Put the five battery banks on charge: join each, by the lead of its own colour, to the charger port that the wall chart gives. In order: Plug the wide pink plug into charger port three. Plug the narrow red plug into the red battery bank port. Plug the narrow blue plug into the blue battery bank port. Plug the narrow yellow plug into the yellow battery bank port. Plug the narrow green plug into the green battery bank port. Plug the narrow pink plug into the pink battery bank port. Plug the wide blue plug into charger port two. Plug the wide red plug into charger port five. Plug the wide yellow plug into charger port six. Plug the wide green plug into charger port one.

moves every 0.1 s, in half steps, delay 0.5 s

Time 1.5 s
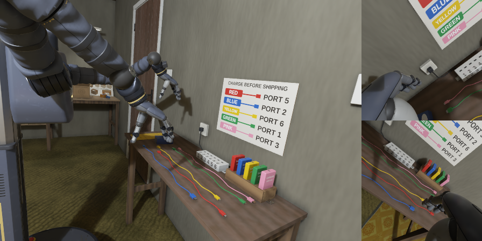C512 R478550406500600500589500546096t515488623i521606624m504606625r487607622l472604602e414460341 L488526523500600500411500454096t515512623i521394624m504394625r487393622l472396602e408508560

hold
B500500497
B500500489
B500500478
R499500497 B500500467
L500500496 B500500458
R499500497 L500500496 B500500449
B500500441
L501498498 B500500435
R499500497 B500500430
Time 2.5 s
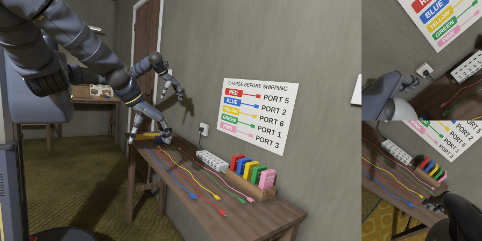C512 R476550399500600500591500541096t515488623i521606624m504606625r487607622l472604602e407460338 L493526515500600500409500459096t515512623i521394624m504394625r487393622l472396602e415508556

B500500426
L498500499 B500500423
B500500422
B500500423
B500500425
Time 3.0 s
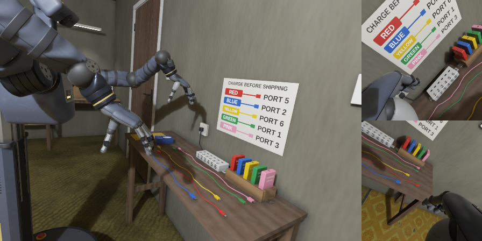C512 R461550372500600500598500519096t515488623i521606624m504606625r487607622l472604602e380459329 L505526481500600500402500481096t515512623i521394624m504394625r487393622l472396602e438508539

B500500428
B500500433
B500500440
B500500448
L501500503 B500500456
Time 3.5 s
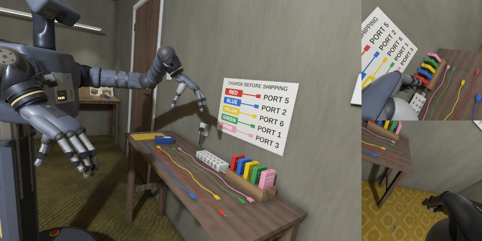C512 R434550344500600500599500489096t515488623i521606624m504606625r487607622l472604602e344459327 L508526436500600500401500511096t515512623i521394624m504394625r487393622l472396602e462508511

B500500466
R501500503 L501500503 B500500476
R503500504 B500500486
L502500505 B502500495
B510500500
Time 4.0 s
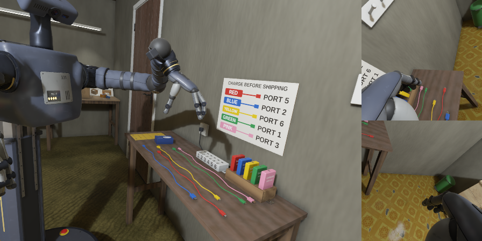C512 R409550330500600500595500467096t515488623i521606624m504606625r487607622l472604602e318459333 L502526403500600500405500533096t515512623i521394624m504394625r487393622l472396602e473508486

B523500502
B536500501
R511504496 B546500501
B554500501
B559500501
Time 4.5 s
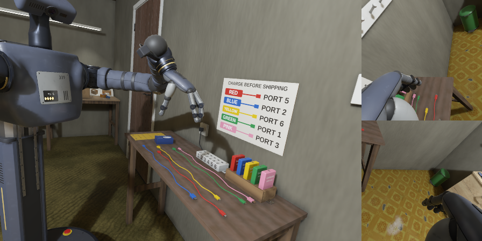C512 R404550327501600500593499463096t515488623i521606624m504606625r487607622l472604602e314460334 L500525396501600500407501537096t515512623i521394624m504394625r487393622l472396602e476508480

B560500501
B559500501
B555500501
B547500501
R497498501 B536500501
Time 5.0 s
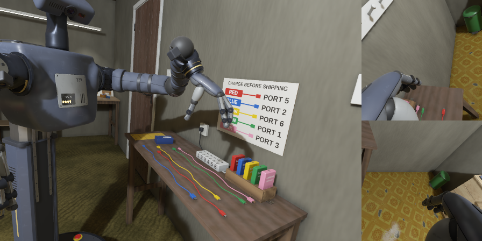C512 R430550317500600500593500463096t515488623i521606624m504606625r487607622l472604602e339460324 L525526386500600500407500537096t515512623i521394624m504394625r487393622l472396602e501508471

B524500501
B511500501
B502500507
B499500521
B500500538
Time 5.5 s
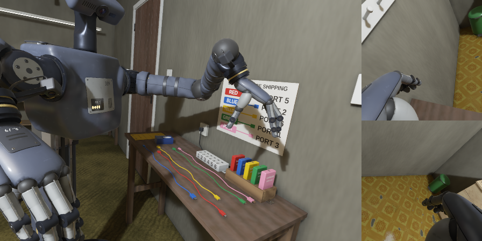C512 R457550307500600500593500463096t515488623i521606624m504606625r487607622l472604602e365460313 L552527376500600500407500537096t515512623i521394624m504394625r487393622l472396602e526508461

R505500503 B500500553
L509504504 B500500562
R503500504 B500500565
L496498503 B500500562
B500500555
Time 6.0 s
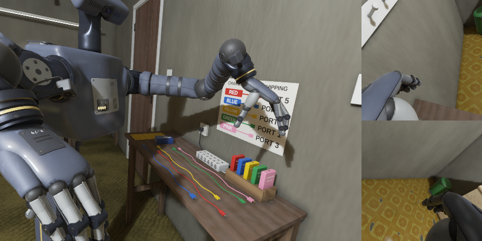C512 R466550309501600500595499469096t515488623i521606624m504606625r487607622l472604602e375460310 L556525384500600500405500531096t515512623i521394624m504394625r487393622l472396602e526508467

B500500543
B500500527
R499500497 L499500497
R495500496 L498498495
hold
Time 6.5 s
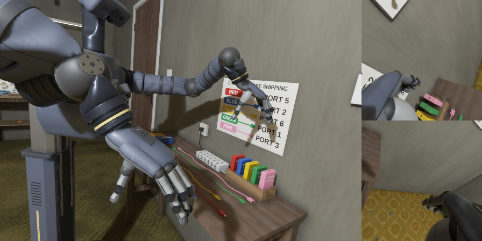C512 R492550326500600500600500492096t515488623i521606624m504606625r487607622l472604602e403460304 L563526420500600500400500508096t515512623i521394624m504394625r487393622l472396602e514508493

hold
hold
hold
hold
hold
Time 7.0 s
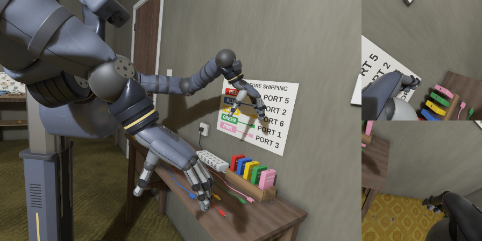C512 R496550330500600500600500497096t515488623i521606624m504606625r487607622l472604602e409460304 L563526427500600500400500503096t515512623i521394624m504394625r487393622l472396602e510508498

hold
Ri499500500m500491500r500498500
Ri497500500m500470494r500475500l501490505
Ri495500500m501448474r501445484l504460505
Ri495500500m502451454r502442458l507438483
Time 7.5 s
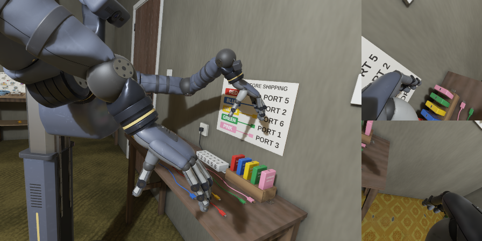C512 R496550330500600500600500497096t515488623i521606624m504606625r487607622l472604602e409460304 L563526427500600500400500503096t515512623i521394624m504394625r487393622l472396602e510508498

Rm502472458r502465448l506450456
Rm501492477r501489468l503478457
Rl500499478
Rm500500498r501500498l500501494
Rr501500498l501500498
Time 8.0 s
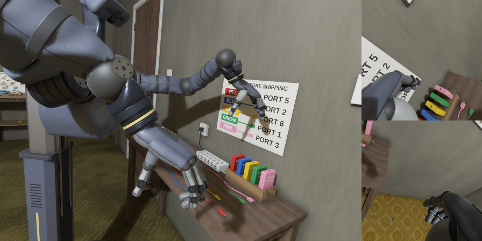C512 R496550330500600500600500497076t515488623i516605624m505552598r489550603l476560605e409460304 L563526427500600500400500503096t515512623i521394624m504394625r487393622l472396602e510508498

Rr500500498l501500498
Rr500500498
Rr500500498l500500498
Rr500500498 Li499500500m500504500
Rl500500499 Li498500500m500524497r500516501l500505502
Li496500500m501550480r500544493l502529507
Li495500500m502553456r502561465l506557491
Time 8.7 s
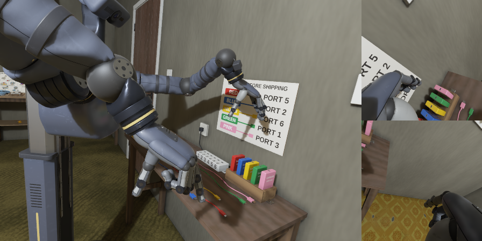C512 R496550330500600500600500497072t515488623i515605624m506544574r490540568l479539561e409460304 L563526427500600500400500503096t515512623i521394624m504394625r487393622l472396602e510508498

Lm502532458r503546448l507557463
Lm501511476r502517459l504530455
Lm500502493r501503483l500506469
Lm500501495r500500497l500500491
Lr500500496l501500496
hold
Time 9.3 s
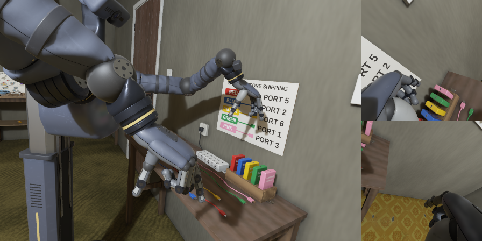C512 R496550330500600500600500497072t515488623i515605624m506544574r490540567l479539560e409460304 L563526427500600500400500503074t515512623i516395624m505452592r489452599l476445602e510508498

Lr500500498
Lr500500499
hold
hold
hold
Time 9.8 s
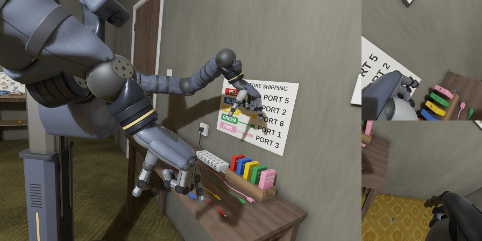C512 R496550330500600500600500497072t515488623i515605624m506544574r490540567l479539560e409460304 L563526427500600500400500503071t515512623i515396624m506456575r490460568l479461561e510508498

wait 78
Re492518489
Re484540477
Re482550474
Re483552474
Re485552475
Re488550479
R503500504t500503501i500492502e494550480 Lt500497501i500503501
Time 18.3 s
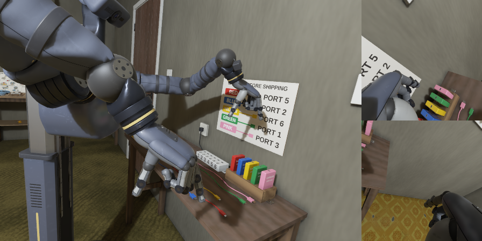C512 R497550330500600500600500497072t515488623i515605624m506544574r490540567l479539560e407464302 L563526427500600500400500503071t515512623i515396624m506456575r490460567l479461560e510508498

R517502521499496502500t500511502i500490502e523554471 L498502508496496500500t500489501i500512501
R534504540499494502500t500511501i500491501 L497504516491492500500t500489501i500512501
R547506555499492502500t500505500i500495500 L499508522488492501500t500488500i500510499
R555506566499490502500t500502500i500497500 L501508522488492503500t500489500i500510500
R558508569499490502500t500501500i500498500 L498508523486490502500t500488500i500511500
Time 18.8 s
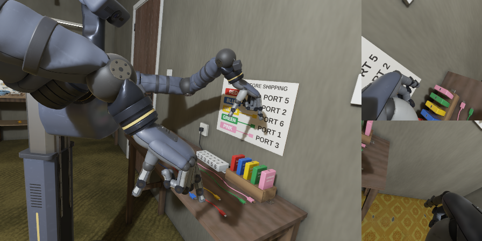C512 R497550330500600500600500497070t515488623i515603624m506544574r490540567l479539560e403478296 L563526427500600500400500503070t515512623i515397625m506456575r490460567l479461560e510508498

R558508569499490502500t500507501i500493501m500500499r500501498l500501499e632664502 L495508524486488502500t500487500i500512500
R558506569499488502500t500501500i500499500m500499500r500501499l500501500 L495508529484488501500t500489500i500511500
R563504578498488504500t500506500i500494500m500500499r500500499l500500499 L496508531482486500500t500490500i500512500
R565508586498488504500t500499499i500503499m500500501r500500501l500500501 L495510535481486502500t500491500i500512500
R569508588499486502500t500504500i500497500m500500499r499500500l500499500 L495512535481486502500t500491500i500506500
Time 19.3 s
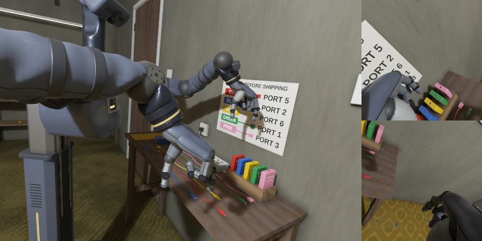C512 R509551345498600500600502505055t515499625i515593625m506544574r490540567l479539560e428508287 L562528432500599489400499495040t515492624i515417626m506456575r490460567l479461560e509512505

R568508585499486502500t500497500i500504500m500500501r500500501l500500501 L494512532481486502500i500503500
R567508583499488502500i500503500 L494510531481486502500t500497499i500507498m500500499r500500499l500500499
R569508583499488502500 L494510532481486502500t500497500i500502500m500500499
R569508583499488502500 L494510532481484502500t500497499i500503499
R567508583499486502500 L494512532481484502500t500492498i501507498m500500498r500500498l500499498e473518538
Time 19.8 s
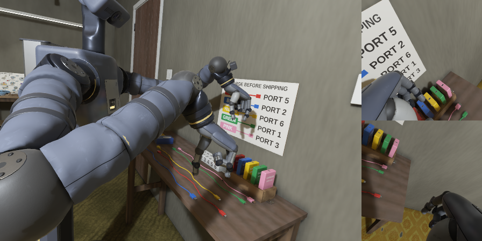C512 R527553367495600499598505517048t515503625i515589625m506544574r490540566l479539560e464535301 L561530440501596472402496482016t515476625i515434626m506457574r490460567l479461560e504519515

R567514583502486501500 L494512532481486502500t500499500i500501500m500500501r500500501l500500501
R564526579502486501500 L494510532481486502500t500496499i500504499m500500499r500500499l501500500
R558548569501486503500e533518571 L494512532481486502500t499502501i499495501m500500502r500500501l500500501
R551566560501486503500 L494512531481486502500m500500501
R539586545500486500500 L493512530481486502500t500502501
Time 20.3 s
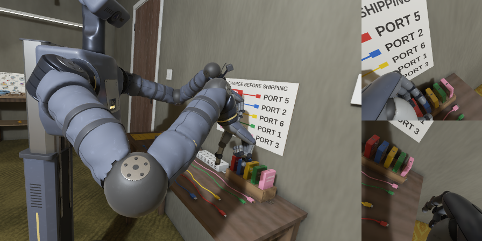C512 R546556390492600496595509529052t515501625i515592625m506544575r490540566l478539560e487539323 L559533448505589455405490469006t515469623i516440624m506457573r490460565l479461558e498526525

R526598530500488500500 L494510531482486500500
R517600519502488501500 L492510531482486500500
R514592513502490501500 L493510528482486500500
R510580507 L497506516488492501500
R503564504501498498500
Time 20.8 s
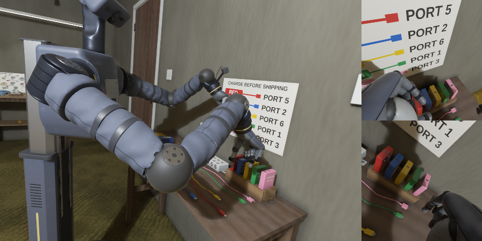C512 R561570409489599495590512542052t515501625i515592625m506544575r490540566l478539560e495543341 L558536456511580441411482459007t515470624i515438625m506456574r490460566l478461559e489531534

R500534500
hold
hold
hold
R500516500
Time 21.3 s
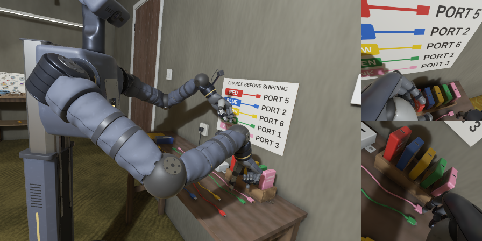C512 R564593413489599494587513548052t515501625i515592625m506544575r490540566l478539560e492552347 L557538462516572433415476454007t515470624i515438625m506456574r490460566l478461559e483534539

R498530499
R496534498
R496530500
R494520499
R489510495
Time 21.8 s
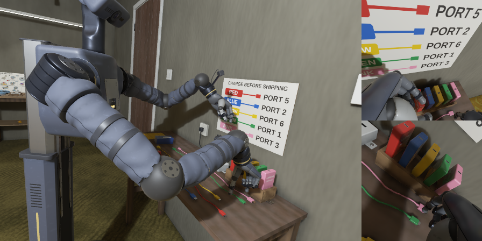C512 R564596413489599494587512548052t515501625i515592625m506544575r490540566l478539560e492553347 L557538462516572433415476454007t515470624i515438625m506456574r490460566l478461559e483534539

R481502489
R473500487
R465500486
R460500486
R459500488e480504468
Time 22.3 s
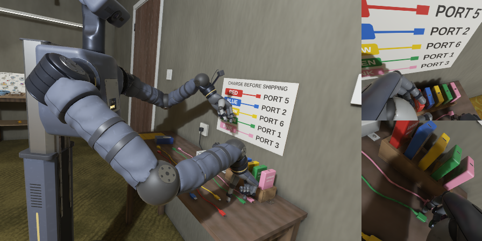C512 R562603412489599494587512548052t515501625i515592625m506544575r490540566l478539560e490556347 L557538462516572433415476454007t515470624i515438625m506456574r490460566l478461559e483534539

R462498491e482502472
R482490496500498500500
R511480501500492500500
R548478511502486496500
R577484519505484494500
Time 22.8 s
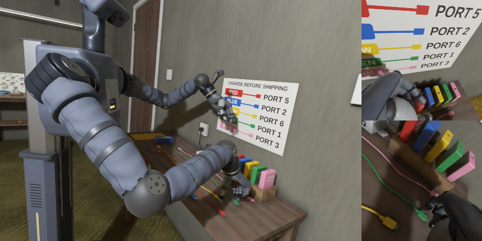C512 R553602408490599494587512548052t515501625i515592625m506544575r490540566l478539560e484558339 L557538461516572433415476454007t515470624i515438625m506456574r490460566l478461559e483534539

R591494519506482492500
R587502512507484490500
R558508508506490492500
R526512506505496494500
R510516502
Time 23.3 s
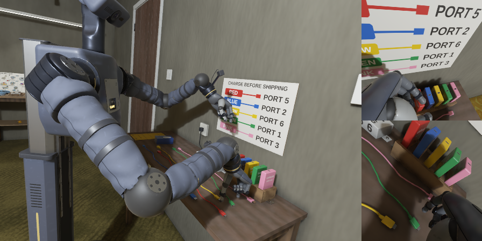C512 R560599410492600495582509556052t515501625i515592625m506544575r490540566l478539560e488555341 L557538461516572433415476454007t515470624i515438625m506456574r490460566l478461559e483534539

R502518501
R500516500
R498512499
R491506496496500503500
R484500492495500506500
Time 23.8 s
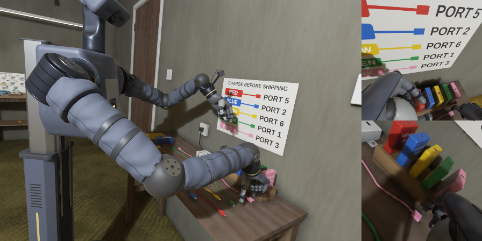C512 R574601413498600499578502563052t515501625i515592625m506544575r490540566l478539560e493552349 L557538461516572433415476454007t515470624i515438625m506456574r490460566l478461559e483534539

R480496491494500508500
R478494490491502509500
R475494493493504510500
R473494496494508508500t500502499i500497498
R485484504498516504500t500506496i500488486
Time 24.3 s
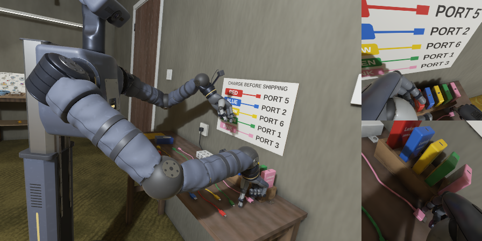C512 R572604412496600497578505563052t515501625i515592625m506544575r490540566l478539560e492553349 L557538461516572433415476454007t515470624i515438625m506456574r490460566l478461559e483534539

R499474511501524498500t500510489i501487483
R508482511503526495500t500512483i501490486
R512496508503526493500t501509487i502491495
R514504507504526491500t501511492i501491499e497506505
R514504507504526491500t501510498i501495500
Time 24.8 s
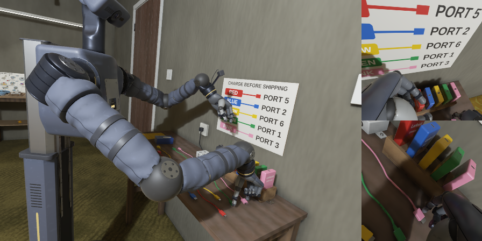C512 R566601410489599493581513557046t515504624i515585621m506544575r490540566l478539560e492553347 L557538461516572433415476454007t515470624i515438625m506456574r490460566l478461559e483534539

R514504507504524491500t500501499i500499499
R513506506503522493500t500501499i500498499m500500498r500500498l500500498
R508504502500514496500i500498500m500500499r500500499l501500500
R502502501499506497500t500503500m500500501
Rt500501500i500498500m500500501
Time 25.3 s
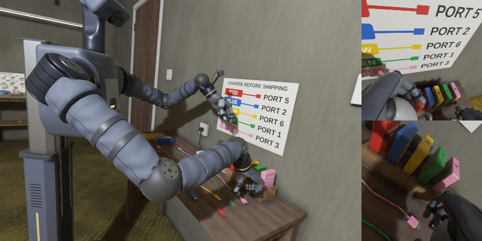C512 R569599413495600498594505534020t517522607i517570608m506544575r490540566l478539560e491554349 L557538461516572433415476454007t515470624i515438625m506456574r490460566l478461559e483534539

Rt501504499i501495498m500500498r500500498l500500498
R500498500t500501500i500499500m500500499r500500501l499500500
Rt500501501i499502501m500500501
R500502500i499503501l500500501
R500518500501502498500
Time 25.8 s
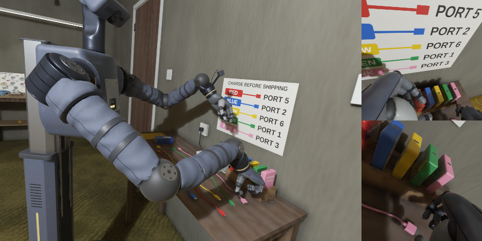C512 R571600414499600500597501523017t517524606i517568607m506543574r490540566l479539560e491556351 L557538461516572433415476454007t515470624i515438625m506456574r490460566l478461559e483534539

R502534501501504498500
R502538501501504498500
R500532500
R498524499498502499500
R501514498
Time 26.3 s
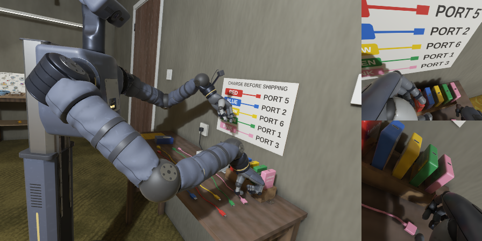C512 R571602414499600500597501523015t517526607i517568608m506543574r490540566l478539560e490557351 L557538461516572433415476454007t515470624i515438625m506456574r490460566l478461559e483534539

R500506500500500500500
hold
hold
Rt501504499i501496500
Rt501505499i501495500
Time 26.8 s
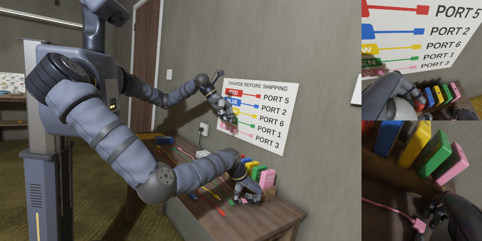C512 R572610414500600500598500521015t517526607i517568608m506543574r490540566l478539560e489559353 L557538461516572433415476454007t515470624i515438625m506456574r490460566l478461559e483534539

Rt500504500
Rt500502500i500495500
Rt500501500i500495500
Rt500502500i500495500
Rt500499500i500499500
Rt500503498i500497498m500500498r500500498l500500499
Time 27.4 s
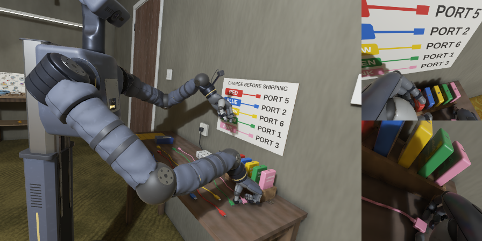C512 R572610414500600500598500521009t518530606i518564608m506543574r490540566l478539560e489559353 L557538461516572433415476454007t515470624i515438625m506456574r490460566l478461559e483534539

Rt501506497i501494497m500500497r500500497l501500497
Rt501507497i501494497m500500497r500500497
Rt501507497i502492496m500500497r500500497l501501497
Rt501508497i502491496m500500497r500500497
Rm500500497r500500497l500500498
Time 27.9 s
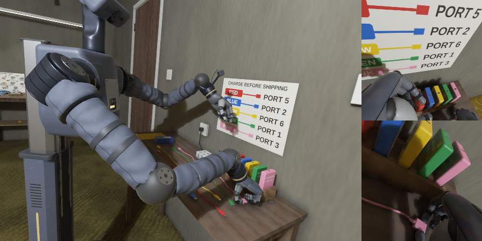C512 R572610414500600500598500521007t517530607i518560608m506543574r490540566l478539560e489559353 L557538461516572433415476454007t515470624i515438625m506456574r490460566l478461559e483534539

Rm500500497r500500497l500500498
hold
R500498500m500500497r500501497l500501498
R500488500
R500476500m500500497l500501498
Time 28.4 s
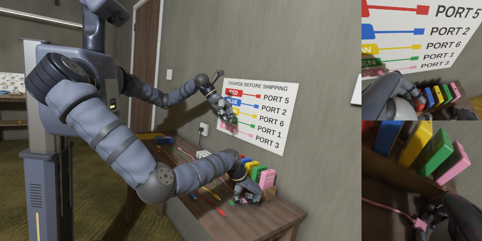C512 R572610414500600500598500521005t518532606i519560608m506544569r490540561l479540555e489559353 L557538461516572433415476454007t515470624i515438625m506456574r490460566l478461559e483534539

R500464500m500501498r499501499
R499456502
R497452505
R497454507501502498500t500507496m500501499r500501499l500501499
R497460507509506491500e499496484
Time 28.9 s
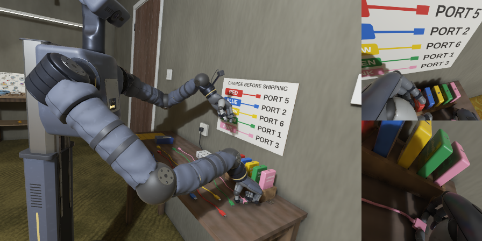C512 R572608414500600500598500521005t518532606i519560608m506544565r491541558l479541552e489559353 L557538461516572433415476454007t515470624i515438625m506456574r490460566l478461559e483534539

R495464506516510481500
R492466507520512476500
R492464507523512475500
R491464509521512474500
R490462511520512476500
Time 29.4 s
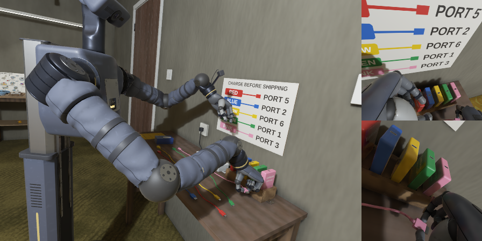C512 R571596415502600502598498520005t518532606i519560608m506545563r490542556l478542551e490556350 L557538462516572433415476454007t515470624i515438625m506456574r490460566l478461559e483534539

R491460514521512474500
R491458514521514474500
R489460515523514475500
R489462515523514475500
R491466515521512474500
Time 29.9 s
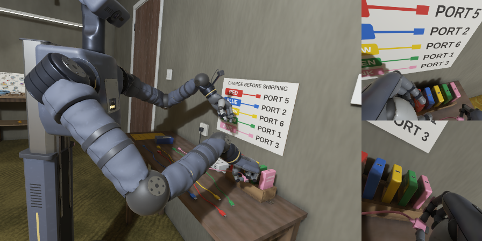C512 R570586418525595519596473506005t518532606i519560608m506545562r490542556l478542551e483563346 L557538461516572433415476454007t515470624i515438625m506456574r490460566l478461559e483534539

R491468515521512474500e472528522
R491470515521514474500e469530528
R491470515521514474500e468532536
R488466525521512474500e470530545
R486460533521514474500e472526555 L501502494
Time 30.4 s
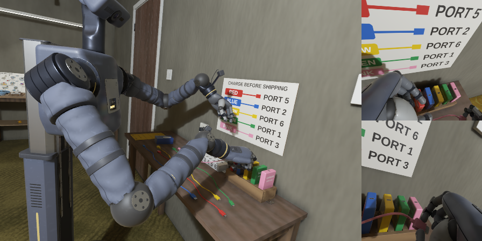C512 R568574422550580533587452486005t518532606i519560608m506545562r490542556l478542551e474572349 L557538461516572433415476454007t515470624i515438625m506456574r490460566l478461559e483534539

R486464535521514474500 L504512464
R486472535521514474500 L508522435
R486476535522514473500 L508528435
R486478533521512474500 L507528457
R491486524511508485500 L502518481
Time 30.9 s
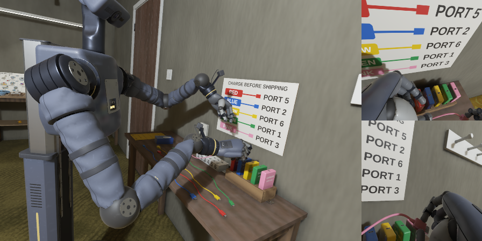C512 R566564428571558540570438465005t518532606i519560608m506545562r490542556l478542551e466580360 L557538461516572433415476454007t515470624i515438625m506456574r490460566l478461559e483535539

hold
R499500502501500498500
R499500497
hold
hold
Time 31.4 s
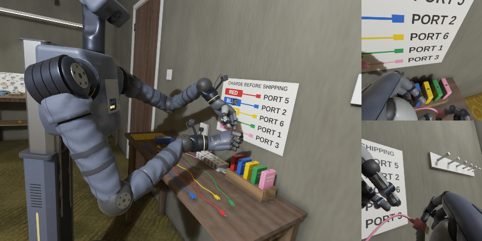C512 R563555438586532539550433445005t518532606i519560608m506545562r490542556l478542551e460583374 L559544448516573433415476454007t515470624i515438625m506456574r490460566l478461559e489539530

hold
hold
hold
L505502489499498502500
L512504479498496504500
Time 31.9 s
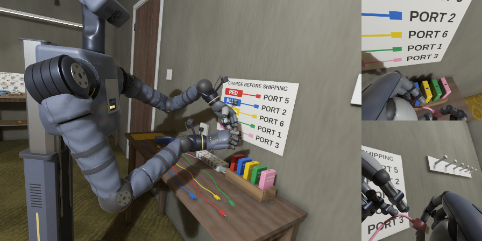C512 R562555438587531539549433444005t518532606i519560608m506545562r490542556l478542551e460583374 L559544448516572433415476454007t515470624i515438625m506456574r490460566l478461559e489539530

L513510473498496504500e517498479
L508518473498498504500
L501522483497498501500
L495522491
L493516497
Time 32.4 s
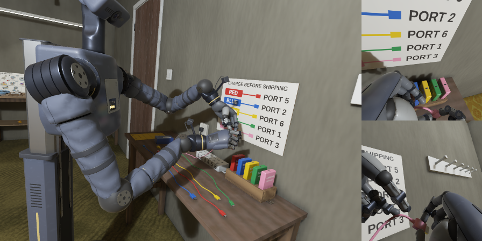C512 R562555438587531539549433444005t518532606i519560608m506545562r490542556l478542551e460583374 L560545446516572433416475453007t515470624i515438625m506456574r490460566l478461559e491539528

L494510499
L497506501
hold
hold
Lt500496500i500502500
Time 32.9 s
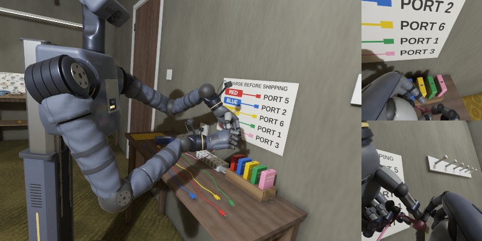C512 R562555438587531539549433444005t518533606i519560608m506545562r490542556l478542551e460583374 L560550442516571432417473452007t515470624i515438625m506456574r490460566l478461559e491541525

Rt501507497i501490494r500501500 Lt500495500i500503500
hold
Lt500496500i500503500
Lt500496500i500503500
Lt500501500i500503500
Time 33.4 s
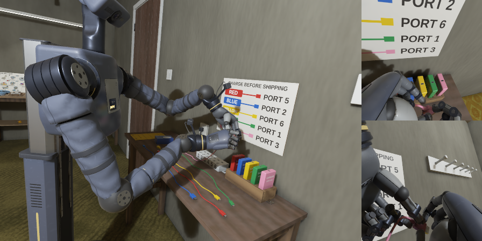C512 R562555438587531539549433444005t518533606i519560608m506545562r490542556l478542551e460583374 L560550442516571432417473452006t515469624i515438625m506456574r490460566l478461559e491542526

Li500503501
Li501504501
Lt500495499i500503499
Lt500489498i501508497m500500498r500500498l501500498
Lt501485496i502511495m500500497r500500497
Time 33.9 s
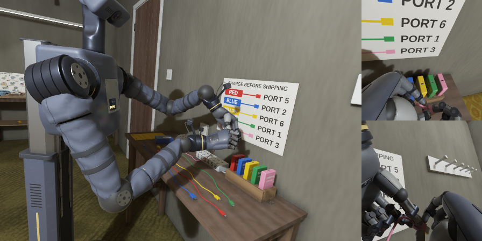C512 R562555438587531539549433444006t518532607i518560608m506545562r490543556l478542551e460583374 L560550442516571432417473452000t515464625i516442625m506457574r490460566l478461559e491542526

Lm500500497r500500497l501500497
Lm500500497r500500497
Lm500500497r500500497l501500498
Lm500500497r500500497l500500498
hold
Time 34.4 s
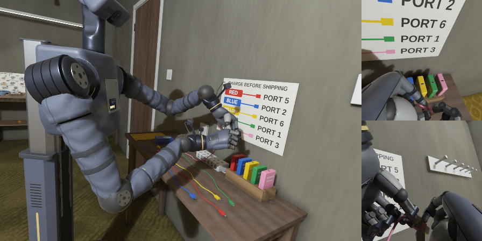C512 R562555438587531539549433444006t518532607i518560608m506545562r490543556l478542551e460583374 L560550442516571432417473452000t515463624i516444626m506456572r490460564l479461558e491542526

Lm500500497r500500497l500500498
Rt501505498i502493496
Rt500502499i500497499 Lm500500497r500499498l500499498
Rt500499500i500501500
Rt500497500i499502500 Lm500500497r500499499l500499499
Rt500496500i500504499
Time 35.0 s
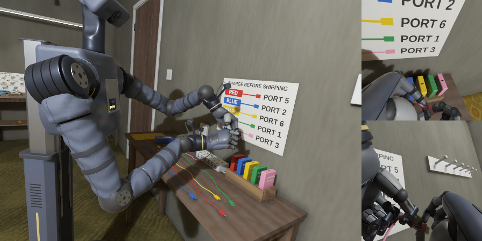C512 R562555438587531539549433444006t518532607i518560608m506545562r490543556l478542551e460583374 L560550442516571432417473452000t515463624i516444626m506456567r490460559l479461553e491542526

Rt500496500i500504500 Lm500499498r499499499l500499499
Rt499494500i499508500m500499505r500498503l500498503
Rm500498507r500497504l501497505
Rm500498507r500498506l501498506 Lr500499499
Rm500500506
R498500499m500500505l500500504
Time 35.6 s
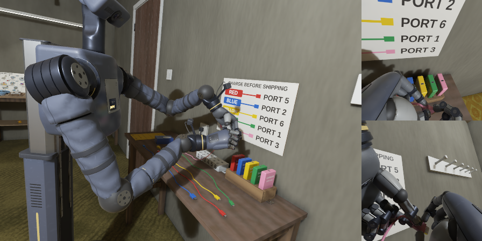C512 R562555438587531539549433444011t518529607i518563608m506545562r490543556l478542551e460583374 L560551442516571432417473452000t515463624i516444626m506456563r490459557l478459552e491542526

R488498492r500500502l500500502
R480496486r500500502l500500502 L498502504502500501500
R487500481500494504500r500500502 L494508522508500502500
R499502479500486509500r500500502 L490516544517500501500
R508504484502480514500 L489524566524502500500
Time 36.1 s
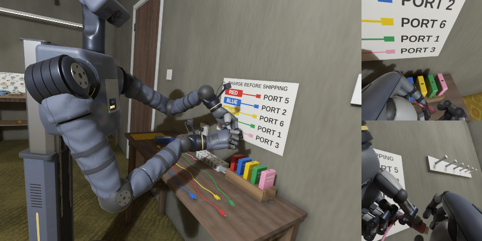C512 R562555438587531539549433444019t517523607i517570608m506543572r490540562l479539557e460583374 L560551442516571432417473452000t515463624i516444626m506455562r490458556l478459551e491542526

R511502490502474519500e526486446 L486530577529502500500
R514502493501470521500e537476436 L485532584532502502500
R515504492501470521500e541470436 L484532585532502502500
R518504491501472521500e543464436 L484532585532502502500
R519504493503472521500e546456435 L484534585532502502500
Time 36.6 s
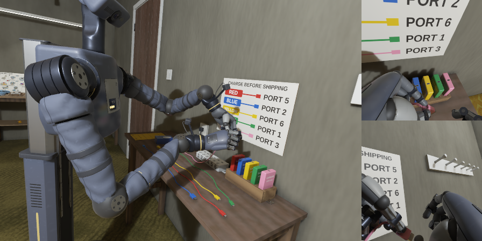C512 R560556434582535545556436448019t517523607i517570608m506543574r490540565l478539560e458584367 L559553449515577438417477450000t515463624i516444626m506455562r490458556l478459551e488540531

R520506494503470521500 L487534584532502502500
R521506492501470521500 L487536580534502503500
R521506492501470521500 L490536573532500502500
R523508493501470521500 L494536564530500501500
R523508493501470521500 L500540555526502501500
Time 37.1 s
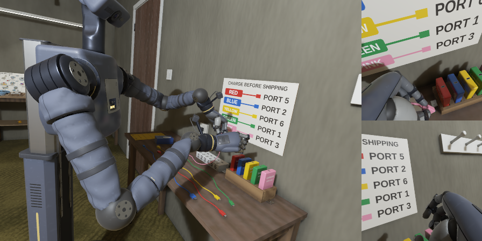C512 R564557433559548565579450465019t517523607i517570608m506543574r490540566l478539560e470575350 L554563474513592464416491447000t515463624i516444626m506455562r490458556l478459551e478536542

R523508493503472521500 L505544551522502501500e487498509
R520508494501474521500 L509540537518500500500e496500503
R516506499500476518500e549390477 L510534525515500501500
R516506494500480513500e545388488 L509530518513500502500
R515506492499486511500e531416499 L505522509
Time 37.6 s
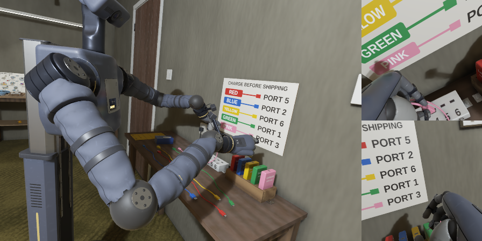C512 R568559432529555578594467489019t517523607i517570608m506543574r490540566l478539560e483556335 L551573495511599493415506447000t515463624i516444626m506455562r490458556l478459551e472534548

R512502493500490509500e521452508 L501514503
R511500496500490509500e514482513 L499512502
R512502499500490509500e504512515 L499512502
R508502502503490508500 L502510501
R502502501502492505500 L500512500
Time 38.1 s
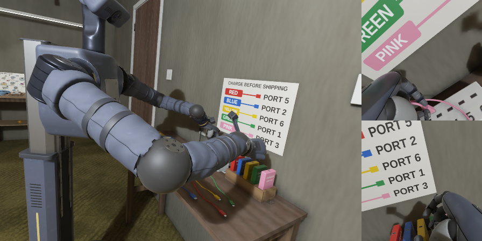C512 R573561431502557582598482510019t517523607i517570608m506543574r490540566l478539560e495530330 L554584504510599507415512449000t515463624i516444626m506455562r490458556l478459551e472535547

R501500498 L499512502
L499508502
hold
hold
hold
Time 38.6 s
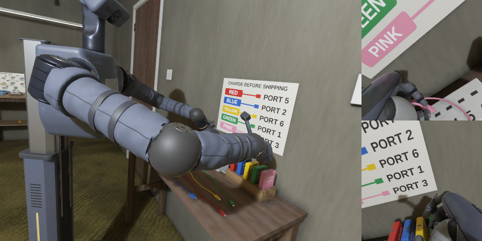C512 R575562430490556583598490519019t517523607i517570608m506543574r490540566l478539560e496532333 L554587505510599507415512449000t515463624i516444626m506455562r490458556l478459551e471536547

L501502498502496505500
L504506497501492512500
L504506497500494509500
L501506498
L500506500
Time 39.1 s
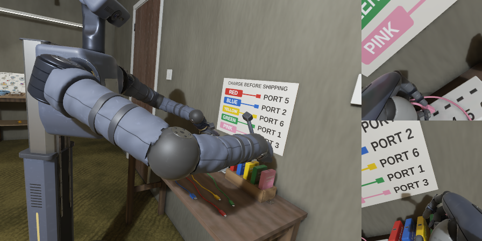C512 R575562430489556582598490520019t517523607i517570608m506543574r490540566l478539560e496532333 L554588505510599507415512449000t515463624i516444626m506455562r490458556l478459551e471537547

L499508502
L499510502
L500510500
L500510500
hold
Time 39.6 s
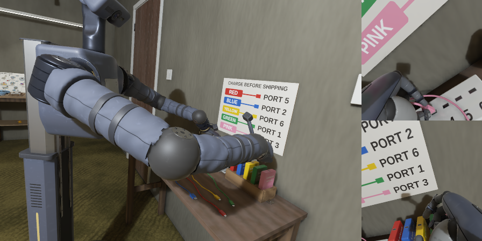C512 R575562430489556582598490520019t517523607i517570608m506543574r490540566l478539560e496532333 L554590505504600508416508446000t515463624i516444625m506455562r490458556l478459551e474538545

hold
hold
L497508501500496500500t502486495i502514495m500500501
L496508500500494500500t503477491i504522490r500500501l500500501
L497510501499492502500t504471487i505528486r500499500
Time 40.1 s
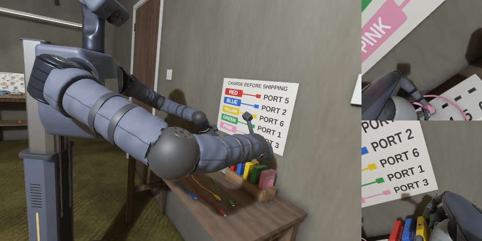C512 R575562430489556582598490520019t517523607i517570608m506543574r490540566l478539560e496532333 L554591505505600508416508446000t514462624i516444625m506455562r490458556l478459551e474538545

L499514502499490502500
L499518502501490503500l501500499
L499522502502490501500i505529485
L499526502
L496528503
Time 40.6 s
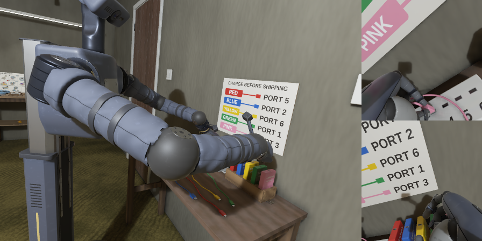C512 R575562430489556582598490520019t517523607i517570608m506543574r490540566l478539560e496532333 L554591505505600508419508442000t514461624i516444625m507455563r490458557l478458552e474539544

L498524504
hold
L498522504
hold
R502502501t500505500i500496500 L498520504i505528485m500500499
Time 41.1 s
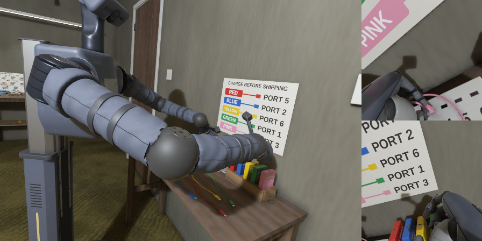C512 R575561430489556582598490520019t517523607i517570608m506543574r490540566l478539560e496532333 L554593505505599509423509437000t513461624i517444626m506455563r490457556l478459551e475540542

R493506492494498499500t500503499i500497499 L499508502499500502500t504480492i503521491m500500502r500501502l500501501
R485508480486498498500t500503500i500497500 L500498500500500500500t502496498i500505497m500502507r500504504l501501503
R478508472482496496500t500501499i500498499 L500496500t502507501i499494500m500501507r500502508l501502507
R472510467478496494500t501503499i501495498m500500498r500500498l501500498 Lt502509501i499493500m500500504r500501507l500501505
R467510462476494495500t500499500i500499500m500500501r500500501l501500500 L498486499t502508500i499493500m500500503
R463510461476494495500t500502499i500497499m500500499r500500499l500500499 L496478498t500504500i499497500m500500503r500500502l500500502
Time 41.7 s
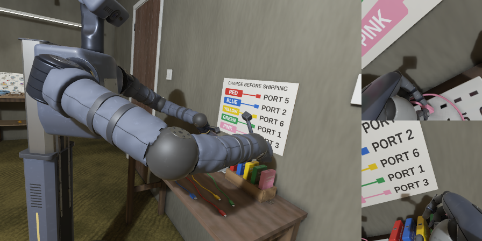C512 R574562429489557581597490520014t517526607i517568608m506543574r490540566l478539560e496531332 L554593504505600509423509437000t513461624i517444625m507455563r490457557l478459551e475540542

R463514461474494494500t500499501i500502501m500500501r500500501l500500501 L497470496t500501500
R466512460474494494500t500500501 L497464496m500500502r500500501l500500502
R465512461474494494500e487464476 L495462497t500499500
R466516464474494494500 L488460497
R469518468474494494500 L482452496494500499500e495476515
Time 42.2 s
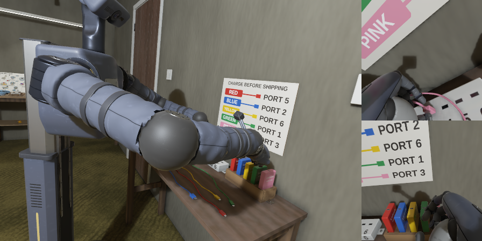C512 R566566419490573567596490526011t517528606i518565607m506543574r490540566l479539559e493521323 L554590504505599509423510437009t515470624i515436625m507456572r490460565l478461558e475540543

R471520468474494494500 L476442495487498498500
R472524471473494496500 L466432493483496499500
R473530472473494496500 L460426490481498498500
R474538475474494494500 L464424483479498497500
R477544478474494494500 L472426471478496499500
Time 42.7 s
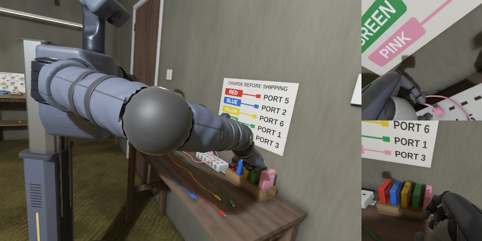C512 R557571407492588547594491534012t517528607i518566608m506543574r490540566l479539560e489513316 L551579503506600507423509437008t515470624i515436625m507456574r490460566l478461559e475536545

R482548483476494495500 L487432456476496500500
R484550486476494495500e510506511 L502440444477496498500e534488479
R487550490474494494500 L516452434478496499500
R490544493474496494500 L524460430478498499500
R490544493482498496500 L530466428479498497500
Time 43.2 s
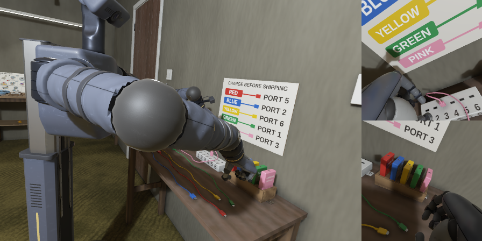C512 R550580399495597523591495540012t517528607i518566608m506543574r490540566l479539560e487512314 L542558498509599489425499434008t515470624i515436625m507456574r490460566l478461559e471529550

R492542494488498497500 L531468426481498498500
R494544493 L531466424481498498500
R497540496 L531466426481496498500e546484455
R498526499 L530468428481496498500e541472460
L529470434481498498500e535482459
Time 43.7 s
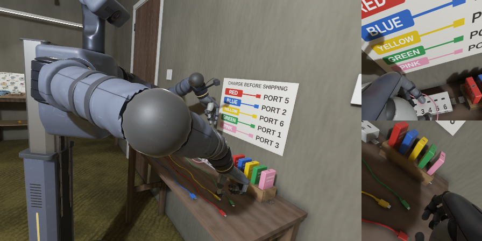C512 R547593395499600501589500545012t517528607i518566608m506543574r490540566l479539560e490516317 L547545480512594469427487433008t515470624i515436625m507456574r490460566l478461559e483529541

L517482459
L504494486496498498500
hold
hold
hold
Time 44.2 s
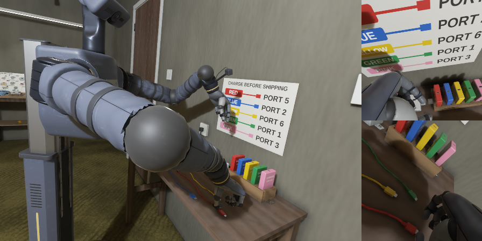C512 R546601394500600498589501545012t517528607i518566608m506543574r490540566l479539560e490521318 L556536459514587453428476435008t515470624i515436625m507456574r490460566l478461559e496526528

hold
R500516500502498501500
R500532500
R500534500503498499500e501518507
R500528500e500512504
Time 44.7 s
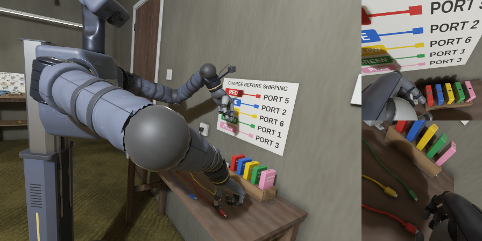C512 R546601394500600498589501545012t517528607i518566608m506543574r490540566l479539560e490521318 L556535457515586452428476434008t515470624i515436625m507456574r490460566l478461559e497526526

R500520500
R500512500
hold
hold
Rt500504500i500496501
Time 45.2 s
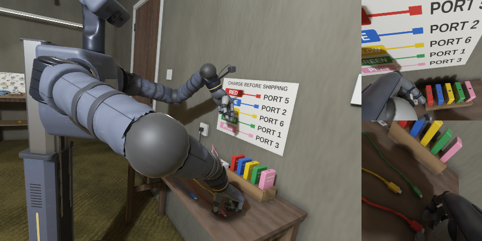C512 R546608394500600500589500547012t517528607i518566608m506543574r490540566l479539560e490524319 L556535457515586452428476435008t515470624i515436625m507456574r490460566l478461559e497525526

Rt500505499i500495500
Rt500504500i500495500
Rt500502500i500495500
Rt500501500i500495500
Rt500502500i500495500
Rt500499499i500499499
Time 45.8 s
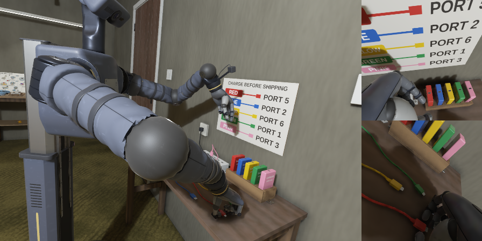C512 R546610394500600500589500546009t517530607i518564608m506543574r490540566l479539560e490525320 L556535457515586452428476435008t515470624i515436625m507456574r490460566l478461559e497525526

Rt501502498i501497498m500500499r500500499l500500499
Rt501506496i501494496m500500497r500500497l500500497
Rt501507497
Rt500507497i501492496m500500497r500500497l501500497
Rm500500497r500500497
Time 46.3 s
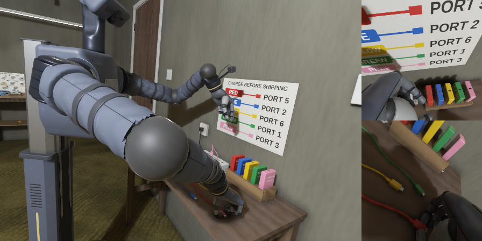C512 R546610394500600500589500546003t517533607i518558608m506543574r490540566l479539560e490525320 L556535457515586452428476435008t515470624i515436625m507456574r490460566l478461559e497525526

Rt501507497m500500497r500500497l501501498
Rm500500497r500500497l500500498
hold
R500498500m500500497r500501497l500500498
R500488500
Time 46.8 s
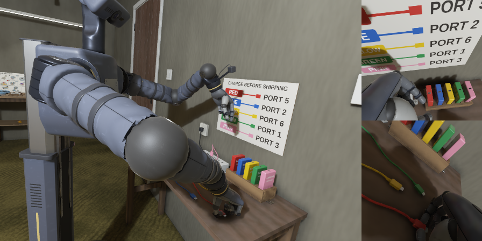C512 R546610394500600500589500546002t518534606i518558608m506543570r490540562l479539556e490525320 L556535457515586452428476435008t515470624i515436625m507456574r490460566l478461559e497525526

R498476499
R499464502t500507497m500501498r499501499l500501499
R500458504
R505456509
R505458513500502500500m500501499r500501499l500501499
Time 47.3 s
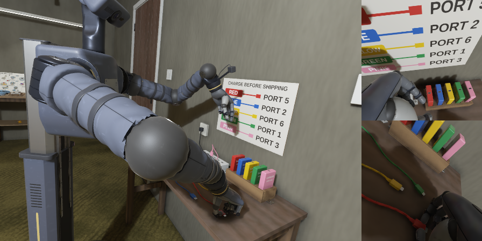C512 R546609394500600500589500546002t518534606i518558608m507543566r491540558l479540553e490524320 L556535457515586452428476435008t515470624i515436625m507456574r490460566l478461559e497525526

R504460515509506495500
R504464515520512490500
R504464515526516488500e479516479
R506464516527516486500e480518482
R508460519527518486500
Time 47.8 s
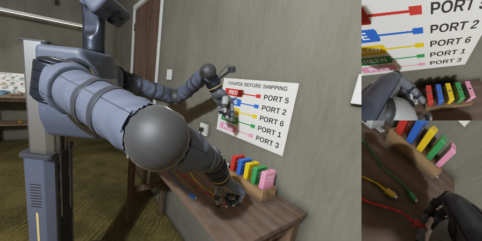C512 R547599396500600500589500546002t518534606i518558608m506544563r490542557l478541552e490519318 L556535457515586452428476435008t515470624i515436625m507456574r490460566l478461559e497525526

R507460523527518486500
R508458526527516486500
R508458526527518486500
R508458526528518487500
R507460528528516487500
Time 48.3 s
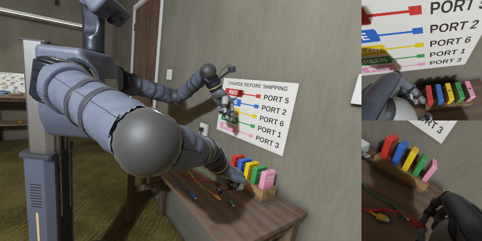C512 R549588401512597519593482533003t518534606i518558608m506545563r490542556l478542551e485523314 L556535457515586452428476435008t515470624i515436625m507456574r490460566l478461559e497525526

R509462528527518486500
R509466528527518486500e498540519
R508468530527516486500e500540524
R510470531527518486500e502546529
R512470536527518486500e505550540
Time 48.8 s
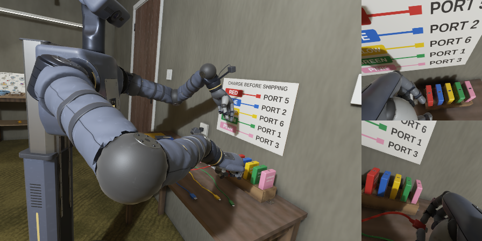C512 R551576409528587540593465510003t518534606i518558608m506545563r490542556l478542551e482533314 L556535457515586452428476435008t515470624i515436625m507456574r490460566l478461559e497525526

R513470542527518484500e508550548
R515474547527518484500
R515478549527518486500 L502502496
R515482547527518486500 L506514468
R515484547527516486500 L510526441
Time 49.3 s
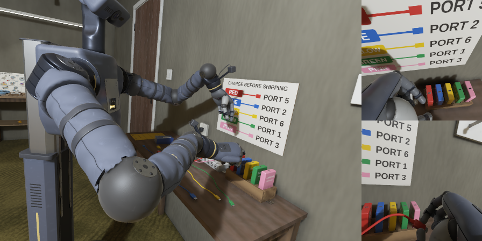C512 R555566418547570554587454484003t518534606i518558608m506545563r490542556l478542551e482545321 L556535457515586452428476435008t515470624i515436625m507456574r490460566l478461559e497526526

R515486547527516486500e504538575 L510534445
R514488544524516487500e505530573 L508532464
R508492530515510492500e502518547 L502520486
R501496512506504496500
hold
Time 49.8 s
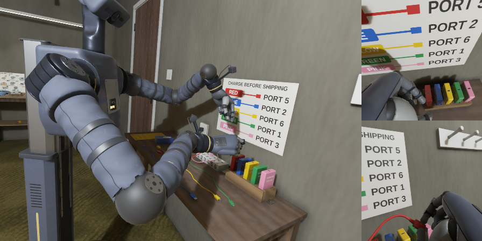C512 R559559431564547560576451457003t517534606i518558608m506545563r490542556l478542551e483559339 L557537452515586452428476435008t515470624i515436625m507456574r490460566l478461559e500527521

hold
hold
hold
hold
L500500500
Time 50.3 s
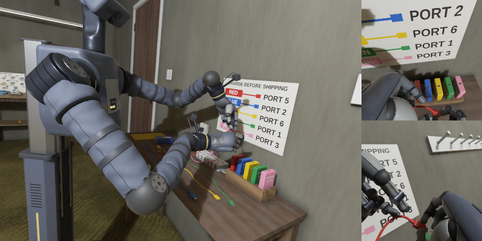C512 R562556439573533560568453444003t517534606i518558608m506545563r490542556l478542551e484564349 L559543446515586452428476435008t515470624i515436625m507456574r490460566l478461559e501529518

hold
hold
hold
hold
hold
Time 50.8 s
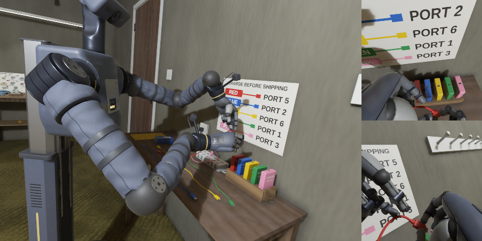C512 R562556439573533560568453444003t517534606i518558608m506545563r490542556l478542551e484564349 L559543446515586452428476435008t515470624i515436625m507456574r490460566l478461559e501529518

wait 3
L507504494496500503500
L515512487492500503500
L516520481492500503500
L511524481495500502500
L502524487497500501500
L492522494
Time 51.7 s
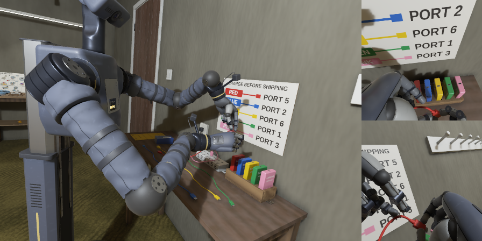C512 R562556439573533560568453444003t517534606i518558608m506545563r490542556l478542551e484564349 L559543445514586451429474435008t515470624i515436625m507456574r490460566l478461559e501529518

L489516499
L492510503
Lm499500501
hold
Lt500496500i500503500
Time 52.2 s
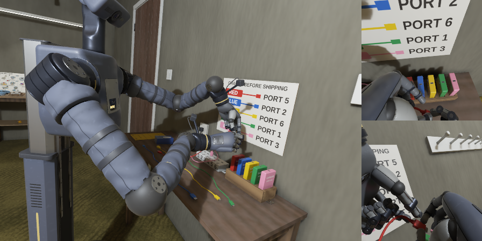C512 R562556439573533560568453444003t517534606i518558608m506545563r490542556l478542551e484564349 L561549441513584447429470436008t515470624i515436625m507456574r490460566l478461559e501533516

Ri502491495r500501500 Lt500495500i501504500
Lt500495500i501504500
Lt500496500i501504500
Lt500496500i500504500
L500500500t500501500i500504500
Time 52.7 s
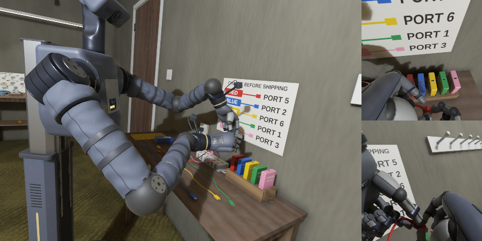C512 R562556439573533560568453444003t517534606i518558608m506545563r490542556l478542551e484564349 L560550441513584447429470436007t515469624i515437625m506456574r490460566l478461559e500534516

Lt500501500i500505500
Lt500496499i500502499
Lt501491498i501506498m500500498r500500499l501500499
Lt501486496i502510496m501500497r500500497l501500497
Lm501500497
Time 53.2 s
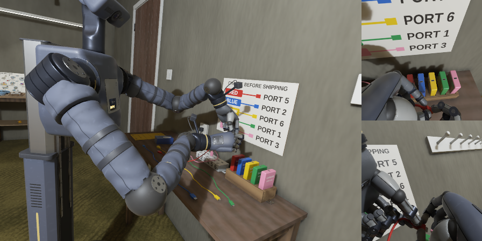C512 R562556439573533560568453444003t517534606i519558608m506545563r490543556l478542551e484564349 L560550441513584447429470436000t515464625i516443626m506456574r490460566l478461559e500534516

Lm500500497r500500497l501500497
Lm500500497r500500497
Lm500500497r500500497l500500498
Lm500500497r500500497l500500498
hold
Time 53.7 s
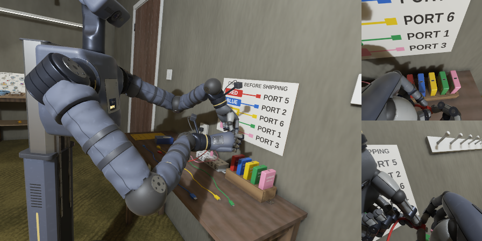C512 R562556439573533560568453444003t517534606i519558608m506545563r490543556l478542551e484564349 L560550441513584447429470436000t515463624i516444625m507456572r490460564l479461557e500534516

Lm500500497r500499497l500499498
hold
Lm500500497l500499498
Lr499499499
Rt501504498i501495497
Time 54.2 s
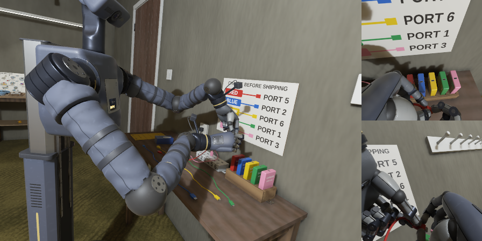C512 R562556439573533560568453444003t517534606i519558608m506545563r490543556l478542551e484564349 L560550441513584447429470436000t515462624i516444625m506456567r490460560l479460554e500534516

Rt500501500i500499500 Lm500499499r500499499l500499499
Rt500499500i500501500
Rt500497501i500503500
Rt500496500i500504499 Lr499499499
Rt500493501i499508500m500499502r500499502l500499501
Rt500495500i499508500m500499506r500497503l501498503
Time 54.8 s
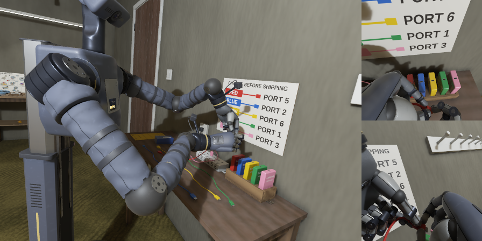C512 R562556439573533560568453444003t517534606i519558608m506545563r490543556l478542551e484564349 L560550441513584447429470436000t515462624i517444625m506456564r490459557l478459551e500534516

Ri499505500r500498506l501498505
Rt500499499m500500506l500500504
Ri499500500m500500506r500500503l500500502
R495500496r500500502l500500502
R488498488r500500502
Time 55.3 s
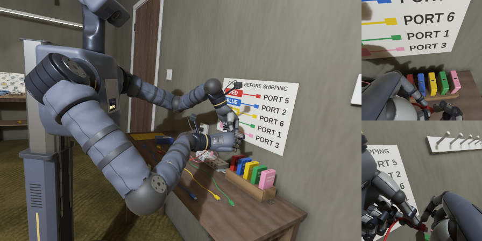C512 R562556439573533560568453444013t517527607i518565608m506544564r490542557l478541552e484564349 L560550441513584447429470436000t515462624i517444625m506455563r490457556l478458551e500534516

R482494476m500500501r500500502l500500502 L503502504504502500500
R483492465r500500502 L507504512512504499500
R487492456499498502500r500500502l500500501 L515508520521508499500
R493492448498490508500e490474433 L520510527529512500500
R499490436498484514500e489456415 L522512528533514500500
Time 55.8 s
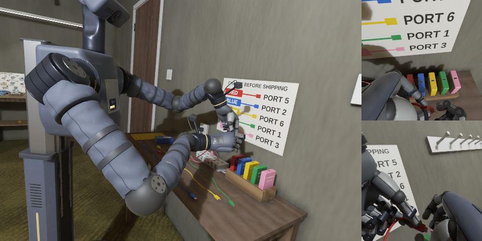C512 R561556438573533560568453444016t517526606i517568608m506544573r490540563l478540557e483564348 L560551442513584447429470436000t515462624i517444625m506455563r489457556l478458551e500534516

R503486424496480518500l501499501e484440402 L524514529534514498500
R505486418498478519500e478428397 L524516529534514498500
R507486415498476519500 L525518527534514498500
R508486413496476518500 L526520525534514498500
R508486413496478518500 L527522522534514498500
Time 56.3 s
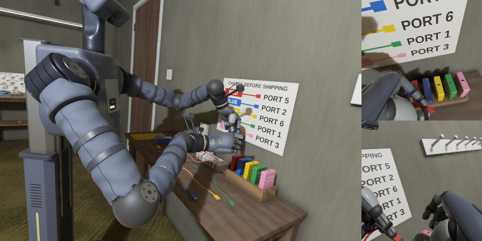C512 R558554426569537563572455447016t517526606i517568608m506544574r490540566l478540559e479559332 L564553447509592462424482437000t515462624i517444625m506455563r489457556l478458551e501530516

R506488430497484516500 L526524519534514498500
R502492463498492508500 L524522516532514497500
L518524513525510499500e504494491
L512528512512504499500t503488496e502500496
L507528508
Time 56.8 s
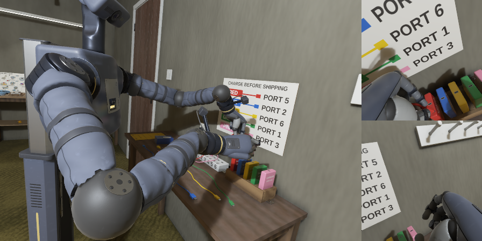C512 R559551404546549574588468466016t517526606i517568608m506544574r490540566l479539560e471538307 L571558456507599493416502446000t515462624i517444625m506455563r489457556l478458551e504526513

L501522503
L498514499
hold
hold
L500500500
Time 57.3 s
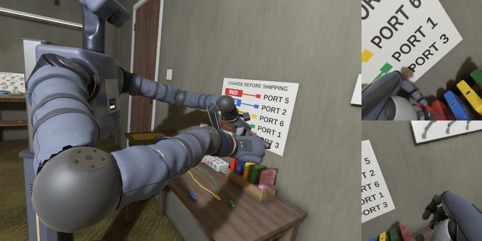C512 R560549397540552576592472471016t517526606i517568608m506544574r490540566l479539560e469533304 L576565461508599514412513455000t515462624i517444625m506455563r489457556l478458551e505526511

hold
L500500500504498502500
L501502498508492506500
L502504496508488506500
L501504498
L500504500502498501500
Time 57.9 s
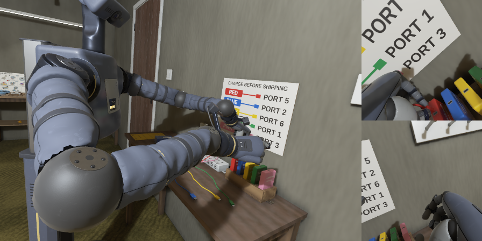C512 R560549397540552576592472471016t517526606i517568608m506544574r490540566l479539560e469533304 L576568461508599513412513455000t515462624i517444625m506455563r489457556l478458551e505527511

L499504502
L499506502
L500508500
L500508500
L500512500
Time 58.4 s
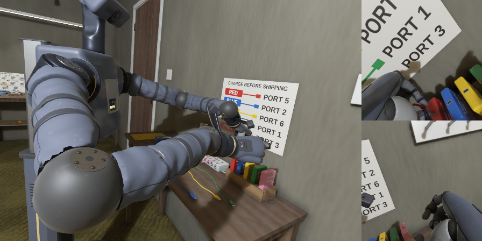C512 R560550397540552576592472471016t517526606i517568608m506544574r490540566l479539560e469533304 L576569460504598518414513450000t515462624i517444625m506455563r489457556l478458551e506526506

L499512502
hold
hold
hold
L499510502499498502500t502487496i502514495l500500501
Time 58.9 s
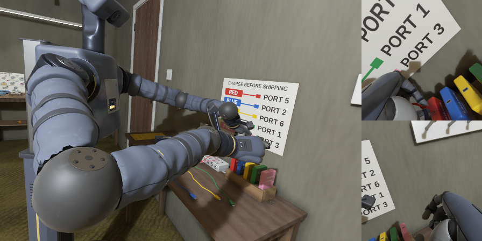C512 R559549397540552576592472471016t517526606i517568608m506544574r490540566l479539560e469533304 L576570460504598519414513450000t515462624i517444625m506455563r489457556l478458551e506527506

L499510502499496502500t503478491i504523489m500500501r500500501
L499514502502492501500t504472487i505528485
L499518502502490501500m500500499
L499520502499490502500t505472487m500500499r500499499
L501524503499490502500
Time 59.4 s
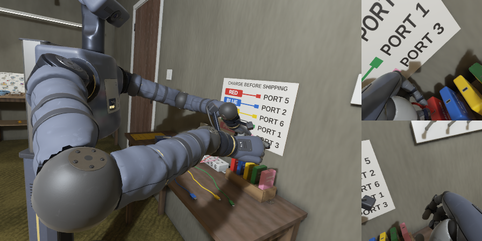C512 R559549397540552576592472471016t517526606i517568608m506544574r490540566l479539560e469533304 L576570460504598518415513450000t515461624i516444625m506455563r489457556l478458551e506527506

L500528504
R504502502 L500532504
hold
L500526504
hold
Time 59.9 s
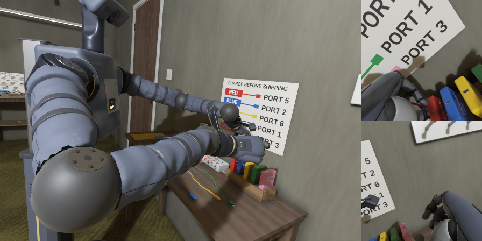C512 R559549397540552576592472471016t517526606i517568608m506544574r490540566l479539560e469533304 L576571460503598519419513443000t513460624i517444625m507455563r490457556l478458551e507528503

hold
L499512502499500502500t505475489i504525488m500500501r500500501
L500498500500500500500t504488495i502512495m500499503r500500503l500500501
L500498500t502504500i499498500m500503507r501504506l501501504
L500496500t501506500i498495500m500502509r500503508l501502505
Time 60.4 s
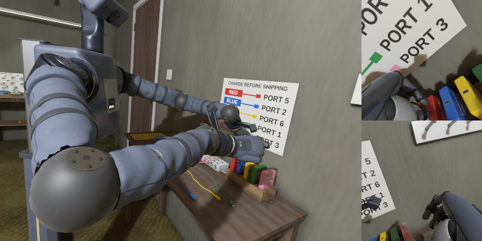C512 R559549397540552576591472471016t517526606i517568608m506544574r490540566l479539560e469533304 L576572460503598519420514442000t513460624i517444625m507455563r490457556l478458551e507529503

L499488497t502511500i498490500e502488501
L500480496t501510501i498490500m500499504
L498472495t500505500i499495500r500500502l500500502
L496468494t500501500i500499500
L493466492t500499500i500501500
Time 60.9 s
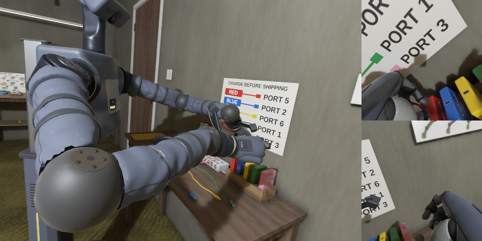C512 R560550397540552576592472471016t517526606i517568608m506544574r490540566l479539560e470533304 L576572460503598519420514442000t514464624i516442625m507457570r490460562l478459555e507528503

L485466491l500500501
L464464487
L445462485e499482515
L432464494l501501501e499472522
L426468507e495462535
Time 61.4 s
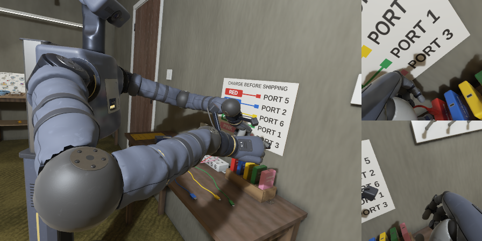C512 R560549397540552576592472471016t517526606i517568608m506544574r490540566l479539560e469533304 L575564459503598519420514442012t515472624i515434625m507456574r490460566l478460558e508524502

L425472522501500503500e491456542
L430474536e485442555
Re500502500 L433476544e480438557
L433476548e474444556
Re503494499 L434476551500498504500e471448557
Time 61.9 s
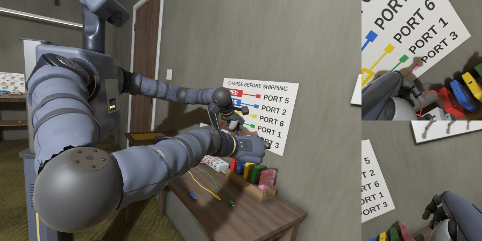C512 R560549397540552576592472471016t517526606i517568608m506544574r490540566l479539560e469533304 L560554457504598519419514442011t515472624i515434625m507456574r490460566l479461560e507518508

L440478547e468456554
L462486529e480470528
Le494492508
hold
hold
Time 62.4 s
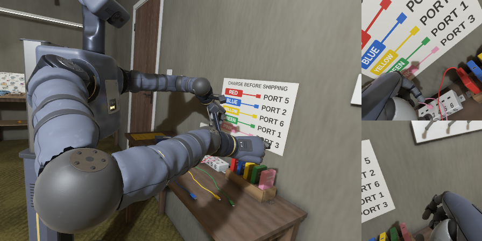C512 R560550397540552576592472471016t517526606i517568608m506544574r490540566l479539560e470533304 L541547468503598519419514442011t515472624i515434625m507456574r490460566l479461560e501503523

hold
hold
hold
L499498502
hold
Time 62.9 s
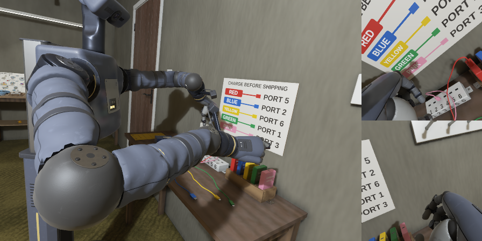C512 R560550397540552576592472471016t517526606i517568608m506544574r490540566l479539560e470532304 L536546472502598519420513442011t515472624i515434625m507456574r490460566l479461560e498500527

hold
hold
B500500502
B500500508
B500500518
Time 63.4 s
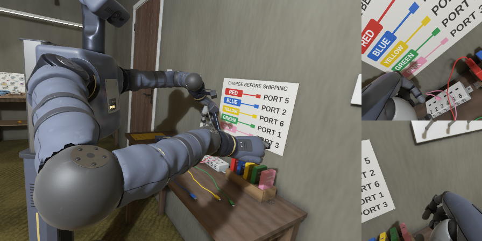C512 R560549397540552576592472471016t517526606i517568608m506544574r490540566l479539560e470532304 L536545472502598519420513442011t515472624i515434625m507456574r490460566l479461560e498500527

B500500528
R500500504 B500500536
B500500544
L499500502 B500500552
R499500502 B500500558
B500500564
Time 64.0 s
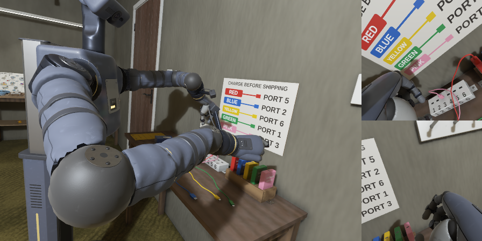C512 R561549404536552577593472476016t517526606i517568608m506544574r490540566l479539560e476532307 L534545478501598519423513438011t515472624i515434625m507456574r490460566l479461560e493500531

B500500569
R499498502 L497500501 B500500573
R499498502 L497500501 B500500576
R499500502500498500500 B500500579
L499500502 B500500580
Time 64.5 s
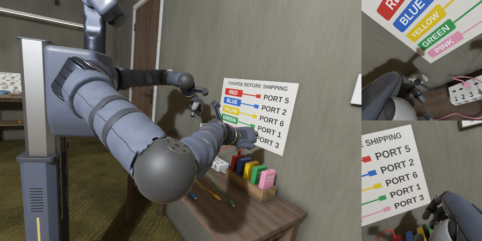C512 R562550436519552583596472495016t517526606i517568608m506544574r490540566l479539560e499533323 L520545503497598519437513423011t515472624i515434625m507456574r490460566l479461560e470500546

B500500580
B500500578
B500500576
B500500572
B500500568
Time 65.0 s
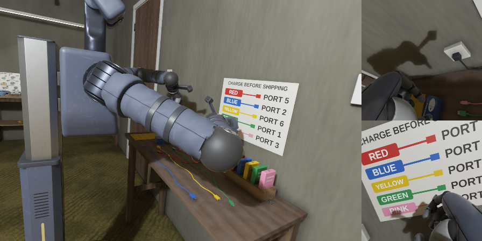C512 R552550481493552585593472525016t517526606i517568608m506544574r490540566l479539560e525532354 L493545532491598517462513408011t515472624i515434625m507456574r490460566l479461560e431500558

B500500563
R501498498 B500500557
L501500498 B500500549
B500500541
R502500496 B500500533
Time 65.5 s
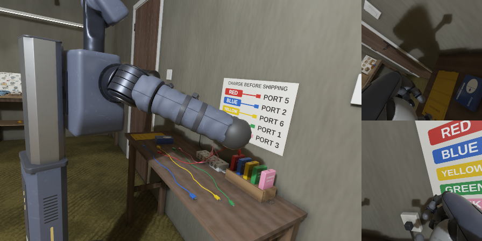C512 R531550519469552580582472550016t517526606i517568608m506544574r490540566l479539560e541532389 L459546551487598514490513401011t515472624i515434625m507456574r490460566l479461560e393500559

L503498499 B500500525
R501500498500502500500 B500500516
R503500499 L503500499
hold
hold
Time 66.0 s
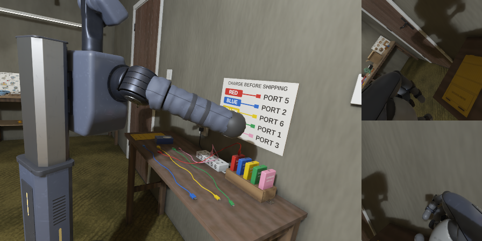C512 R512549539455552573572472564016t517526606i517568608m506544574r490540566l479539560e546532413 L436546558485598511508513401011t515472624i515434625m507456574r490460566l479461560e369500554

R501500498
hold
hold
R491504500503492495500t500502500i500498500 L503498504499502493500t500498500i500502500
R484508501505484489500i500497499r500500499 L506494507498502486500t500496499i500503499r500500499e477492498
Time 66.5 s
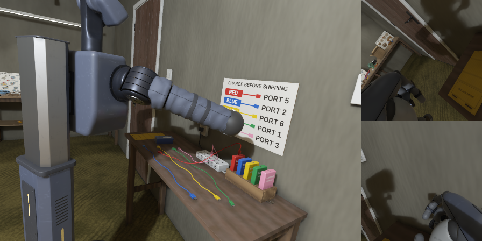C512 R510550542454552572570472565016t517526606i517568608m506544574r490540566l479539560e546532417 L433546558484598511511513401011t515472624i515434625m507456574r490460566l479461560e366500552

R477512502507478486500i500499500r499500500 L505492509498502481500t500498500i500502500e473492496
R472512502508474484500t500503499i500497499r500500499l500500499 L506492512497504479500t500497499i501503499l500500499e464500496
R471512502509472482500t500501500i500500501r500500501l500501500 L509492513496506476500t500492498i501508498m500500497r500499498l500500498
R471512502509472482500i500501500r500500501l500501500 L509492513495506473500t500499500i500501500m499500500r500499500l501500500
R470514503509472480500i500501500l500500501 L509490513495504473500t500496499i500503499m500500499r500500499l500500499
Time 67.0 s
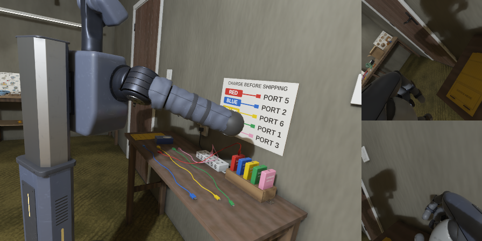C512 R508550541452553570565468569014t517527606i517566608m506544574r490540566l479539560e546533417 L434545559490599510510511401009t515470624i515436625m507456574r490460566l479461560e364499552

R470514503509472480500 L508490515497504474500t500505502i499495502m500500502r500500501l500500501
R471514502507472481500r500500499 L511492514498506472500r500500501
R471512502507472481500 L509494513496506471500
R470512503509472482500 L508492515495504473500
R470514503509472482500 L508492515497504474500
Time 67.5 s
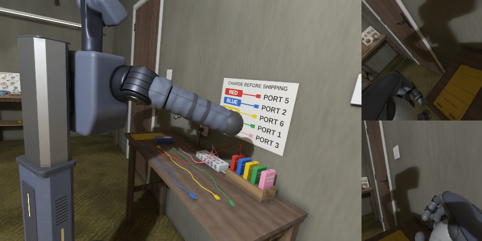C512 R499554542444557561539453579012t517528606i517566608m506544574r490540567l479539560e546533419 L437543562513599506508505400002t515465623i516440624m506456573r490460565l479461559e354501551

R470514503509472482500 L509492513498504472500
R470512503509472482500 L511492514496504471500
R470512503509470480500 L511492514495506473500
R471514502508472479500 L509494513497506474500
R470512503507472481500 L509494513497504474500
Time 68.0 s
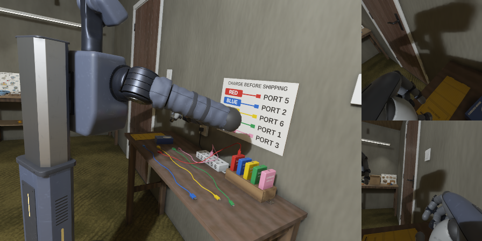C512 R491558542440563550507442581012t517528606i517566608m506544574r490540566l479539560e546530425 L441540566538593502504501400008t515469625i515436626m506456574r490460566l479461559e343505548

R470512503509472482500 L509494513497504474500
R468512503509472482500 L505496509497502483500
R468512503509472482500
R471514502507472481500 L500500500
R472514502508472479500
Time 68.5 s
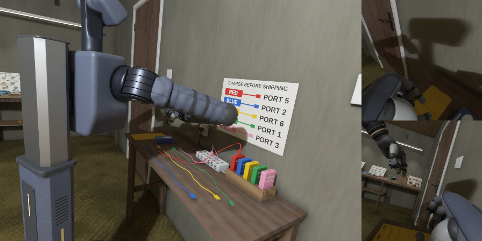C512 R482562542440570539474437573012t517528606i517566608m506544574r490540566l479539560e544527435 L445538570560580497499497400008t515469625i515436626m506456574r490460566l479461559e335510545

R471514502509472480500
R471512502509470482500
R472514502509470482500
R474516503509472480500
R477516502508472479500
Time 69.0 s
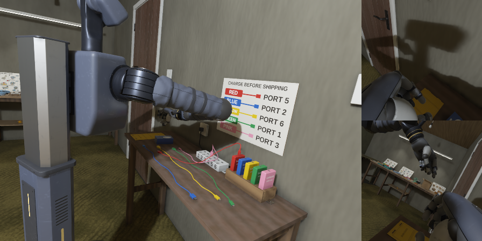C512 R474567543445578529444440557012t517528606i517566608m506544574r490540566l479539560e541524445 L446537571565575495498496400008t515469625i515436626m506456574r490460566l479461559e333511544

R477516502507472481500
R475518501509472482500
R473522501509472480500
R473524501509472480500
R475526501509472482500
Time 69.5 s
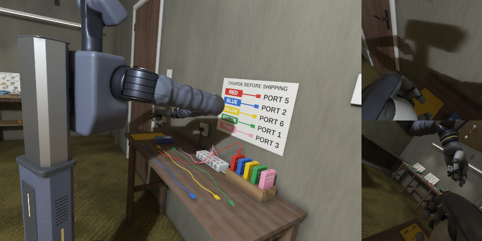C512 R467571543453586522421448533012t517528606i517566608m506544574r490540566l479539560e535522456 L446537571565575495498496400008t515469625i515436626m506456574r490460566l479461559e333511544

R479528501507472481500
R482528500508472479500
R484528501509472480500
R484530501509472482500
R485530499509472482500
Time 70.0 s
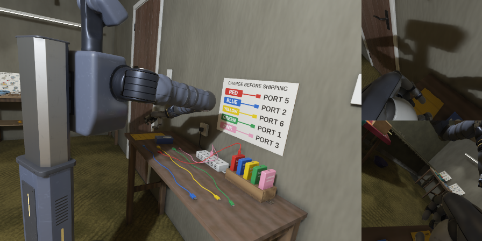C512 R460578543464591518408462505012t517528606i517566608m506544574r490540566l479539560e527520467 L446537571565575495498496400008t515469625i515436626m506456574r490460566l479461559e333511544

R487528498509472480500
R489524499509472480500
R489524499507472481500
R489526499506476483500
R489532499507480486500
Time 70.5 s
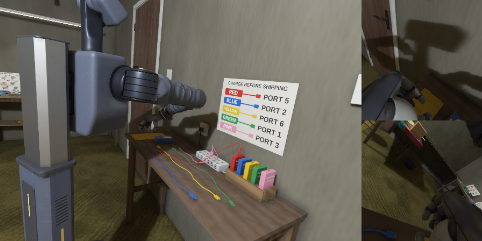C512 R456586543476596517405480477012t517528606i517566608m506544574r490540566l479539560e518520476 L446537571565575495498496400008t515469625i515436626m506456574r490460566l479461559e333511544

R491544500504488491500
R494550499
R496532498
R500510500
hold
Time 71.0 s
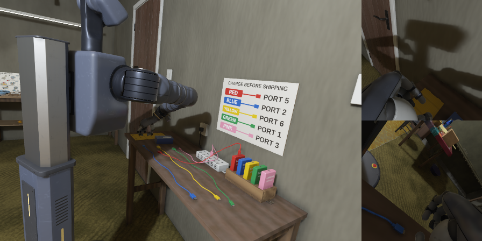C512 R454594543488597520411498454012t517528606i517566608m506544574r490540566l479539560e509519482 L445537571565575495498496400008t515469625i515436626m506456574r490460566l479461559e333511544

hold
R502516501498500499500
R502532501496500498500
R501534498
R501526498
R500518500
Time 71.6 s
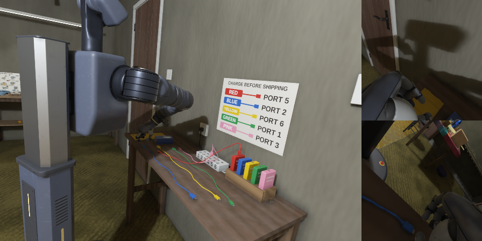C512 R453601543489597520412500452012t517528606i517566608m506544574r490540566l479539560e506524483 L446537571565575495498496400008t515469625i515436626m506456574r490460566l479461559e333511544

R500512500e495516497
Re499512497
hold
hold
Rt500504500i500496500
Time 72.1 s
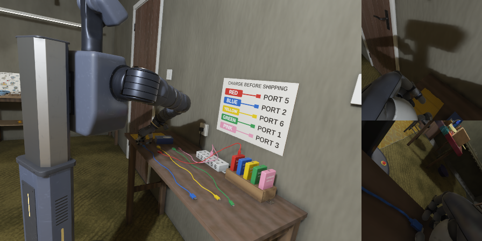C512 R453608543489598519412500452012t517528606i517566608m506544574r490540566l479539560e503529483 L445537571565575495498496400008t515469625i515436626m506456574r490460566l479461559e333511544

Rt500505500i500495500
hold
Ri500495500
Ri500495500
Rt500501500i500495500
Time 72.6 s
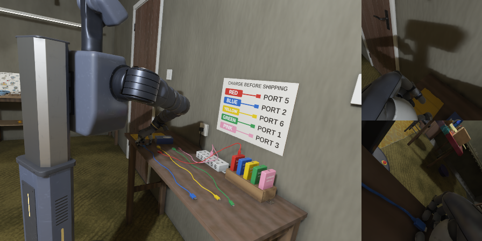C512 R453609544490598519412500452011t517529606i517565608m506544574r490540566l479539560e503530483 L446537571565575495498496400008t515469625i515436626m506456574r490460566l479461559e333511544

Rt500499499i500499499
R501502498t501503498i501497498m500500499r500500499l500500498
Rt501506497i501495497m500500497r500500497l501500497
Rt501507497i501494497
R500500500t501507497i501492497m500500497r500500497l501501497
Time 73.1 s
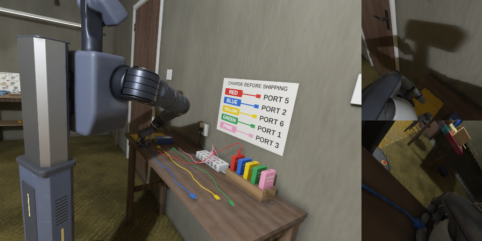C512 R453609544490598519412500452003t517533607i518558608m507544574r490540566l479539560e503530483 L445537571565575495498496400008t515469625i515436626m506456574r490460566l479461559e333511544

Rt501508497m500500497r500500497
Rm500500497l500500498
Rm500500497r500500497l500500498
hold
R500500500i502492496m500500497r500501497l500501498
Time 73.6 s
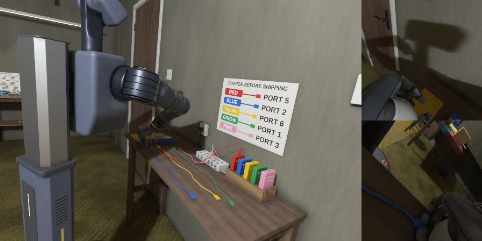C512 R453609543490598519412500452002t518534606i518558608m507544571r490540563l479539557e503530483 L446537571565575495498496400008t515469625i515436626m506456574r490460566l479461559e333511544

R500490500
R500478500m500500497r500501498l500501498
R500466500
R502458501
R506456501m500501499r500501499l500501499
R511456501498502499500
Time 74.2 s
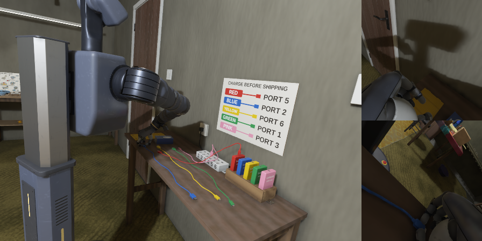C512 R453609543490598519412500452002t518534606i519557608m507544566r490541558l478540553e503530483 L446537571565575495498496400008t515469625i515436626m506456574r490460566l479461559e333511544

R513454502498512499500
R514452502500520500500r499501499
R519448502500528500500
R523444502500532500500
R525438503500532500500
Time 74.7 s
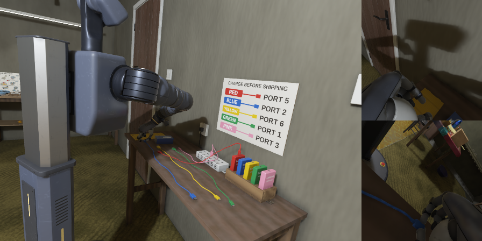C512 R454599544490598519412500452002t518534606i520557608m507545563r490542556l478542551e507523482 L446537571565575495498496400008t515469625i515436626m506456574r490460566l479461559e333511544

R527436504499534502500
R529438505499534502500
R530440503500532500500
R531444504500532500500
R535446505500534500500
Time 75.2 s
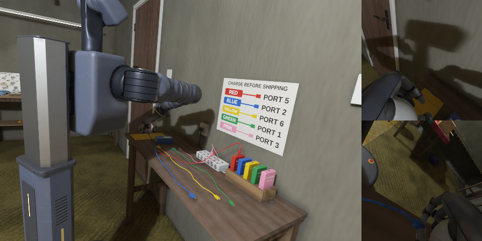C512 R459584544495598520403500474002t518534606i520557608m507545563r490543555l478542551e518511477 L446537571565575495497496400008t515469625i515436626m506456574r490460566l479461559e333511544

R546446506500534500500
R556446509500532500500
R560454508500532500500
R558464508500532500500
R537478506500520500500
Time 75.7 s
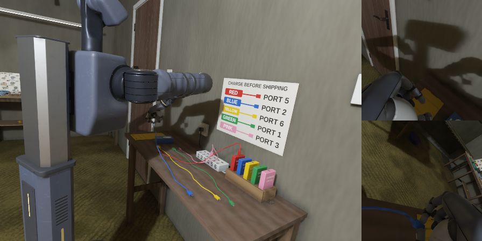C512 R468568546501598521400500507002t518534606i520557608m507545563r490543555l478542551e526498469 L446537571565575495498496400008t515469625i515436626m506456574r490460566l479461559e333511544

hold
hold
hold
hold
R501500498
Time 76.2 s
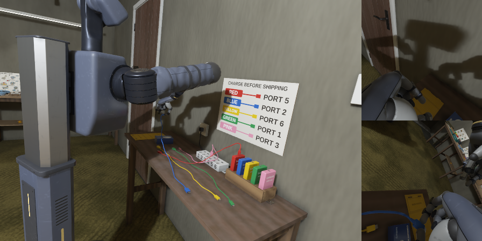C512 R483555548507598520407500536002t518534606i520557608m507545563r490543555l478542551e530489461 L446537571565575495498496400008t515469625i515436626m506456574r490460566l479461559e333511544

hold
hold
B500500497
B500500490
B500500480
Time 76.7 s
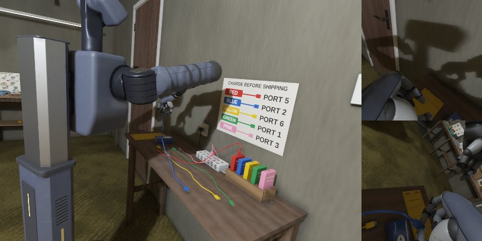C512 R483555548507598520407500537002t518534606i520557608m507545563r490543555l478542551e530489461 L446537571565575495498496400008t515469625i515436626m506456574r490460566l479461559e333511544

L504500497 B500500471
R504500497 B500500462
B500500454
L503498499500502500500 B500500447
R501500498 B500500440
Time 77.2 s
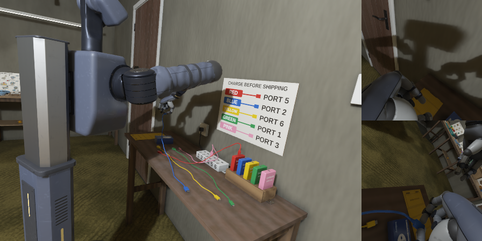C512 R486555547508598519408500539002t518534606i520557608m507545563r490543555l478542551e531489458 L448537571565575494496496400008t515469625i515436626m506456574r490460566l479461559e337511546

B500500434
L501500498 B500500430
R501498498 Le500494500 B500500426
R501498498 L501500498 B500500423
B500500421
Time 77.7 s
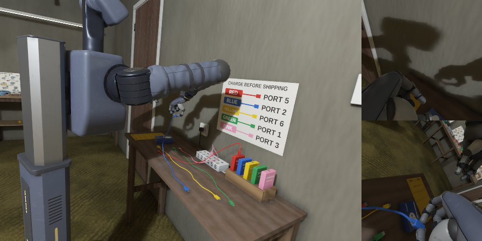C512 R505555532511598518416500554002t518534606i520557608m507545563r490543555l478542551e535489434 L473537562563575482478496403008t515469625i515436626m506456574r490460566l479461559e360511558

B500500421
B500500421
B500500422
B500500424
B500500429
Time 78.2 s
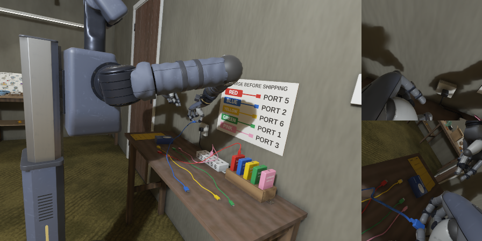C512 R532555501516598514434500575002t518534606i520557608m507545563r490543555l478542551e532489398 L509537538556575465451495413008t515469625i515436626m506456574r490460566l479461559e400510566

B500500434
B500500439
B500500445
R499500502 B500500453
L498500504 B500500461
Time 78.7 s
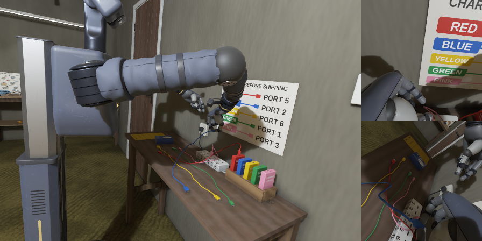C512 R548555461519598509460500591002t518534606i520557608m507545563r490543555l478542551e519489364 L537537504543575450428495431008t515469625i515436626m506456574r490460566l479461559e442510563

L498500504 B500500469
Rt502507497i501492495 B500500478
R498500504 B500500487
L498500504
hold
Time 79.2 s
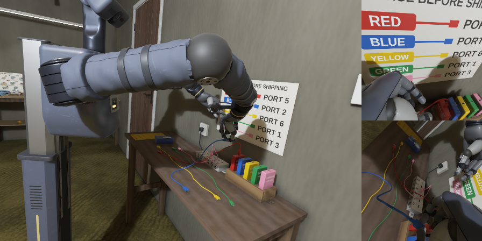C512 R553555431520598505480500598002t518534606i520557608m507545563r490543555l478542551e504489343 L551537475531575442415496448008t515469625i515436626m506456574r490460566l479461559e468510554

R499498502
hold
hold
R502500501507506499500
R503500504514514498500
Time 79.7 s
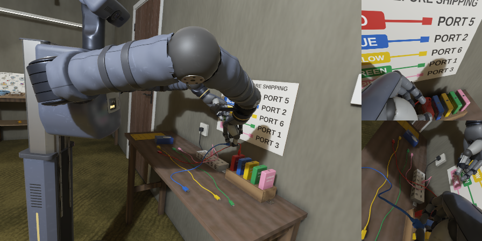C512 R552555423521598503486500599003t519534606i520557608m507545563r490543555l478542551e500489339 L554537467528575441412496453008t515469625i515436626m506456574r490460566l479461559e473510552

R501500503519520498500
R504500502523522498500
R505500503525522499500
R505500504525524499500
R503502504526524497500
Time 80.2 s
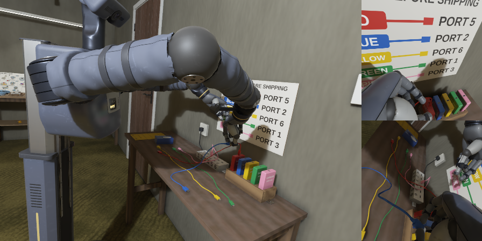C512 R553555424521598506489496599003t519534606i520557608m507545563r490543555l478542551e500489337 L553537468528575440412496453008t515469625i515436626m506456574r490460566l479461559e473510552

R502500505526524497500
R503502504523526498500
R504500506523524498500
R504502506526524497500
R504504506526524497500
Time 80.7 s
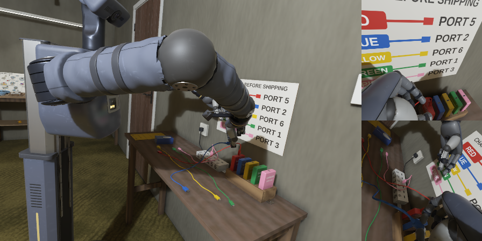C512 R554555426526594522510474596003t519534606i520557608m507545563r490543555l478542551e497492330 L553537468528575441412496453008t515469625i515436626m506456574r490460566l479461559e473510552

R504502506526524497500
R504502506525524499500
R502502505523524498500e506506510
R502502505524524496500
R504500506524526496500
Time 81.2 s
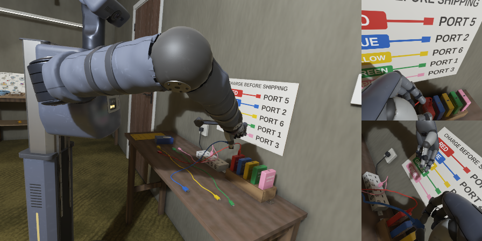C512 R555555428535586537531452582003t519534606i520557608m507545563r490543555l478542551e496492328 L553537468528575440412496453008t515469625i515436626m506456574r490460566l479461559e473510552

R504502506525526499500
R503502508526524497500e512534512
R503502508524524496500
R503502508523524498500
R503504508525524499500
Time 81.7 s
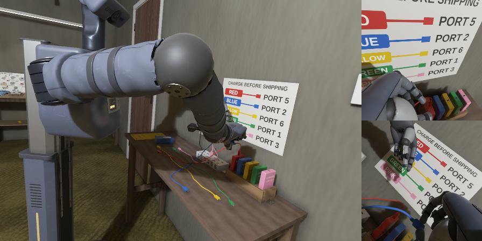C512 R557555430547575547546434559003t519534606i520557608m507545563r490543555l478542551e497496329 L553537468528575440412496453008t515469625i515436626m506456574r490460566l479461559e473510552

R503502508526524497500
R504502506524526496500e510548525
R503502508524526496500
R502502510526524497500
R502502510526524497500e508546535
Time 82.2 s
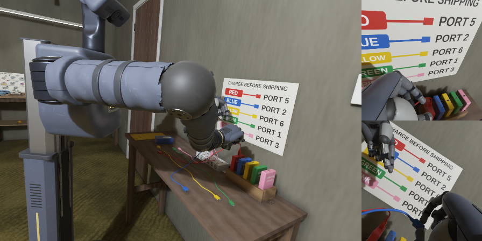C512 R558555432560562550556422530003t519534606i520557608m507545563r490543555l478542551e500507332 L553537468528575440412496453008t515469625i515436626m506456574r490460566l479461559e473510552

R503502508523524498500e508540539
R505502509523524498500
R505504509526526497500 L501500494
R504502511526526497500 L504506464
R502502510525524499500 L507512433
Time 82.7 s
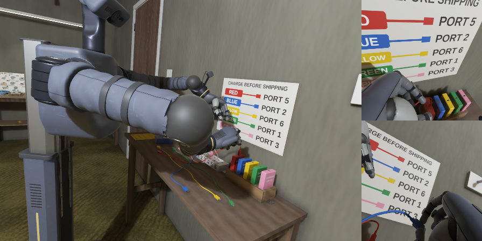C512 R560555434573548548557418496003t519534606i520557608m507545563r490543555l478542551e502521340 L553537468528575441412496453008t515469625i515436626m506456574r490460566l479461559e473510552

R503502508524524496500 L510516423
R505502509524524496500e487556547 L509518429
R504500511525524499500e480564548 L510520447
R502500510523524498500e480558548 L510522465
R501500507514516498500e487534532 L506516483
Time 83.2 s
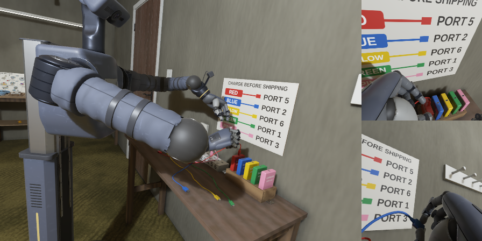C512 R561555436584536540550421464003t519534606i520557608m507545563r490543555l478542551e502534352 L554538463528575440412496453008t515469625i515436626m506456574r490460566l479461559e480511547

hold
hold
hold
hold
hold
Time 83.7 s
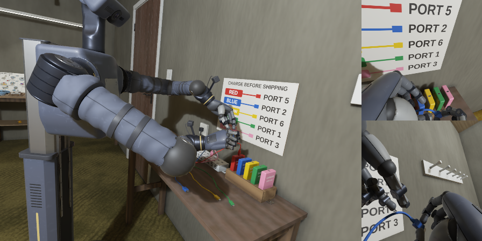C512 R562556438593527527538432438003t519534606i520557608m507545563r490543555l478542551e498548364 L557544448528575441412495453008t515469625i515436626m506456574r490460566l479461559e489515538

L500500500
hold
hold
hold
L507502490503500499500
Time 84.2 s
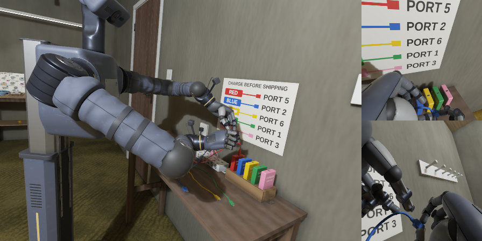C512 R563556438593527526537432437003t519534606i520557608m507545563r490543555l478542551e498548364 L557544448528575440412496453008t515469625i515436626m506456574r490460566l479461559e489515538

L514504480
L515510474503502499500e520496476
L512518475
L506522483
L500524496500500500500
L496518500
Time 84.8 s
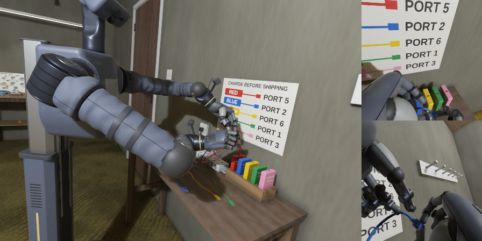C512 R562556438593527526537432437003t519534606i520557608m507545563r490543555l478542551e498548364 L559544445528576441412496453008t515469625i515436626m506456574r490460566l479461559e491515536

L496512503
hold
hold
Lt500494500i501505500
Lt500493500i501506500
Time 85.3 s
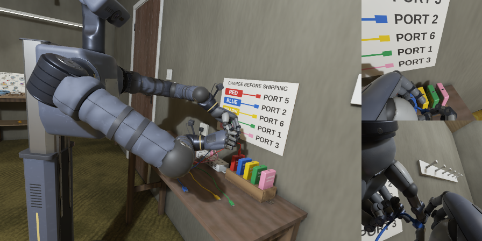C512 R563556438593527526537432437003t519534606i520557608m507545563r490543555l478542551e498548364 L560550442528576442411497454008t515469625i515436626m506456574r490460566l479461559e494517533

Lt500493500i501506500
Lt500499500i501506500
Li501506500
Lt500497499i500504499
Lt500490498i500507498m500500499r500500499
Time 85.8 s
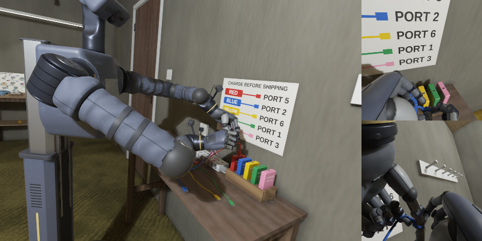C512 R563556438593527526537432437003t519534606i520557608m507545563r490543555l478542551e498548364 L560551442528576442411497454002t515465625i516440626m506456574r490460566l479461559e493517533

Lt501486496i502510496m500500497r500500497l500500497
Lt501485495i502512495l501500497
Lt501485495i502513495m500500497r500500497
Lm500500497r500500497l501499498
L499500502m500500497l501500498
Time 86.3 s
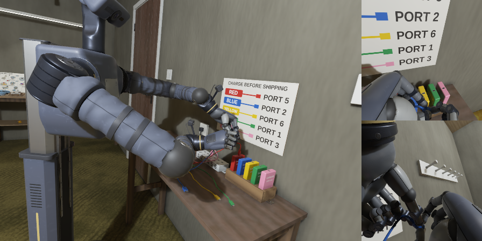C512 R563556438593527526537432437003t519534606i520557608m507545563r490543555l478542551e498548364 L560550442528576442411497454000t515464625i516445626m506456574r490460566l479461559e493517533

Lm500500497r500500497l500500498
Lm500500497l500500498
Lm500500497r500499497l500500498
hold
L500500500m500500497r500499498l500499498
hold
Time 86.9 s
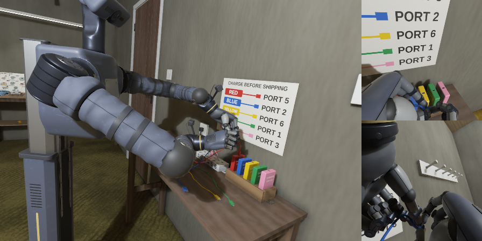C512 R563556438593527526537432437003t519534607i520557608m507545563r490543555l478542551e498548364 L560551442528576442411497454000t515462625i516445626m507456568r490460560l479461554e493517533

Rt500504498i500496498
Rt500500499i500499500 Lm500499499r499499499l500499499
Rt500498500i500502500
Rt500497501i500503500
Rt500496501i500504499
Rt499493500i499509500m500499503r500499502l500499501
Rt499494500i498508500m500499507r500498506l501497503
Rt499498499m500498507r500499504l501497504
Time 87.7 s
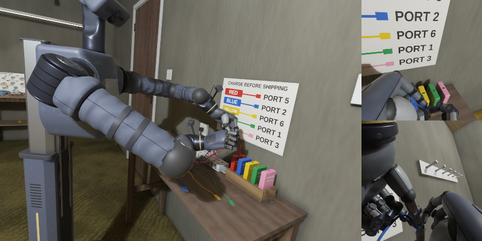C512 R563556438593527526537432437003t519533606i520557608m507545563r490543555l478542551e498548364 L560551442528576442411497454000t515462625i516445626m507455563r490458556l478459551e493517533

Rm500500506r500499503l501499505
Rm500500505r500499505
R493500497l501499503
R482498491r500501503l501499502e486520487
R476496480r500500502l500500502e482526474 L504502500505500503500
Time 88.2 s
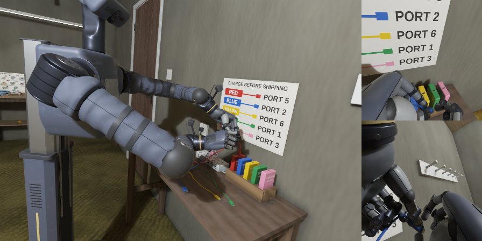C512 R563556438593527526537432437016t518525607i518567608m507544568r490541559l478540553e498548364 L560551442528576442411497454000t514462625i516444626m507455563r490458556l478459551e493517533

R479494466e488512464 L514506504514498504500
R486492456501494503500r500500501e493494444 L523508507523498507500
R496490452501484512500e493480421 L531512508531498508500
R502490448502476519500e489470406 L536512508533496509500
R503490442503474521500e482462397 L536514508535496510500
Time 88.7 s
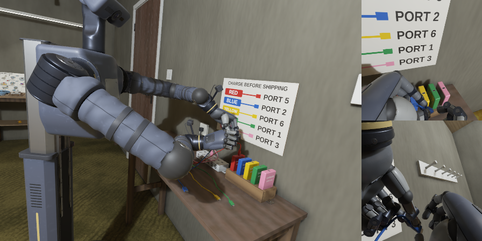C512 R560555437593527526537432437015t517526606i518568608m507543574r490540565l479538558e496551361 L560551442528577442411497454000t514462625i516444626m507455563r490458556l478459551e494517533

R505488434503474521500e473454392 L535516510535496510500
R506486430504472520500e463446392 L535518510535496510500
R507486428504472520500e455442395 L532520511535496510500
R508488426501474521500e449440403 L532520511535498510500
R511488425501474521500e443438414 L529520509535498510500
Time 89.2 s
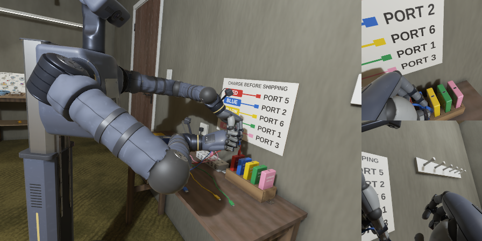C512 R558553424585536538552437442015t517526606i518568608m507543574r490540566l478539559e493545339 L568554446522591464413502451000t514462625i516444626m507455563r490458556l478459551e501512522

R510488427503472521500e439438423 L526520506533496509500
R507490443503478517500 L520522505526496506500
R502494472 L514526504
R500498496499498502500 L508528506
L504522506
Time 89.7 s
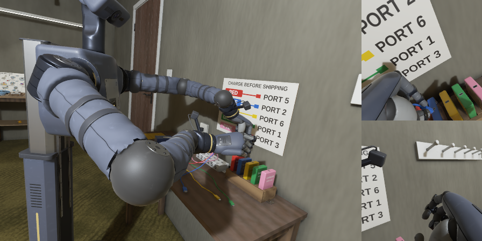C512 R559551405565549558576451457015t517526606i518568608m507543574r490540566l478539559e481529311 L577560450512599497413509451000t514462625i516444626m507455563r490458556l478459551e508508507

L501512503
hold
hold
L498500499
hold
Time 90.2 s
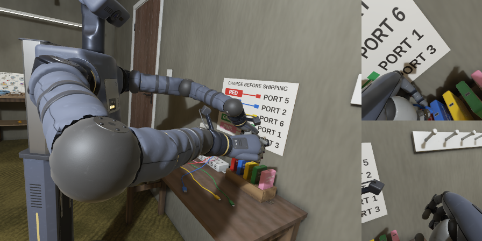C512 R560549396552554566585460466015t517526606i518568608m507543574r490540566l478539559e474523304 L581567452508599512414513451000t514462625i516444626m507455563r490458556l478459551e510511500

hold
hold
L501504498502496505500
L503508499503494508500
L503508499
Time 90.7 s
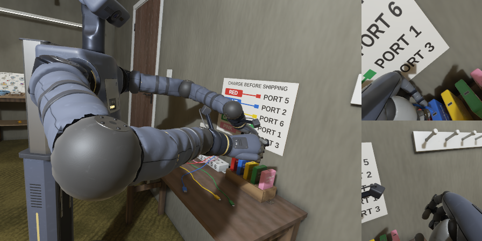C512 R560549396552554566585459466015t517526606i518568608m507543574r490540566l478539559e474523304 L581568452509599512414513451000t514462625i516444626m507455563r490458556l478459551e510511500

L500506500500498500500
L497506501
L497508501
L500510500
L502512501
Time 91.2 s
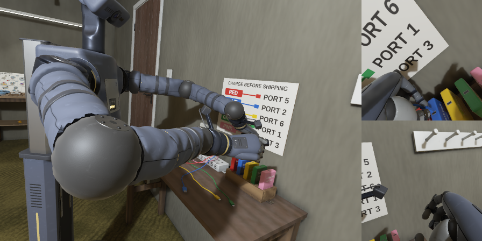C512 R560549396552554566585460466015t517526606i518568608m507543574r490540566l478539559e474523304 L581569452505599513415511449000t514462625i516444626m507455563r490458556l478459551e510512498

L501512503
hold
hold
L499510502501498503500t503479493i504520492m500500501r500499500l500500501
L496510503t505470487i506529486
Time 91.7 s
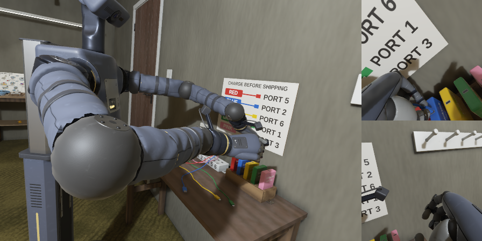C512 R560549396552554566585459466015t517526606i518568608m507543574r490540566l478539559e474523304 L581570451506599513415512448000t514462625i516444626m507455563r490458556l478459551e510513498

L496514503500494500500t505469485i506531484
L498516504500490500500m500500499l501500500
L501520503499490502500
L501522503499490502500
L499526502e500508491
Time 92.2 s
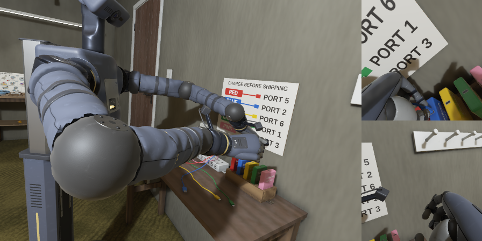C512 R560549396552554566585459466015t517526606i518568608m507543574r490540566l478539559e474523304 L581570451505599513415511448000t514461625i516444626m507455563r490458556l478459551e510513497

L498530504501498503500e501506494
hold
hold
hold
hold
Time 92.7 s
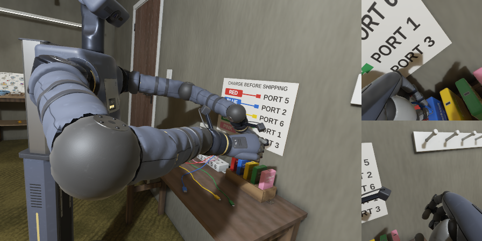C512 R560549396552554566585459466015t517526606i518568608m507543574r490540566l478539559e474523304 L581571452505599513420512441000t513459624i517444626m507455563r490457556l478459551e511513495

hold
L495520506
L492514507
L492510507501494503500
L494510504501486503500
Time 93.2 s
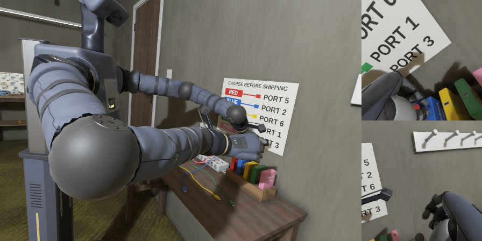C512 R560549396552554566585459466015t517526606i518568608m507543574r490540566l478539559e474523304 L581572451505599514420512441000t512458623i517443626m507455563r490457556l478459551e511513494

L497510501499484502500
L497510501499484502500
L497512501501488503500
L496516503
L496520503499498502500
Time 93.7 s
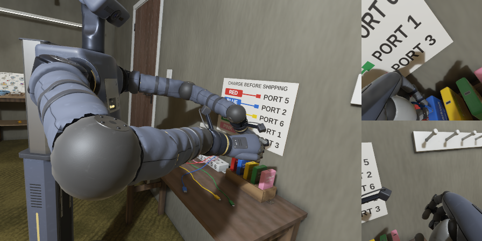C512 R560549396552554566585459466015t517526606i518568608m507543574r490540566l478539559e474523304 L580571452504599514422512438000t513459624i517443626m507455563r490457556l478459551e511513493

L496526503499498502500
L498532504
L498532504
L497530505
hold
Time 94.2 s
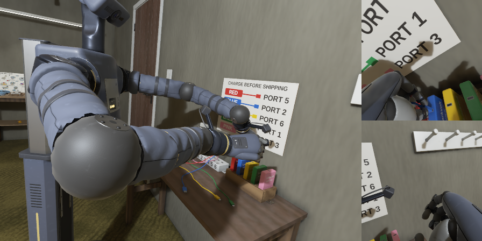C512 R560549396552554566585459466015t517526606i518568608m507543574r490540566l478539559e474523304 L580571452503599514429512431000t512458623i517443626m507455563r490457556l478459551e511514491

hold
hold
R500512509494496504500t500501500 L499512502501500503500t507473487
R497522516486490507500t500503499i500497499r500500499 L500498500500500500500t506481492i503524489m500500502r500500502l500500501
R492530523479486508500t500502500i500498500r501500500 L500496500t504498498i500507496m500501506r500503504l501502503
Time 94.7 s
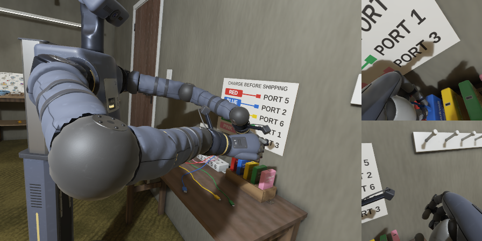C512 R559549396552554566585459466015t517526606i518568608m507543574r490540566l478539559e474523304 L580573452504599514430513430000t511458623i517443626m507455563r490457556l478459551e511515490

R486534524473484510500t500502499i500497499r500500499 L499496502t504510501i499495499m500500508r500502508l501502507
R484536525473484511500t500499500i499500500r500500501 L498490499t503510501i497493499
R485536526473484510500t500500501 L499482497t503510501i498492500m499499505r500500504
R485538526472484509500i500501501e530466521 L500480496t501504500i499496500r500500502l500500502
R486538524471484511500 L500478496t500501500i500499500m500501502
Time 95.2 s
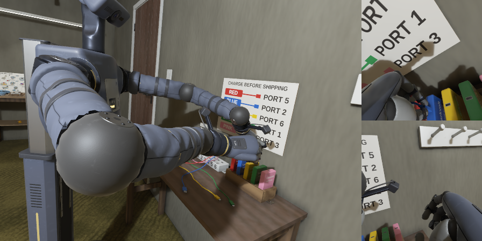C512 R558554399546562564588460476012t518528606i518566607m507543574r490540566l478539559e476521305 L580572452504599514430513430000t512460624i518444626m507455565r490458558l478459553e511515490

R486538524473484511500 L497474496t500499500
R486540524473482511500 L495472497e503480499
R489540524473482511500 L491472496m500501501
R489542524471482511500 L484474492498500499500
R490544522471484511500 L475474493489498499500
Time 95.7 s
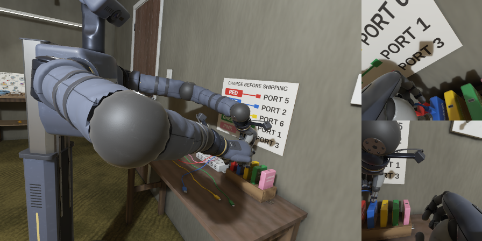C512 R554565406530581550594465500012t518528607i517566608m507543574r490540567l479539559e484513311 L580568451504599514430513430010t515471624i515436625m506455573r490460566l479461559e511512490

R490546522473484511500e538468556 L465474495482498500500
R491546520473484510500e536466559 L455472497478498499500
R491544518472482509500e532468559 L451470497477496498500
R492544516471482511500 L455468501478496501500
R496540514473484510500e525484558 L463462507478496501500
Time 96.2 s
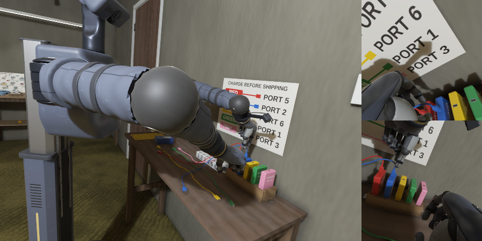C512 R550577411514594530595478524012t518528607i517566608m507543574r490540567l479539559e493505321 L576560449504599511430511429008t515470624i515436625m506456575r490460566l479461560e511508493

R497538512476486509500e521508545 L472458513478496499500
R495540511481488508500e516528532 L474456517478498499500
R494548508489494504500e509542518 L477452520476498500500
R496552505e503548508 L482450525476496500500e479490550
R499532502e502530501 L484448525478496499500
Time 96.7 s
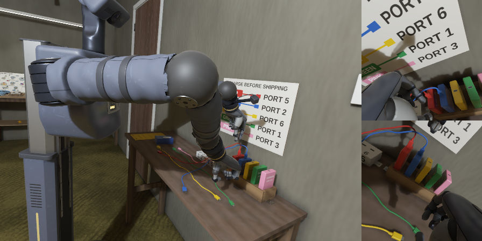C512 R547590415502600506590496543012t518528607i517566608m507543574r490540567l479539559e502498338 L565551448506599490432497427008t515470624i515436625m506456575r490460566l479461560e508507507

R499508502 L483450523480498500500
L487472514487500500500
L497490505496500500500
R501500498
hold
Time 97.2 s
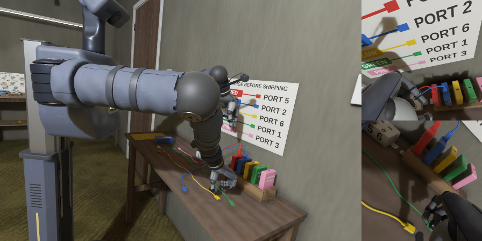C512 R546601417498600496588503548012t518528607i517566608m507543574r490540567l479539559e504507343 L559537453509595469434482427008t515470624i515436625m506456575r490460566l479461560e502503520

hold
hold
R500516500503500499500
R500534500505498498500
R499536497505498498500 L501500498
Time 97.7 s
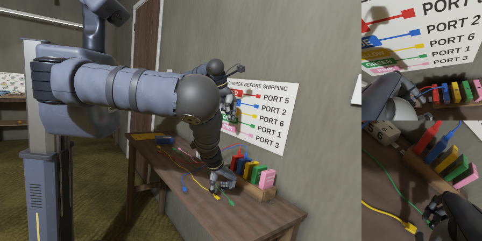C512 R546601417499600496588503547012t518528607i517566608m507543574r490540567l479539559e504508343 L558534455509593463435478428008t515470624i515436625m506456575r490460566l479461560e500503524

R499526497
R500518500
R499512502
hold
hold
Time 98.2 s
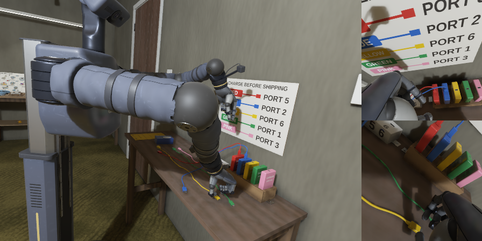C512 R546607417500600499588501548012t518528607i517566608m507543574r490540567l479539559e504513342 L558534455509593464435478428008t515470624i515436625m506456575r490460566l479461560e500503524

Rt500504500i500496500
Rt500505500i500495500
Ri501495500
Ri501495500
Ri501495500
Rt500501500i500495500
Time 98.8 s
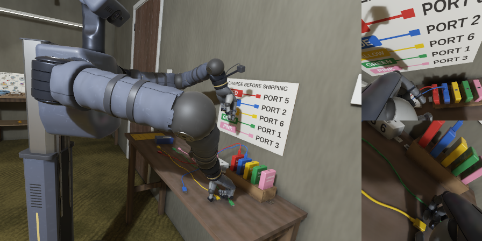C512 R546610417500600499588500548012t518528607i518566608m507543574r490540567l479539559e503516342 L557534455509593464435478428008t515470624i515436625m506456575r490460566l479461560e500503524

Rt500499499i500499499r500500499
Rt501503497i501497497m500500498r500500497l500500498
Rt501507496i501494496m500500497l501500497
Rm500500497r500500497
Rt500508497i501492497m500500497r500500497l501501497
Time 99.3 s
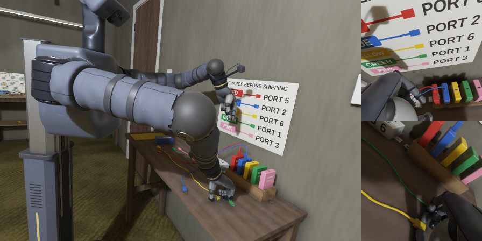C512 R546610417500600499588500548003t517533607i519559608m507543574r490540567l479539559e503516342 L557534455509593464435478428008t515470624i515436625m506456575r490460566l479461560e500503524

Rm500500497r500500497
Rm500500497r500500497l500500498
Rm500500497r500500497l500500498
hold
R500498500m500500497r500501497l500501498
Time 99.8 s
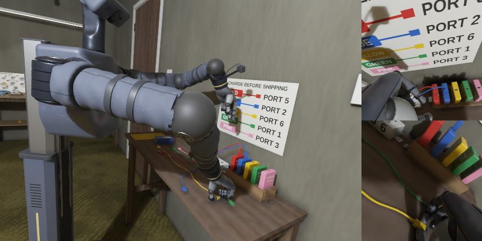C512 R546610417500600499588501548002t518534606i518558607m507543571r490540563l479539556e503516342 L557534455509593464435478428008t515470624i515436625m506456575r490460566l479461560e500503524

R500488500
R500476500
R500464500m500501498r499501499l500501499e500472496
R501456503e503460499
R504452506
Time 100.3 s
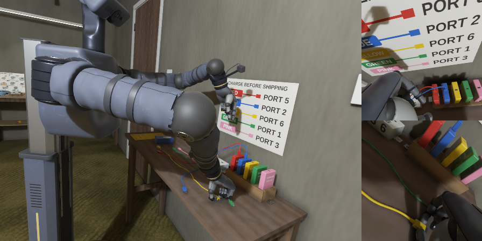C512 R546610417500600499588500548002t518534606i518558608m507544566r490540559l479540553e503516342 L557534455509593464435478428008t515470624i515436625m506456575r490460566l479461560e500503524

R505454509503502499500r500502499
R507458508512508497500
R505470504523514493500
R503470504527518490500
R505468504528518491500
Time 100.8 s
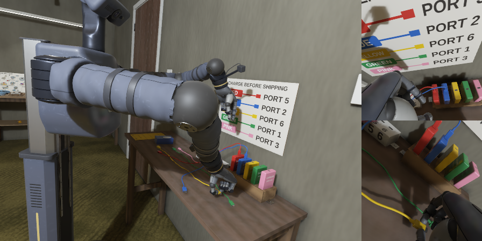C512 R546601417500600499588500548003t517534606i518558608m507545563r490541556l478542551e504508341 L557534455509593464435478428008t515470624i515436625m506456575r490460566l479461560e500504523

R506466507529518489500e478536463
R506466507529518489500e478536467
R506464507529518489500e480536473
R506466510528520491500
R508462511529518489500
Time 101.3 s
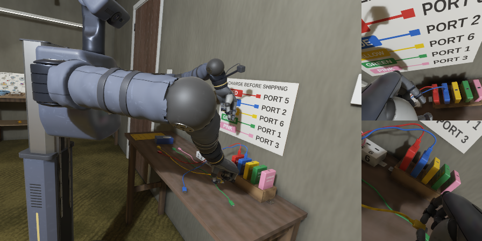C512 R548591419506598516592488537003t517534606i518558608m507545563r490543556l478542551e500512332 L557534455509593464435478428008t515470624i515436625m506456575r490460566l479461560e500504523

R506464510529518489500
R506466512529518489500
R507468512529518489500
R507472512529520489500e489540504
R507474512529520489500
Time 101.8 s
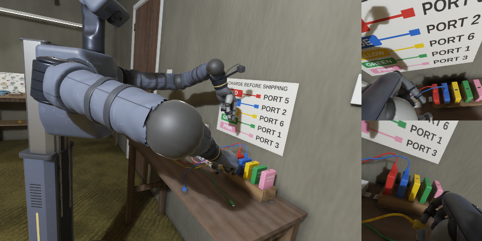C512 R550580423520589540595472514003t517534606i518558608m507545563r490543556l478542551e494522325 L557534455509593464435478428008t515470624i515436625m506456575r490460566l479461560e500503524

R508470515529518489500
R509468518528518491500
R513466524529518489500
R518468528529518489500i502492495 L500502496
R519474531529520489500e505538545 L506514469
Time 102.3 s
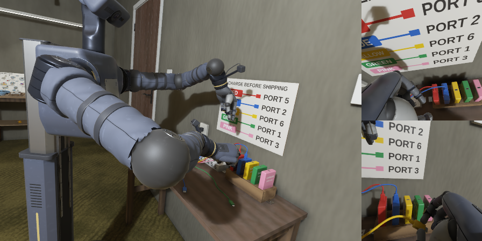C512 R553571426537573558592463488002t517534606i518558608m507545563r490543556l478542551e491534325 L557534455509593464435478428008t515470624i515436625m506456575r490460566l479461560e500503524

R519478531529520489500 L510528445
R519480529529518489500 L509538449
R518482526527518490500 L506536469
R508490519516512494500 L502520487
R500496509
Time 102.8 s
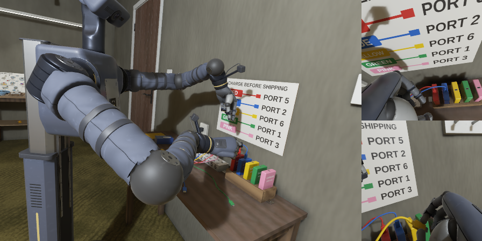C512 R557561433554551567584462462002t517534606i519558608m507545563r490543556l478542551e491545334 L558534454509593464435478428008t515470624i515436625m506456575r490460566l479461560e502504521

hold
hold
hold
hold
Rt502507497i501491495
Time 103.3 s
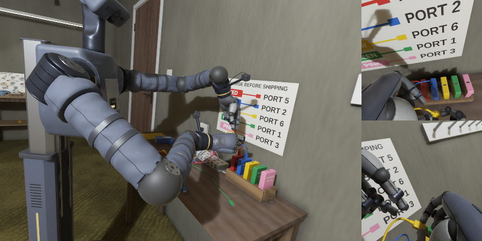C512 R562556440566532568575466443002t517534606i519558608m507545563r490543556l478542551e491553345 L560542445509593464435478428008t515470624i515436625m506456575r490460566l479461560e505507515

hold
R500500500
hold
hold
hold
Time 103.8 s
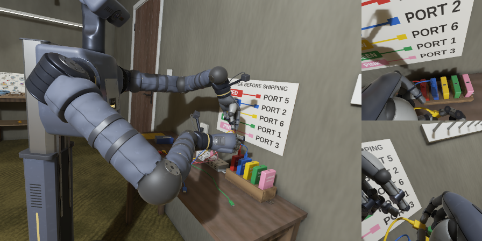C512 R562556439566532568575466443002t517534606i519558608m507545563r490543556l478542551e491553345 L559542445509593464435478428008t515470624i515436625m506456575r490460566l479461560e505507515

hold
hold
hold
hold
hold
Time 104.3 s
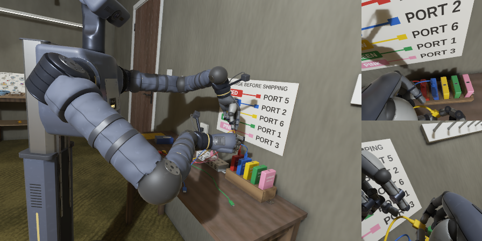C512 R562556440566532568575466443003t518534606i519557608m507545563r490543556l478542551e491553345 L559542445509593464435478428008t515470624i515436625m506456575r490460566l479461560e505507515

hold
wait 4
L508508497494498504500
L515516492490498506500
L515522487490498506500
L510528487493498506500
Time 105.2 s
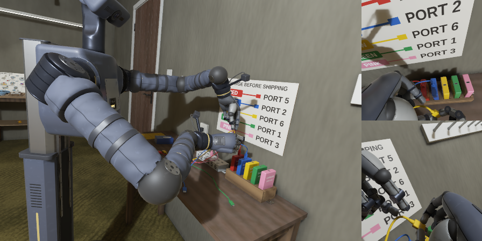C512 R562556440566532568575466443003t518534606i519557608m507545563r490543556l478542551e491553345 L559542445509593464435478428008t515470624i515436625m506456575r490460566l479461560e505507515

L500528491496500505500
L491522496
L488514501
L491508505
L494504504
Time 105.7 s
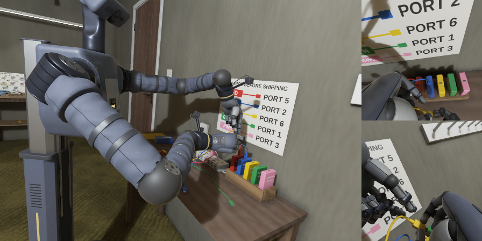C512 R562556440566532568575466443003t518534606i519557608m507545563r490543556l478542551e491553345 L562546442505590458437470428008t515470624i515436625m506456575r490460566l479461560e505510514

hold
hold
Lt499496500i500503500
Lt499495500i500504500
Lt500495500i500504500
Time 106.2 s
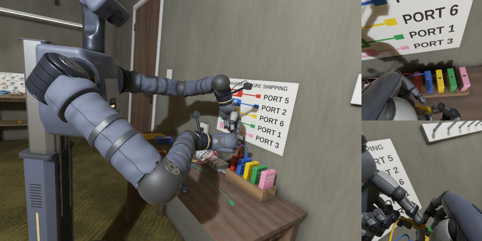C512 R562556440566532568575466443003t518534606i519557608m507545563r490543556l478542551e491553345 L560550442504590457437469429008t515470624i515436625m506456575r490460566l479461560e505513515

Lt500495500i500504500
Lt500495500i500504500
Lt500500499i500504500
Lt500501499i500505500
Lt500496499i500502499
Lt501490498i501506497m500500498r500500499l500500499
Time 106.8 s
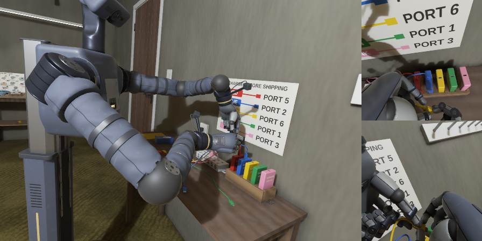C512 R562556440566532568575466443003t518534606i519557608m507545563r490543556l478542551e491553345 L560550442504590457437469429002t515465625i516440625m506456574r490460566l479461560e505513515

Lt502486497i502509496m500500497r500500497l500500497
Lt501487496m500500497l501500497
Lm500500497r500500497
Lm500500497r500500497l501499498
Lm500500497l500500498
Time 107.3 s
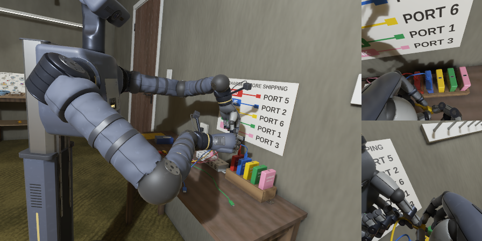C512 R562556440566532568575466443003t518534606i519557608m507545563r490543556l478542551e491553345 L560550442504590457437469429000t515464624i516444625m506456574r490460566l479461560e505513515

Lm500500497r500500497l500500498
Lm500500497l500500498
Lm500500497r500499497l500499498
Rt500505498i501493496
Rt500502500i500498499 Lm500500497r500499498l500499498
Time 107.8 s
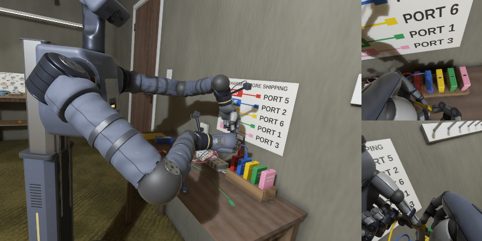C512 R562556440566532568575466443003t518534607i519557608m507545563r490543556l478542551e491553345 L560550442504590457437469429000t515462624i517444625m506456569r490460561l479460556e505513515

Rt500499500i500501500
Rt500498500i500502500
Rt500497500i500503500 Lm500499499r500499499l500499499
Rt500495501i499504500
Rt500493500i499509500m500499505r500498504l500498504
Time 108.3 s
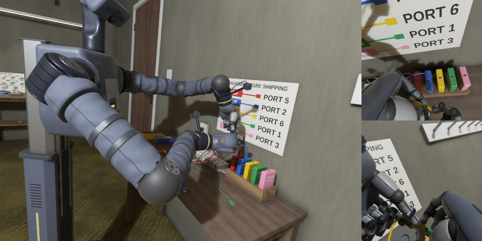C512 R562556440566532568575466443003t518533607i518557608m507545563r490543556l478542551e491553345 L560550442504590457437469429000t515462624i517444625m507456565r490459558l479459553e505513515

Rt499496499m500498507l500499503
Rm500499507r500498506l501498506
Rm499500506r500500504
R498500499r500500504l501499504
R491498491m500501503r500500502
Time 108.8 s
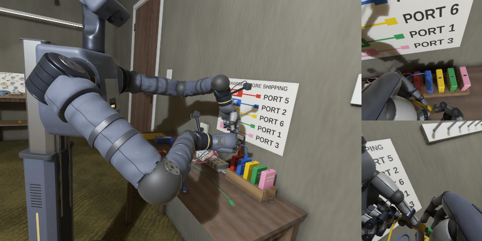C512 R562556440566532568575466443010t518528608i518562608m507544563r490543556l478542551e491553345 L560550442504590457437469429000t514461624i517443625m507455563r490458556l478458551e505513515

R485496480r500500502e493496477 L501500498501500498500
R483494470r500500502l500500501e491492467 L511502496508504497500e504488491
R485494462e488490459 L522506495515510496500
R490492451496500505500r500499501 L534510494520514494500t503490497r499499500
R495488440490502511500 L541514493525516494500
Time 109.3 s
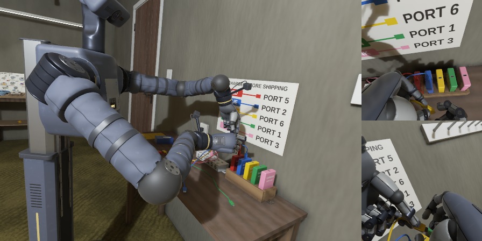C512 R562556439566532568575466443016t517525606i517568608m506543573r490541564l479539558e490553344 L560550442504590457437469429000t514461624i517443625m507455563r490458556l478458551e505513515

R500486429486504516500e490460442 L543516494528516491500
R501484423483504518500e489450439 L542516495528516491500
R503482419483504518500e484448440 L541518497528516491500
R504484420485504517500e481450442 L540522499528516491500
R504486420485504517500e477450445 L537524502528518491500
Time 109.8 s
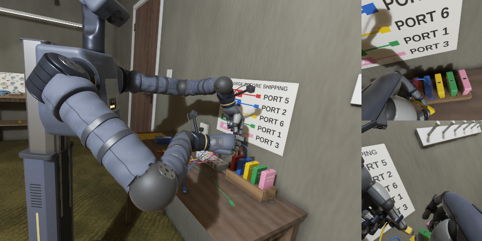C512 R558554429566535567575467443016t517525606i517568608m507544574r490540566l479539560e487549332 L566552442504595468430480431000t515461624i517443625m507455563r490457556l478458551e507510508

R505486425484504515500e477454454 L536524504528518491500
R502490454491504509500 L531524504526516492500
R500496487 L522524504521512492500
L515526505512508494500
L509528504
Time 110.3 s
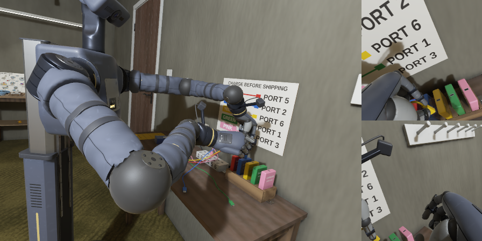C512 R559551406561555557578471445016t517525606i517568608m507544574r490540566l479539560e483535316 L578558442508600494419503441000t515462624i517444625m507455563r490457556l478458551e510509498

L504524502500500500500
L501516498
hold
L498502499
hold
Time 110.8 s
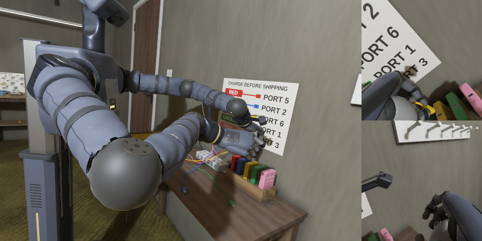C512 R559549398559561553579472445016t517525606i517568608m507544574r490540566l479539560e481532312 L585565444514598511414517453000t515462624i517444625m507455563r490457556l478458551e511511493

L499500502
L499500502502498501500
L500502500506494501500
L499504497508490502500
L499504497506492501500
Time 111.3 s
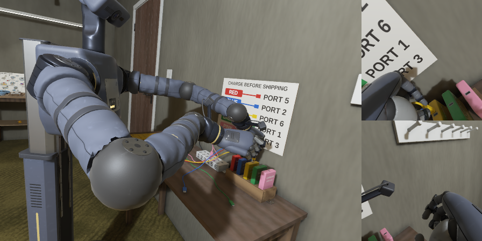C512 R559549398559561553579472445016t517525606i517568608m507544574r490540566l479539560e481532312 L585568443514598511414517453000t515462624i517444625m507455563r490457556l478458551e511513492

L498504499
L499504502
L499506502
L500506500
L500508500
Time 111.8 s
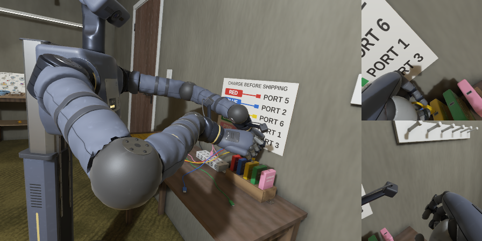C512 R559549398559561553579472445016t517525606i517568608m507544574r490540566l479539560e481532312 L585569443512598516416519449000t515462624i517444625m507455563r490457556l478458551e511513488

L500510500
L502512501
L502512501
hold
hold
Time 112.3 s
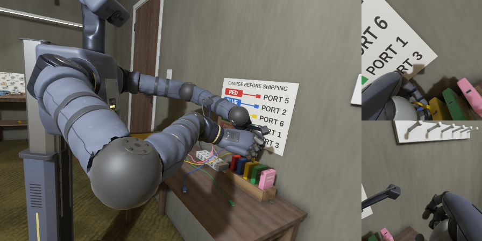C512 R559549398559561553579472445016t517525606i517568608m507544574r490540566l479539560e481532312 L585570443512598517416519449000t515461624i517443625m507455563r490457556l478458551e511514488

L500510500t503483494i503518493m500500501l501500501
L498510499499498502500t504474488i505527487
L500514500499492502500t504473487i504528485e500502487
L500518500502484501500i504528485e499504475
L499524502502486501500t505473487i505528486m500500499
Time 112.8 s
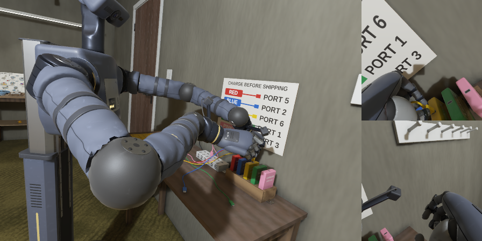C512 R559549398559561553579472445016t517525606i517568608m507544574r490540566l479539560e481532312 L585570443513598517416520449000t515461624i517443625m507455563r490457556l478458551e511514488

L501528503499490502500
L500526504
hold
L500518504501500503500
hold
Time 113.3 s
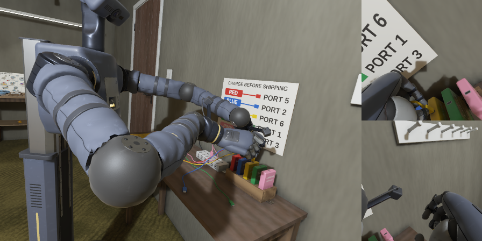C512 R559549398559561553579472445016t517525606i517568608m507544574r490540566l479539560e481532312 L585571443512598518421520443000t513459623i516443625m507455564r490457556l478458551e511515484

R504504500497498501500t500501500i500499500 L499518502t506474488l500500499
R505514504492494503500t500503499i500497499m500500499r500500499 L499508502499500502500t504482492i503520491m500500502r500501501l500501501
R504526511488490507500t500502500i500498500m499500500r500501500 L500498500500500500500t503498498i500505497m500501504r500502505l500500503
R502534514481486511500t500503499i500497499r500500499 L502498501t501509501i498495500m500500508r500501506l501502505
R502540514476484513500t500501500i500499500m500500501r500500501 L500496500t500510501i496493500r500501504l501502507
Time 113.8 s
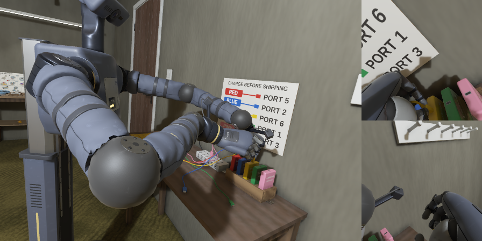C512 R559549398559561553579472445016t517525606i517568608m507544574r490540566l479539560e481531312 L585572443511598518422520440000t513459623i517443625m507455563r490457556l478458551e511515483

R499544515474482512500i500501500 L496486498t501510501i497493501m500500504r500500502
R500544518474482512500t500499501i500501500 L497478496t501504500i499497500m499500502r500500502l500501503
R500546518474482512500e522484515 L496470494m499500502r500500502
R500546518475482515500 L494464493t500499500m500500502r500500502
R502546514475482515500 L488464492498500499500r500500502e501476507
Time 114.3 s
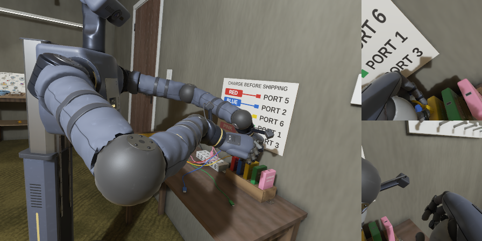C512 R559557401548573549586471457011t517529606i517565607m506544574r490540566l479539560e482530314 L585572443511598518422520440004t514466624i516439625m507455570r490459562l479460557e511515483

R500546513474480512500 L477464492496500500500m500501501e501472516
R500546513474482512500 L464466492484500501500r500501501
R500548513473482514500 L454468494473500501500m500501501
R500548513473482514500e525484532 L446468501470500499500
R501548512474482512500 L445466509469502501500
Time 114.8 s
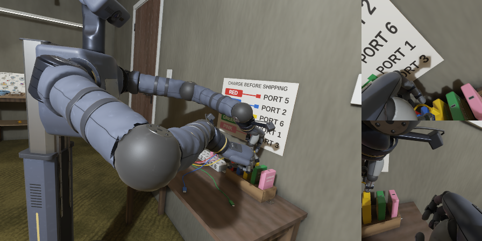C512 R559571405531588536595475480012t517528607i517566608m506544574r490540567l479539560e488527318 L583563441511598517423520440009t515470624i515436625m506455573r490459565l478461560e512511484

R502544510476482513500 L453466520469502501500
R500544509476482513500 L462468529469500501500
R502540510477484511500 L469466538468502503500
R500542509482488509500 L472464546469502501500
R499548506491492505500 L474460550469502501500
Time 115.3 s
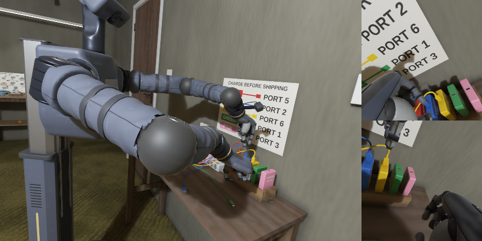C512 R558585407514598516599485503012t517528607i517566608m506544574r490540567l479539560e494524326 L571554440512599495422506438008t515470624i515436625m506457574r490460566l478461560e510507500

R499552502e502520514 L475458552469502501500
R498532499500500500500e502512510 L475458552469500501500
L477462549471500502500
R500500500 L485476531482502500500
L495492511
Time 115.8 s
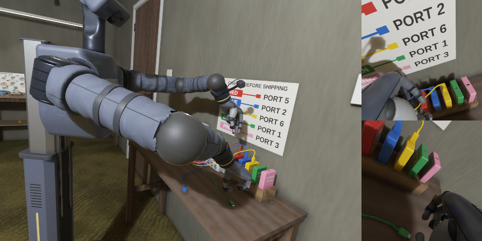C512 R558597409504600500598496518012t517528607i517566608m506544574r490540567l479539560e499526334 L562543450512593465421488440008t515470624i515436625m506457574r490460566l478461560e501508523

hold
L504500497500500500500
hold
L499500502
hold
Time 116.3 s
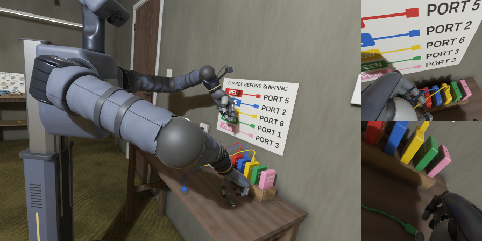C512 R558601409504600500598496518012t517528607i517566608m506544574r490540567l479539560e499527336 L557535459512584447421476444008t515470624i515436625m506457574r490460566l478461560e490510537

L500502500
L500502500
hold
hold
R500516500
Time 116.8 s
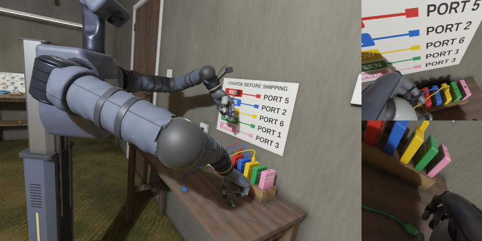C512 R558602409504600500598496518012t517528607i517566608m506544574r490540567l479539560e499527335 L557535459512584447421476444008t515470624i515436625m506457574r490460566l478461560e490510537

R501534498499500502500
R501536498
R500528500
R497520501
R500510500
R500504500
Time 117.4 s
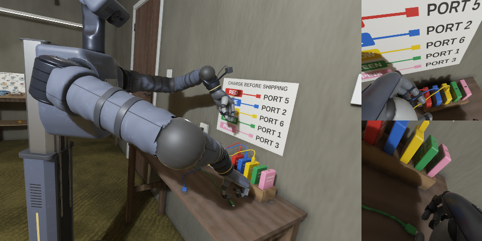C512 R558604409503600500598497518012t517528607i517566608m506544574r490540567l479539560e499530336 L557536459512584447421476444008t515470624i515436625m506457574r490460566l478461560e490510537

hold
Rt500504500i500496500
Rt501505500
Ri501495500
Ri501495500
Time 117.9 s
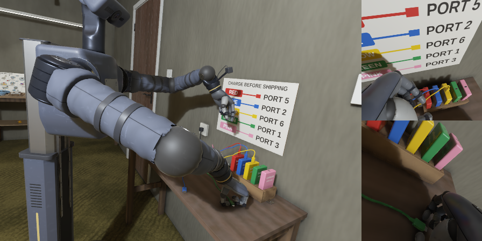C512 R558610409503600499598497518013t517528606i517566608m506544574r490540567l479539560e498532337 L557536459512584447421476444008t515470624i515436625m506457574r490460566l478461560e490510537

Ri500495500
Rt500501500i500495500
Ri500500501
Rt500501499i500498499m500500499r500500499l500500499
Rt501504497i501496497m500500497r500500497l501500498
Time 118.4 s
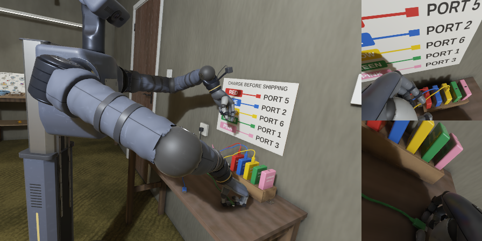C512 R558610409503600500598497518005t518533606i518561608m506544574r490540567l479539560e498532337 L557536459512584447421476444008t515470624i515436625m506457574r490460566l478461560e490510537

Rt501506497i502493496l501500497
Ri501494497m500500497r500500497
Rt500507497i501492497m500500497r500500497l501500497
Rm500500497r500500497
Rm500500497r500500497l500500498
Rm500500497r500500497l500500498
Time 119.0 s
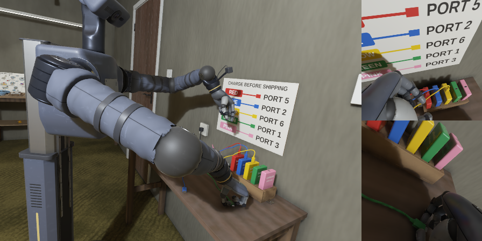C512 R558610409503600500598497518002t518534605i519558607m506544572r490540565l479539558e498532337 L557536459512584447421476444008t515470624i515436625m506457574r490460566l478461560e490510537

R500500500
R500490500m500500497r500501498l500501498
R500476500
R502462501
R501456503m500501498r499501499l500501499e508468497
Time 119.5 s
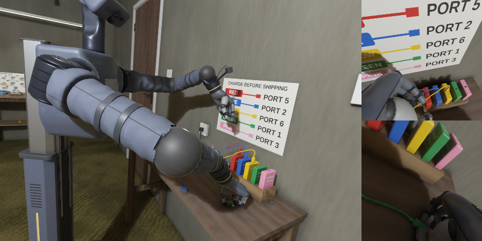C512 R558610409503600500598497518002t518534606i519558608m506544568r490540560l479539554e498532337 L557536459512584447421476444008t515470624i515436625m506457574r490460566l478461560e490510537

R501454507e509468500
R502454510501500498500
R500458509508506493500r500501499l500501499
R498464508518510486500
R498466508525512481500
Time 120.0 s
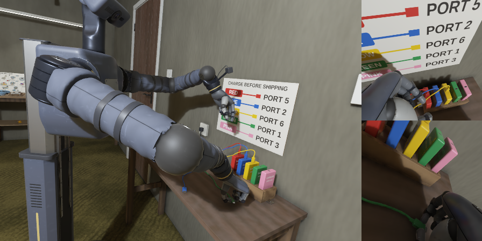C512 R558604409503600500598497518002t518534606i518558608m506544564r491541558l479540552e499528336 L557536459512584447421476444008t515470624i515436625m506457574r490460566l478461560e490510537

R498464510525514479500
R498462513525514479500
R499460515525514479500e486518487
R499458517525514479500
R499458517525512479500
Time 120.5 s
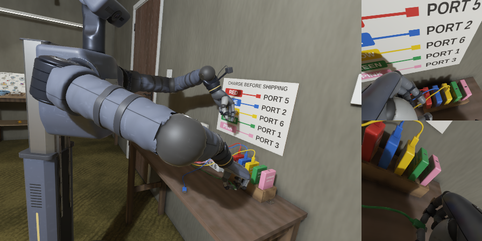C512 R559593412511599508599488512003t518534606i518558608m506545563r490542556l478542551e497527332 L557536459512584447421476444008t515470624i515436625m506457574r490460566l478461560e490510537

R499460517525512479500
R500462518525514479500
R500464520525514479500
R500466520525514479500e496528514
R500468520525514479500
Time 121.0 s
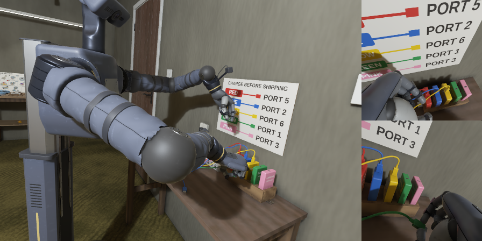C512 R559581417533590529594468494003t518534606i518558608m506545563r490542556l478542551e493533328 L557536459512584447421476444008t515470624i515436625m506457574r490460566l478461560e490510537

R501468522525514479500
R502466529525514481500
R504462539525512479500 L501502494
R504468544524512478500 L505514467
R504476544524514478500e506530558 L508526440e533504458
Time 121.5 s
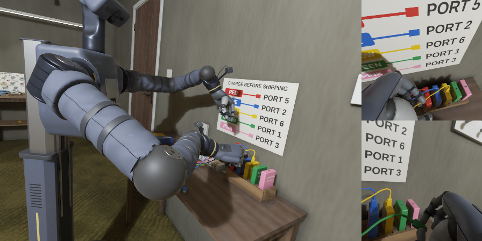C512 R560570422554572543584454472003t518534606i518558608m506545563r490542556l478542551e491542331 L557536459512584447421476444008t515470624i515436625m506457574r490460566l478461560e490510537

R505480542525514479500e505528564 L508532442
R504480539525514481500e502526561 L507530461
R500488524515508487500 L501520483
R499496511
R499500502 L498500499
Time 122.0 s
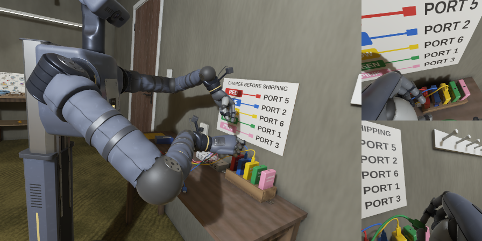C512 R561560432572548550570448451003t518534606i518558608m506545563r490542556l478542551e492551344 L558538454512584447421476444008t515470624i515436625m506457574r490460566l478461560e494511532

hold
hold
hold
hold
hold
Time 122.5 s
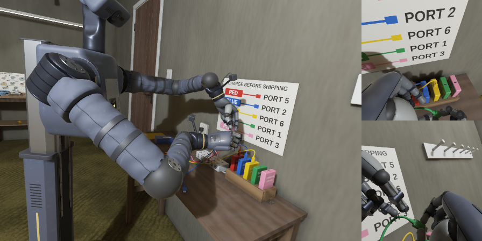C512 R562556439580532550559448438003t517534606i518558608m506545563r490542556l478542551e492555353 L559543447512584447421476444008t515470624i515436625m506457574r490460566l478461560e497512529

hold
hold
hold
hold
hold
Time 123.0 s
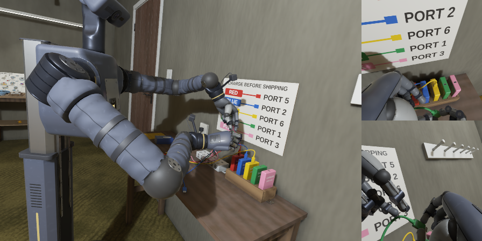C512 R562556439580532550559448438003t517534606i518558608m506545563r490542556l478542551e492555352 L559543447512584447421476444008t515470624i515436625m506457574r490460566l478461560e497512529

hold
hold
Rt501507497i502492495r500501499
hold
hold
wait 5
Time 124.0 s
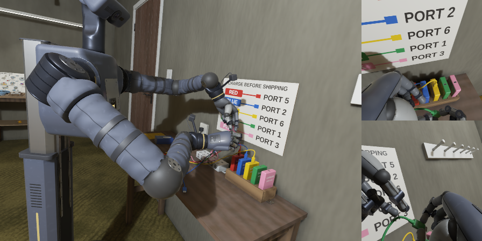C512 R562556439580532550559448438003t517534606i519558608m506545563r490543556l478542550e492555352 L559543447512584447421476444008t515470624i515436625m506457574r490460566l478461560e497512529

hold
hold
hold
hold
hold
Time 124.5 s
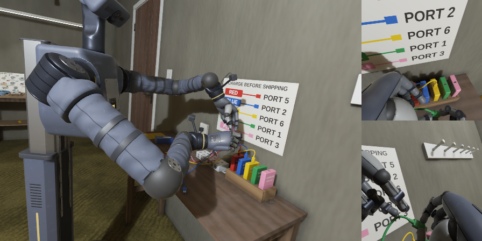C512 R562556439580532550559448438002t518534606i519558608m506545563r490543556l478542550e492555352 L559543447512584447421476444008t515470624i515436625m506457574r490460566l478461560e497512529

L501500498
L506504492496494500500
L509512485490490502500
L509518482490490502500
L506522483494492499500
L499524488
L494522495
L491516500
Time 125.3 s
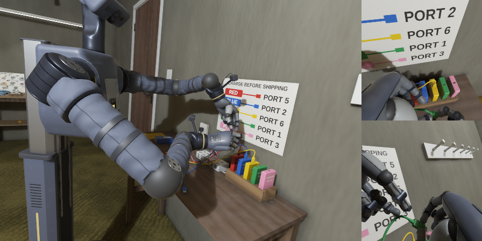C512 R562556439580532550559448438002t518534606i519558608m506545563r490543556l478542550e492555352 L560544445513582445423474442008t515470624i515436625m506457574r490460566l478461560e498514528

L492510503
hold
L498502499
Rt502506498 Lt500496500i500503500
Li500504500
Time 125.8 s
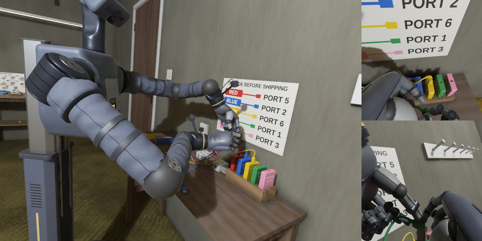C512 R562556439580532550559448438002t517534606i520558608m506545563r490543556l478542550e492555352 L560550442516581443425472440008t515470624i515436625m506457574r490460566l478461560e498517526

Lt500496500i500504500
Lt500496500i500504500
Lt500496500i501504500
Lt500496500i501504500
Lt500501500i501504500
Lt500498500i500501500
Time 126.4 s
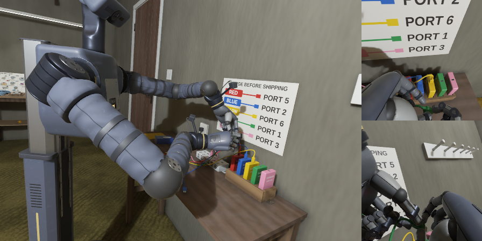C512 R562556439580532550559448438003t518534606i520558608m506545563r490543556l478542550e492555352 L560551443516581443425472440003t515467624i516439625m506457574r490460566l478461560e498517527

Lt500493498i500506498m500500499r500500499l501500499
L500500500t501488496i501510496m500500497r500500497l501500497
Lt501487496i502511496
Lm500500497r500500497l501500497
Lm500500497r500500497l501499497
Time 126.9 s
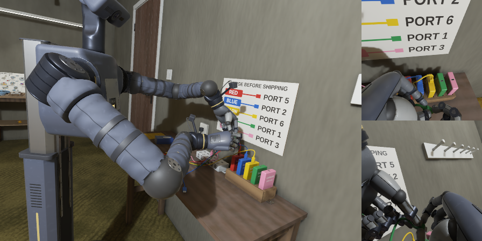C512 R562556439580532550559448438003t518534606i520557608m506545563r490543556l478542550e492555352 L559550443516581443425472440000t515465625i516444626m506457574r490460566l478461560e498517527

Lm500500497
Lm500500497r500500497l500500498
Lm500500497l500500498
Lm500500497r500499497
Rt502507497
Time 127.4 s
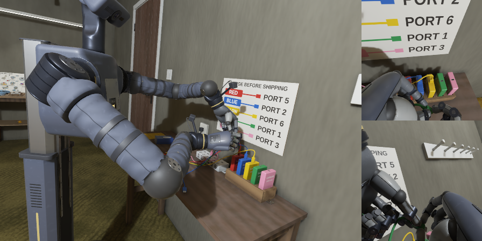C512 R562556439580532550559448438003t518534606i520557608m506545563r490543556l478542550e492555352 L560550443516581443425472440000t515463624i517445625m506456571r490460562l479461556e498517527

L501500498m500500497r500499498l500499499
hold
hold
Lm500499499r500499499l500499499
hold
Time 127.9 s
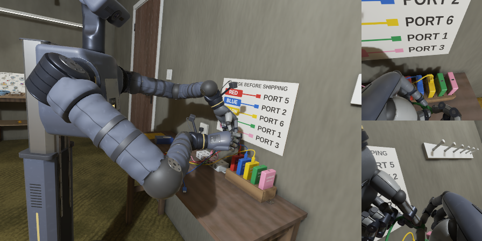C512 R562556439580532550559448438003t518534606i520557608m506545563r490543556l478542550e492555352 L560550443516581443425472440000t515463624i517445625m507456566r490460558l479460553e498517527

Rt501504499i500496498
Rt499500500i500499500 Lr499498499
Rt500498500i500502500
Rt500497500i500503500
Rt501496500i500504500
Rt499493500i499508500m500499503r500499502l500499501
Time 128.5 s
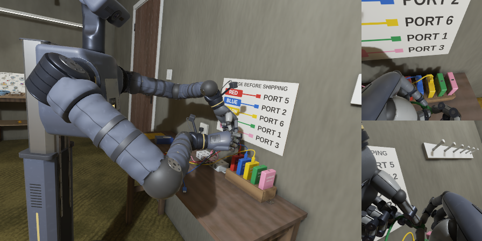C512 R562556439580532550559448438003t519534606i519557608m506545563r490543556l478542550e492555352 L560550442516581443425472440000t515462624i517444625m507455563r490458556l478459551e498517526

Rt499495500m500499507r500498506l501498505
Ri498505500m500498507r500498506l500499504
Rm500500506r500497504l501498504
Rm500500505r500499503l500499504
R494498495l500500504
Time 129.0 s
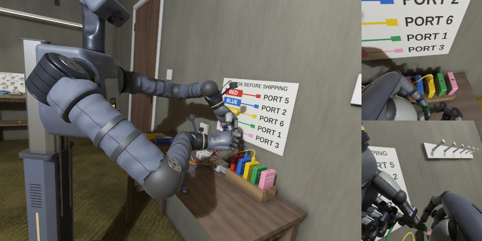C512 R562556439580532550559448438011t518528607i519563608m506545563r490542556l478541551e492555352 L560551442516581443425472440000t515462624i517444625m507455563r490457556l478459551e498517526

R485496489r500500502
R479496479r500500502 L506500496504502500500
R480494468l501500501 L519502489513504500500
R486492454498502504500r500501501e491490458 L533506482522504499500
R494488442495504511500r500501501e493480448 L545510475529506500500
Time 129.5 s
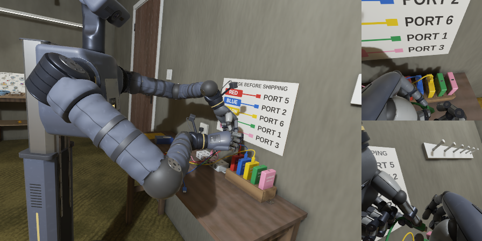C512 R562556439580533550559448438016t518525607i517568608m506543574r490539563l478539558e492555352 L560551442516581443425472440000t515462624i517444625m507455563r490457556l478459551e498517526

R499486431491504515500e492474441 L550512473531508499500
R503486424489504519500e490470436 L550512475534508498500
R504484420489504519500e488464437 L549512477535508497500
R505484418489506519500e483462437 L548514478535508497500
R505486418489506519500e482460440 L547518485534508498500
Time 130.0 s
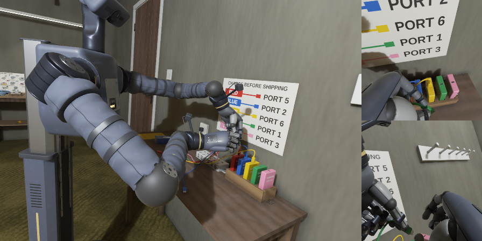C512 R557554428580537548561450439016t517525607i517568608m506543574r490540566l479539560e489553342 L566552439513589455423481440000t515462624i517444625m507455563r490457556l478459551e504515517

R507484419490504517500e479460441 L550526488534508498500
R507488439491504514500e483468457 L548530492532508497500
R502494472497502507500 L539530496530506497500
R500498496 L529528500521504497500
L514530502
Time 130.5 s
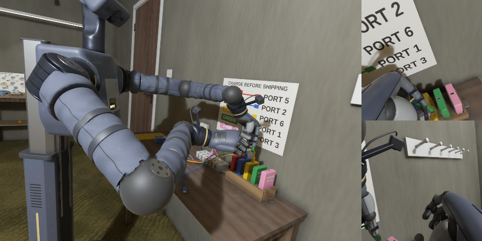C512 R559551406573555540566454441016t517525607i517568608m506543574r490540566l479539560e485543324 L580557435511598485418501443000t515462624i517444625m507455563r490457556l478459551e510510496

L505526503
L502520501500500500500
L500512500
L500506500
hold
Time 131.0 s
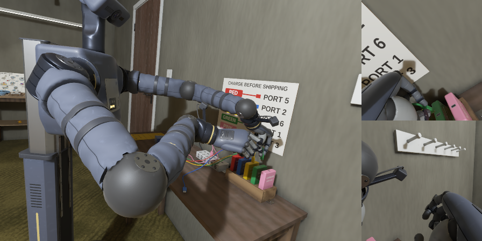C512 R559549397570561537568457441016t517525607i517568608m506543574r490540566l479539560e483539318 L590565434512599507415514449000t515462624i517444625m507455563r490457556l478459551e512512482

hold
hold
L501500498506494505500
L504502497514486509500
L503502495510490507500
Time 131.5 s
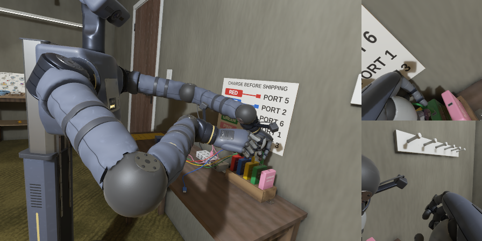C512 R559549397570561537568457441016t517525607i517568608m506543574r490540566l479539560e483539318 L590568435512599507415514449000t515462624i517444625m507455563r490457556l478459551e512514481

L499502497
hold
hold
hold
hold
hold
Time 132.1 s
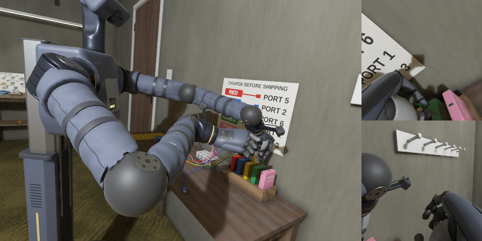C512 R559549397570561537568457441016t517525607i517568608m506543574r490540566l479539560e483539319 L590569434507599514418513445000t515462624i517444625m507455563r490457556l478459551e511514473

hold
L499502502499502502500
L500504500499504502500
L500504500
L500504500
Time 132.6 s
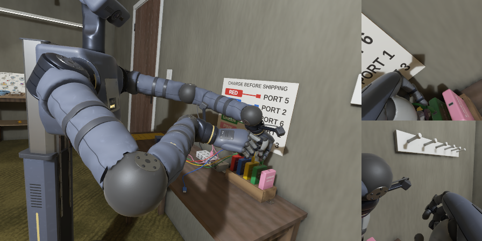C512 R559549397570561537568457441016t517525607i517568608m506543574r490540566l479539560e483539319 L590569434507599514418513445000t515462624i517444625m507455563r490457556l478459551e511515473

L500506500
L498508499
L499512502
L499514502
L499512502499500502500
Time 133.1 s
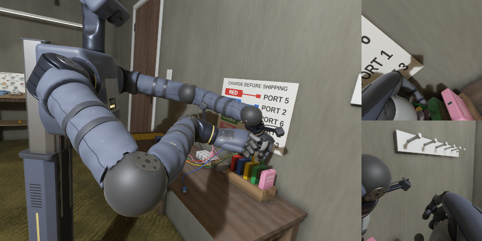C512 R559549397570561537568457441016t517525607i517568608m506543574r490540566l479539560e483539319 L590570434506599513417513446000t515462624i517444625m507455563r490457556l478459551e511515474

hold
hold
L502510501500492500500t503482493i503517493m500500501r500500501
L502510501500486500500t505473488i505526487l501500501
L500512500499484502500t504472487i504528486
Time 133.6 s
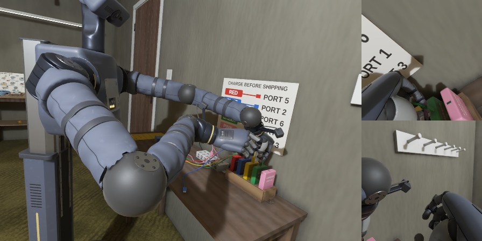C512 R559549397570561537568457441016t517525607i517568608m506543574r490540566l479539560e483539318 L590570434507599513417513446000t514462624i517444625m507455563r490457556l478459551e511516474

L498516499499486502500i504528485m500500499
L500520500501486503500r500500499l500500499
L499522502501488503500
L499526502500492500500
L499528502
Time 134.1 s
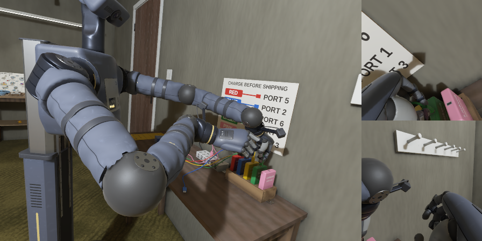C512 R559549397570561537568457441016t517525607i517568608m506543574r490540566l479539560e483539319 L590571434506599513420513441000t514461624i517444625m507455564r490457557l478459551e510516470

hold
L499522502
hold
hold
L500510500t506476489i505525488m500500501r500500501l500500501
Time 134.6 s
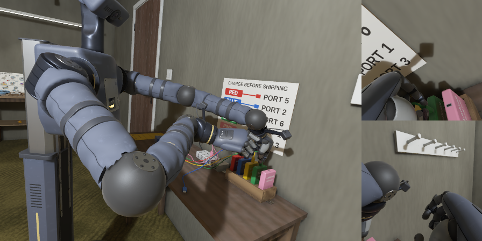C512 R559549397570561537568457441016t517525607i517568608m506543574r490540566l479539560e483539319 L590572434505599514427513433000t512460624i517445625m507455563r490457556l478459551e509517465

L500498500500500500500t504488495i502512494m500501505r500502503l501502502
L500498500t503503500i500498499m500501509r500501505l501502505
L497496501t502505501i499495501m500501506r500501505l501502507
L498486499t503511501i499489501
L499478497t502510501i499490501m499500504r500500502
L498470495t500506500i499495500m499500503r500500502l500500502
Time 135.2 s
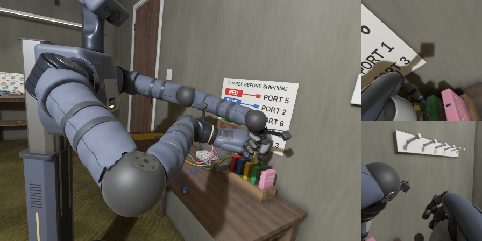C512 R559549397570561537568457441016t517525607i517568608m506543574r490540566l479539560e483539319 L590572434505599514427513433000t512461624i516445625m507456565r490458557l478459552e510517465

L495464496t500501500r500500502
L487462494i500501500m500500501r500500502
L476462491i500501500
L452460489r500501501
L431462492r500501501
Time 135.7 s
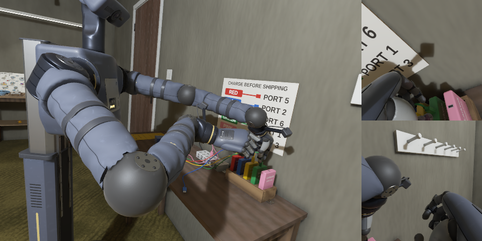C512 R559549398570561537568457441016t517525607i517568608m506543574r490540566l479539560e483539319 L590568434505599514427513433012t515473625i515433626m506457573r490459563l479461559e510515466

L422468510
L423474532
Re500502500 L428480550e499470581
L434482560e494440579
L438484566500500504500e487434580
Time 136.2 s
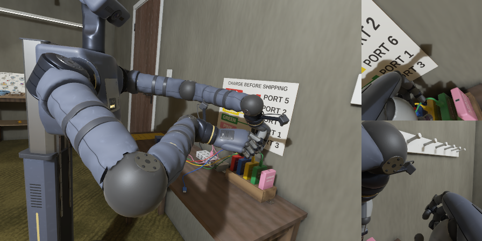C512 R559549397570561537568457441016t517525607i517568608m506543574r490540566l479539560e483539318 L580557431506599514427514433012t515472625i515434626m506457574r490459566l478461560e511510474

L439486568e480432575
L441488569e473424567
L443488570e466424563
L443486570e460430561
L441486569500498504500e460450561
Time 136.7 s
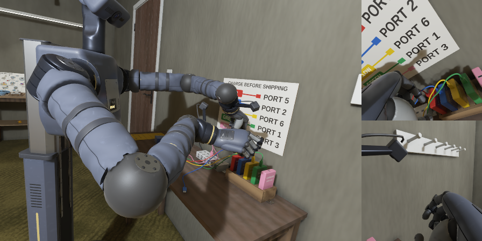C512 R559549398570561537568457441016t517525607i517568608m506543574r490540566l479539560e483540318 L560551444506599514427514433011t515472625i515434626m506457574r490460566l478461560e510500496

L441486569
L445488565
L465494541
L490498513
hold
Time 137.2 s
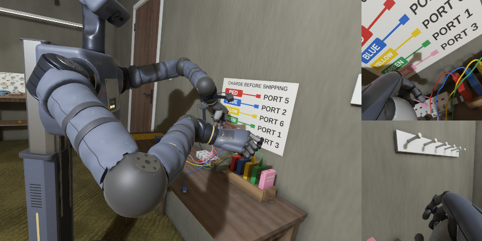C512 R559549397570561537568457441016t517525607i517568608m506543574r490540566l479539560e483539318 L544547463505599514427513433011t515472625i515434626m506457574r490460566l478461560e500482514

hold
hold
hold
L498500504
hold
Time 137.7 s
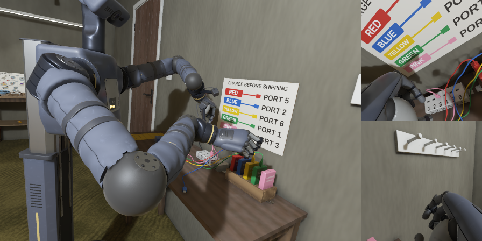C512 R559549398570561537568457441016t517525607i517568608m506543574r490540566l479539560e483539319 L536546472504599514427512433011t515472625i515434626m506457574r490460566l478461560e495481524

hold
hold
hold
B500500502
B500500508
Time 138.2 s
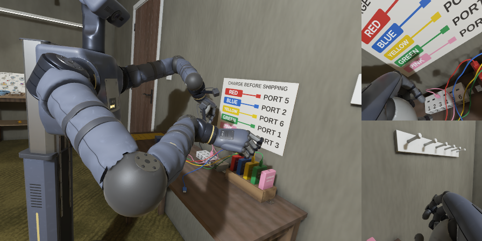C512 R559549398570561537568457441016t517525607i517568608m506543574r490540566l479539560e483539319 L536546473504599514427512433011t515472625i515434626m506457574r490460566l478461560e495481524

B500500517
B500500527
R500500504 L500500504 B500500536
B500500544
B500500551
L497500501 B500500557
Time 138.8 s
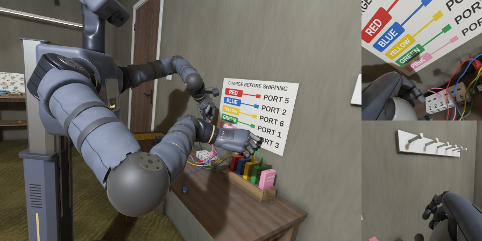C512 R560549401569561539570457443016t517525607i517568608m506543574r490540566l479539560e486539320 L535546475503599514429512431011t515472625i515434626m506457574r490460566l478461560e492481526

R499498502 B500500563
B500500568
B500500573
R499500502 B500500576
B500500578
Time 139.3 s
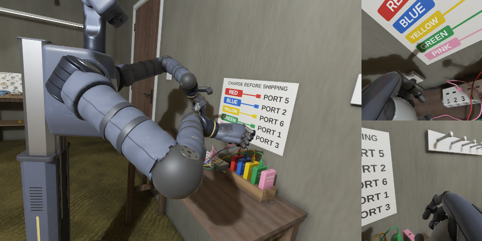C512 R562549428561561550579457456016t517525607i517568608m506543574r490540566l479539560e503540336 L524546497501599514442512419011t515472625i515434626m506457574r490460566l478461560e473481539

B500500580
B500500580
B500500579
B500500577
B500500575
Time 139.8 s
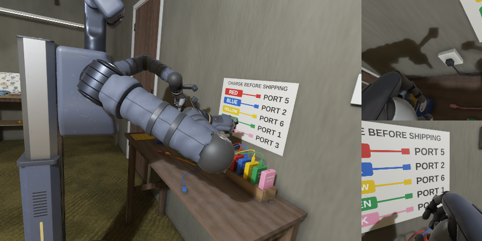C512 R555549471545561565588457480016t517525607i517568608m506543574r490540566l479539560e525540366 L500546526497599514467512406011t515472625i515434626m506457574r490460566l478461560e439481553

B500500570
B500500565
B500500559
B500500553
R501500498 B500500546
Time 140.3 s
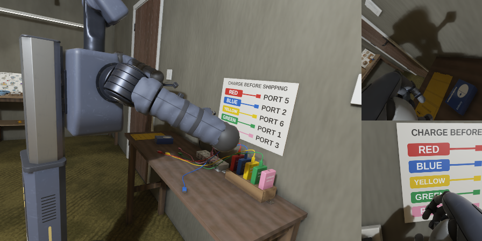C512 R535549513523561576590457507016t517525607i517568608m506543574r490540566l479539560e538540403 L466546548493599512496512401011t515472625i515434626m506457574r490460566l478461560e400481555

B500500538
R502500496 B500500529
L503500499 B500500521
B500500512
R503500499 L503498499
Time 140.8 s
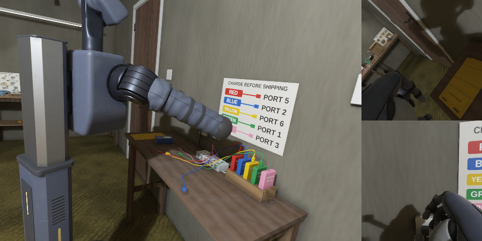C512 R513549538506561579586457527016t517525607i517568608m506543574r490540566l479539560e540540431 L437546558490599510518512402011t515472625i515434626m506457574r490460566l478461560e372481550

hold
hold
L500500500
hold
hold
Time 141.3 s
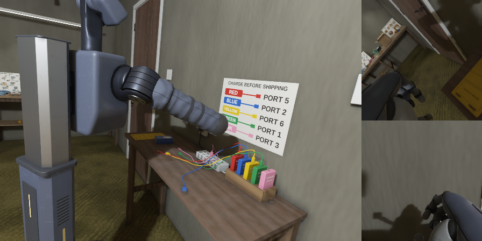C512 R505549544501561579584457533016t517525607i517568608m506543574r490540566l479539560e539540440 L428546559490599510525512404011t515472625i515434626m506457574r490460566l478461560e363481547

R503508499492502498500t500502500i500498500 L504500502497506496500t500498500i500503500
R503518499481502498500t500503499i501497499 L509498504494512493500t500495499i501506499
R502526501473504496500t500502500i500498500 L510498507493514492500t500499500i500502500
R504532500468504494500t500503499i501497499r500500499l500500499 L512500508491516491500t499500500
R507536499465504495500t500500501i500501500r499500500l500499500 L514500509488518488500
R507534499465506495500i500501500 L514500507488520488500
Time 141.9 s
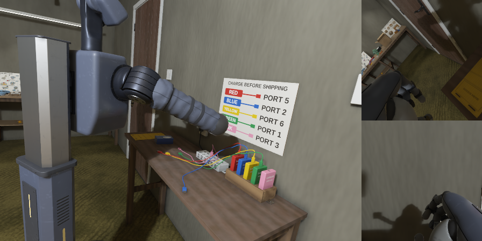C512 R506550544502563578584457533015t517526607i517568608m506543574r490540566l479539560e539539440 L429546559491599509523511403011t515472625i515435626m506457574r490460566l478461560e363481547

R506534501466506493500t500499500r500500501e491486533 L514500507488520488500
R505536503466506493500 L515500509489520486500
R506538501465506495500 L515500511489520486500
R504536502465504495500l500501500 L515500509488520488500
R504536502465504495500 L516500508488520488500
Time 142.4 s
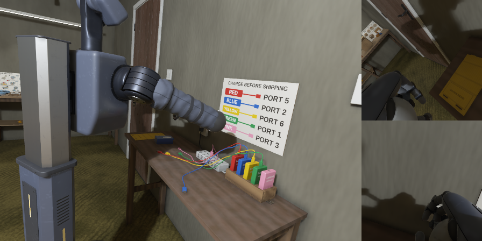C512 R508560543508583556584464541012t518528607i518566607m506543574r490540566l479539560e537537446 L433545561501600500508500400008t515470624i515437626m506457574r490460566l478461560e355484547

R504538502465506495500 L516500508489520486500
R504538502467506495500 L515500509489520486500
R503536504467506495500 L515500511488520488500e486510498
R503538504466506493500 L515500509490522489500e486508498
R503538504466504493500 L516500508491520487500
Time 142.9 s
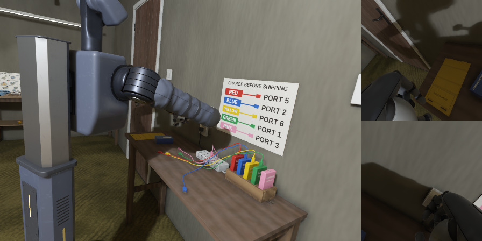C512 R509571542515596525584474548012t517528606i518566608m506543574r490540566l479539560e533536456 L438546563512599488488489401008t515470624i515437626m506457574r490460566l478461560e348488546

R503538504465504495500e466494539 L515502509488520488500
R503538504465506495500 L517502510488520488500
R503536504468504494500 L517502510489520486500
R501534503468504494500 L518502509489520486500
R501534503469504494500 L516500508488520488500
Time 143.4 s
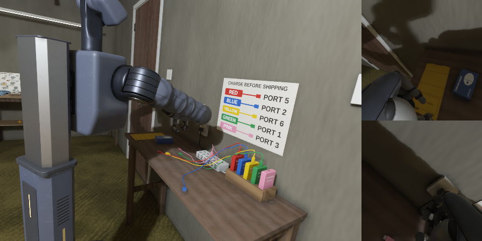C512 R510582542521597492585485550012t518528606i518566608m506543574r490540566l478539560e525536466 L443546565520595475467482407008t515470624i515437626m506457574r490460566l478461560e344492546

R501536503475504497500 L516500508488520488500
R502546501486502498500 L518500509488520488500
R500550500 L518502509490520489500
R501534498 L511502505493512492500
hold
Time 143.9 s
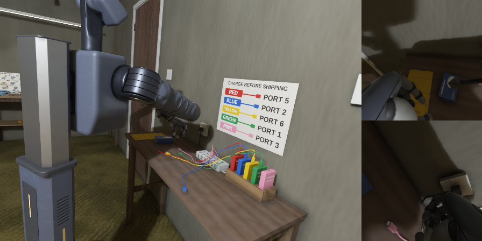C512 R511591542525588460587497549012t517528606i518566608m506543574r490540566l478539560e512536477 L448546567524588460447477418008t515470624i515437626m506457574r490460566l478461560e344497547

hold
hold
R500518500
R500534500497502501500
R498534499
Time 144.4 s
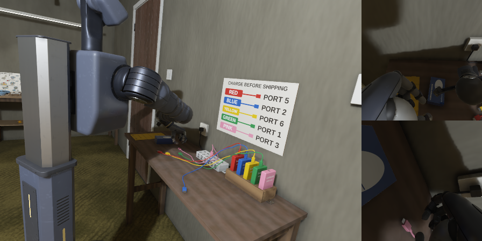C512 R512601542526585454588499548012t517528606i518566608m506543574r490540566l478539560e507540479 L451546569525583450435476428008t515470624i515437626m506457574r490460566l478461560e347502548

R497526501
R500518500
R500510500
R500504500
hold
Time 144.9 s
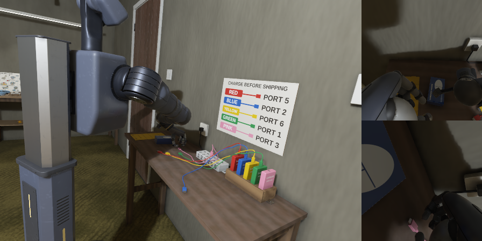C512 R511606542525585453588500548012t517528606i518566608m506543574r490540566l478539560e504542479 L451546569525583450435476428008t515470624i515437626m506457574r490460566l478461560e347501548

Rt500504500i500496500
Rt500505500i500495500
hold
Ri501495500
Rt500501500i501495500
Rt500502500i501495500
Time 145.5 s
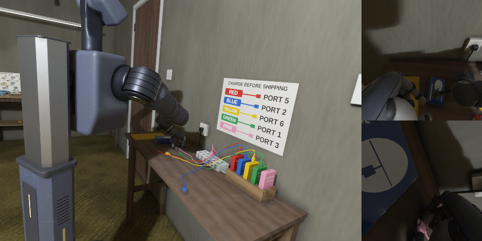C512 R511609542525585453588500548012t518528606i518566607m506543574r490540566l478539560e503544479 L451546569525583450435476428008t515470624i515437626m506457574r490460566l478461560e347501548

Rt500499500i499500500
Rt500502498i500498498m500500499r500500499l500500499
Rt501505497i501495497m500500497r500500497l501500497
Ri501496498
R500500500t500502499i500497499m500500497r500500497l501500497
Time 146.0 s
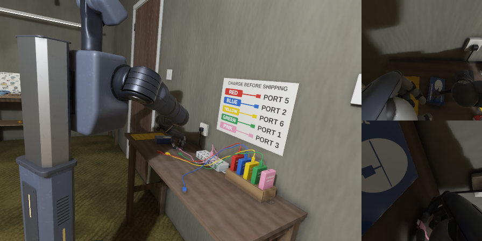C512 R511609542525585454588500548003t517533606i519559608m507543574r490540566l478539560e503543479 L451546569525583450435476428008t515470624i515437626m506457574r490460566l478461560e347501548

Rm500500497r500500497
Rm500500497r500500497l500500498
Rm500500497r500500497l500500498
hold
R500498500i501496499m500501497r500501498l500501498
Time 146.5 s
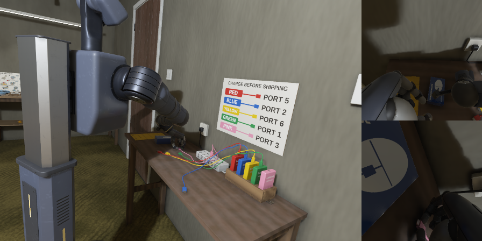C512 R511609542525585454588500548002t518534606i518558607m507543571r490540563l479539557e503544479 L451546569525583450435476428008t515470624i515437626m506457574r490460566l478461560e347501548

R500488500
R500474500e513484502
R498462499t500502499r499501499e517478501
R496456500e514478502
R488456503
R481460507499496497500
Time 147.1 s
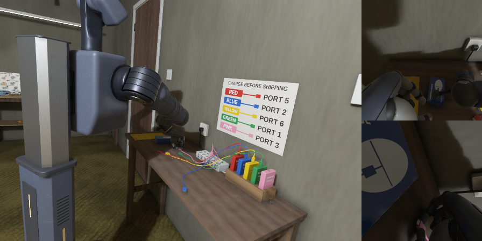C512 R511608542525585453588500548002t518534606i518558608m507544566r490540559l479540553e503543479 L451546569525583450435476428008t515470624i515437626m506457574r490460566l478461560e347501548

R480470506494486488500
R480480504491476482500
R483484503490470480500
R483484503490470480500
R481484502489472481500
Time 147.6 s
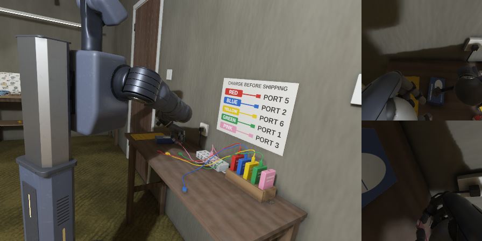C512 R509598542526585454588500548002t518534606i519558608m507544565r490541558l478541553e506538480 L451546569525583450435476428008t515470624i515437626m506457574r490460566l478461560e347501548

R481484502489472481500
R480482504492470481500
R479482503492470481500
R479482503490472480500e496480509
R477482502490472480500
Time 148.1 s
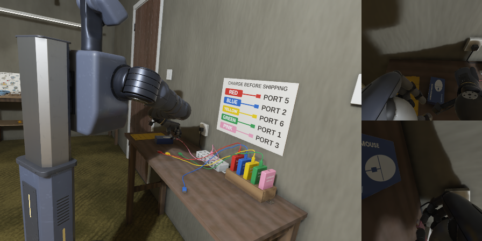C512 R505592543550575456573491568002t518534606i519558608m507544565r490541558l478541553e504535482 L451546569525583450435476428008t515470624i515437626m506457574r490460566l478461560e347501548

R476480504490472480500
R477480502490470480500
R479480503492470481500
R479484501491472482500
R477484502490472480500
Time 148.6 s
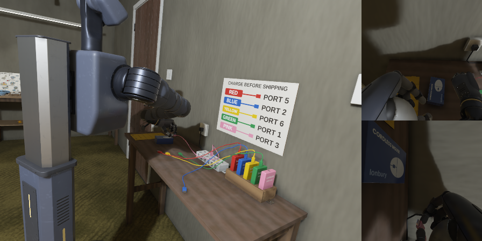C512 R500586545574559468548486586002t518534606i519558608m507544565r490541558l478541553e504531484 L451546569525583450435476428008t515470624i515437626m506457574r490460566l478461560e347502548

R477484502490472480500
R479484503490472480500e499472506
R479484501490470480500e496470509
R479486501489470481500e506480501
R479486501491472482500e512498494
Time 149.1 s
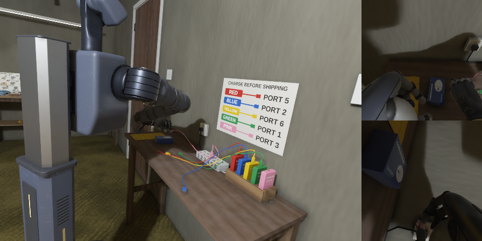C512 R494580546590541487520488597002t518534606i519558608m507544565r490541558l478541553e503526486 L451546569525583450435476428008t515470624i515437626m506457574r490460566l478461560e347502548

R479486501492472481500e516510490
R477486502490470480500e519514487
R476486504490470480500e519512487
R476486504490472480500e520514485
R474486503492472481500e521516483
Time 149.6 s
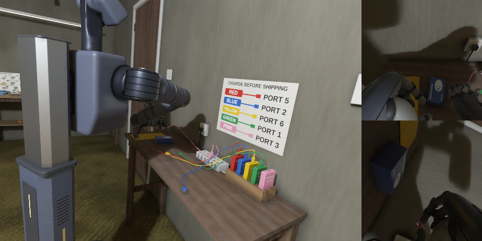C512 R488575548597522511490497599002t518534606i519558608m507544565r490541558l478541553e504521486 L451546569525583450435476428008t515470624i515437626m506457574r490460566l478461560e347501548

R474488503492470481500t500503499i500497499r500501499l500501500e525514481
R476490504490470480500t500504499i500497499m500500499l500501499e525516479
R480492504492476483500t500503502i500497502m500499510r500499508l501498507e521510483
Rt500502502i500498502e511504492
Rt500503501 L500498500
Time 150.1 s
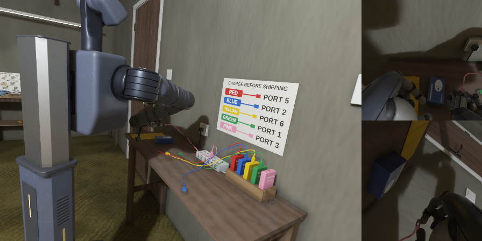C512 R482571550593505536464511593000t518535605i519555607m507544565r490541558l478541553e510525482 L451546569525583450435476428008t515470624i515437626m506457574r490460566l478461560e347501548

R500500500500500500500t500504500r500500502
Rt500501499i500497498m499500500
Rt500502499i501496498m500500498r500500498l500501498e505522489
R500500500m500500497r500500497l500500498e511554472
Rt500502499m500500497r500500497l500500497e511568463
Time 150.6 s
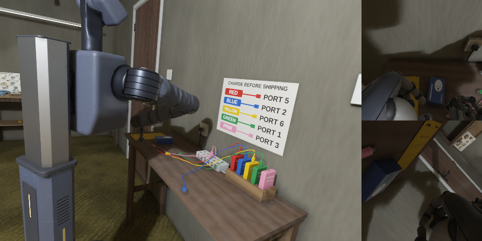C512 R476568551584496553449522583000t518539606i519552608m507543574r490540565l479539559e513527479 L451546569525583450435476428008t515470624i515437626m506457574r490460566l478461560e347501548

Rm500500497r500500497l500500498e505570461
Rm500500497r500501498l500501498e500572458
Re495570458
Re489568457
Ri500498499r500500499e483566457
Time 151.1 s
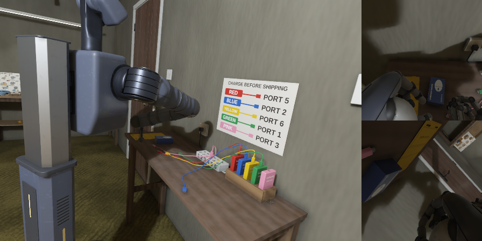C512 R476568552585497553449522583000t517540606i520551608m507543572r490541564l479539558e515537474 L451546569525583450435476428008t515470624i515437626m506457574r490460566l478461560e347501548

Re477564456
R499500497498498499500t500501499i500499499e479554461 L498500499500498500500
R495502496492492503500t500497500i499504499m500500501r500500502l501500501e494526475 L493498501499492497500
R492504494487488505500t500491500i499511500m500500502l500500502 L489496504500486496500
R488504492481484507500t500489500i498515500m500501504l500500503 L487496505500482496500
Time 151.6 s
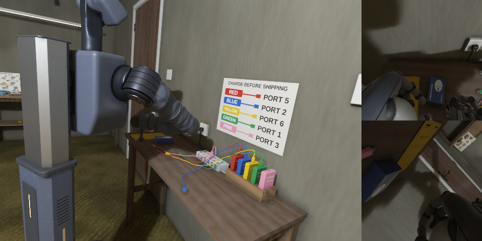C512 R476568552585497553449522583000t517540606i520551608m506543569r490541561l478540555e513556463 L451546569525583450435476428008t515470624i515437626m506457574r490460566l478461560e347501548

R488506492476480509500t500491500r500500502l500500502 L483496503498478495500
R489508490473478510500m500500503r500500502 L480496504498476495500
R488510492473478510500i500501500r500500502l500500501 L480494506498476495500
R488516492475478510500 L482494505499474493500
R492518494476478509500i500499500r500499501l501499501 L482494505499474493500
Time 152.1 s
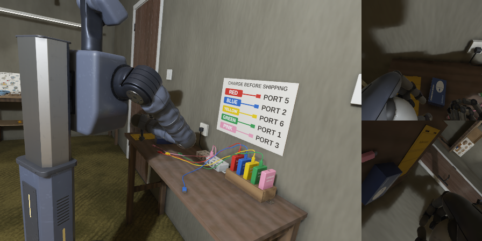C512 R475569551581503559443527577002t517534606i518559608m507543570r490541562l478540557e513562456 L450545569530582452440477423008t515470624i515437626m506457574r490460566l478461560e343501547

R495514496473478510500r500499501 L480494506498474495500
R499510497473478510500 L480494504498474495500
R499510497473478510500 L482496505500474496500
R501512498473480510500 L482496505500476496500
R501510498473478510500 L482494505499476493500
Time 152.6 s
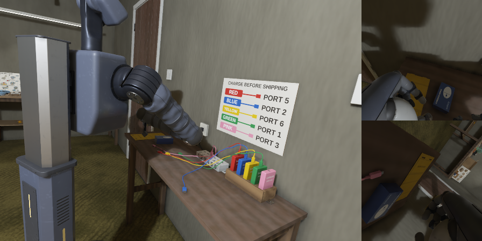C512 R471574549566525571426538556013t517527606i517567608m507544574r490541565l478540559e520556455 L445544571546579460459479411008t515470624i515437626m506457574r490460566l478461560e334501543

R503512499473478510500 L480494504499474493500e479498488
R501512498473478510500 L480496504498474495500e483496490
R500512500473478510500 L482494505498474495500e486498491
R502514501473480510500 L482496505499474493500
R502516501473480510500 L483496503499474493500
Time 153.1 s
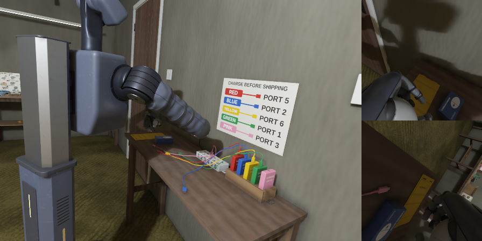C512 R470578548548548573414542529013t517527606i517566608m507544574r490540566l479539560e527546456 L440542573559576472480480404008t515470624i515437626m506457574r490460566l478461560e328501540

R500516500473478510500 L483494503498474495500
R500514500473478510500 L483494503498476495500
R502514501473478510500 L482496505498476495500
R501514503473478510500 L485496504498478495500
R499516502473478510500 L492498503499486497500
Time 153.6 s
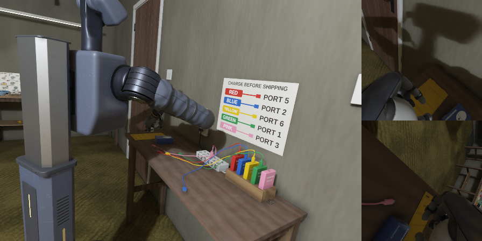C512 R470582548529569567408538500013t517527606i517566608m507544574r490540566l479539560e529538460 L435541575569571487504479402008t515470624i515437626m506457574r490460566l478461560e324501537

R499516502473480510500e470494535 L497500501
R501514503474480508500
R503512504474478508500
R500512504473478510500
R500514504474480508500
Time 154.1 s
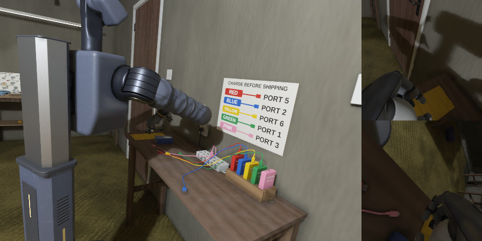C512 R469587548509586551408526472013t517527606i517566608m507544574r490540566l479539560e524536467 L431539576574568502524477406008t515470624i515437626m506457574r490460566l478461560e322502537

R499520502477482507500
R499528502482486505500
R498542499492492503500
R498546499
R501528498
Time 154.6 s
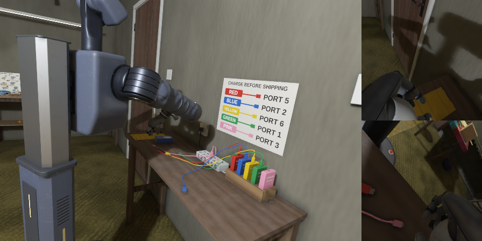C512 R469591548493596528415508449013t517527606i517566608m507544574r490540566l479539560e512535478 L431539577574568503525477406008t515470624i515437626m506457574r490460566l478461560e323502537

hold
hold
R502516501501498498500
R504532500499494497500
R503534499
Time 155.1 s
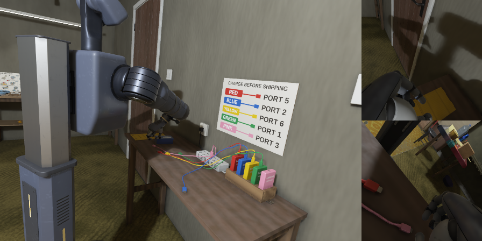C512 R468601548487598517420499441013t517527606i517566608m507544574r490540566l479539560e502538482 L431539577574568503525477406008t515470624i515437626m506457574r490460566l478461560e323502537

R503528499500498500500
R501520498
R500512500
hold
hold
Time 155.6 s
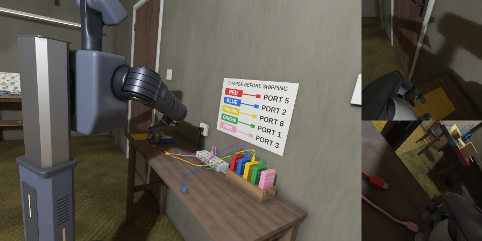C512 R469606548488598516421500439013t517527606i517566608m507544574r490540566l479539560e498539483 L431539577574568503525477406008t515470624i515437626m506457574r490460566l478461560e322502537

R500500500t500504500i500496500
Rt500505500i500495500
Ri501495500
Ri501495500
Rt500502500i501495500
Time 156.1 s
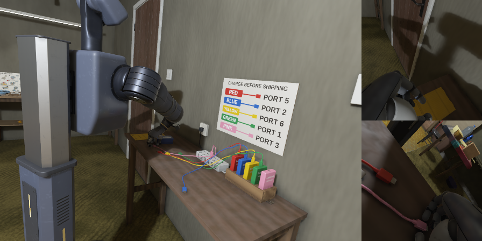C512 R469609548487598516421500438013t517527606i517566608m507544574r490540566l479539560e496540484 L431539577574568503525477406008t515470624i515437626m506457574r490460566l478461560e323502537

Rt500502500i500495500
Rt500499500i500499500
Rt500502498i500497498m500500499r500500499l500500499
Rt501506496i501494496m500500497r500500497l500500497
Rt501507496l501500497
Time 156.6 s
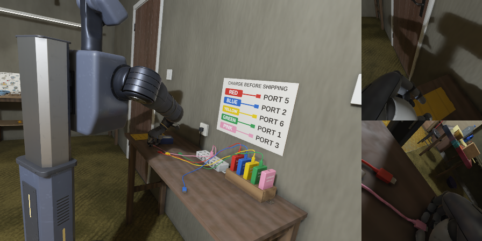C512 R469609548488598516421500438004t517532606i519559608m507544574r490540566l479539560e496540484 L431539577574568503525477406008t515470624i515437626m506457574r490460566l478461560e322502537

Rt501507497i502492496m500500497r500500497
Rt500507497m500500497r500500497l501501497
Rt500506498i501493497m500500497
Rm500500497r500500497l500500498
Rm500500497r500501497l500500498
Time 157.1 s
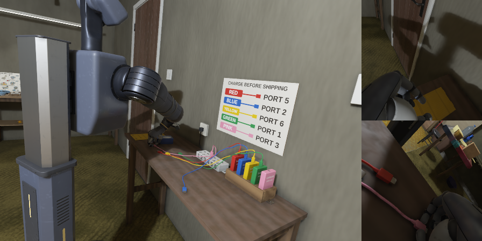C512 R469610548488598516421500438002t518534606i518558608m507544572r490540564l479539558e496540484 L431539577574568503525477406008t515470624i515437626m506457574r490460566l478461560e322502537

Rm500500497l500500498
R500500500
R500490500m500501498r500501498l500501499
R500476500
R502464501t500504498m500501498r499501499l500501499
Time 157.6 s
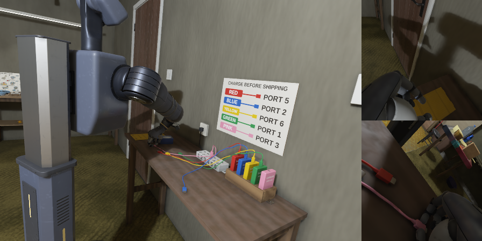C512 R469609548488598516421500438002t518534606i518558608m507544567r490540559l479540554e496540484 L431539577574568503525477406008t515470624i515437626m506457574r490460566l478461560e322502537

R502458501t500502499i501496498r499502499l500501499e523480498
R504456502m499500500r500501500l500501500e520476500
R506456505500502500500m500500501
R506458507499514502500r500500501
R506462507499526502500
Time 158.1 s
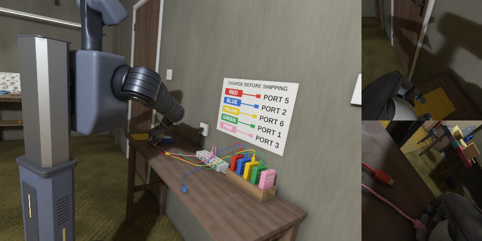C512 R469606548488598516421500438003t518534606i518558608m507545564r490542557l478541552e499539483 L431539577574568503525477406008t515470624i515437626m506457574r490460566l478461560e322502537

R508464506500532500500
R509460509500534500500
R509458509500534500500
R510456511500534500500
R510456511500534500500e533484482
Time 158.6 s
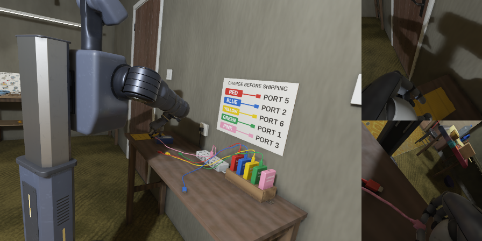C512 R470594549489598517417500444003t518534606i519558608m507545564r490543557l478542552e506534481 L431539577574568503525477406008t515470624i515437626m506457574r490460566l478461560e322502537

R510458511502534501500e532482484
R512462512502534501500e529480485
R514462513500534500500e524482487
R513460515500534500500e520480490
R516456518500534500500e516482490
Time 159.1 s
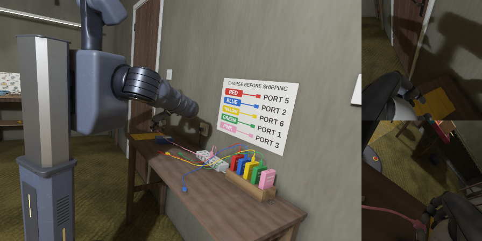C512 R473583552495598520403500474003t518534606i519558608m507545564r490543557l478542552e516531476 L431539577574568503525477406008t515470624i515437626m506457574r490460566l478461560e322502537

R523456522500532500500e512480493
R526460525502532501500e512478494
R525464527502534501500e511476496
R523470526500532500500
R515482516500520500500
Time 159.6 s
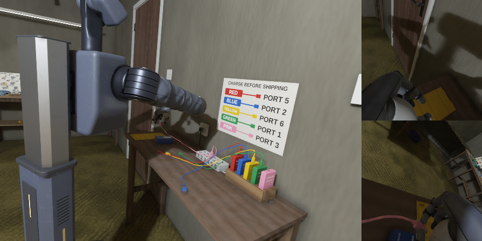C512 R476571556502598520400501507003t518534606i519558608m507545564r490543557l478542552e522526473 L431539577574568503525477406008t515470624i515437626m506457574r490460566l478461560e322502537

Ri501495497m500499501l501499501
hold
hold
R500500500
hold
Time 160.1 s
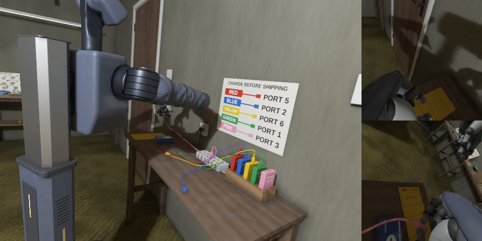C512 R483562563507598519407500536003t518534606i519558608m507545564r490543557l478542552e524520472 L431539577574568503525477406008t515470624i515437626m506457574r490460566l478461560e322502537

hold
B500500498
B500500492
B500500484
B500500475
R504500497 L504500497 B500500466
B500500459
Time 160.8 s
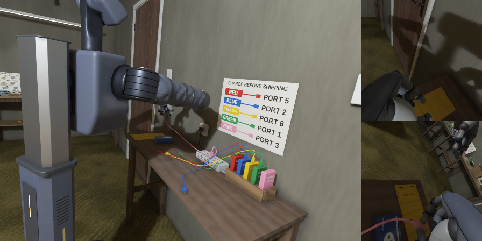C512 R483561563508598519407500537002t518534606i519558608m507544565r490543557l479541552e524520472 L431539577574568503525477406008t515470624i515437626m506457574r490460566l478461560e323502537

L503498499 B500500452
L503498499 B500500445
R503500499 B500500439
B500500434
L501500498501502498500 B500500430
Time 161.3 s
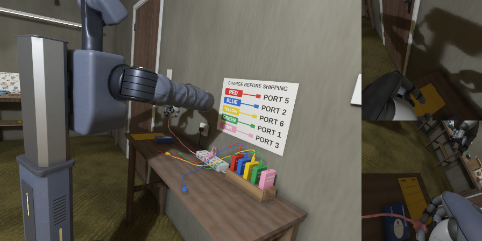C512 R498561554510598518412500547002t518534606i519558608m507544565r490543557l479541552e529520459 L447539573573568495514477404008t515470624i515437626m506457574r490460566l478461560e335502545

B500500426
R499498497 L500500500500500500500 B500500423
B500500421
L501498498 B500500420
B500500419
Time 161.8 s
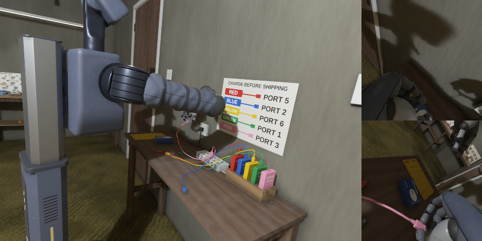C512 R526562529514598516425500567002t518534606i519558608m507544565r490543557l479541552e533520430 L482539560570567477490477403008t515470624i515437626m506457574r490460566l478461560e366502560

B500500420
B500500422
L498500499 B500500424
B500500427
B500500432
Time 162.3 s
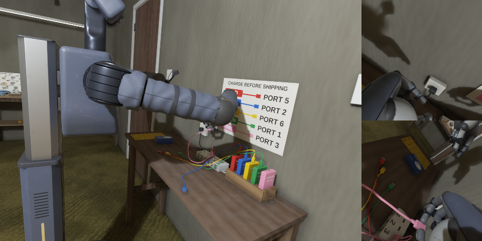C512 R552561489518598511449500586002t518534606i519558608m507544565r490543557l479541552e529520392 L519539532560567457461477411008t515470624i515437626m506457574r490460566l478461560e408502567

B500500437
R499500502 B500500443
B500500449
L498500504 B500500456
R499498502 B500500464
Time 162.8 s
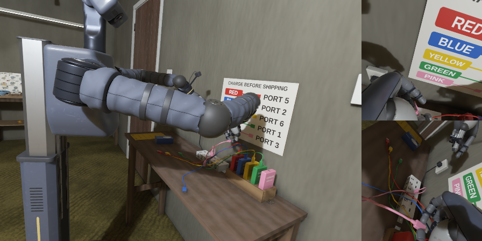C512 R564561446520598505476500597002t518534606i519558608m507544565r490543557l479541552e514520360 L545539497545567442438477425008t515470624i515437626m506457574r490460566l478461560e449502562

B500500472
R498498504498500499500 B500500480
B500500488
R501500503 L498498504
hold
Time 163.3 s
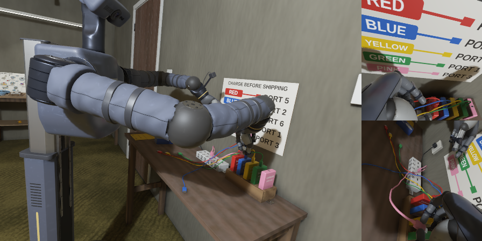C512 R565562417521598502494500600002t518534606i519558608m507544565r490543557l479541552e500521342 L555539471534567434425477438008t515470624i515437626m506457574r490460566l478461560e473502552

hold
hold
hold
hold
hold
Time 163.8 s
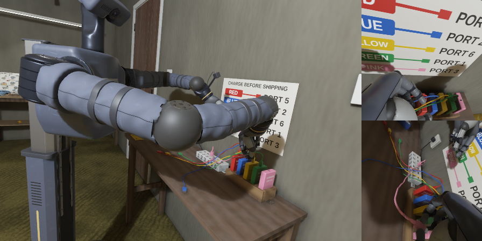C512 R565561412521598500498500600002t518534606i519558608m507544565r490543557l479541552e497520339 L557539465531567433422477441008t515470624i515437626m506457574r490460566l478461560e478502550

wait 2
Re503488499
Re503468495
Re502454492
Re501452494
Re503452499
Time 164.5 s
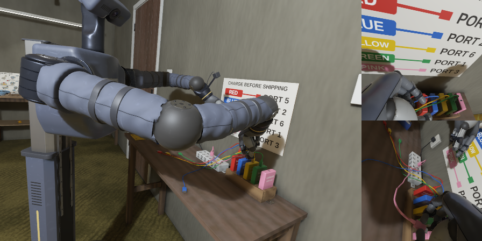C512 R565561412521598500498500600002t518534606i519558608m507544565r490543557l479541552e497520339 L557539465531567433422477441008t515470624i515437626m506457574r490460566l478461560e478502550

Re501452503 Le500498500
Re500454504
Re502454510
Re501456512
Re500458513
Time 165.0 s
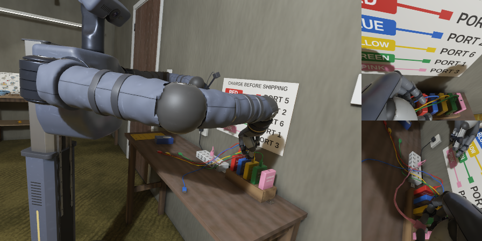C512 R565561412521598500498501600002t518534606i519558608m507544565r490543557l479541552e498509338 L557539465531567433422477441008t515470624i515437626m506457574r490460566l478461560e478502550

R499498502504504500500
R499498506512512499500
R500498509517518497500
R499496511521522497500
R498496514524524496500
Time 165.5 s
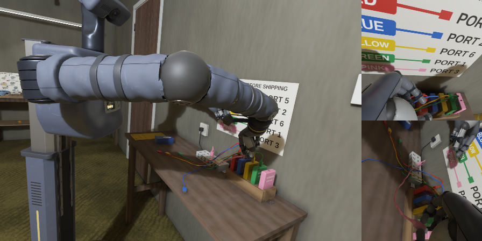C512 R565561412521598500498500600002t518534606i519558608m507544565r490543557l479541552e498496340 L557539465531567433422477441008t515470624i515437626m506457574r490460566l478461560e478502550

R499498517524526496500
R499498517526526497500
R499496515526526497500
R499496515526526497500
R499496515524526496500
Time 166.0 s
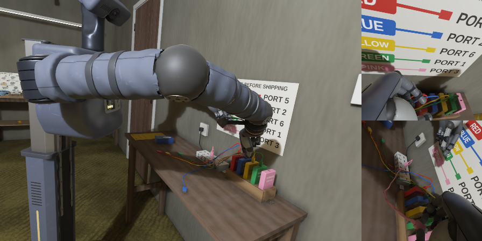C512 R565561415525596512515484597002t518534606i519557608m507544565r490543557l479541552e495497334 L557539465531567433422477441008t515470624i515437626m506457574r490460566l478461560e478502550

R499498517524524496500
R499498517525524494500
R499498517525526494500e502484510
R499498517526526497500e507496514
R499500515526526497500e506500512
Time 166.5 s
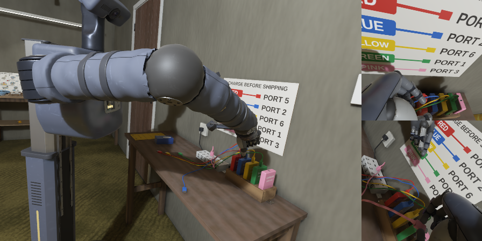C512 R565560420532590528538461584002t518534606i519557608m507544565r490543557l479541552e493497330 L557539465531567433422477441008t515470624i515437626m506457574r490460566l478461560e478502550

R497498516524526496500e506512510
R498498519524526496500e507526508
R499498517524526496500e510536511
R499498517524526496500
R498498519524526496500
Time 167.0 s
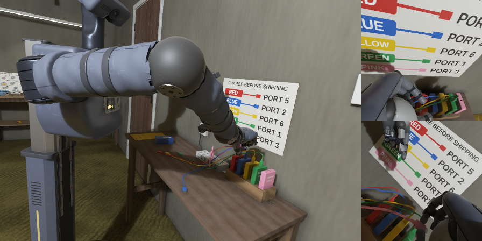C512 R565559425544581540554441560002t518534606i519558608m507544565r490543557l479541552e494495333 L557539465531567433422477441008t515470624i515437626m506457574r490460566l478461560e478502550

R498498519526526497500
R499498517526526497500
R498498519524526496500
R500498520524526496500t499502499
R499500522524526496500e506558534
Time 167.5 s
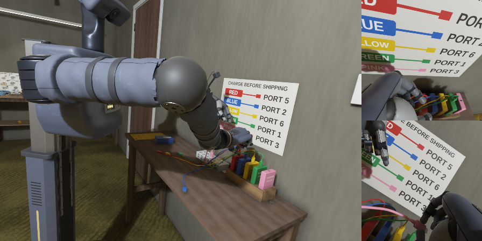C512 R565558430557569545563428530002t518534606i519558608m507544565r490543557l479541552e497504336 L557539465531567433422477441008t515470624i515437626m506457574r490460566l478461560e478502550

R497500521525526494500e499578530
R497498521525526494500e492592531 L502508477
R500498520526526497500e487592538 L506518441
R500498518526526497500m500501500e480590546 L510526432
R500498518524526496500i501494496m500501499l500501499e477588553 L512528446
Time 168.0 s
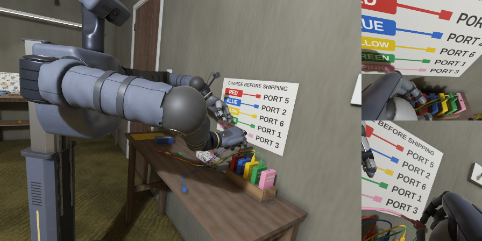C512 R565557436570556544564424496002t517534606i519558608m507544565r490543557l479541552e499517344 L557539465531567433422477441008t515470624i515437626m506457574r490460566l478461560e478502550

R498500514518520495500e481562544 L509520471
R498500508508510497500t500503499r500500499e491526520 L502508492
Rt500502499i501495497
hold
hold
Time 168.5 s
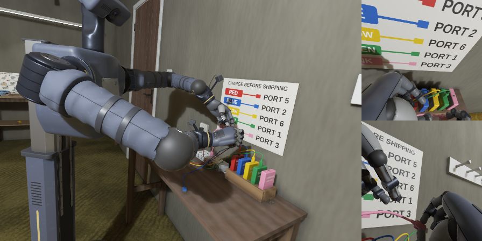C512 R565556440582544537557427462003t517534606i519557608m507545564r490543557l479541552e495542355 L559544453531567433422477441008t515470624i515437626m506457574r490460566l478461560e488502542

Rm500500501r500500501l500499501
hold
L500500500
R498498499 L501500498
hold
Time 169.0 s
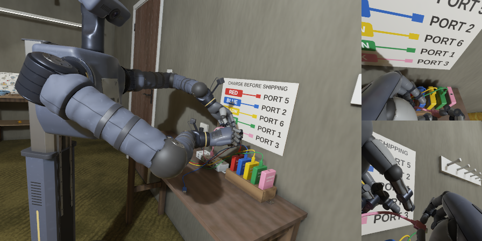C512 R565556441584542535554428457003t517534606i519557608m507545564r490542557l478542551e494545358 L559545452531567433422477441008t515470624i515437626m506457574r490460566l478461560e489503541

hold
R500500500
L501500498499500502500
L510504494491500505500
L517508488485500508500
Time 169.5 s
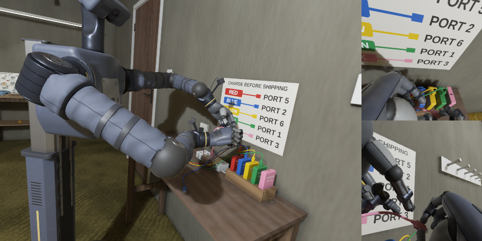C512 R565556441584542535554428457003t517534606i519557608m507545565r490542558l478541552e494545358 L559545452531567433422477441008t515470624i515437626m506457574r490460566l478461560e490503541

L517516482484500510500
L515520478486500507500
L507522481492500503500
L498522486
L493516492
L492512498
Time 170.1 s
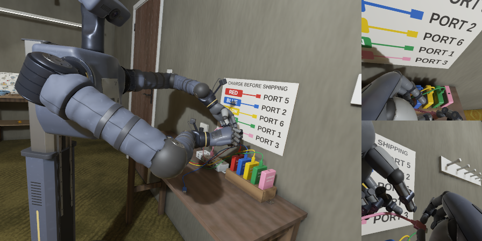C512 R565556441584542535554428457003t517534606i519557608m507545565r490542558l478541552e494545358 L562546450528563428424469443008t515470624i515437626m506457574r490460566l478461560e491504540

hold
hold
Lt500499500i500502500
Lt500495500i500507500
Li501507500
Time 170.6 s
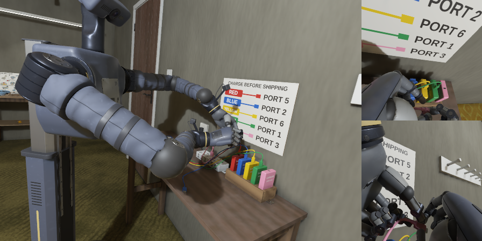C512 R565556441584542535554428457003t517534606i519557608m507545565r490542558l478541552e494545358 L562552446526560425424465445008t515470624i515437626m506457574r490460566l478461560e493507538

Lt500495500i501507500
Lt500495500i501507499
Lt500495500i500504499
Lt501498499i501506498
Lt501493497i502510497m500500498r500500499l500499499
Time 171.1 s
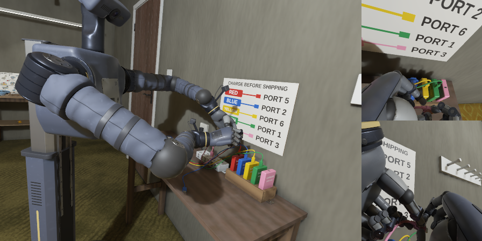C512 R565556441584542535554428457003t517533607i519557608m507545565r490542558l478541552e494545358 L562552446526560425424465445002t515466624i516442626m506457574r490460566l478461560e493507538

Lt501488496i502515495m500500497r500500497l501500497
Lm500500497l501499497
Lm500500497r500500497
Lm500500497r500500497l501500498
Lm500500497l500500498
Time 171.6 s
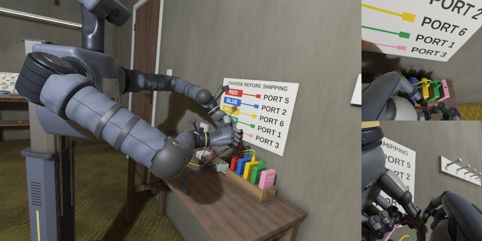C512 R565556441584542535554428457003t517533606i519557608m507545565r490542558l478541552e494545358 L562552446526560425424465445000t515464624i516445626m506457574r490460566l478461560e493507538

Rt501502499 Lm500500497r500500497l500500498
hold
Lm500500497r500499497l500499498
L499500497
Lm500500497r500499498l500499498
hold
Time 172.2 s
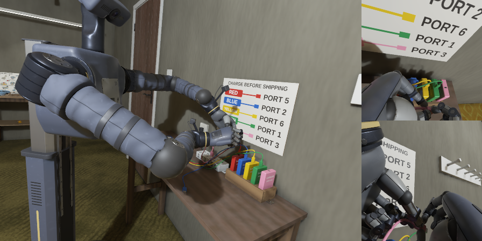C512 R565556441584542535554428457003t517533606i519557608m507545565r490542558l478541552e494545358 L562552446526560425424465445000t515464625i516446626m506456568r490460560l479460555e493507538

hold
Ri500497498 Lm500499499r500499499l500499499
Rt500501500i500499500
Rt500499500i500501500
Rt500497501i500502500
Rt500496500i500503500
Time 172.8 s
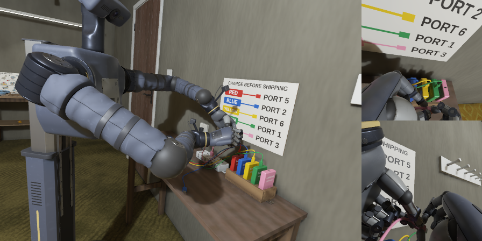C512 R565556441584542535554428457003t517533606i519557608m507545565r490542558l478541552e494545358 L562552446526560425424465445000t515464625i516446626m506456564r490459557l478459552e493507538

Rt500495501i500505500
Rt500495500i499508500m500499505r500500503l500500502
Rm500499507r500500504l500500503
Ri499504500m500499507r500500504l500499503
Rt500500499r500498504l500500503
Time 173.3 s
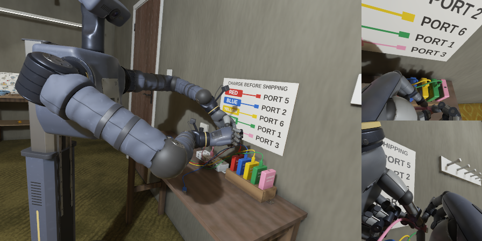C512 R565556441584542535554428457007t517531607i519560608m507545565r490542558l478541552e494545358 L562552445526560425424465445000t514464625i516447626m506455563r490458556l478458551e493507538

R496498498m500500502r500498504
R488496492m500500502l501500502e490514489
R478492481r500500502e482524476 L501500498502500501500
R473490468r500500501e484516464 L510500489510502502500
R474488452l500499501 L521500479519506502500
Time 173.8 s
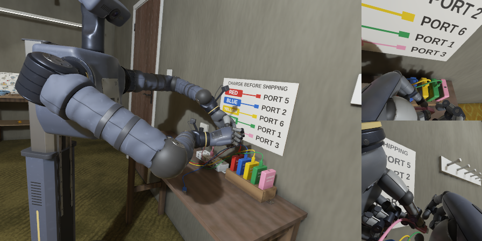C512 R565556441584542535554428457015t517526607i518568608m507543573r490542563l478540556e494545358 L562552445526560425424465445000t514464625i516447626m506455563r490458556l478458551e493507538

R474490433498502499500 L534502470527508504500
R475490417497506501500e480492426 L540504466533506505500
R476490409497508501500l501500501e477486423 L539502463535508505500
R477490407497506501500e469484421 L539500465535508505500e542468420
R477492407497506501500e462484420 L539500465533508505500e538470419
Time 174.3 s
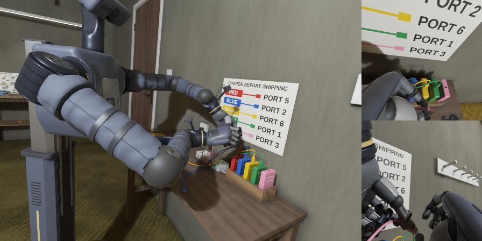C512 R560553434584542535554428457015t517526606i518568608m507543574r490540566l479540558e490548350 L564552444524566429423468444000t514464625i516447626m506455563r490458556l478458551e496506534

R477492407497506501500e459482423 L537502464533508505500
R477492407498506499500e456478424 L535504468536508504500
R479490417498506499500 L536504471536508504500
R489494453 L535508472533508505500
R497500488 L539512474533508505500
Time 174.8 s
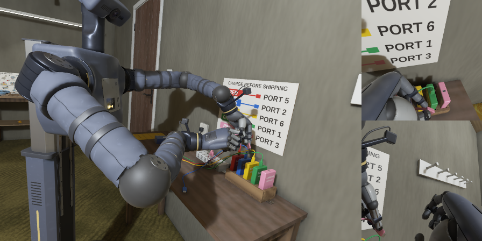C512 R553551409585544529552427456015t517526606i518568608m507543574r490540566l479539559e482545328 L575554435515586452420482442000t514464625i516447626m506455563r490458556l478458551e509498514

L544520477535508505500
L546526482536508504500
L540526486532508502500
L529526489528506502500
L517528497517504501500
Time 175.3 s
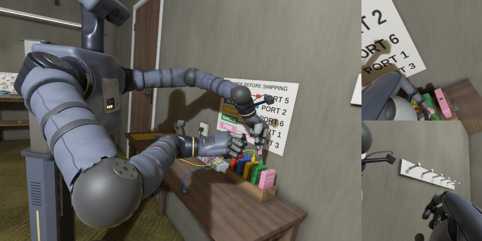C512 R549549393586544525550426455015t517526606i518568608m507543574r490540566l479539560e474541315 L585556428507598482416496445000t514464625i516447626m506455563r490458556l478458551e516496490

L511530501
L505524503
L502516501
L500508500
hold
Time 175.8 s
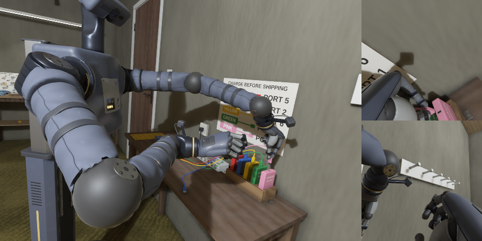C512 R549549393586544525550426455015t517526606i518568608m507543574r490540566l479539560e474541315 L594564425502600508413506451000t514464625i516447626m506455563r490458556l478458551e516503467

hold
hold
hold
L502500501504494500500
L502502501508488502500
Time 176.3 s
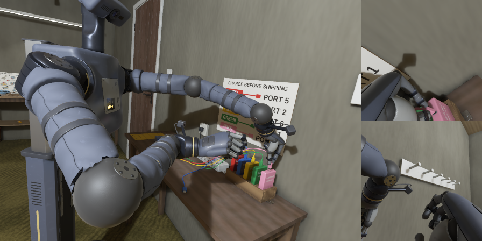C512 R549549393586544525550426455015t517526606i518568608m507543574r490540566l479539560e474541315 L595568426503600508413507451000t514464625i516447626m506455563r490458556l478458551e516506466

L501504498
hold
L499500502
L499500502
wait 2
Re500500500 L500502500500496500500e498512495
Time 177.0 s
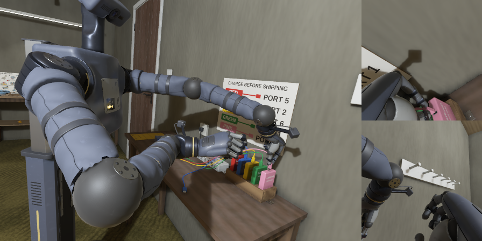C512 R549549393586544525550426455015t517526606i518568608m507543574r490540566l479539560e474541315 L596569426501599512416508447000t514464625i516447626m506455563r490458556l478458551e515508461

Le498516490
L500504500501498503500
L500504500
L498506499500500500500e501516503
L500508500
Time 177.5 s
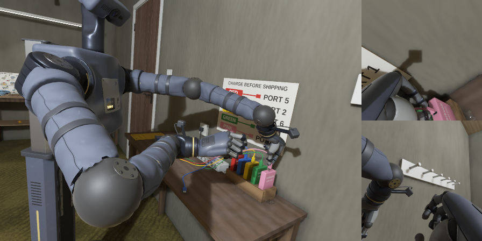C512 R549549393586544525550426455015t517526606i518568608m507543574r490540566l479539560e474541315 L596569426502599512416508447000t514464625i516447626m506455563r490458556l478458551e515509461

L499512502
L499512502
hold
L500510500
hold
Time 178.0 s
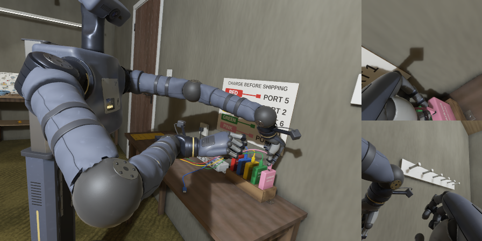C512 R549550393586544525550426455015t517526606i518568608m507543574r490540566l479539560e474541315 L596570426501599512417507445000t514464625i516447626m506455563r490458556l478458551e514512460

hold
hold
L498510499500494500500t504485495i503516494r499499500
L498510499500488500500t505476491i505525489m500500501r499499501l501500501e492520479
R503500499 L498514499499488502500t505470487i506531484
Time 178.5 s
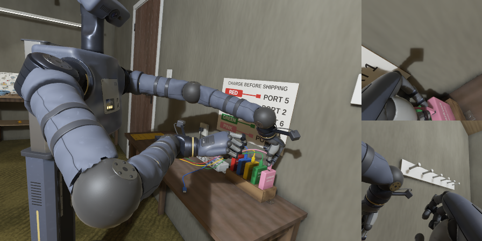C512 R549549393586544525550426455015t517526606i518568608m507543574r490540566l479539560e474541315 L596570426501599512417508445000t513464624i516447626m506455563r490458556l478458551e514512460

L499518502501488503500t505470486r500499500
L499522502502486501500t506470486m500500499r500500499l500500499
L499526502500486500500
L497530501499492502500
L497534501
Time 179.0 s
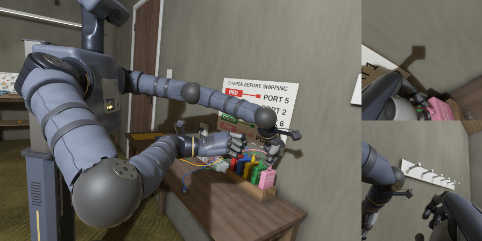C512 R549549393586544525550426455015t517526606i518568608m507543574r490540566l479539560e474541315 L596570426501599512420508441000t514464624i516447626m506455563r490457557l478458552e513514457

hold
L499526502
hold
hold
Re509486500 Lt506475490i505528486
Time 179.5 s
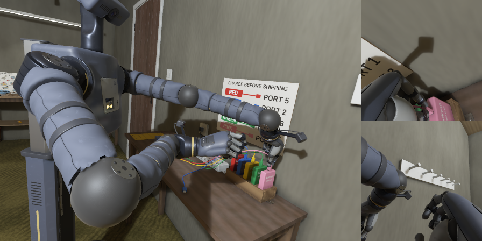C512 R549549393587544525550426455015t517526606i518568608m507543574r490540566l479539560e474541315 L596572426500599512426508433000t512462624i517447626m506455563r490457556l478458551e510516448

Re522460499 Lt506478491i505525488
Re531444504 Lt506480493i504523490
Re532440506 Lt506481493i504522490
Re532438511 Lt506482494i504521491
Re533436515 Lt506483494i504520492
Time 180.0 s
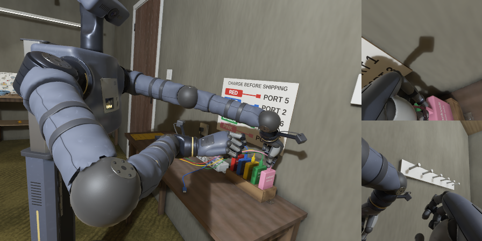C512 R549549393587544525550426455015t517526606i518568608m507543574r490540566l479539560e475540315 L596572426500599513426508433000t512462624i517447626m506455563r490457556l478458551e510517447

Re531438519
Re529438523 Li503519492
Re530432530 Lt505484495
Re528434533
R502504496498498504500e513454519 L500506500t504485495i499516493m500500501
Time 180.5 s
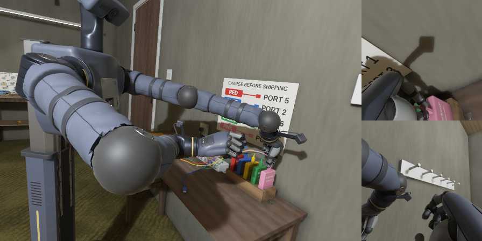C512 R549549393587543525550426455015t517526606i518568608m507543574r490540566l479539560e484523317 L596572426500599513426508433000t511463624i516447626m506455563r490457556l478458551e510517447

R503516488498490508500 L500490496500500500500t503493497i496508496m500501505r500500503l501501503
R504526478498482513500 L501484494t502502500i493495499m500499507r500503505l501503505
R503532470497476516500 L500486496499500497500t502506500i493489499m500499508r500502508l501502507
R498534471496472518500 L499488497t502506500i497489499m500500508
R498536471498472519500 L499486502t501505500i498492500m500500503r500500504l500500504
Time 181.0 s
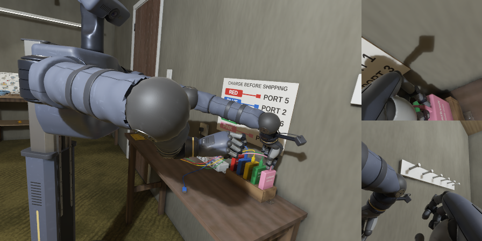C512 R549549393586543525550426455015t517526606i518568608m507543574r490540566l479539560e490507323 L595574427499599513426508433000t513463624i522448626m506455562r490457556l478458551e510517448

R502538472497470521500 L500484500t500502500i498498500m500501501r500500502
R505540471497470521500 L500480500m500501501
R503538470498470519500 L499478497i500501500
R500536471498470519500e468488474 L497472496t500499500
R503530475497472521500 L494470495
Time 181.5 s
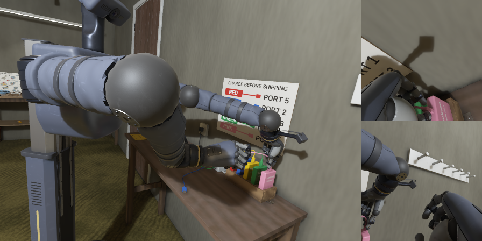C512 R549558387573555540568433469015t517526606i518568608m507543574r490540566l479539560e480502311 L595571426500599512426508433007t515469624i516437625m506456573r490459564l479461558e511515450

R503528479497472521500 L490474498
R502524486496470518500 L482476496497498501500
R501518489497472516500 L469474492493496501500
R502512492497476516500 L458474491489494499500
R501506498491484518500 L456474499489494499500
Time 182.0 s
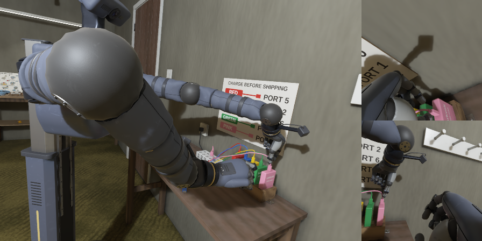C512 R549569380548568556584447493015t517526606i518568608m507543574r490540566l479539560e472499304 L595564425500599512426508433008t515470624i515437625m506457574r490459566l479461560e512511452

R498498510488488521500e507482508 L456474508490494502500
R494488526487490518500e516484508 L459476516490494502500
R489486537486494516500e501520498 L469480523488494501500
R484484543489496515500e499528497 L475480524488494501500
R483482541487498514500e512514508 L475480524490494502500
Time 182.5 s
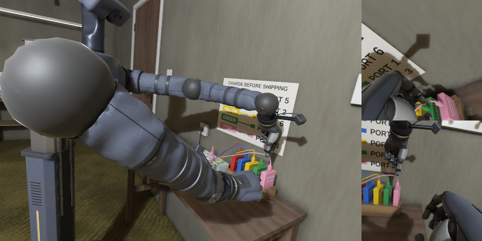C512 R549574376521576561591462516015t517526606i518568608m507543574r490540566l479539560e466506299 L587557423501600506429505430007t515469624i515437625m506457574r490459566l479461560e516507465

R472494549483500512500 L477480529490494502500
R468506554479508508500 L479478539491494500500
R464514558476514504500e524544520 L477476544488492501500
R453522566473518505500e542540538 L475472548487492500500
R445532574472518507500 L473470552487492500500e487482569
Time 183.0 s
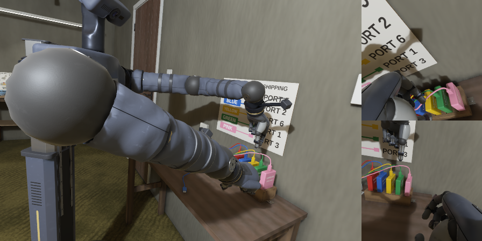C512 R546571384504585552594480526015t517526606i518568608m507543574r490540566l479539560e469507301 L578551427500600496432498426007t515469624i515437625m506457574r490459566l479461560e517504480

R442536576471518506500 L474470556488492501500e483468569
R441536578471518506500 L474468554488494501500e479472568
R442538576471518506500 L474468554487494500500e477484567
R445540569470518508500 L474470554487492500500e474482565
R455540558471516506500 L474470554488492501500e472478560
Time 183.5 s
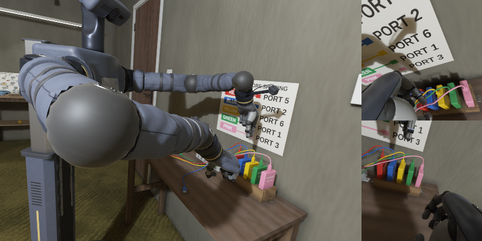C512 R535575400501595532598492519015t517526606i518568608m507543574r490540566l479539560e478516309 L571544438501599485438490423007t515469624i515437625m506457574r490459566l479461560e515502497

R464540547476512504500 L477476544490494502500e474486550
R473542534488506503500 L488486521
R482550520 L498496504
R492556507
R498550499
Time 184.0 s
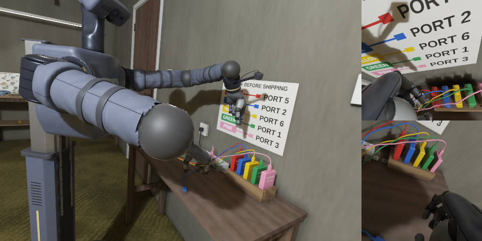C512 R519586419499600506600501502015t517526606i518568608m507543574r490540566l479539560e496523339 L564535453503596474443480420007t515469624i515437625m506457574r490459566l479461560e508496516

R498526499
hold
hold
hold
hold
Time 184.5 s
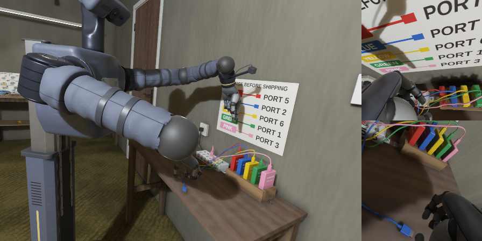C512 R514599425497600497600503498015t517526606i518568608m507543574r490540566l479539560e497532349 L562533457503596471445477420007t515469624i515437625m506457574r490459566l479461560e506495519

R500516500504500497500
R499532502504500495500e496516500
R500534500e496516503
R500528500501500498500e496514503
R500520500
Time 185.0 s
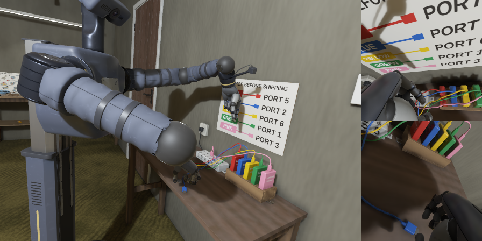C512 R514601425497600497600502498015t517526606i518568608m507543574r490540566l479539560e497532348 L562533457503596471445477420007t515469624i515437625m506457574r490459566l479461560e506495519

R498512499
R498506499
R500502500
hold
Rt501504500i500496500
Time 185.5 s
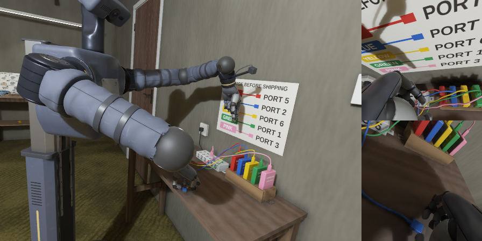C512 R514609425500600500600500498015t517526606i518568608m507543574r490540566l479539560e496536349 L562533457503596471445477420007t515469624i515437625m506457574r490459566l479461560e506495519

Rt500505500i500495500
Rt500504500i500495500
Ri500495500
Rt500501500i500495500
Rt500502500i500495500
Rt500499499i500499499
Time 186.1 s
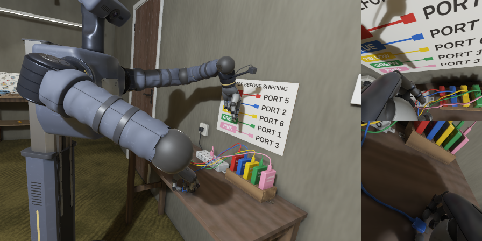C512 R514610425500600500600500498012t517528606i518566608m507543574r490540566l479539560e496537349 L562533457503596471445477420007t515469624i515437625m506457574r490459566l479461560e506495519

Rt501503498i501497498m500500498r500500498l500500499
Rt501506497i501494496m500500497r500500497l500500497
Rt501507497m500500497r500500497
Rt500507497i501491496m500500497r500500497l501500497
Rt500507497m500500497r500500497
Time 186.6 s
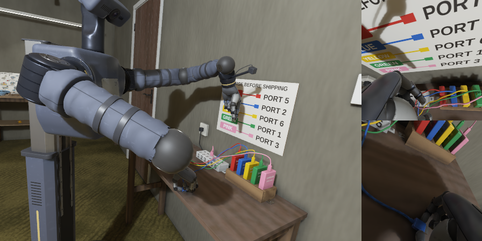C512 R514610425500600500600500498006t517531607i518560608m507543574r490540566l479539560e496537349 L562533457503596471445477420007t515469624i515437625m506457574r490459566l479461560e506495519

Ri502491496m500500497r500500497l500500498
Rm500500497r500500497l500500498
hold
R500498500m500500497r500501497l500501498
R500488500
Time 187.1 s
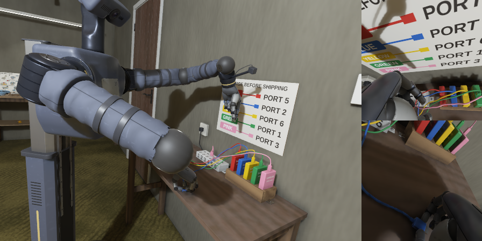C512 R514610425500600500600500498005t518532606i518560608m507544570r490540562l479540556e496537349 L562533457503596471445477420007t515469624i515437625m506457574r490459566l479461560e506495519

R500474500m500500497l500501498
R502462501m500501498r499501499
R504456502e508472497
R512454503e509470495
R517454506504502500500m500501499r500502499l500501499e506476496
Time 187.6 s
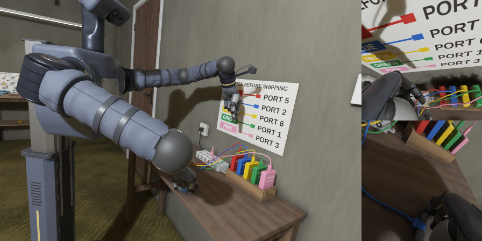C512 R514609425500600500600500498005t518532606i519560608m507544566r490541558l479540553e496536349 L562533457503596471445477420007t515469624i515437625m506457574r490459566l479461560e506495519

R520456505516506494500e500484482
R524456505527508486500
R527454504532508484500
R531452506532508484500
R535450510532510484500
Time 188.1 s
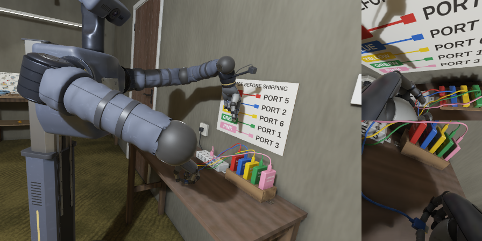C512 R516598426500600500600500498005t518532606i519560608m507545563r490542557l478541551e497530348 L562533457503596471445477420007t515469624i515437625m506457574r490459566l479461560e506495519

R539446512532510484500e490500475
R540446510532508484500e490500480
R540450510532508484500e490506480
R540454510534510485500e489514486 L498500499
R541458512534510485500e489518490
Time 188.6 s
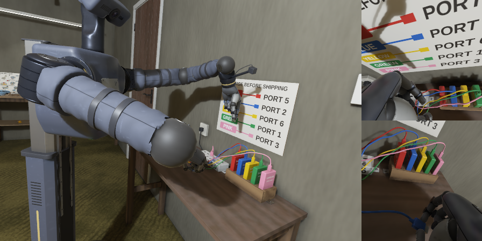C512 R524585429513596525599489489006t518532606i519560608m507545562r490543556l478542550e495530339 L562533457503596471445477420007t515469624i515437625m506457574r490459566l479461560e506495519

R546462515532508484500e491520496
R550464515532508484500e492524503
R554468517532510484500e494528508
R558472518532510484500e496532518 L501502494
R559476519532510484500e496534522 L502514468
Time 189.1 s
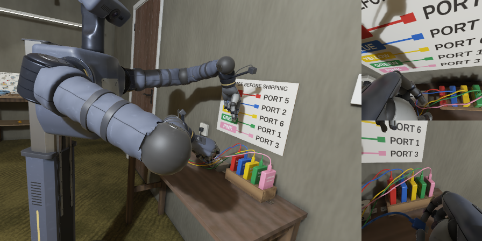C512 R536570433530581551595481475006t518533606i519560608m507545562r490543556l478542550e492532334 L562533457503596471445477420007t515469624i515437625m506457574r490459566l479461560e506495519

R559480519533510482500e495538529 L504530444
R561484520533510482500e495540535 L505538452
R557484520531508486500e492546540 L502536472
R533490514519506492500e491536529 L500520491498500499500
L498506499
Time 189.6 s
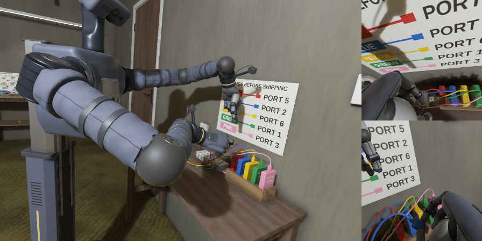C512 R551561438545557569589477461005t518533606i519560608m507545562r490543556l478542550e491539337 L562533456503596471445477420007t515469624i515437625m506457574r490459566l479461560e507496517

hold
hold
hold
hold
L501500503
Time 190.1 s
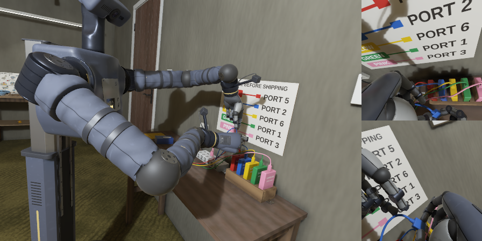C512 R565556443555533576583478449005t518533606i519560608m507545562r490543556l478542550e489548345 L563541447503595470445477420007t515469624i515437625m506457574r490459566l479461560e510499512

hold
R500500500
L500500500
hold
hold
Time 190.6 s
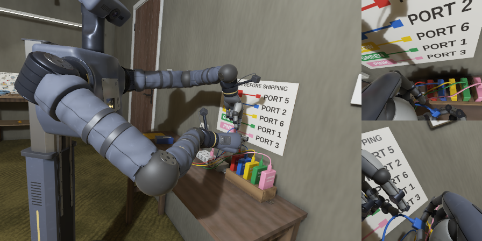C512 R564556443555533576583478449005t518533606i519560608m507545562r490543556l478542550e489548345 L563541447503595470445477420007t515469624i515437625m506457574r490459566l479461560e510499512

L506508496497496501500
L513516491496494500500
L513524486
L506528487497498501500
L497526492
L490520498
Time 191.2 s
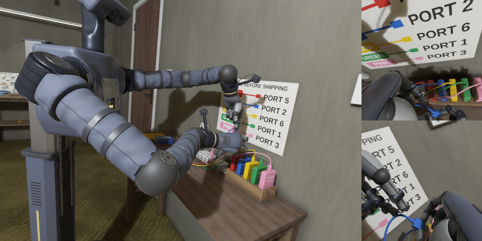C512 R564556443555533576583478449005t518533606i519560608m507545562r490543556l478542550e489548345 L563542447503595469446476419007t515469624i515437625m506457574r490459566l479461560e510499512

L488514503
L489508504
hold
hold
Lt500497500i500502500
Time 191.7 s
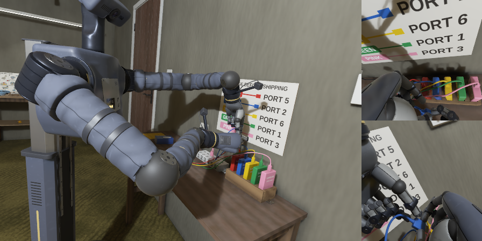C512 R565556443555533576583478449005t518533606i519560608m507545562r490543556l478542550e489548345 L564548444504594467448474419007t515469624i515437625m506457574r490459566l479461560e511503510

Lt500496500i500503500
Li500503500
Rt502506497i501490494 Lt500497500i501504500
Lt500497500
Lt499497500i500504500
Lt500501500i500503500
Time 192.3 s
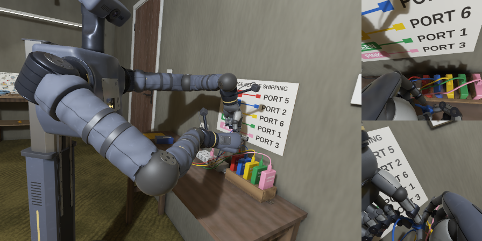C512 R565556443555533576583478449005t517533606i519560608m507545562r490543556l478542550e489548345 L563549445504594467448474419004t515467624i515438625m506457574r490459566l479461560e511503511

Lt499500500i500501500
Lt500495499i500504499m500500499l500500499
Lt501490497i501508497m500500497r500500497l500500497
Lt501488496i502510496l501500497
Lm500500497r500500497
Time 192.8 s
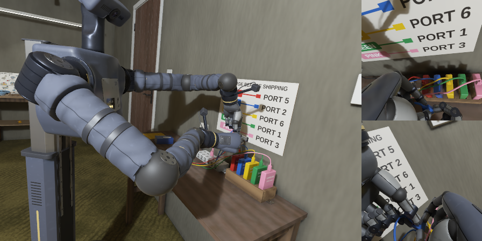C512 R565556443555533576583478449006t518532606i518560608m507545562r490543556l478542550e489548345 L563549445504594467448474419000t515465624i516443625m506457574r490459566l479461560e511503511

Lm500500497r500500497l501499498
Lm500500497l501499498
Lm500500497r500500497l500500498
Lt501490497m500500497r500499497l500500498
hold
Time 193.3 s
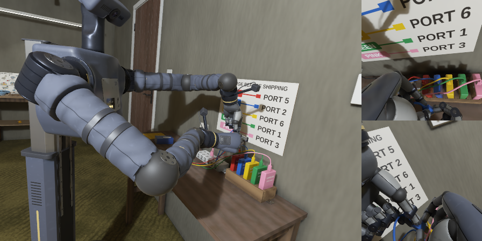C512 R565556443555533576583478449006t519532606i518560608m507545562r490543556l478542550e489548345 L563549445504594467448474419000t515463624i516444625m506456571r490460563l479461557e511503511

Lm500500497r500499497l500499498
hold
Rt500505498i502493496 Lm500500497r500499498l500499498
Rt500502499i501497499
Rt500499500i500501500
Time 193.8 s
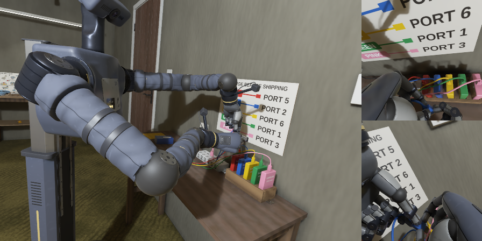C512 R565556443555533576583478449006t519532606i518560608m507545562r490543556l478542550e489548345 L563549445504594467448474419000t515463624i517444625m506456567r490459559l479460554e511503511

Rt500497500i499502500
Rt500496501i499503500
Rt500496500i499504500
Rt499494500i499508500m500499505r500498504l500498504
Rm500498507l500499503
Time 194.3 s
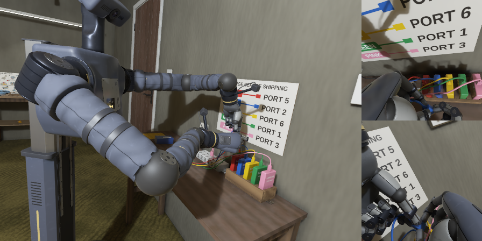C512 R565556443555533576583478449006t519532607i518561608m507545562r490543556l478542550e489548345 L563549445504594467448474419000t515463624i517444625m506456563r490458556l478459551e511503511

Rm500498507r500498507l501498505
Rm499500506r500500504l501499503
R499498497t499500500m499500505r500500504
R492498489l500500502e489512490
R484496477500498500500r500500502e477522478 L498502504
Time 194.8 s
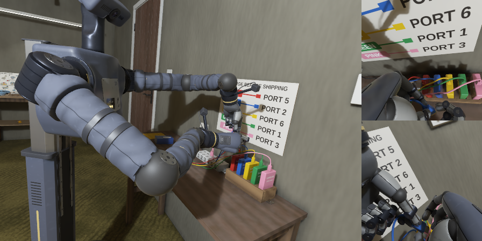C512 R565556443555533576583478449017t518524607i517569608m507544567r490541559l478540553e489548345 L563549445504594467448474419000t515463624i517444625m506456563r490458556l478459551e511503511

R481500469499494502500r500500502l500500502 L492510523504504497500
R482504467497490507500 L485518546509510495500
R490506475494482513500r500499501l501500501 L481526568512512494500e470500559
R497508483493476519500l501500501e507448452 L479532583513514495500
R499510484492472521500 L476532588513516495500e456514574
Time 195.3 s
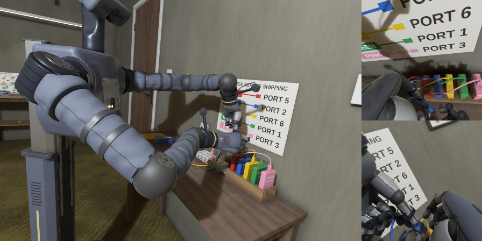C512 R563556441555533577584478450018t517523607i517570608m506543574r490541565l478539557e486550343 L563550445504594467448474419000t515463624i517444625m506456563r490458556l478459551e511503511

R500508482492470521500 L473532589514518493500
R498514481492470523500 L473538591516518494500
R500512482492472523500 L475536590514516493500
R499512484492472523500 L476534588514516493500
R501510485491474520500 L476536588516518494500
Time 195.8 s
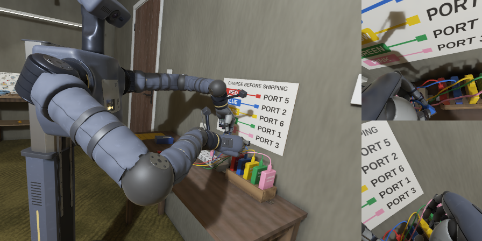C512 R560557434535543583593487467018t517524607i517570608m506543574r490540566l479539559e486540330 L558557464505597477437485424000t515463624i517444625m506456563r490458556l478459551e502505528

R502502486495484511500 L479538587516518494500
L480542584517518492500
R498502499 L488544572514516493500
L497546558511512496500
L507548545509510495500
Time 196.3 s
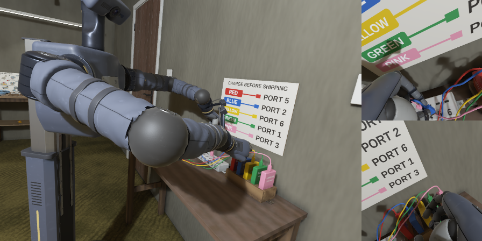C512 R558562430503554584600506493018t517524607i517570608m506543574r490540566l479539559e491516326 L551567490508599490424500435000t515463624i517444625m506456563r490458556l478459551e484509546

L511548534509510495500
L508542521
L502534510
L501524503e508502497
L500514500e508498497
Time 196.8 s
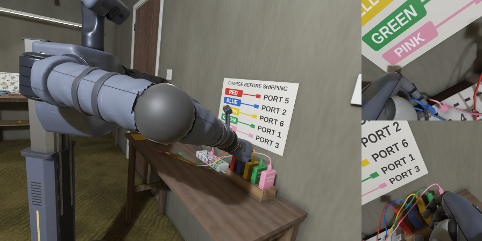C512 R558562429500554584600507496018t517524607i517570608m506543574r490540566l479539559e491513326 L549580508513599501416511447000t515463624i517444625m506456563r490458556l478459551e471512554

L500506500
hold
hold
hold
L501502498505498498500
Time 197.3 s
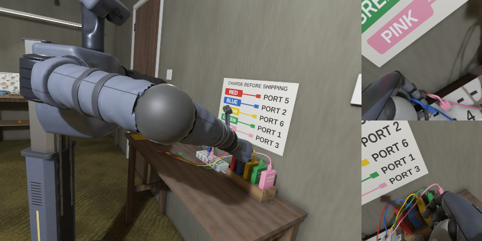C512 R558562429500554584600507496018t517524607i517570608m506543574r490540566l479539559e491513326 L550588512514599503415513449000t515463624i517444625m506456563r490458556l478459551e471513553

L502504496510496498500
L502504496507498499500
L501502498
L497504501
L497504501
L500506500
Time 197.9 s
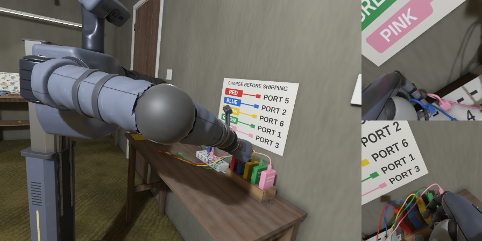C512 R558562429500554584600507496018t517524607i517570608m506543574r490540566l479539559e491513326 L550589512515599506416515448000t515463624i517444625m506456563r490458556l478459551e473514552

L503508499
L500508500
L499510502
hold
hold
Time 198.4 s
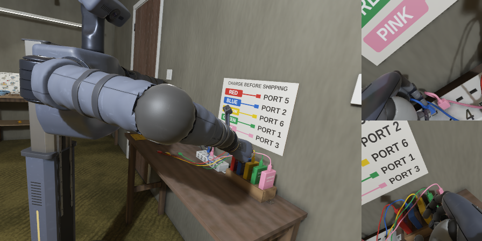C512 R558562429500554584600507496018t517524607i517570608m506543574r490540566l479539559e491513326 L550590512515599508416517448000t515463624i517444625m506456563r490458556l478459551e474515552

L499508502500498500500t501487496i501513496m500499500
L499508502502496501500t502478491i503521491m500499501r500499501
L499512502501492503500t503473488i505527487m500499500r500499500
L499516502499490502500t504473488i505528486
L499520502499490502500
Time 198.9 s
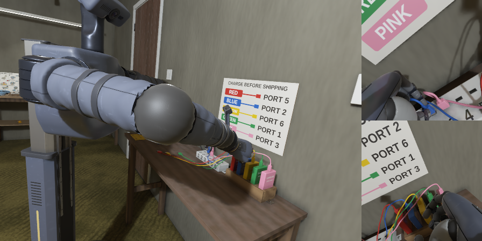C512 R558562429500554584600507496018t517524607i517570608m506543574r490540566l479539559e491513326 L550591512515599508416517448000t515463624i517444625m506456563r490458556l478459551e474515552

L498524504501490503500t504474488
L500528504
L499532506
L499526506
hold
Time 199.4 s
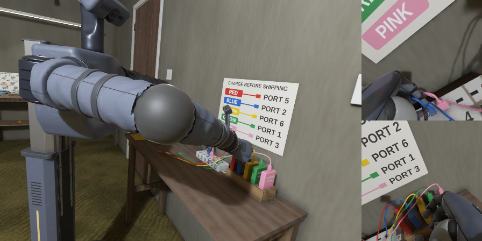C512 R558562429500554584600507496018t517524607i517570608m506543574r490540566l479539559e491513326 L550591512515598509420517443000t514461623i516443625m507455563r490457556l478459551e476516550

hold
R496498485 L498510504499500502500
R488494465 L500498500500500500500t504482493i504520491m500500502r500501501l500500501
R480488449 L500496500t502497498i501506497m500500504r499500504l500501503
R474486443 Lt502508501i500495500m500501506r500502505l500501505
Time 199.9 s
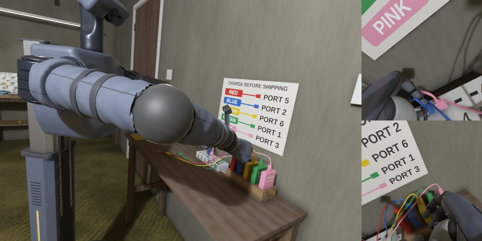C512 R558561429500554584600507496018t517524607i517570608m506543574r490540566l479539559e491513326 L550593511515598510422518441000t513460623i516443625m507455563r490457556l478459551e478517550

R482490463e475492468 Lt502508501i499493500m500501508r500502508l500501504
R494496488e488520488 Lt502508501i499492501
Re492536494 Lt500504500i499496500m500501504r500501503l500500502
Re488544492 L503502499t500501500i500499500r500500501
R501500498e486554493 Li500501500l501500502
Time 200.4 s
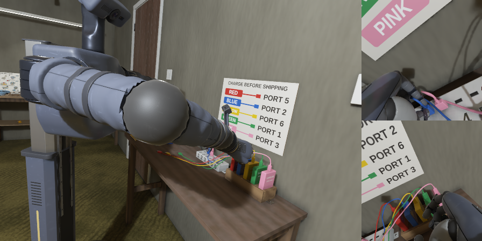C512 R555560420500554584600507495018t517524607i517570608m506543574r490540566l479539559e485510316 L550592511515598510422517441000t514463623i516443625m507455566r490458559l478459553e477517550

R499500497e486558498 Ll501501502
Re486558502
Re486560507
Re484564510
R499500502e484564515 L497500501
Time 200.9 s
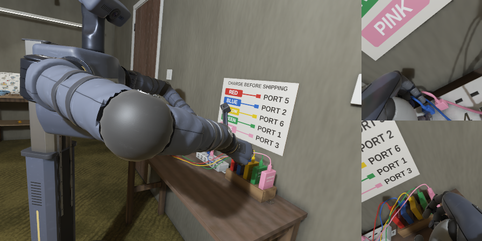C512 R553559417500554584600507496018t517524607i517570608m506543574r490540566l479539559e482520314 L551592511515598510421518441009t515471624i515436625m507457574r490460566l478460558e477516550

Re484564519 L497500501
Re484564524
Re485564528
Re484564534
Re483562541 Lt500501500i500499500
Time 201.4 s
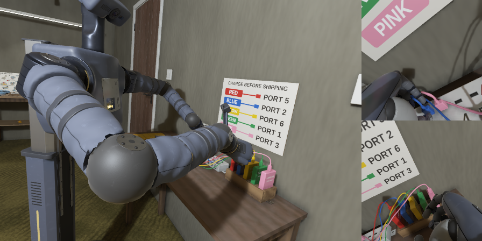C512 R553559417500554584600507496018t517524607i517570608m506543574r490540566l479539559e477537316 L551592511515598510421518441008t515470624i515437625m507457574r490460566l479461559e477516550

R492496481e476542518 L498492499i500498500
R477488450500500500500 L496482498
R469484430 L495470496
R466482427 L494464493
R466482427 L491462496
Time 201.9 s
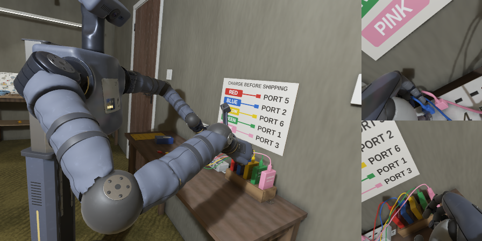C512 R553559417500554584600507496018t517524607i517570608m506543574r490540566l479539559e473554324 L550592511515598510421518441008t515470624i515437625m507457574r490460566l479461559e477516550

R468482427 L488460497
R467484429 L486460498499506502500
R465484428 L484464497501514503500
R466484427 L482466496500522504500
R468482427 L482466496500530504500
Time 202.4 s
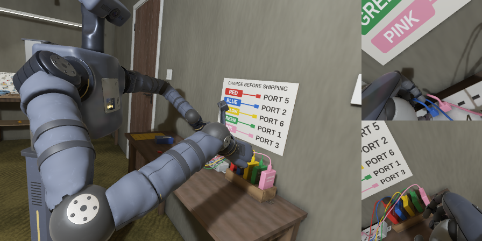C512 R546555402500554584600507495018t517524607i517570608m506543574r490540566l479539559e461552312 L549586510515598510421518441010t515471624i515435625m507457574r490460566l479461559e475514551

R468482427 L482466496500532504500
R467482429 L480462495499532506500
R467482429 L478460494499532506500
R468484427 L476460495499530506500
R476488447 L476462495497530505500
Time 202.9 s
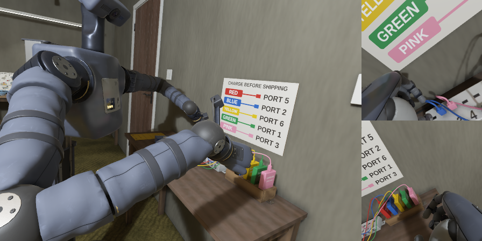C512 R537551381500554584600507495018t517524607i517570608m506543574r490540566l479539559e446544298 L545575509514599508414516451010t515471624i515435625m507457574r490460566l479461559e466511556

R491494478 L478464494497532505500
L481466493500532504500
L481470493499532506500
L476466489499532506500
L471460482499532506500
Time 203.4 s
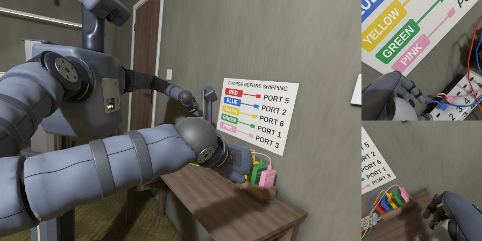C512 R528546361500555584600507495018t517524607i517570608m506543574r490540566l479539559e431533290 L539565508510599504403511480010t515471624i515435625m507457574r490460566l479461559e453508560

L468460478499532506500
L470464475499532506500
L473470474499532506500
L473474472499530506500
L481480480500522504500
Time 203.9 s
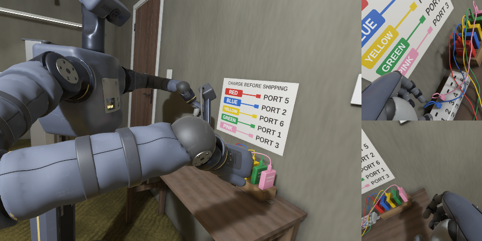C512 R528546360500554584600507496018t517524607i517570608m506543574r490540566l479539559e431533290 L532555505506600501401506510010t515471624i515435625m507457574r490460566l479461559e445508562

L491490491
hold
hold
hold
B500500503
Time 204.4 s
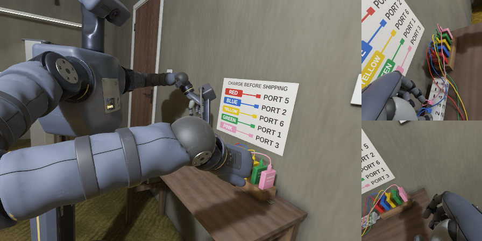C512 R528546360500554584600507496018t517524607i517570608m506543574r490540566l479539559e431533290 L524546498501600500408500539010t515471624i515435625m507457574r490460566l479461559e443507562

B500500513
B500500526
B500500539
R500500504 L498502504 B500500550
B500500559
B500500566
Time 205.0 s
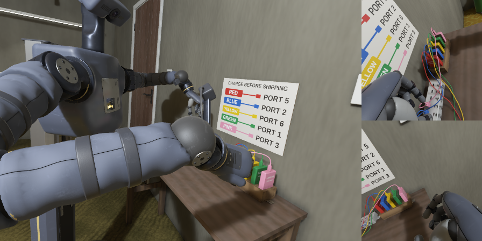C512 R528546361499554584600507496018t517524607i517570608m506543574r490540566l479539559e433533290 L523545498500600500408500540010t515471624i515435625m507457574r490460566l479461559e442507562

L499500502 B500500571
B500500573
R501500503 B500500573
B500500571
B500500567
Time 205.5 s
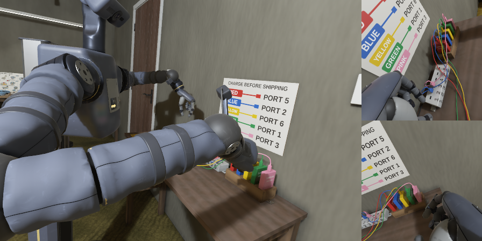C512 R538546384484554582599507514018t517524607i517570608m506543574r490540566l479539559e459533298 L508546517500600500403500523010t515471624i515435625m507457574r490460566l479461559e413507566

R499498497 B500500561
B500500552
B500500541
L501498498 B500500529
R502502496 B500500517
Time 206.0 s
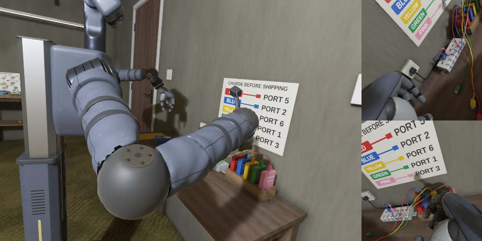C512 R545546421462554575591507541018t517524607i517570608m506543574r490540566l479539559e493533316 L479546541500600500400500495010t515471624i515435625m507457574r490460566l479461559e375507561

L504500497500502500500
R502500496 L504500497
hold
hold
hold
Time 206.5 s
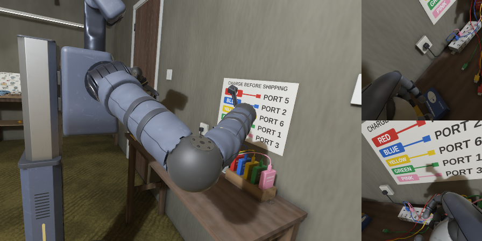C512 R544546443450555567583507555018t517524607i517570608m506543574r490540566l479539559e507533329 L459545551500600500402500479010t515471624i515435625m507457574r490460566l479461559e356507555

hold
Lt499503501i499496501
Lt499514502i499484502
Lt499528502i499470501
Lt500534498i500467497
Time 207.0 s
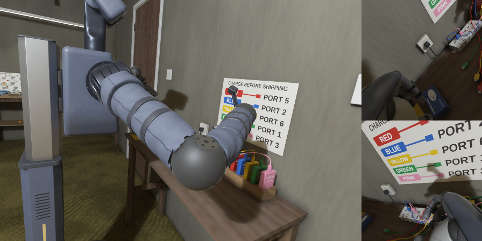C512 R544546443450554567583507556018t517524607i517570608m506543574r490540566l479539559e507533329 L459546551500600500402500479010t515471624i515435625m507457574r490460566l479461559e356507555

Lt501526496i501477496
hold
hold
hold
Lt500501500
hold
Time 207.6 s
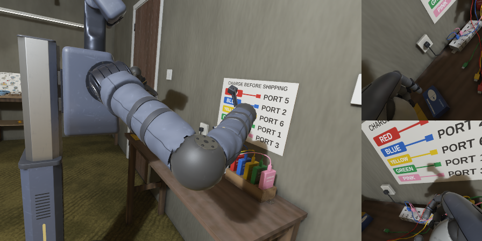C512 R544546443450554567583507556018t517524607i517570608m506543574r490540566l479539559e507533329 L459545551500600500402500479059t514503625i514401625m507457574r490460566l479461559e356507555

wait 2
Rt500499502i499502503
Rt501492511i498512512
Rt500479517i498525516
Rt500470513i500526511
Rt499474504i501520502
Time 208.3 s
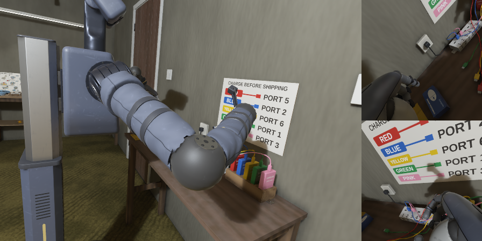C512 R544546443450554567583507556019t517523607i517570608m506543574r490540566l479539559e507533329 L459545551500600500402500479072t515512623i515394624m507457574r490460566l479461559e356507555

Rt498486499i501510499
Rt498494499
hold
Rt500506501i500498501 L501502498t500498501i500502501
R497502512497504501500t500512501i500491501 L509516486500494500500t500489502i500511502
R494504526495512502500t500515501i500488501 L520534472500484500500t500489501i500511501
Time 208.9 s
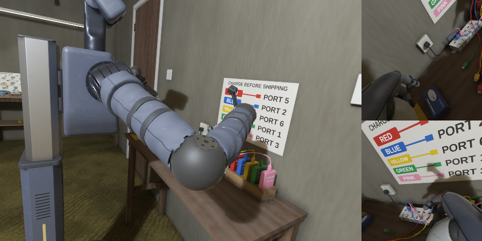C512 R544546443450554567583507556067t517491624i515603624m506543574r490540566l479539559e507533329 L459545551500600500402500479072t515512623i515394624m507457574r490460566l479461559e356507555

R494504537495516502500t500513500i500487500 L530552459500476500500t500487501i500511500
R491506542494518504500t500513500i500488500 L538566447500470500500t500492500i500506498
R489508548492520503500t500513500i500487500 L541572442500466500500i500510488
R488508554492522503500t500513500i500487500 L540574444500464500500t500499497i501512482
R489508557491524505500t500511500i500488500 L538576447500466500500t500495493i501510485
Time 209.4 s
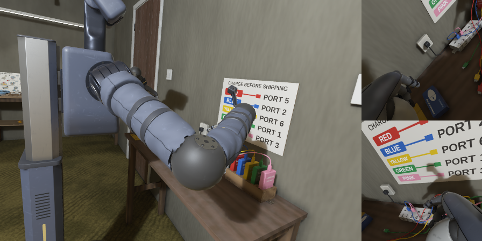C512 R544546445451555568584509553059t515497624i515598625m506543574r490540566l479539559e508533330 L461548548500600500403500476062t515507624i515403626m507457574r490460566l479461559e359507557

R490508555491524505500t500509500i500488500 L534578452500466500500t501489485i501509493e617534515
R488506554491524505500t500508500i500488500 L529584458501466498500t500490484i501509499e611542504
R488508554491524505500t500508500i499495500 L526588464501468498500t500490489i500505500
R491504538495516502500t500503500i500495500 L521586470500470500500t501491495i501504500
R496500514498506499500t500504500 L515578478500472500500t500495500i500502500
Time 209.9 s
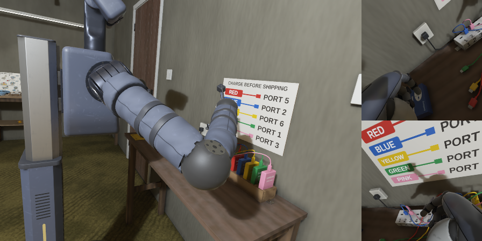C512 R541548458463559572592514536028t515518624i515577625m506543574r490540566l479539559e515540341 L471567534500600500415499448041t515495624i516422611m507457574r490460566l479461559e385512565

Rt500503499i500494499r500500499 L509568485502482501500t500500499i501505499m500500499r500500499l500500499
Rt500501500i500499500r500501500 L504558491t500499500i500501500m499500500r500500501l501500500
Rt500501500 L502538496t501496499i500499500r500500501e510514494
Lt501496500l500500501
Lt500499499i500502499r500500499l499500500
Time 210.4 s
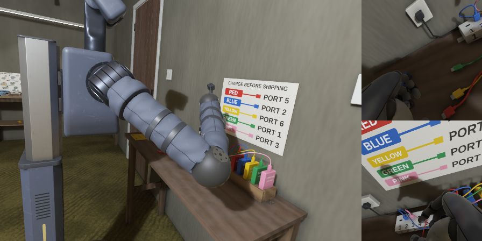C512 R539550471474562574597519517011t515528625i515565626m506543574r490540566l479539559e519547356 L479591524500600499434500425019t517479606i517431608m507457574r490460566l479461559e410526563

Lt500499500i500499500
Rr500499500 Li500499500
Ll501500500
L500506500
L500522500r500500501
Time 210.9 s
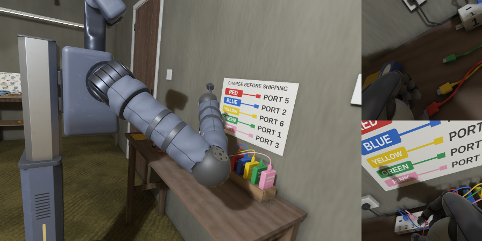C512 R539550470475563574597519517008t515530624i516563626m506543574r490541566l479539559e519547356 L480601522500600500438500421015t517475606i517432608m506457574r490460567l479461560e413530562

L500534500
L500534500
L500526500
L500518500
L500510500
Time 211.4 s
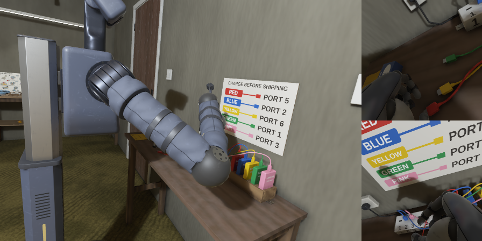C512 R539550470475563574597519517008t515531624i516563626m506543574r490540566l479539559e519547356 L480602522500600500438500421015t517474606i517432607m506457574r490460566l479461559e414531561

hold
hold
L500500500t500495500i500505500
hold
Li500505500
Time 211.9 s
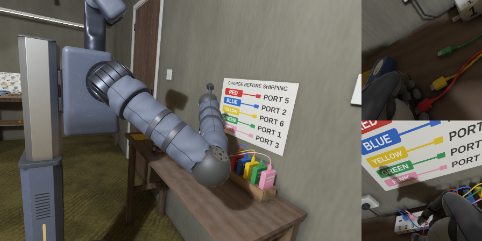C512 R539550470475563574597519517008t515531624i516563626m506543574r490540566l479539559e519547356 L480610523500600500438500421015t517474606i517432607m506457574r490460566l479461559e414535560

Li501505500
Li501505500
Lt501498500i501505500
Lt501499500i499500500
Lt501498499i500502499r500500499
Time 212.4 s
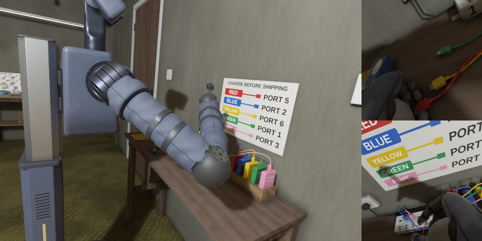C512 R539550470475563574597519517008t515531624i516563626m506543574r490540566l479539559e519547356 L480610523500600500438500421008t517470606i518436608m506457574r490460566l479461559e414535560

Lt501495497i501505497m501500497r500500497l500500498
Lt500493496i501508496
Lt500494497m500500497r500500497l501500497
Lt500493497i502509496m500500497r500500497
Lm500500497r500500497l501499498
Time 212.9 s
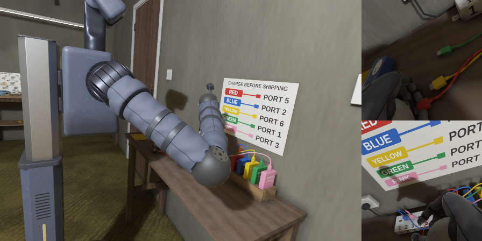C512 R539550470475563574597519517008t515531624i516563626m506543574r490540566l479539559e519547356 L480610523500600500438500421005t518469606i518439608m506457574r490460566l479461559e414535560

Lm500500497r500500497l500500498
Lm500500497r500500497l500500498
L500496500
L500486500m500500497r500499497l500499498
L500472500
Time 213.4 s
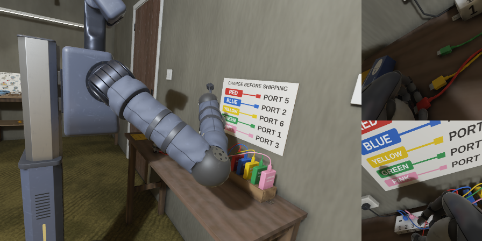C512 R539550470475563574597519517008t515531624i516563626m506543574r490540566l479539559e519547356 L480610523500600500438500421004t518468606i519440608m506457569r490460561l479461556e414535560

L501462498e501480507
L505458498m500499499r499499499l500499499e506478505
L514460493500498500500e514484502
L519462489501498494500e515490501
L519464487503500484500m500499499r500498499l500499499
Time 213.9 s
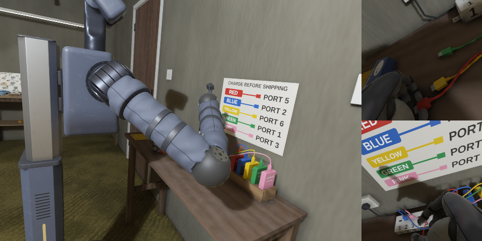C512 R539550470475563574597519517008t515531624i516563626m506543574r490540566l479539559e519547356 L480607523500600500438500421004t518468606i519440608m506457564r491459557l479460552e413533561

L522466486507500475500
L524466482508500469500
L526466482509500467500
L532464480509500467500
L535464477509502467500e526512488
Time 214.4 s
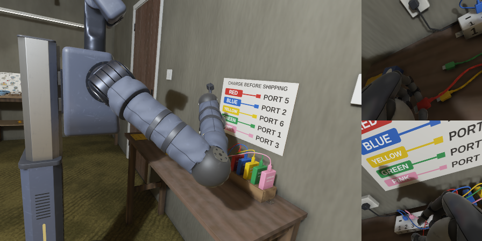C512 R539550470475563574597519517008t515531624i516563626m506543574r490540566l479539559e519547356 L484596521506600501439505421005t518468606i519440608m506456563r490458556l478458551e416530561

L535464477509502467500e528510487
L536464475507500466500e532514484
L538468476507500466500
L540470477509500467500
L541472475509500467500
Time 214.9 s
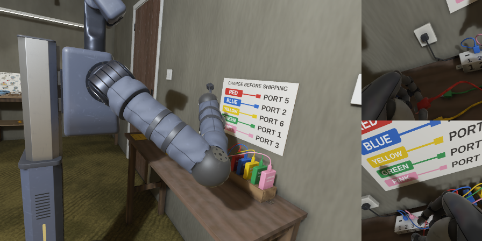C512 R539550470475563574597519517008t515531624i516563626m506543574r490540566l479539559e519547356 L493585516536593510444530423005t518467606i519440608m506455562r490457556l478458551e420533559

L541474473509500467500
L545476475509500467500e542514471
L548478474509500467500e544514468
L549480472509500467500e534528465
R496504514 L549484470509500467500e519546460
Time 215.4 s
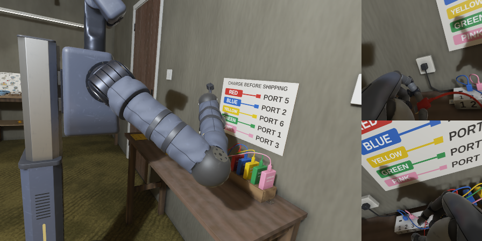C512 R539550470475563574597519517008t515531624i516563626m506543574r490540566l479539559e519547356 L505576509563576516457552426005t518467606i519440608m506455562r490457556l478458551e429538554

R482512547 L549486470507500466500e510556456
R473520567 L549488472507502466500e508554455
R476526560498502499500 L550488475509502467500e508552451
R487522538 L542490478509500471500e508544455
R493510514 L520494485e503522475
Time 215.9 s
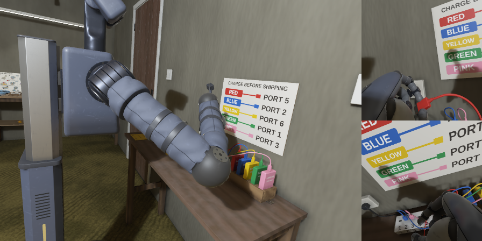C512 R539550471474563574597519517008t515531624i516563626m506543574r490540566l479539559e519548357 L519569502584550523477569432005t518467606i519440608m506455562r490457556l478458551e439546544

L503498493500502496500
L498498499
hold
hold
hold
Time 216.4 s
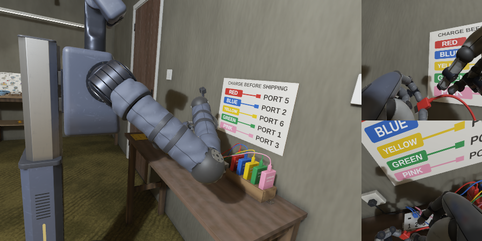C512 R534556484475563574597519516008t515531624i516563626m506543574r490540566l479539559e520553370 L531565496593526525495578437005t518467606i519440608m506455562r490457556l478458551e441558533

R498500510502502501500 L500500500
R495500524502504501500
R493506530501506503500
R491512529
R491520520500502500500
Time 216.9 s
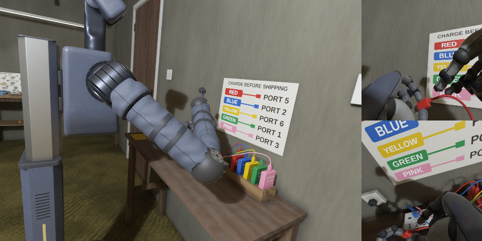C512 R534556484475563574597519516008t515531624i516563626m506543574r490540566l479539559e520553370 L531565495594525524495577437005t518467606i519440608m506455562r490457556l478458551e441558533

R492522507
R494516499
R496512498
hold
hold
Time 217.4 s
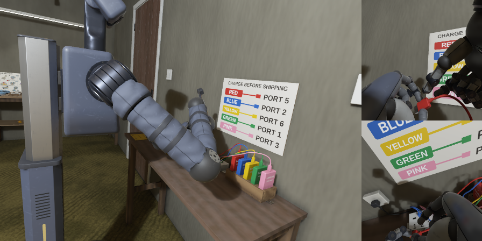C512 R532558490477562575597520513008t515531624i516563626m506543574r490540566l479539559e519556377 L531565496594525524495577437005t518467606i519440608m506455562r490457556l478458551e441558533

hold
Rt500505500i500495500
hold
R498500499t500505500i501494500
Rt500505500i501494500
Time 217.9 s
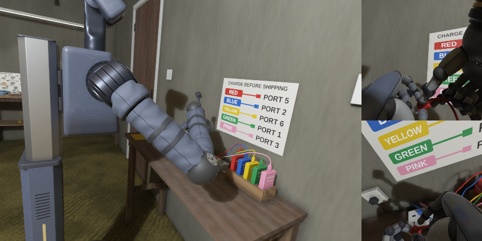C512 R531561490477562575597520513008t515531624i516563626m506543574r490540566l479539559e518558376 L531565496594525524495577437005t517467606i519440608m506455562r490457556l478458551e441558533

hold
R500500500i500495498
Rt500508498i501490497m500500499r500501498l500500499
Rt501513496i502486495m501500497r500500497l500500497
Rr500500497
Ri502486495m500500497r500500497l501500497
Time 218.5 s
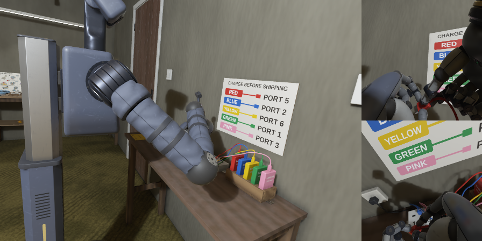C512 R531561490477562575597520513000t515536625i516557627m506543574r490540566l479539559e518558376 L531565496594525524495577437005t517467606i519440608m506455562r490457556l478458551e441558533

Rm500500497r500500497
Rm500500497r500500497l501501498
Rm500500497r500500497l500500498
hold
Rm500500497r500501497l500500498
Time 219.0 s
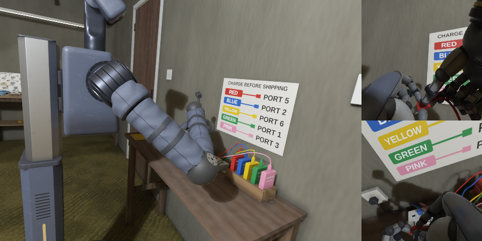C512 R531561490477562575597520513000t515537625i516555626m506543570r490540562l479539556e518558376 L531565496594525524495577437005t517467606i519440608m506455562r490457556l478458551e441558533

hold
Rm500500497l500501498
Rm500501498r499501499
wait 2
Rm500501499r500501499l500501499 Lt500497499i500505497
Lt499500500i500501500
Lt500502500i500498500
Lt500503500i500497500
R499500502 Lt501505502i500496500
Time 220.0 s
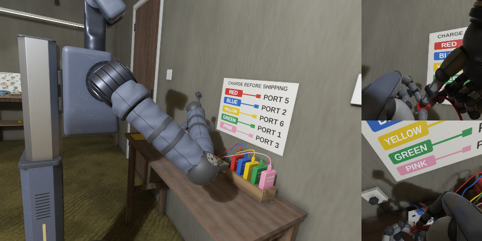C512 R531561490477562575597520513000t515537625i516555626m506545564r490541557l479541551e518558376 L531565496594525524495577437005t517467606i519440608m506455562r490457556l478458551e441558533

Lt500507500i499492500m500501503r500501502l500501501
Lm500501507r500503503l501503503
Lm500502507r500502506l500501503
Lm500500506r500501504l500500504
Lm500500505l501501505
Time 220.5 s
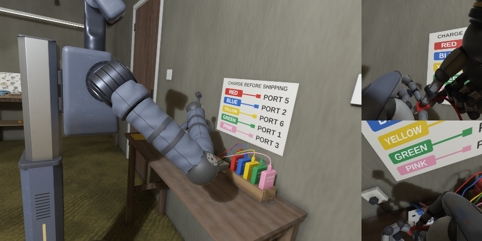C512 R531561490477562575597520513000t515536625i516555626m507546563r490542556l478542550e517558376 L531565495594525524495577437010t517471607i518437608m506455562r490457556l478458551e441558533

L491498500i499500499r500500502l500500503
L478498499m500500502r500500502l500500502
R504502500496498498500 L466496506r500500502l500500502e469516510
R513506500490494493500 L459496521r500500502e455516521
R522510499484492488500 L462494533499506506500r500500502
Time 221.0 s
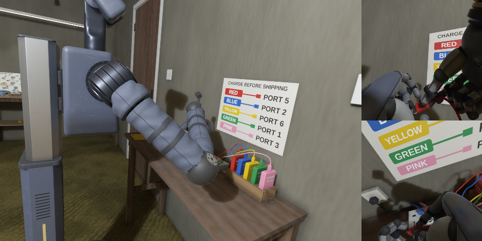C512 R531561490477562575597520513000t515536625i516555626m507546563r490542556l478542550e518558376 L531565496594525524495577437018t517476606i518430608m506457572r490460562l478460556e441558533

R530514501478490485500 L470494541496516518500r500500502
R533516500475488484500 L472494544493522523500
R535516501475488484500e523468513 L471494548493524525500e432438574
R535516501475488484500 L470492554494524526500e426424573
R536516499474486481500 L467492560493526528500e414418565
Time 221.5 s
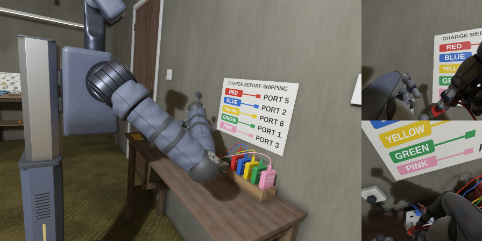C512 R534563490478568570598516515000t515536625i516555626m507546563r490542556l478542550e520556377 L522564499593528522492577437018t517476606i517430607m506457574r490460565l478460559e432559539

R531518499474486481500 L467494562493526528500e408416554
R528518502475488484500 L466494563494524526500e405416542
R529518505475488484500 L467494564494524526500e407418529
R532522506474488481500 L468494562493526528500
R533526505474488481500 L468494562493526528500
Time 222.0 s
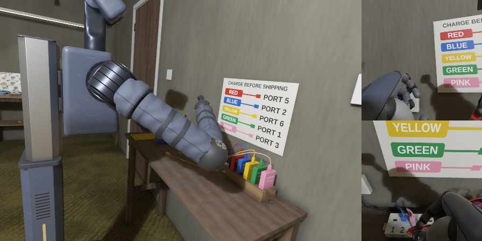C512 R544568489483586548597505525000t515536625i516555626m507546563r490542556l478542550e525548382 L514563513586551499460567438018t517476606i517430607m506457574r490460566l478460559e412541558

R530526507475486484500 L468494562492524527500
R525524507476488484500 L472494555493522525500
R519520507482492487500 L478494543495518520500e470454499
R515516505485492489500e501494512 L481496535495516515500e485456499
R511514505487492490500e502492519 L483498532496514514500e492458498
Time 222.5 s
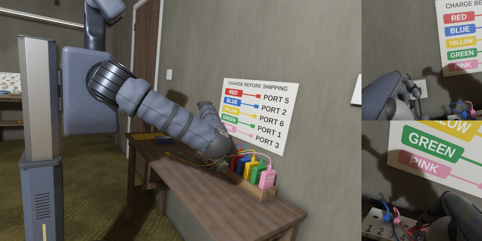C512 R553575490495597523593496536000t515536625i516555626m507546563r490542556l478542550e528542389 L504563529567570477431549447018t517476606i517430607m506457574r490460566l478460559e387520565

R513518506485494489500 L491496520498508508500e496472498
R514520507484492488500
R512526503 L500500500
R506528501496498498500
R503524499
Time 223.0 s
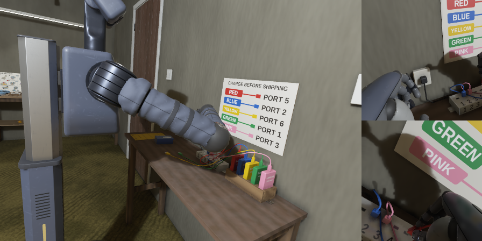C512 R559580491505600506588493546000t515536625i516555626m507546563r490542556l478542550e528540395 L497562541549579463415533458018t517476606i517430607m506457574r490460566l478460559e378507564

R500516500
R500508500
hold
R500500500
hold
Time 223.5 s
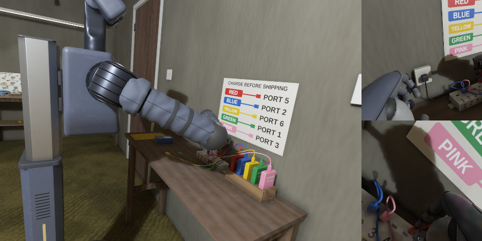C512 R561587492511599498586492550000t515536625i516555626m507546563r490542556l478542550e527541399 L496562542547580463414532459018t517476606i517430607m506457574r490460566l478460559e378506564

hold
hold
hold
hold
hold
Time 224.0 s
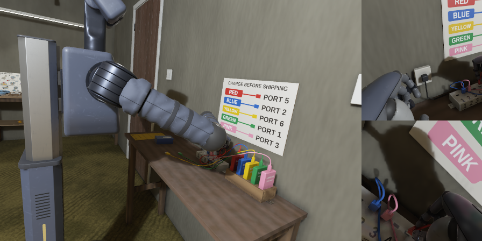C512 R561588492511599498586492550000t515536625i516555626m507546563r490542556l478542550e527541399 L496562542547580463414532459018t517476606i517430607m506457574r490460566l478460559e378506564

L500500500
hold
hold
hold
hold
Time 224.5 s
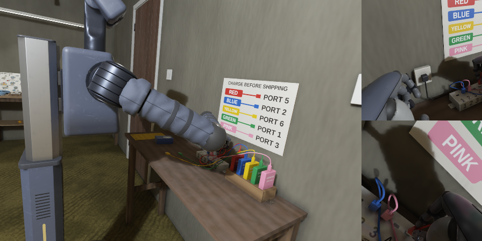C512 R561588492511599498586492550000t515536625i516555626m507546563r490542556l478542550e527541399 L496562542547580463414532459018t517476606i517430607m506457574r490460566l478460559e378506564

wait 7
R499502502500504496500
R497502501500508491500
R497502501499506493500
R499504502
R500506500
R498506499
R498506499
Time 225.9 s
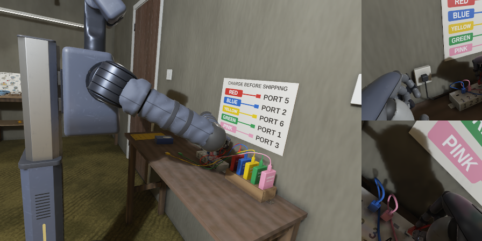C512 R561588492514599498587489547000t515536625i516555626m507546563r490542556l478542550e527542400 L496562542547580463414532459018t517476606i517430607m506457574r490460566l478460559e378506564

R500506500
R500510500
R501512498
R501510498
hold
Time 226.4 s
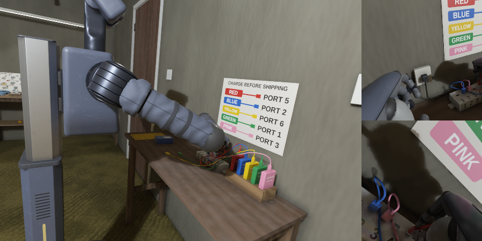C512 R561590492515599497588488547000t515537625i516555626m507546563r490542556l478542550e526543400 L496562542547580463414532459018t517476606i517430607m506457574r490460566l478460559e378506564

hold
R501508498500502500500t502520492i504480491m500499501r500501501l500500501
R502508496t503530486i506471485
R502512496500506500500t503531485i506469484r500501500
R502516496499510502500t504530486m500500499
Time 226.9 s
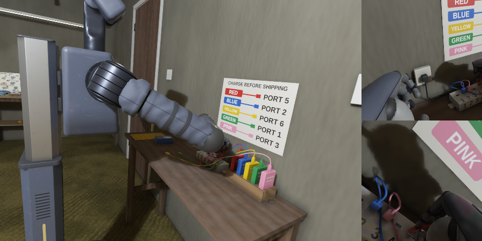C512 R561590492515599498588488547000t515537625i516555626m507546563r490542556l478542550e526543400 L496561542547580463414532459018t517476606i517430607m506457574r490460566l478460559e378506564

R501520498499510502500t504530486
R502524496499510502500
R502528496
R501532494497502501500
R503530495
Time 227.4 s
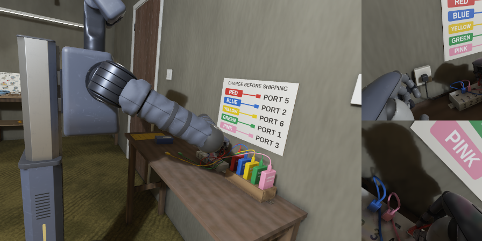C512 R561591492515599498589487543000t514539624i516556626m507545564r490543557l478542551e526544401 L496561542547580463414532459018t517476606i517430607m506457574r490460566l478460559e378506564

hold
hold
hold
R501510498499500502500t504526488i505471486m500500501 L504508491502496505500t500499500i500501500
R498498499500500500500t503513495i502485493m500498503r500498503l501498502 L500514480504492511500t501496499i501504499m500500499r500500498l501500499
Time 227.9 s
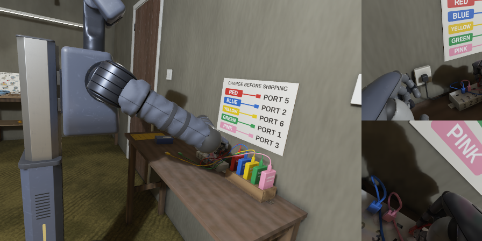C512 R561592492516599497591487539000t514539624i516556626m507545563r490543556l478542551e525545403 L496561542548580463415532459018t517476606i517430607m506457574r490460566l478460559e378506564

R499498502t502497499i500501498m500500506r500496505l501498506e503492499 L498516472505490513500t500499500i500501500m500500501r499500500l501501500
R499496502t501492500i499507499m500499506r500498505l501498507 L495518469507490514500t500496499i500503499m500500499r500500499l500500499
R496486500t502492500i499509500m500500505 L493520463508488515500t500501500i500501500m500500501r500500501l500500501
R496476500m500500504r500500502l500500502 L493522463509486518500t500497499i500504499m500500499r500500499l500500499
R496466500t500498500i499502500r500500502l500500501 L495526464511486519500t500501501i500499501m500500501r500500501l500500501
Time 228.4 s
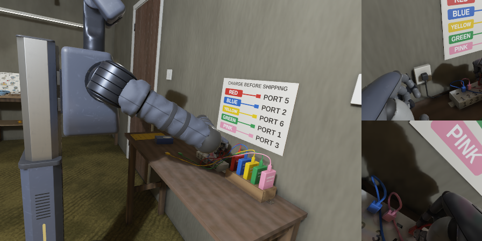C512 R561592492516599497591486539000t514538624i516556626m507544564r490543557l478541552e525545402 L496563540545582465415529457016t517475606i517431607m506457574r490460566l479460559e379506564

R494460499t500501500m500500502r500500502l500500501 L497530465511486519500t500501501
R491458496i500499500m499500502r500500502 L497534470508486519500
R488458492502498501500r500500502 L497534474508486519500
R486456487507492503500m500500501 L497534479509486518500
R486456482512484508500 L499534479509486518500
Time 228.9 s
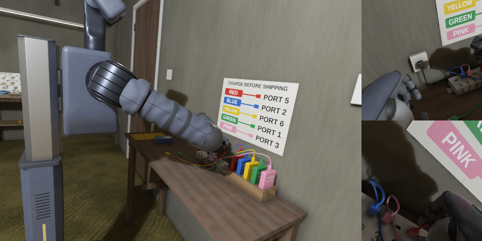C512 R560587492516599497591486539010t515529624i515564625m507544572r490540563l479539559e526543402 L494569531536591477417520449011t517472605i518434607m506457573r490460565l478461559e388507566

R483450479517478510500e514484438 L498538481509486518500
R479446475520476509500e513484431 L499540484510486520500
R475446473520476509500e507486433 L501538485510486520500e576506485
R473448474519474511500 L500538487509486518500e572510479
R471452473519474511500 L501536489509486518500e566512478
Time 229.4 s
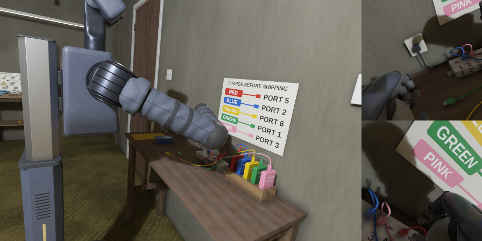C512 R557575490513599503589487544008t515530624i515563625m506544574r490540566l479539559e528539396 L493579524522597489422510438014t517474606i517432608m506457574r490460566l478461560e406508566

R467460471522476510500 L501534489509486518500
R460468468522476510500 L500534491506490512500
R454474467519474511500 L500536491504496506500
R445484467519474511500 L498540495501498503500
R440494467522476510500 L498538499
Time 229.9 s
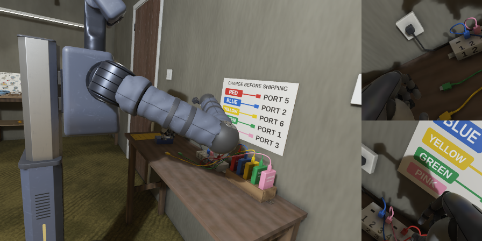C512 R549561483501597523577485561008t515530624i515563625m507544574r490540566l479539559e530535377 L492590521505600499430503429014t517474606i517432608m506457574r490460566l478461560e425511562

R441502466522476510500 L500524500
R445502467517476510500
R467502480510486507500
R489502495
R499500502502498501500 L499500502
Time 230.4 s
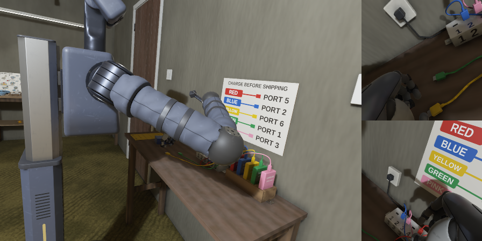C512 R535555475484590540563478574008t515530624i515563625m507544574r490540566l479539559e526536358 L492600520498600502434500425014t517474606i517432608m506457574r490460566l478461560e432518558

R501500503
hold
hold
hold
L500518500498502499500e500504500
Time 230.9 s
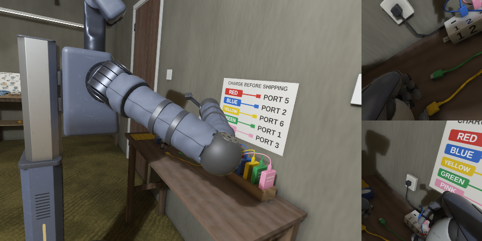C512 R527555471475585546555473579008t515530624i515563625m507544574r490540566l479539559e522536350 L492601519498600502434501425014t517474606i517432608m506457574r490460566l478461560e432518558

L500534500496502498500e501512498
L500534500
L502526501499500497500
L500520500
L500512500
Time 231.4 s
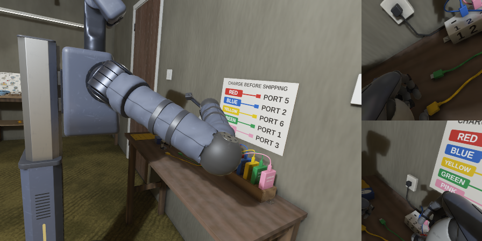C512 R527555471475585546555473579008t515530624i515563625m507544574r490540566l479539559e522536350 L492603519499600502433500426014t517474606i517432608m506457574r490460566l478461560e432519558

hold
L498502499
Lt500496500i500504500
Lt500495500i500505500
hold
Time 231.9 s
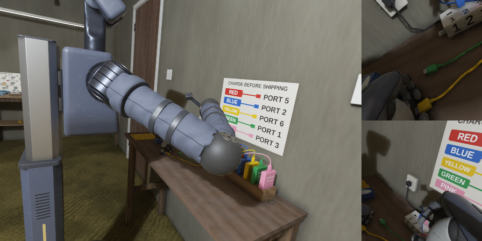C512 R527555471475585546555473579008t515530624i515563625m507544574r490540566l479539559e522536350 L492610519500600500433500426014t517474606i517432608m506457574r490460566l478461560e432522557

Li501505500
Lt501499500i501505500
Lt501498500i501505500
Lt500500499i500501499
L500500500t500497498i500503498m500500498r500500498l501500498
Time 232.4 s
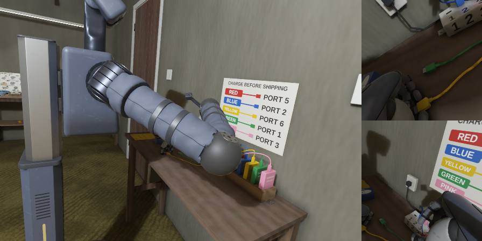C512 R527555471475585546555473579008t515530624i515563625m507544574r490540566l479539559e522536350 L492610519500600500433500426008t517470606i518437608m506457574r490460566l478461560e432523557

Lt501494496i501506496m500500497r500500497
Lt501493497m500500497r500500497l501500497
Lt500492497i501508497m500500497r500500497
Lt500493497m500500497r500500497l501500498
Lm500500497r500500497l500500498
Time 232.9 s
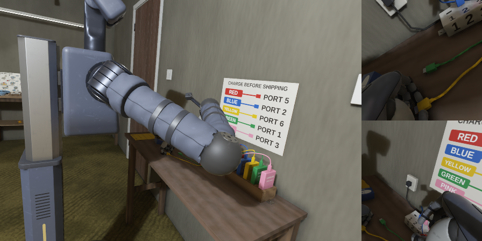C512 R527555471475585546555473579008t515530624i515563625m507544574r490540566l479539559e522536350 L492610519500600500433500426005t517469606i518440607m506457574r490460566l479461559e432523557

Li502509496m500500497r500500497l500500498
hold
Lm500500497r500499497l500499498
hold
Lm500500497l500499498
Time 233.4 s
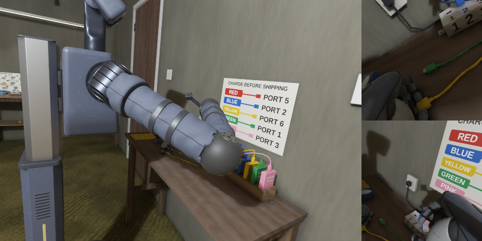C512 R527555471475585546555473579008t515530624i515563625m507544574r490540566l479539559e522536350 L492610519500600500433500426004t518468606i518440608m507457569r490460561l479460555e432523557

hold
L498502499m500499498r500499499l500499499
hold
hold
L500488500m500499500r499499499
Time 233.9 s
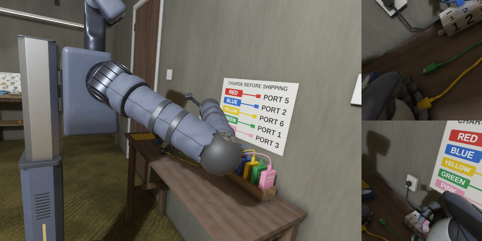C512 R527555471475585546555473579008t515530624i515563625m507544574r490540566l479539559e522536350 L492610519500600500433500426004t518468606i519440608m507456564r490459557l478459552e432523557

L500474500
L501462498e497476505
L503456495e499470506
L509456491495502502500e497472505
L513462486488506501500e493476506
L513472486479510503500
L513478486471514504500
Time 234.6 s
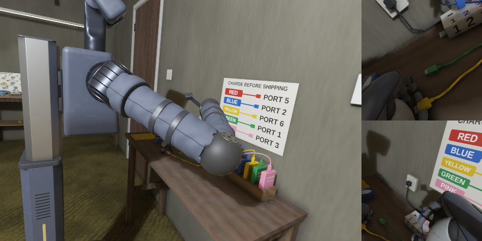C512 R527555471475585546555473579008t515530624i515563625m507544574r490540566l479539559e522536350 L492606519500600500433500426005t518468606i519440608m507455563r490458556l478458551e432520558

L514480489468516503500
L517480488467518504500
L518480484467518504500
L520480481467516504500
L520480481467516504500
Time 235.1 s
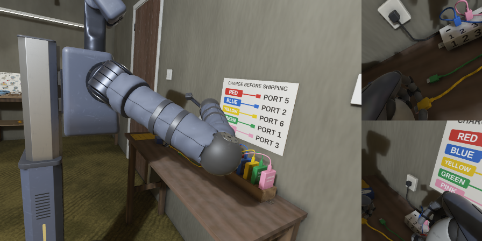C512 R527555471475585546555473579008t515530624i515563625m507544574r490540566l479539559e522536350 L494596516498599488429490431005t518468606i519440608m507455563r490458556l478458551e428513561

L520480481468516503500e500492500
L521482479466516502500
L521484479465516503500
L521484479467516504500
L522484477467516504500
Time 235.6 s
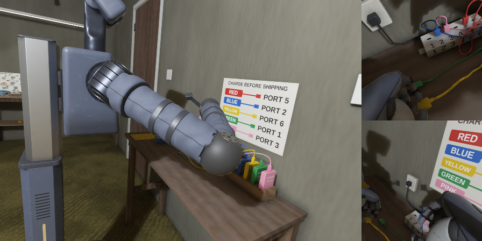C512 R527555471475585546555473579008t515530624i515563625m507544574r490540566l479539559e522536350 L499591510489591459420468450005t518468606i519440608m507455563r490458556l478458551e423510562

L521484474467518504500
L521486474468518503500
L524486474468516503500
L524488474467516504500
L522490473467516504500
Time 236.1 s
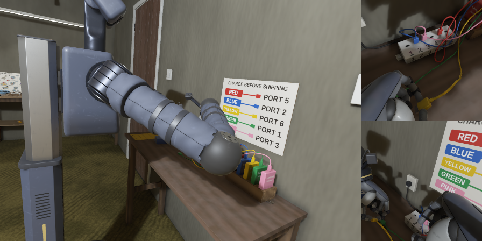C512 R527555471475585546555473579008t515530624i515563625m507544574r490540566l479539559e522536350 L505585503479573436415454475005t518468606i519440608m507455563r490458556l478458551e425514561

R497502505 L522490473467516504500
R487514532 L524490474467516504500
R480528557 L524490472467516504500
R480534552 L524490474467516504500
R485532533e503518532 L521492474470516503500
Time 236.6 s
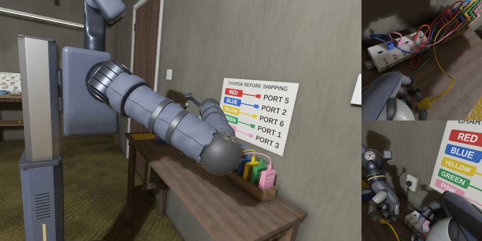C512 R527555471475585546555473579008t515530624i515563625m507544574r490540566l479539559e522536350 L510580496465550421415447505005t518468606i519440608m507455563r490458556l478458551e432526556

R493520514e500508513 L511494481481510502500
R496504503500500500500
hold
hold
Lt500494497i501509494r500499500l500500499
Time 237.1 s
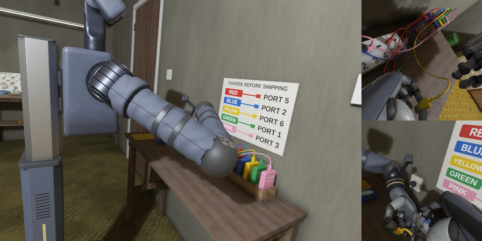C512 R523561481475585546555474579008t515530624i515563625m507544574r490540566l479539559e523543360 L517576488450522416420451534005t518468606i519440608m507455563r490458556l478458551e445537545

hold
R501500498
R503500499
R503500499
hold
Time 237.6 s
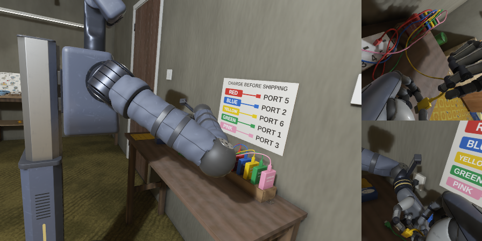C512 R522562482475585546555474579008t515530624i515563625m507544574r490540566l479539559e523543361 L517576487448517416422452539005t518468606i519440608m507455563r490458556l478458551e446538544

hold
R490502506502502501500
R484508515504502502500
R483516518504502502500
R484524519504502502500
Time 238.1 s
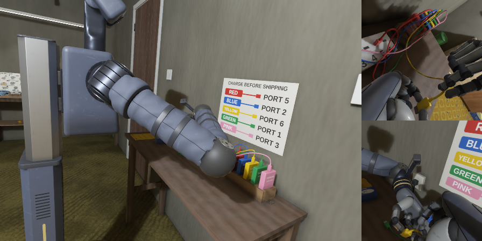C512 R523562482475585546555474579008t515530624i515563625m507544574r490540566l479539559e523543361 L517576487448517416422452539005t518468606i518440608m507455563r490457556l478458551e446538544

R492526512
R500524504
R507518499
R506512496
R504506497
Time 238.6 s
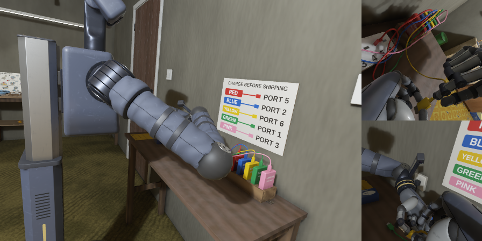C512 R520566485475584548557473577008t515530624i515563625m507544574r490540566l479539559e522548364 L517576487448517416422452539005t518468606i518440608m507455563r490457556l478458551e446538544

hold
hold
Rt499503500i500496500
Rt500504500
Ri501495500
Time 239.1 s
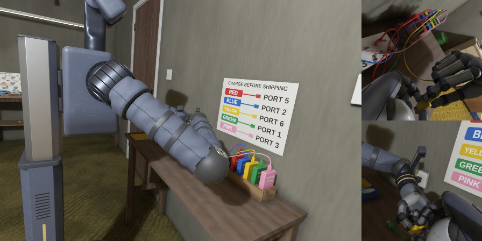C512 R521570485475584549557472577008t515530624i515563625m507544574r490540566l479539559e521549363 L517576487448517416422452539005t518468606i518440608m507455563r490457556l478458551e446538544

Rt500503500i501495500
Rt500503500i501495500
Rt500503500i499500500
Rt500500501i500499499 Lt499494497
Rt500504499i501493498
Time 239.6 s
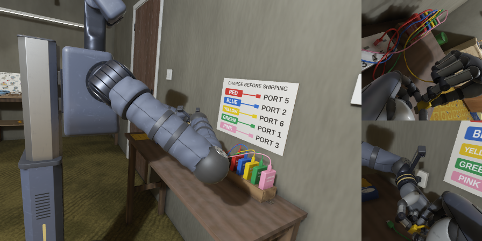C512 R521570485475584549557473577003t515534624i516559625m507544574r490540566l479539559e521549363 L517576487448517416422452539005t518468606i518440608m507455563r490457556l478458551e446538544

Rt501508497i502489497m500500497r500500497l501500498
Rt501510496i502488496
Rm500500497r500500497l501500497
Rt501510497i502489496m500500497r500500497
Rm500500497r500500497l501500497
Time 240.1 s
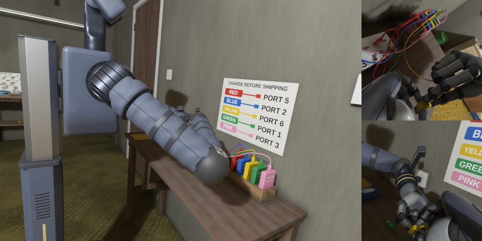C512 R521570485475584549557472577000t515536625i516557625m506544574r490540566l479539559e521549363 L517576487448517416422452539005t518468606i518440608m507455563r490457556l478458551e446538544

Rm500500497r500500497
hold
Rm500500497r500501497l500500498
hold
Rm500500497l500501498
hold
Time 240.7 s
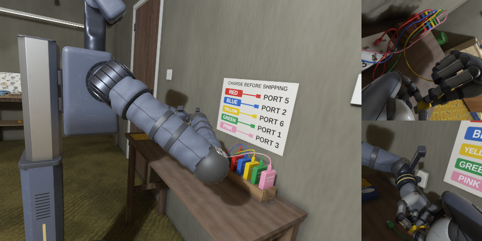C512 R521570486475584549557472577000t515536624i517555625m507544569r490540561l480539555e521549363 L517576487448517416422452539005t517468607i518440608m507455563r490457556l478458551e446538544

R497500501m500501498r499501499l500501499
hold
hold
Rr500502499l500501499
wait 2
Lt500497499i501505498
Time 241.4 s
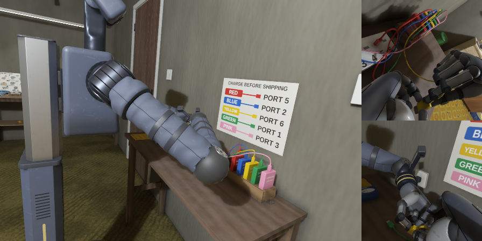C512 R520570486475584549557472577000t515536624i517555625m507545563r490541557l479540552e521549363 L517576487448517416422452539005t517468607i518440608m507455563r490457556l478458551e446538544

Lt501500500i500501500
Lt500502500i500498500
Lt500503501i500497500
Lt500504500i500496500
Lt500507501i499492500m500501503r500501502l500501501
Lt500507500m500501506r500500504l501502505
L500500500t500503499m500500506r500501504l501501504
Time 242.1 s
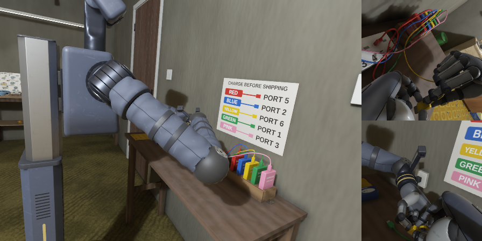C512 R520570486475584549557473577000t515536624i517555625m507545563r490543556l478541551e521549363 L517576487448517416421452539006t517469607i518440608m507455563r490457556l478458551e446538544

Lm500500506r500503504l501502504
Lm500501505r500502504l501501504
L502500505m500501504r500501505
L508500517l500499503
R513498500496504500500 L508498526501498498500l500500501e502506496
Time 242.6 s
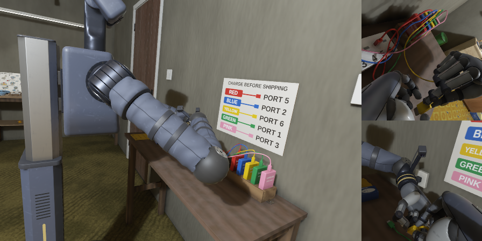C512 R520570486474584549557473577000t515536624i517555625m507545563r490543556l478541551e521549363 L517576487448517416422452539019t517477608i517431608m507456567r490458559l478460554e446538543

R538494500490510498500 L498494532r500500501l500500501
R561492502485516495500 L483492532503492493500m500500501
R581490503478520494500 L471486524507484486500
R590486502475522493500 L458484520507478481500
R592486501473524492500 L449482518508478479500
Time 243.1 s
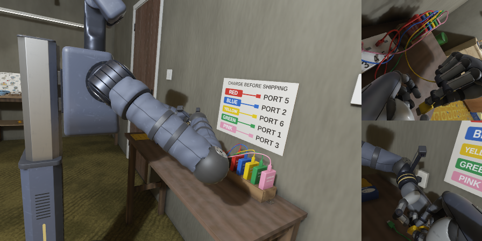C512 R521570486475584548558473577000t515536624i517555625m507545563r490543556l478541551e521549364 L518576489448517416421452539018t517477607i517430608m507457574r490460565l479461559e447538543

R592488501474526490500 L446478516509478480500
R590490502476526491500e523464550 L445478514509476480500
R581494503475524493500 L457484511505482485500
R572496503476524491500 L480492506
R556516502477522492500t502511497
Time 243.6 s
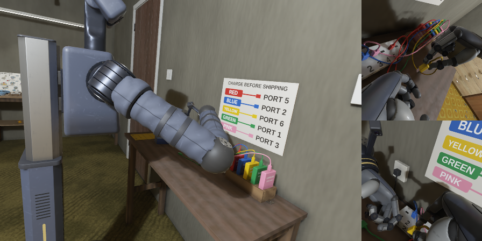C512 R541568486486593535569483570000t515536624i517555625m507545563r490543556l478541551e527542373 L512573496462527411412460526018t517477607i517430608m506457574r490460566l478461559e427537555

R541542502479520492500 L501500498500500500500
R523558502485514495500 L501500498
R508558502491508496500t500510496i501489496
R500556500
R498554499
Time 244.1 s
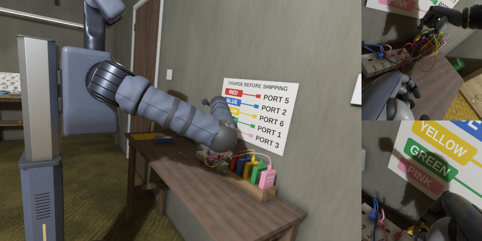C512 R564566486500599514583492555000t515536624i517555625m507545563r490543556l478541551e531535388 L502569499479536409405471510018t517477607i517430608m506457575r490460566l478461559e411534561

R495546497 L501500498
R492532498
R488518497e499504493
R483508494
R486504493
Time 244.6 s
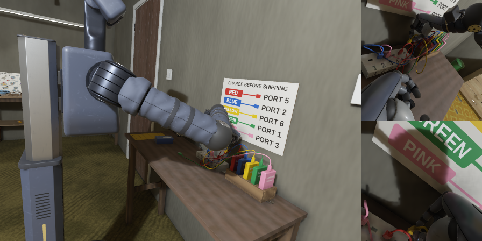C512 R569582486504600504588495548000t515536624i516555625m507545563r490543556l478541551e528540392 L502569499480536409405471510018t517477607i517430608m506457575r490460566l478461559e411534561

hold
hold
hold
R498500504495510496500
R497502505494518490500
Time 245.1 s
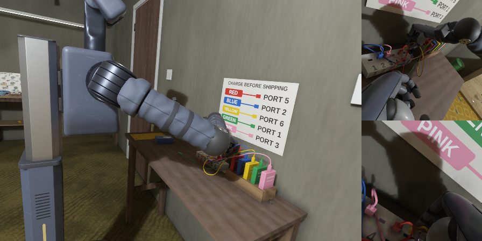C512 R566588485504600504588494548000t514536624i516555625m507545563r490543556l478541551e528543391 L502569498480536409405471510018t517477607i517430608m506457575r490460566l478461559e411534561

hold
R499504502499504497500
R501506498
R500506500
R500506500
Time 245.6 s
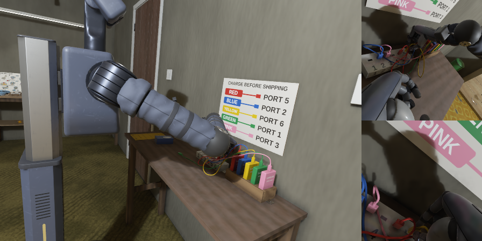C512 R565589485506600502590493543000t514536624i516555625m507545563r490543556l478541551e527543393 L502569498480536409405471510018t517477607i517430608m506457575r490460566l478461559e411534561

R499508502
R500510500
R499510497
R499510497
hold
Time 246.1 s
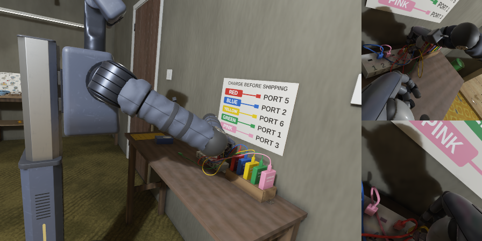C512 R565590485509600501591492540000t514536624i516555625m507545563r490543556l478541551e527544394 L502569498480536409405471510018t517477607i517430608m506457575r490460566l478461559e411534561

hold
R501508498499502502500t503518494i503482493r500500501l500500501
R501508498499504502500t504527489i505473487m500500501
R501512498499508502500t505528488i506472486
R501516498500510500500i506472485m500500499r500500499
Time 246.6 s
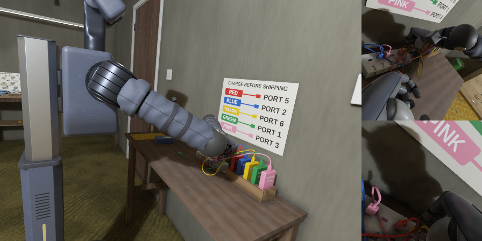C512 R565591485509600501591491540000t514536624i516555625m507545563r490543556l478541551e526544394 L502569498480536409405471510018t517477607i517430608m506457575r490460566l478461559e411534561

R501520498498510499500m500500499l500500499
R500524496497510501500
R500530496
R500534496
R502528496499502502500
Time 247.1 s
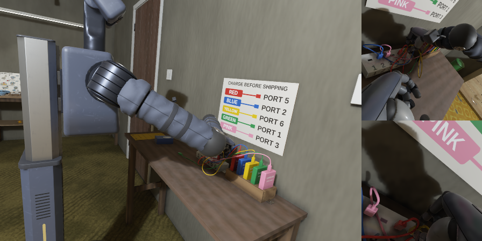C512 R565591485509600501593491535000t514537624i516554625m507545564r490543557l478542552e526545395 L502569498480536409405471510018t517477607i517430608m506457575r490460566l478461559e411534561

hold
hold
R499510497499500502500t505528488 L508502511509498500500t500499500i500501500
R498498499500500500500t504520492i504481491m500500502r500499502l501500501 L510502520518494500500t500497499i500503499m500500499r500500499
R500498500t502505498i501496497m500498504r500498507l501498506 L512502530526492501500t500498500i500501500m499500500r500500501e497462512
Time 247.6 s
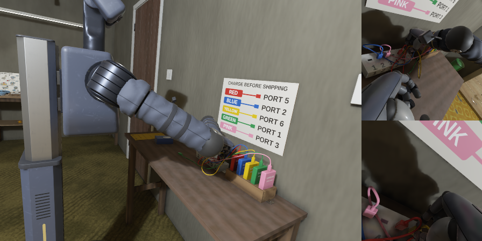C512 R565593485510600501595491531000t513537624i516554625m507545563r490543556l478542551e525546397 L502569498480536409405471510018t517477607i517430608m506457575r490460566l478461559e411534561

R498496499t502495500i499508500m500499509r500498506l501498505 L511502534531490499500t500497499i500503499m500500499r500500499e501456512
R498486499t502494501i499509501m500499505l500498506 L510502536534490498500t500499500i500499500m500500501r500500501
R498474499t502493501i499509501r500500502e508484497 L510504536533490500500
R496466500t500496501i499504501m499500502r500500502 L511508532533488500500i500499500
R496462500t500499500i500501500m499499503r500500502l501500502 L511514529536488499500t500501500
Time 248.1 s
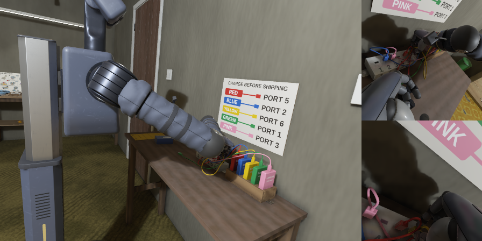C512 R565592485510600501595491531000t513536624i516555625m507544565r490541559l478541553e525546396 L504570502483547413405470503015t517475606i517432608m506457574r490460566l478461559e411529562

R494458495i500499500m500500502r500500502 L508516526536490499500m500500499
R491458491502500501500t500501500m500501502r500500502 L508520521533490500500r500500499
R488458488508502506500t500501500 L506524516533490500500
R488458483516506512500m500500501 L505526513536490499500
R487458481523508517500 L506530512536488499500
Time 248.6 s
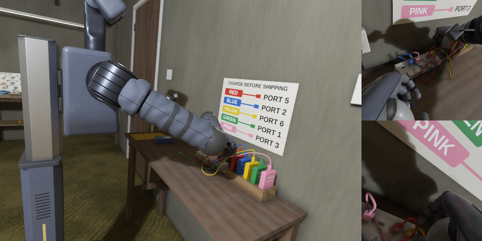C512 R565585485510600501595491531010t515529625i515565626m506543572r490541564l478539559e527543396 L507573513491572432405473483014t517474606i517432607m506457575r490460567l478461559e411519564

R483456479525508518500e504496458 L505532509533488500500e526496492
R482454476526508519500e503494455 L505534509533490500500e530500492
R482452476526508519500 L506534507536490499500
R480454477526508519500 L502534505536490499500
R477456478526508519500 L502532505534490498500
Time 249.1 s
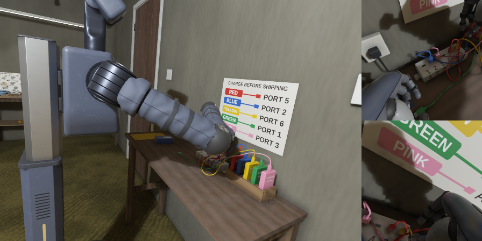C512 R561573482502599512596495526009t515530625i515564626m506543574r490541566l479539560e528541389 L509581518497591458408481466015t517474606i517432607m506457574r490460566l478461559e415516564

R473458478525508518500 L503534504531490499500
R467460480525508518500 L503538504525492499500
R459464483526508519500 L503546504515496501500
R451468486526508519500 L500552504e514522489
R448472489525508518500 L500532504
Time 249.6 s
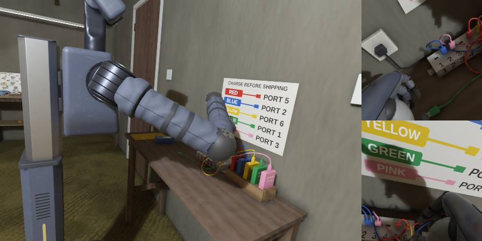C512 R555560476487592537598507519008t515530624i515563626m506543574r490541566l479539560e528541377 L510590522500599489412495453015t517474606i517432607m506457574r490460566l478461559e424518561

R448478493523506517500
R467488495515504511500
L500500500
hold
hold
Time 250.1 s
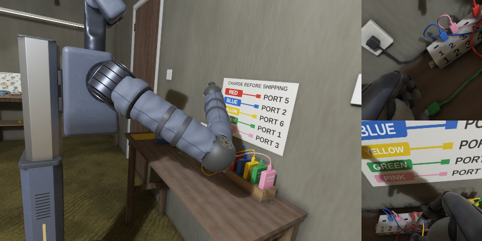C512 R543550472476576560597520514008t515530624i515563626m506543574r490541566l479539560e524544367 L511601523500600501414501449015t517474606i517432607m506457574r490460566l478461559e430524558

hold
hold
L501516498
L501534498498498499500
L500536500
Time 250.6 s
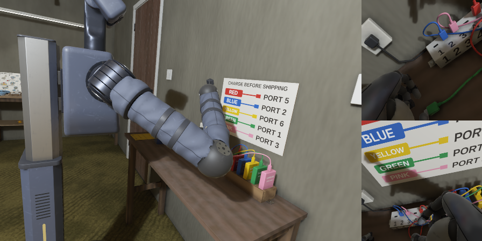C512 R538548472473571565596524514008t515530624i515563626m506543574r490541566l479539560e523546365 L511601523500600501414501449015t517474606i517432607m506457574r490460566l478461559e430524558

L499526502
L498518499
L500510500
L500506500
hold
hold
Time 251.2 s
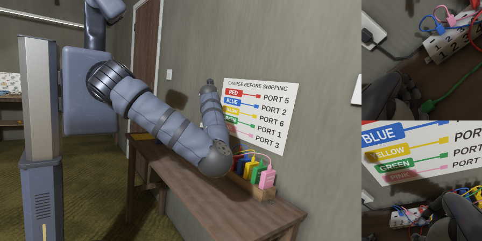C512 R538548472473571565596524514008t515530624i515563626m506543574r490541566l479539560e523546365 L511608523500600500414500449015t517474606i517432607m506457574r490460566l478461559e430528557

Lt500496500i500504500
Lt500495500
Li500504500
Li500504500
Lt500499500i500504500
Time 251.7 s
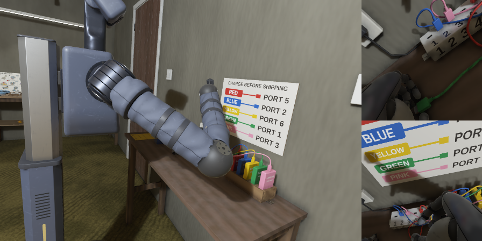C512 R538548472473571565596524514008t515530624i515563626m506543574r490541566l479539560e523546366 L511610523501600500414501449015t517474606i517432607m506457574r490460566l478461559e430529556

Lt500498500i500504500
Lt500497500i500505500
Lt501500500i500501500
Lt501498498i501503498m500500499r500500499l500500499
Lt501494497i501506497m500500497r500500497l501500497
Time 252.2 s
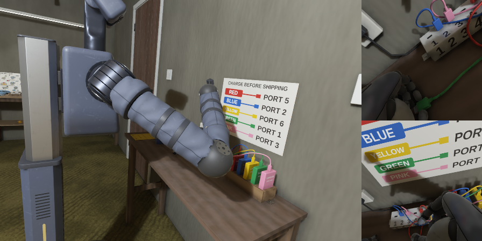C512 R538548472473571565596524514008t515530624i515563626m506543574r490541566l479539560e523546366 L511610523501600500414501449007t517469606i518438607m506457574r490460566l478461559e430529556

Lt500493496i501507496m500500497
Lt500493497i501508496m500500497r500500497l501499497
Lt500492497m500500497r500500497
Lm500500497l500500498
Lm500500497r500500497l500500498
L500498500
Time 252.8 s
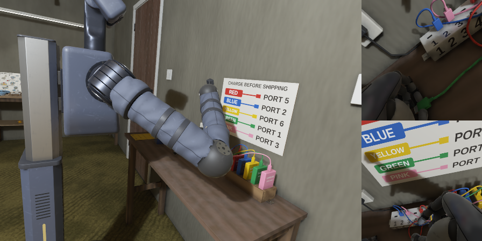C512 R538548472473571565596524514008t515530624i515563626m506543574r490541566l479539560e523546366 L511610523501600500414501449004t518468606i518440607m506457572r490460564l479461557e430529556

L500488500m500500497r500499497l500499498
L500476500e502480505
L501464498
L503458499m500499498r500499499l500499499
L505456494
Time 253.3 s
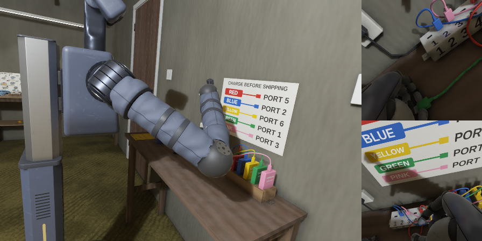C512 R538548472473571565596524514008t515530624i515563626m506543574r490541566l479539560e523546366 L511610523501600500414501449004t518467606i518440608m506457567r490460560l479460554e430529556

L507458490
L506464487499496488500m500499499r499499499l500499499
L506468487499492473500
L504470486499490469500
L505470485500490467500e488514501
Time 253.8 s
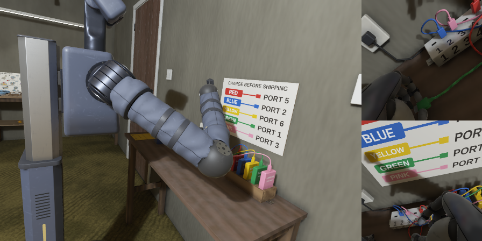C512 R538548472473571565596524514008t515530624i515563626m506543574r490541566l479539560e523546366 L511601523501600500414501449004t517467606i518440608m506456564r490459557l478459552e430524558

L506470483500490467500
L509468480500490467500
L510468478500490467500
L510468478500490467500
L510470478500490467500
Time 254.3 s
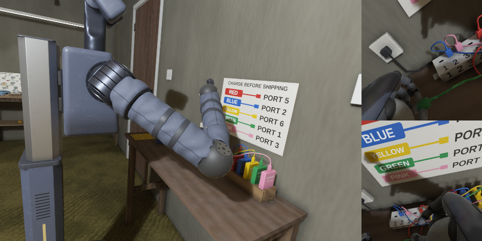C512 R538548472473571565596524514008t515530624i515563626m506543574r490541566l479539560e523546366 L514592519520598501419516443005t517467606i518440608m506455562r490458556l478458551e427526559

L510472478500490467500e513526486
L510474478500490467500e517526484
L513476477500490467500e518530480
L515474474498490466500e524532474
L518472471498490466500
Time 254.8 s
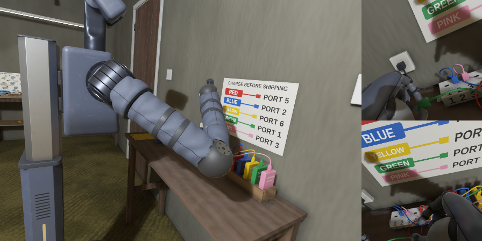C512 R538548472473571565596524514008t515530624i515563626m506543574r490541566l479539560e523546366 L517582514549587504434540436005t517467606i518440608m506455562r490458556l478458551e427533556

L520474467500490467500
R497502505 L521480466500490467500
R488512534 L522482466500490467500
R479522563 L522484466500490467500
R480528561 L522486468500490467500
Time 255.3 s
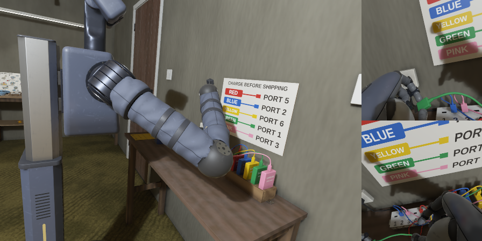C512 R538548472473571565596524514008t515530624i515563626m506543574r490541566l479539560e523546366 L522574508573567510457558431005t517467606i518439608m506455562r490458556l478458551e433541550

R485526541e499512530 L519486469498490471500e521540450
R491516518 L510490478500494482500e509530467
hold
L500500500501500498500
hold
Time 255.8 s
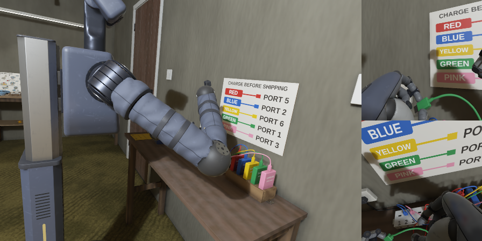C512 R535551481473571565596524514008t515530624i515563626m506543574r490541566l479539560e523550375 L529567499589541518484567428005t517467606i518439608m506455562r490458556l478458551e442551538

hold
hold
R498502510502500501500
R496504522
R494510531502498501500
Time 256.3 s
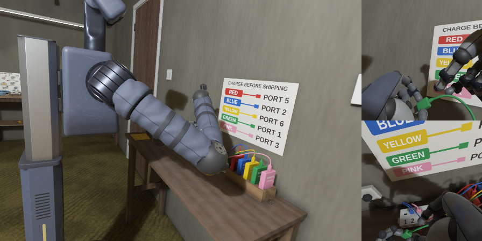C512 R534554485473571565596524514008t515530624i515563626m506543574r490541566l479539560e523550377 L531565495593530521494569428005t517467606i518439608m506455562r490458556l478458551e444555534

R493516530502498501500
R490522517
R489522504
R492518498
R497512496
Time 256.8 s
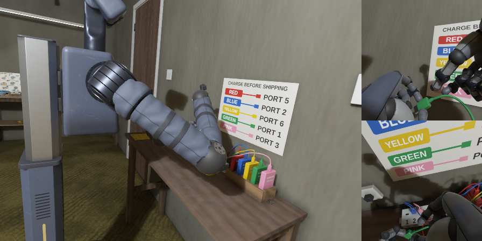C512 R533555488472571565596524514008t515530624i515563626m506543574r490541566l479539560e523551381 L531565495593530521494569428005t517467606i518439608m506455562r490458556l478458551e444555534

R499506497
hold
hold
Rt500504500i500494500
Rt500505500
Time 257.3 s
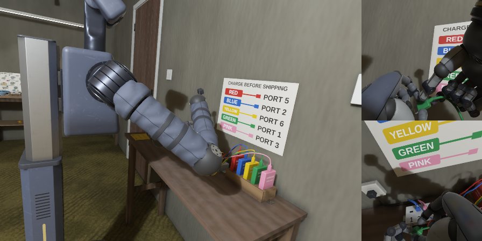C512 R531560491472570566596525515008t515530624i515563626m506543574r490541566l479539560e521554381 L531565495593530521494569428005t517467606i518439608m506455562r490458556l478458551e443555534

Rt500505500i501493500
Rt500505500i501493500
Rt500505500i501497500
Rt500502499i501495498
Rt501508498i502488497m500500499r500500499l500501499
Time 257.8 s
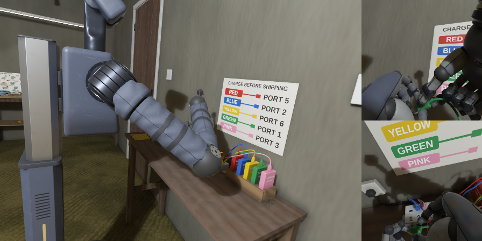C512 R531561491472570566596525515005t515532625i515561626m506543574r490541566l479539560e521554381 L531565495593530521494569428005t517467606i518439608m506455562r490458556l478458551e444555534

Rt501513496i502485495m500500497r500500497l500500497
Rt501515496i502485495m500500497l501500497
Rm500500497r500500497l501500497
Rm500500497r500500497l501500497
Rm500500497
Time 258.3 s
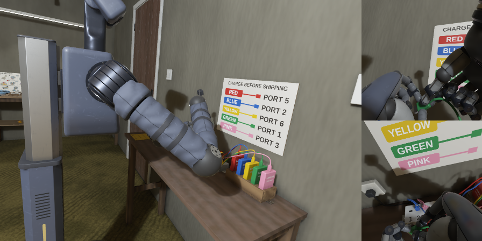C512 R531561491472570566596525515000t515535625i516555626m506543574r490541566l479539560e521554381 L531565495593530521494569428005t517467606i518439608m506455562r490458556l478458551e443555534

Rm500500497r499500497l500500498
hold
Rt501515495m500500497r500501497l500500498
hold
Rm500500497r500501498l500501498
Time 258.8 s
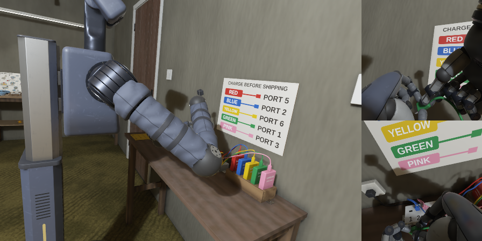C512 R531561491472570566596525515000t515536625i516554626m506543569r491540561l480539555e521554381 L531565495593530521494569428005t517467606i518439608m506455562r490458556l478458551e443555534

hold
Lt501495498i501507497r500499500
Rm500502499r499501499l500501499 Lt500498499i500502499
Lt500501500i500499500r500501500
Lt500503500i500498500r500501500
Lt500504501i500497500
Lt500505500i499496500
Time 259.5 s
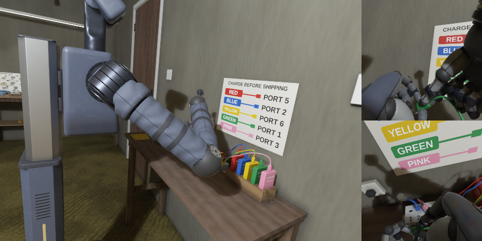C512 R531561491472570566596525515000t515536625i516554626m506543563r490541557l479540552e521554381 L531565495593530521494569428005t517467606i518440607m506455562r490458556l478458551e443555534

Lt500506500i499493500m500501505r500500503l501502503
Li499494500m500502507r500501504l501503505
Lm500502507r500501507l500501503
Lm500500506l501502503
L498498499m500500505r500500504l501502503
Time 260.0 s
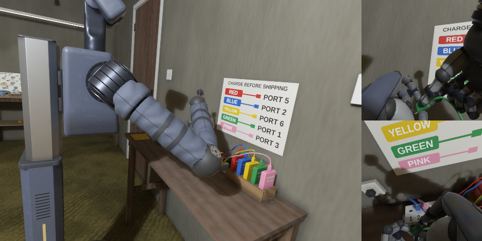C512 R531561491472570566596525515000t514535625i516554626m506545563r490542556l478541551e521554381 L531565495593530521494569428011t516472607i518436608m506455562r490458556l478458551e444555534

L487498500l501501503e486512502
R501500503 L472496502r500500502e469522505
R504504511494496495500 L467494513e456522513
R508510521487492490500 L466494530500502500500l500500501e448514526
R511514534482488487500 L465496556496512505500
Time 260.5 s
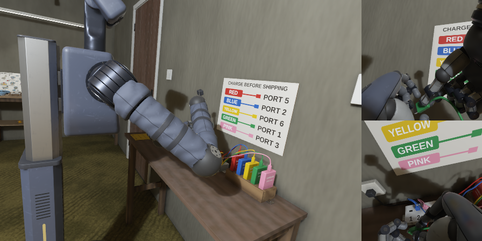C512 R531561491472570566596525515000t514535625i516554626m506545563r490542556l478541551e521554381 L531565495593531521494569428017t517476606i517430608m506457573r490460564l479462557e444555534

R513518542476486484500 L464496576491522509500
R517520543475486482500 L466494586489524510500l500499501
R515518543476486480500 L467494588489524510500e404426576
R515518538476486480500 L469494589489522510500e402418567
R516520536474486481500 L469496589490522511500e401422551
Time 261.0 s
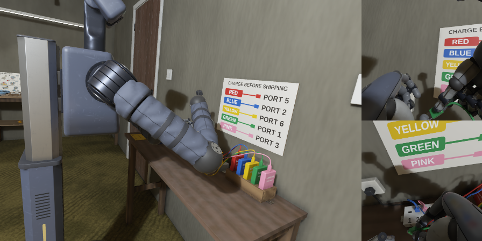C512 R533563495473577558596520519000t514535625i516554626m506545563r490542556l478541551e523552387 L522564502593533517490568427017t517476606i517430608m506457574r490460566l479462559e430558541

R516522536474484481500 L468496591491522509500e401426537
R515522538476484480500 L470496592491522509500e407428524
R518526537478486481500 L471496590491522509500
R521530534477486483500 L471496586491520509500
R518524524482490487500 L477498567492516507500
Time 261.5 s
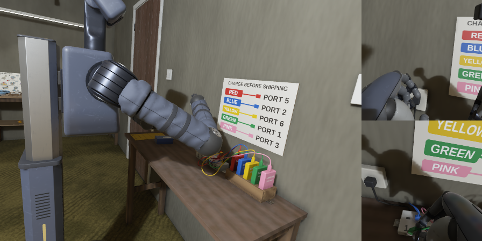C512 R538570505482592534595508529000t514535625i516554626m506545563r490542556l478541551e525545403 L513563525590542493467558425017t517476606i517430608m506457574r490460566l478461560e403538560

R509516513489492490500 L487498542495512506500e462490495
R506512510491494491500 L490500531496508505500e466518488
R507512508491494491500 L490498531496508503500e464534483
R506512510493494492500 L488498534496508503500e465538481
R506512510492496494500 L488498539496508503500e470542479
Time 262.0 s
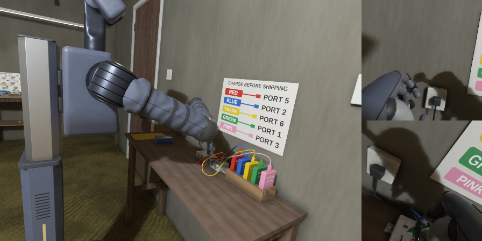C512 R543577514494599511591501541000t514535625i516554626m506545563r490542556l478541551e523539417 L505562548584548472449548429017t517476606i517430608m506457574r490460566l478461560e382523563

R505510509492496494500 L489496541496510505500e475546477
R506510507492494494500 L488496545496510505500
R506512507492494494500 L486496544496510503500
R506516507494496495500 L482498556496512505500e498530486
R506524505 L476498575494516508500e510504502
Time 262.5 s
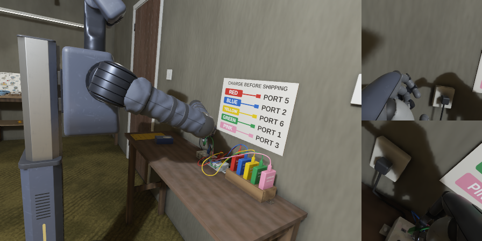C512 R545581516501600502589498546000t514535625i516554626m506545563r490542556l478541551e521537422 L502562557579550464441543432017t517476606i517430608m506457574r490460566l478461560e372531559

R505528504 L480494566493516506500e514494509
R502522501 L490494531496508503500e508494506
R501510498
hold
R498500499
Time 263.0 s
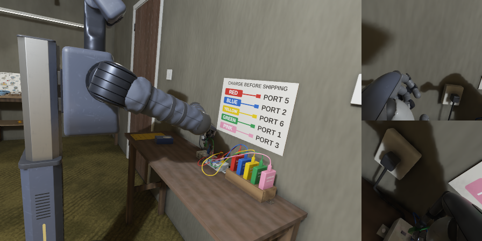C512 R547585518506600496587497550000t514535625i516554626m506545563r490542556l478541551e519537426 L496562572571552452431536438017t517476606i517430608m506457574r490460566l478461560e371540555

hold
hold
hold
R500502500499508497500
R501504503498514495500
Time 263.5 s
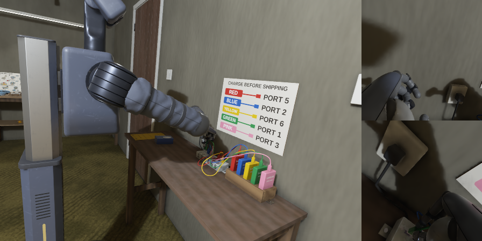C512 R547588518506600496587497549000t514535625i516554626m506545563r490542556l478541551e518539426 L495562575568552449428535440017t517476606i517430608m506457574r490460566l478461560e372540555

R499504502497510496500
R500504500
R501504498
R501506498
R500506500
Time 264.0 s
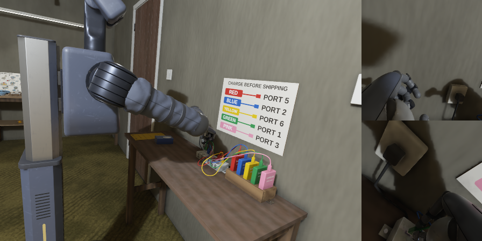C512 R547589519508600495589495545000t514535625i516554626m506545563r490542556l478541551e517539428 L495562575568552449428535440017t517476606i517430608m506457574r490460566l478461560e372540555

R500508500
R500510500
R498512499
hold
hold
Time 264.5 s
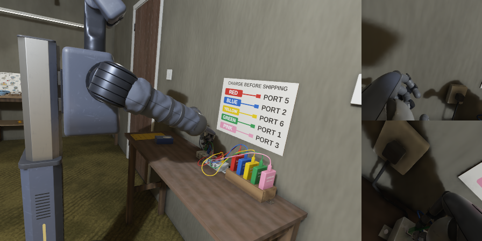C512 R547590519508600494590495544000t514535625i516554626m506545563r490542556l478541551e516539429 L495562575568552449428535440017t517476606i517430608m506457574r490460566l478461560e372540555

hold
R502508496500504500500t503522492i504478491m500499501r500501501l500501501e504492502
R504510495500508500500t505531486i506469484e504488502
R504512495499508502500t505533485i507468483r500501500e499492506
R502516496499510502500i506468483l501500499e497496507
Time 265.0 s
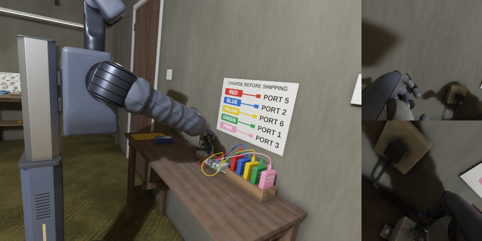C512 R547591519508600495590495544000t514536625i516554626m506545563r490542556l478541551e516539429 L495562575568552449428535440017t517476606i517430608m506457574r490460566l478461560e372540555

R502522496500510500500m500501499e495500511
R503526495498510499500r500500499
R503530495
R503534495
R503528495499502502500
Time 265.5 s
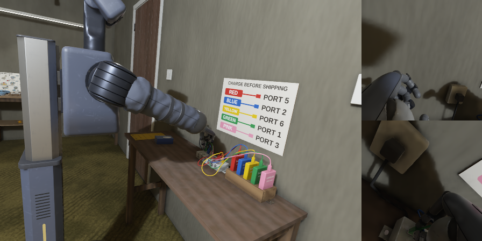C512 R547591518508600494592495538000t513537625i516553626m506544564r490543557l478542552e516537431 L494562575568552449428535440017t517476606i517430608m506457574r490460566l478461560e372540555

hold
hold
R501512498t506531486
R500498500500500500500t505523490i504477489m500499503r500499502l500499501e505492498
R500496500t503507497i500496497m500498507r500499504l501498505e508488497
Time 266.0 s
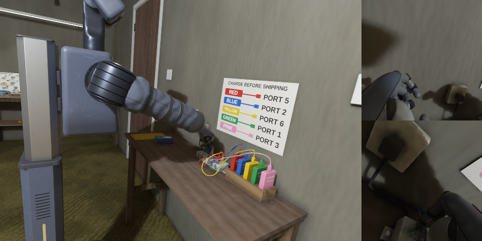C512 R547593518509599495594494534000t513537625i517553626m506545563r490543556l478542551e515537432 L494561575568552449428535440017t517476606i517430608m506457574r490460566l478461560e372540555

R500496500t502502499i499502499m500500508r500497507
R497486501t502492500i498512499m500499508r500498507l500499503
R497472501t503491500i499513499m500500507l500500502
R496464503t502492500i499510500m500500504l500500502
R496462500t500498500i500503500m500500501r500500502
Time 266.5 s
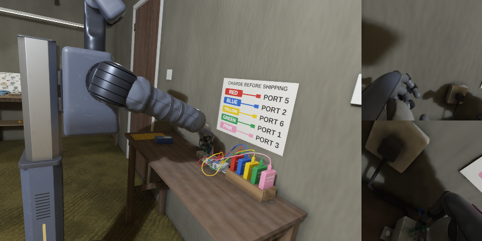C512 R547592519509599495594494534000t513536624i516554626m506544566r490542558l478540553e515536432 L495562576568552449428535440017t517476606i517430608m506457574r490460566l478461560e372540555

R493458497i500499501m500500499l500500502e513474495
R489454490e518470491 L500500500
R482442483500496500500i500499500e524468478
R474428475501490503500l501500501e531460466
R470420466500488504500e532462460
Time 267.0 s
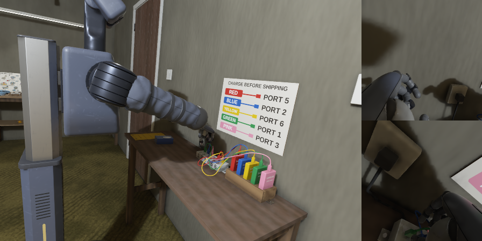C512 R546585519509599495594494534014t516527624i515567625m506544575r490540565l478540557e517533432 L495562576568552449428535440017t517476606i517430608m506457574r490460566l478461560e372540555

R467420458498490504500e529468458
R468428445501490503500e530470450
R475440431500488504500
R484456417500488504500
R488470408498488504500
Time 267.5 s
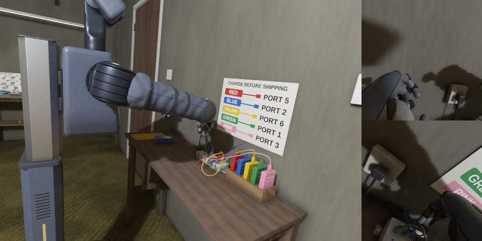C512 R541568513508600496592494539012t515528624i515565625m507544574r490540566l479539559e524523425 L495562576568552449428535440017t517476606i517430608m506457574r490460566l478461560e372540555

R492480404498488504500
R495486403500490504500
R495490403500490504500e510498394
R495488403498488504500e504492393
R498488402499488502500e495492394
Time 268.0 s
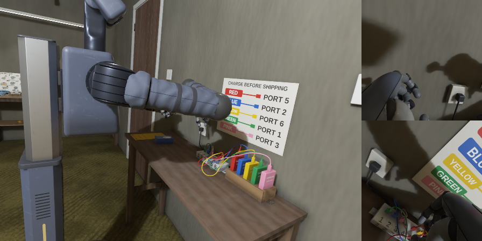C512 R534553493506600497587496549012t515528624i515565625m507544574r490540566l479539559e532518406 L495562576568552449428535440017t517476606i517430608m506457574r490460566l478461560e372540555

R498488402501490503500e487494388
R495488403500490504500e478502388
R495488403500490504500e467502392
R497490403498490504500e460492388
R496490410498490504500
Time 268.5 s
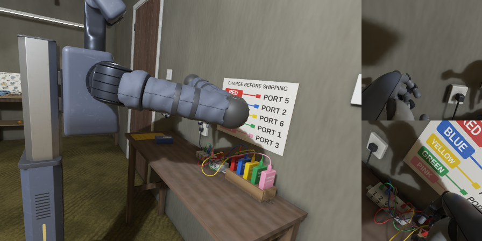C512 R533549467505600499582497558012t515528624i515565625m507544574r490540566l479539559e535517377 L495562576568552449428535440017t517476606i517430608m506457574r490460566l478461560e372540555

R497492445
hold
hold
R501502503500500500500
hold
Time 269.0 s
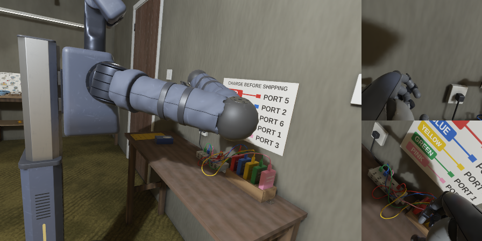C512 R532546440502600499576499565012t515528624i515565625m507544574r490540566l479539559e525516346 L495562575568552449428535440017t517476606i517430608m506457574r490460566l478461560e372540555

hold
hold
hold
R504500502
hold
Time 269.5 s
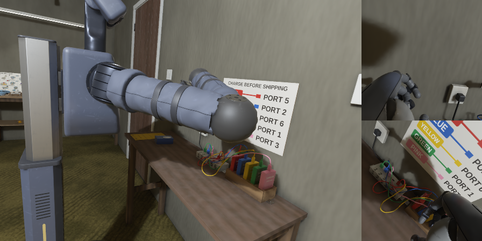C512 R532546438502600499575499566012t515528624i515565625m507544574r490540566l479539559e524515343 L495562576568552449428535440017t517476606i517430608m506457574r490460566l478461560e372540555

hold
R500500500
hold
hold
hold
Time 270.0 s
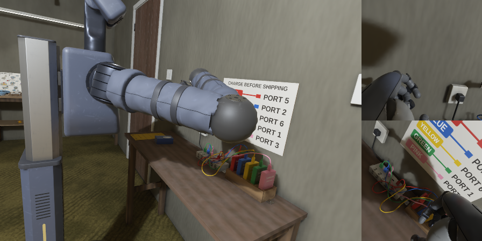C512 R533546438502600499575499566012t515528624i515565625m507544574r490540566l479539559e524515343 L495562576568552449428535440017t517476606i517430608m506457574r490460566l478461560e372540555

hold
hold
hold
hold
hold
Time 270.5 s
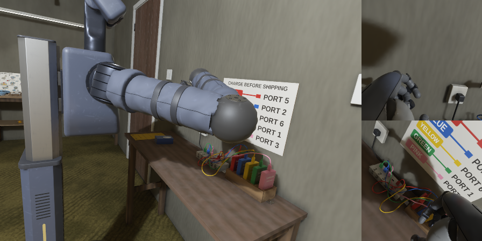C512 R533546438502600499575499566012t515528624i515565625m507544574r490540566l479539559e524515343 L495562576568552449428535440017t517476606i517430608m506457574r490460566l478461560e372540555

hold
hold
hold
hold
hold
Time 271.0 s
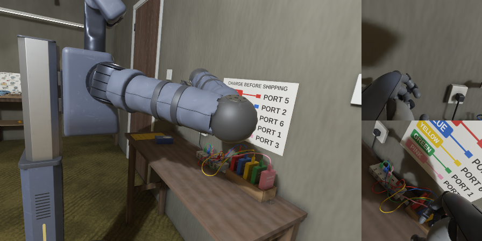C512 R533546438502600499575499566012t515528624i515565625m507544574r490540566l479539559e524515343 L495562576568552449428535440017t517476606i517430608m506457574r490460566l478461560e372540555

done
